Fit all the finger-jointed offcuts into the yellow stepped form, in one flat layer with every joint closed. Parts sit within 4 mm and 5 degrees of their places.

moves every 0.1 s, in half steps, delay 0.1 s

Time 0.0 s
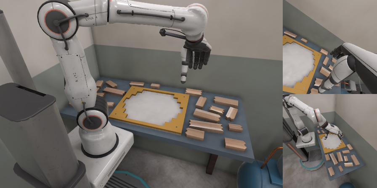C534 R552595438500600500546501589136t521485675i530648677m506649678r482650673l460647646e441523386

hold
B497498502
B488491506
B476483512
R501498493 B465476518
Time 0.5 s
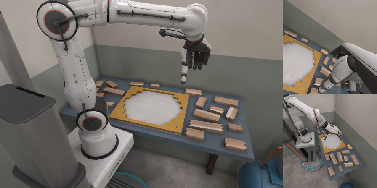C534 R552595436500600499545501590136t521485675i530648677m506649678r482650673l460647646e441523384

B457470522
B454467524
B453466525
B456468523
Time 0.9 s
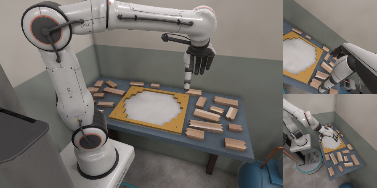C534 R551595420500600499538501592136t521484675i530648677m506649678r482650673l460647646e444523363

B461472521
B470479516
B481487510
hold
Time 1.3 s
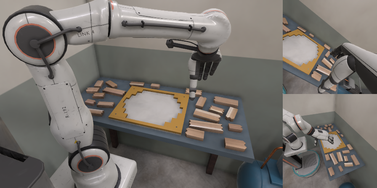C534 R552595406500600500533500594136t521484675i530648677m506649678r482650673l460647646e448523342

hold
hold
hold
hold
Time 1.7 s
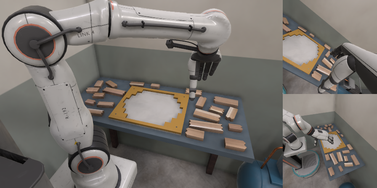C534 R551595407500600499533501595136t521484675i530648677m506649678r482650673l460647646e448523340

hold
R500508500e500508500
R500520500e500522500
R499536498e500536500
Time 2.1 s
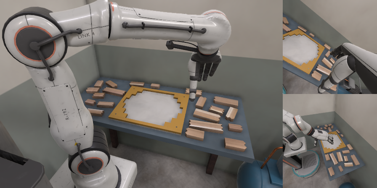C534 R552597407500600499533501595136t521484675i530648677m506649678r482650673l460647646e448523340

R499546498e500542500
R498552501e500542500
R498546501e500540500
R500540500e500540500
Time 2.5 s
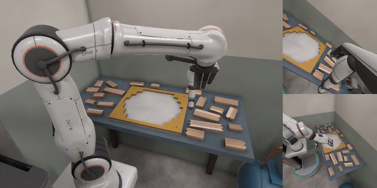C534 R551607407500600499533501595136t521484675i530648677m506649678r482650673l460647646e449532340

R500536500e500540500
R499538498e500540500
R499538498e500540500
R500538500e500542500
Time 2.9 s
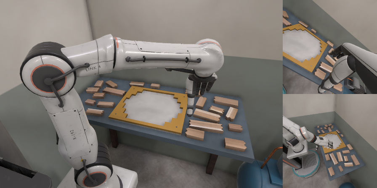C534 R552616406500600499533501595136t521484675i530648677m506649678r482650673l460647646e449541340

R498538501e500542500
R498530501e499540498
R499518498e500530500
hold
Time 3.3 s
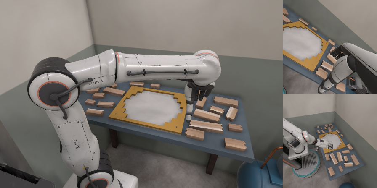C534 R551624407500600499533501595136t521484675i530648677m506649678r482650673l460647646e448550340

hold
R500500500
hold
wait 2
Ri501500500r500491501l500499501
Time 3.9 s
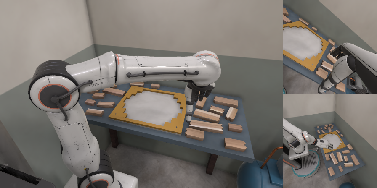C534 R552624407500600499533501595136t521484675i530648677m506649678r482650673l460647646e448552340

Ri502500500m502500500r500454496l502475509
Ri503500500m503500500r502415462l507432500
Rr503428433l510414462
Rr503464436l506445435
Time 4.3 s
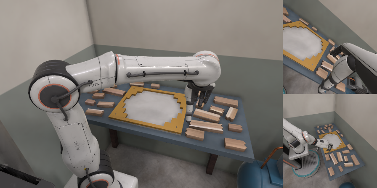C534 R552624407500600499533501594136t521485675i533648677m508649678r484573648l466590651e448552340

Rr501493468l501484448
Rr501499492l500500480
Rr500501493l501500492
R493502504t500505501i501492501m500495500l501500495
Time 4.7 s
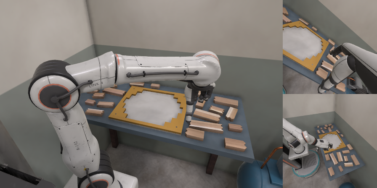C534 R552624407500600499533501594136t521484675i533648677m509649678r486556600l469555590e448552340

R478504511t500510501i501487501m500489500
R458508521t500512501i500487500m500488500
R437512534t500513500i500489500m500488500
R423516542t500512500i500488500m500488500
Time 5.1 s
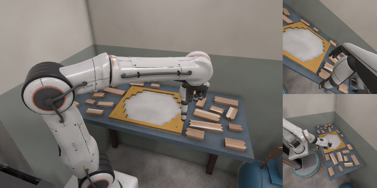C534 R545625410500600499533501594117t522496677i534633678m508637678r486557594l470555585e445552338

R416516546t500512500i500488500m501488500
R412518547t500513500i500488500m501488500
R410518548501502502500t500512500i500488500m500488500
R412518547t500510500i500488500m500488500
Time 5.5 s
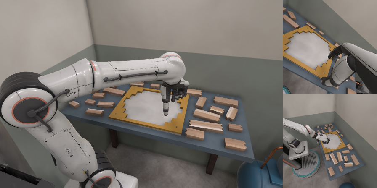C534 R526629420500600499533501594084t522513677i534617678m509621678r486557594l470555585e437554330

R412518547t500510500i500488500m500488500
R412518547501500502500t500510500i500489500m500488500
R413518548t500509500i500495500m500490500
R414518547501500502500t500508500i500497500m500495500
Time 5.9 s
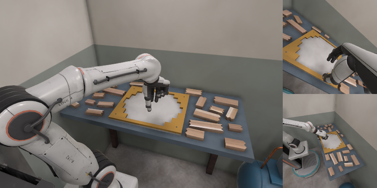C534 R507634431500600498534501594056t521526677i534602678m509605678r486557594l470555585e435556320

R414518547t500503500m500497500
R413518548501500502500t500499500m500499500
R412518547t500504499i500497499m500497499r500500499l500500499
R412520547t500501500i500500499m500499500r500500499l501500500
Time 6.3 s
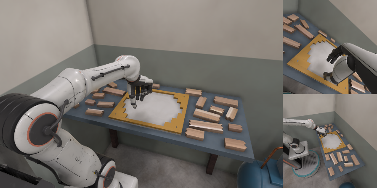C534 R487638441501600498534502594049t522530677i534600678m509601678r486557594l470555585e443557314

R414520547t500503500i500499500m500499500l501500500
R413518548500502503500t500500501i500502501m500501501r500500501
R413518548m500501500
R413518548
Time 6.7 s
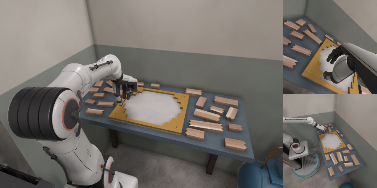C534 R468642452501600497535502594046t522533677i534600678m509600678r486557594l470555585e452554319

R414520547
R414518547
R416518546
R413518548
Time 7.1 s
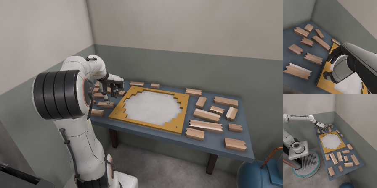C534 R448646463501600497535502594046t522533677i534600678m509600678r486557594l470555585e456552331

R413518548
R414518547501502504500
R414518547
R416520546501500502500
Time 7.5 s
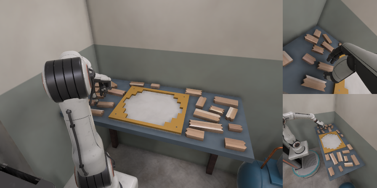C534 R429650473500600497536503593046t522533677i534600678m509600678r486557594l470555585e453551347

R421520542
R435524535501500502500
R459526523
R484522508
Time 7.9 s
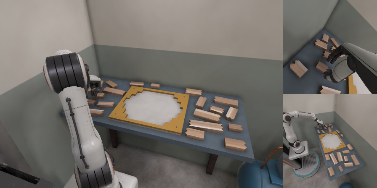C534 R412656482500600497536503593046t522533677i534600678m509600678r486557594l470555585e446554361

R496508501
R502500499
hold
hold
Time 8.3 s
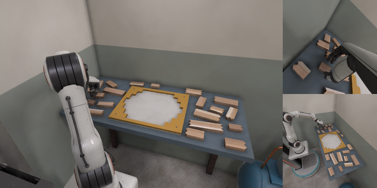C534 R411658483500600497536503593046t522533677i534600678m509600678r486557594l470555585e445555364

hold
hold
R503496497
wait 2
R502498499
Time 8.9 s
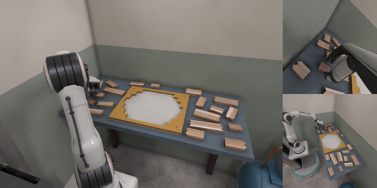C534 R411658483499600498536502593046t522533677i534600678m509600678r486557594l470555585e445554364

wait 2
R499506498
R496514501
R497518500
R499518498
R502518499
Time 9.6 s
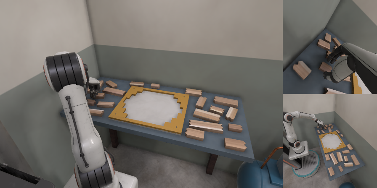C534 R410660483499600497536503593046t522533677i534600678m509600678r486557594l470555585e444555365

R502518499
hold
R502502499
R502498499
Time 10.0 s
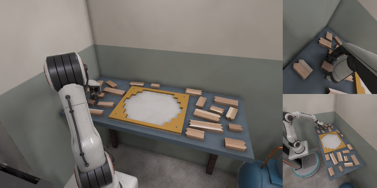C534 R410664483499600497536503593046t522533677i534600678m509600678r486557594l470555585e443555366

hold
Rt500504499i500497500m500498500
Rt500507499i500494500m500495500
Ri500494500
Ri500494500m500495500
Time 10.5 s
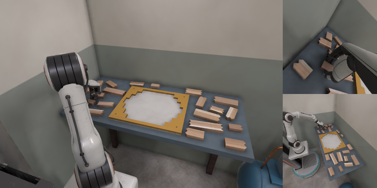C534 R410664483499600498536503593037t522537676i534596678m509597678r486557594l470555585e443555366

Rt500503500i500494500m500495500
Rt500498500i500499499m500495500
Rt500502499i500498499m500500499r500500499
Rt500507499i499497499m500500499r500500496l500501497
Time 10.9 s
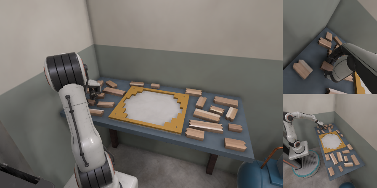C534 R410664483499600498536503593034t521536677i534592678m509592678r486557594l470555585e443555366

Rl501500496
Rt501506499m500498499r500500496l501501496
Ri500496499r500500496l501501496
Rr500500496
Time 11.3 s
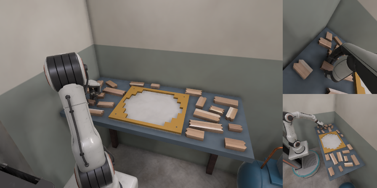C534 R410664483499600498536503593033t521539676i533593678m509594677r486557589l470556580e443555366

Rr500501496l500501497
R502496499r500501496l500501497
R500482497
R503466497r499501497l500501498
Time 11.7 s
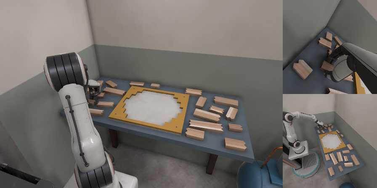C534 R410664483499600497536503593033t521539676i534592678m509593677r486558584l470558576e443555366

R514450491
R529444484m500498500r499502499
R551456474
R570478463
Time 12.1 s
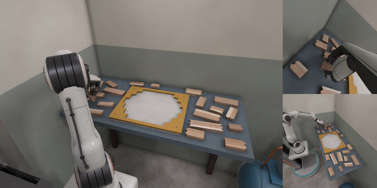C534 R415653481499600498536502593033t521539676i534592678m509594678r485559582l469559574e446554361

R584490457
R591494453
R593498452
R591500453
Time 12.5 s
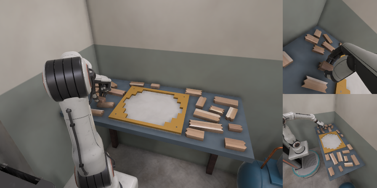C534 R433652472499600498535502593033t521539676i534592678m509593678r485559582l469559574e453551348

R590500455
R591498454499498498500
R594498454
R594498454
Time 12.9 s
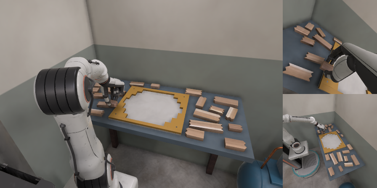C534 R453652462498600498535503594033t521539676i534592678m509593678r485559582l469559574e455552334

R591498454
R590500455
R587504457
R581512460
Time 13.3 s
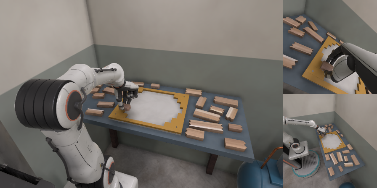C534 R473652452498600498535502594033t521539676i534592678m509593678r485559582l469559574e452553324

R557520471
R527528486
R511520494
R503508497
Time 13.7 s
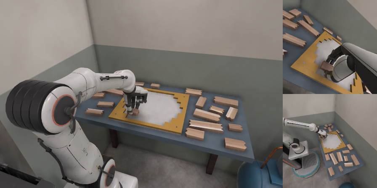C534 R483657446498600498535503594033t521538676i534592678m509593678r485559582l469559574e449554323

hold
hold
hold
hold
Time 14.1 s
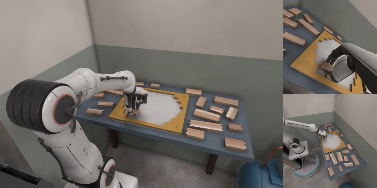C534 R483657446499600498535503594033t521539676i534592678m509593678r485559582l469559574e449553323

R498500501
hold
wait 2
R503506500
R501514502
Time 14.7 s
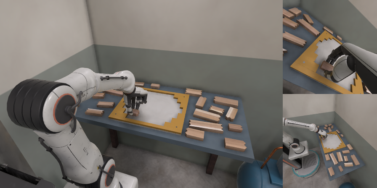C534 R483657447499600497535503594033t521539676i534592678m509593678r485559582l469559574e449553324

R500518500
R500516500
R502514499
R500510500
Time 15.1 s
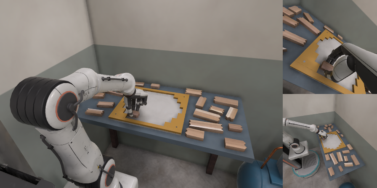C534 R483661447499600497535503594033t521539676i534592678m509593678r485559582l469559574e449553325

R497504500
R493500501
R493500501
R496500501
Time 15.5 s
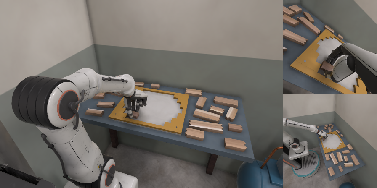C534 R482662447499600497535503594033t521539676i534592678m509593678r485559582l469559574e450553326

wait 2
Rt502504499r500501499
Rt501501500i500499500m500499500r500500499
Rt500499500i500501500m500501500r500499500
Rt500499500i500502500m500502500
Rt500498500i500502500m500502500
Rm500502500r500501500
Ri500502500r500500501l500500501
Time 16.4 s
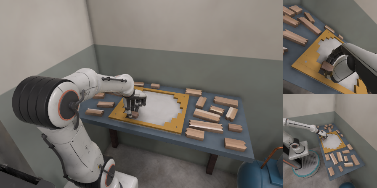C534 R482662447499600497535503594037t521536676i534594678m509595678r486559582l469559574e450553326

Rt500501500i500502500r500498504l500500503
Rt500501500r500496505l500500504
Rr500497505l501498506
Rt500499500r500500503l501497504
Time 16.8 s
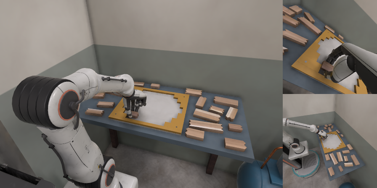C534 R482662447499600497535503594038t521537676i534596678m509596678r486556587l469558578e450553326

Rr500500503l501498504
hold
Rr500500502l501500502
Rr500501502l500500502
R500498500r500501502
R499484498r500501502l500500501
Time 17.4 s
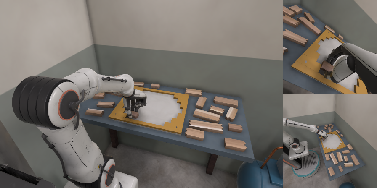C534 R482662447499600497535503594039t521536676i534596678m509596678r486556592l470556584e450553326

R500472500502500499500
R505470512509498495500
R509478524516498494500
R512490527516498494500
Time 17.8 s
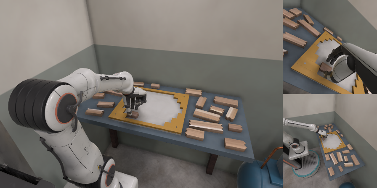C534 R482657449501600501534499594039t521536676i534596678m509596678r486557593l469556585e449553324

R511500522512498495500
R506502513
R503500503503500500500
R502498499503500500500
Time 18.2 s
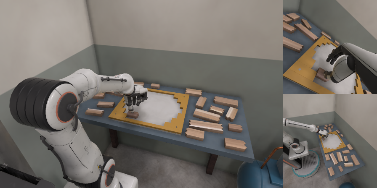C534 R484656454504600509533490594039t521536676i534596678m509596678r486557593l469556585e450553325

hold
R500498500
hold
R500500500
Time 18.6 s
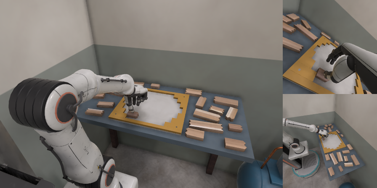C534 R484656454504599510533489594039t521536676i534596678m509596678r486557593l469556585e449553324

R502506499
R502512499
R502510499
hold
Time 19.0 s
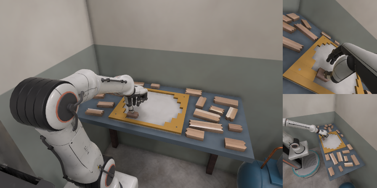C534 R484658454504599510533489594039t521536676i534596678m509596678r486557593l469556585e450553325

hold
R502496499
R502490499t500500501
R500490500
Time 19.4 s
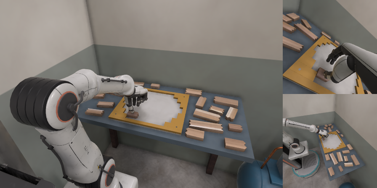C534 R484657454504599510533490594039t521536676i534596678m509596678r486557593l469556585e450553325

R500494500t500501500
hold
hold
R494484499t500499500i500501500m500501500
R480472501498498501500
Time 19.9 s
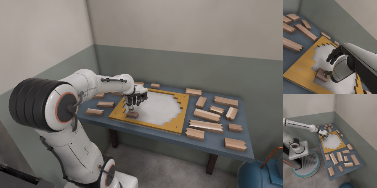C534 R484656454504599510533489594038t521537677i534596678m509596678r486557593l469556585e449553324

R447476502496496501500
R416492505494496502500
R399498506494496502500
R396500505494494502500
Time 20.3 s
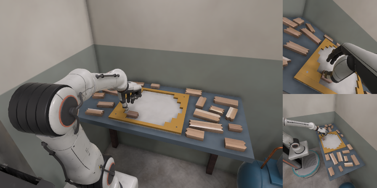C534 R473652455503600508531492595040t521536677i534597678m509597678r486557593l469556585e451554321

R391500506495494504500
R390500505494494505500
R392500504494494505500
R391502506494494505500
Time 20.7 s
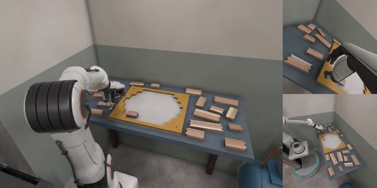C534 R450652456502600504528496596040t521536677i534597678m509597678r486557593l469556585e457553323

R396508505491494505500
R407516504491494505500
R437526502
R470530501498496504500
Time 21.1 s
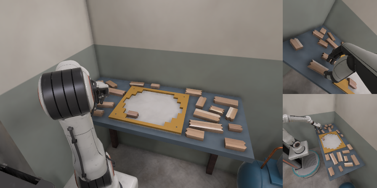C534 R427653457501600499524501597040t521536677i534597678m509597678r486557593l469556585e458552333

R492522499
hold
hold
hold
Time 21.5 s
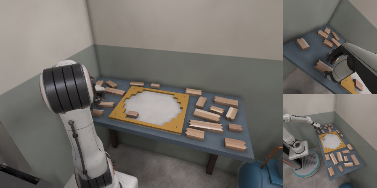C534 R423658457500600498523502597040t521536677i534597678m509597678r486557593l469556585e457551337

R502506499
R500514497
R502520499
R502518499
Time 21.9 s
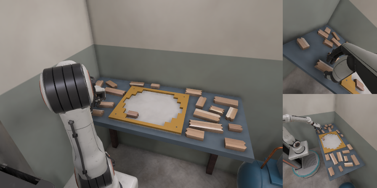C534 R423660457499600498522502597040t521536677i534597678m509597678r486557593l469556585e456551337

R502518499
R502516499
R502510499
R502502499500500500500
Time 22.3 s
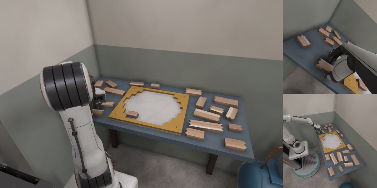C534 R423664457499600498522503597040t521536677i534597678m509597678r486557593l469556585e456551339

hold
hold
R500498500t500503500i500497500m500497500
Rt500506500i500495500m500495500
Ri500495500m500495500
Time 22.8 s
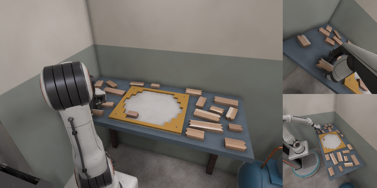C534 R423664457499600497522503597037t521537677i534596678m509596678r486557593l469556585e456551339

Rt500500499i500494500m500499500
Rt500504499i499498499m499498499l501500499
Rt501508498i499498499m499497499r500501496l501500496
Ri499499499r500500496
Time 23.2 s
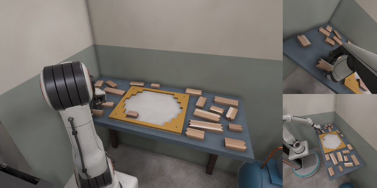C534 R423664457499600497522503597033t521538677i534593678m509593678r486557593l470556584e456551340

Ri500497499r500500496l501501496
Rr500500496l501501496
Rt500506499r500500496
Rr500501496l500501497
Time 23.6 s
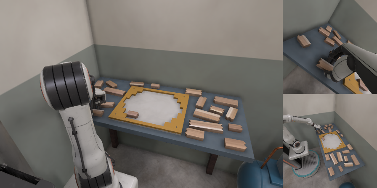C534 R423664457499600497522503597033t521539676i534593678m509594678r486557587l470557578e456551340

R502496499
R502482499r499501497l500501497
R504464499
R515452496r499502498
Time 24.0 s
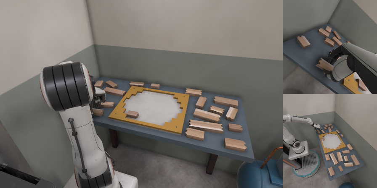C534 R423662457499600498522502597033t521539677i534593678m509594678r486558583l470558575e456551339

R529446491500502500500
R554460487
R578476485500502500500
R593492481498504501500
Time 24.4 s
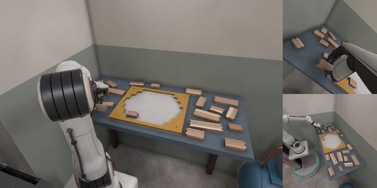C534 R432652455499600498523502597033t521539677i534593678m509594678r486559582l469558574e458552331

R596498478499504498500
R599498478500504497500
R597498480
R599500478499504498500
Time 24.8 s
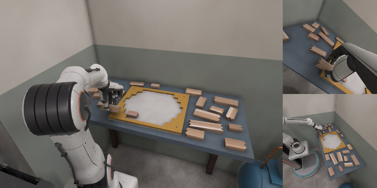C534 R453652450499600498526502597033t521539677i534593678m509594678r485559582l469558574e456554321

R597500480499504498500
R597500480500504497500
R599500478500504497500
R599500478500504497500
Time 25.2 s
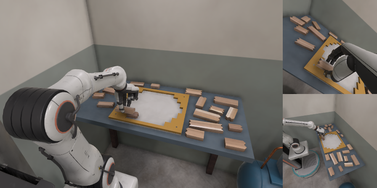C534 R474652446498600498528503596033t521539677i534593678m509594678r485559582l469558574e450555318

R597500480497504497500
R592502479497504497500
R584504483
R562512488500502497500
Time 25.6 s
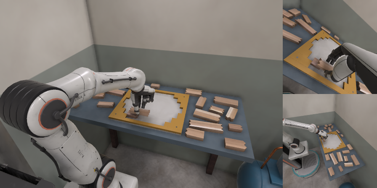C534 R495652442498600498531503595033t521539677i534593678m509594678r485559582l469558574e445554322

R535518492
R515514496
hold
hold
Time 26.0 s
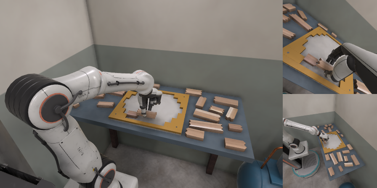C534 R502655440499600498532503595033t521539677i534593678m509594678r485559582l469558574e445553327

R502508499499502498500
R502516499499504498500
R500520500
R500518500
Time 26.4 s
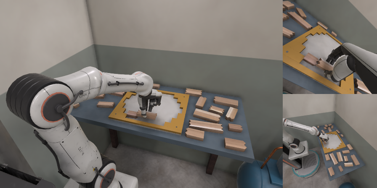C534 R502657440499600497533503594033t521539677i534593678m509594678r485559582l469558574e445553327

R502518499
R500516497
R499512498
R498508501
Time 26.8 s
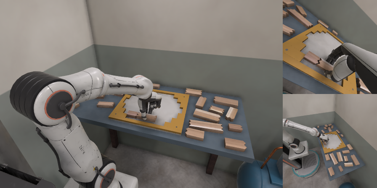C534 R502661440500600497533503594033t521539677i534593678m509594678r485559582l469558574e446553329

R497504503
R494500502
R491500502
R493500501
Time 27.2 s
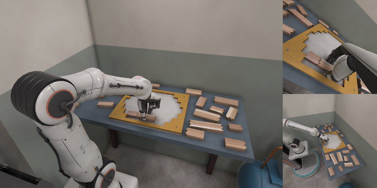C534 R501662441500600497533503594033t521539677i534593678m509593678r485559582l469558574e447553329

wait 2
Rt500505499i499498500
Rt500502500i500499500m500499500
Rt500499500i500501500m500501500
Rt500499500
Rt500498500i500502500m500502500
Ri500502500m500502500
hold
R500498500t501499500m500501500r500498504l500499502
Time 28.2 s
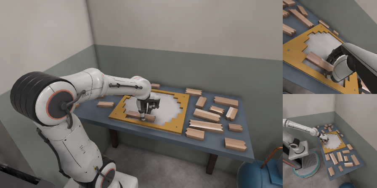C534 R500662441500600497533503594038t520537677i534596678m509596678r485559582l469558574e447553329

Rr500499506
Rl501498507
Rr500500503
Rr500500503l500500504
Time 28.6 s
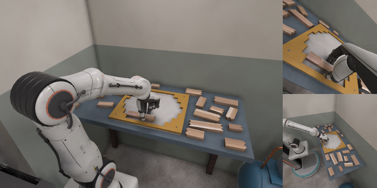C534 R500662441500600497533503594039t521536677i534596678m509597678r486558588l470556580e447553329

Rr500500503l500500503
Rr500500503
Rr500500503l501500502
Rl501500501
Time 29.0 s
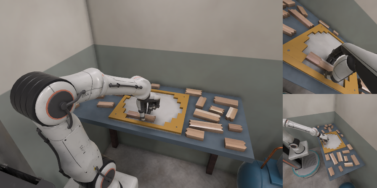C534 R500662441500600497533503594039t521536677i534596678m509597678r486558592l469556584e447553329

Rr500499502
R500496500
R500480500500498500500
R494464502500494500500
R466462512500482500500
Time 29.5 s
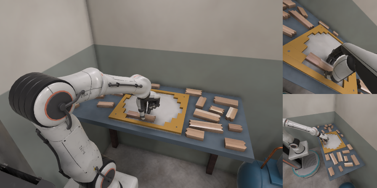C534 R500659441500600497532503595039t521536677i534596678m509597678r486557594l470556584e446553328

R434470523500468500500
R413482533501460502500
R404494537501456502500
R398500540501454502500
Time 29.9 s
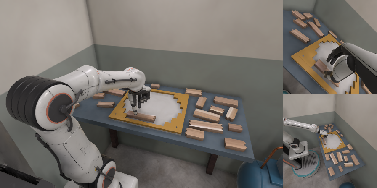C534 R485654447501600497508503600039t521536677i534596678m509597678r486557594l470556584e447553326

R398500540501456504500
R397500541502456506500
R398500540504456505500
R398500540503456503500
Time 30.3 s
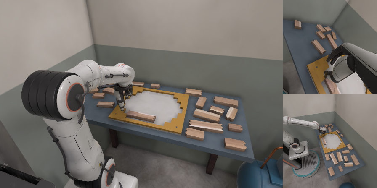C534 R463654456502600498474503597039t521536677i534596678m509597678r486557594l470556584e452552331

R400500539501456504500
R398500540501456504500
R400500539502456506500
R400500539502456506500
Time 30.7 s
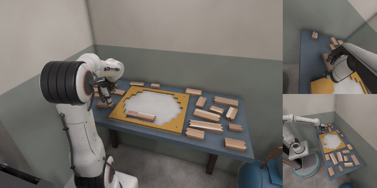C534 R441654464503600498444503583039t521536677i534596678m509597678r486557594l470556584e455551343

R400500539501456504500
R400498539501456504500
R402500539501458504500
R404502537501458504500
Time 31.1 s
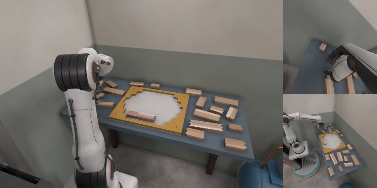C534 R418654473502600499419502559039t521536677i534596678m509597678r486557594l470556584e454553359

R410506535501460504500
R435514525501470504500
R462520513501478504500
R485514504
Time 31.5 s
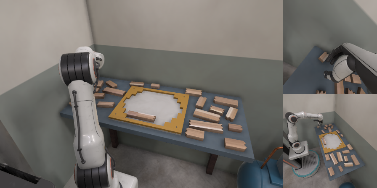C534 R401656480502600499407502536039t521536677i534596678m509597678r486557594l470556584e449558375

hold
R502500499
R502500499501500502500
hold
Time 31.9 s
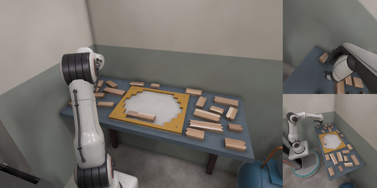C534 R400658481500600500406501533039t521536677i534596678m509597678r486557594l470556584e449559378

hold
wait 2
R502496496
hold
hold
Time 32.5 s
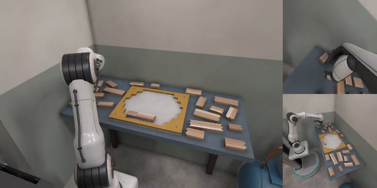C534 R400657480500600500406500533039t521536677i534596678m509597678r486557594l470556584e449559378

hold
Rt506503500i500507501m500501500
Rt539519497i502532500m501517504r500499507l500499502
Rt566547479i504573486m500562503r498510545l500499519
Rt563571456i503582471m499587489r492567575l489530557
Rt525580441i501564464m497591463r490631544l473591551
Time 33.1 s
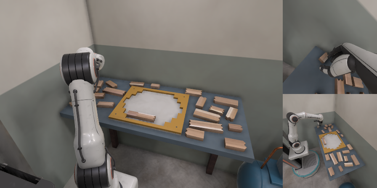C534 R400658480500600500406500533052t565557672i536637677m509625684r486555612l470554591e449559378

Rt488564450i500530476r492624496l472613509
Rt481534474i500522480m497538471r498567473l485574482
Rt490509495i500513489m497522483r500517487l500517490
Rt498493510i501500501m497489504r501496503l501500500
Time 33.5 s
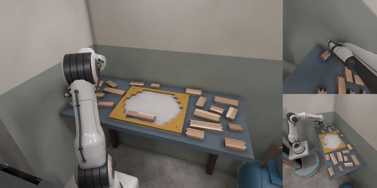C534 R404659479502600499406503533023t585644607i538687653m509688670r475687654l442665630e450559378

Rt490483519i503490508m498411503r504434518l503473514
Rt478476521i501476515m499371453r509376482l516414507
Rt469479515i502484509m501402413r509385428l524394461
Rt476485507i502488506r505444421l517429436
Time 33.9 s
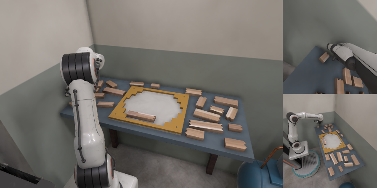C534 R400657480501600500406501533000t570627628i539672664m507590665r481607668l451622648e449559378

Rt487493502i502492504l510483449
Rt498496500m500500493l503501479
Rt500497500r500502492l502501492
R499502498i500499500m500500499l501500496
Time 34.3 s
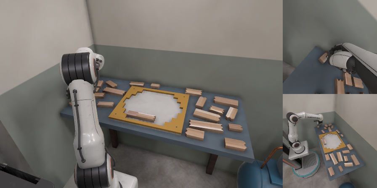C534 R400658480500600500406500533000t546613634i541657672m508557592r486551590l468553581e449559378

R493512501
R490520500
R494522499
R499518498
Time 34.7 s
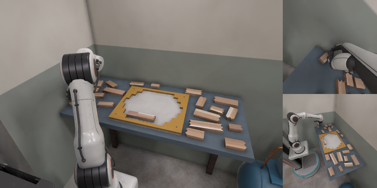C534 R399660481500600500406500533000t547611634i541656672m507557591r486553584l469553577e448560379

R499516498
R502510499
R503504497
R511498494
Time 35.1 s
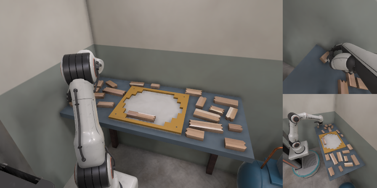C534 R399664481500600500406500533000t547611634i541656672m507557591r486553584l469553577e448560381

R522498489
R531498487
R534498488
R534498488
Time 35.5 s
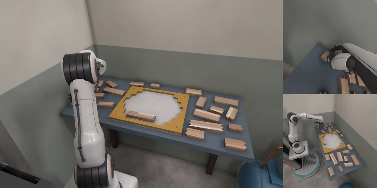C534 R403664479500600500406500533000t547611634i541656672m507557591r486553584l469553577e449559379

R534498488
R535498486
R534498485
R533498486
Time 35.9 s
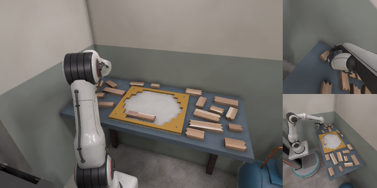C534 R410664477500600500406500533000t547611634i541656672m507557591r486553584l469553577e452558376

R533498486
R535498486
R535498486
R535498486
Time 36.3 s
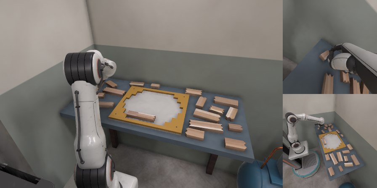C534 R417664474500600500406500533000t547611634i541656672m507557591r486553584l469553577e454557374

R534498488
R524494491
R509488495
R499476498
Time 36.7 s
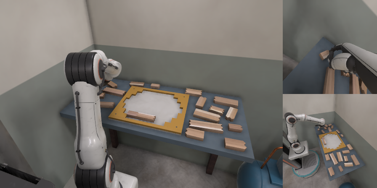C534 R424664472500600500406500533000t547611634i541656672m507557591r486553584l469553577e455556372

R496460498
R499460498
hold
hold
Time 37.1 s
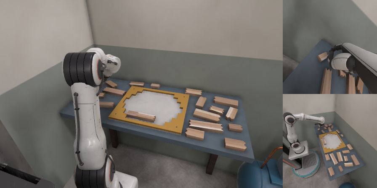C534 R423657472500600500406500533000t547611634i541656672m507557591r486553584l469553577e455556369

hold
hold
Rt500498503i499499501m500500501
Rt498478521i498498502m500497516r500501500
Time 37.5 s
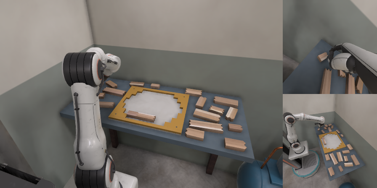C534 R423657472500600500406500533000t547611634i541656672m507557591r486553584l469553577e455556369

Rt490434544i495495504m500514557r500501502l500501501
Rt481399538i494494504m500560579r500501504l500501504
Rt481406516i495494503m502590561r500503508l501501504
Rt485442497m501572524r500502507l501502506
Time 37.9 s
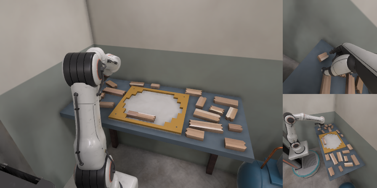C534 R423657472500600500406500533075t532526681i535651676m508594668r486554587l469554580e455556369

Rt492474495m501535502
Rt496490497m500511499r500501502l501501502
hold
Rm500501500r500501501
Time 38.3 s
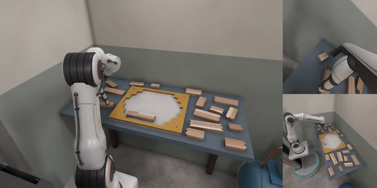C534 R423657472500600500406500533136t521485675i533647678m509649678r486557593l470555585e455556370

hold
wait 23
R500486497500506500500t500507502i500498501m500498500
R500474497500514500500t500512502i500493501m500492500
R495476497498532501500t500515501i500489500m500488500
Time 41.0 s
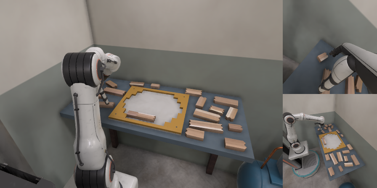C534 R423655472500600500407500536136t521488676i533645678m509648678r486557594l470555585e455555369

R488482495498550501500t500511500i500491499m500488500
R484490493498558501500t500508499i500491499m500488500
R482494491500558500500t500510500i500489500m500488500
R484496493500554500500t500512500i500488500m500488500
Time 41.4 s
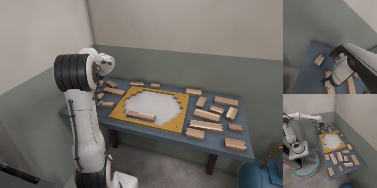C534 R421652471499600498426501567105t521504677i533630678m509631678r486557594l470555585e454553359

R484496493500548500500t500512500i500488500m500488500
R485498494500544500500t500509500i501488500m500488500
R486498496500540500500t500509500i501488500m500488500
R488498495500538500500t500509500i500488500m500488500
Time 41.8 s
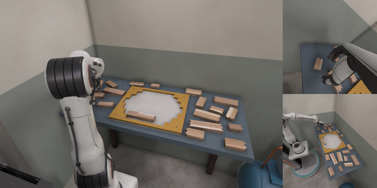C534 R417652470498600497456502590075t521518677i534614678m509615678r486557594l470555584e453552350

R489498493500536500500t500509500i500488500m500488500
R489498496500536500500t500509500i500494500m500489500
R489500496500536500500t500510500i500495500m500495500
R488500495500536500500t500500499
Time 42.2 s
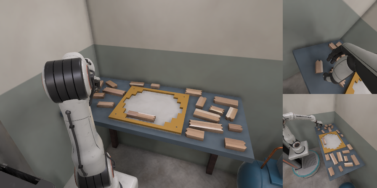C534 R414652470496600497483502598049t521530677i534601678m509599678r486557594l470555584e454551346

R488500495500538500500t501504499i499494499m500496499r500500497l500500497
R488502495498542501500t500499500i499500500m500499500r499500500l500500501
R486504496498548501500t500504500i500499500m500499500r499500500l501500500
R486506496498552501500t500500501i501501500m500501500r500500502l500500501
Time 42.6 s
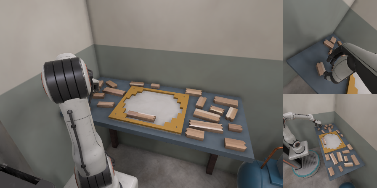C534 R411653469494600498514503599043t521533676i533598678m509597678r486557593l470555584e453551346

R485510494498558501500t500501500m500499500
R486514493498562501500t500501500m500501500
R491518495498562501500
R496518495500554500500m500501500
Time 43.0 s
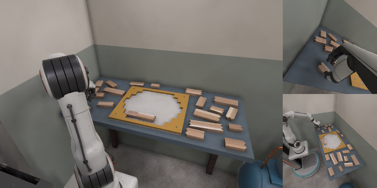C534 R407655468492600501555503583042t521534677i534598678m509598678r486557594l469555584e449552352

R499514496500538500500
R500510497497524500500
R500504497497510500500
hold
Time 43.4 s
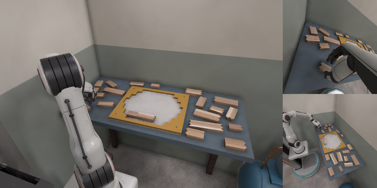C534 R407658468493600503575503566042t522535677i534598678m509598678r486557594l469555584e443554359

hold
hold
R503508500
R501516502
R502518499
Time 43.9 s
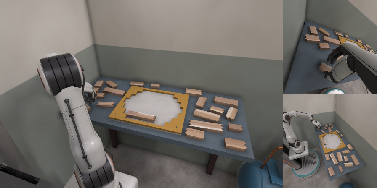C534 R407658468493600503575503566042t522535677i534598678m509598678r486557594l469555584e443554360

R500518497
R502518499
R502514499
R502508499
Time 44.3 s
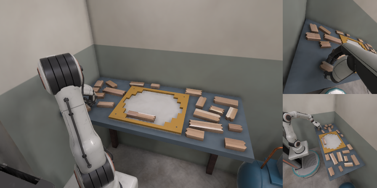C534 R407663468493600503575504566042t522535677i534598678m509598678r486557594l469555584e442554361

hold
R502498499
hold
Rt500503500i500499500m500497500
Rt500505500i500496500m500495500
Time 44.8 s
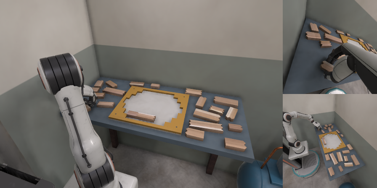C534 R407664468493600503575504566042t522535677i534598678m509598678r486557594l469555584e442554362

Rm500495500
Rt500504500i500496500m500495500
Rt500499500i500496500m501500500
Rt500501499i500501500m500499499
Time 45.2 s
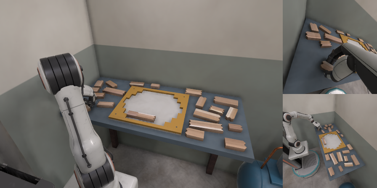C534 R407664468493600503575504566034t522538677i534594678m509593678r486557594l469555584e442554362

Rt500506499i499500500m500498499r500500498l501500499
Rt500508499m500497499r500500496l501501496
Ri499498499r500500496
Ri500497499m500496499r500500496l501501496
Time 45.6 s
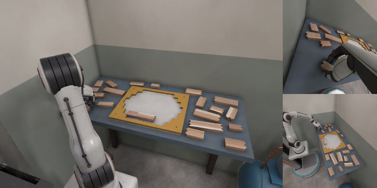C534 R407664468493600503575504566033t522539677i533594678m509594678r486557592l470556583e442554362

Rr500500496l501501497
Rr500501496l500501497
Rr500501496l500501497
R502496499
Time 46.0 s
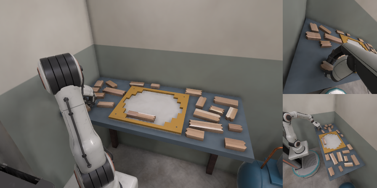C534 R407664468493600503575504566033t522540677i534594678m509593678r486557586l470557578e442554362

R502480499r499501497l500501497
R503462497
R518450493501496502500r500502498
R537448488501492502500
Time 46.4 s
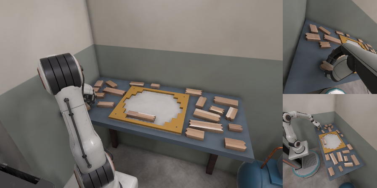C534 R407660468493600503575503566033t522539677i534594678m509593678r486558583l469559574e443554360

R563460479503490503500
R584480473505490503500
R597492470505490503500
R600496467504490505500
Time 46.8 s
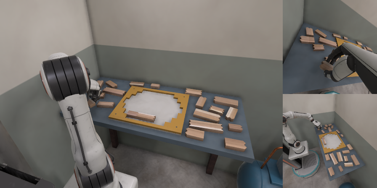C534 R420652464490599505570503572033t522539677i534594678m509593678r486560582l469559574e452551347

R603498467504488505500
R603498467505488503500
R601498469505490503500
R600498467504490502500
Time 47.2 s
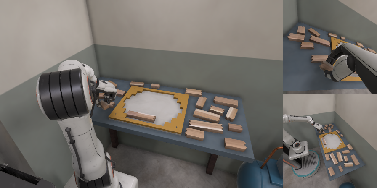C534 R442652457485599507562504578033t522539677i534594678m509593678r486560582l469559574e458552329

R598500468504490502500
R595500471503490503500
R586500473503490503500
R578498475501490502500
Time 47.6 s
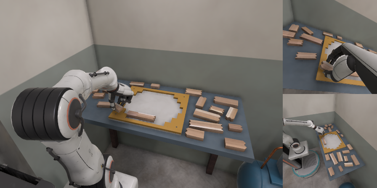C534 R463652451481598508555504583033t522539677i534594678m509593678r486560582l469559574e452555318

R575500475501492502500
R576500476503492503500
R579500476504490502500
R582498477503490500500
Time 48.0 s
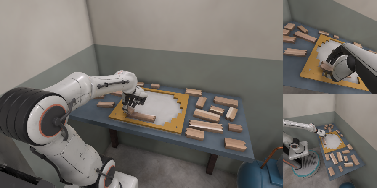C534 R480652445477597508549504587033t522539677i534594678m509593678r486560582l469559574e445555319

R586500473501490502500
R592500473501488504500
R598500471501488504500
R598502471503488503500
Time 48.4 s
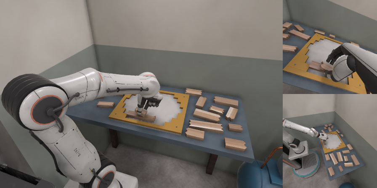C534 R499652440473596509542504591033t522539677i534594678m509593678r486560582l469559574e443553329

R595504471503488503500
R581510475500490503500
R556518483500494503500
R528520490498496501500
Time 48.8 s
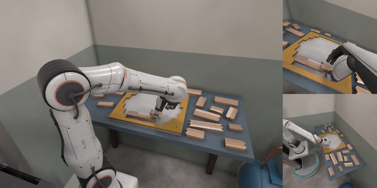C534 R519652434469595508534503594033t522539677i534594678m509593678r486560582l469559574e454551342

R509512495500498500500
R502502499
hold
R500500500499500498500
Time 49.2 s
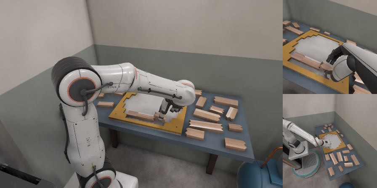C534 R523655432467594508532503595033t522539677i534594678m509593678r486560582l469559574e459551344

hold
hold
R500498500500498500500
R500502500
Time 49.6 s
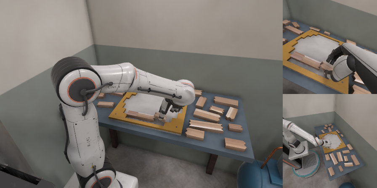C534 R523656432468594507532504595033t522539677i534594678m509593678r486560582l469559574e458551344

R500508500
R499512498
R497510500
R500506500
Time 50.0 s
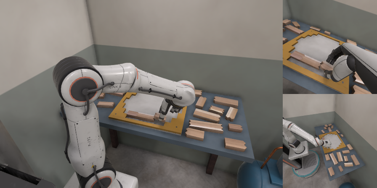C534 R523657432468594507531504595033t522539677i534594678m509593678r486560582l469559574e459551345

R502502499
R500502500499500496500
R493504501493500482500
R487508503490500472500
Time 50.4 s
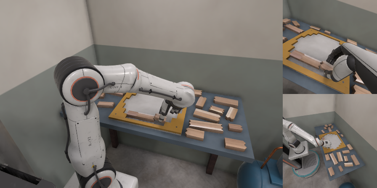C534 R523658433469595506531504595033t522539677i534594678m509593678r486560582l469559574e460551345

R484510503489500468500
R488510502493500472500
R494508502496500483500
R498506501
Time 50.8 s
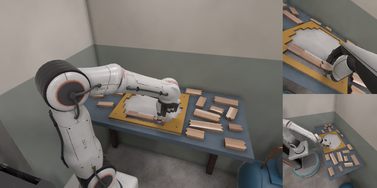C534 R521661433489599499532504595032t522539677i534594678m509593678r486560582l469559574e452551340

R500504500
R497502500
R496502501
R496502501
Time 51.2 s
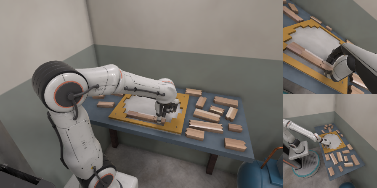C534 R521662433492600499532504595032t522539677i534594678m509593678r486560582l469559574e451551339

R496500501
hold
hold
hold
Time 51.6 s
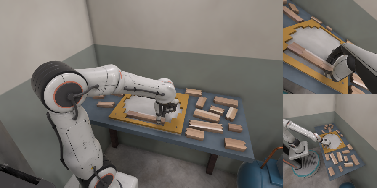C534 R520662433492600498532504595032t521539677i534594678m509593678r486560582l469559574e451551339

Rt500504499i500499500m500498499
Rt500501500i500499500m500499500
Rt500499500i500501500m500501500
Rt500498500i500502500m500502500
Rt500498500i500503500m500502500
Rt500498500i500502500m500502500
Ri500499500r500499502l500499502
Ri500499500r500498506
Rr500499506l501496505
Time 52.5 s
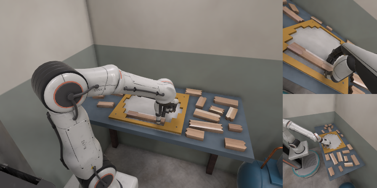C534 R520662433492600499532504595039t521536677i534596678m509596678r486559582l469558574e451551339

Ri500501500r499500505l501497505
Rr499501505l501498504
Rr500500503l501500503
Rr500500503l501500503
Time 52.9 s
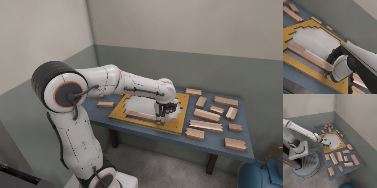C534 R520662433492600499532504595039t521536677i534596678m509597678r486558590l470555580e451551339

Rr500499502
Rr500499502l500501502
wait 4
R499502498
hold
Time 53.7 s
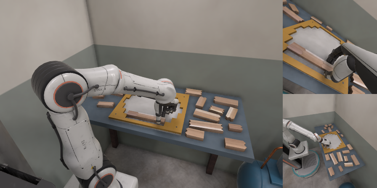C534 R520662433492600499532504595039t521536677i534597678m509597678r486557594l470555584e451551339

R498500501
hold
hold
R500482497500498500500
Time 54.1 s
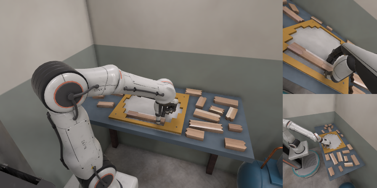C534 R520662434492600499532504595039t521536677i534597678m509597678r486557594l470555584e451551339

R499466498500492500500
R494464505500474497500
R489474512500454497500
R484482518502442499500
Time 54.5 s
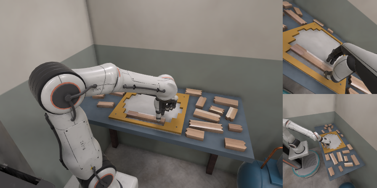C534 R519657434493600498523503597039t521536677i534597678m509597678r486557594l470555584e450551338

R477488522502440499500
R473494524502438499500
R472498526503438500500
R473500527503440500500
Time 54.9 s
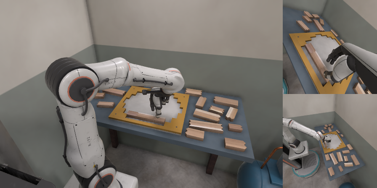C534 R515654439497600497477503597039t521536677i534597678m509597678r486557594l470555584e458551345

R472500526503438500500
R472502526504436502500
R473504524503438503500
R475506523503442503500
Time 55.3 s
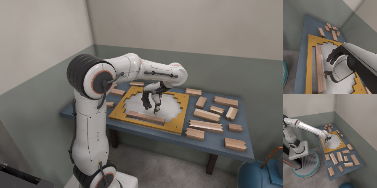C534 R509654444500600498435501576039t521536677i534597678m509597678r486557594l470555584e467553354

R477508522503446503500
R484510516501458502500
R492512509501472502500
R496506501501486502500
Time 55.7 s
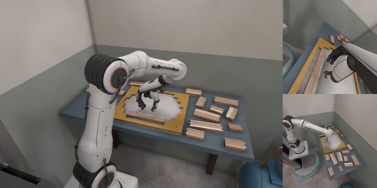C534 R504655449500600500410500545039t521536677i534597678m509597678r486557594l470555584e474556365

hold
hold
hold
Rt500497500i500503500m500503500
Rt500492500i500509500m500509500
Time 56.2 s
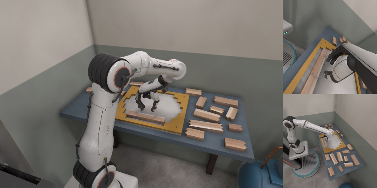C534 R504656450499600500408499539039t521536677i534597678m509597678r486557594l470555584e475557366

Rt500487500i500513500m500513500
Rt500484500i500516500m500516500
Rt500483500i500516500m500516500
Rt500483500i500517500m500517500
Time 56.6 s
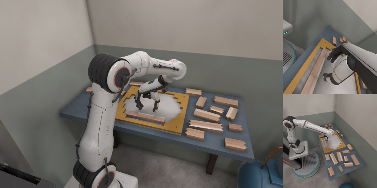C534 R504656450499600500408499539067t521523677i534611678m509611678r486557594l470555584e475557366

Rt501483500i500516500m500517500
Rt501483500i500515500m500517500
Rt500484500i500514501m500516500
Rt500485498i500514499m500515499
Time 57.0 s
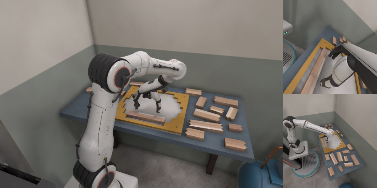C534 R504656450499600500408499539113t521500677i534633678m509634678r486557594l470555584e475557366

hold
Ri500505499
hold
Rt500499500
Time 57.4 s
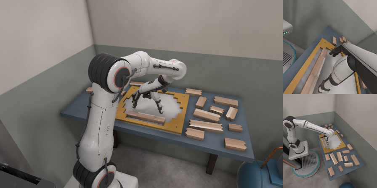C534 R504656450499600500408499539136t521485675i534648677m509649677r486557594l470555584e475557366

hold
hold
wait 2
R500506497500504500500
R500516497497508500500
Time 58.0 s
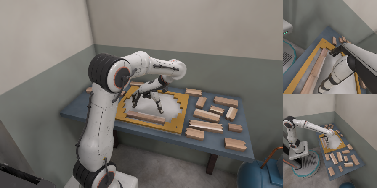C534 R504657450499600500408499539136t521484675i534649677m509649677r486557594l470555584e475557366

R500522497
R499522498
R499518498
R499514498
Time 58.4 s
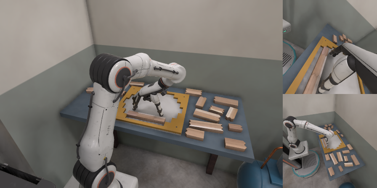C534 R504661449499600499409499542136t521484675i534649677m509649677r486557594l470555584e476558367

R499506493
R497500487
R493498482
R492500481
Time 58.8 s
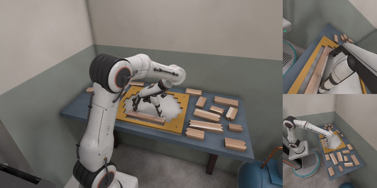C534 R504663448499600499409499542136t521484675i534649677m509649677r486557594l470555584e476557367

R492498481
R493498479
R493498482
R494498487
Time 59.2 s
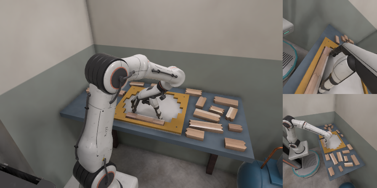C534 R502663444499600499409499542136t521484675i534648677m509649677r486557594l470555584e474556364

R498500491
R499502496t504500500
R501502504
R505500512t506500500
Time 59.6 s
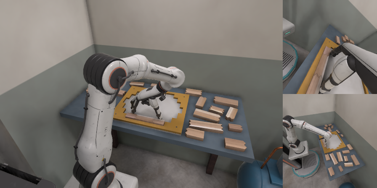C534 R502663443499600499409500542136t518484675i534649677m509649677r486557594l470555584e473556363

R503490510
R502478506
R501470502t499500500
R500468500t498500500
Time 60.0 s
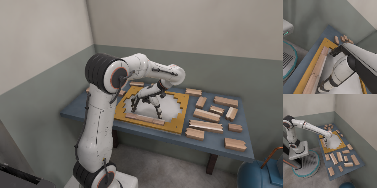C534 R502660445499600499409499542136t524485675i534649677m509649677r486557594l470555584e474556364

R499480498
hold
hold
hold
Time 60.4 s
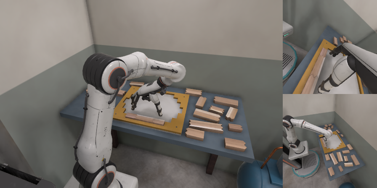C534 R502657445499600499409499542136t522485675i534649677m509649677r486557594l470555584e473556363

hold
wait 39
R497482503500504500500t500511502i500493501m499494501
R492468509500510500500t500517502i500487501m499488501
R472472536502524499500t500516501i500487500m500488500
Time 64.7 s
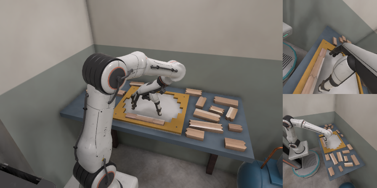C534 R502655446499600499410499544131t522491676i534643678m509645678r486557594l470555584e472556363

R454488564502538499500t500511500i500489500m500489500
R443496578500546500500t500511500i500488500m500488500
R439498584502548499500t500513500i500488500m500488500
R439496584504548499500t500512500i500489500m500488500
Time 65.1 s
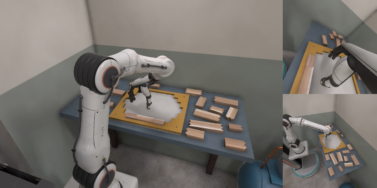C534 R492653460499600497427501568096t522509677i534625678m509628678r486557594l470555584e468554361

R439496584504550499500t500510500i500488500m500488500
R441498582504550499500t500509500i500488500m500488500
R441498579504548499500t500509500i500488500m500488500
R444498574504546499500t500509500i500494500m500488500
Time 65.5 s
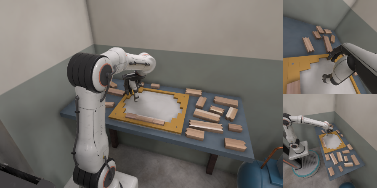C534 R480653478500600497457503590067t522523677i534610678m509612678r486557594l470555584e463554361

R451498566504542499500t500507500i500495500m500495500
R454498564504538499500t500503500i500496500m500495500
R456498562504536499500t500499500i500499500m500498500
R457498558503536497500t500504499i500497499m500496499r500500498l500500498
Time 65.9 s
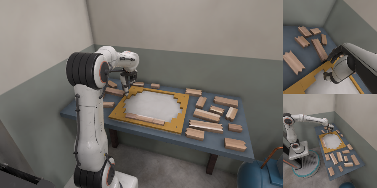C534 R469653493499600497487503599051t522530677i534602678m509603678r486557594l470555584e460555366

R457498558502534499500t500501500i500499500m500499500r499500500l500500501
R459496560503534500500t500504500i500497500m500498500r500500499l501500499
R457498561503536497500t500499500i500500501m500501500r500500501l501500501
R454498564503538497500i500501500
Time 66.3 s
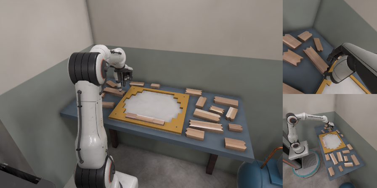C534 R460652507499600497514503599046t522533677i534600678m509600678r486557593l470555584e457557374

R448498572502542499500i500501500l500500501
R447498577500546500500
R444498580502548499500
R449502573502544499500
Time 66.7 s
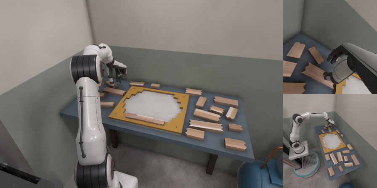C534 R448652524498600497546503589049t522531676i534601678m509601678r486557594l470555584e451565389

R456506562500538497500
R462510555500534500500
R471518540500528500500
R485528523502522499500
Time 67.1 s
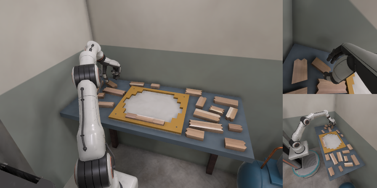C534 R438654537498600498569503572049t522531676i534601678m509602678r486557594l470555585e442582408

R494524508502512499500
R498508501500504500500
hold
hold
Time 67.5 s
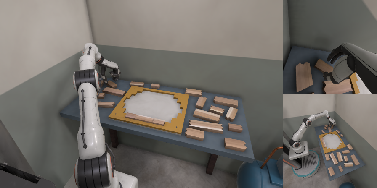C534 R437658540498600498575503566049t522531676i534601678m509602678r486557594l470555585e439590414

hold
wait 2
R502498496
hold
R503496497
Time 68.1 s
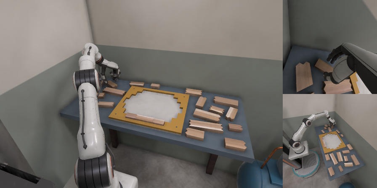C534 R437658539498600498575503566049t522531676i534601678m509602678r486557594l470555585e439590414

hold
hold
R500506500
R501514502
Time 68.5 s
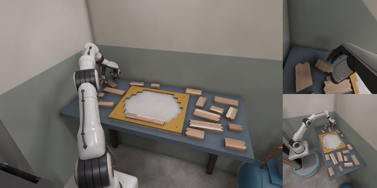C534 R437658540498600498575503566049t522531676i534601678m509602678r486557594l470555585e439590414

R501518502
R502518499
R500516497
R500512497
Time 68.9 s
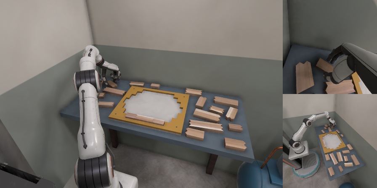C534 R437663540498600497575503566049t522531676i534601678m509602678r486557594l470555585e439591414

R502506499
hold
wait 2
Rt500505500i500495500m500495500
hold
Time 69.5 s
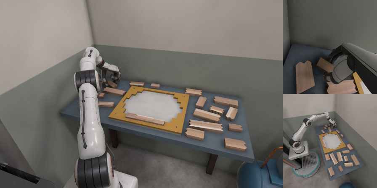C534 R437664540498600498575503566049t522531676i534601678m509602678r486557594l470555585e439591415

Rt500504500i500494500m500495500
Rt500499500i500499500m501500500
Rt500503499i500498499m500499499r500500499l501500499
Rt500507499i499498499m500498499r500500496l501500496
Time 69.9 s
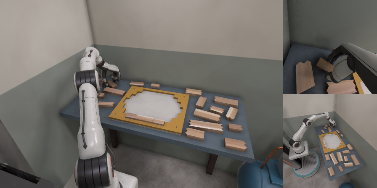C534 R437664540498600498575503566041t522534677i534596678m509597678r486557594l470555585e439591414

hold
Rr500500496l501501496
Ri500497500m500497500r500500496l501501496
Rr500501496
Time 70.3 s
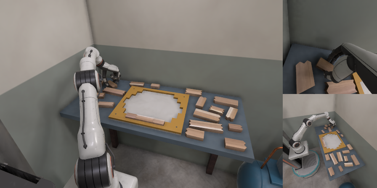C534 R437664540498600498575503566040t522536677i533597678m509597677r486557590l470556580e439591414

Ri500496499m500497499r500501496l500501497
R500488497
R502472496r500501497l500501498
R507454489502498499500
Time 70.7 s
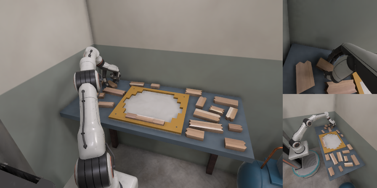C534 R437664540498600498575503566040t521535677i534596678m509597678r486558585l470557576e439591414

R512442477502496499500r499502498l500501498
R524448460500492500500
R536470440498488501500
R546486423498486501500
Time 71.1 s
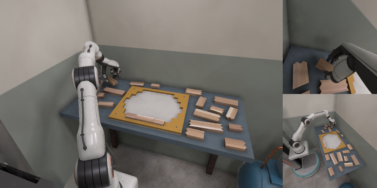C534 R440653536499600498573502569040t521535677i534596678m509597678r486559582l469559574e441583408

R550492412500486500500
R551496411500486500500
R553498407498486501500
R553498410497486500500
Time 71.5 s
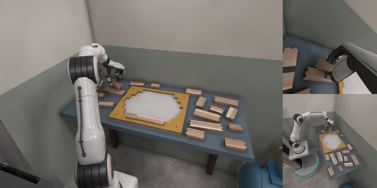C534 R450652518499600498564502577040t521535677i534596678m509597678r486559582l469559574e448565389

R553498410497486500500
R553500410497486500500
R554498409497486500500
R553498407497486500500
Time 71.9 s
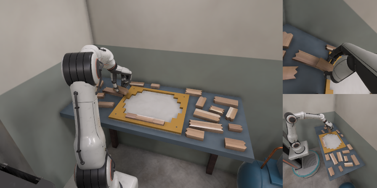C534 R461652498498600498555503583040t521535677i534596678m509597678r486559582l469559574e453556370

R553498407499486498500
R553498407499486498500
R553498410498486501500
R551500411497486500500
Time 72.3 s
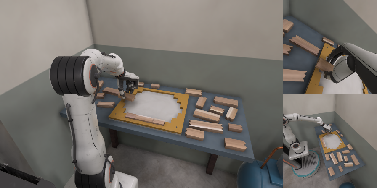C534 R473652478499600498546502589040t521535677i534596678m509597678r486559582l469559574e455552350

R548504419497486500500
R542512429497488500500
R527524457497490500500
R512526480497494500500
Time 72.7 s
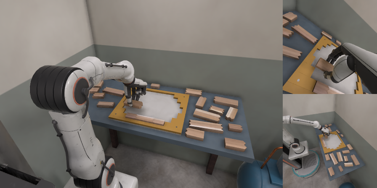C534 R484653460499600498536502593040t521535677i534596678m509597678r486559582l469559574e453552335

R505516493
hold
hold
hold
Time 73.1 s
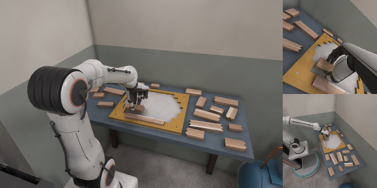C534 R485657458499600497533503594040t521535677i534596678m509597677r486559582l469559574e453552335

hold
hold
R498500501
hold
hold
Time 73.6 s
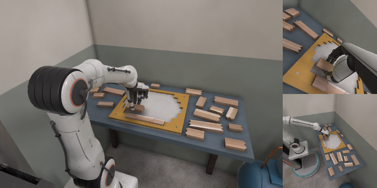C534 R485657458499600496533504594040t521535677i534596678m509597677r486559582l469559574e453552335

hold
R500506500
R500514500
R500516500500502500500
R500516500
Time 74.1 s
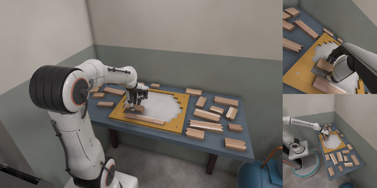C534 R485659458500600496533504594040t521535677i534596678m509597678r486559582l469559574e453551336

R502512499t501506499i499498500r500501499
R499510498
R496504498
R493500501
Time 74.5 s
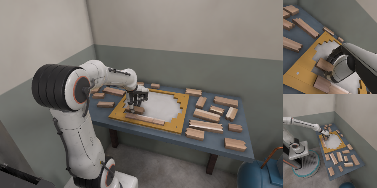C534 R485662458499600496534504594040t522535677i533596678m509597678r486560581l469559574e453551338

R493500501
R496500501
hold
hold
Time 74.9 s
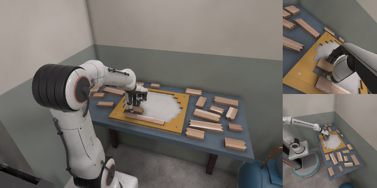C534 R484662459500600496534504594040t521535677i533597678m509597678r486560581l469559574e453551338

Rt501504499m500498500
Rt500501500i500499500m500499500
Rt500499500i500501500m500501500
Rt500499500i500502500
Rt500498500i500502500m500502500
Rt500498500i500502500m500502500
hold
Ri500502500r500499502l501498503
Ri500501500r500500505l501497505
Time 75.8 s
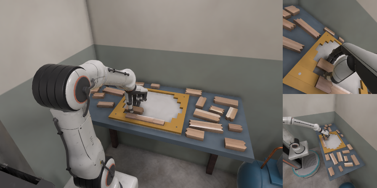C534 R483662459500600496534504594046t521532677i533600678m509600678r486560581l469559574e453551338

Rr500499506l501498508
Rr500499503
Rr500500503l500500505
Rr500500503
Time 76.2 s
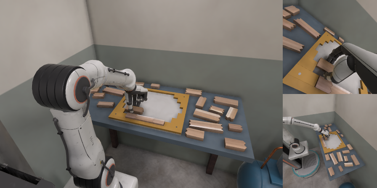C534 R483662459500600496534504594046t521532677i533601678m509600678r486559588l470556582e453551338

hold
Rr500500503l501500501
Rr500499502
Rr500499502
R500496500i500501500m500502500
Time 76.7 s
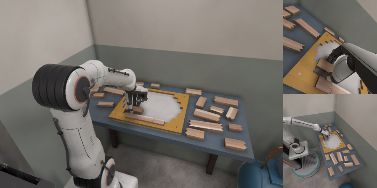C534 R483662459500600496534504594046t521532677i533601678m509600678r486558592l470556585e453551338

R500482500r500499501
R506466498m500501500
R533462496500502500500
R563468498501504502500
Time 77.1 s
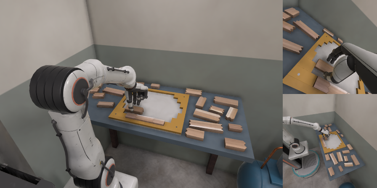C534 R485657458500600497534503594048t521532677i533601678m509602678r486557593l470556585e453551336

R586482497500506500500
R597494495500506500500
R603500496500506500500
R604498495500506500500
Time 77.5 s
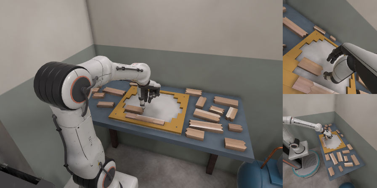C534 R504654458498600497538503592048t521532677i533601678m509602678r486557594l470556585e454551340

R601498494500506497500
R604498495500506497500
R603500496500506497500
R601500494500508497500
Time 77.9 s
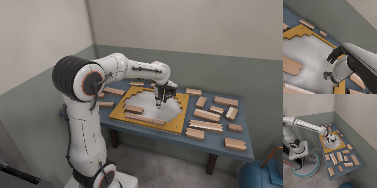C534 R527654457498600497542504591048t521532677i533601678m509602678r486557594l470556585e459552349

R601500494500508497500
R600498496500506497500
R603498496500506497500
R603498496500506497500
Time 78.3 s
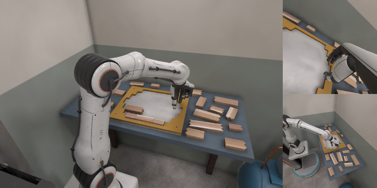C534 R549654456498600497546504589048t521532677i533601678m509602678r486557594l470556585e469554357

R601498494502508499500
R601498494502508499500
R601498494500506497500
R600498496502506496500
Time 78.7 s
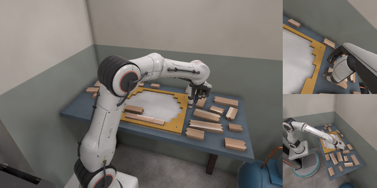C534 R572654455497600497551504586048t521532677i533601678m509602678r486557594l470556585e482558364

R598498497502506496500
R600498496500506497500
R596500497502506499500
R584506495502506499500
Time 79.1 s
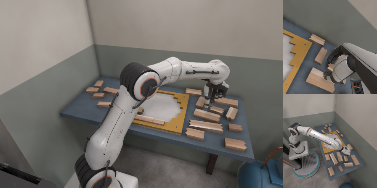C534 R595654455497600497554504584048t521532677i533601678m509602678r486557594l470556585e496566370

R560514497500506497500
R534520498
R513512500502502496500
hold
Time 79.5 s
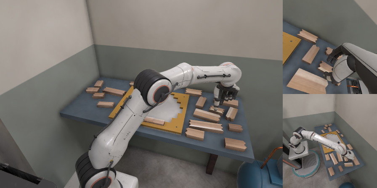C534 R607658454497600497557504582048t521532677i533601678m509602678r486557594l470556585e506574373

hold
hold
hold
R494496499
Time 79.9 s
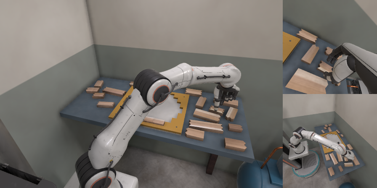C534 R607658454498600498557503582048t521532677i533601678m509602678r486557594l470556585e506574373

hold
hold
R497498500
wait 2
R500506500500498500500
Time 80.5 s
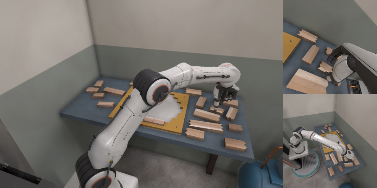C534 R606658454498600498557503582048t521532677i533601678m509602678r486557594l470556585e505574373

R500514500500496500500
R498518501
R497516500
R499516498
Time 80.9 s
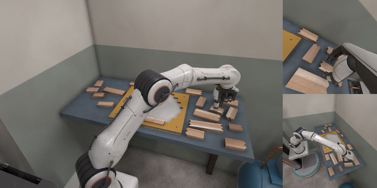C534 R606661455498600498556503583048t521532677i533601678m509602678r486557594l470556585e506575373

R499516498
R499510498
hold
hold
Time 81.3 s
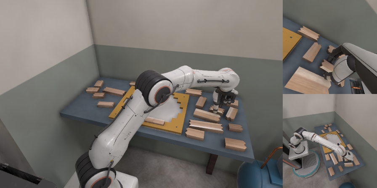C534 R607664455498600498556503583048t521532677i533601678m509602678r486557594l470556585e507576373

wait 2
Rt500505500i500494500m500495500
hold
Rt500505500i500494500m500495500
Rt500501500i500498500m500499500
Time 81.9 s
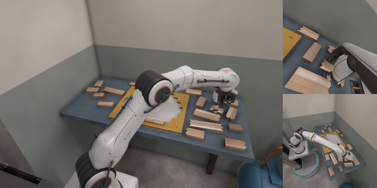C534 R607664455498600498556503583041t521535677i533597679m509598678r486557594l470556585e507576373

Rt501505499i500497499m500498499r500500499l500500499
Rt501507499i500496499r500500496l501500496
Rt501507498r500500496
Rt501508498i500496499m500497499r500500496l501501496
Rr500500496l501501496
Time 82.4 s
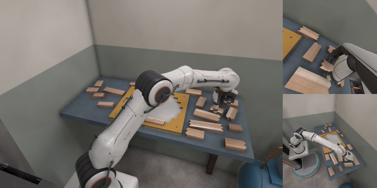C534 R607664455498600498556503583040t521536677i534596678m509597678r486557590l470556581e507576373

Rt501507499i499495499r500501496
Rr500501496l500501497
R496486498
R496470498r499501497l500501497
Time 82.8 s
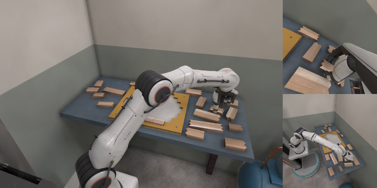C534 R607664455498600498556503583039t521536677i534596678m509597678r486558585l470557577e507576373

R489452499
R472444497500498500500
R446450498500494500500r500502499
R418470498500494500500
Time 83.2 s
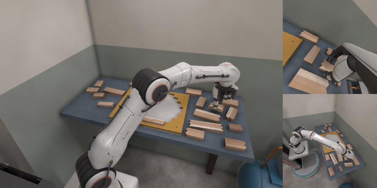C534 R604656455499600498555503583039t521536677i534596678m509597678r486558582l470558574e504572372

R401486496500494500500
R392494495498492501500
R394498494498492501500
R392500495498492501500
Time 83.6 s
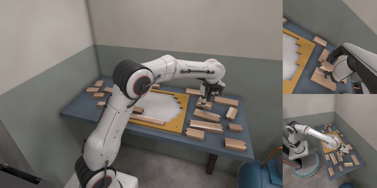C534 R584651454500600498551502586039t521536677i534596678m509597678r486560582l470558574e489562366

R390498495500492503500
R390498495500492503500
R391498496498492501500
R394498497498492501500
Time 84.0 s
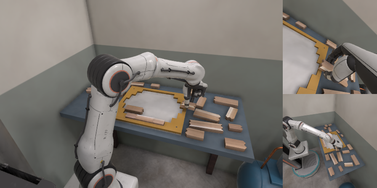C534 R560652453500600498546502589039t521536677i534596678m509597678r486560582l470558574e474555358

R392498495498492504500
R391498494498494504500
R392498495500494503500
R392500495500492503500
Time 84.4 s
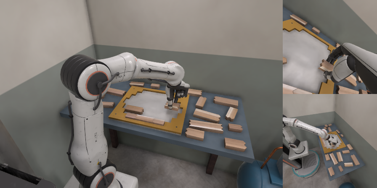C534 R536652452500600497541502591039t521536677i534596678m509597678r486560582l470558574e461552349

R398500496500492503500
R398502496500492503500
R415506497500494503500
R448514499500496503500
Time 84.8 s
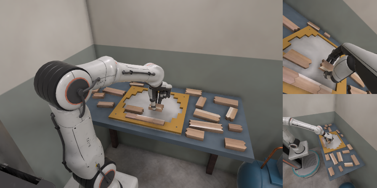C534 R513652451500600498536502593039t521536677i534596678m509597678r486560582l470558574e452551339

R474516500
R490510500500498503500
hold
hold
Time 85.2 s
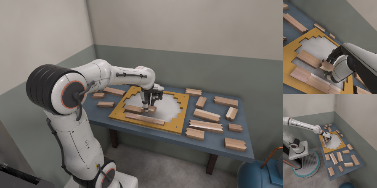C534 R505655451500600497534502594039t521536677i534596678m509597678r486560582l470558574e451552336

hold
hold
hold
R503500497
hold
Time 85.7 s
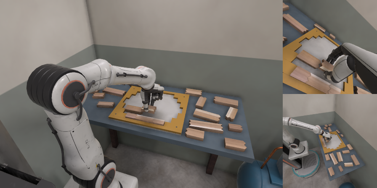C534 R505655451499600498534503594039t521536677i534596678m509597678r486560582l470558574e451552336

hold
R500498500
hold
R500500500
R500506500
R500514500
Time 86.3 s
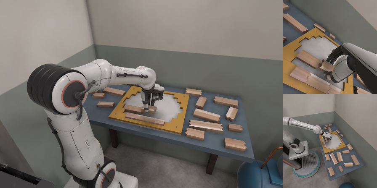C534 R505655451499600498534503594039t521536677i534596678m509597678r486560582l470558574e451552337

R500518500500498500500
R500520500
R502518499
R500514500
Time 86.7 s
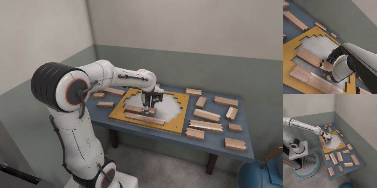C534 R506660451499600497533503594039t521536677i534596678m509597678r486560582l470558574e452551338

R499510498
R499508498
R497504500
R494500502
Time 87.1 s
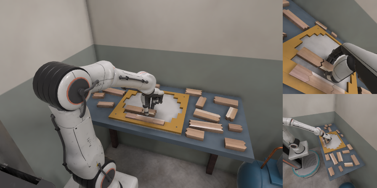C534 R505662451499600497533503594039t521536677i534596678m509597678r486560582l470558574e453551339

R491500502
R491500502
hold
hold
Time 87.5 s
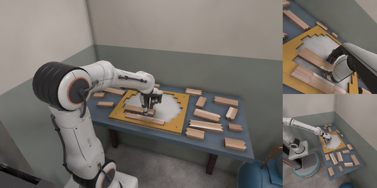C534 R504662452499600497533503594039t520536677i533596678m509597678r486560582l470558574e453551339

Rt502506499i500497499m500498500
Rt501502500i500499500m500499500
Rt500499500i500501500m500501500
Rt500499500i500501500
Rt500498500i500502500m500502500
Rt500498500i500503500m500503500
Rt500498500i500502500
Ri500502500m500501500r500499503l500499502
Rt501500500r500500505
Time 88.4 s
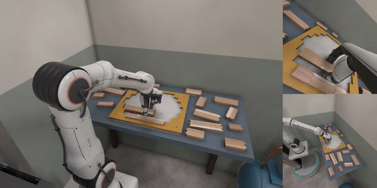C534 R504662452499600497533503594046t520532677i534600678m509600678r486560582l470558574e453551339

Rr500499505l500498507
hold
Rr500500503l500500504
Rr500500503l501500503
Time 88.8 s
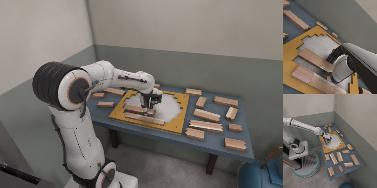C534 R504662452499600497533503594047t521532677i534601678m509601678r486559587l469556581e453551339

hold
Rr499500503l501500502
hold
Rr500499502l500500501
R499496498
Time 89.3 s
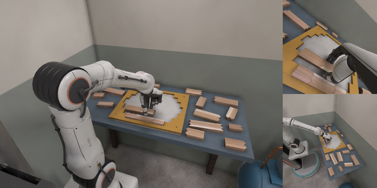C534 R504662452499600497533503594047t521532677i534601678m509601678r485559592l470556584e453551339

R499482498r500499501
R500464500r500499501
R502454499
R502458499
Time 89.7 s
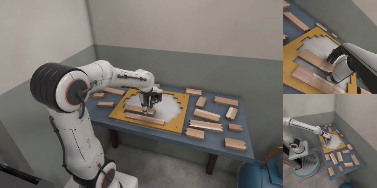C534 R504658452499600498533503594047t521532677i534601678m509601678r486557593l469556585e452551337

R499476498
R500492500
hold
hold
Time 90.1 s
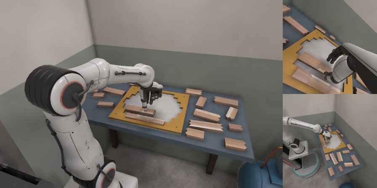C534 R504652452499600498533503594047t521532677i534601678m509601678r486557594l469556585e451552335

B501500500
B509495500
B522488500
B534481500
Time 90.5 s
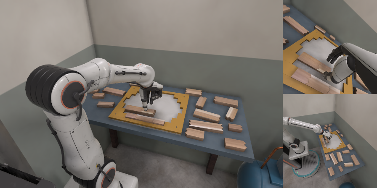C534 R504652453499600498533502594047t521532677i534601678m509601678r486557594l469556585e452552337

B539478500
B535480500
B524486500
hold
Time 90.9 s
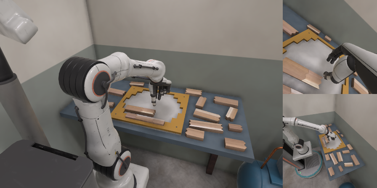C534 R518653465499600497533503594047t521532677i534601678m509601678r486557594l469556585e465552348

hold
hold
hold
hold
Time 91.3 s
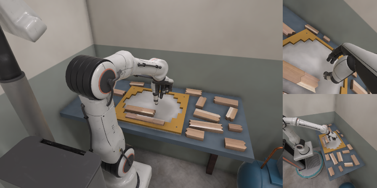C534 R520652466499600498533503594047t521532677i534601678m509601678r486557594l469556585e467552350

hold
hold
R491500515500508500500
R480500532500518500500
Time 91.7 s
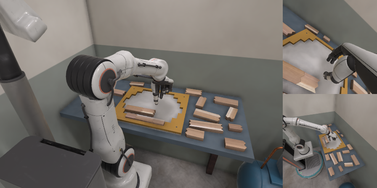C534 R520652466499600497533503594047t521532677i534601678m509601678r486557594l469556585e467552350

R472500544500524500500
R468500549502526499500
R468500552502528499500
R465500558500530500500
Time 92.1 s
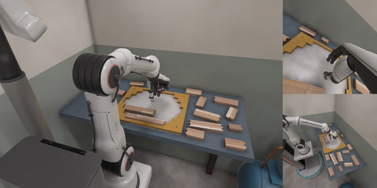C534 R515653475499600498548503588047t521532677i534601678m509601678r486557594l469556585e470551354

R460500564503534500500
R458500568502536499500
R453498578502540499500
R448500584502544499500
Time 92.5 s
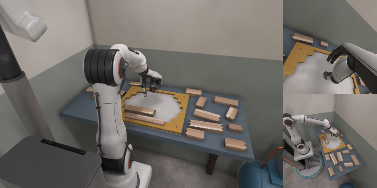C534 R506653489499600498569502573047t521532677i534601678m509601678r486557594l469556585e473552367

R444502590502546499500
R444502590502546499500
R446502586502544499500
R446502583501544502500
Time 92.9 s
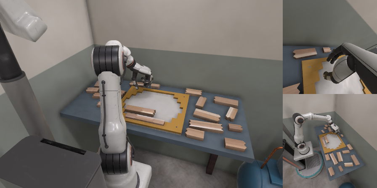C534 R494653509500600499590501544047t521532677i534601678m509601678r486557594l469556585e470558391

R454502574501540502500
R459504567500534500500
R465510555500530500500
R476518537501524502500
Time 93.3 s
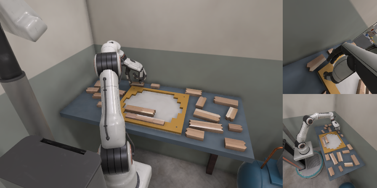C534 R483654527500600500599500514047t521532677i534601678m509601678r486557594l469556585e463574415

R489518522501514502500
R498508507501506502500
hold
hold
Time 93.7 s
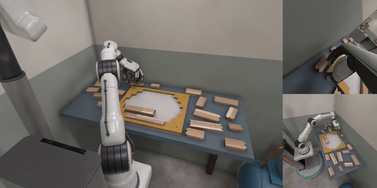C534 R479657533500600500600500501047t521532677i534601678m509601678r486557594l469556585e461584425

R502498499
hold
hold
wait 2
R503496495
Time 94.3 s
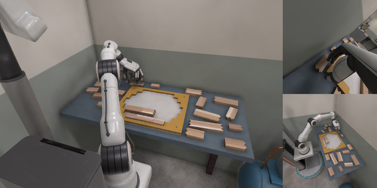C534 R479657533500600500600500501047t521532677i534601678m509601678r486557594l469556585e461584424

hold
R502498496
hold
hold
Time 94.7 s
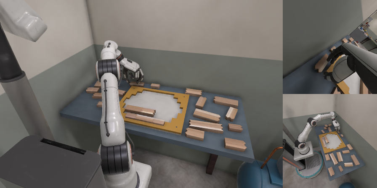C534 R480657532500600500600500501047t521532677i534601678m509601678r486557594l469556585e461583424

hold
Rt517508500i501514501m500505502r500500501
Rt553531491i503544497m500525504r500499519l501498505
Rt570559471i504577479m499572497r495532566l496508539
Rt551579448i502573468m497594477r489604568l483553562
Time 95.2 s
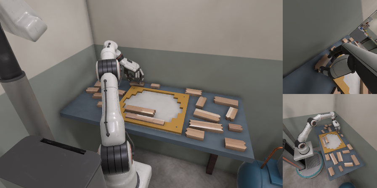C534 R479657532500600500600500501054t562552673i536635678m509620682r486555609l472554590e461583424

Rt504582439i501548469m497572471r490644515l467602535
Rt488557453r496599481l477600496
Rt490533469i500507493m499509492l495557477
Rt500504494i500497503m500492506r501502498l501517487
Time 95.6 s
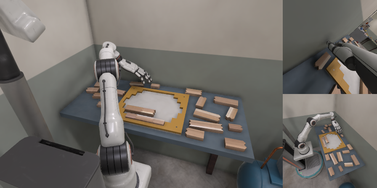C534 R478658531500600501600499502039t580643612i538699643m506708655r476696648l441662633e460582423

Rt500491509i502489511m500439526r501474515l503497502
Rt493480519i503471522m501370500r506399517l509444522
Rt479472521i503467522m501369434r509364464l522393495
Rt471477513i501476514m501427413r508402419l523401446
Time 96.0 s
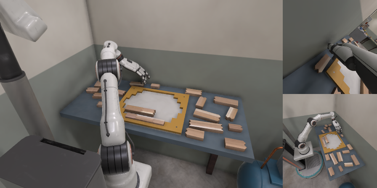C534 R480657532500600501600500501000t572630626i540677662m507596669r480618669l444626647e461583424

Rt481488504i500487506r503467427l528457436
Rt492497500i500493503l506496463
Rt499497500m500500496r500501493l500500490
Rt500496501r500501497l500500497
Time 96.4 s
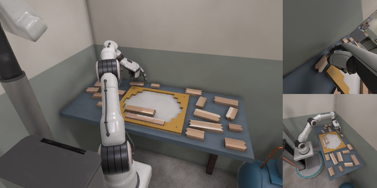C534 R480657532500600500600500501000t547615633i541657672m508557592r486553585l469553582e461583424

R506506501t499496501l500500497
R511516504r500500499
R511522504499498498500l500501497
R506520501l500500498
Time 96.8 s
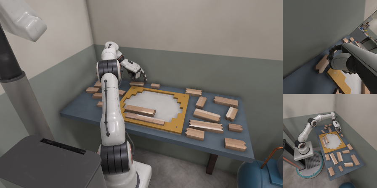C534 R481660533500600500600500501000t546611634i541656672m508557591r486554583l469553579e462584425

R502516499
R500512497
R496506498
R490500498
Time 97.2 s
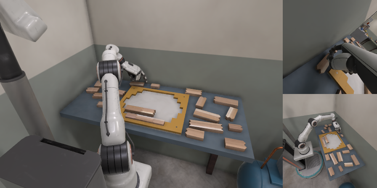C534 R481664533501600499600499502000t546610634i541656672m508557591r486553583l469553577e462585426

R485498497
R480498498
R475498498
R469498497
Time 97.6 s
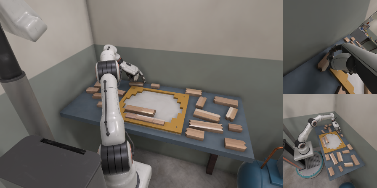C534 R477664533501600500600499502000t546610634i541656672m508557591r486553583l469553577e460585426

R463498496
R463500496
R466498497
R466498497
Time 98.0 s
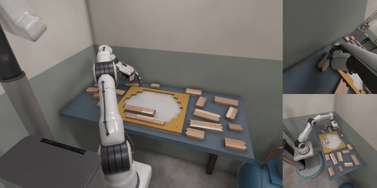C534 R469664533501600500600499502000t546610634i541657672m508557591r486553583l469553577e457587426

R466498497
R466500497
R465498498
R466498497
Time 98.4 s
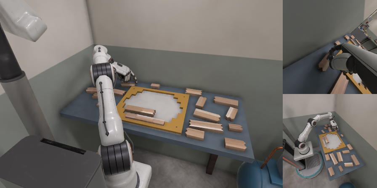C534 R461664533501600500600499502000t546610634i541657672m508557591r486553583l469553577e453589427

R466498497
R469498497i499498501
R482492497
R500482497i499497501
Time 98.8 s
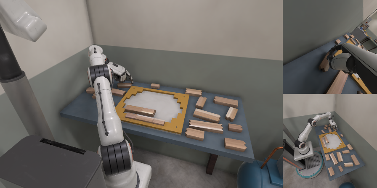C534 R454664533501600500600499502000t546610634i541657672m508557591r486553583l469553577e450591428

R506466498i500498501
R504456499i500501500
R503468497
hold
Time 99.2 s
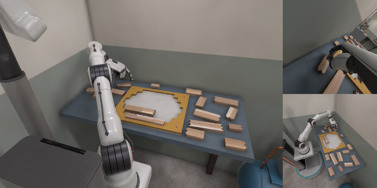C534 R455657533501600500600499502000t546610634i541656673m508557591r486553583l469553577e450591427

hold
hold
R500498497501500502500
Rt500493509i499499500m500499504
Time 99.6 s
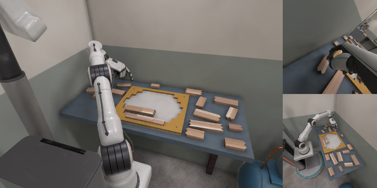C534 R455657533501600500600499502000t546610634i541656673m508557591r486553583l469553577e450590427

Rt497468530i497497502m499499528r500501502l501500501
Rt487420544i495493504m499532570r500500502l501500502
Rt482402532i494490505m501577576r500502506l501501504
Rt481418509i496495502m502587548r500501505
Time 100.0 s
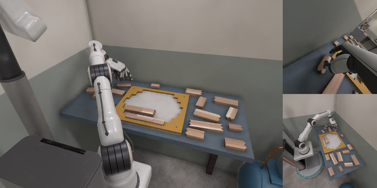C534 R455657533500600500600500502037t538553676i536651676m507571650r486554585l469553579e450590427

Rt487451495i498499500m502557512r500501504l501500502
Rm501523500r500500503l501500502
Ri500501500r500501502l501501502
Rt499497499r500501502
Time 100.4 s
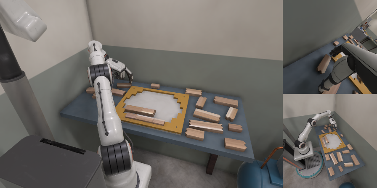C534 R455657533500600500600500502136t522486676i533648677m509648678r486555591l470554582e450590427

Rr500501502l500501501
Rr500501502l500501501
Rl500501501
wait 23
R502486499500496500500t500508502i500495501m500498500
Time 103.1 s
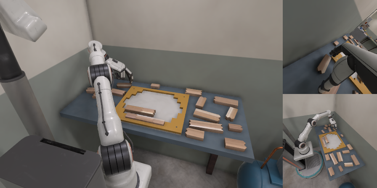C534 R455657533500600500600500502136t521484675i533648677m509649678r486557594l470555585e450590427

R502476499500488500500t500513502i500489501m500492500
R506476498500470500500t500516501i500486501m500488500
R510482500500454500500t500511500i500488500m500488500
R513488503501446502500t500509500i500489500m500488500
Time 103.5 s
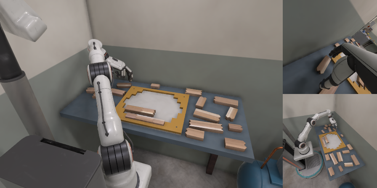C534 R455653533500600499599500514119t522498677i533636678m509641678r486557594l470555585e452585424

R517492504501440502500t500511500i500489500m500488500
R517494504501440502500t500512500i500489500m500488500
R517496504501440502500t500510500i500489500m500488500
R517502504501440502500t500509500i500489500m500488500
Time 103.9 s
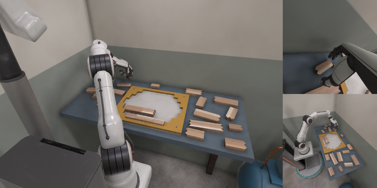C534 R458652534500600498584501555090t521512677i533621678m509624678r486557594l470555585e457573413

R515506503503440503500t500509500i500488500m500488500
R513510503503440503500t500509500i500488500m500488500
R508512501501442502500t500509500i500495500m500489500
R504512499501444502500t500508500i500496500m500495500
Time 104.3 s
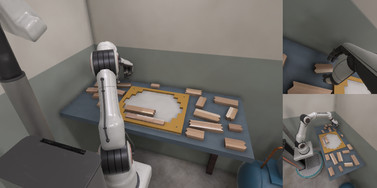C534 R461654535500600497550503586062t521523677i533606678m509608678r486557594l470556585e464566405

R504512499503446503500t500503500m500497500
R504508499503460503500
R504504499501474502500t500504499i500497499m500496499r500501498l501500498
R502500499501486502500t500502500i500499500m500499500r500501500l501500500
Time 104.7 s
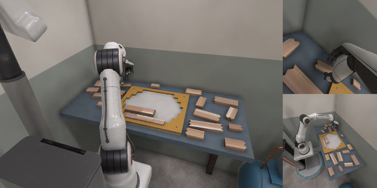C534 R461657535500600497514503599051t522529677i533602678m509602678r486557594l470556585e468565404

Rr500500501l500500501
Rl500500501
Rm500501500
hold
R497506500
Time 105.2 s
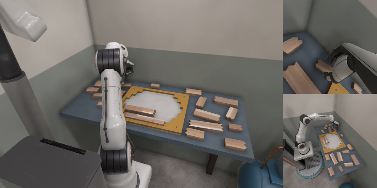C534 R461658536500600497508503600048t521531677i533601678m509601678r486557594l470556585e469565404

R496516501501500502500
R497520500
R500518497
R500516497
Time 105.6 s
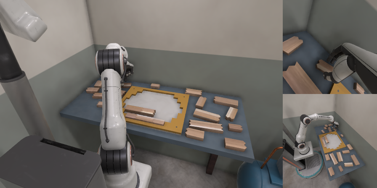C534 R461661536499600497508503600048t521531677i533601678m509601678r486557594l470556585e469566405

R500516497
hold
R503500497
hold
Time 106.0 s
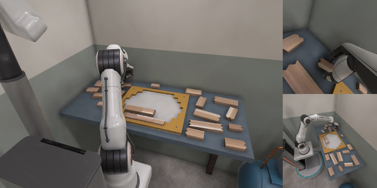C534 R460664536499600498508503600048t521531677i533601678m509601678r486557594l470556585e468566406

hold
Rt500504500i500496500m500497500
Rt500506500i500494500m500495500
Rt500506500i500494500m500495500
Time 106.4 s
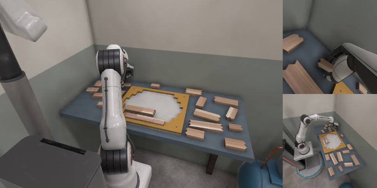C534 R461664536499600498508502600044t522534677i533599678m509600678r486557594l470556585e469566405

Rt500501500i500499500m500495500
Rt500504499i500498499m500499499r500500499
Rt500508498i500496499m500498499r500500496l500500497
Rm500499499l501500496
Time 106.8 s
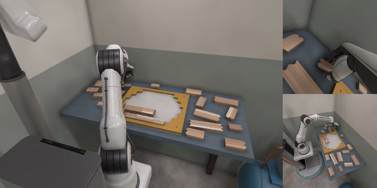C534 R461664536499600498508502600040t521535677i533596678m509597678r486557593l470556584e469566405

Rm500497499r500500496l501501496
Rt501507499r499500496l501501496
Rr499500496
Rr500501496l500501497
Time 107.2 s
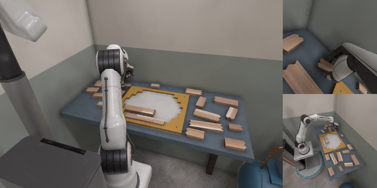C534 R461664536499600498508502600040t521536677i534596678m509598678r486557587l470557579e469566405

R500494497r500501496l500501497
R500478497
R502460496r499502498l500501498
R513446484500502500500
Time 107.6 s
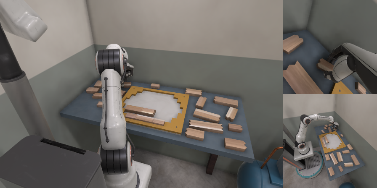C534 R461662536499600498508502600040t521536677i534596678m509598678r486558583l469558575e469566405

R525444467500504503500
R540460444501506504500r500501499
R553480426500506503500
R559492415500506503500
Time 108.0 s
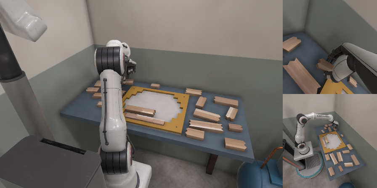C534 R467652527498600498512502599040t521536677i534596678m509598678r486560582l469559574e470561396

R561496414498508504500
R566500410498508504500
R563500412498506504500
R564500408498508504500
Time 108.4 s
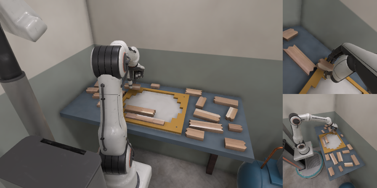C534 R480652508494600499517501599040t521536677i534596678m509597678r486560582l469559574e473554379

R564498411497508503500
R563498412498506501500
R563500412498506501500
R563500412498508504500
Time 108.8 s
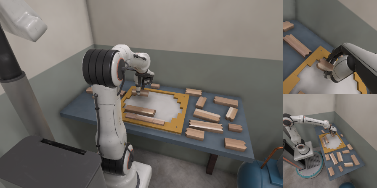C534 R494652488492600501523501597040t521536677i534596678m509597678r486560582l469559574e472552363

R563498412498508504500
R564498414497506503500
R564500411497506503500
R564500411497508503500
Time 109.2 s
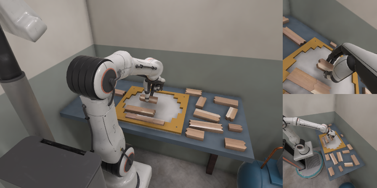C534 R508652469488599502528502596040t521536677i534596678m509597678r486560582l469559574e468552350

R564500414497508503500
R561502416498506501500
R556504423498506501500
R542512444497504503500t502507498i499495499
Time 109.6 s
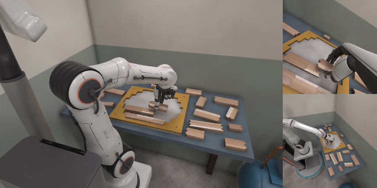C534 R521652450486599504534501594040t521536677i534596678m509597678r486560582l469559574e460553343

R528520464497502503500
R513516484
R505504496
hold
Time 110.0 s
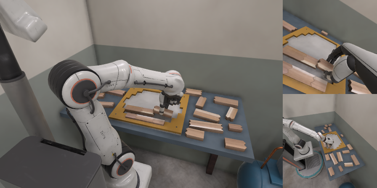C534 R526655444484599503535502594040t522536676i533596678m509597678r486560582l469559574e457553344

R500498500499500498500
hold
hold
R503504500499498498500
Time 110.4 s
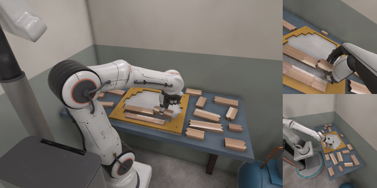C534 R526655444485599503535503594040t522536676i533596678m509597678r486560582l469559574e458553344

R503510500
R501512502500498500500
R500510500
R502506499
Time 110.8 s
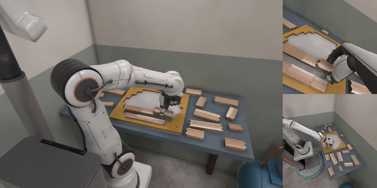C534 R526657444486599502534503594040t522536676i533596678m509597678r486560582l469559574e459553345

R503502497500500497500
R500504500498500491500
R496508501494500487500
R494512499494500484500t499507499
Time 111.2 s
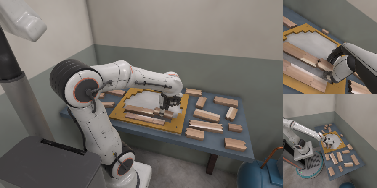C534 R526658444490599501534503594039t523536676i534597678m509597678r486560582l469559574e459553345

R496512501496500485500
R497512500497500490500
R500510500
R502508499500500497500
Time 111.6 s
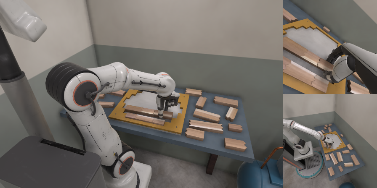C534 R525661444499600498534503594039t523536677i534597678m509597677r486560582l469559574e458553342

hold
R497502500
R496502501
R496500501
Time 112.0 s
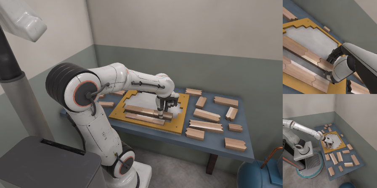C534 R525662444499600498534502594040t522536677i533596678m509597678r486560582l469559574e458554341

hold
hold
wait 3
R498502501
hold
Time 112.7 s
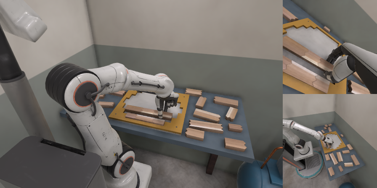C534 R525662444499600498534502594040t522536677i533596678m509597678r486560582l469559574e458554341

hold
Rt500505499i500497499m500498499
Rt500502500i500499500m500499500
Rt500499500i500501500m500501500
Rt500499500i500501500m500502500
Rt500498500i500502500m500502500
Rt500498500i500502500m500502500
Ri500502500m500501500
Ri500502500r500499503l500499502
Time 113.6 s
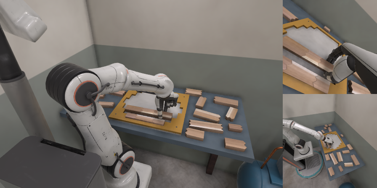C534 R524662445499600498534502594045t521533677i533599678m509600678r486560582l469559574e458554341

Rr500500505l500500504
Rr500499505l501498507
Rl500499504
Rr500500503l500500502
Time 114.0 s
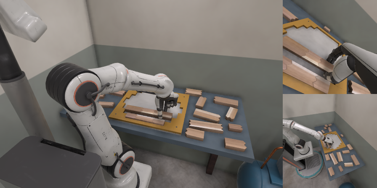C534 R524662445499600498534502594046t521532677i533600678m509600678r486559587l469557580e458554341

Rr500500503l501500502
Rm500501500r500500503l501500502
Rr500500503
Rl500499502
Rr500499502
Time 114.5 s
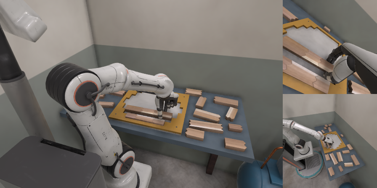C534 R524662445499600498534502594047t521532677i533600678m509601678r486558592l469557583e458554341

R500496500l501499501
R502482499500498500500r500499501
R500468500500494500500
R495468504500478500500
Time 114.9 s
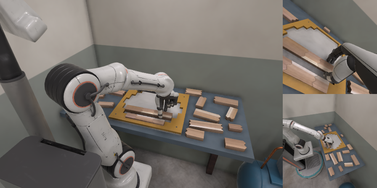C534 R524660445499600498533502594047t521532677i533600678m509601678r486557593l470556584e458554341

R490474510500460500500
R486482517501446502500
R479488522501440502500
R475494526501436502500
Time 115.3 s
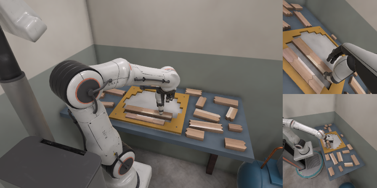C534 R522655447501600498501502600047t521532677i533600678m509601678r486557594l470556584e459553344

R473496527501436502500
R474500529503436503500
R474500529503436503500
R475502526501438504500
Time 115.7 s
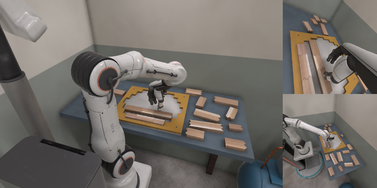C534 R516654453502600499454501589047t521532677i533600678m509601678r486557594l470556584e469551354

R473502527501438504500
R475506526500440503500
R476508525500442503500
R481510518500452503500
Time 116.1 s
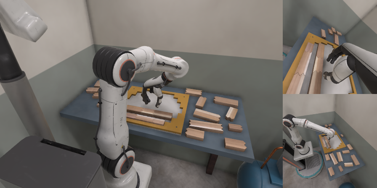C534 R510654459501600500419500558047t521532677i533600678m509601678r486557594l470556584e479552367

R490510510500466503500
R495508504500482503500
hold
hold
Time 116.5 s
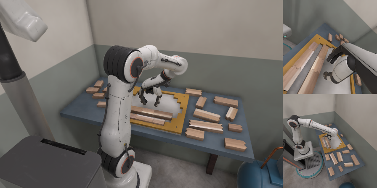C534 R508657462499600500408499539047t521532677i533600678m509601678r486557594l470556584e485554375

hold
Ri500501500m500501500
Rt500494500i500507500m500506500
Rt500488500i500512500m500512500
Rt500484500i500515500m500515500
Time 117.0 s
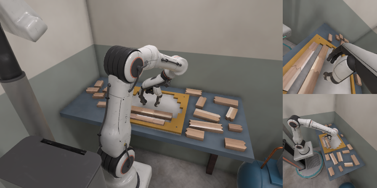C534 R508656462499600500408499539055t521529677i534605678m509605678r486557594l470556584e485554375

Rt500483500i500516500m500516500
Rt501483500i500517500m500516500
Rt501483500i500517500m500517500
Rt500483500i500515500m500517500
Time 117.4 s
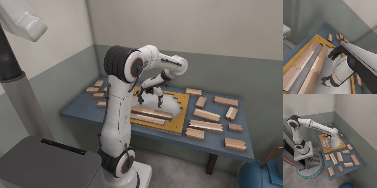C534 R508656462499600500408499539099t521506677i534627679m509627678r486557594l470556584e485554375

Rt500485499i500516499m500517500
Rt500487498i500508500m500514500
Ri500505500
Ri500503499
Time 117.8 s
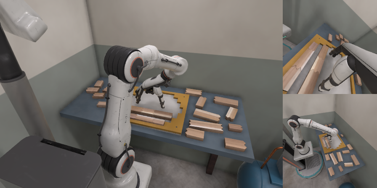C534 R508656462499600500408499539136t521487676i534645678m509648678r486557594l470556584e485554375

Ri500503499
hold
hold
hold
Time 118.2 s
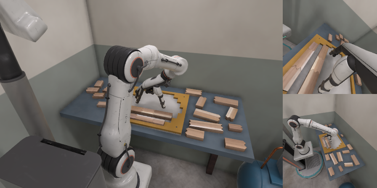C534 R508656462499600500408499539136t521485675i534648677m509649678r486557594l470556584e485554375

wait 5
R499506496
R499514496497502500500
R497522497
R499524498
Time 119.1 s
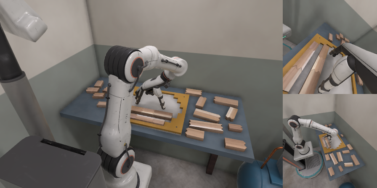C534 R508659461499600499408500540136t521485675i534648677m509649678r486557594l470556584e485555376

R500520497
R500516497
R498508494
R495500488
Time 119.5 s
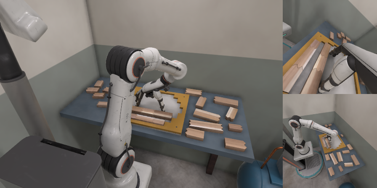C534 R508663461499600499408500540136t521485675i534648677m509649678r486557594l470556584e486555377

R494498484
R493498482
R495498481
R493498479
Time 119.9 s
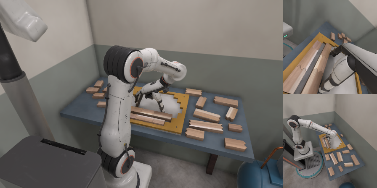C534 R507663458499600499408499540136t521484675i533648677m509649678r486557594l470556584e485554375

R493498479
R493498482i500501500
R494500484
R495500488
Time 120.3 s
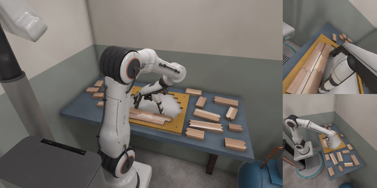C534 R506663454499600500408499540136t521484675i533648677m509649678r486557594l470556584e483553372

R496500493
R499502496
R501502504t504499500i502501500
R503500510
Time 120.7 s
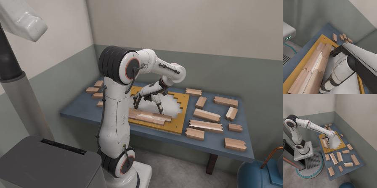C534 R505663453499600499408500540136t519485675i532649677m509649678r486557594l470556584e482553371

R503490510t504500500
R502478506t501500500
R501470502t499500500i500501500
R500470500
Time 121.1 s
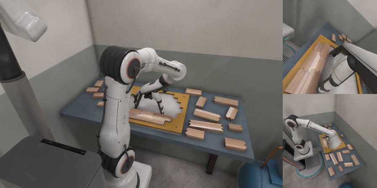C534 R506660455499600499408499540136t523484675i534648677m509649678r486557594l470556584e483553372

R500480500
hold
hold
hold
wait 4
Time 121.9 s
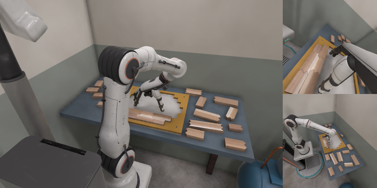C534 R506657455499600499408500540136t521484675i534649677m509649678r486557594l470556584e482553371

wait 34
R505480496500504500500t500509502i499494501m500496500
R512466490500508500500t500515502i499488501m500491500
R538472471502518499500t500516501i500486501m500488500
R568490454500528500500t500511500i500489500m500488500
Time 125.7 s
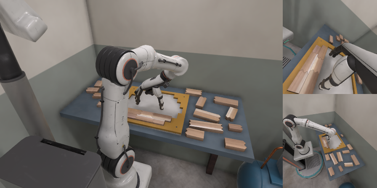C534 R508653454499600500410500544122t522496677i533638678m509643678r486557594l470556584e481553369

R584498444500534500500t500510500i500489500m500488500
R588500440499536498500t500512500i500489500m500488500
R588500440499536498500t500512500i500489500m500488500
R590500442497536497500t500510500i500489500m500488500
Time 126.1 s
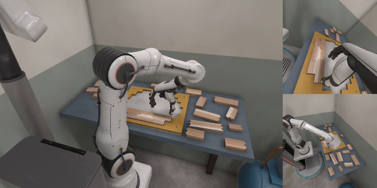C534 R527652442499600500425499566092t522511677i533623678m509626678r486557594l470556584e480552364

R590500442497534497500t500509500i500489500m500488500
R590500439497536497500t500509500i500488500m500488500
R590500439497536497500t500509500i500495500m500489500
R590500442497536497500t500502500i500495500m500495500
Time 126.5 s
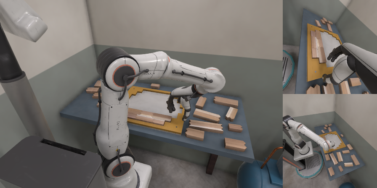C534 R546652429499600500446499584064t522523677i533608678m509610678r486557594l470556584e481552362

R590500442497536497500t500502500m500497500
R591500441497536497500
R588500440497536497500t500506499i500497499m500496499r500501496l500501497
R591498441497536497500t500501500i500499500m500499500r500500501l500500501
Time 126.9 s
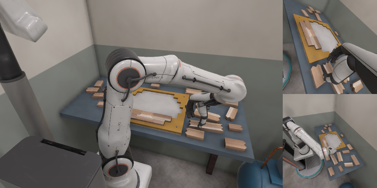C534 R566652416499600500471500596057t522527677i533605678m509605678r486557593l470556584e486553361

R590500442497536497500t499500500r500500501l500500501
R590500442497536497500t500499500i500501500
R588500443497536497500
R591500441497538497500
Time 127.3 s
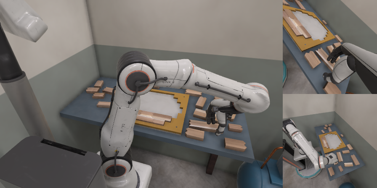C534 R586652403499600499499501600055t521528677i533604678m509604678r486557593l469556584e494554359

R584506444497534497500
R576512451497532497500
R551522468497524497500
R524528485497518497500
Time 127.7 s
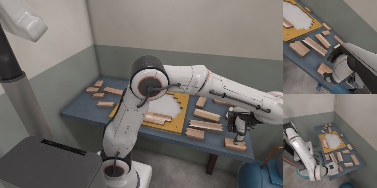C534 R603654391498600498524502597055t522528676i533605678m509604678r486557593l469556584e502557357

R507520496
hold
R498500501
hold
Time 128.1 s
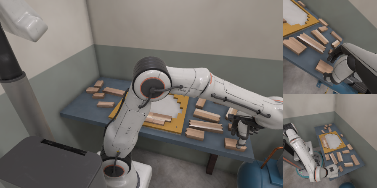C534 R606658390499600497530503595055t522528676i533605678m509604678r486557593l469556584e504558357

hold
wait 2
R497498503
hold
hold
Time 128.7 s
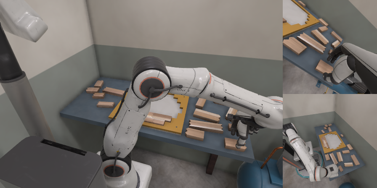C534 R605658390499600497529503596055t522528676i533605678m509604678r486557593l469556584e504558357

hold
R499508498
R499518498501500502500
R499522498
R498518501
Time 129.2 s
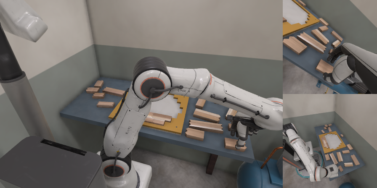C534 R605660390498600497529503596055t522528676i533605678m509604678r486557593l469556584e505558357

R498516501
R498516501
hold
R497502500
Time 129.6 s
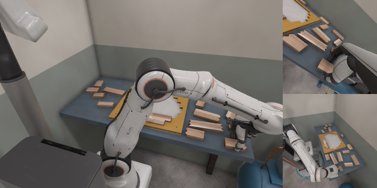C534 R605664390498600498529503596055t522528676i533605678m509604678r486557593l469556584e506559357

hold
hold
Rt500503500i500498500m500497500
Rt500505500i500496500m500495500
Ri500496500m500495500
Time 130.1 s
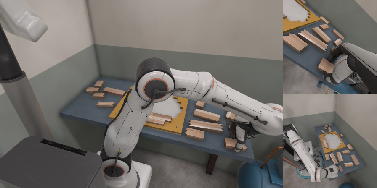C534 R605665390498600498529503596054t522529676i533604678m509604678r486557593l469556584e506559357

Rt500499500i500496500m500499500
Rt499500500i500501500m500499500
Rt500505499i500499500m500498499r500500499l501500499
Rt500508499i500498500m500497499r500500496l501501496
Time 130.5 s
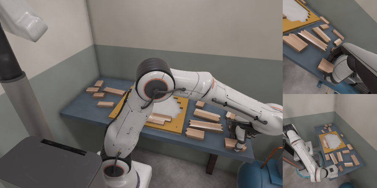C534 R605665390498600498529503596049t521530677i533601678m509601678r486557593l469556584e506559357

Rr500500496
Ri500497499m500496499r500500496l501501496
Rr500500496l500501497
Rr500501496l500501497
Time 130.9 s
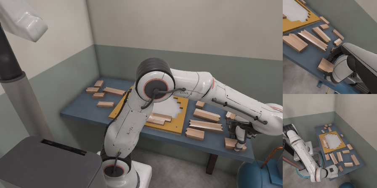C534 R605665390498600498529503596047t521532676i534600678m509600678r486557589l470557580e506559357

R500496500t501506499r500501496l500501497
R500480500
R496460501r499501497l500501497
R482446510
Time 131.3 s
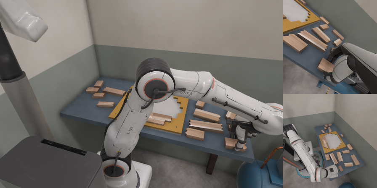C534 R605663390498600498529503596047t522532677i534600678m509600678r486558584l469558576e506559357

R465444524t500506499r499502498
R441458538
R423480548
R412492557
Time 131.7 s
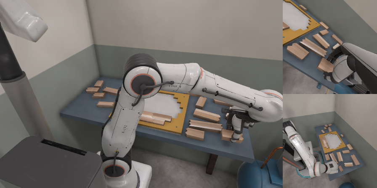C534 R598653395499600498529503596047t522532677i534600678m509600678r485560582l469559574e496555358

R409496559500502500500
R407498561
R409498559
R410500558
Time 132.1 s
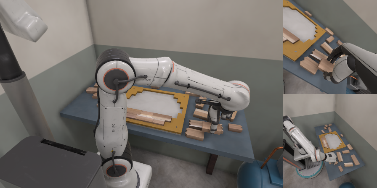C534 R578652408499600497531503595047t522532677i534600678m509600678r485560582l469559574e478552358

R409500559
R407498561
R409498559
R406498559501502502500
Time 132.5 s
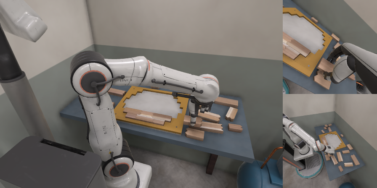C534 R559652421500600497531503595047t522532677i534600678m509600678r485560582l469559574e463552353

R409498559
R410498558
R410498558
R409498559
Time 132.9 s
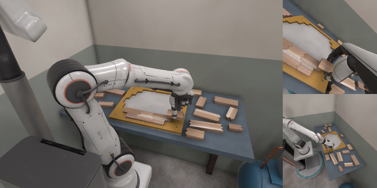C534 R538652434500600496532504595047t522532677i534600678m509600678r485560582l469559574e455554344

R409500559503500503500
R410498558
R407498561501502502500
R412498560
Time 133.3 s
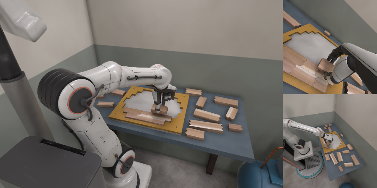C534 R518652447499600496532504595047t522532677i534600678m509600678r485560582l469559574e456555336

R412500560
R410500558503500503500
R409500559
R415502557
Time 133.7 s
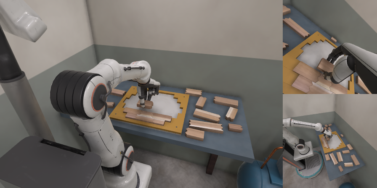C534 R498652460500600496533504594047t522532677i534600678m509600678r485560582l469559574e465554335

R421510552501502502500
R447522536
R472530520
R492520506
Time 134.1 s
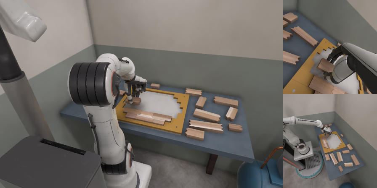C534 R482654471500600496533503594047t522532677i534600678m509600678r485560582l469559574e470552344

hold
hold
R502500499501500502500
hold
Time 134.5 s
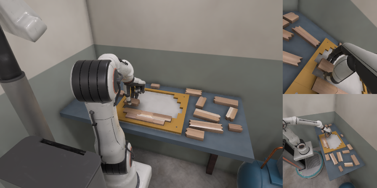C534 R480657472499600497533503594047t522532677i534600678m509600678r485560582l469559574e470552345

hold
R502498499
hold
R500502500
R500510500502498499500
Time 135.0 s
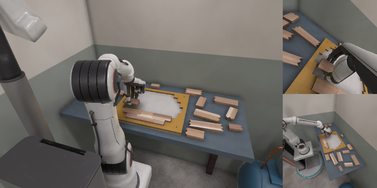C534 R480657472499600497533503594047t522532677i534600678m509600678r485560582l469559574e470552345

R502516499
R502518499
R500516500
R500510500
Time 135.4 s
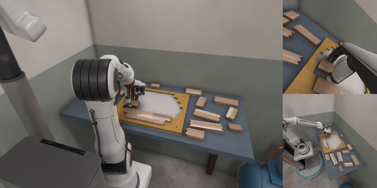C534 R480661472499600498532502595047t522532677i534600678m509600678r485560582l469559574e470552347

R499504498
R496502501
R494500502
R496498501
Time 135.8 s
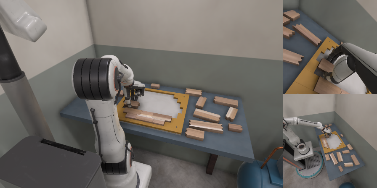C534 R480662472500600498532502595047t522532676i534600678m509600678r485560582l469559574e470552348

R497498500
hold
hold
R499500498t501503500i500499500m500498500
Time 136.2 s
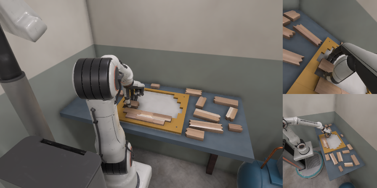C534 R479662472500600498533502595047t521532676i534600678m509600678r485560582l469559574e471552348

Rt501500500i501500500m500499500
Rt500499500i500501500m500501500
Rt500498500i500502500m500502500
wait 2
Rm500502500r500498503l500499502
Ri500501500r501496505l501496505
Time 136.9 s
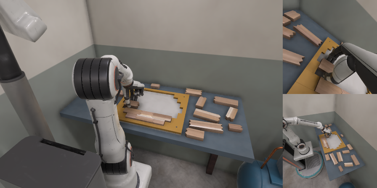C534 R479662472500600498532502595051t521530677i534603678m509602678r485560582l469559574e471552348

Rr501496505l501497505
Rr500500507l500500503
Rl501500502
Rr500501505l501500502
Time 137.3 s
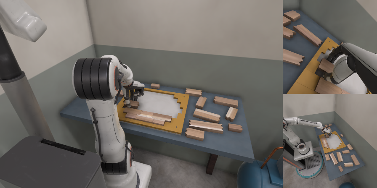C534 R479662472499600498532502595053t521530677i534603678m509604678r486556588l469556579e471552348

Rr500500503l501500502
Rl500500503
hold
Rl500500502
hold
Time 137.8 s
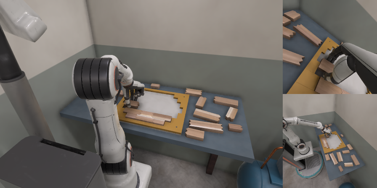C534 R479662472499600498532502595053t521529677i534604678m509604678r486557594l469556584e471552348

R503500497
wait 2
R502498499
hold
R502496499t500499500i500501500
R500482500
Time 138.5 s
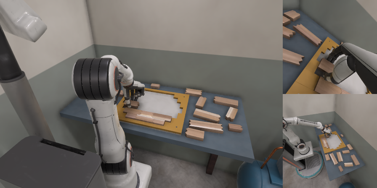C534 R479662472499600498532502595053t521529677i534604678m509604678r486557594l469556584e471552347

R497466503
R482460522
R463466546500502500500
R447482564498504501500
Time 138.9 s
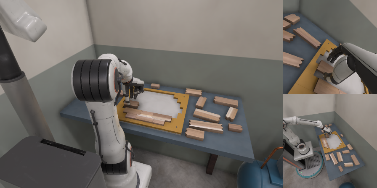C534 R478656474499600498533502595054t521529677i534604678m509604678r486557594l469556584e471552347

R440494572498504501500
R437498575500504500500
R437498575503504500500
R439498576503504500500
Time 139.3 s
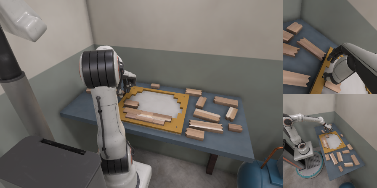C534 R465654490500600497536503593054t521529677i534604678m509604678r486557594l469556584e470552363

R439500576
R442502571501502502500
R445506566503504503500
R463516546
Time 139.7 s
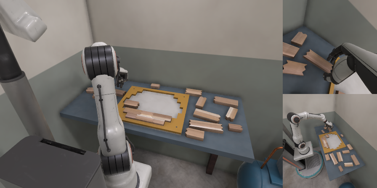C534 R451654507500600496538503592054t521529677i534604678m509604678r486557594l469556584e465555381

R482522522503502500500
R495512507
hold
R502498496
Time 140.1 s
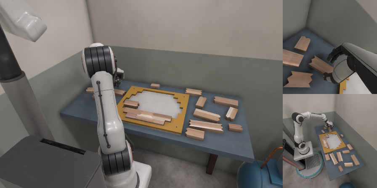C534 R445658514499600497540503592054t521529677i534604678m509604678r486557594l469556584e462558389

hold
hold
R500504497
R500512497
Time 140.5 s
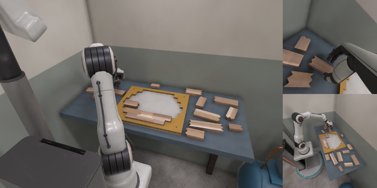C534 R445658514499600498540502592054t521529677i534604678m509604678r486557594l469556584e462558388

R500518497
R500518497
R502516499
R502514499
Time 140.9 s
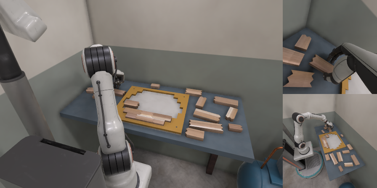C534 R445662514499600498540503592054t521529677i534604678m509604678r486557594l469556584e462558390

R503508497
hold
R500498497
hold
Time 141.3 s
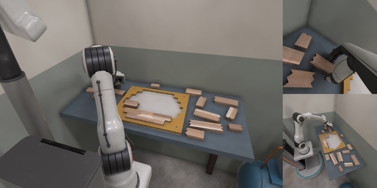C534 R445664514499600498540502592054t521529677i534604678m509604678r486557594l469556584e462558390

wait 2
Rt500505500i500496500m500494499
hold
Rt500505500i500496500m500494500
Rt500499500i500495500m500501500
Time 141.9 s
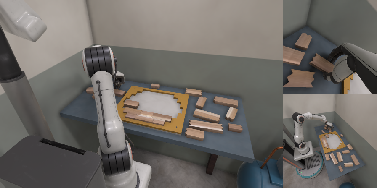C534 R445664514499600498540502592048t521531677i534601678m509600678r486557594l469556584e462558390

Rt500503499i500499500m500499499
Rt501508499i499499500m499497499r500501497l501500497
Rr500500496l501501496
Ri499498499r500500496
Ri500497499m500496499r500500496l501501497
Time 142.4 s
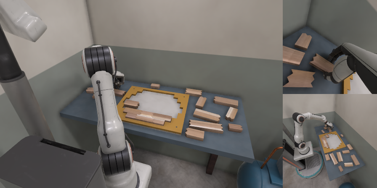C534 R445664514499600498540502592047t521532677i533601678m509601678r486557591l470556581e462558390

Rr500500496l500501497
Rt500506499r500501496l500501497
R502488499r500501496l500501497
R502472499
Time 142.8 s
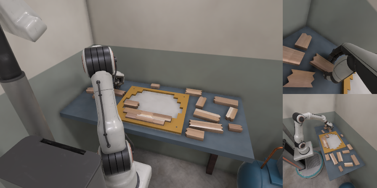C534 R445664514499600498540502592047t521532677i534601678m509600678r486558586l470558577e462558390

R508454494500498500500r499501497l500500498
R517442483
R534448469501498502500r499502498
R556466454
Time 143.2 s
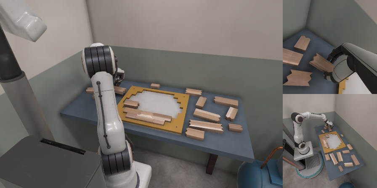C534 R447656512499600498539502592047t521532677i534601678m509600678r486559582l469558575e463557386

R571486442500498500500
R579494435499498498500
R577496436499498498500
R580498434499496498500
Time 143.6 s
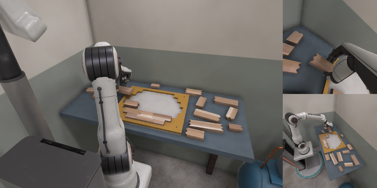C534 R461652501499600498538502593047t521532677i534601678m509600678r485560582l469558574e468553372

R579498435
R580498434497498500500
R580498434497498500500
R580498434499498498500
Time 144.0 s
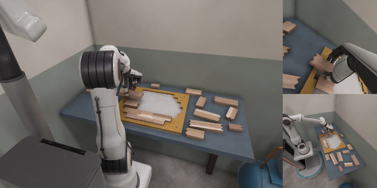C534 R478652487499600498535502594047t521532677i534601678m509600678r485560582l469558574e471551358

R579498435499498498500
R577500437499498498500
R577500439499496498500t499506499
R575502441
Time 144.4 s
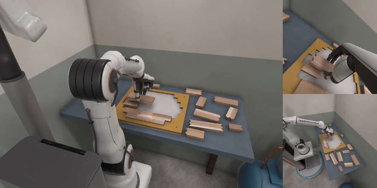C534 R496652473499600498534502594047t521532677i534601678m509600678r485560582l469558574e468552346

R563508451
R539518468497498500500
R519516485
R508508494
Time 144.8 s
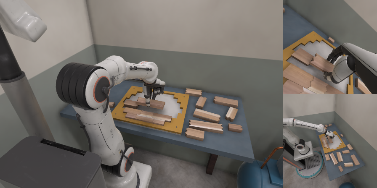C534 R508654462499600498532502595047t520532677i534601678m509601678r485560582l469558574e464553342

R502500499
hold
hold
R498498501500502497500
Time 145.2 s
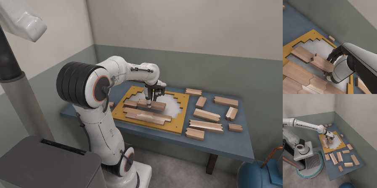C534 R509655461499600497532503595047t520532677i534601678m509601678r485560582l469558574e464553342

R500500503
R498506501
R500514500
R500518500
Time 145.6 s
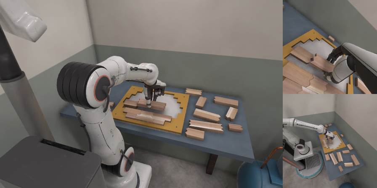C534 R509656462500600497532502595047t520532677i534601678m509601678r485560582l469558574e465553342

R502518499
R502518499
R502516499
R500512500
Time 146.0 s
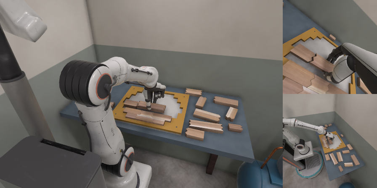C534 R509660462500600497532502595047t520532677i534601678m509601678r485560582l469558574e465552344

R499506498
R496502501
R494500502
R493500501
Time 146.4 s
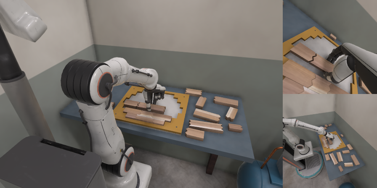C534 R509662462500600498533502595047t520532677i534601678m509601678r485560582l469558574e466552345

R493500501
hold
R497500500
hold
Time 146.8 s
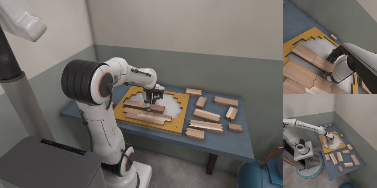C534 R508662463500600498533502595047t520532677i534601678m509601678r485560582l469558574e466552345

hold
Rt501505499i500498500m500497499
Rt500502500i500499500m500499500
Rt500499500i500501500m500501500
Rt500499500i500502500m500501500
Rt500498500i500502500m500502500
Rt500498500i500502500m500502500
Ri500501500m500502500
Rt501499500r500499502l500499502
Rr500500505l500500504
Rt501500500r500499505l500500505
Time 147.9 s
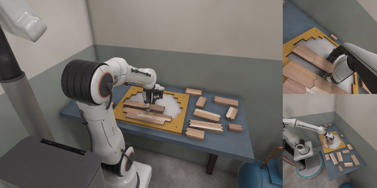C534 R507662463500600498532502595053t520529677i534604678m509604678r485560582l469558575e466552345

Rt501500500l500500504
Rr500500503
Rr500500503l501500502
Rr500500503l501500502
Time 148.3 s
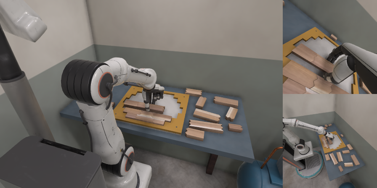C534 R507662463500600498532502595053t521529677i534604678m509604678r486559588l468558580e466552345

Rr500500503
Rl501499501
Rr500499502l501499501
R500496500t500501500m500499500r500498502l501498502
R500482500i500499500r500499502
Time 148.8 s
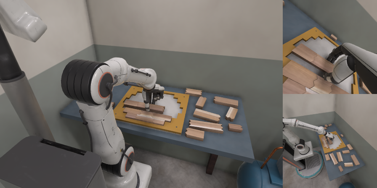C534 R507662463500600498532502595053t521529677i534604678m509604678r486558592l469557583e466552345

R496466501
R471460516501498502500
R444466533500496503500
R423480542500496503500
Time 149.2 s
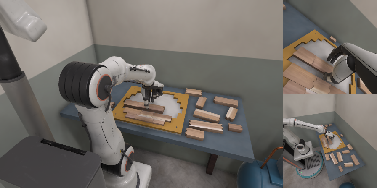C534 R505656464500600498532502595052t521530677i534603678m509603678r486557594l470555584e466553342

R413494548500496503500
R410500551500494503500
R408500552501494504500
R410500551503494503500
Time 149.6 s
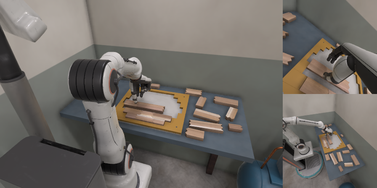C534 R487654475499600497529503596052t521530677i534603678m509603678r486557594l470555584e470552347

R410500551503494503500
R410500551501494504500
R408500552501494504500
R410500551502496506500
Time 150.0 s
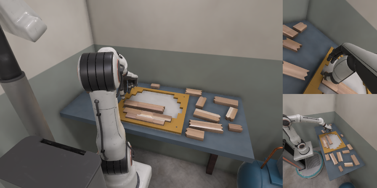C534 R466654486498600497524503597052t521530677i534603678m509603678r486557594l470555584e471551358

R410498551504496505500
R411498550503494503500
R411498550501494504500
R411500550501494504500
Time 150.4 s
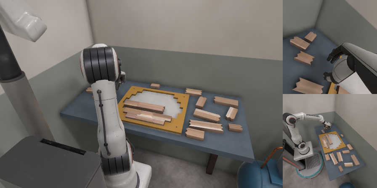C534 R446654498497600498521503598051t521530677i534603678m509603678r486557594l470555584e468553371

R410500551501494504500
R413498551502494506500
R414498550
R416500549503496503500
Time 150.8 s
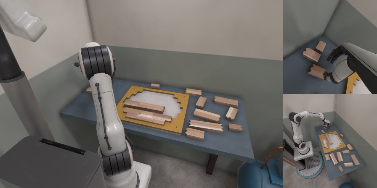C534 R425654509495600497517504599051t521530677i534603678m509603678r486557594l470555584e461556384

R422506544503494503500
R446516532
R470522517503498503500
R491514505503498503500
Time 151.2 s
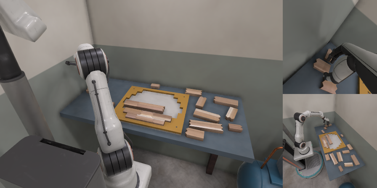C534 R409656519494600497514504599051t521530677i534603678m509603678r486557594l470555584e454562396

R500502500
hold
hold
hold
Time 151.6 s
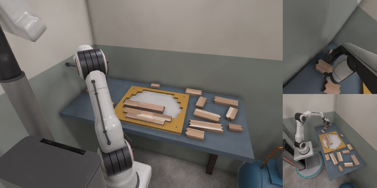C534 R407658520493600498513503599051t521530677i534603678m509603678r486557594l470555584e453563397

hold
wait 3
R500504497
R499510496
R500514497
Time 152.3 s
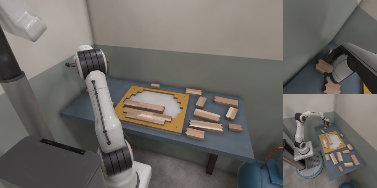C534 R407659520493600498513503599051t521530677i534603678m509603678r486557594l470555584e453563397

R502514499
R502510499
R500506497
R500502487
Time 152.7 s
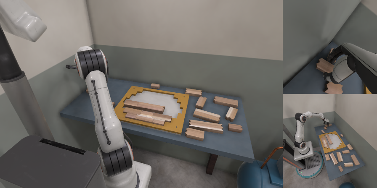C534 R407662520493600498513503599051t521530677i534603678m509603678r486557594l470555584e453563398

R499500480
R500504487
R502510499
R501508502
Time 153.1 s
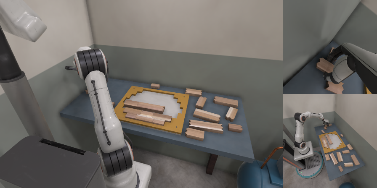C534 R407663517493600498513503599052t521530677i534603678m509603678r486557594l470555584e453563396

hold
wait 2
Rt500503500i500497500m500497500
Rt500505500i500495500m500494500
Rt500505500i500495500
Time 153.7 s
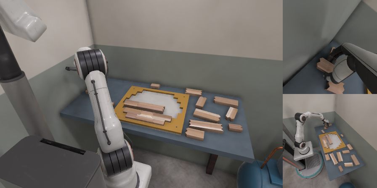C534 R407664518493600498513503599050t521531677i534602678m509602678r486557594l470555584e453563397

Rt500502500i500499500m500499500
Rt501506499i500498500m500498499r500500498l500500498
Rt501508498i499498499r500500496l501500496
Rt501509498i499496499m500496498r500500496l501501496
Rr500500496l501501496
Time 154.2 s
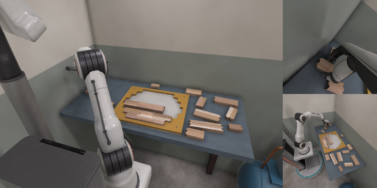C534 R407664518493600498513503599047t521532677i534601678m509600678r486557591l470555582e453563397

Ri500495499m500495499r500500496l501501496
Rr500501496
Rt500508499r500501496l500501497
R502494499
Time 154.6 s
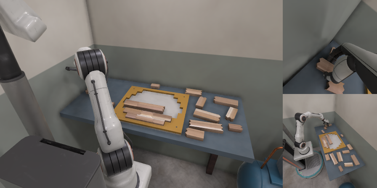C534 R407664518493600498513503599046t521532677i534600678m509600678r486557586l470557577e453563397

R502478499m500496499r500501497l500501498
R505460496501500502500
R518446488501502502500r499502498l500501499
R538444480500502503500
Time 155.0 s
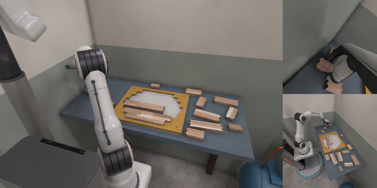C534 R407660518493600498513503599046t521532677i534600678m509600678r486558583l469558575e453562395

R561460468500502503500
R584480457500504503500
R594494451500504503500
R597498451500504503500
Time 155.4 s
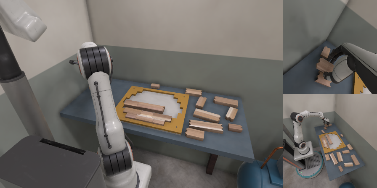C534 R420652511490600499515503599046t521532677i534600678m509600678r485560582l469559574e460557385

R600500449498504504500
R599498450
R599498450498504501500
R597498451500504503500
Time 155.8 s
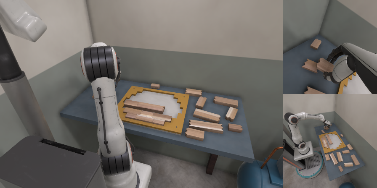C534 R441652501487599499517503598046t521532677i534600678m509600678r485560582l469559574e468553372

R600498449500504503500
R600498449498504501500
R597498451498504501500
R599500450498504501500
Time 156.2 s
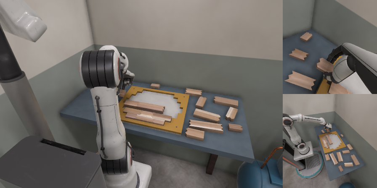C534 R462652490484599500520503598046t521532677i534600678m509600678r485560582l469559574e471551359

R599500450498504501500
R597498451500504503500
R597498451
R598500453498502501500
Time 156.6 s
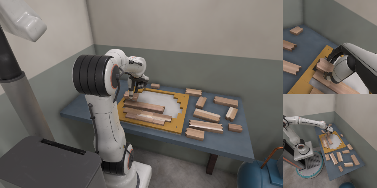C534 R484652479482598502523503597046t521532677i534600678m509600678r485560582l469559574e469551351

R598500453498504501500
R600500452498504501500
R599500450498504501500
R600500452498504501500
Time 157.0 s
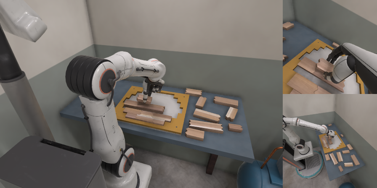C534 R505652469480598503526503597046t521532677i534600678m509600678r485560582l469559574e467552350

R600500452498504501500
R597500451500504503500
R596502453
R589506458498502501500
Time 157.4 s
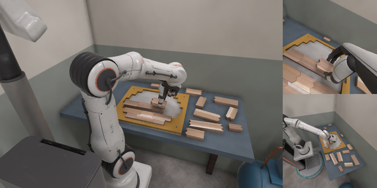C534 R527652458477597504529503596046t521532677i534600678m509600678r485560582l469559574e468551354

R563516469498504501500
R536522481
R516516492
hold
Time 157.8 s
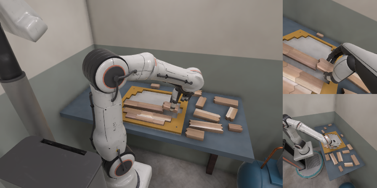C534 R541655451476597505531503595046t521532677i534600678m509600678r485560582l469559574e474551359

hold
hold
hold
Rt502508499
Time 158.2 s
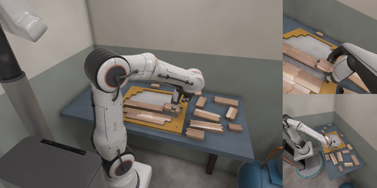C534 R542655451476597505531503595046t521532677i534600678m509600678r485560582l469559574e475551359

R497500500
hold
R497500500
hold
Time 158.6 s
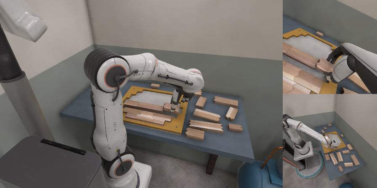C534 R541656451476597504531503595046t522532677i534600678m509599678r485560582l469559574e475551359

hold
R500504500501498502500
R502510499
R502512499
R500510500
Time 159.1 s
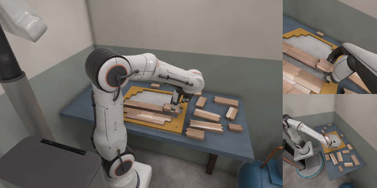C534 R541657451476597505530503595046t522532677i534600678m509599678r485560582l469559574e476551360

R502506499
hold
R497502500498500491500t500509499i500497500
R493506501493500482500
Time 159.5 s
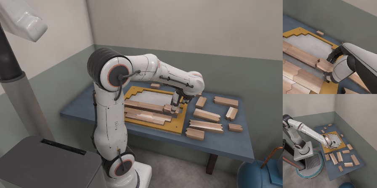C534 R542658451476597505530503595046t522532677i534600678m509599678r485560582l469559574e476552360

R491508502492500478500
R493508504493500479500
R494508502497498487500
R497508500498498494500
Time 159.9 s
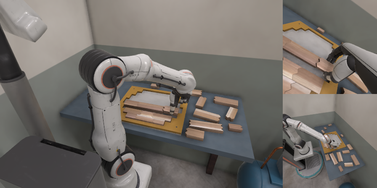C534 R541660451489599500530504595046t522532677i534601678m509600678r485560582l469559574e472551357

R499506498
R497504500
R496502501
R494502502
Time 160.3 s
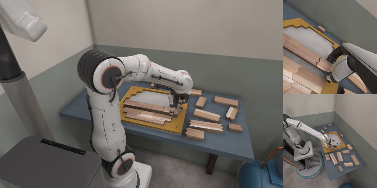C534 R540662451492600498530504595046t522532677i534600678m509600678r485560582l469559574e471551357

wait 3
Rt500504499i500498499m500498499
Rt499500500i500499500m500499500
Rt500499500i500501500m500501500
Rt500499500i500502500m500502500
Rt500498500i500503500m500503500
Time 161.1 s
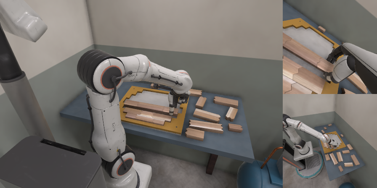C534 R540662452492600498530504595048t521531677i534601678m509600678r485560582l469559574e471551357

Rt500497500i500503500m500503500
Rt500496500i500503500m500503500r500500501
R499498498t500499500i500501500m500501500r500500504l501498505
Rr500499505l500499505
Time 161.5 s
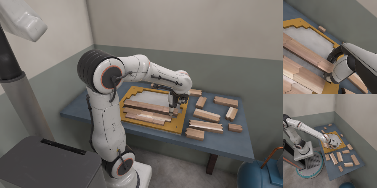C534 R540662452492600498529504595055t521528677i534605678m509604678r485560582l469559574e471551357

Rr500499505l500500505
Ri499499500r500501504l500500502
Rt500501500r500500503l500500502
Rr500500503l500500502
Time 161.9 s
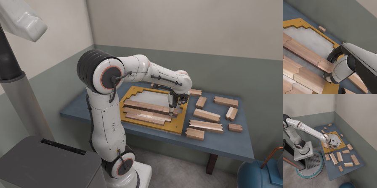C534 R540662451492600498530504595055t521528677i534604678m509604678r486559588l469558580e471551357

Rl501500502
Rr500499502
Rr500499502l501499501
hold
Rr500499502l500499501
Rr500499501l501499501
R500490500l501499501
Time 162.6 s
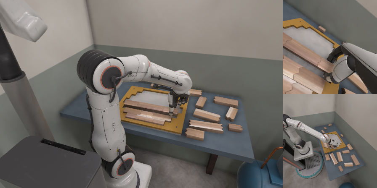C534 R540662451492600498530504595054t521529677i533604678m509604678r486558593l469556583e471551357

R500474500500498500500
R493464504500484497500
R480464514499464493500
R468476524500448490500
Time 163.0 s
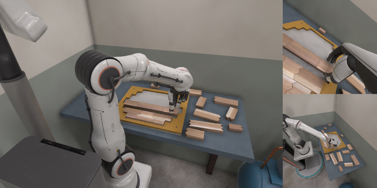C534 R539657452493600498524503597054t521529677i533604678m509604678r486557594l470555584e470551356

R460488530501440489500
R455496534502436490500
R454498532504438492500
R454500532506438492500
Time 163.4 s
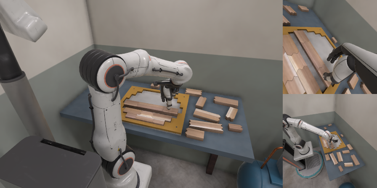C534 R531654458503600498482503598054t521529677i533604678m509604678r486557594l470555584e473551359

R454500532506436492500
R456502531508438494500
R456502531509438495500
R457504530509440495500
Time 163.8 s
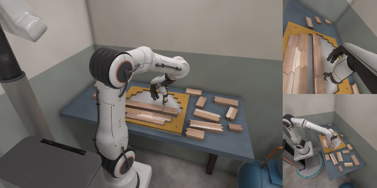C534 R522654466510599506438502578054t521529677i533604678m509604678r486557594l470555584e478552365

R459508529509440495500
R469512523507450499500
R482516512506464501500
R493514504504478502500
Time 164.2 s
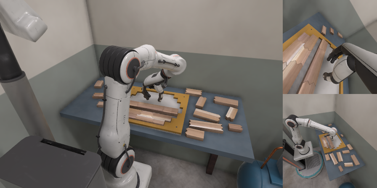C534 R513655473510598516411501545054t521529677i533604678m509604678r486557594l470555584e483554373

R497508500
hold
R500498500500500500500
hold
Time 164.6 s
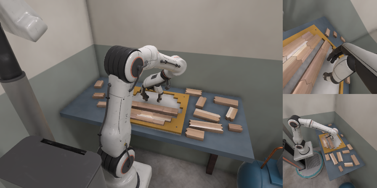C534 R512657474507598519407500536054t521529677i533604678m509604678r486557594l470555584e485555376

Rt500498500i500505500m500501500
Rt500479501i501525497m500514499r500501508l500500502
Rt498452496i499550489m499535495r497515539l500500524
Rt499437483i497565474m498563480r494564562l495529557
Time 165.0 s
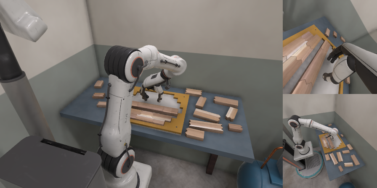C534 R512657474507598519407500536067t521522678i534614678m509609678r486557596l470555585e485555376

Rt501445474i496546478m497556477r494614540l488589552
Rt501468477m498540477r498603505l483617503
Rt501486487i499511491r503552488l490581476
Rt503492492r503519490l500531477
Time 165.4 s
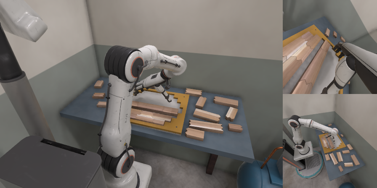C534 R512657474507598519407500536136t518456659i530678653m506678654r480665654l457644644e485555376

Rt501498497r502509495l502509490
Ri500501499l501506492
R500504497
R497514497501500502500
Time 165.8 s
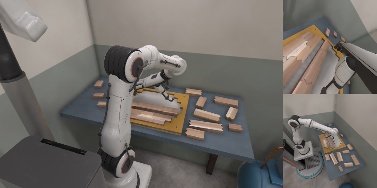C534 R512657474507598519407500536136t521448649i530685647m506685649r482685644l456678618e485555376

R497524497
R497532497
R499534498
R499532498
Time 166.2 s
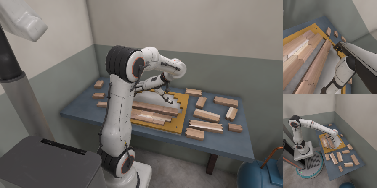C534 R512662473506598519407499536136t521448649i530685647m506685649r482686643l456678618e486555378

R500526497
R500520497
R499510496
R498502491
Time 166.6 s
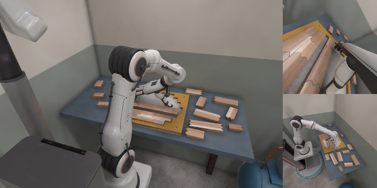C534 R512669473506598519407499536136t521448649i530685647m506685649r482686643l456678618e488556380

R497498487
R494498484
R493500482
R492498481
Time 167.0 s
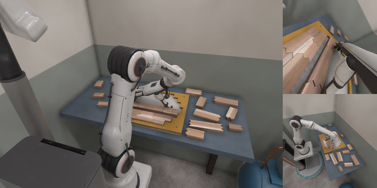C534 R511669471507598519407499536136t521448649i530685647m506685649r482686643l456678618e487555378

R493498479t500499499
R495498481
R494498484i501500500
R494498484
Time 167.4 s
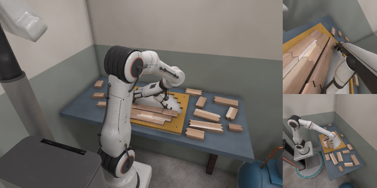C534 R510669467507598519407499536136t521447649i529685647m506685649r482686643l456678618e485554375

R497500490t501500500
R498502494
R499502498t504499500i503501500
R502502506
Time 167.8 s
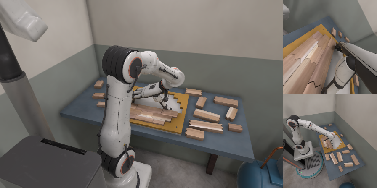C534 R509669466507598519407499536136t519448649i528684647m506685649r482686643l456678618e484554374

R503496510t505499499
R502484509i502500500
R501468504t500500499i500499500
R501454502t498500500
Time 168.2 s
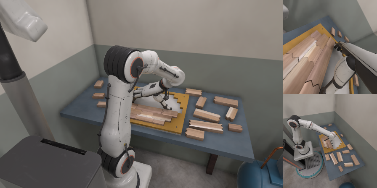C534 R510668467506598519407499536136t524447649i531685647m506685649r482686643l456678618e485554375

R502452499t498500500i499500500
R502458499
R502472499
R500486500
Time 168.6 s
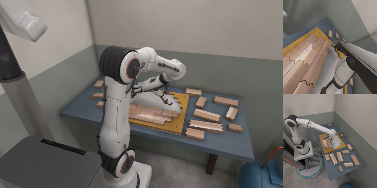C534 R510659468507598519407499536136t522447649i530685647m506685649r482686643l456678618e482553372

hold
R499500498
hold
hold
hold
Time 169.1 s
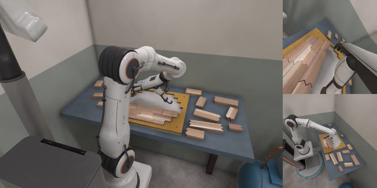C534 R510657468507598519407499536136t522447649i530685647m506685649r482686643l456678618e482553371

Rt500503504i500496506m500498502r500498501
Rt501512513i502486517m501491511r499467514l500494507
Rt502523520i503473525m502480520r500408506l504448531
Rt498531519i503473520m502469523r502386464l510396511
Rt500523512i502482510m502479515r504420439l512394460
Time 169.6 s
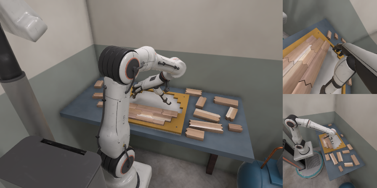C534 R510657468507598519407499536136t522460663i532671665m507675661r482638658l458660637e482553371

Rt500513506i500489505m501485509r503470454l509441440
Rt500505502l502488459
Rr500500497l501499490
R502496499t500504501i500493502m500496500r500500495l501501494
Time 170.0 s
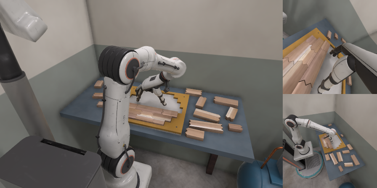C534 R510657468507598519407499536136t522484675i534650676m509650678r486557599l469555590e482553371

R505482496500504500500t500508501i500488501m500492499
R512470493500508500500t500511501i500486501m500489500
R542474479498518501500t500513500i500490499m500488500
R573490466496528501500t500512500i500489500m500487500
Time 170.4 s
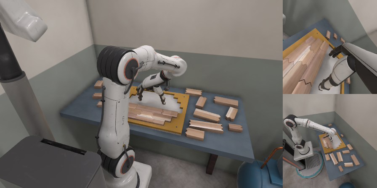C534 R511654467507598519408499539124t522493677i533636678m509641678r486557594l470556585e481553370

R592498458494534502500t500512500i500488500m500488500
R595498455494536502500t500513500i500488500m500488500
R595498455494536502500t500512500i500489500m500488500
R598498456496538501500t500511500i500488500m500488500
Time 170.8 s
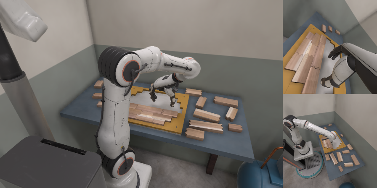C534 R530652459509599514420499560092t521510677i533621678m509625678r486557594l470556584e483553368

R597500457496536501500t500510500i500488500m500488500
R595500455496536501500t500510500i500488500m500488500
R595500455494538502500t500509500i500489500m500488500
R598500456494538502500t500509500i500495500m500490500
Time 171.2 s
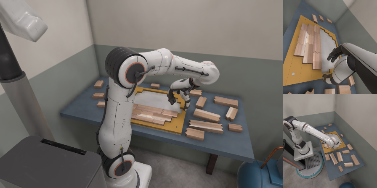C534 R551652449509599508440499580062t521524677i533605678m509608678r486557594l470556584e488554367

R598500456496536501500t500509500i500496500m500495500
R598500456496536501500t500500499m500499500
R598498456496536501500t500503499i500495499m500497499r500500497l500500497
R598498456496536501500t500499500i500499500m501500500r500499500l500500501
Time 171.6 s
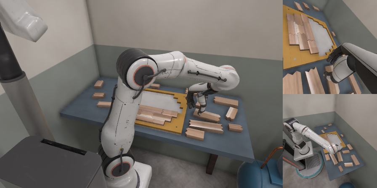C534 R573652439507600502465500594044t521533676i533598678m509599678r486557594l470556584e495555367

R600500454497538503500t500503500i500499500m500499500r500500499l501500500
R595500455498538501500t500505500i500499500m500498500r500501496l501501497
R597498454498538501500t500499500i500501500m500501500r500500501l500500501
R594498457498536501500t500502500i500500499m500499500r500500501l500500501
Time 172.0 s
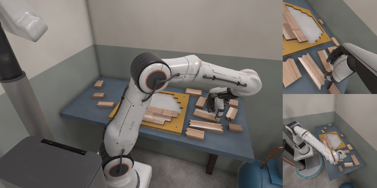C534 R594652428503600499493501600040t522535676i533596678m509597677r486557591l470556583e505559367

R595506458498534501500t500499500i500502500m500501500r500500503l500500502
R585514461498532501500
R555526476500526500500
R527530488500518500500
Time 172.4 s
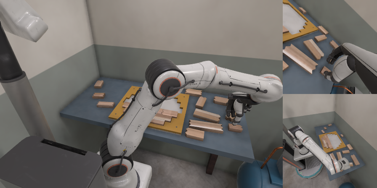C534 R614654419499600498518503598041t521535676i533597678m509598677r486557593l470556584e515564366

R507520496499510498500
R500506500
hold
hold
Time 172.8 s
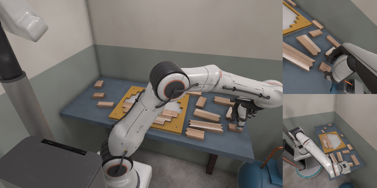C534 R618658417498600497527503596042t521535676i533598678m509598677r486557594l469556584e517565366

hold
hold
R496498501
hold
hold
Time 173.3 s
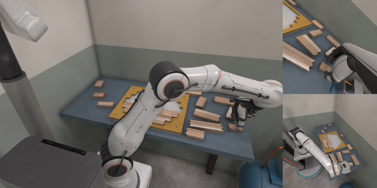C534 R618658417499600497527503596042t521535676i533598678m509598677r486557594l470556584e517565366

hold
R499504498
R499510498
R499516498
R499518498502500499500
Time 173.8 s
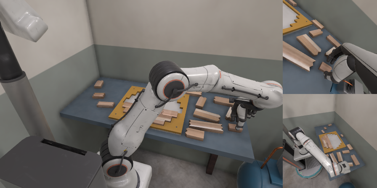C534 R618660417499600497527503596042t521535676i533598678m509598677r486557594l470556584e517565366

R497518500
R497516500
R498508501
hold
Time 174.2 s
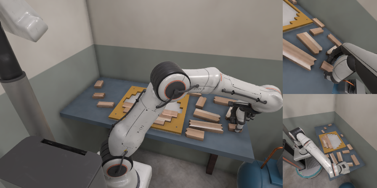C534 R618664417499600498527502596042t521535676i533598678m509598677r486557594l470556584e518566366

hold
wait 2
Rt500501500i500498500m500498500
Rt500504500i500496500m500496500
Rm500496500
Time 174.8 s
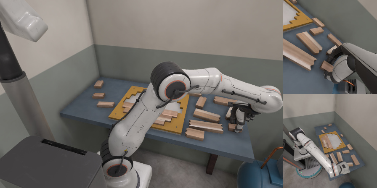C534 R618664418499600498527502596040t521535676i533597678m509597677r486557594l470556584e518566366

Ri500496500m500496500
Rt500503500i500496500m500496500
Rt500499500i500501500m500501500
Rt500503500i500500499m500500499r500500499l501500499
Rt500506499i500499499m500498499r500500496l501500496
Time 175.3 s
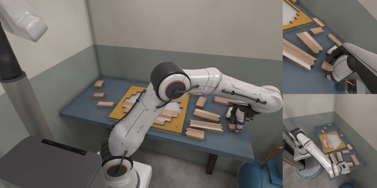C534 R618664418499600498527502596034t521537676i533593678m509593678r486557594l470556584e518566366

Rt500505499i500498500r500500496
Ri500497500r500500496l501501496
Rt500504499m500497499r500500496l501501497
Rt500505499r500501496l500501497
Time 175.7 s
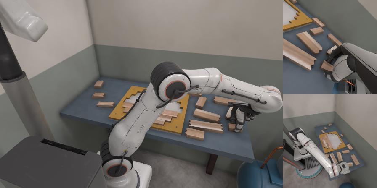C534 R618664418499600498527502596033t522539676i534593678m509593678r486557589l470556580e518566366

Rr500501496l500501497
R499496498r500501496l500501497
R497480500
R496462501r499502498l500501498
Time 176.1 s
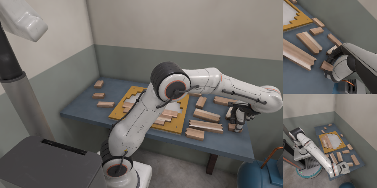C534 R618664417499600498527502596033t521539676i534593678m509593677r486558584l470558576e518566366

R485448510
R468446521
R446458539
R430480550
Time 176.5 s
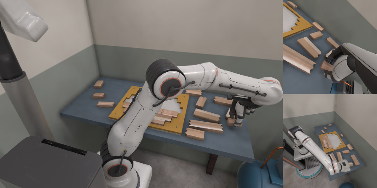C534 R615654420499600498527502596033t521539676i534593678m509593677r486560582l469559574e513563366

R419492559500502500500
R416496561
R414498563
R414498563
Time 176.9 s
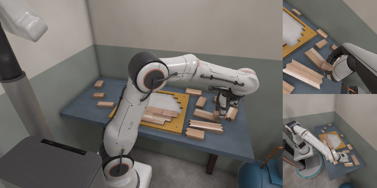C534 R598652432500600498528502596033t521539676i534593678m509593677r486560582l469559574e500557367

R414498563501502502500
R414498563
R417498563
R419498562
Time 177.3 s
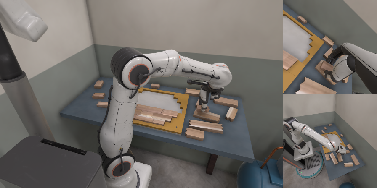C534 R579652446499600497529503596033t521539676i534593678m509593677r486560582l469559574e489554367

R416498561501502502500
R416498561
R414498563
R416498561
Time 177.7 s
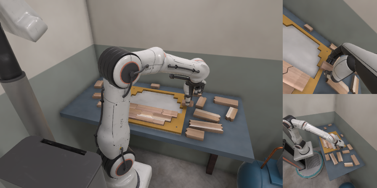C534 R561652460499600497530503595033t521539676i534593678m509593677r486560582l469559574e482552366

R414500563500502500500
R416498561
R416496561
R417498560
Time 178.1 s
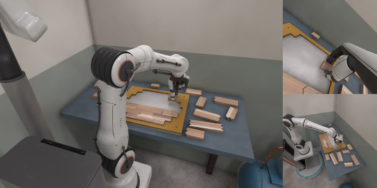C534 R542652474500600497531503595033t521539676i534593678m509593677r486560582l469559574e478552366

R417500560504502502500
R419498562t501505499i499497499r500501499
R417498563501502502500
R419500562
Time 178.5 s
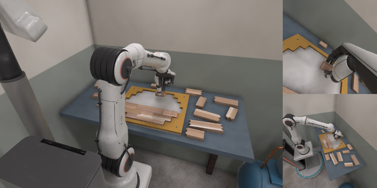C534 R524652488500600498532502595033t521539676i534593678m509593677r486560582l469559574e477552369

R419504559
R428508551503502500500
R453520534
R477528516
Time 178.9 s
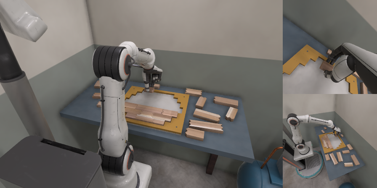C534 R506653502500600497533503594033t522539676i533592678m509593677r486560581l469559574e476554376

R491518505
R499504498
hold
hold
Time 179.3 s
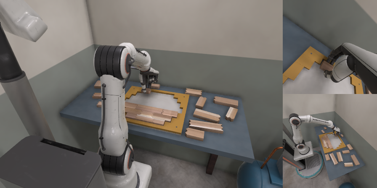C534 R503657504500600498533502594033t522539676i533592678m509593677r486560581l469559574e476554378

hold
hold
R503498497
R505498496
hold
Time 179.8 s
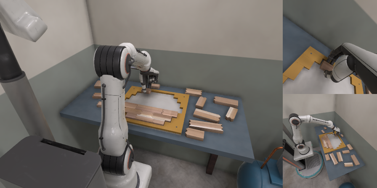C534 R503657504500600498533502594033t522539676i533592678m509593677r486560581l469559574e476554378

hold
R500498497
hold
R500502497
R499510498498500501500
R500516500
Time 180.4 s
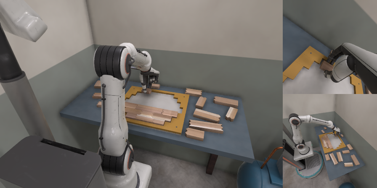C534 R504657504500600498533502594033t522539676i533592678m509593677r486560581l469559574e476554378

R500516500
R500514497
R500510497
R499506498
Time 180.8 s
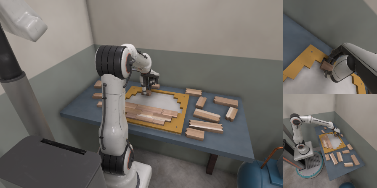C534 R503661504499600497533503594033t522539676i533592678m509593677r486560581l469559574e476555380

R496500501
R493500501
R493500501
hold
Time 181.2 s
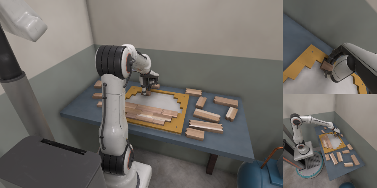C534 R503662504499600497533503594033t521539676i533592677m509593677r486560581l469559574e476555380

hold
R499500498
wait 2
Rt500503500i500499500m500499500
Rt500501500i500499500m500499500
Rt500499500i500501500m500501500
Rt500498500i500502500m500502500
hold
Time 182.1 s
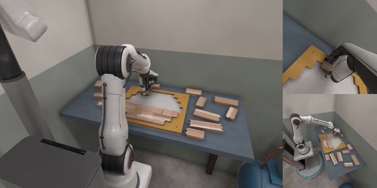C534 R502662504499600497533503594035t521537676i533593678m509594677r486560581l469559574e476555380

hold
Ri500501500m500501500r500499502l500499502
Ri500501500m500502500r500498506
Ri500502500l501497505
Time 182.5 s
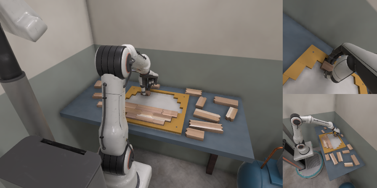C534 R502662504499600497533503594037t521536677i533595678m509595677r486559583l469558575e476555381

Rl501499504
Rr500500503
Rr500500503l500500502
Rr500500503l500500502
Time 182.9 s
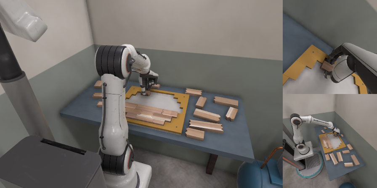C534 R502662504499600497533503594039t521536677i533597678m509597678r486558589l469557579e476555381

Rr500500503l500500502
Rr500500503l501500502
R500490497t500499500i500501500m500501500l501500502
R500472497r500499502
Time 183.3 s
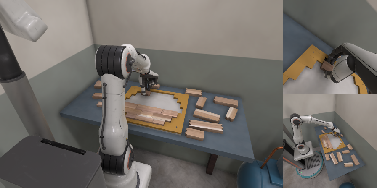C534 R502662504499600497533503594039t521536677i533597678m509597678r486558592l469557582e476555381

R485460491500498500500l500499502
R454460478500494500500
R425474466500492500500
R410488457500492500500
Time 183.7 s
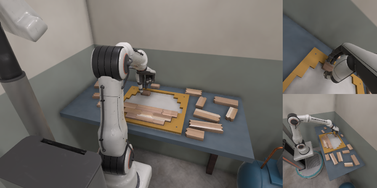C534 R495655502499600498531502595041t521535676i533598678m509598678r486557594l469556584e474553376

R402498453500492500500l501500500
R399500453498490501500
R404500455498490501500
R404500455498490501500
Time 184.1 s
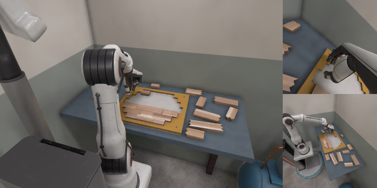C534 R474654492500600498524502597041t521535676i533598678m509598678r486557594l470556584e471552364

R402500456500492503500
R401500455498492504500
R405502457497490503500
R405504457498490501500
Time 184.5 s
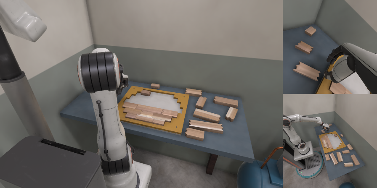C534 R452654482500600498518502598041t521535676i533598678m509598678r486557594l470556584e471551356

R421510464500492503500
R450520477498494504500
R474522488497496503500
R491514495
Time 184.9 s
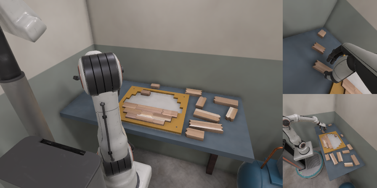C534 R438657476501600498513502599041t521535676i533598678m509598678r486557594l470556584e472551354

hold
hold
hold
hold
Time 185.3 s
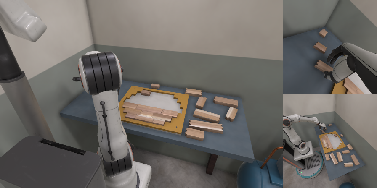C534 R437658475500600497512502599041t521535676i533598678m509598678r486557594l470556584e471551355

hold
R500498500
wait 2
R503500500
hold
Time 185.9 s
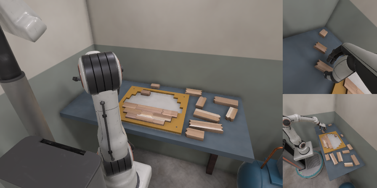C534 R437658476500600497512503599041t521535676i533598678m509598678r486557594l470556584e471551355

hold
R500504497
R500512497
R502518499
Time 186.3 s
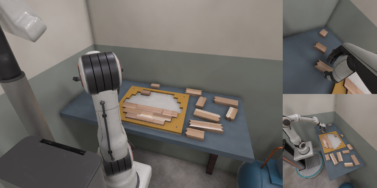C534 R437659476500600497512503599041t521535676i533598678m509598678r486557594l470556584e471551355

R502520499
R502518499
R500516500
R500510500
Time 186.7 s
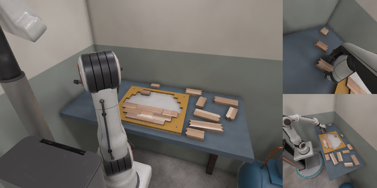C534 R437663475500600497512503599041t521535676i533598678m509598678r486557594l470556584e471551357

hold
hold
Rt500502500i500499500m500498500
Rt500505500i500496500m500496500
Rm500496500
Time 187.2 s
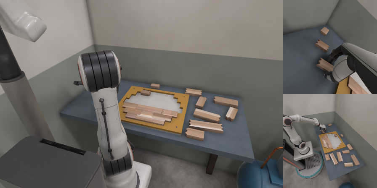C534 R437664476500600497512503599040t521536676i533598678m509597678r486557594l470556584e470551358

Rt500504500i500496500m500496500
Rt501500500i500501500m499500500
Rt501504499i500499500m499499500r500500498l500500499
Rt501507498i500498499m500498499r500500496l500500496
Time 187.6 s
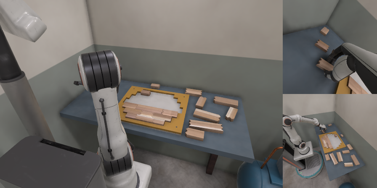C534 R437664476500600497512503599034t521538677i533594678m509594678r486557594l470556584e470551358

Rt500506499r500500496l501500496
Ri500497499m500497499r500500496l501501496
Rr500500496l501501496
Rr500500496
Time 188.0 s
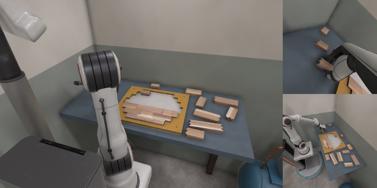C534 R437664476500600497512503599033t522540676i534595678m509594678r486557589l470556580e470551358

R502496499r500501496l500501497
R502482499
R504464499r499501497l500501498
R517450502
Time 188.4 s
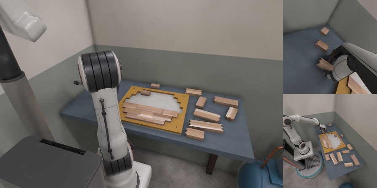C534 R437663476500600497512503599033t521540677i534594678m509594678r486558584l470558576e471551357

R535446508500502500500r499502498l500501499
R561458514500504500500
R585478521500506500500
R597492524500506500500
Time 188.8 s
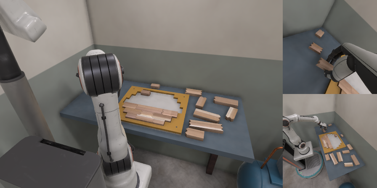C534 R444653478500600498514502599033t521540677i534594678m509594678r485559582l469559574e472551352

R604496523500508500500
R604498523500508500500
R604498526500506497500
R604500526500506497500
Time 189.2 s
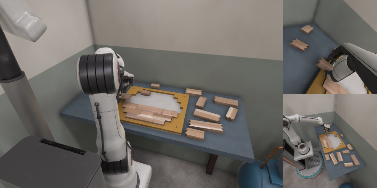C534 R466652483498600497519503598033t521540677i534594678m509594678r485559582l469559574e471551354

R606500525502508499500
R604500523502508499500
R603498524502506496500
R603498524502506496500
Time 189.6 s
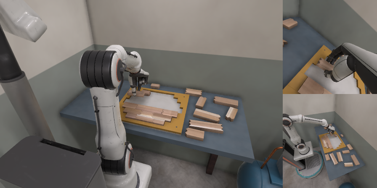C534 R489652489498600497524503597033t521540677i534594678m509594678r485559582l469559574e472551361

R603500524500508497500
R600502524500508497500
R593504522500506497500
R570512515502504499500
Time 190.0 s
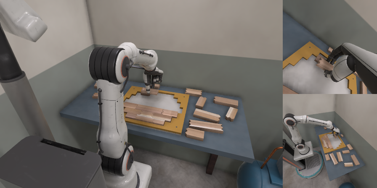C534 R511652494499600497528503596033t521540677i534594678m509594678r485559582l469559574e476553371

R540520508502504499500
R517516502
Rt499505499r500501499
R499498498
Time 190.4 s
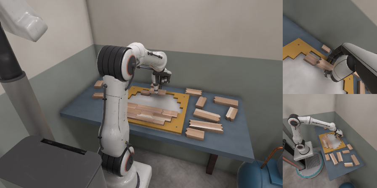C534 R522655497499600497531503595033t521540677i534594678m509594678r485559582l469559574e479554376

hold
hold
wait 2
R497498497
hold
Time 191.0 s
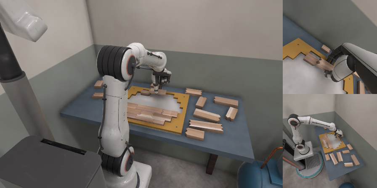C534 R522655497499600497531503595033t521540677i534594678m509594678r486560582l469559574e479554376

hold
hold
R502506499500502500500
R502514499500504500500
R502518499
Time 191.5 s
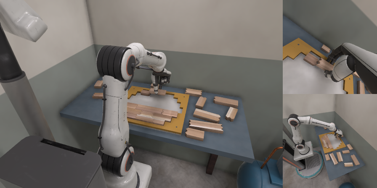C534 R522656497499600497532503595033t520540677i534594678m509594678r486560581l469559574e479554376

R502518499
R500518497
R499514498
R499510498
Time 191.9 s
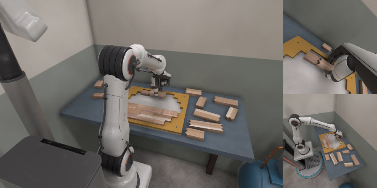C534 R522661497499600497533503594033t520540677i534594678m509594678r486560582l469559574e480554378

R499508498
R497502500
R493500501
R491500502t501506499
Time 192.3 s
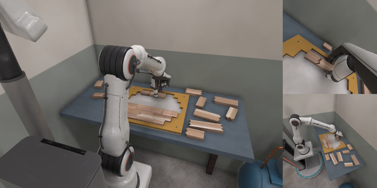C534 R521662497499600497533503594033t520540677i534594677m509594678r486560581l469559574e480555378

R493500501
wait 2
Rt501504499
Rt500501500i500499500m500499500
Rt500499500i500501500m500501500
Rt500499500i500502500m500502500
Rt500498500i500502500m500502500
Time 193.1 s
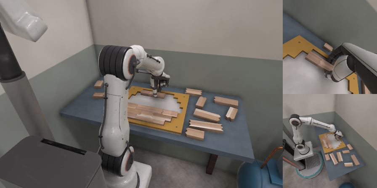C534 R520662498499600497533503594035t520539677i534595678m509595678r486560581l469559574e480555378

hold
Rt500498500r500499502l500499502
Rt501499500r500500504l501497504
Rr500500505l500499503
Rr500500505l500500502
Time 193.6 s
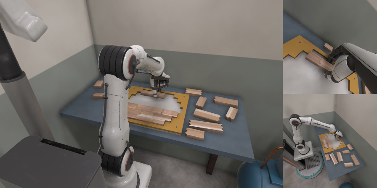C534 R520663498499600497533503594038t520536677i534596678m509597678r486559584l469557576e480555379

Rr500500505l500500502
Rr500500503l501500503
Rr500500503
Rr500499502l500500502
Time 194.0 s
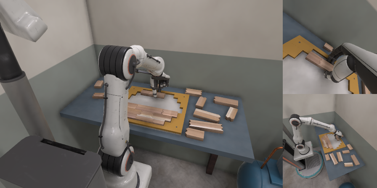C534 R520663498499600497533503594038t521537677i534596678m509597678r486559590l469557580e480555379

Rr500499502l500500502
R499496498t501497500i500503500m500503500l500500502
R499482498501504502500t501491500i500509500m500509500r500499501
R500468500501510502500t500487500i500513500m500513500r500499501l501499501
R504464507504524505500t500487500i500512500m500512500r500499501l501499501
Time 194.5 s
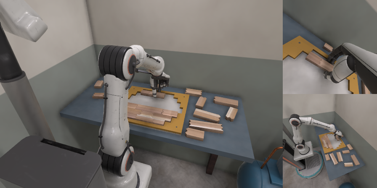C534 R520661498499600498534503594046t521533677i534600678m509601678r486558593l469557583e479554378

R503470516505540509500l501499501
R503478526506546508500m500503500
R501488533506550508500
R501494536508550506500
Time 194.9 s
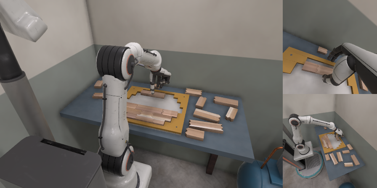C534 R520655502493600502557502582071t521520677i534612678m509612678r486557594l470556584e478554378

R502496537509552505500
R502498540509556505500
R500498544512560505500
R498500545514562504500
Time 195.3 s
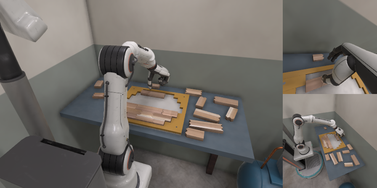C534 R520654511490599512585502553071t521520677i534612678m509613678r486557594l470556584e478557386

R497502547514564501500
R496502545513562500500
R496506542514560499500
R496510539513556497500
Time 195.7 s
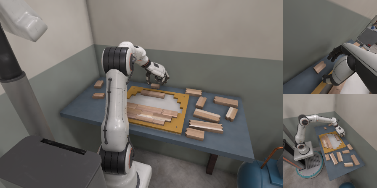C534 R520654522497597526600501507071t521520677i534612678m509613678r486557594l470556584e476562399

R496514529509546498500
R496516517506532498500
R498512504504516499500
R500504500
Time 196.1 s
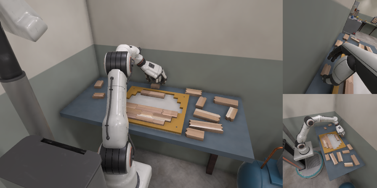C534 R520656529510594532596500473071t521520677i534612678m509613678r486557594l470556584e474571412

R502498499500500500500
hold
hold
R500508497
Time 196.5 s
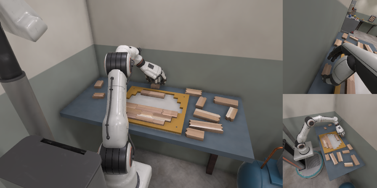C534 R520657529511594533596500471071t521520677i534612678m509613678r486557594l470556584e474572413

R502516499
R502522499
R502520499
R500516497
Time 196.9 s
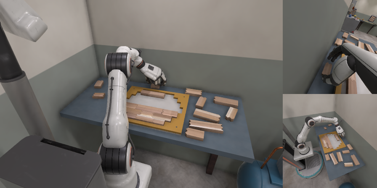C534 R520661529510594532596499471071t521520677i534612678m509613678r486557594l470556584e474573414

R502514496
R500510497
R502506499
hold
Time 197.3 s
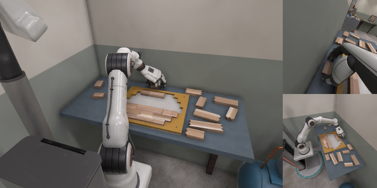C534 R520664529510594533596500471071t521520677i534612678m509613678r486557594l470556584e474573415

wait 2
R500498497
Rt500504500i500498500m500497500
Rt500506500i500496500m500495500
Rt500506500i500495500m500495500
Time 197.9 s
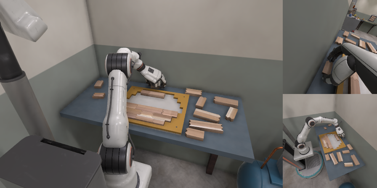C534 R521665529510594533596500471068t521522677i534611678m509611678r486557594l470556584e475573415

Rt500505500i500496500m500495500
Rt500499500i500496501m500500499
Rt500503499i499500500m500499499
Rt500507499i500499500m500497499r500500496l500501497
Rl501501496
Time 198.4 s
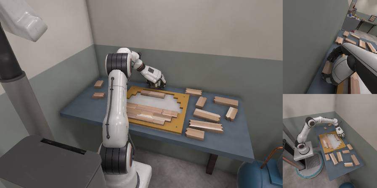C534 R521665529510594533596500471063t522523677i534607678m509609677r486557594l470556584e475573415

Ri500497500r500500496
Rm500496500r500500496l501501497
Rr500500496l500501497
Rr500501496l500501497
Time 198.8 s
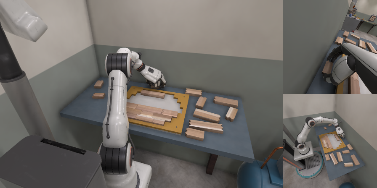C534 R520665529510594533596499471061t521525676i534608678m509608678r486557589l470557580e474573415

Rr500501496l500501497
R502496499
R500482497r500501497l500501498
R500464497500498500500
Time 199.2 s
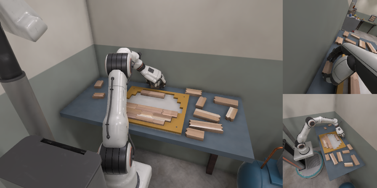C534 R521664529510594533596499471061t521525677i534607678m509608678r486558584l469558576e475573415

R502454493500482500500r499502498
R505456488500462500500
R508466475500448500500
R508472465501440502500
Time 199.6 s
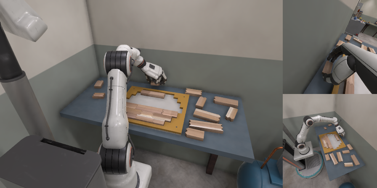C534 R521656528506594533599499485061t521525677i534607678m509608678r486560582l469559574e475568408

R508482460501440502500
R508488457500440500500
R505494462500448500500
R506494466501454502500
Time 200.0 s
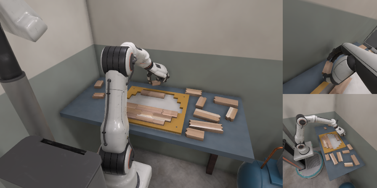C534 R521653520490594532595500530061t521525677i534607678m509608678r485560581l469559574e478558390

R504496471501458502500
R506496472501462502500
R504496476501468502500
R503498479500470500500
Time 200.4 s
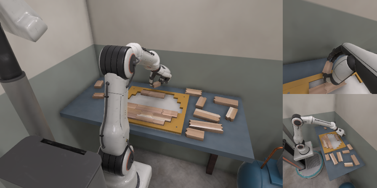C534 R521652514480594527581500559061t521525677i534607678m509608678r485560581l469559574e479555382

R503498479500472500500
R503498479501472502500
R503498479501472502500
R503498479501470502500
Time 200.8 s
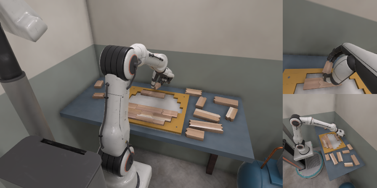C534 R522652510475594522566500575061t521525677i534607678m509608678r485560581l469559574e481555379

R501498479500468500500
R502498477500464500500
R504498473500458503500
R503498469501452502500
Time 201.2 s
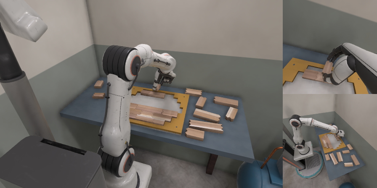C534 R522652505471594516546500589061t521525677i534607678m509608678r485560581l469559574e483555379

R503498466501446502500
R504500461498440501500
R505500459498438501500
R503498459498438501500
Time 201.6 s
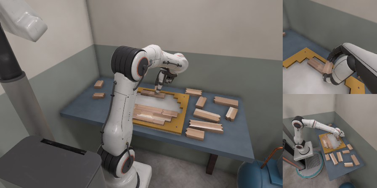C534 R523652497467594503507499600061t521525677i534607678m509608678r485560581l469559574e490557383

R503500459498438501500
R501500457497436503500
R500502459497438503500
R500502459496438501500
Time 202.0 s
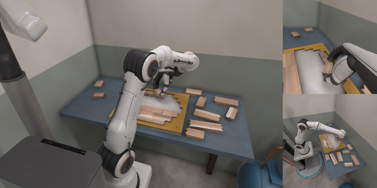C534 R523652488469594488461499592061t521525677i534607678m509608678r485560581l469559574e498563390

R500506459496438501500
R499512462496438501500
R497522468496440501500
R498528478494446499500
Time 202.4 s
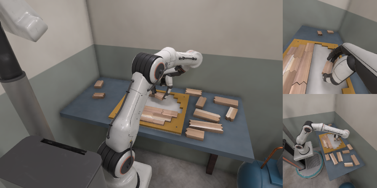C534 R524653479479595476423499564061t521525677i534607678m509608678r485560581l469559574e504569398

R497528487494456499500
R498520494496470501500
R499510496496484501500
hold
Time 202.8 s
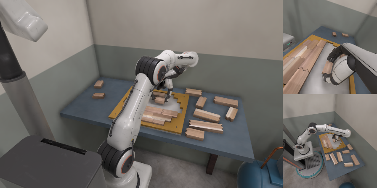C534 R524658476488594469406499535061t521525677i534607678m509608678r485560581l469559574e506576406

hold
hold
R500506500
R501512502499500498500
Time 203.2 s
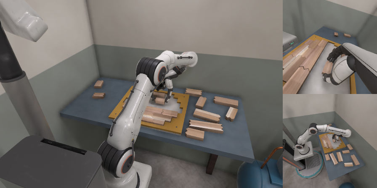C534 R524659475488594468406500533061t521525677i534607678m509608678r485560581l469559574e507577407

R500512500
R499510498
R499508498
hold
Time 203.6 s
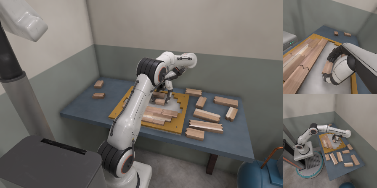C534 R524662476489594467406500533061t521525677i534607678m509608678r485560581l469559574e507578408

R500500497
hold
hold
Rt501504500m500498500
Rt500501500i500499500m500499500
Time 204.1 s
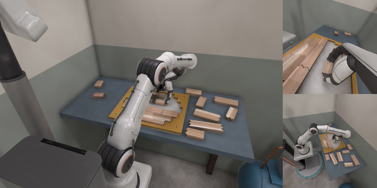C534 R524662476488594467406500533061t521525677i534607678m509608678r485560581l469559574e507578408

Rt500499500i500501500m500501500
Rt500499500i500502500
R499500498t500498500i500502500m500502500
Rt500498500i500503500m500503500
Rt500497500m500503500
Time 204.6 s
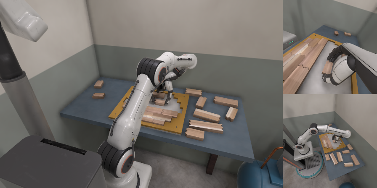C534 R524662476489594467406500533065t521523677i534609678m509610678r485560581l469559574e507578408

Rt500499500i500502500r500499502l501498503
Rl500498504
Rr500498508l501496505
Rl501497505
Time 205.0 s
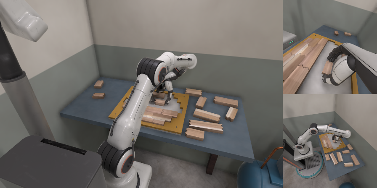C534 R524662476489594467406500533070t521521677i534612678m509613678r486559584l469557577e507578408

Rr500500505l501498504
Rr500500503
R500496497t500503500i500497500m500497500r500500504l501501503
R500486497500506500500t500509500i500491500m500491500
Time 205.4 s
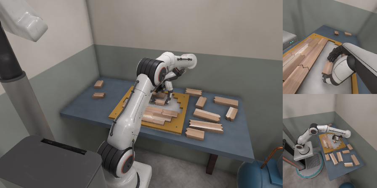C534 R524662476489594467406500533069t521521677i534612678m509613678r486558591l469554582e507578408

R500476497503514500500t500512500i500487500m500487500
R500478497507530496500t500500499i500498500m500499500
R502486496511548494500t500503499m500499498r500500499l500500499
R502490493511560491500t500507499m500498498r500500496l501500496
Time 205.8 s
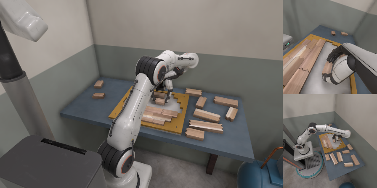C534 R524659476486594470410501544060t521524677i534603679m509607679r486558594l470555585e506574404

R501490492512562490500i499499499r500500496
R499488493513564487500t500507499i499497499m500495499r500500496l501501496
R498488494511564485500m500494499r500500496l501501496
R498490494509562485500i500498500r500501496
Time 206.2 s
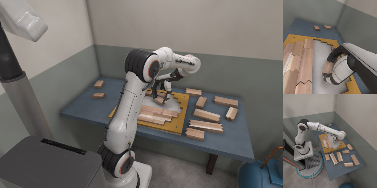C534 R524658476482597485440502580059t522526677i533605678m509609678r486557589l470556580e497561387

R498490494507564484500r500501496l500501497
R496490495504562483500r500501496l500501497
R496490495503560485500
R495494497501554486500r499501498l500501498
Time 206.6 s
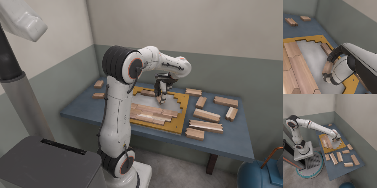C534 R524656475488599495484503599059t522526676i534604678m509608678r486558584l470557576e483553371

R495496497500544487500
R496498498500538487500r500502498
R496500498498532488500
R499500498498526491500
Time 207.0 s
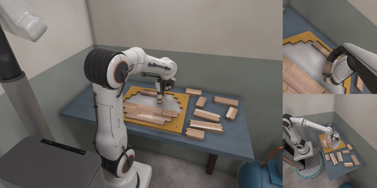C534 R524656475496600498521503598059t522526676i534604678m509608678r486559582l469558574e474551361

R500498500499514496500
hold
hold
hold
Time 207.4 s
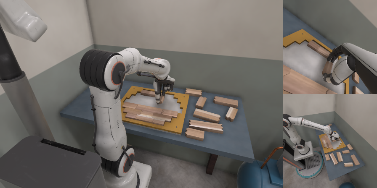C534 R524656475499600498533503594059t522526676i534604678m509608678r486560581l469558574e472551359

hold
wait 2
R499512498
R500524497
R502526499
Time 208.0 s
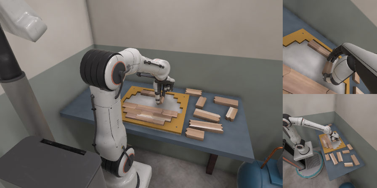C534 R524658475499600497533503595059t522526676i534604678m509608678r486560581l469558574e473551360

R500518500
R499512498
R499514498
hold
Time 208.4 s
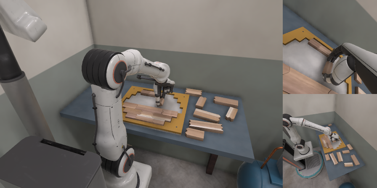C534 R524660475499600498533502595059t521524676i534603678m509607678r486560581l469558574e473551361

hold
hold
Rt500504500m500499500
Rt501500500m500499500
Rt500499500i500501500m500501500
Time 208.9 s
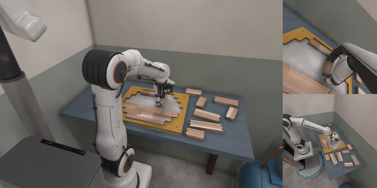C534 R524661475500600498533502595060t521523676i534603678m509607678r486560581l469558574e473551361

Rt500499500i500502500m500502500
Rt500498500i500503500m500503500
Rt500497500i500503500m500503500
Rt501498500i500506500m500503500r500500504l500498505
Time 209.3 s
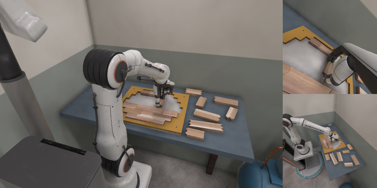C534 R524662475499600497533503595065t520521676i534606678m509609678r486560581l469558574e474552362

Ri500506500r500500505l500499505
Rr500499506l500499503
Rm500501500l501500502
Rr499500503l501500502
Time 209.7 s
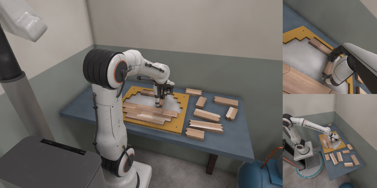C534 R524662475499600497533503595070t521520676i534612678m509612678r486559587l469557578e474552362

Rr499500503l501500502
Rr500499502l500500502
Rl500500502
Rr500499501
R500492497r500499501l501499501
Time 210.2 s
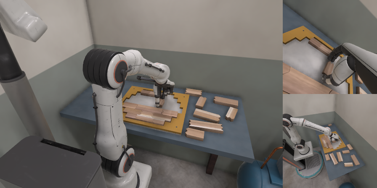C534 R524662475499600497533503595071t521520676i534612678m509612678r486559591l469556582e474552362

R500476497500502500500r500499501l501499501
R500472497500510500500r500499502l501499501
R499484498500524500500l500500502
R499494498500534500500
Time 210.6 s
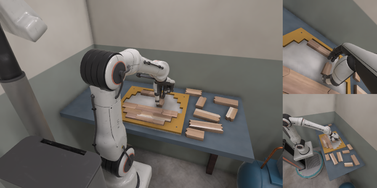C534 R524658475499600498538503592071t521520676i534612678m509612678r486557593l470555583e473551360

R502494499499538498500r500500501
R502494499499540498500l501500500
R500496500500540500500
R500496500500546500500
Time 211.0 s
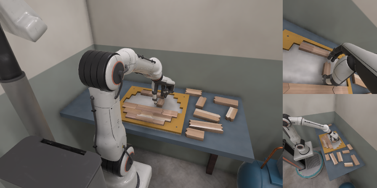C534 R524657475498600498563503577071t521520676i534612678m509612678r486557594l470555585e472551359

R502496499499552498500
R502494499499556498500
R500492500499558498500
R502494499499558498500
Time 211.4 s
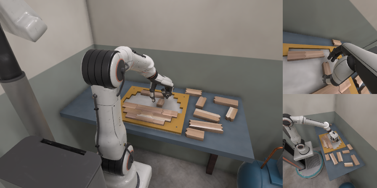C534 R524656475497600500589502546071t521520676i534612678m509612678r486557594l470555584e472551362

R502496499497560500500
R503500497498560501500
R503502497498558501500
R502504496498556501500
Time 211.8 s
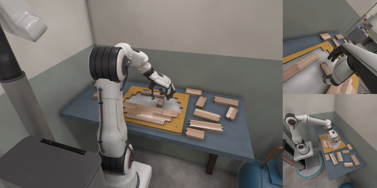C534 R525655475498600501600502503071t521520676i534612678m509612678r486557594l470555584e474553371

R503504497497554500500
R503504497496544501500
R500504497497530503500
R500504497498516501500
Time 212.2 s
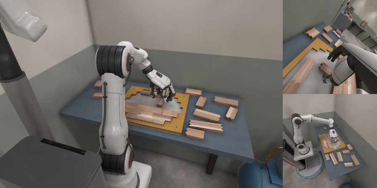C534 R526655474498600501594502466071t521520676i534612678m509612678r486557594l470555584e476555383

hold
R499498498
hold
Rt500501500i500499500m500499500
Rt500507500i500494500m500494500
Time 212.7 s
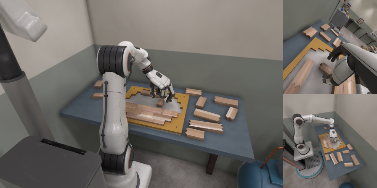C534 R525656474498600501593502462071t521520676i534612678m509612678r486557594l470555584e476556385

Rt500512500i500488500m500488500
R502504499t500511500i500489500m500488500
R502512499t500499500i500501500m501500500
R500518497498502501500t500503500i500499500m500499500r500500498l500500498
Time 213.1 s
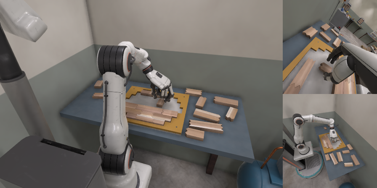C534 R525657474498600501593502462048t522531676i534601678m509600678r486557594l470555584e476556386

R500518497t500501500i500497500m500497500r500500501l500500501
R500518500500500500500t500504500i500496500r500500501l500500501
R500516500t499500500i500501500m500501500r500500501
R500510497t500504500i500499500m500499500r500500498l501500499
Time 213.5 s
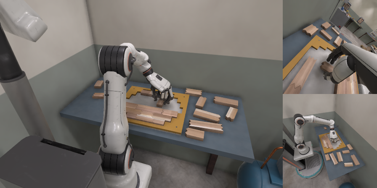C534 R525661474498600500592502462045t522532676i534599678m509598678r486557594l470555585e477557388

R500504497t500502500i500498500r500500499l501500500
Ri500499500
Rr500500501
Rt500501500i500499500
Rt500502500i500497500m500497500
Rt500504500i500496500m500495500
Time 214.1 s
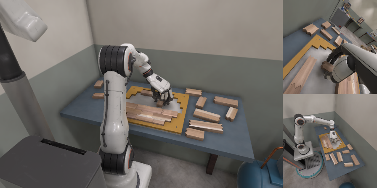C534 R525662474498600500592502462043t521534676i534599678m509598678r486557594l470555585e477557388

Rt500504500i500496500
Rt500504500i500496500m500495500
Rt500499500i500496500m501500500
Rt500501500i500501500m500499500
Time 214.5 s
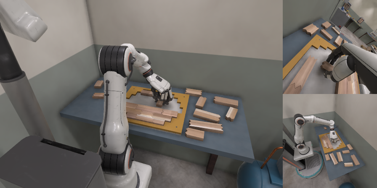C534 R525662474498600500592502462034t522538677i534594678m509593678r486557594l470555585e477557388

Rt500505499i499500500m500498499r500500498l500500499
Rt500508499i500499500m499497499r500500496l500500496
Rt500506499r500500496l501500496
Rt500506499i500496499m500496499r500500496l501501496
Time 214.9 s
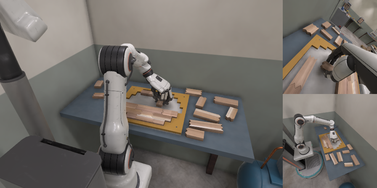C534 R525662474498600500592502462033t522539677i533594678m509593678r486557592l470555583e477557388

Rr500500496l501501496
Rr500500496
R500498497r500501496l500501497
R500486497
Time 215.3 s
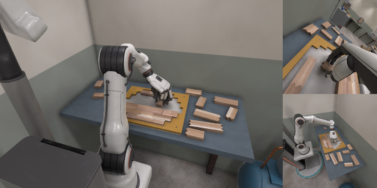C534 R525662474498600500592502462033t522539677i534593678m509592678r486557586l470556578e477557388

R500468497r499501497l500501497
R503458500503486497500
R504460505506466498500r499502498l500501498
R510468512507452499500
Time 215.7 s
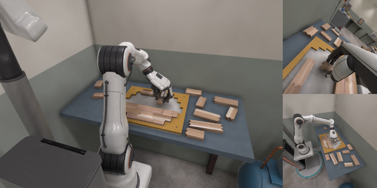C534 R526657475499600501594502466033t522539677i534593678m509592678r486558583l470558575e476556385

R519478523510444500500
R526488528512440498500
R525494531513440500500
R527498532511438501500
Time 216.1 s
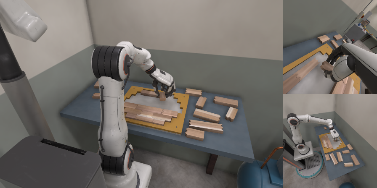C534 R529652480497600506600502506033t522539677i534593678m509592678r486559582l469559574e475553374

R525498531513440503500
R526496528513448503500
R521496522510458502500
R518498519508462504500
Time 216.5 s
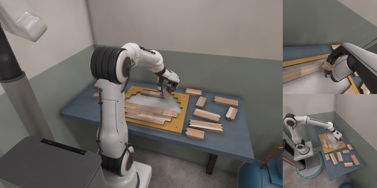C534 R534652487491599510587503549033t522539677i534593678m509592678r486559582l469559574e476552370

R518498519508464504500
R520498515508468504500
R519498513507470505500
R519498513507470505500
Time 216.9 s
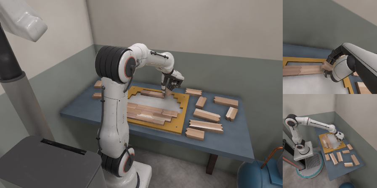C534 R537652492486598511570502571033t522539677i534593678m509592678r486559582l469559574e480553372

R518502506505468506500
R514506491505466506500
R507508484505466506500
R506508485505468506500
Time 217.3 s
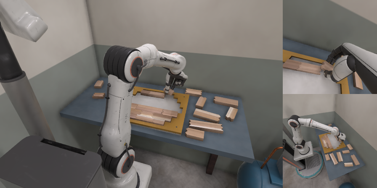C534 R541653492480598509550503586033t522539677i534593678m509592678r486559582l469559574e485555376

R504512492504472505500
R502512496504480505500
hold
hold
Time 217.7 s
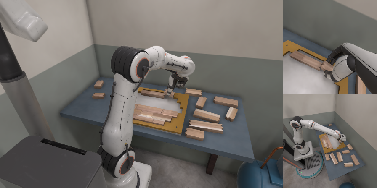C534 R541656490475597507531501595033t522539677i534593678m509592678r486559582l469559574e490556379

hold
hold
R502506499
R502512499498502501500
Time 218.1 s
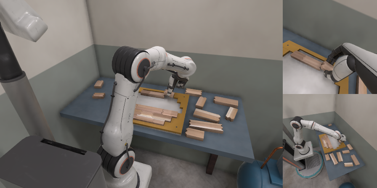C534 R541656490474596507531501595033t522539677i534593678m509592678r486559582l469559574e490556379

R502512499
R499508498
R500504497
R502500499500500497500
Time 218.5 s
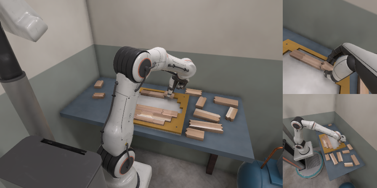C534 R542658490474596506531502595033t522539677i534593678m509592678r486559582l469559574e491557380

R496502501496500485500
R488506502490500472500
R486510501487500469500
R488512502489500470500
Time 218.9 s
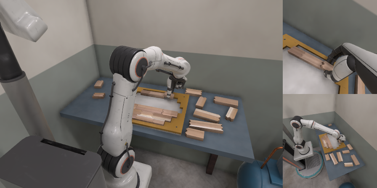C534 R541660491487599502532503595033t522539677i534593678m509592678r486559582l469559574e488556379

R491510502493500479500
R496508501498498491500
R499504498500498497500
R499502498
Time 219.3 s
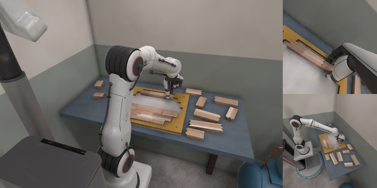C534 R540662491499600498531503595033t522539677i534593678m509592678r486559582l469559574e485555379

R497502500
R494502499
R494500499
hold
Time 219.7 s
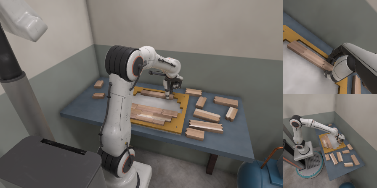C534 R540662491500600498531502595032t521539677i534593678m509592678r486559582l469559574e485555379

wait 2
Rt501503500i500499500m500498500
Rt501500500i500499500m500499500
Rt500499500i500501500m500501500
R499502498t500498500i500502500m500502500
Rt500498500i500503500m500503500
hold
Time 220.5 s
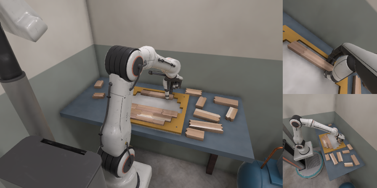C534 R539663491499600498531503595036t521537677i534594678m509594678r486559582l469559574e485555379

Rm500502500r500499503l500499502
Rr500500505l500500504
hold
Rm500501500r500500503l500500502
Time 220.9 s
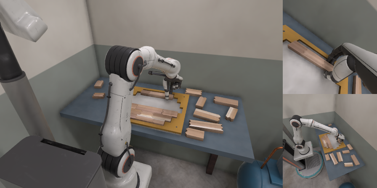C534 R539663491499600498531503595039t521535677i534596678m509596678r486559584l469558576e485555379

Rr500499502
Rl501499501
Rr500499501
Rl501499501
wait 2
R499482498500502500500
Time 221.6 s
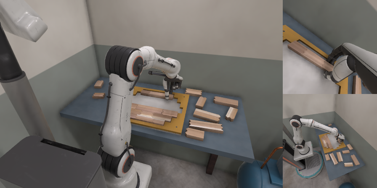C534 R539663491499600498531502595040t521535677i534596678m509597678r486558588l469557579e485555379

R499468498500506500500
R497468497500518500500t500501500r500500502l500500502
R493476495500532500500r500500503l501499503
R489482496500538500500r500500503l501499504
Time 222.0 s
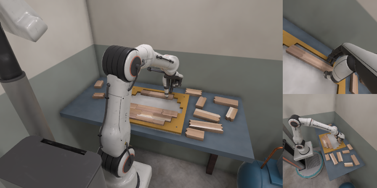C534 R539658491499600498541503591039t521536677i534596678m509597678r486557590l469557580e483555377

R485486497502540499500r500500503
R482492497500540497500l500500502
R481492495499540498500
R478492495499544498500r500500501
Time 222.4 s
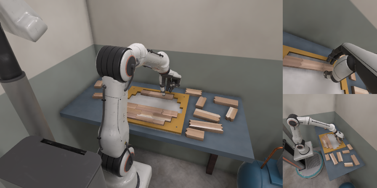C534 R535655491499600499566502575039t521536677i534596678m509597678r486557593l470556584e479554374

R476494496500548497500
R473496496500552497500
R471500496499556498500
R468500495499558498500
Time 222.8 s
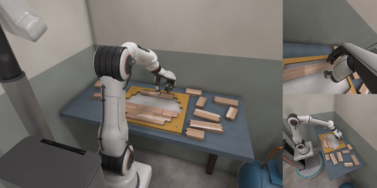C534 R530654490499600501589500545039t521536677i534596678m509597678r486557594l469556584e477554376

R466502494499560498500
R468504493497558500500
R468504495497558500500
R471506496497556500500
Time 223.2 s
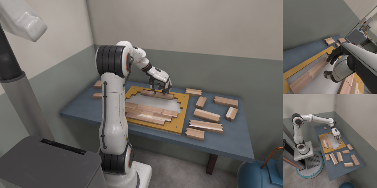C534 R523654489501600501600499501039t521536677i534596678m509597678r486557594l469556584e475556384

R471510496496554501500
R479512497496542501500
R489512496497530500500
R496508495498516501500
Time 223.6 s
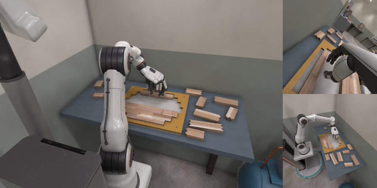C534 R518656489502600500594498466039t521536677i534596678m509597678r486557594l469556584e475561396

hold
R500498497
hold
Rt500498500i500502500m500502500
Rt500493500i500508500m500507500
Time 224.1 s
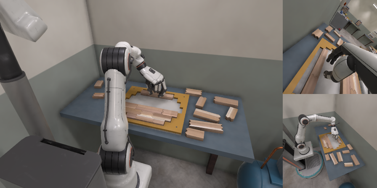C534 R518657488502600499592498462039t521536677i534596678m509597678r486557594l469556584e475562398

Rt500487500i500513500m500512500
Rt500484500i500516500m500516500
Rt500483500i500516500m500517500
Rt500483500i500516500m500517500
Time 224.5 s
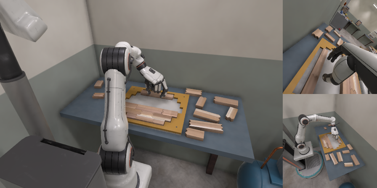C534 R518657488502600499592498462071t521521677i534613678m509613678r486557594l469556584e475562398

Rt500483500i500516500m500516500
Rt500483500i500517500m500516500
Rt500483500i500517500m500516500
Rt501484498i500514499m500517499
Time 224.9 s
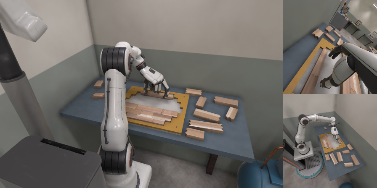C534 R518657488502600499592498462117t521497677i534636678m509635678r486557594l469556584e475562398

hold
Ri500504499
hold
hold
hold
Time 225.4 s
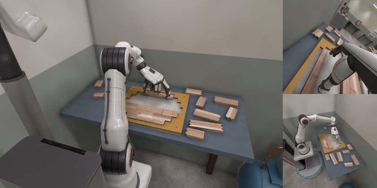C534 R518657488502600499592498462136t522485675i534648677m509649677r486557594l469556584e475562398

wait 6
R502506499500504500500
R502514499500506500500
R502520499
R502522496
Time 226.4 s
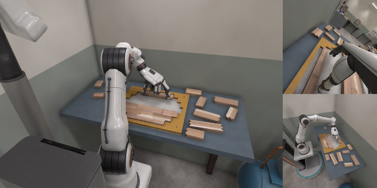C534 R518659489502600499591498459136t522485675i534648677m509649677r486557594l469556584e475563400

R502520496
R502514499
R501504504
R505500509
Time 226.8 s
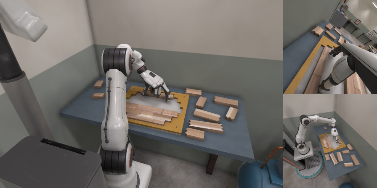C534 R518663489502600499591498459136t522485675i534648677m509649677r486557594l469556584e475563401

R507498515
R508498516
R507498518
R507498518
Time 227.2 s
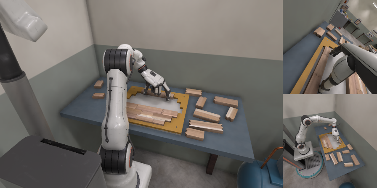C534 R520663492502600499591498459136t522485675i534648677m509649677r486557594l469556584e476565404

R507498515
R505498512
R502500506t501499500
hold
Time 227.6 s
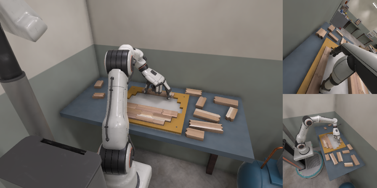C534 R521663495502600498591498460136t518485675i533649677m509649677r486557594l469556584e476567407

R499500493t504499500
R496498485t505499500i501500500
R494490487t505499500
R495478491t502500500
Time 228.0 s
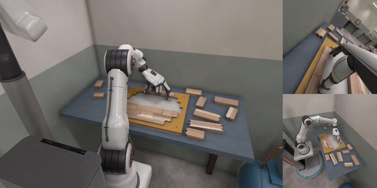C534 R520663494502600499591498460136t522484675i534648677m509649677r486557594l469556584e476566406

R498470494t499500500
R500468497
R502480499
hold
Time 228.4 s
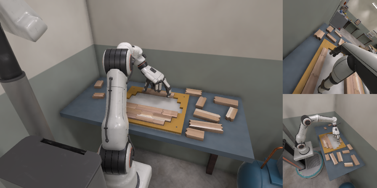C534 R520657493502600499591498460136t522484675i534649677m509649677r486557594l469556584e476565404

hold
hold
R500498497
R502490496t500506501i500491501m500493500
R506474495501500502500t500511501i500485501m500488500
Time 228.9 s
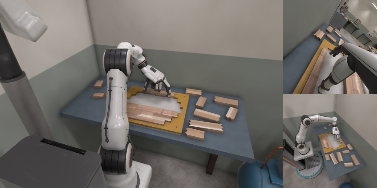C534 R520657493502600499591498459136t522484675i534648677m509649677r486557594l469556584e476565404

R527470486501502502500t500512501i500487500m500487500
R558480470500504500500t500512500i500489500m500487500
R582492461500504500500t499513500i500488500m500487500
R594496457501506502500t499513500i500487500m500488500
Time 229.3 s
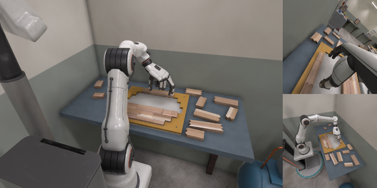C534 R528652489501600499591499458108t522501677i534629678m509631677r486557594l469556584e478563401

R595496455501506502500t500513500i500488500m500488500
R594498454500506500500t500512500i500488500m500488500
R597498454500506497500t500510500i500488500m500488500
R595498455502506499500t500510500i500488500m500488500
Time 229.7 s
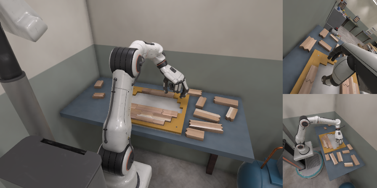C534 R549652480499600500589500454074t521517676i534612678m509615678r486557594l469556584e484562396

R594498454500506500500t500510500i500495500m500489500
R592498455500506497500t500510500i500496500m500496500
R595498455500506497500t500498500i500499500
R595498455502506499500t500501500i500496500m500498500r500500498l501500499
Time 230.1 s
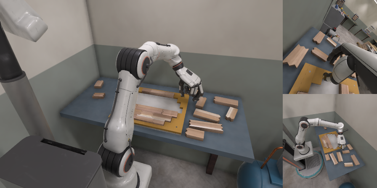C534 R571652470499600500587501450053t521529677i534603678m509604678r486557594l469556584e490562394

R591498456502506499500i500499500m500498500r500499500l501500500
R594496457500506497500m499500500
R592498455499506498500t501506500i500498500m500498500r500500498l500500499
R592498455500506500500t500501500i500499500m500500501r500501500l500500501
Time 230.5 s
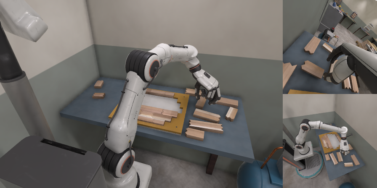C534 R592652461498600500584502446051t521529677i534601678m509603678r486557594l470556584e499564394

R591498456502504499500t500504500i500498500m500498500r500501499l500500499
R592498455500504497500t499500500i500502500m500499500r500500502l500500501
R589502458500506497500m500499500r500500501
R585508461500506497500t500499500
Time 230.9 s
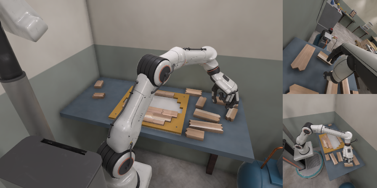C534 R612652451497600501582503443047t521532677i534601678m509601678r486557593l470556584e509569394

R567518468500504497500m500501500
R537526482502504499500
R513524494
R502510499
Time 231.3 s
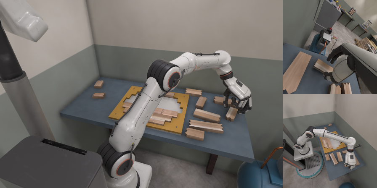C534 R625657445497600501580503440049t521532677i534602678m509602678r486557594l469556585e518575395

hold
hold
hold
R497498500
hold
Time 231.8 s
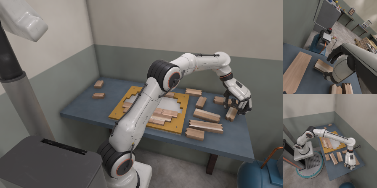C534 R625658445498600501580503440049t521532677i534602678m509602678r486557594l469556585e518575395

R496498501
hold
hold
R499496498
hold
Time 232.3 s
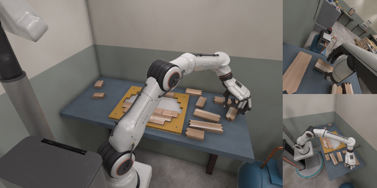C534 R625658446498600501580503440049t521531677i534602678m509602678r486557594l469556585e518575395

R499498498
R500506500
R500514500499498498500
R500518500
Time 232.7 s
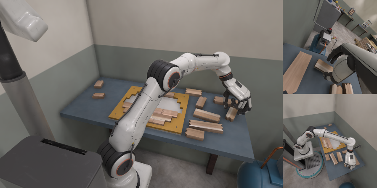C534 R625659446498600501580503440049t521531677i534602678m509602678r486557594l469556585e518576395

R499516498
R499516498
R499514498
R499508498
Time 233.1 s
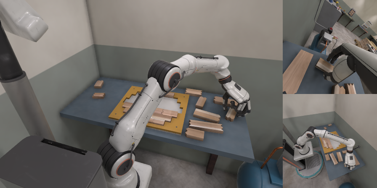C534 R625663446498600501581502441049t521531677i534602678m509602678r486557594l469556585e518576396

hold
hold
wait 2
Rt500505500i500495500m500495500
hold
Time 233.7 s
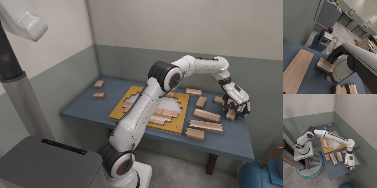C534 R625664446498600501581502441048t521532677i534601678m509602678r486557594l469556585e519576396

Rt500505500i500495500m500495500
Rt500500499i500499500m500499500
Rt500504499i500498499m500498499r500500499l501500499
Rt501507499r500500496l501501496
Rm500498499r500500496
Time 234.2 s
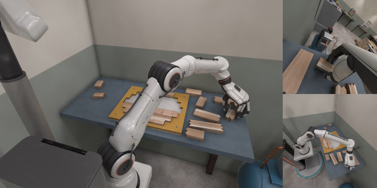C534 R625664446498600501581502441041t521535676i534597678m509597678r486557594l470556584e519576396

Ri499497500r500500496l501501496
Rt500505499m500497499r500500496l500501497
Rr500500496l500501497
Rr500501496l500501497
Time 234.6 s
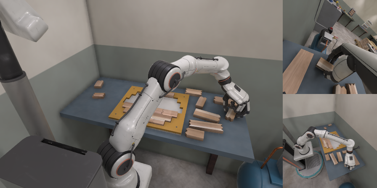C534 R625664446498600501581502441040t522536677i534597678m509598678r486557588l470557579e519576396

R497486500
R497468500r500501497l500501497
R488452502500494500500
R472446507500484500500r499502498
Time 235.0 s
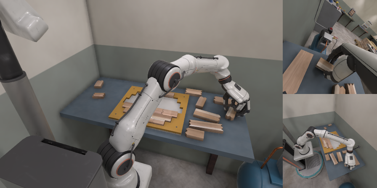C534 R625661446498600501581502441040t521536677i533597678m509597678r486558584l469558576e518576396

R447454518500474500500
R422470528500466500500
R406486533500462500500
R397494535500460500500
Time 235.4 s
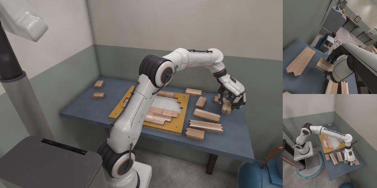C534 R615652450498600500590502457040t521536677i533597678m509597678r486560582l469559574e508567391

R399498534501460502500
R400498536501460502500
R397498535501460502500
R397498535501460502500
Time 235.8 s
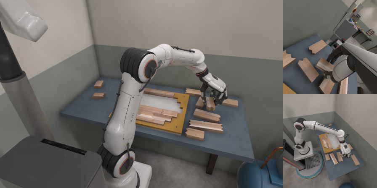C534 R593652458499600500599501487040t521536677i533597678m509597678r486560582l469559574e494558383

R400498536501460502500
R398498537501458502500
R398498537500458503500
R400498536500460503500
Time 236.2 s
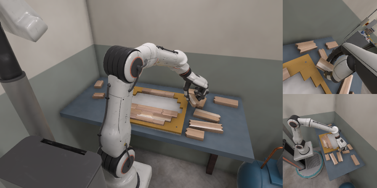C534 R570652466499600499598501518040t521536677i533597678m509597678r486560582l469559574e483554375

R400498536503460503500
R400498536503460503500
R400498539500460503500
R398498540500458503500
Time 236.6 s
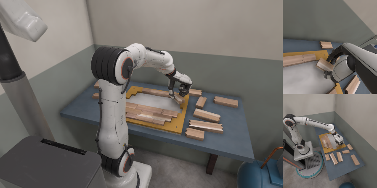C534 R548652474500600499588501547040t521536677i533597678m509597678r486560582l469559574e477552368

R398498537501458504500
R398498537501460504500
R397498538503460503500
R401498537503460503500
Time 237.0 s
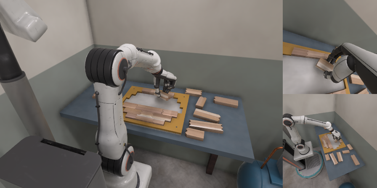C534 R525652483500600498569502572040t521536677i533597678m509597678r486560582l469559574e474552365

R401502537501458504500
R407506535500462503500
R425516528500468503500
R456526518501476504500
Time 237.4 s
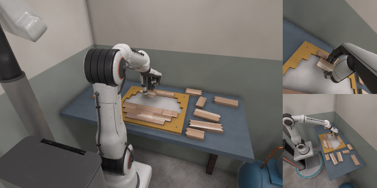C534 R504653491501600497544502590040t521536677i533597678m509597678r486560582l469559574e473552365

R482524510501484504500
R497512503503494503500
hold
hold
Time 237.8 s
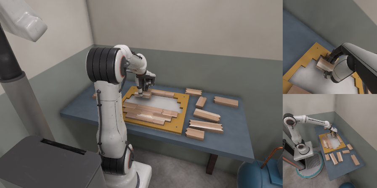C534 R497657493500600497532502595040t521536677i533597678m509597678r486560582l469559574e473552368

hold
hold
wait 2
R503498497
hold
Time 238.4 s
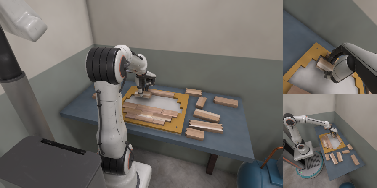C534 R497657493500600498532502595040t521536677i533597678m509597678r486560582l469559574e473552368

hold
hold
R499506498
R499514498
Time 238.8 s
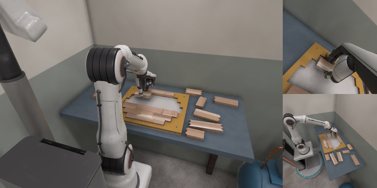C534 R498657493500600498532502595040t521536677i533597678m509597678r486560582l469559574e473552368

R499518498
R500516500
R500512500
R499508498
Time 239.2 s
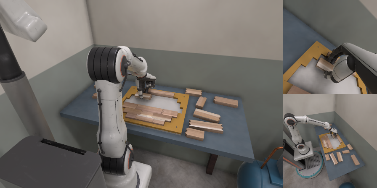C534 R497661493500600498532502595040t521536677i533597678m509597678r486560582l469559574e473552369

R496502498
R494502499
R493502501
hold
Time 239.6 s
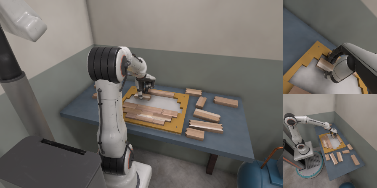C534 R496662494500600498533502595040t521536676i533597678m509597678r486560582l469559574e473552370

R497502500
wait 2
Rt501504499i500498499m500498500
Rt500501500i500499500m500499500
Rt500499500i500501500m500501500
Rt500499500i500502500m500502500
Rt500498500i500502500m500502500
Ri500502500m500502500
Rm500502500
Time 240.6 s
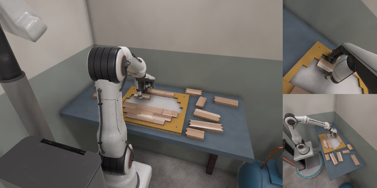C534 R496662494500600498533502595044t520533676i533599678m509598678r486560582l469559574e473552370

Rm500503500
hold
hold
Rm500503501
hold
Rr501500500l499500500
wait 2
R500482500t500499500i500501500m501505501r499500500l501500500
R494466499
R470458501500498500500i500501500m500501500r499499503l501500502
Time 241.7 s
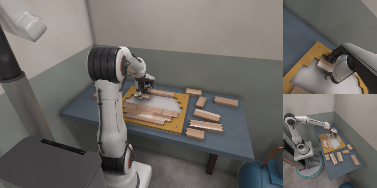C534 R496661494500600498533502595047t520533676i533600678m509602678r486560582l468559574e473552369

R441466504500494500500t501499500m499498500r500498506
R418480508500492500500r500500505l501497505
R405492511498490501500r500500505l500498504
R401498512498490501500r500501504
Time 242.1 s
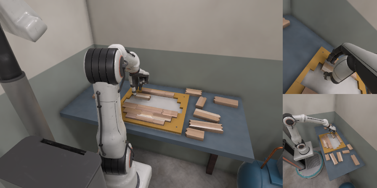C534 R484654495500600498529501596048t521532676i533601678m509602678r486558587l469558577e472552366

R401500509498490501500r500500503l501500502
R398500509501490502500r500500503l501500502
R401498509501492502500r500499502l501500502
R400498510500492503500r500499502l500500502
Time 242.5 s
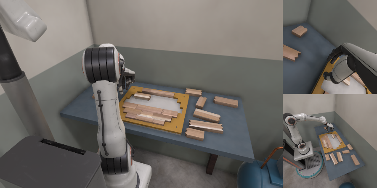C534 R462654498501600498522502598048t521532676i533601678m509602678r486559592l469556581e470552369

R402500510500490503500l500500502
R402500510500490503500r500499501
R401500509500490503500l501499501
R407502509501490502500l501499501
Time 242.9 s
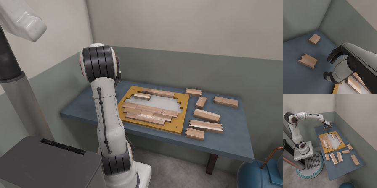C534 R440654500501600497515502599048t521532676i533601678m509602678r486557594l469556583e466553374

R417506509501492502500
R443516506500494503500
R468522503500496503500
R489514499
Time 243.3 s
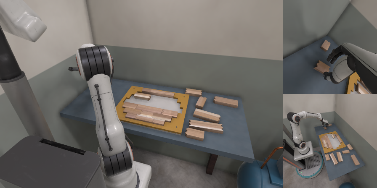C534 R422656502501600497509503600048t521532676i533601678m509602678r486557594l470555584e461555381

hold
R503498497
hold
hold
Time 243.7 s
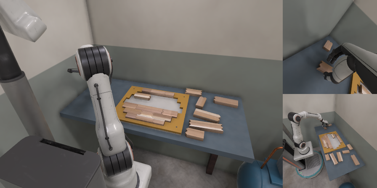C534 R420658502500600497509503600048t521532676i533601678m509602678r486557594l470555584e460556382

hold
R502506499
R500512500
R500518500
R502518499
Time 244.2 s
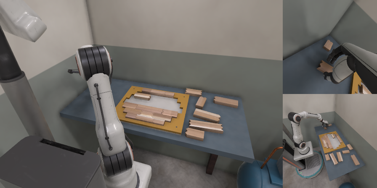C534 R420660502500600497509503600048t521532676i533601678m509602678r486557594l470555584e460556382

R502518496501500502500
R502514499
hold
hold
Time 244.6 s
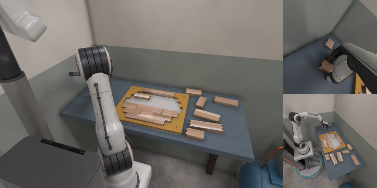C534 R420664502500600498509502600048t521532676i533601678m509602678r486557594l470555584e459556383

hold
hold
Rt500502500i500497500m500497500
Rt500505500i500495500m500495500
Ri500495500m500495500
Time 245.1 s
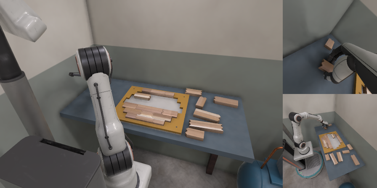C534 R420664503500600498509502600045t521533676i533599678m509600678r486557594l470555584e459556384

Rt500504500i500495500m500495500
Rt500501500i500499500m500499500
Rt501505499i500498499m500498499r500501497l500500498
Rt501507499r500500496l501500496
Rt501508499i500496500m500496499r500500496l501501496
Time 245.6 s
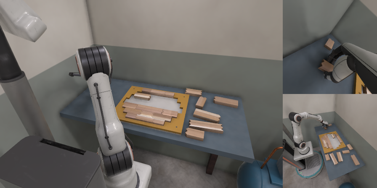C534 R420664503500600498509502600041t521534677i534597678m509597678r486557593l470555584e459556383

Ri500496500r500500496l501501496
Rr500500496l501501497
Ri499496499r500501496l500501497
R500496497r500501496l500501497
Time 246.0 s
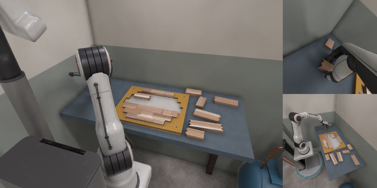C534 R420664503500600498509502600040t521535677i534596679m509597678r486557588l470557578e459556383

R500482497
R503462497r500501497l500501498
R519446495500502500500
R538444492500504500500r499502498
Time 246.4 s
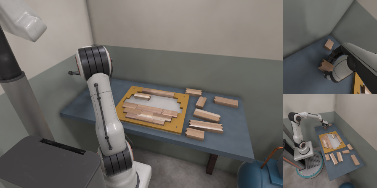C534 R420661502500600498509502600040t521535677i534596678m509596678r486558583l470558575e460556382

R565458488500506500500
R588480484500506500500
R601494481500506500500
R604498482500508500500
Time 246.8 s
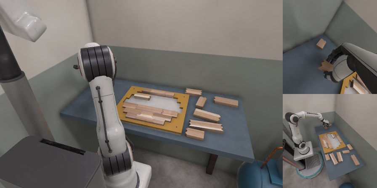C534 R433652500499600498512502599040t521535677i534596678m509596678r486560582l469559574e465553375

R607498482499508498500
R606498480499508498500
R606498480499508498500
R606498480499508498500
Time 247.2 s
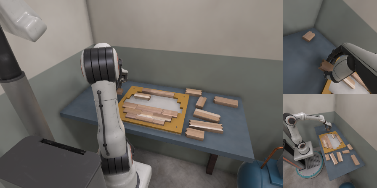C534 R456652497499600498518502598040t521535677i534596678m509596678r485560582l469559574e469552367

R607498482500508497500
R604500482500506497500
R606500480499506498500
R606498480499508498500
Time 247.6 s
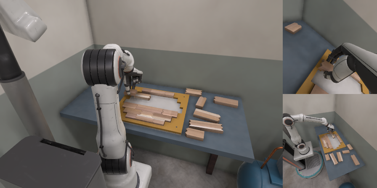C534 R479652493499600498523502597040t521535677i534596678m509596678r485560582l469559574e471552363

R604498482500508497500
R603498483500508497500
R601500481500508497500
R590504483499508498500
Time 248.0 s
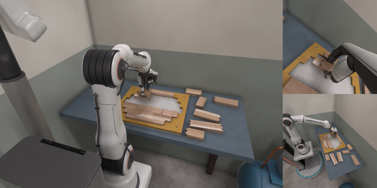C534 R503652489499600498529502596040t521535677i534596678m509596678r485560582l469559574e473552363

R568512488
R541520493500504497500
R517514496
hold
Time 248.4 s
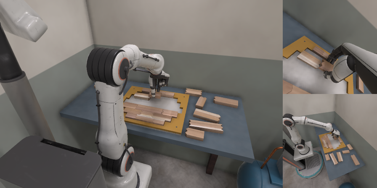C534 R518655486498600498533503594039t521535677i534596678m509596678r485560582l469559574e475552366

R499498498
hold
R499500498
R500506500
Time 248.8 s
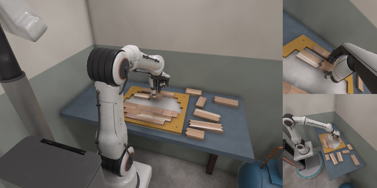C534 R518656486499600498533502594039t521535677i534596678m509596678r485560582l469559574e475552366

R500514500
R500518500
R499518498
R499518498
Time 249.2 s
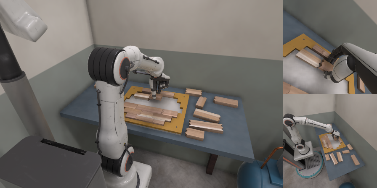C534 R518658486499600498533502594039t521535677i534596678m509596678r485560582l469559574e475552367

R499516498
R499510498
R500506500
R497502500
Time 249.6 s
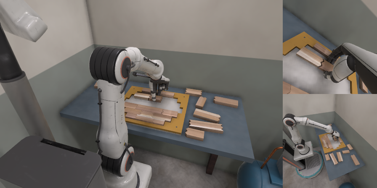C534 R518662486499600498533502594039t521535677i534596678m509596678r485560582l469559574e476552369

R493502501
R491502502
R493502501
hold
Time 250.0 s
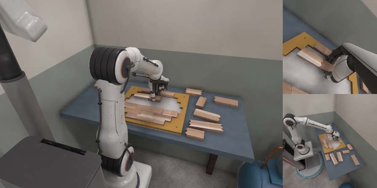C534 R517662487500600498533502594039t521535677i533596678m509596678r485560582l469559574e476552369

hold
R496502498498500501500t501505499i500498499m500498499
Rt500502500i500499500m500499500
R499502498t500499500i500501500m500501500
Rt500499500i500501500
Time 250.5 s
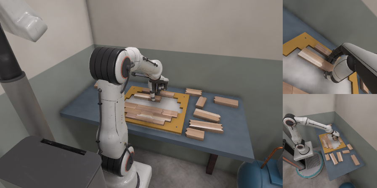C534 R517662487500600498533502594041t520534677i534596678m509597678r485560582l469559574e476552369

Rt500498500i500502500m500502500
Rt501498500i500503500m500503500
Rt501497500i500503500m500505500
hold
Rt500499500m500505501
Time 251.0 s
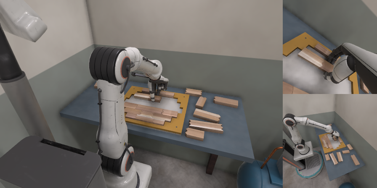C534 R516662487500600498533502594047t521531677i534600678m508598677r485560582l469559574e476552369

Rm501506501
Rt500501500m501506502
Rm501506502
Rm500507502r501500500l499500500
hold
Rm500507502
Rr499500500l501500500
Rm501508502
R501498502t500499500i500501500m501509502
R501484502m500510502
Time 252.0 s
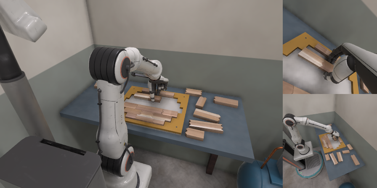C534 R516662487500600498533502594047t521531677i534600678m509599678r486560582l469559574e476552368

R507468499498506501500
R532460495500526500500
R561466489500546500500i500501500m500496499r500499503l501500502
R581480485500556500500t500501500m500494498l500500504
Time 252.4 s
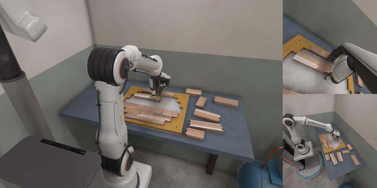C534 R521656486499600498546502589053t521530677i534601678m509609680r486560582l469558574e475552367

R595492484499562498500m500494499r501496505l501498507
R600498483499564498500i500499500r500497505l500499504
R600498483499564498500m500499500r500498504l500500502
R597498482497564497500r500500503l501500502
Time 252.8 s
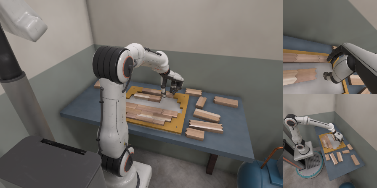C534 R541654483496600499581503558049t521531677i534602678m509602679r486556589l469557581e478553371

R597498482499564496500r500500503l501500502
R598500484499564496500
R600500483497564497500r500501502l500499501
R600500483497564497500r500501502
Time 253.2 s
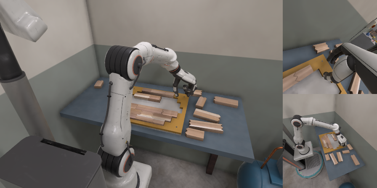C534 R562654480497600500599503514049t521531677i534601678m509602678r486556592l469557583e484556381

R597500482499564498500r500501502l500499501
R593504483499560498500l501499501
R585508484497556497500
R562516488499546498500
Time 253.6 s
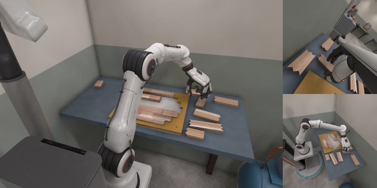C534 R584654477497600501594503467049t521531677i534601678m509602678r486557594l470556584e496564395

R535524492499530498500
R515518496499516498500
hold
hold
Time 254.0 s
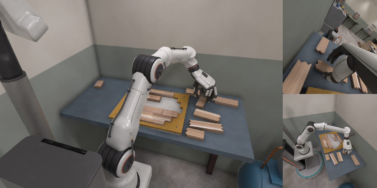C534 R591658475498600501586503449049t521531677i534601678m509602678r486557594l470555584e503572403

hold
R498506501
R498514504499498498500
R498518501
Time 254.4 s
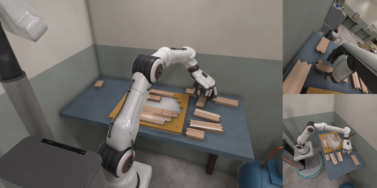C534 R591659476498600501586502449049t521531677i534601678m509602678r486557594l470555584e503572404

R499516498
R499516498
R499516498
R499508498
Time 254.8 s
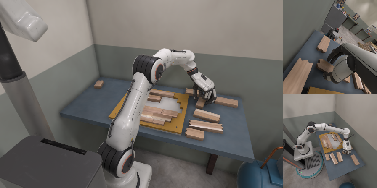C534 R591663476499600501586501450049t521531677i534601678m509602678r486557594l470555584e504573405

hold
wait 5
Rt500506500i500494500m500494500
hold
Rt500506500i500494500m500494500
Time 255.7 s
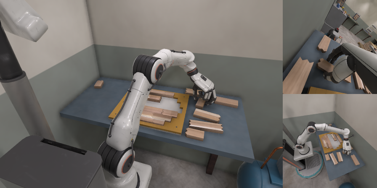C534 R591664476499600501586501450046t521533677i534599678m509600678r486557594l470555584e504573405

Rt500502499i500498499m500499499
Rt501506498i500497499m500498498r500501498l500500499
Rt501508498i499497499m500497499r500500496l501500496
Rr500500496
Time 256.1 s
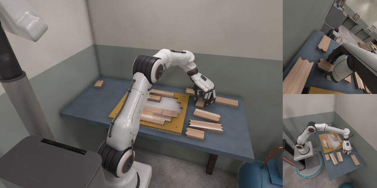C534 R591664476499600501586501450040t521535677i534596678m509597678r486557594l470555584e504573405

Rr500500496l501501496
Ri500496499m500497499r500500496l501501496
Rr500500496
Rr500501496l500501497
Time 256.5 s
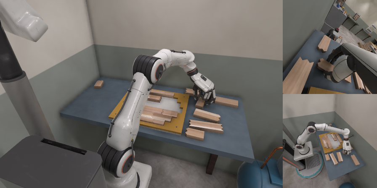C534 R591664476499600501586501450040t521535677i533596678m509597678r486557588l470556579e504573405

R497488500
R497468500r499501497l500501498
R492454499500488500500
R480448498502468499500r499502498l500501499
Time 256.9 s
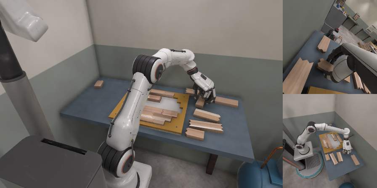C534 R590661476499600501586501450040t521535677i534596678m509597678r486558584l470558575e503573404

R462454498504452499500
R443470500506442498500
R432484502506436498500
R426492501506436501500
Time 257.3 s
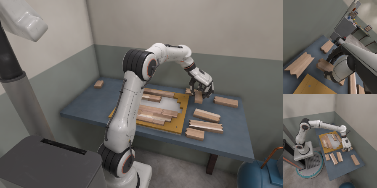C534 R583653477499600502598502481040t521535677i534596678m509597678r486559582l469559574e494562392

R426498501507436502500
R429500502507436502500
R430498500507438502500
R436498501505444503500
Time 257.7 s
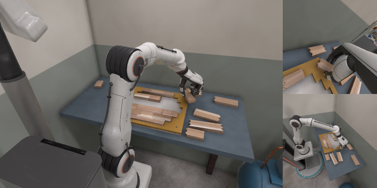C534 R566652478497600505595502531040t521535677i534596678m509597678r486559582l469559574e484555377

R440498503505448506500
R446498503505450506500
R450498502505452503500
R452500501504456505500
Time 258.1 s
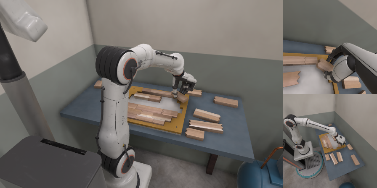C534 R553652478493600505575502566040t521535677i534596678m509597678r486559582l469559574e480553369

R452502501504456507500
R451506504504454507500
R460510505504460505500
R471516503504468505500
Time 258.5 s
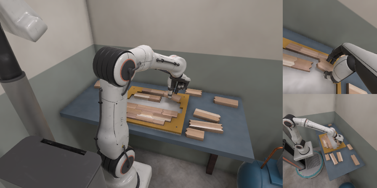C534 R542653479489599504548502588040t521535677i534596678m509597678r486559582l469559574e479552367

R486514501502478506500
hold
hold
hold
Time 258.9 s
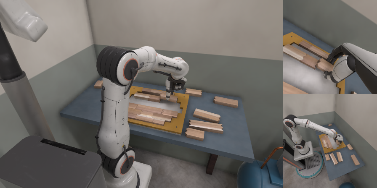C534 R538655479486599503533502595040t521535677i534596678m509597678r486559582l469559574e481553369

hold
R499500498
R500502497
hold
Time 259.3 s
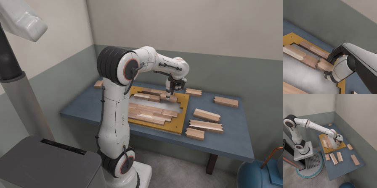C534 R538655479486599503533502594040t521535677i534596678m509597678r486559582l469559574e481553369

hold
R499498498
R499502498499500498500
R499508498
R499510498
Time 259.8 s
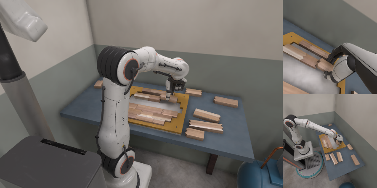C534 R538656479486599503533502594040t521535677i534596678m509597678r486559582l469559574e481553370

R500508497
hold
R503500497
R499504498498502491500
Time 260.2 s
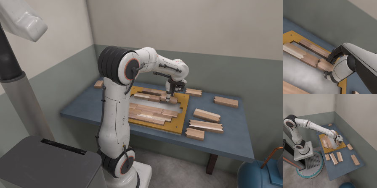C534 R538658479486599502533502594040t521535677i534596678m509597678r486559582l469559574e482553370

R493508501496502485500
R493510501494500484500
R494510502494500487500
R496510501497500490500
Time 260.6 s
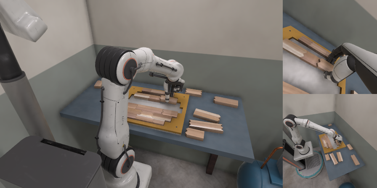C534 R538660479496600499534502594040t522535677i534596678m509596678r486559582l469559574e480553369

R497510500498500494500
R499506498
R499502498
R494500499
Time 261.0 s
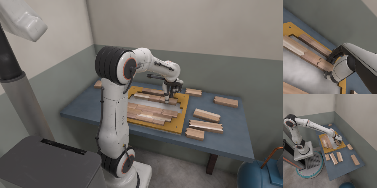C534 R538662479500600498534502594039t521535677i534596678m509596678r486559582l469559574e480553370

R493500501
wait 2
Rt501505499i500498499m500498499r500501499
Rt500502500i500499500m500499500
Rt500499500i500501500m500501500r500499500
Rt500499500i500501500r500499500
Rt500498500i500502500m500502500
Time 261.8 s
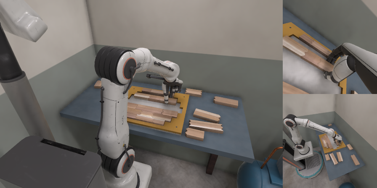C534 R537662480500600498534502594042t521534677i534597678m509597678r486559582l469559574e480553370

Rt500498500i500502500m500503500
Ri500502500
hold
hold
Rm500503501
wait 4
R500484500m500503501
R499470498500504500500m500504501
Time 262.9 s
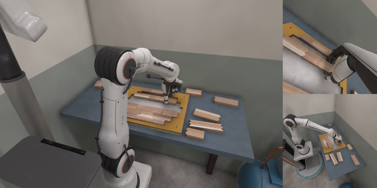C534 R537662480500600498534502594046t520532677i534600678m509599678r486559582l469559574e479553370

R495470497500516500500t501500500m500501500r500499503l500499502
R492478496500530500500m500499499r500499506l501497504
R489484496500536500500i500501500r500499505l500499503
R486486496500536497500t500501500l500500502
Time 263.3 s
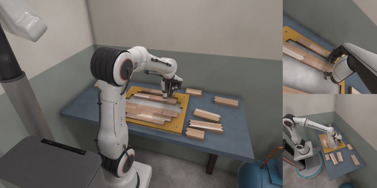C534 R536657479499600498545502589047t521532677i534600678m509602678r486558585l469557577e477552367

R483492496500536497500m500499500r500500503l500500502
R480494498500536500500l501500502
R476496496500540500500r500500503l501500502
R475496495499544498500r500500503l501500502
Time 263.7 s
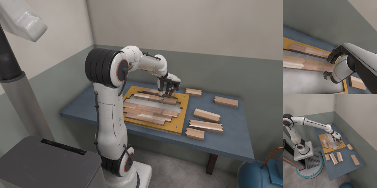C534 R532655479499600499568501573046t521533677i534601678m509600678r486558589l469556580e474552364

R473498496499548498500r500500503l500500502
R471498496499554498500r500500503l500500502
R468500495499558498500l500500502
R466500494499558498500
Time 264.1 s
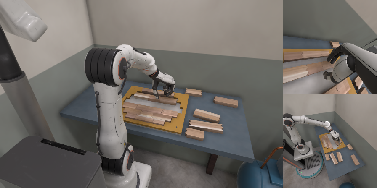C534 R526654478499600500590500543046t521533677i534601678m509600678r486557593l469556582e473552366

R465504495497558500500l501499501
R465504495497560500500l501499501
R466506494497558500500
R468508493497554500500
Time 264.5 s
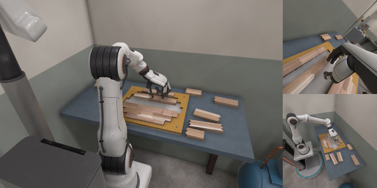C534 R519654477501600501600499499046t521533677i534601678m509600678r486557594l470556584e473553376

R475512495497546503500
R485514497497534503500
R493510498497520503500
R497504497498508501500
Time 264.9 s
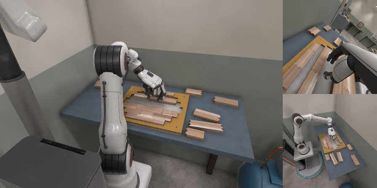C534 R514656477502600500594498465046t521533677i534601678m509600678r486557594l470555584e473556386

R500500497498502501500
hold
hold
Rt500495500i500505500m500505500
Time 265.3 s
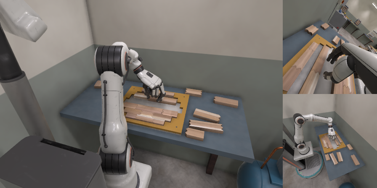C534 R514657477502600499592498461046t521533677i534601678m509600678r486557594l470555584e473557388

Rt500489500i500510500m500511500
Rt500485500i500515500m500515500
Rt500483500i500516500m500516500
Rt500483500i500517500m500516500
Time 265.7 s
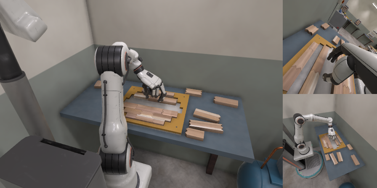C534 R514657476502600499592498461068t521522677i534611678m509612678r486557594l470555584e473557388

Rt500483500i500516500m500517500
Rt500483500i500516500m500517500
Rt501485500i500515500m500517500
Rt500485498i500514499m500515500
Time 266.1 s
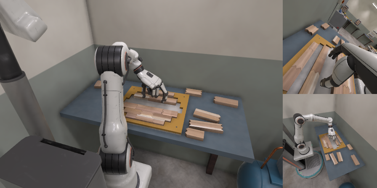C534 R514657476502600499592498461113t521499677i534634678m509634678r486557594l470555584e473557388

hold
Rt500495499i499504499
hold
hold
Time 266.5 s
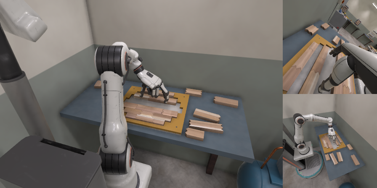C534 R514657476502600499592498461136t521485675i534648677m509649678r486557594l470555584e473557388

hold
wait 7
R500506497500502500500
R499514496500506500500
R500520497
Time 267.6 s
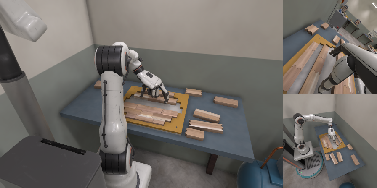C534 R514658476502600499592498460136t521484675i533649677m509649678r486557594l470555584e473557389

R500522497
R500520497
R500514500
R503506503
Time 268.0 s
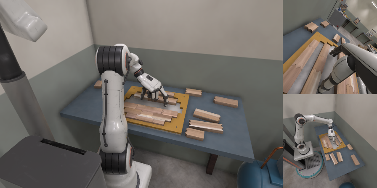C534 R514662476502600499591498459136t521484675i533649677m509649678r486557594l470555584e473558391

R505500509
R506498513
R507498515
R507498518
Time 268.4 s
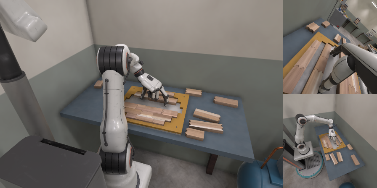C534 R515663479501600498591498459136t521484675i533649677m509649678r486557594l470555584e474559393

R507498518i501500500
R507498518
R507498518
R507498515
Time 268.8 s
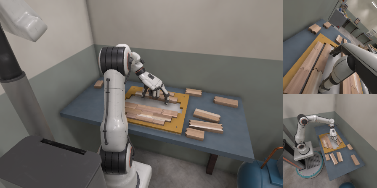C534 R516663483501600498591498459136t521485675i534649677m509649678r486557594l470555584e474561396

R506500511t501499500
R502500506503500500500
R500500500
R498500491t505499500
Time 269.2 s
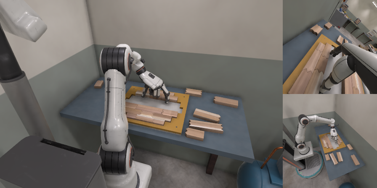C534 R517663485501600499591498459136t518485675i533649677m509649678r486557594l470555584e475562398

R496498485t505499500
R496488485t504499500
R497480490
R499472496t499500500
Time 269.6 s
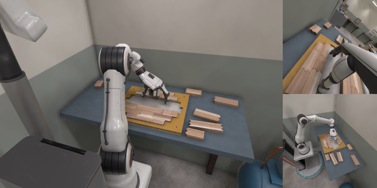C534 R516662483501600500591499459136t523484675i534649677m509649678r486557594l470555584e474561396

R499468498
R500478497
hold
Rt499500500
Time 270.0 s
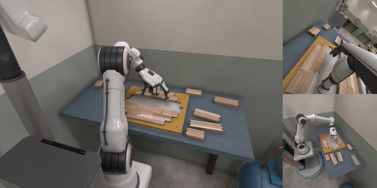C534 R516657483501600499591499459136t522484675i534649677m509649678r486557594l470555584e474560394

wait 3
R500496497
hold
hold
R502498499
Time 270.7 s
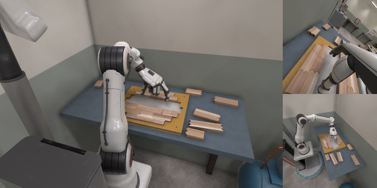C534 R516657483501600499591499459136t521484675i534649677m509649678r486557594l470555584e474560394

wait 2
R497484500500496500500
R490470503500488500500
R463472518500472500500
R436486532500454500500
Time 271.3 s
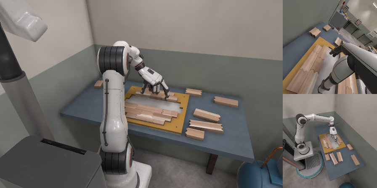C534 R515654483501600499593498463136t521484675i534649677m509649678r486557594l470555584e474559393

R421496542500444500500
R416498546501438502500
R414498547503438500500
R413498546503438500500
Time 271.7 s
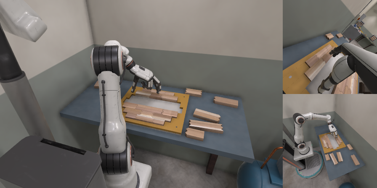C534 R499652492502600499600498502136t521484675i534649677m509649678r486557594l470555584e469557388

R415498544501438502500
R415498544503438503500
R416498546503440503500
R414496547503438503500
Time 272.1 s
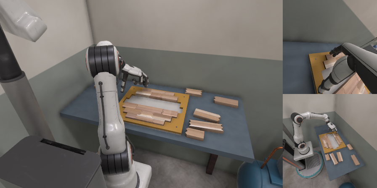C534 R480652503502600499588499547136t521484675i534649677m509649678r486557594l470555584e466556385

R414496547503438503500
R414496547503438503500
R416498546503438503500
R416498546503438503500
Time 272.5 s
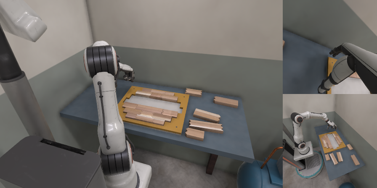C534 R461652513502600499557500582136t521484675i534649677m509649678r486557594l470555584e465557387

R416496549503438503500
R417498547503440503500
R419498546502440506500
R423498542502442506500
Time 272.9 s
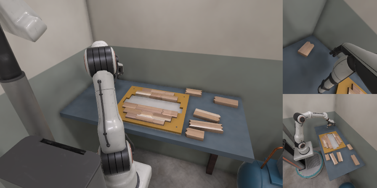C534 R442652524502600499513500599136t521484675i534649677m509649678r486557594l470555584e463560393

R426502543503444503500
R429508540503446503500
R449518529502456506500
R474526516502470506500
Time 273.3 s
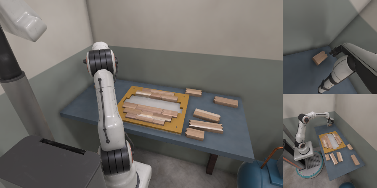C534 R425654533503600500470501595136t521484675i534649677m509649678r486557594l470555584e460566405

R494518505501486504500
R500506500501496504500
hold
R503498497
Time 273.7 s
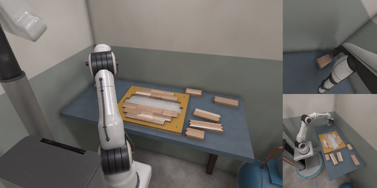C534 R421658536501600500456500590136t521484675i534649677m509649678r486557594l470555584e460569409

hold
hold
Rt503502501i500501500
Rt538526503i501513495m500509499r500499505l500500501
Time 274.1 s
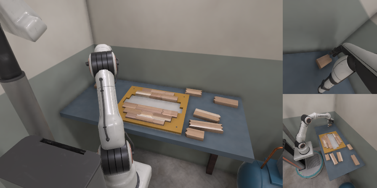C534 R421658536500600500457500590136t522484675i534649677m509649678r486557594l470555584e460569409

Rt576568489i502534481m499528495r498506539l500499517
Rt577605461i503544469m498552480r492558574l491521551
Rt529619437i503536470m498546477r490632545l477579556
Rt482592445i501518483m498533476r491633497l472612515
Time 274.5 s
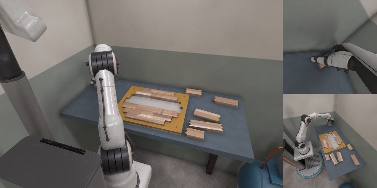C534 R421658536500600500457500590097t611574650i537691651m507694665r482593663l467567627e460569409

Rt470549470i501508491m499517485r497572475l483587482
Rt483517490i500502498m500508492
Rt494499504i501492508m500477518r501492506
Rt492486517i502479519m500405534r503443525l503478516
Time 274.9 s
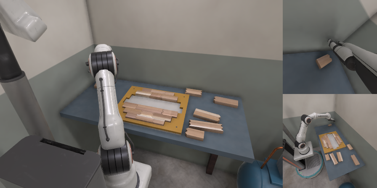C534 R421658536500600500457500590044t584644608i538703639m506716647r476697647l443671625e460569409

Rt481477523i503465527m501353488r508376500l513423522
Rt468473521i503470520m501380425r509374435l524388479
Rt472485509m501446422r506429414l520416435
Rt483495500i500488505r502488444l515469441
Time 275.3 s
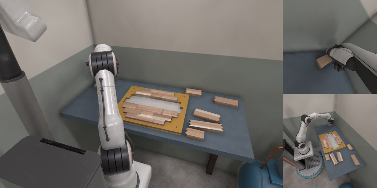C534 R421658536500600500457500590000t555617635i542665668m507557615r485554616l460562625e460569409

Rt496496500m500500490l503499472
Rm500502493r500500497
R500500500t501496501r500500499l500502496
R497508505t500498500r500500499l500501498
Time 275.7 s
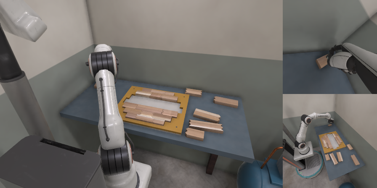C534 R421658536500600500457500590000t547612635i541656672m507557592r486553584l469552579e460569409

R496516508t500499499
R498520504
R498518501
R500514500
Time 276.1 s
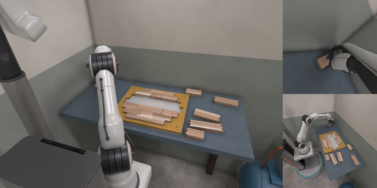C534 R420662537500600500457500590000t547611634i541656672m507557591r486553583l469553578e460571411

R503510497
R504504492
R506500485
R509498480
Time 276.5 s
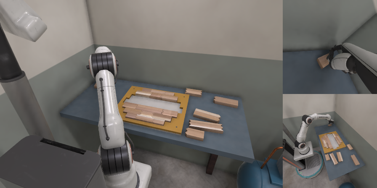C534 R420664537500600500457500590000t547611634i541656672m507557591r486553583l469553578e460571411

R514496476
R514498470
R516498466
R517498468
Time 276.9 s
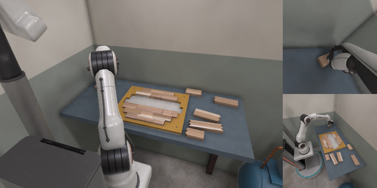C534 R423664531500600501457499590000t547611634i541656672m507557591r486553583l469553578e461568407

R514494473
R505488488
R500476500
R500464503
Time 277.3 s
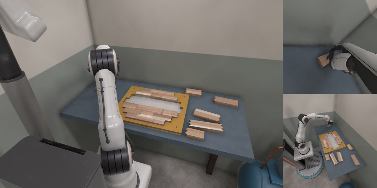C534 R425662527500600501457499590000t547611634i541656672m507557591r486553583l469553578e462565403

R502460499
R502474496
hold
hold
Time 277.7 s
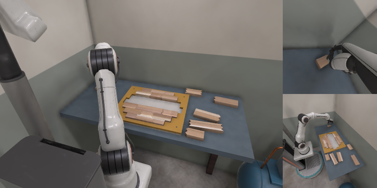C534 R425656528500600500457500590000t547611634i541656672m507557591r486553583l469553578e463564402

hold
Rt500499502i499499501
Rt499484518i498498502m500498512
Rt493453538i495496504m500506545r500501502
Rt485402541i494491505m500544576r500501505l501500502
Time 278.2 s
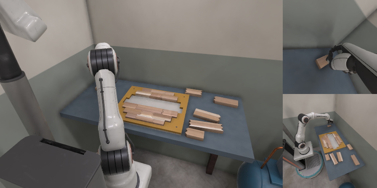C534 R425657528500600500457500590000t546600647i540655673m507555601r486553583l469553578e463564402

Rt482407523i495494503m501589567r500503509l502500502
Rt482433501m502580533l501502505
Rt489465494m502541506
Rm501514499r500501502l500501503
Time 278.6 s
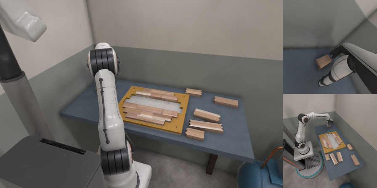C534 R425657528500600500457500590127t525496678i534648677m509641678r486556592l470554582e463564402

Rl501501502
hold
hold
R502486499500494500500t500508501i500495501m500495500
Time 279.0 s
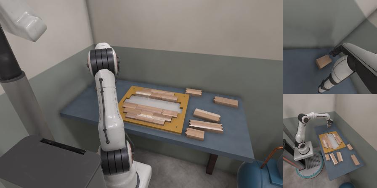C534 R425657528500600500457500590136t522485675i534648677m509649678r486557594l470555584e463564402

R500476500500486500500t500514501i500490500m500489500
R492474506500470500500t499515501i500490500m500488500
R485484510500454500500t499512500i500494498m500488500
R479492515497446500500t500512500i500492499m500488500
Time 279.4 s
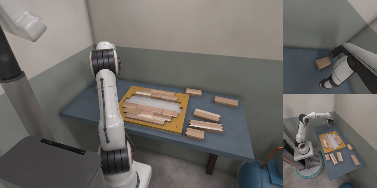C534 R424653529501600500442500581114t521500677i533635678m509637678r486557594l470556585e463565404

R477498516497440500500t500513500i500488500m500488500
R477504516500438500500t500512500i500487500m500488500
R479510515500440500500t500510500i500487500m500488500
R485518510497444500500t500509500i500488500m500488500
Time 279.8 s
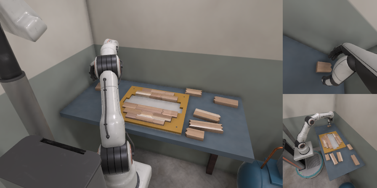C534 R419653533502600500412502548084t521516677i533621678m509621678r486557594l470556585e463576417

R491524505497448500500t500509500i500488500m500488500
R497520503498460501500t500502500i500495500m500495500
R500514500498474501500t500502500r500500499l500500499
R500508497500486500500t500499500i500498500m500498500r499500500l500500501
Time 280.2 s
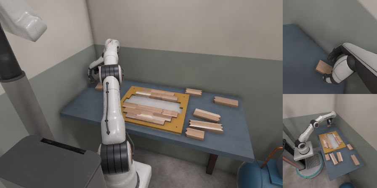C534 R417657535503600500401502514064t521524677i533609678m509609678r486557594l470556585e462592431

Rt500504500i500496500m500496500l500500501
Rt500501500i500499500m500499500l500500501
R503498497t500506500i500498500m500498500r500500498l500500498
Rt500501500i501500500m500499500r501500500l501500500
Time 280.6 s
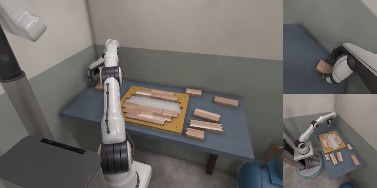C534 R416658534503600500401503510059t521526677i533607678m509607678r485557594l469556585e461596433

Rt500504500i500498500m500498500r500500499l501500499
R500500497t500500499i500499500r500500501l501500501
R500508497498500501500t500500499
R500514497t500499500
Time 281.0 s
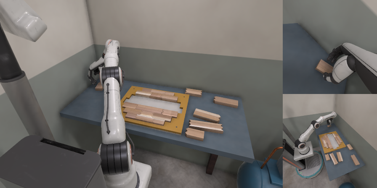C534 R417659534503600500401503511054t521529676i534605678m509605678r486557594l470556584e462596433

R502518499
R502516499
R502518499
R500512497
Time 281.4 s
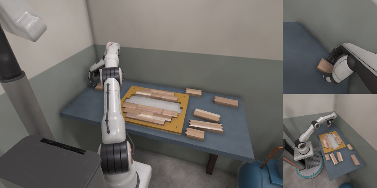C534 R417663534502600499401502510055t521528677i534605678m509605678r486557594l470556585e462597434

R500504497
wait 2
Rt500505500i500495500m500495500
hold
Rt500504500i500495500m500495500
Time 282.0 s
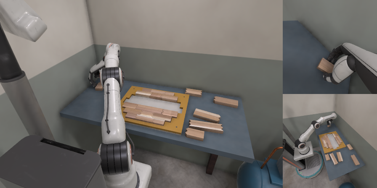C534 R416664534502600499401502511053t521529677i534603678m509603678r486557594l470556585e462597434

Rt499500500i499500500m500499500
Rt500504499i500499499m500499499r500500498l500500499
Rt501507499i500498499m500498499r500500496l500500496
Rt501506499r500500496l501500496
Ri500497500r500500496l501501496
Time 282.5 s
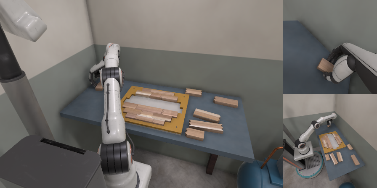C534 R417664534502600500401502511047t521532676i534601677m509601678r486557591l470556582e462597434

Rr500500496l501501496
Rr500501496
Rm500497499r500501496l500501497
R502488496
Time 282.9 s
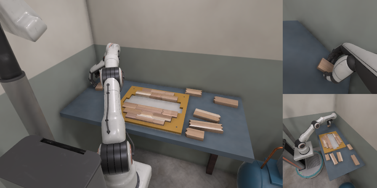C534 R417664534502600499401502511047t522532676i534601678m509601678r486557586l470557578e462597434

R502470496r500501497l500501497
R509452492500508500500
R521444485500524500500r499502498
R535450474500534500500
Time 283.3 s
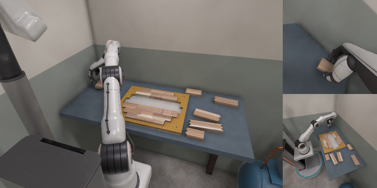C534 R418658534502600499401502515047t522532676i534600678m509600677r486558583l469558574e462595432

R548468463500538500500
R554486458502538499500
R564492452502544499500
R574494445500550500500
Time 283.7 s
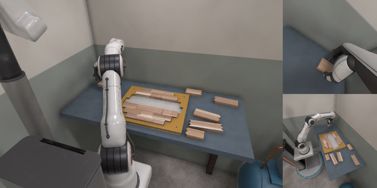C534 R429652526502600499410503544047t522532676i534600678m509600677r486559582l469558574e466575417

R578498441500554500500
R581500438500556500500
R584498436499558498500
R586498437499558498500
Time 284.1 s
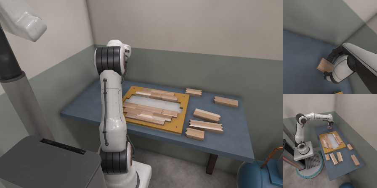C534 R446652513500600499437501577047t522532676i534600678m509600677r486559582l469558574e471560395

R587500436499558496500
R583500437499556496500
R584498439497558497500
R586498437497558497500
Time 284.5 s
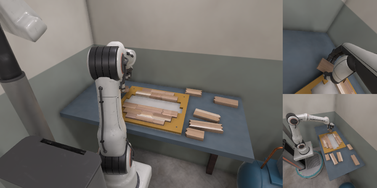C534 R465652500499600499477501597047t522532676i534600678m509600677r486559582l469558574e472553374

R583502440497556497500
R578508444497554497500
R564518455496548495500
R538526474496534495500
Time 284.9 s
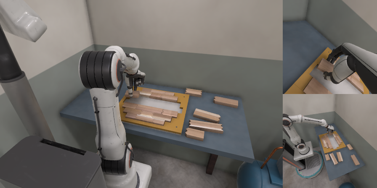C534 R482653487497600499520501598047t522532676i534600678m509600677r486559582l469558574e471551359

R518526490498520494500
hold
hold
hold
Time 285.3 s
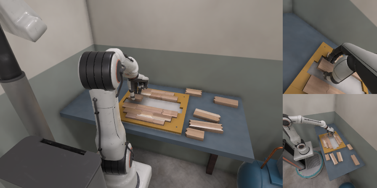C534 R485657485499600499533501595047t522532676i534600678m509600677r486559582l469558574e471551358

hold
R500508500
R500516500499500498500
R500520500
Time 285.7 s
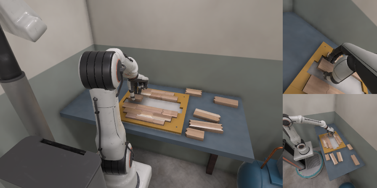C534 R485659485500600498532502595047t522532676i534600678m509600677r486559582l469558574e471551359

R500516497
R500512497
R500508500
R497504500
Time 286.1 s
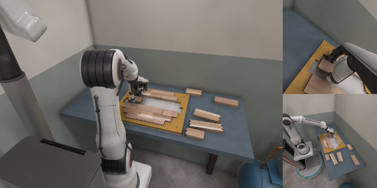C534 R485662485500600498532502595047t522532676i534600678m509600677r486559582l469558574e471551361

R494504499
R493504501
R493504501
hold
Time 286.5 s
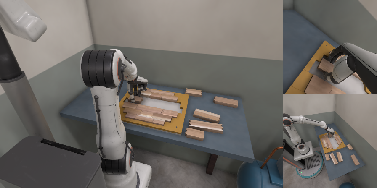C534 R484662486500600498532502595047t521532676i534600678m509600677r486559582l469558574e471551361

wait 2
Rt501503500i500499500m500499500
Rt500501500i500499500m500499500
Rt500499500i500501500m500501500
Rt500498500i500502500m500502500
Ri500502500
hold
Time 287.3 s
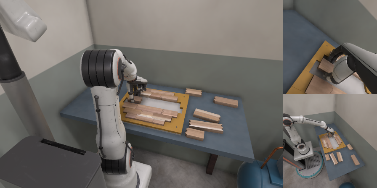C534 R484662486500600498532502595050t521530676i534601678m509601677r486559582l469558574e471551361

hold
Rm500502500
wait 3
R502500499r501500500l499500500
Rm500502501
hold
hold
R502482499t500499500i500501500m500503501r499500500l501500500
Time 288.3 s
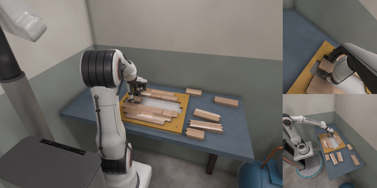C534 R484662485500600498532502595051t521529676i534602678m509602677r487559582l468558574e471551361

R506464495m500504501
R528456480i500501500m500501500r499499502l501500502
R553466464500498500500i500501500r500499503l501498505
R573480450t501499500i500501500l500499505
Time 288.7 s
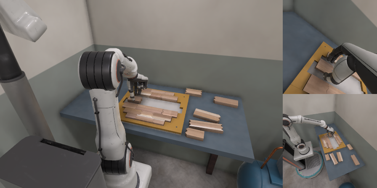C534 R486656484500600498532502595054t521529676i534603678m509605678r486559583l469558575e471551357

R585492443498498501500i500501500r500500503l500500504
R588498440r500500503l500501504
R588498440l501500502
R588498440499498498500r500500503l501500502
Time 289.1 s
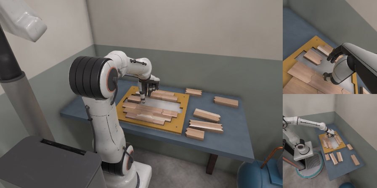C534 R504654472499600498531502595055t521528676i534604678m509605678r486558587l469557581e468552349

R591500441r500500503
R590500442499498498500r500500503l501499502
R588502440r500500503
R587500442499498498500
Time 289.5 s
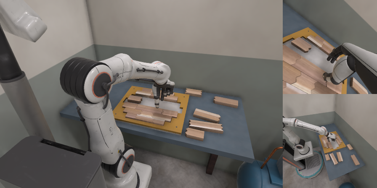C534 R523654459499600499530502595055t521528676i534604678m509605678r486558591l469557583e464552347

R590500442r500499502l500499501
R590500442496498498500
R591502441
R588502440
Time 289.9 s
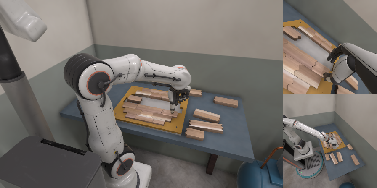C534 R543654446499600499528502596055t521528676i534605678m509605678r486557593l469555585e465552352

R587500442499498498500l501500500
R588500440
R588502440
R585504443497498500500
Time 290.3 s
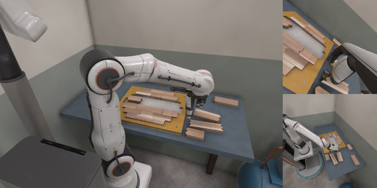C534 R562654433499600499527501596055t521528676i534605678m509605678r486557594l470555585e473551357

R577506449
R553516464
R528524480
R512518493497500497500
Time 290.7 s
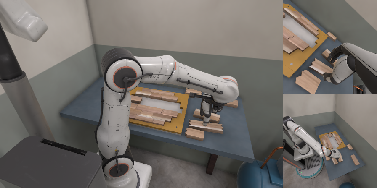C534 R579656423498600498526502597055t521528676i534605678m509605678r486557594l470555585e485552361

hold
hold
hold
hold
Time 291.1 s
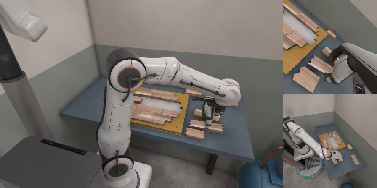C534 R580658422499600497526503596055t521528676i534605678m509605678r486557594l470555585e486553361

hold
R496500501
hold
hold
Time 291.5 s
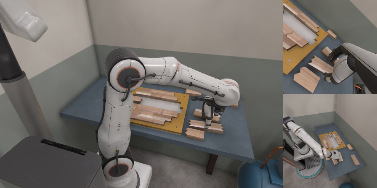C534 R580658422499600497526503596055t521528676i534605678m509605678r486557594l470555585e486553361

hold
R500504500
R499512498
R499516498
R499518498
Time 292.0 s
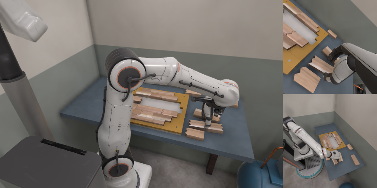C534 R580660422499600497526503596055t521528676i534605678m509605678r486557594l470555585e486553361

R498518501
R498516501
R499508498
R499502498
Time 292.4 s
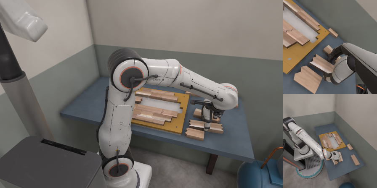C534 R580664422499600497526503596055t521528676i534605678m509605678r486557594l470555585e488553362

hold
hold
Rt500505500i500495500m500495500
hold
Ri500495500m500495500
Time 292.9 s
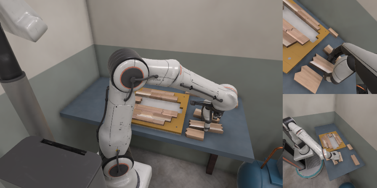C534 R580664422499600497526503596050t522531676i534602678m509602678r486557594l470555585e488553362

Rt499500500i499500500m500499500
Rt500504499i499499499m500499499r500500498l500501498
Rt500506499i500498499m500498499r500500496l501500496
Rt501506499i500497500r500500496l501501496
Rr500500496l501501496
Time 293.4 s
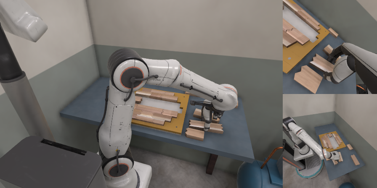C534 R580664422499600497526503596047t521532676i534600678m509601678r486557590l470556582e488553362

Rr500500496l501501496
Rm500497499r500501496l500501497
Rt500506499i500497499r500501496l500501497
R499490498
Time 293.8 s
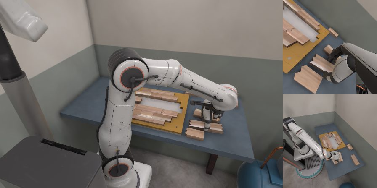C534 R580664422499600497526503596047t522532676i534600678m509601678r486557585l470557577e488553362

R499472498r499501497l500501497
R494456505
R480446514
R462452529500502500500r500502499
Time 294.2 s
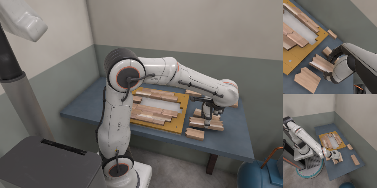C534 R579657422499600498526503596047t521532676i534600678m509600677r486558582l469558574e486553361

R441470548
R427488560500502500500
R420494563
R420498563501502502500
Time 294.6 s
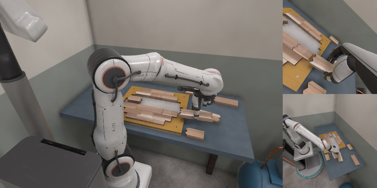C534 R566652433500600497528503596047t521532676i534600678m509600677r486560581l469558574e476551359

R420498563501502502500
R420498563501502502500
R420498563503502500500
R420500563503502500500
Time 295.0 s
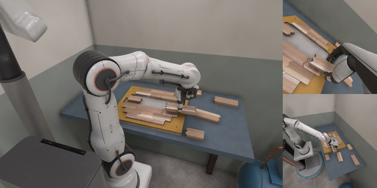C534 R548652448500600497530503595047t521532676i534600678m509600677r486560581l469558574e469551355

R420498563501502502500
R420498563501502502500
R420498563503502500500
R421500562503502500500
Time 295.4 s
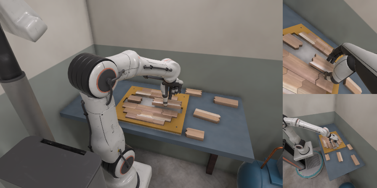C534 R530652462500600497531503595047t521532676i534600678m509600677r486560581l469558574e467551352

R427502560501502502500
R438508551501502502500
R460516533
R479516515
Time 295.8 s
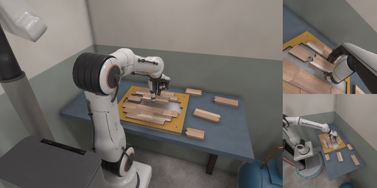C534 R516653474500600497533503594047t521532676i534600678m509600677r486560581l469558574e470551354

hold
hold
R502498499
hold
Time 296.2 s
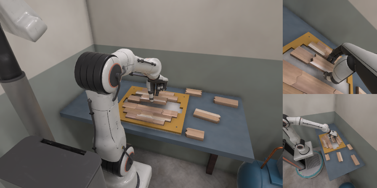C534 R514655475500600497533502594047t521532676i534600678m509600677r486560581l469558574e470551355

hold
Rt502506500
R503498497
hold
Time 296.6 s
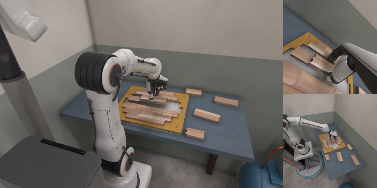C534 R514655475500600498533502594047t522532677i534600678m509600677r486560581l469558574e470551355

hold
R500498497500502500500
hold
R500500500
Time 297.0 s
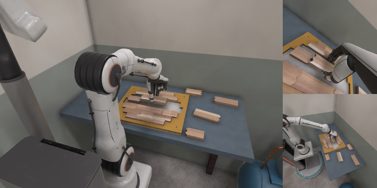C534 R514655475500600498533502594046t522532677i534600678m509600677r486560581l469558574e470551355

R500506500498498501500t500506499m499497500
R500512500495498504500
R502518499
R502518499
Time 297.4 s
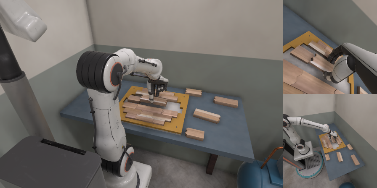C534 R514657475498600495533505594046t522532677i534600678m509600678r486560581l469558574e471551357

R500516500
R500514500
R500512500
R499508498
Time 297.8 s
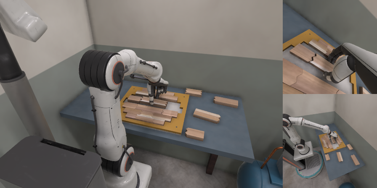C534 R514661475498600495533505594046t522532677i534600678m508600678r486560581l469558574e472551359

R497504500t499506498m500498499
R493502501
R493502501
R493500501
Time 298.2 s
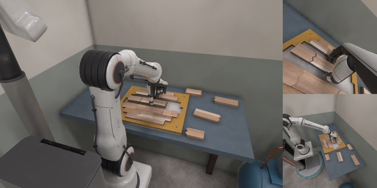C534 R513662476498600496533505594046t521532676i534600678m508600677r486560581l469558574e472551359

R494500499500498500500
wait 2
Rt500505500i500498500
Rt500502500i500499500m500499500
Rt500499500i500501500m500501500
Rt500499500m500502500
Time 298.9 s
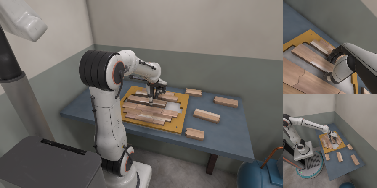C534 R513662476498600496532505595047t521531677i534600678m508600678r486560581l469558574e472551359

Rt500498500i500502500m500502500
R500500500
hold
Rm500502500
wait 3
Rm500502501
Rm500503501
hold
hold
R502480499i500501500m500504501
R505462493
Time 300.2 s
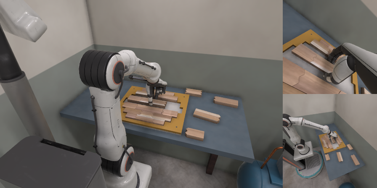C534 R512662476498600496532505595051t521529677i534602678m508602677r486560581l469558574e472551359

R521460469t500499500i500501500m500501500r500499503l500499502
R541470440500502500500i500501500l499499502
R556484423i500501500r500498508l500498507
R564494414500502500500i500501500l501498506
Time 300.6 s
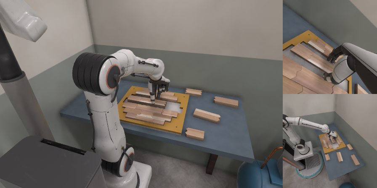C534 R517654469499600496532504594054t521529677i534604678m508605678r486559584l469558575e469551353

R564500414r500500505l501500504
R566500410r500500503l501500502
R566500410499502498500r500500503l501500502
R566502410l500500502
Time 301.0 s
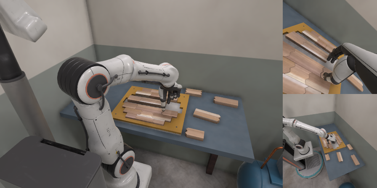C534 R531654451498600497533503594055t521528677i534604678m508605678r486558591l469556582e462552347

R565502413r500500502l500500502
R565500413497502500500
R565500413
R566502410496502498500
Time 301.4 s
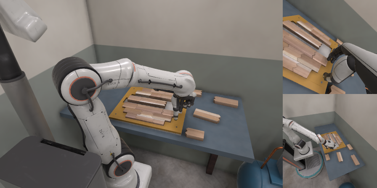C534 R545654431498600498535502594055t521528677i534604678m508605678r486558594l469556584e457553348

R564504414
R557508422497502500500
R542518444
R525526467
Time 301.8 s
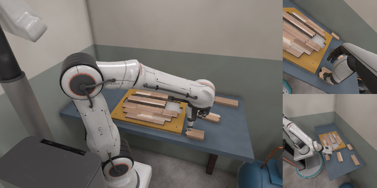C534 R559654413499600499536502593055t521528677i534605678m508605678r486558594l469556584e460552353

R510518487
R503508495499500498500
R500500500
hold
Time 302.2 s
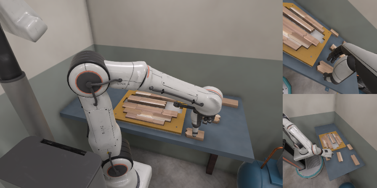C534 R562658408499600498536502593055t521528677i534605678m508605678r486558594l469556584e464552355

hold
hold
hold
R498500501
hold
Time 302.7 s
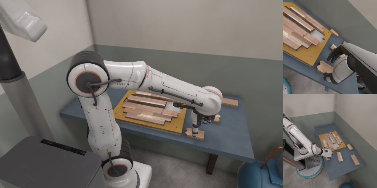C534 R562658409499600498536502593055t521528677i534605678m508605678r486558594l469556584e464552355

hold
hold
R499508498
R499516498
R499520498
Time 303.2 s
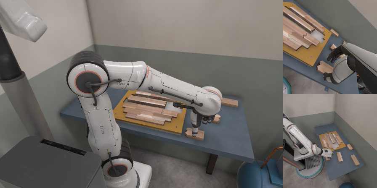C534 R562659409499600498536502593055t521528677i534605678m508605678r486558594l469556584e464552355

R500518500
R500518500
R500516500
R499510498
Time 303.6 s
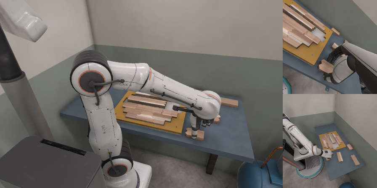C534 R562663408499600498536502593055t521528677i534605678m508605678r486558594l469556584e466551355

hold
hold
hold
Rt500505500i500496500m501495500
hold
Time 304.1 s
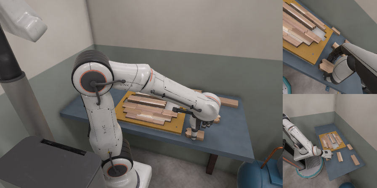C534 R562664408499600498536502593055t521528677i534605678m508605678r486558594l469556584e466551355

Rt500505500i500496500m500495500
Rt500499500i500501500m500499500
Rt500504499i500499500m500498499r500500499l501500499
Rt501507499i499498500m500497499r500500496l501501496
hold
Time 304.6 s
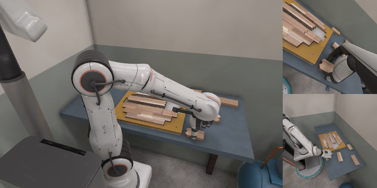C534 R562664408499600498536502593048t521532676i534601678m509601678r486558593l470556584e466551355

Ri500497499m500496499r500500496l501500496
Rt500506499i500496499r500500496l500501497
Rr500500496l500501497
Ri500497500r500501496l500501497
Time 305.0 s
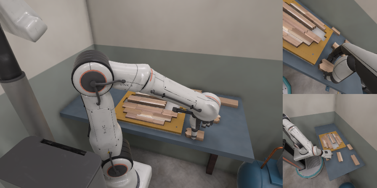C534 R562664408499600498536502593047t521532677i534601678m509601678r486558587l470557578e466551355

R500490500r500501496l500501497
R500474500
R498458507r499501497l500500498
R494446518500500503500
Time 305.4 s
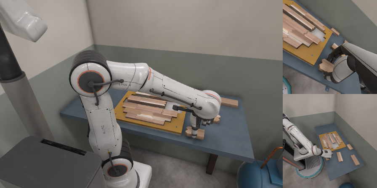C534 R562661408499600498536502593047t521532677i534601678m509601678r486558583l469559575e465551355

R486450540501500504500
R478468565502498506500
R472488583504498507500
R471496591504498507500
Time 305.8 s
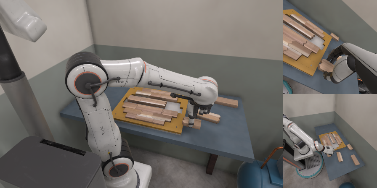C534 R558652419496600499535503594047t521532677i534601678m509601678r486559581l469558574e462552354

R469498595505498509500
R469498595506498508500
R469500595506498508500
R469500595506498508500
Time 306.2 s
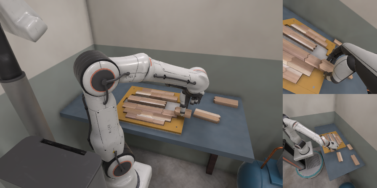C534 R551652440490599500534503594047t521532677i534601678m509601678r486559581l469558574e468551355

R470502592506498508500
R472502585507500505500
R478508570507500505500
R484518547
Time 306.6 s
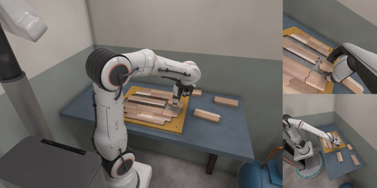C534 R544652460485599502532503595047t521532677i534601678m509601678r486559581l469558574e476552361

R493518524504500502500
R498508507504500502500
hold
hold
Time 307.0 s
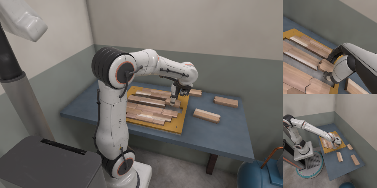C534 R543655465483598504532502595047t521532677i534601678m509601678r486559581l469558574e479552364

hold
hold
R500500497
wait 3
R499504498498502501500
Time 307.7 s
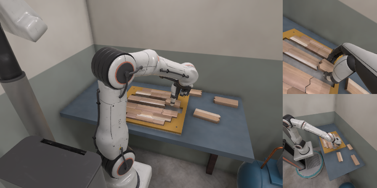C534 R543655465483598504532502595047t521532677i534601678m509601678r486559581l469558574e479552364

R500510497
R502510499
R502508499
hold
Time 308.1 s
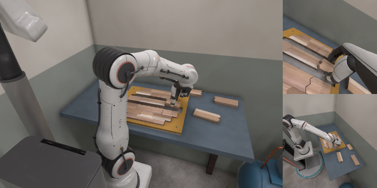C534 R543657465482598504533502594047t521532677i534601678m509601678r486559581l469558574e479552364

R502500499499502498500
R497504500497502490500
R493508501495500481500
R491512502493500479500
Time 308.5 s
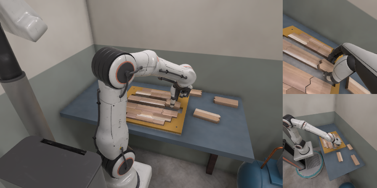C534 R543659465487599502533502594047t522532677i534601678m509601678r486559581l469558574e479552364

R493512501493500482500
R496512501494500487500
R499510498496500493500
R499506498
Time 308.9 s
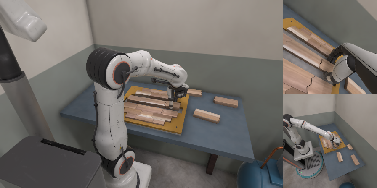C534 R542661465499600498534503594047t522532677i534601678m510601678r486559581l469558574e476552362

R500504500
R497502500
R496500501
hold
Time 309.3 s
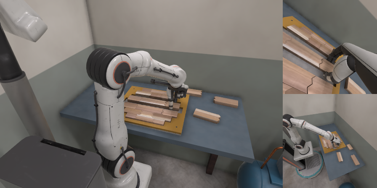C534 R542662465499600497534503594047t521532677i534600678m509601678r486559581l469558574e476552363

R497500500
hold
R499500498
Rt500505499i500498499m500498499r500501500
Rt500502500i500499500m500499500
Rt500499500i500501500m500501500r500499500
Rt500499500i500501500m500501500r500499500
Rt500498500i500502500m500502500
Rt500498500i500502500m500502500
Rm500502500
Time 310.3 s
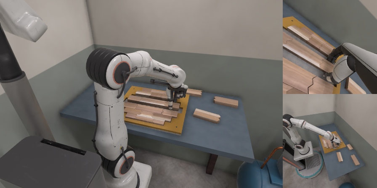C534 R541662465499600497534503594051t521530677i534603678m509602678r486558582l469558574e476552362

Ri500501500m500502500
hold
Rm500502500
hold
Rm500503501
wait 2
R500482500
R494464499
R466458494m500499500r500499503l500499502
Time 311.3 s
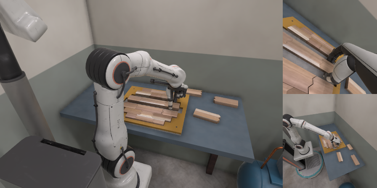C534 R541661465499600497534503594054t521529677i534604678m509605678r486558582l469558574e475552362

R438466491500502500500r500500505l501498505
R437482492499510496500r500499505
R452494495498518494500
R458500496495522494500r500500503l500500502
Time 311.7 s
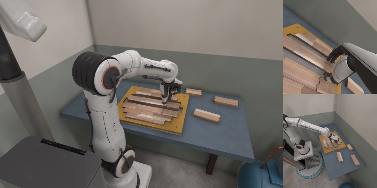C534 R531654464501600497537502593053t521529677i534604678m509604678r486558586l469556578e469551353

R470500499495524494500r500500503l500500502
R482500500496526493500r500500503l500500502
R487500500495526491500r500500503l501500502
R487500500494528492500r500500503l501500502
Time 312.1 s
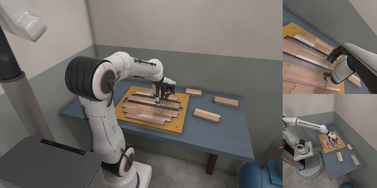C534 R525654463506600494553502585053t521529677i534604678m509604678r486557590l469556581e467552349

R484500500492536491500r500500503l500500503
R480502501487546487500l500500502
R477500503484554484500
R475500505483558486500
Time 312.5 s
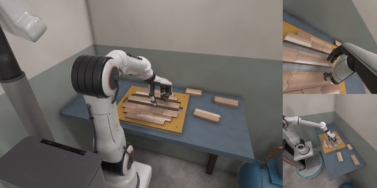C534 R521654463511598486575501567053t521529677i534604678m509604678r486557594l469556584e470551352

R475502505480560488500
R477504503476560493500
R476506502475560495500
R477508501475560498500
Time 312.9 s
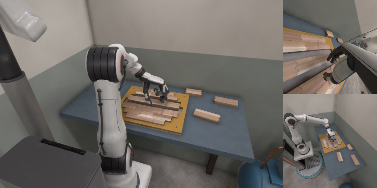C534 R516654463510595469596499527053t521529677i534604678m509604678r486557594l469556584e472553373

R480508501476560502500
R482510500475558505500
R484512500478550505500
R492512499484536506500
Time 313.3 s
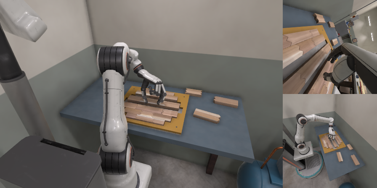C534 R511654463494588453598498482053t521529677i534604678m509604678r486557594l469556584e474561397

R496510498489522506500
R500506497495510504500
hold
hold
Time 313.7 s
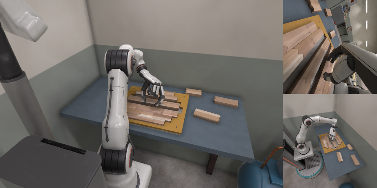C534 R509656463483584449593498464053t521529677i534604678m509604678r486557594l469556584e477566406

hold
Rt500498501i500504500
Rt500481502i500524498m500512499r499500504l501499502
Rt498456498i499546491m499540494r497512535l501499520
Rt498438484i497562477m498560483r493557562l496524554
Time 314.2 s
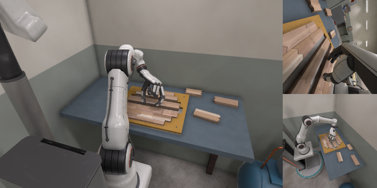C534 R509656463482584448593498465066t521523678i534613678m509608678r486557595l470556585e477567406

Rt501444474i496551474m497560474r492610545l489583555
Rt500466478m497535480r494608508l484619507
Rt501484486i499513490r503563486l486590474
Rt503490491m499507495r505523489l499534475
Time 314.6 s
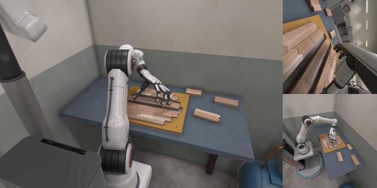C534 R509656463482584448594498465136t519458660i530680651m506678654r477662655l458641646e477567406

Rt501497495i500502498m500505496r504508495l502509488
hold
R500502497500502500500l500503497
R502510499
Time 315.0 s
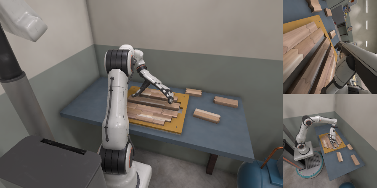C534 R509656463482584448594498465136t521448649i530684647m506685648r482686643l456679616e477567406

R502520499497502500500l500501500
R502526499
R502528499500500500500
R500528497
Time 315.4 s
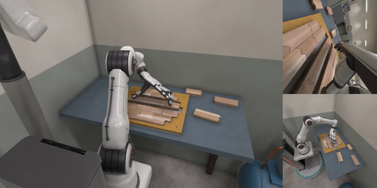C534 R509660463482583447593497463136t521448649i530684647m506685648r482686643l456679616e477568408

R500524497
R500518497
R500510500
R502504506
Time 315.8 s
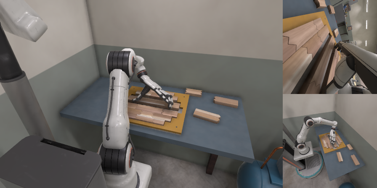C534 R509666463482583447593497464136t521448649i530684647m506685648r482686643l456679616e477569410

R505500512
R507498515
R508498516t502499499
R508498516
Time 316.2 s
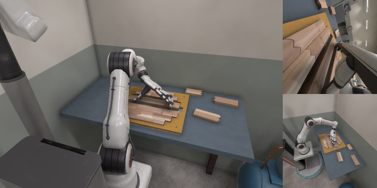C534 R510667465482583448593497464136t520448649i530684647m506685648r482686643l456679616e478571412

R507500518
R507498518
R507498515t502499499
R505500512
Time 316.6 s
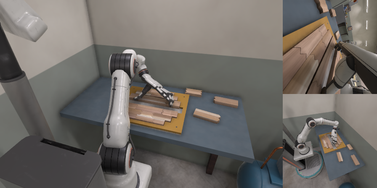C534 R512667470482583448593497464136t521448649i530684647m506685648r482686643l456679616e478574415

R505500509
Rt504498498
R502500499t506497498
R497500490t507497498
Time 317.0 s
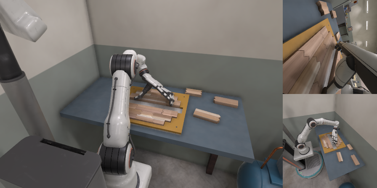C534 R512667471482583448593498464136t517449650i528684647m506685648r482686643l456679616e479575417

R496494485t507497498i503500500
R495484488t506498498
R498472494i500500501
R499464496t500499499i499500500
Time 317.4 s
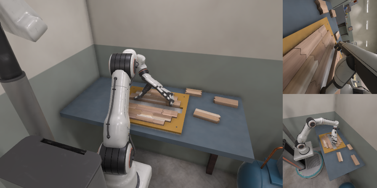C534 R512666469482583448593498464136t524447649i531684647m506685648r482686643l456679616e478573415

R500462497t497500500
R500462497
R500470497
Rt499500500
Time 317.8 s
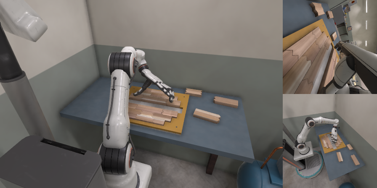C534 R512658469482583448593497464136t522447649i530684647m506685648r482686643l456679616e478571412

hold
hold
hold
Rt500501501i500499502
Rt500506507i501493510m501496505r500490506l500500501
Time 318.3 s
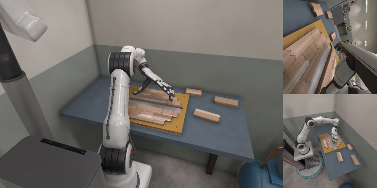C534 R511656469482583448593497463136t522447649i530684647m506685648r482686643l456679616e478571412

Rt500518517i502482520m502485516r499445517l502476522
Rt499528521i503475522m503474523r501393493l507422532
Rt499529517i503476517m502475520r503394453l513387492
Rt501518509r505439441l511413446
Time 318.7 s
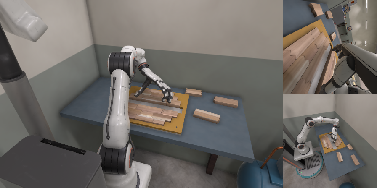C534 R511656469482583448593498463136t521465666i532668667m508670665r481618657l459643644e478571412

Rt501509504i500489505m500488507r502482464l506463446
Rt501503501m500493503l501495472
Rr500500497
R500498497504500499500t500506501i500495501m500494500r501500495l501501495
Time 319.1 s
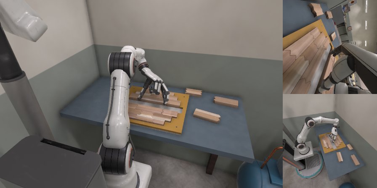C534 R511656469482583448593497463136t521484675i534650677m509650678r485557598l469555590e478571412

R500496497510500497500t500508501i500493501m500489500
R500496497518500493500t500507501i500494500m500494500
R499498496527500488500i500495500m500494500
R499498496533500486500i500496500
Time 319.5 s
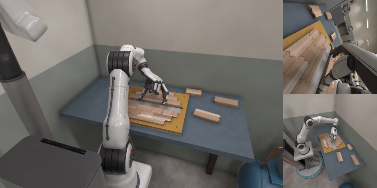C534 R512656470484587454593498463128t522491676i533641678m508641678r486557594l470556585e477568409

R499498496539502484500
R499498496540502483500
R499498493539502484500t500498499i500498500m500498500l500500499
R498500494531502487500i500499500m500499500l500499500
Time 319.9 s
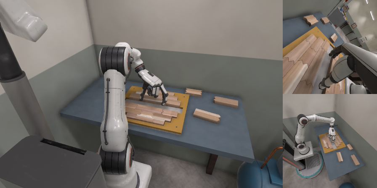C534 R512657470495598479592497462122t522494677i533638678m508638678r486557594l470556585e474560394

R499500496524500491500t499500500
R500504497515500493500t500506501i500499501m500498501r500500499l500500499
R500516497t500502500i500501500m501501500r499500500l500501500
R502524499i501500500m501500500
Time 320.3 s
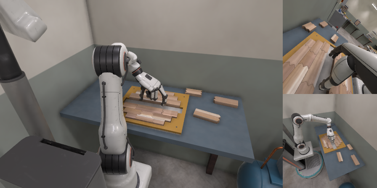C534 R512658471502600498592498461121t521494677i533636678m508636678r486557593l470555584e472556384

R503524500t500503501i500498500m500498500r500500498l501500499
R501516502t500505501i500497500r500500496l501501496
R504508505t500501500i500501500m500501500r500500501l500500501
R504502507
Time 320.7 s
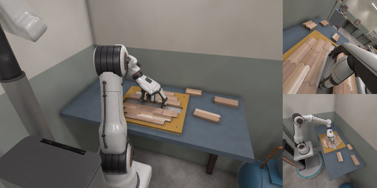C534 R512663471502600498592497461115t522498678i533634678m509634678r486557591l470556582e473557387

R504498507l500500502
R504498507t500499499m500501500l501500500
R504500505
R503500500
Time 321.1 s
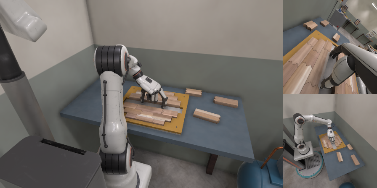C534 R513664473502600498592497461118t520497677i532637678m509637678r486557594l469556584e473557388

R498500491t502498500
R495498481501492502500i502501500
R490496472501476502500
R491496471501472502500
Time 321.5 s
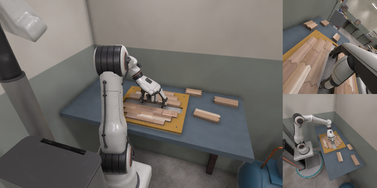C534 R512664471502600498593497463120t521495677i534637678m509637678r486557594l470556584e473556386

R494496477500484500500t500501500
R496498485
R497500490
R498500491
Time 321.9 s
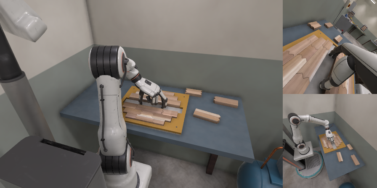C534 R510663467502600499597498475120t521496677i534637678m509637678r486557594l470556584e472554378

R499500493
R502500499
R505500509
R506496513
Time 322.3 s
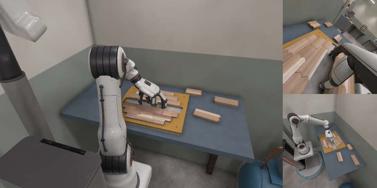C534 R510664466502600499597498475119t522496677i534637678m509637678r486557594l470556584e472554377

R505488509
R503480503
R501472502
R500474500
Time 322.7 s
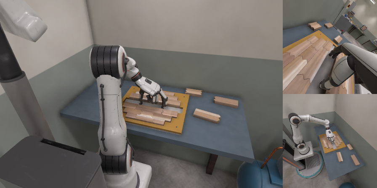C534 R511662468502600499597498475119t522496677i534637678m509637678r486557594l470556584e472554378

hold
hold
hold
R502480499500498500500t500505500i500496500m500495500
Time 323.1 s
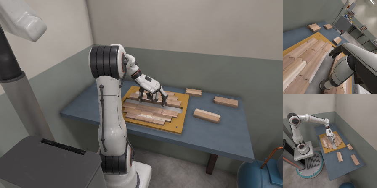C534 R511659468502600499597498475119t522496677i534637678m509637678r486557594l470556584e472554377

R509464495500494500500t500511500i500491500m500489500
R541468484501480502500t500512500i500489500m500488500
R574484473501464502500t499511500i500489500m500488500
R594492467501456502500t499511500i500489500m500488500
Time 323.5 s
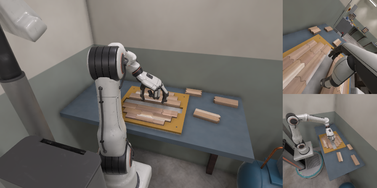C534 R515654467502600499598498482100t522506677i534628678m509626678r486557594l470556584e472553372

R600496464500456500500t500510500i500489500m500488500
R602498463500454500500t500510500i500489500m500490500
R600498464502454499500t500508500i500495500m500495500
R596498465502456499500t500502500i500495500m500497500
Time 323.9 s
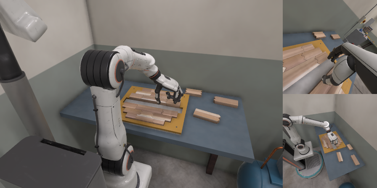C534 R536653460499600498599501517072t521519677i534613678m509611678r486557594l470556584e472551359

R591500466502460499500t500502500
R584498470503464497500m500498500r500500499
R571498476503470497500t500501500m500499500r501500500
R565498478502472499500t500501500m500501500r500500501
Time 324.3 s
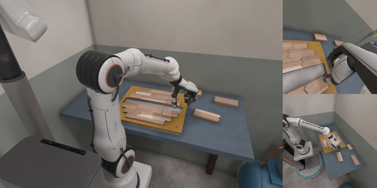C534 R555653453498600498588502547064t521523677i534609678m509608678r486557594l470556584e471551357

R565498478502472499500m500501500r500500501
R562498478502474499500
R559498477502474499500
R560500479500472497500
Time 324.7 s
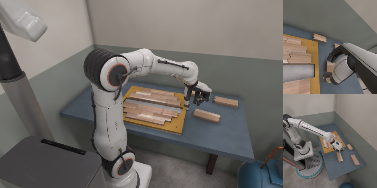C534 R569653449498600498576502565063t521524677i534609678m509609678r486557594l470556584e475551360

R563502479500472497500
R563506479500472500500
R556512480500472500500
R540524485500476500500
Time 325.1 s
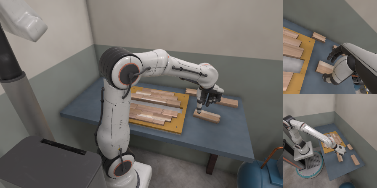C534 R583653445499600498561503579063t521524677i534609678m509609678r486557594l470556584e485553365

R519526492502482499500
R507514496
R500502497
R497498500
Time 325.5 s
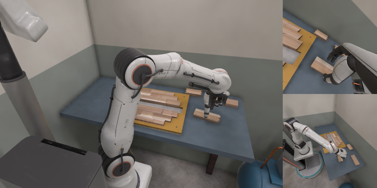C534 R589658443499600498549502587063t521524677i534609678m509609678r486557594l470556584e492555368

hold
hold
hold
R497498500
hold
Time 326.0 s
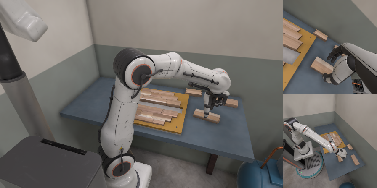C534 R589658443499600498550502587063t521524677i534609678m509609678r486557594l470556584e492555368

hold
R499506498498500501500
R500514500
R498520501
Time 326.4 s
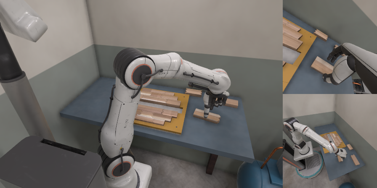C534 R588659443498600498550503587063t521524677i534609678m509609678r486557594l470556584e492555368

R497520500
R499518498
R499514498
R499510498
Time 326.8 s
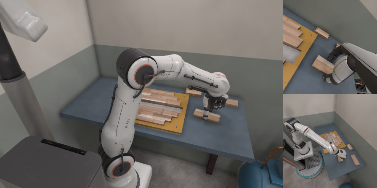C534 R588663443498600497550503587063t521524677i534609678m509609678r486557594l470556584e494555369

hold
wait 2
Rt500505500i500494500m500495500
hold
Rt500505500i500494500m500495500
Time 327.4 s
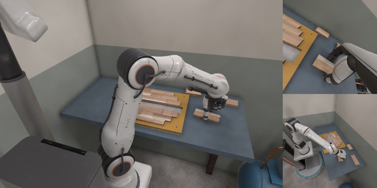C534 R588664443498600498550503587060t521525677i534607678m509607678r486557594l470556584e494555369

Rt500499500i500500499m500499500
Rt500504499i499497499m500499499r500500499
Rt501507499i499496499m500498499r500500496l500500496
Rl501500496
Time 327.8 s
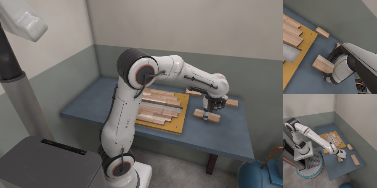C534 R588664443498600497550503587055t521528677i534603678m509604678r486557594l470556584e494555369

Rm500497500r500500496l501501496
Rr500500496l501501496
Rt500506499r500500496
Rr500501496l500501497
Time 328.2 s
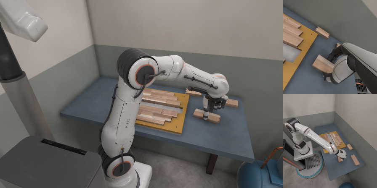C534 R588664443498600497550503587054t521528677i534603678m509604678r486557588l470557578e494555369

R500488500m500498499r500501496l500501497
R499470498
R488452502r499501498l500501498
R475442508499498498500
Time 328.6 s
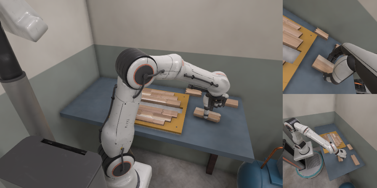C534 R588660443498600498550503587054t521528676i534603678m509604678r486558583l470558575e494555368

R451452517497496497500r499502498
R425468525
R406486531499496498500
R400494533499494498500
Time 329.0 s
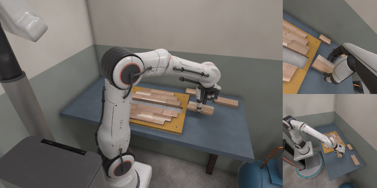C534 R576652447500600497548503588054t521528676i534603678m509604678r486560581l469559574e484553365

R399500534499494498500
R400500536499494498500
R400498533499494498500
R400498533499494498500
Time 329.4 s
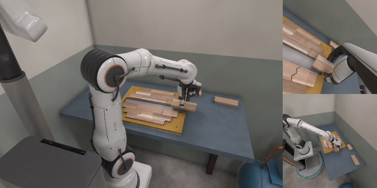C534 R554652455503600495544503590054t521528676i534603678m509604678r486560581l469559574e473551358

R399498534
R397500535500496500500
R401498534499494498500
R401500534
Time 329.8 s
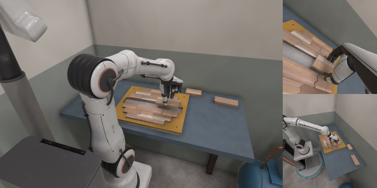C534 R532652462506600495541502591054t521528676i534603678m509604678r486560581l469559574e468551351

R400498533500496500500
R399500534500494500500
R401500534500494500500
R401500534498494501500
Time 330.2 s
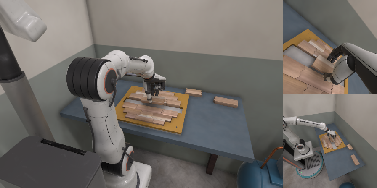C534 R510652470509599494537502593054t521528676i534603678m509604678r486560581l469559574e468552348

R400500533498494501500
R405502532500496500500
R421504526500496500500
R447510518
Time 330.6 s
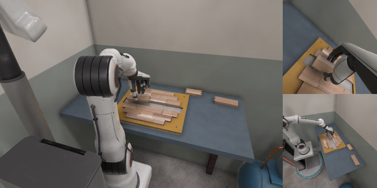C534 R488652477511599493534502594054t521528676i534603678m509604678r486560581l469559574e470551351

R472512510
R493506504
R500500500
hold
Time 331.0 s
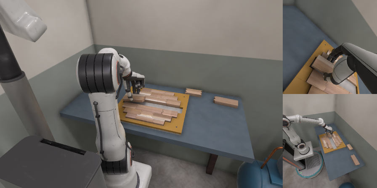C534 R483654479510599493533503594054t521528676i534603678m509604678r486560581l469559574e471551354

hold
hold
hold
R503498497
hold
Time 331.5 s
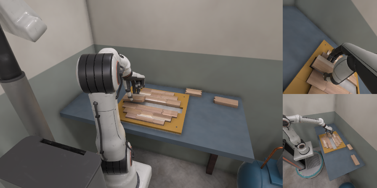C534 R483654479510599493533503594054t521528676i534603678m509604678r486560581l469559574e471551354

hold
R502500499
hold
hold
hold
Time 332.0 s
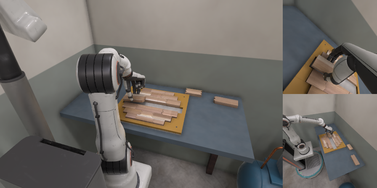C534 R483654479510599493533503594054t521528676i534603678m509604678r486560581l469559574e471551354

R499498498502500499500
R499504498
R502512499
R502518499
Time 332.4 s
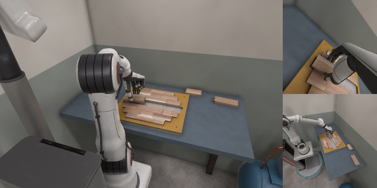C534 R483655479511599494533502594054t521528676i534603678m509604678r486560581l469559574e471551354

R502516499
R497508500
hold
R499500498501502502500
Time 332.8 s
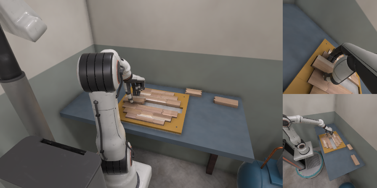C534 R483658479510599494533502594054t521528676i534603678m509604678r486560581l469559574e471551355

R502500499501502504500
hold
hold
R502500499t501505500i500498500
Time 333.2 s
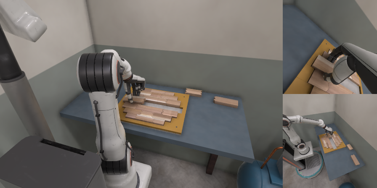C534 R483658479509599494534502594054t521528676i533603678m509604678r486560581l469559574e471551355

Rt500502500i500499500m500499500
Rt500499500i500501500m500501500
Ri500502500m500502500
Rt500498500i500503500m500502500
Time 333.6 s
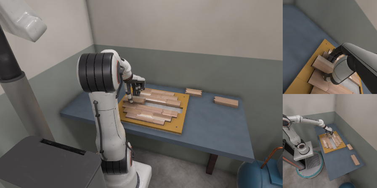C534 R483658479509599494534502594056t521526677i534603678m509604678r486560581l469559574e471551355

Rm500502500
Rt500499500
Ri500502500
hold
Ri500502500
Rr501500500l499500500
hold
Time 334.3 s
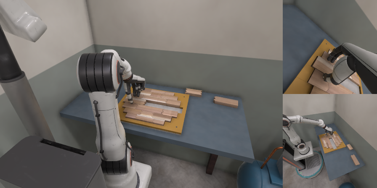C534 R483658479509599494534502594059t521525677i533606678m509607678r486560581l468559574e471551355

Ri500502501
hold
Rr499500500l501500500
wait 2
R502482499
R510466500
R543468506501500502500r500499503l501500502
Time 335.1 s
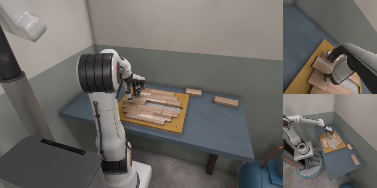C534 R483656479509599494534502594060t521525677i533608678m509607678r486559582l469559574e471551354

R580484509m500501500r500496505l501497507
R604494513501500504500r500498508
R607498513503500503500l500500504
R610498514503500500500r500501505l501500502
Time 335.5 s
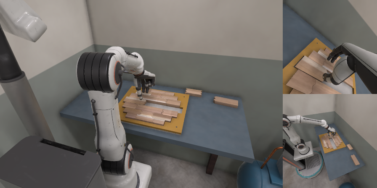C534 R501652482506600495534503594061t521525677i533608679m509608678r486556589l469556580e471551356

R607498513503500500500r500500503l501500502
R608498515503500500500r500500503l500500502
R610500514503500500500l500500502
R608498512504500502500
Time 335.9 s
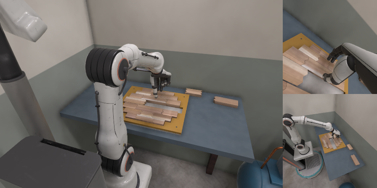C534 R524652486504600496533502594061t521525677i533608679m509608678r486557593l469556583e474552365

R605498512l501499501
R607498513503500500500
R607500513503500500500
R605498512
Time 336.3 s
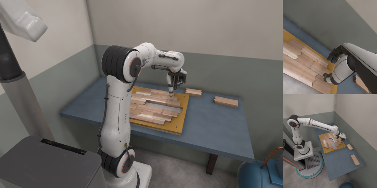C534 R548652489502600497533502594061t521525677i533608679m509608678r486557594l470556584e483554375

R605498512503502500500
R601502513
R590510512504500499500
R560520507504500499500
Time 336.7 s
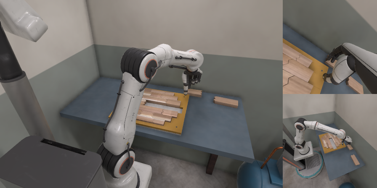C534 R571653492500600498533501594061t521525677i533608679m509608678r486557594l470555584e496560385

R531528503
R508518501
R500504500502500499500
hold
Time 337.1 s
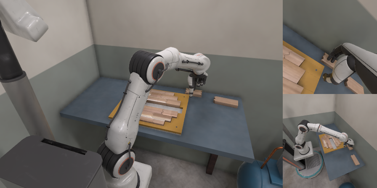C534 R577658493500600500533500594061t521525677i533608679m509608678r486557594l470555584e502563389

hold
hold
hold
R496496498
R494496499
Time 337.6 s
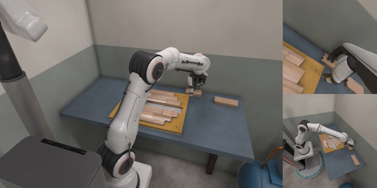C534 R577658493500600500533500594061t521525677i533608679m509608678r486557594l470555584e502563388

hold
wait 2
Rt507503501i501505500m500501500
Rt542524497i502531498m500518504r500499507l500500502
Rt569554479i503559487m500555501r498513549l500499519
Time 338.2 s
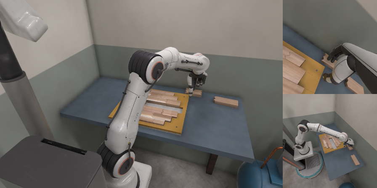C534 R577657493500600500533500594061t523526677i534609679m509608678r486557594l470555584e502563388

Rt564579455i503576468m498582484r491573576l490530557
Rt523587439i502558464m497580466r490636539l475590552
Rt485568450m497554468r493620495l473607515
Rt480535475i501530475m497544468r498560474l484580476
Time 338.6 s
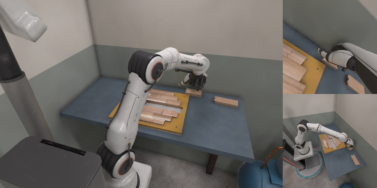C534 R576659491500600499533501594042t603611632i536674663m509674676r478637673l458593646e501563388

Rt490509496i502521483m497529479l496530480
Rt497493510i502508495m497494500r500501498
Rt490483519i503496504m498417500r504437514l504469520
Rt478476522i502480512m499377450r508380476l517407514
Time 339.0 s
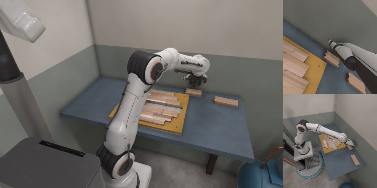C534 R575659489499600498534502594016t583642611i537679659m509680673r476680659l442671625e501563387

Rt470477515i502489506m501403413r509388426l525389466
Rt476485506i503495503m501467428r504446421l517428432
Rt487492502i502494503r502493460l511482446
Rt496497500m500501493r500500490
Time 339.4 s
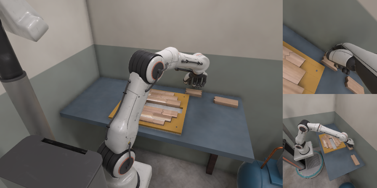C534 R577658493500600500533500594000t550615634i539661670m508556598r486551598l467552599e502563389

Rt499498500r500502493l501501494
R498504501t500498500
R497512505r500500497
R496520508r500501499
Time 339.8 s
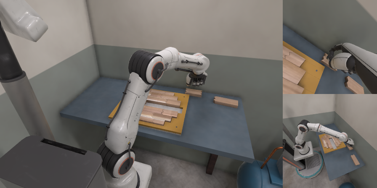C534 R577658493500600500533500594000t547611634i541656672m508557591r486553584l469553578e502563389

R497522505r500501499
R497520503
R499514498
R499510496
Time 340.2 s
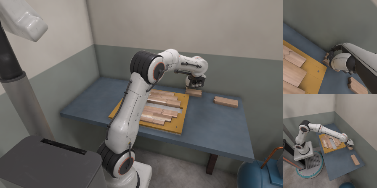C534 R576663495500600500533500594000t547611634i541656672m508557591r486554583l469553577e503565390

R502504493
R505498488
R508496481
R509498477
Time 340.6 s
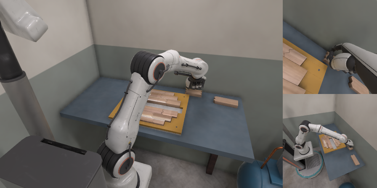C534 R577664494500600500533500594000t547611634i541656672m508557591r486554583l469553577e503565390

R511498473
R511500470
R513498469
R514498470
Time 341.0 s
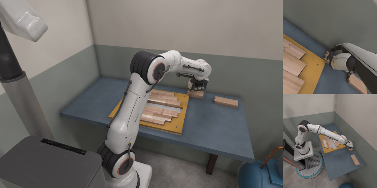C534 R580664488500600500533500594000t547611634i541656672m508557591r486554583l469553577e503563387

R513498469500500500500
R513500469
R510500468
R508496475i500495502
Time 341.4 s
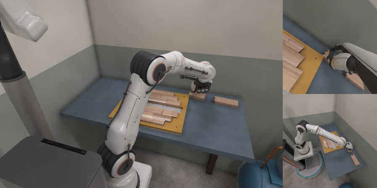C534 R583664482501600501533499594000t547611634i541660671m508557591r486554583l469553577e504562385

R501488492i499494502
R498476501i499495502
R497460503i500498501
R497460500i500501500
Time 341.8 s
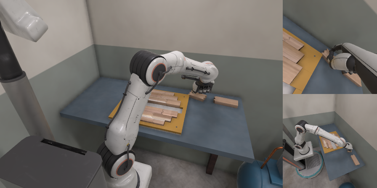C534 R584662479500600501533499594000t547611634i541654673m508557591r486554583l469553577e503562383

R499478498i500502499
hold
R499500498
hold
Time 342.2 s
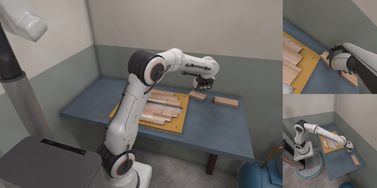C534 R584657479500600500533499594000t547611634i541655672m508557591r486554583l469553577e502561382

Rt500498504m500500501
Rt498479522i498498502m500497517r500500501
Rt491438543i495496504m499514557r500500502l500500501
Rt482403538i494490505m500560579r500501505l501501504
Rt481411517i495494502m501589560r500503508
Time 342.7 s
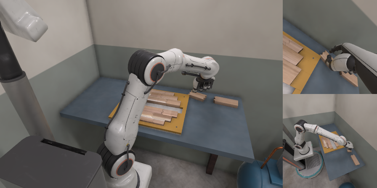C534 R584657479500600500533499594000t544585661i538655674m508555618r486554584l469553578e502561382

Rt484438498i498498501m502572524l501502506
Rt491470494m501535502r500502504
Rt496486496m500511499r500501502l501501502
hold
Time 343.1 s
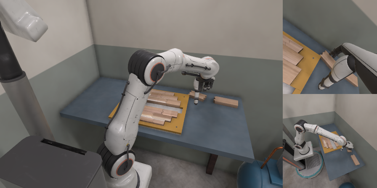C534 R584657479500600500533500594135t522489677i534646678m509646678r486557592l470555584e502561382

hold
hold
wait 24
R499494498t500503501i500499500m500499500
R500482500500502500500t500512502i500494500m500494500
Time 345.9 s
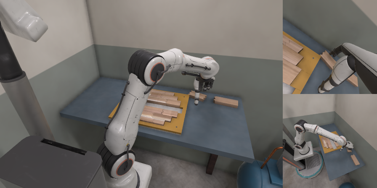C534 R584657479500600500533500594136t521484675i534647678m509649678r486557593l470555584e502561382

R501470504500506500500t500517502i500490500m500488500
R510474525498516501500t500514500i500491499m500488500
R522486546498526501500t500510499i500490499m500488500
R527506555497530500500t500511500i500489500m500488500
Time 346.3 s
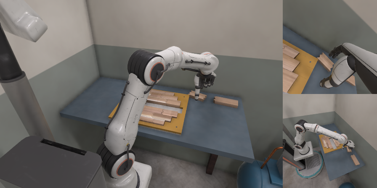C534 R586652483499600500542500591111t521502677i533634678m509636678r486557593l470555584e502561383

R525518549497530500500t500514500i500487500m500488500
R517526533499524498500t500513500i500487500m500488500
R506524513500516500500t500510500i500488500m500488500
R498514501t500509500i500489500m501488500
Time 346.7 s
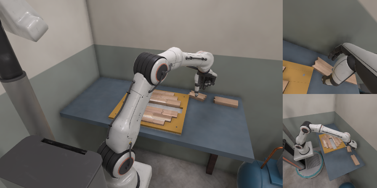C534 R590657492498600498559503581079t521518676i533617678m508620678r486557593l470555584e506566392

R499504498500502497500t500502500i500495500m501490500
Rt500502500i500496500m500495500
Rt500498500i500499500m499500500
Rt500503500i500497500m500499500r499500499l500500499
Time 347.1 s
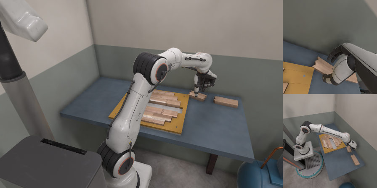C534 R590658492499600498560503580064t521523676i533609678m509609678r486557593l470555584e505566392

R500500500t500502500i500499500r499500501l500500501
R500506500i500499500l500501500
R500514500t500506500i500497500m500497500r500501497l500501497
R500518500t500501500i500501500m499500500r501500500l501500500
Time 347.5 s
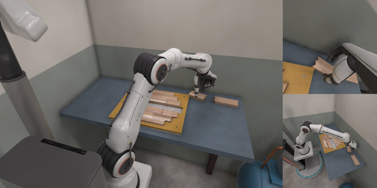C534 R590659493499600498560502580061t522525677i533607678m509608678r486557594l470556584e506567392

R499518498i500501500m500501500r500500501l501499501
R499516498
R499514498
R499508498
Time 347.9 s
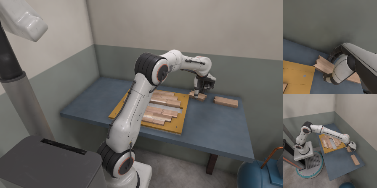C534 R591664493499600498560502580060t521526677i533607678m509608678r486557593l470555585e507568393

R499502498
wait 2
Rt500505500i500495500m500495500
hold
Ri500495500m500495500
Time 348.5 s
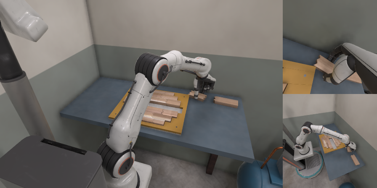C534 R591665493499600498560502580058t521527677i533606678m509607678r486557593l470555585e507568393

Rt500501500i500499500m500499500
R499498498501500502500t500506499i500498499m500498499r500500497l500501497
Rr500500496l501500496
Rt500507499i500496499m500497499r500500496l501501496
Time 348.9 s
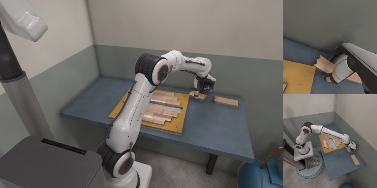C534 R591664493498600498560502580055t522528677i533604678m509604678r486557593l470556584e507568393

Ri500496500r500500496l501501496
Rr500501496
Rr500501496l500501497
Rr500501496l500501497
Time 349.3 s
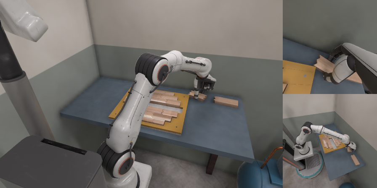C534 R591665493498600498560502580054t521529677i534604678m509604678r486557587l470557578e507568393

R499488498
R497472497r500501497l500501498
R497452497
R496438498r499502499
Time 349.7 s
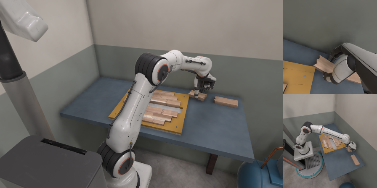C534 R591662493498600498560502580054t522529677i534604678m509604678r486558583l469558575e506567393

R475446492499496498500
R442466480499492498500
R415488472499490498500
R405494469499490498500
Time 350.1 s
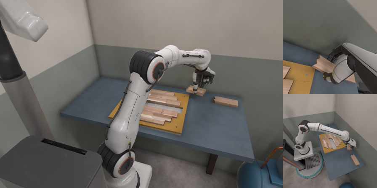C534 R585652491499600498558502581054t521529677i534604678m509604678r485560582l469559574e501563388

R404498468497488500500
R402500466497488500500
R401500468497488500500
R404498468497488500500
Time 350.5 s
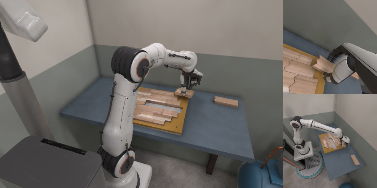C534 R564652484502600497551501586054t521529677i534604678m509604678r485560582l469559574e488555377

R404498468498490501500
R404500468498490501500
R404500468496488501500
R404498468496488501500
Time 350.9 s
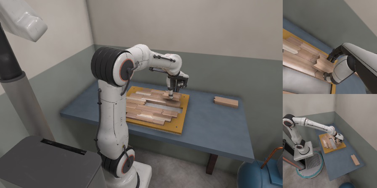C534 R542652477504600497544501590054t521529677i534604678m509604678r485560582l469559574e477552365

R405500469498488501500
R411502470498490501500
R427506474498492501500
R450512484498494501500
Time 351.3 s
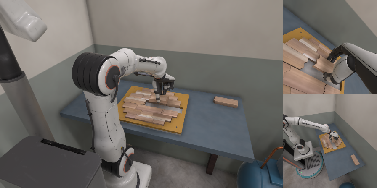C534 R522652470505600496536502593054t521529677i534604678m509604678r485560582l469559574e469551352

R472514492
hold
R500502500500498503500
R500500500
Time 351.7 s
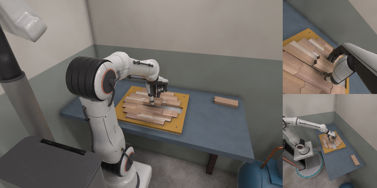C534 R515654468505600496534502594054t521529677i534604678m509604678r485560582l469559574e467552348

R500500500498500501500
hold
hold
Rt502506499i499496499r500501499
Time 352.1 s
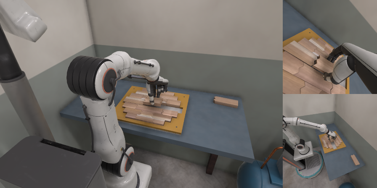C534 R515655468505600495533503594054t521529677i534604678m509604678r485560582l469559574e468552349

R502498499501502502500
R502504499
R500510497
R499512498
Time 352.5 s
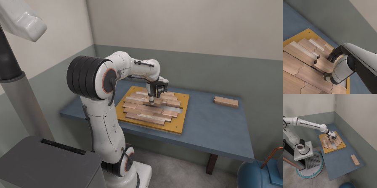C534 R515655468504600496534503594054t523528677i533604678m509604678r486561581l469559574e468552349

R500510500
R502510499501500502500
R503508497504500505500t500507499
hold
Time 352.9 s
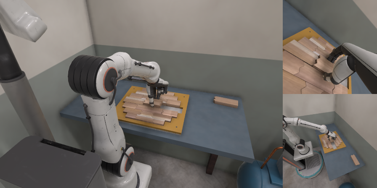C534 R515658468503600496534503594054t523528676i533604678m509604678r486561581l469559574e468552350

R502500499501500502500
hold
hold
hold
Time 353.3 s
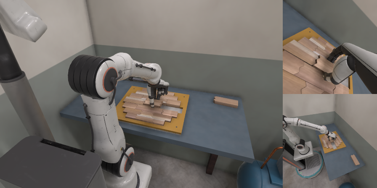C534 R515658468502600497534502594054t522528676i533604678m509604678r486561581l469559574e468552351

hold
R502498499
R503500500
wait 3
Rt500503500i500498500m500499500
Rt499500500i500499500m500499500
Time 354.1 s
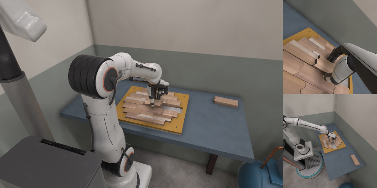C534 R515658468502600497534502594054t522528676i533604678m509604678r486561581l469559574e468552351

Rt500499500i500501500m500501500
Rt500499500i500502500m500502500
Rt501499500i500503500m500503500
Rm500502500
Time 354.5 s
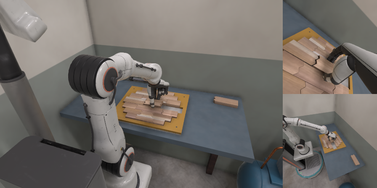C534 R515658468502600497534502594057t521526677i533604678m509605678r486561581l469559574e468552351

Rt500499500i500502500
hold
hold
Ri500501500
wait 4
R519494508504498499500
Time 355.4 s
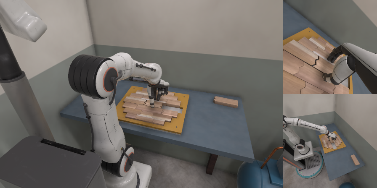C534 R515658468502600497534502594060t522526677i533606678m509607678r486561581l469559574e468552351

R538488515512498498500
R555486522519500498500r500499502l500499502
R560490526522500495500l499500504
R556494524521500493500r500496506l501498507
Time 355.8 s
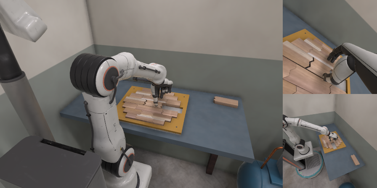C534 R522657472503600505533495594060t522525677i533607678m509607678r486560582l469558575e469551353

R545500517516500494500r500496506l501499504
R528510508r500497505l501500502
R510518502r500500503l500500502
R494514502r500500503
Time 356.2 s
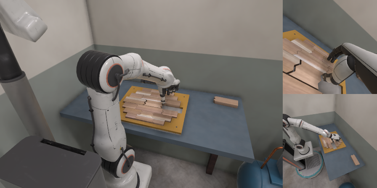C534 R532657476506599516532484593060t522525677i533607678m509607678r486556589l469557581e472551358

R485506504
R483502504r500501502l501499501
R483500504r500501502l501499501
R485500504r500501502l501499501
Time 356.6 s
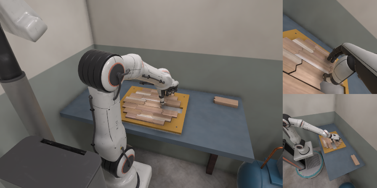C534 R530659477506599516532483593060t521526677i533607678m509607678r486556592l469556583e472551358

R488500505l501499501
hold
Rt503500500
R503500497t504500500
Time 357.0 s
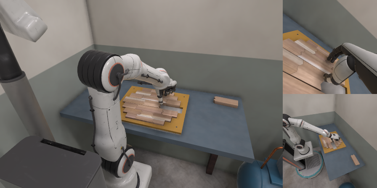C534 R528659478506599516532483593060t518526676i533607678m509607678r486557594l470555584e472551358

R511498494t505500500
R515494493t505500500
R516492494
R512494495t499500500
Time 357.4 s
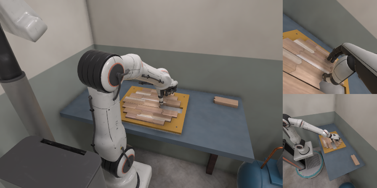C534 R530659477506599516532483593060t523526676i533607678m509607678r486557594l470555584e472551358

Rt498500500
hold
Rt499500500
R499496498t499499500i500501500m500502500
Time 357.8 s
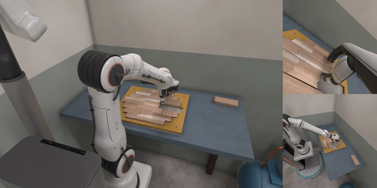C534 R531658477506599516533483593060t522526676i533607678m509607678r486557594l470555584e472551358

R499482498
R507470499
R537470498498502501500
R570482497497502503500
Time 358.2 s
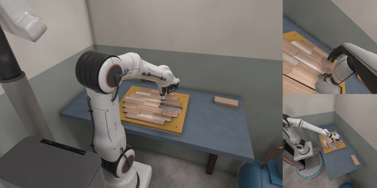C534 R533654477506599516533483593062t521525676i533608678m509609678r486557594l470555584e471551357

R592492499496502501500
R598498500494504502500
R600498498494504502500
R598498497496504501500
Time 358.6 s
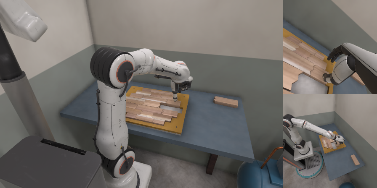C534 R553653477504599512535488593062t521525676i533608678m509609678r486557594l470555584e478552365

R598498497497504500500
R597498498496504498500
R600498498494504499500
R600498498496504501500
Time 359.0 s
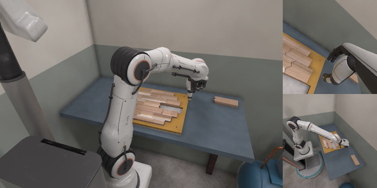C534 R575652476503600508537492592062t521525676i533608678m509609678r486557594l470555584e490555373

R597498498496502501500
R597496498496502498500
R598498497496504498500
R597498498496504501500
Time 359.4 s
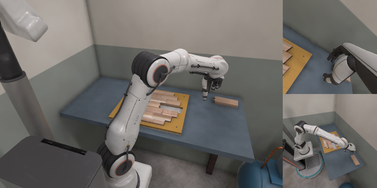C534 R597652476501600504539496592062t521525676i533608678m509609678r486557594l470555584e505562381

R597498498496504501500
R597498498497504500500
R591504498497504500500
R581512498497504500500
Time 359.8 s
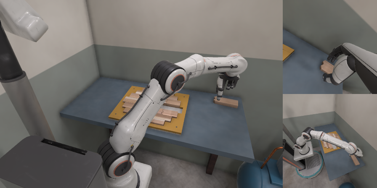C534 R618653475499600500541501591062t521525676i533608678m509609678r486557594l470555584e521574388

R552522501499502498500
R521524501499500498500
R506514501
hold
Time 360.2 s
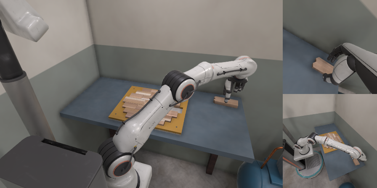C534 R628658475498600497542503591062t521525676i533608678m509609678r486557594l470555584e531585392

hold
hold
hold
hold
R496496498
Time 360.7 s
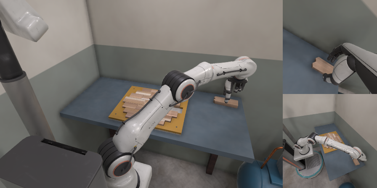C534 R629658475498600498542503591062t521525676i533608678m509609678r486557594l470555584e531585392

R496494498
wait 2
R497498500
hold
R497502500
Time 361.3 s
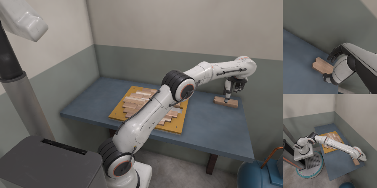C534 R628658475499600498542503591062t521525676i533608678m509609678r486557594l470555584e531585392

R498510501500500497500
R498516501
R497516500
R499516498
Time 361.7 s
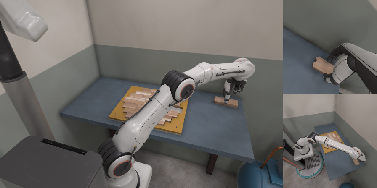C534 R628661476500600498542502591062t521525676i533608678m509609678r486557594l470555584e531585392

R499516498
R499512498
hold
R497498500
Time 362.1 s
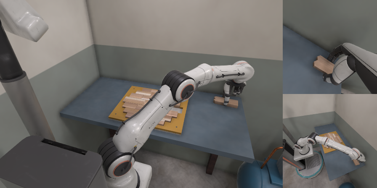C534 R629664476500600498542502591062t521525676i533608678m509609678r486557594l470555584e531585392

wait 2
Rt500505500i500496500m500495500
hold
Ri500496500m500495500
Rt500499500i500501500m499500500
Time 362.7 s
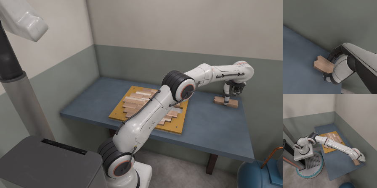C534 R629664476500600498542502591055t521528676i533605678m509605678r486557594l470555584e531585392

Rt500504500i500499500m500499500r500501498l500500499
Rt500506499m500498499r500500496l501500496
Ri500498500r500500496
Rt500506499i500497500m500496499r500500496l501501496
Rr500500496l501501496
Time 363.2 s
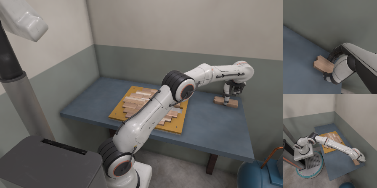C534 R629664476500600498542502591054t521529676i534605678m509605678r486557590l470555581e531585392

Rr500500496
Rr500501496l500501497
R499488498
R499470498r499501497l500501498
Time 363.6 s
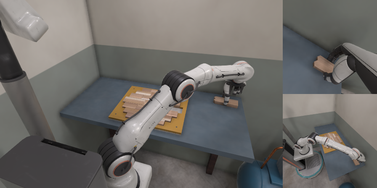C534 R629664476500600498542502591054t521529676i534605678m509604678r486557585l470557576e531585392

R487450497
R469440494501500502500r499502498l500501498
R444446489501498502500
R419468484501496504500
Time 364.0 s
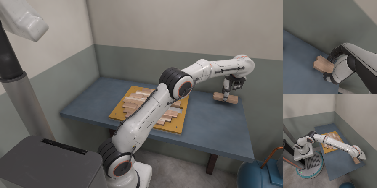C534 R624654475499600499542502591054t521529676i534605678m509604678r486559582l469558574e528582391

R402486482
R394496481501496504500
R391496481501496504500
R393498480499496506500
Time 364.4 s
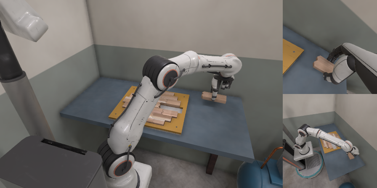C534 R603652471497600500540501592054t521529676i534604678m509604678r486559582l469558574e514567384

R391498478499496506500
R393498480501496507500
R394498481501496507500
R395498480499496506500
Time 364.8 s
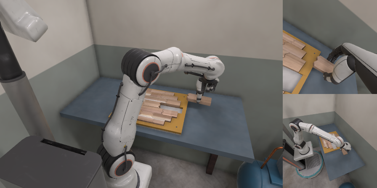C534 R579652467494600501538501593054t521529676i534604678m509604678r486559582l469558574e497558376

R394498481499496506500
R393498480499496506500
R395498480501496507500
R398500480501496507500
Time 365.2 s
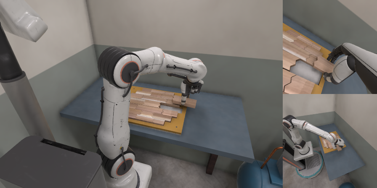C534 R556652462492600502535501593054t521529676i534604678m509604678r486559582l469558574e482553366

R418504485499496506500
R440510490
R468510495
R489506499
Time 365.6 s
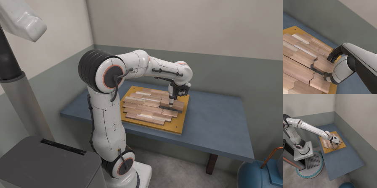C534 R539653459490599502534502594054t521529676i534604678m509604678r486559582l469558574e472551358

hold
R502498499500498503500
hold
hold
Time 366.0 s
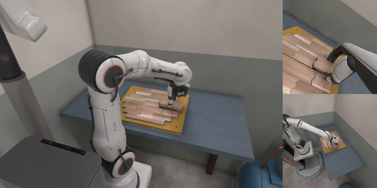C534 R539654459489599501533503594054t521529676i534604678m509604678r486559582l469558574e472551358

hold
hold
hold
R502500499
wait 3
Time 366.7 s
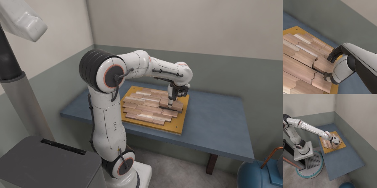C534 R539654459488599501533503594054t521529676i534604678m509604678r486559582l469558574e472551358

R500498500500502500500
R500500500501502502500
R500506500t501505499i499497499r500501499
R502512499
R500516497
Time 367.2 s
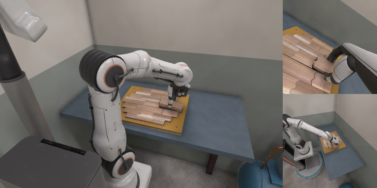C534 R539655460488599502534502594054t521529676i533604678m509604678r486559582l469558574e473551358

R499516498
R502508499
R504502499
R502500499499500496500
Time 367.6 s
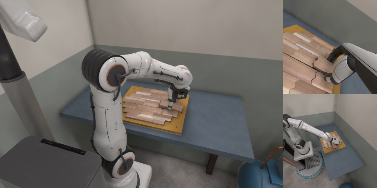C534 R539658459487599502534503594054t522529676i533604678m509604678r486560581l469558574e474551359

R497500500498500491500
hold
hold
hold
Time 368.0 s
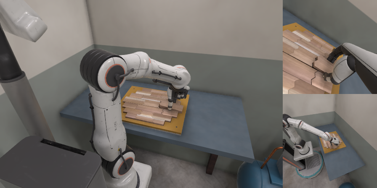C534 R540658459491600501534502594054t522528676i533604677m509604678r486560581l469558574e473551358

Rt500503500i500499500m500499500
Rt499500500i500500501m500500501
Rt500499500i500501500m500501500
Rt500498500i500502500m500502500
hold
R499500498m500502500r500499503l501498503
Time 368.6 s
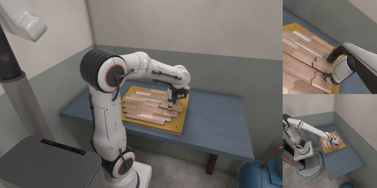C534 R540658459491600501534502594057t521527676i533605678m509605678r486560581l469558574e473551358

Ri500501500r501496505l501496504
Rr500498508l501498507
Rm500501500
Rr499501504l500501504
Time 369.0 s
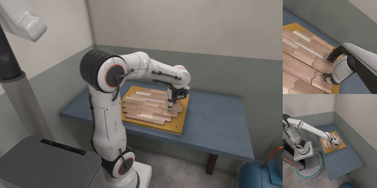C534 R540658459491600501534502594059t521526676i533607678m509607678r486557587l470555578e473551358

Rr500500502
hold
hold
R516494500502500496500
R533490502506500492500
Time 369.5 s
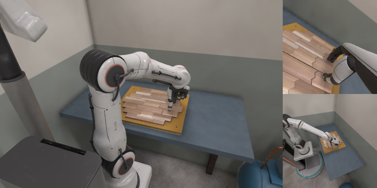C534 R540658459491600501534502594060t521526676i533607678m509607678r486557591l469556582e473551358

R548490502511500491500r500500501l501500501
R558492501512500490500r500500502l501500502
R562492503513502487500
R561494505513502487500
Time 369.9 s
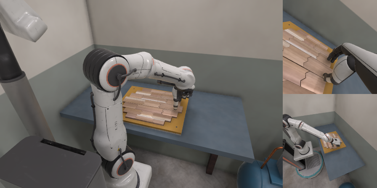C534 R550656460498600508533494594060t522526676i533607678m509608678r486557592l470556583e475551360

R551498502511500488500r500500501
R540500501509500492500
R521508501506500495500
R504514499
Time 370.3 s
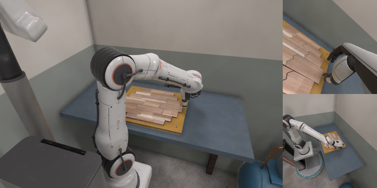C534 R562656462505599515533484593060t522526676i533607678m509608678r486557594l470556584e479552363

R494514499
R491508502
R490504503
R488500502
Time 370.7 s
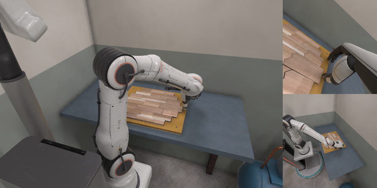C534 R562659462506598517533482593060t522526676i533607678m509608678r486557594l470556584e480552363

R488498502
R491498502
hold
hold
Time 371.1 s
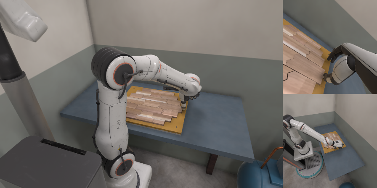C534 R560659463507598516533482593059t520526676i533607678m509608678r486557594l470556584e479552363

R503498497t502499501
R510498497t503499501
R515496493
R516494492t501500500
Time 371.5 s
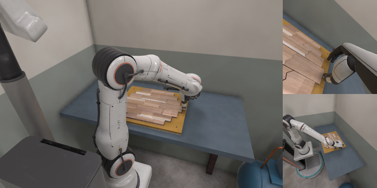C534 R561659462506598517532482593060t522525677i533607678m509608678r486557594l470556584e479552363

R511494494t499500499
hold
Rt499500500
hold
R499498496
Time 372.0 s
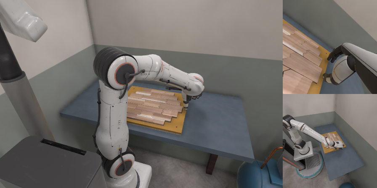C534 R563658461506598516533482593060t521525677i533607678m509608678r486557594l470556584e480552363

R492498478
R484498459503500500500
R477500449
R471502452
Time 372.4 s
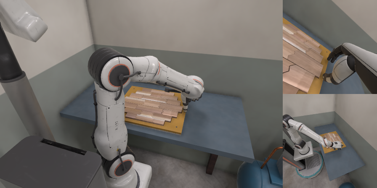C534 R561658455506598518533481593060t521525677i533607678m509608678r486557594l470556584e477552361

R469504469500500500500
R469504484
R476504496
R487504500
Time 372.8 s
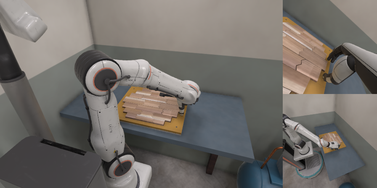C534 R554658450507598519533480592060t521525677i533607678m509608678r486557594l470556584e469551355

R491502502
R490500503
R490500503
R491500502
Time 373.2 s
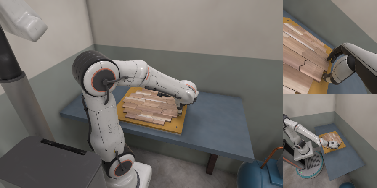C534 R552659450507598518533481592060t521525677i533607678m509608678r486557594l470556584e468551355

R493498504
R494498502
hold
Rt502500500
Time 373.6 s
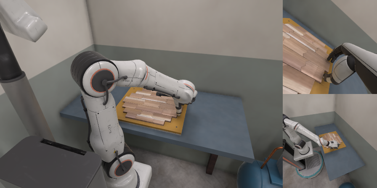C534 R551659451507598518533481593060t520525677i533607678m509608678r486557594l470556584e468551354

R506500498
R512498495
R515494493
R515492493
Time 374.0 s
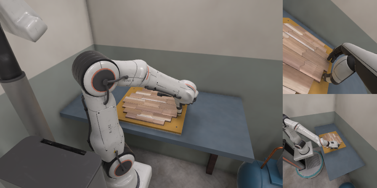C534 R552659450506598518533481593060t522525677i533607678m509608678r486557594l470556584e468551355

R510494497
hold
hold
hold
R499482498
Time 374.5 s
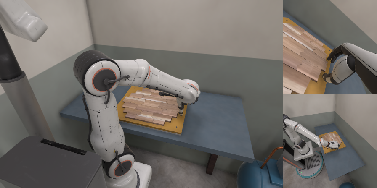C534 R554658450506598518533481593060t522525677i533607678m509608678r486557594l470556584e469551355

R499462498
R500446497497500500500
R502436493494500502500
R506434479493500504500
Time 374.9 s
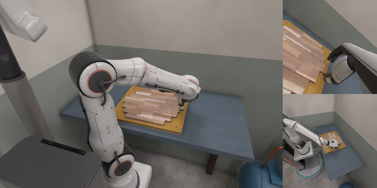C534 R554651449507598518533481593060t522525677i533607678m509608678r486557594l470556584e466552353

R514438463493500504500t499500500
R518450446490500503500
R521460434490500503500
R526472424490500503500
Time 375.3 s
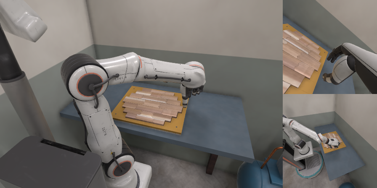C534 R556638442505599512533487593060t521525677i533607678m509608678r486557594l470556584e461552351

R528482417488500505500
R530488416488500505500
R526494422488500505500
R520498437490500503500
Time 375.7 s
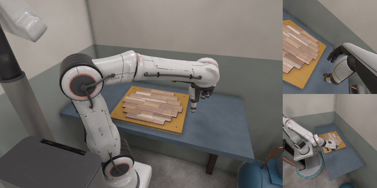C534 R562633424502600506534494594060t521525677i533607678m509608678r486557594l470556584e459552352

R514500455493500504500
R508502478494498502500
hold
hold
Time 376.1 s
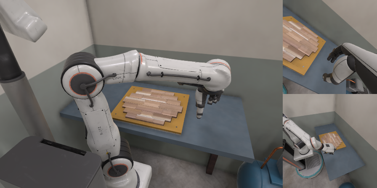C534 R565633414500600501534499594060t521525677i533607678m509608678r486557594l470556584e461552354

hold
hold
hold
hold
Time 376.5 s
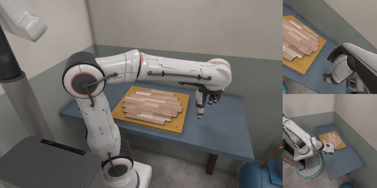C534 R565633414500600500533500594060t521525677i533607678m509608678r486557594l470556584e461552354

hold
hold
hold
hold
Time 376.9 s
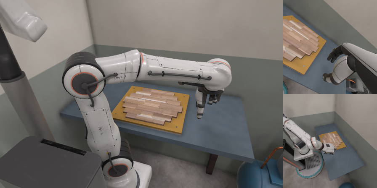C534 R565633414500600500533500594060t521525677i533607678m509608678r486557594l470556584e461552354

hold
hold
hold
hold
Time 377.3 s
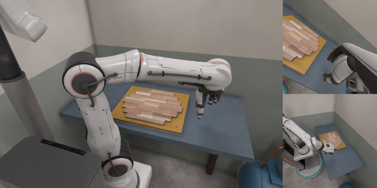C534 R565633414500600500533500594060t521525677i533607678m509608678r486557594l470556584e461552354

done
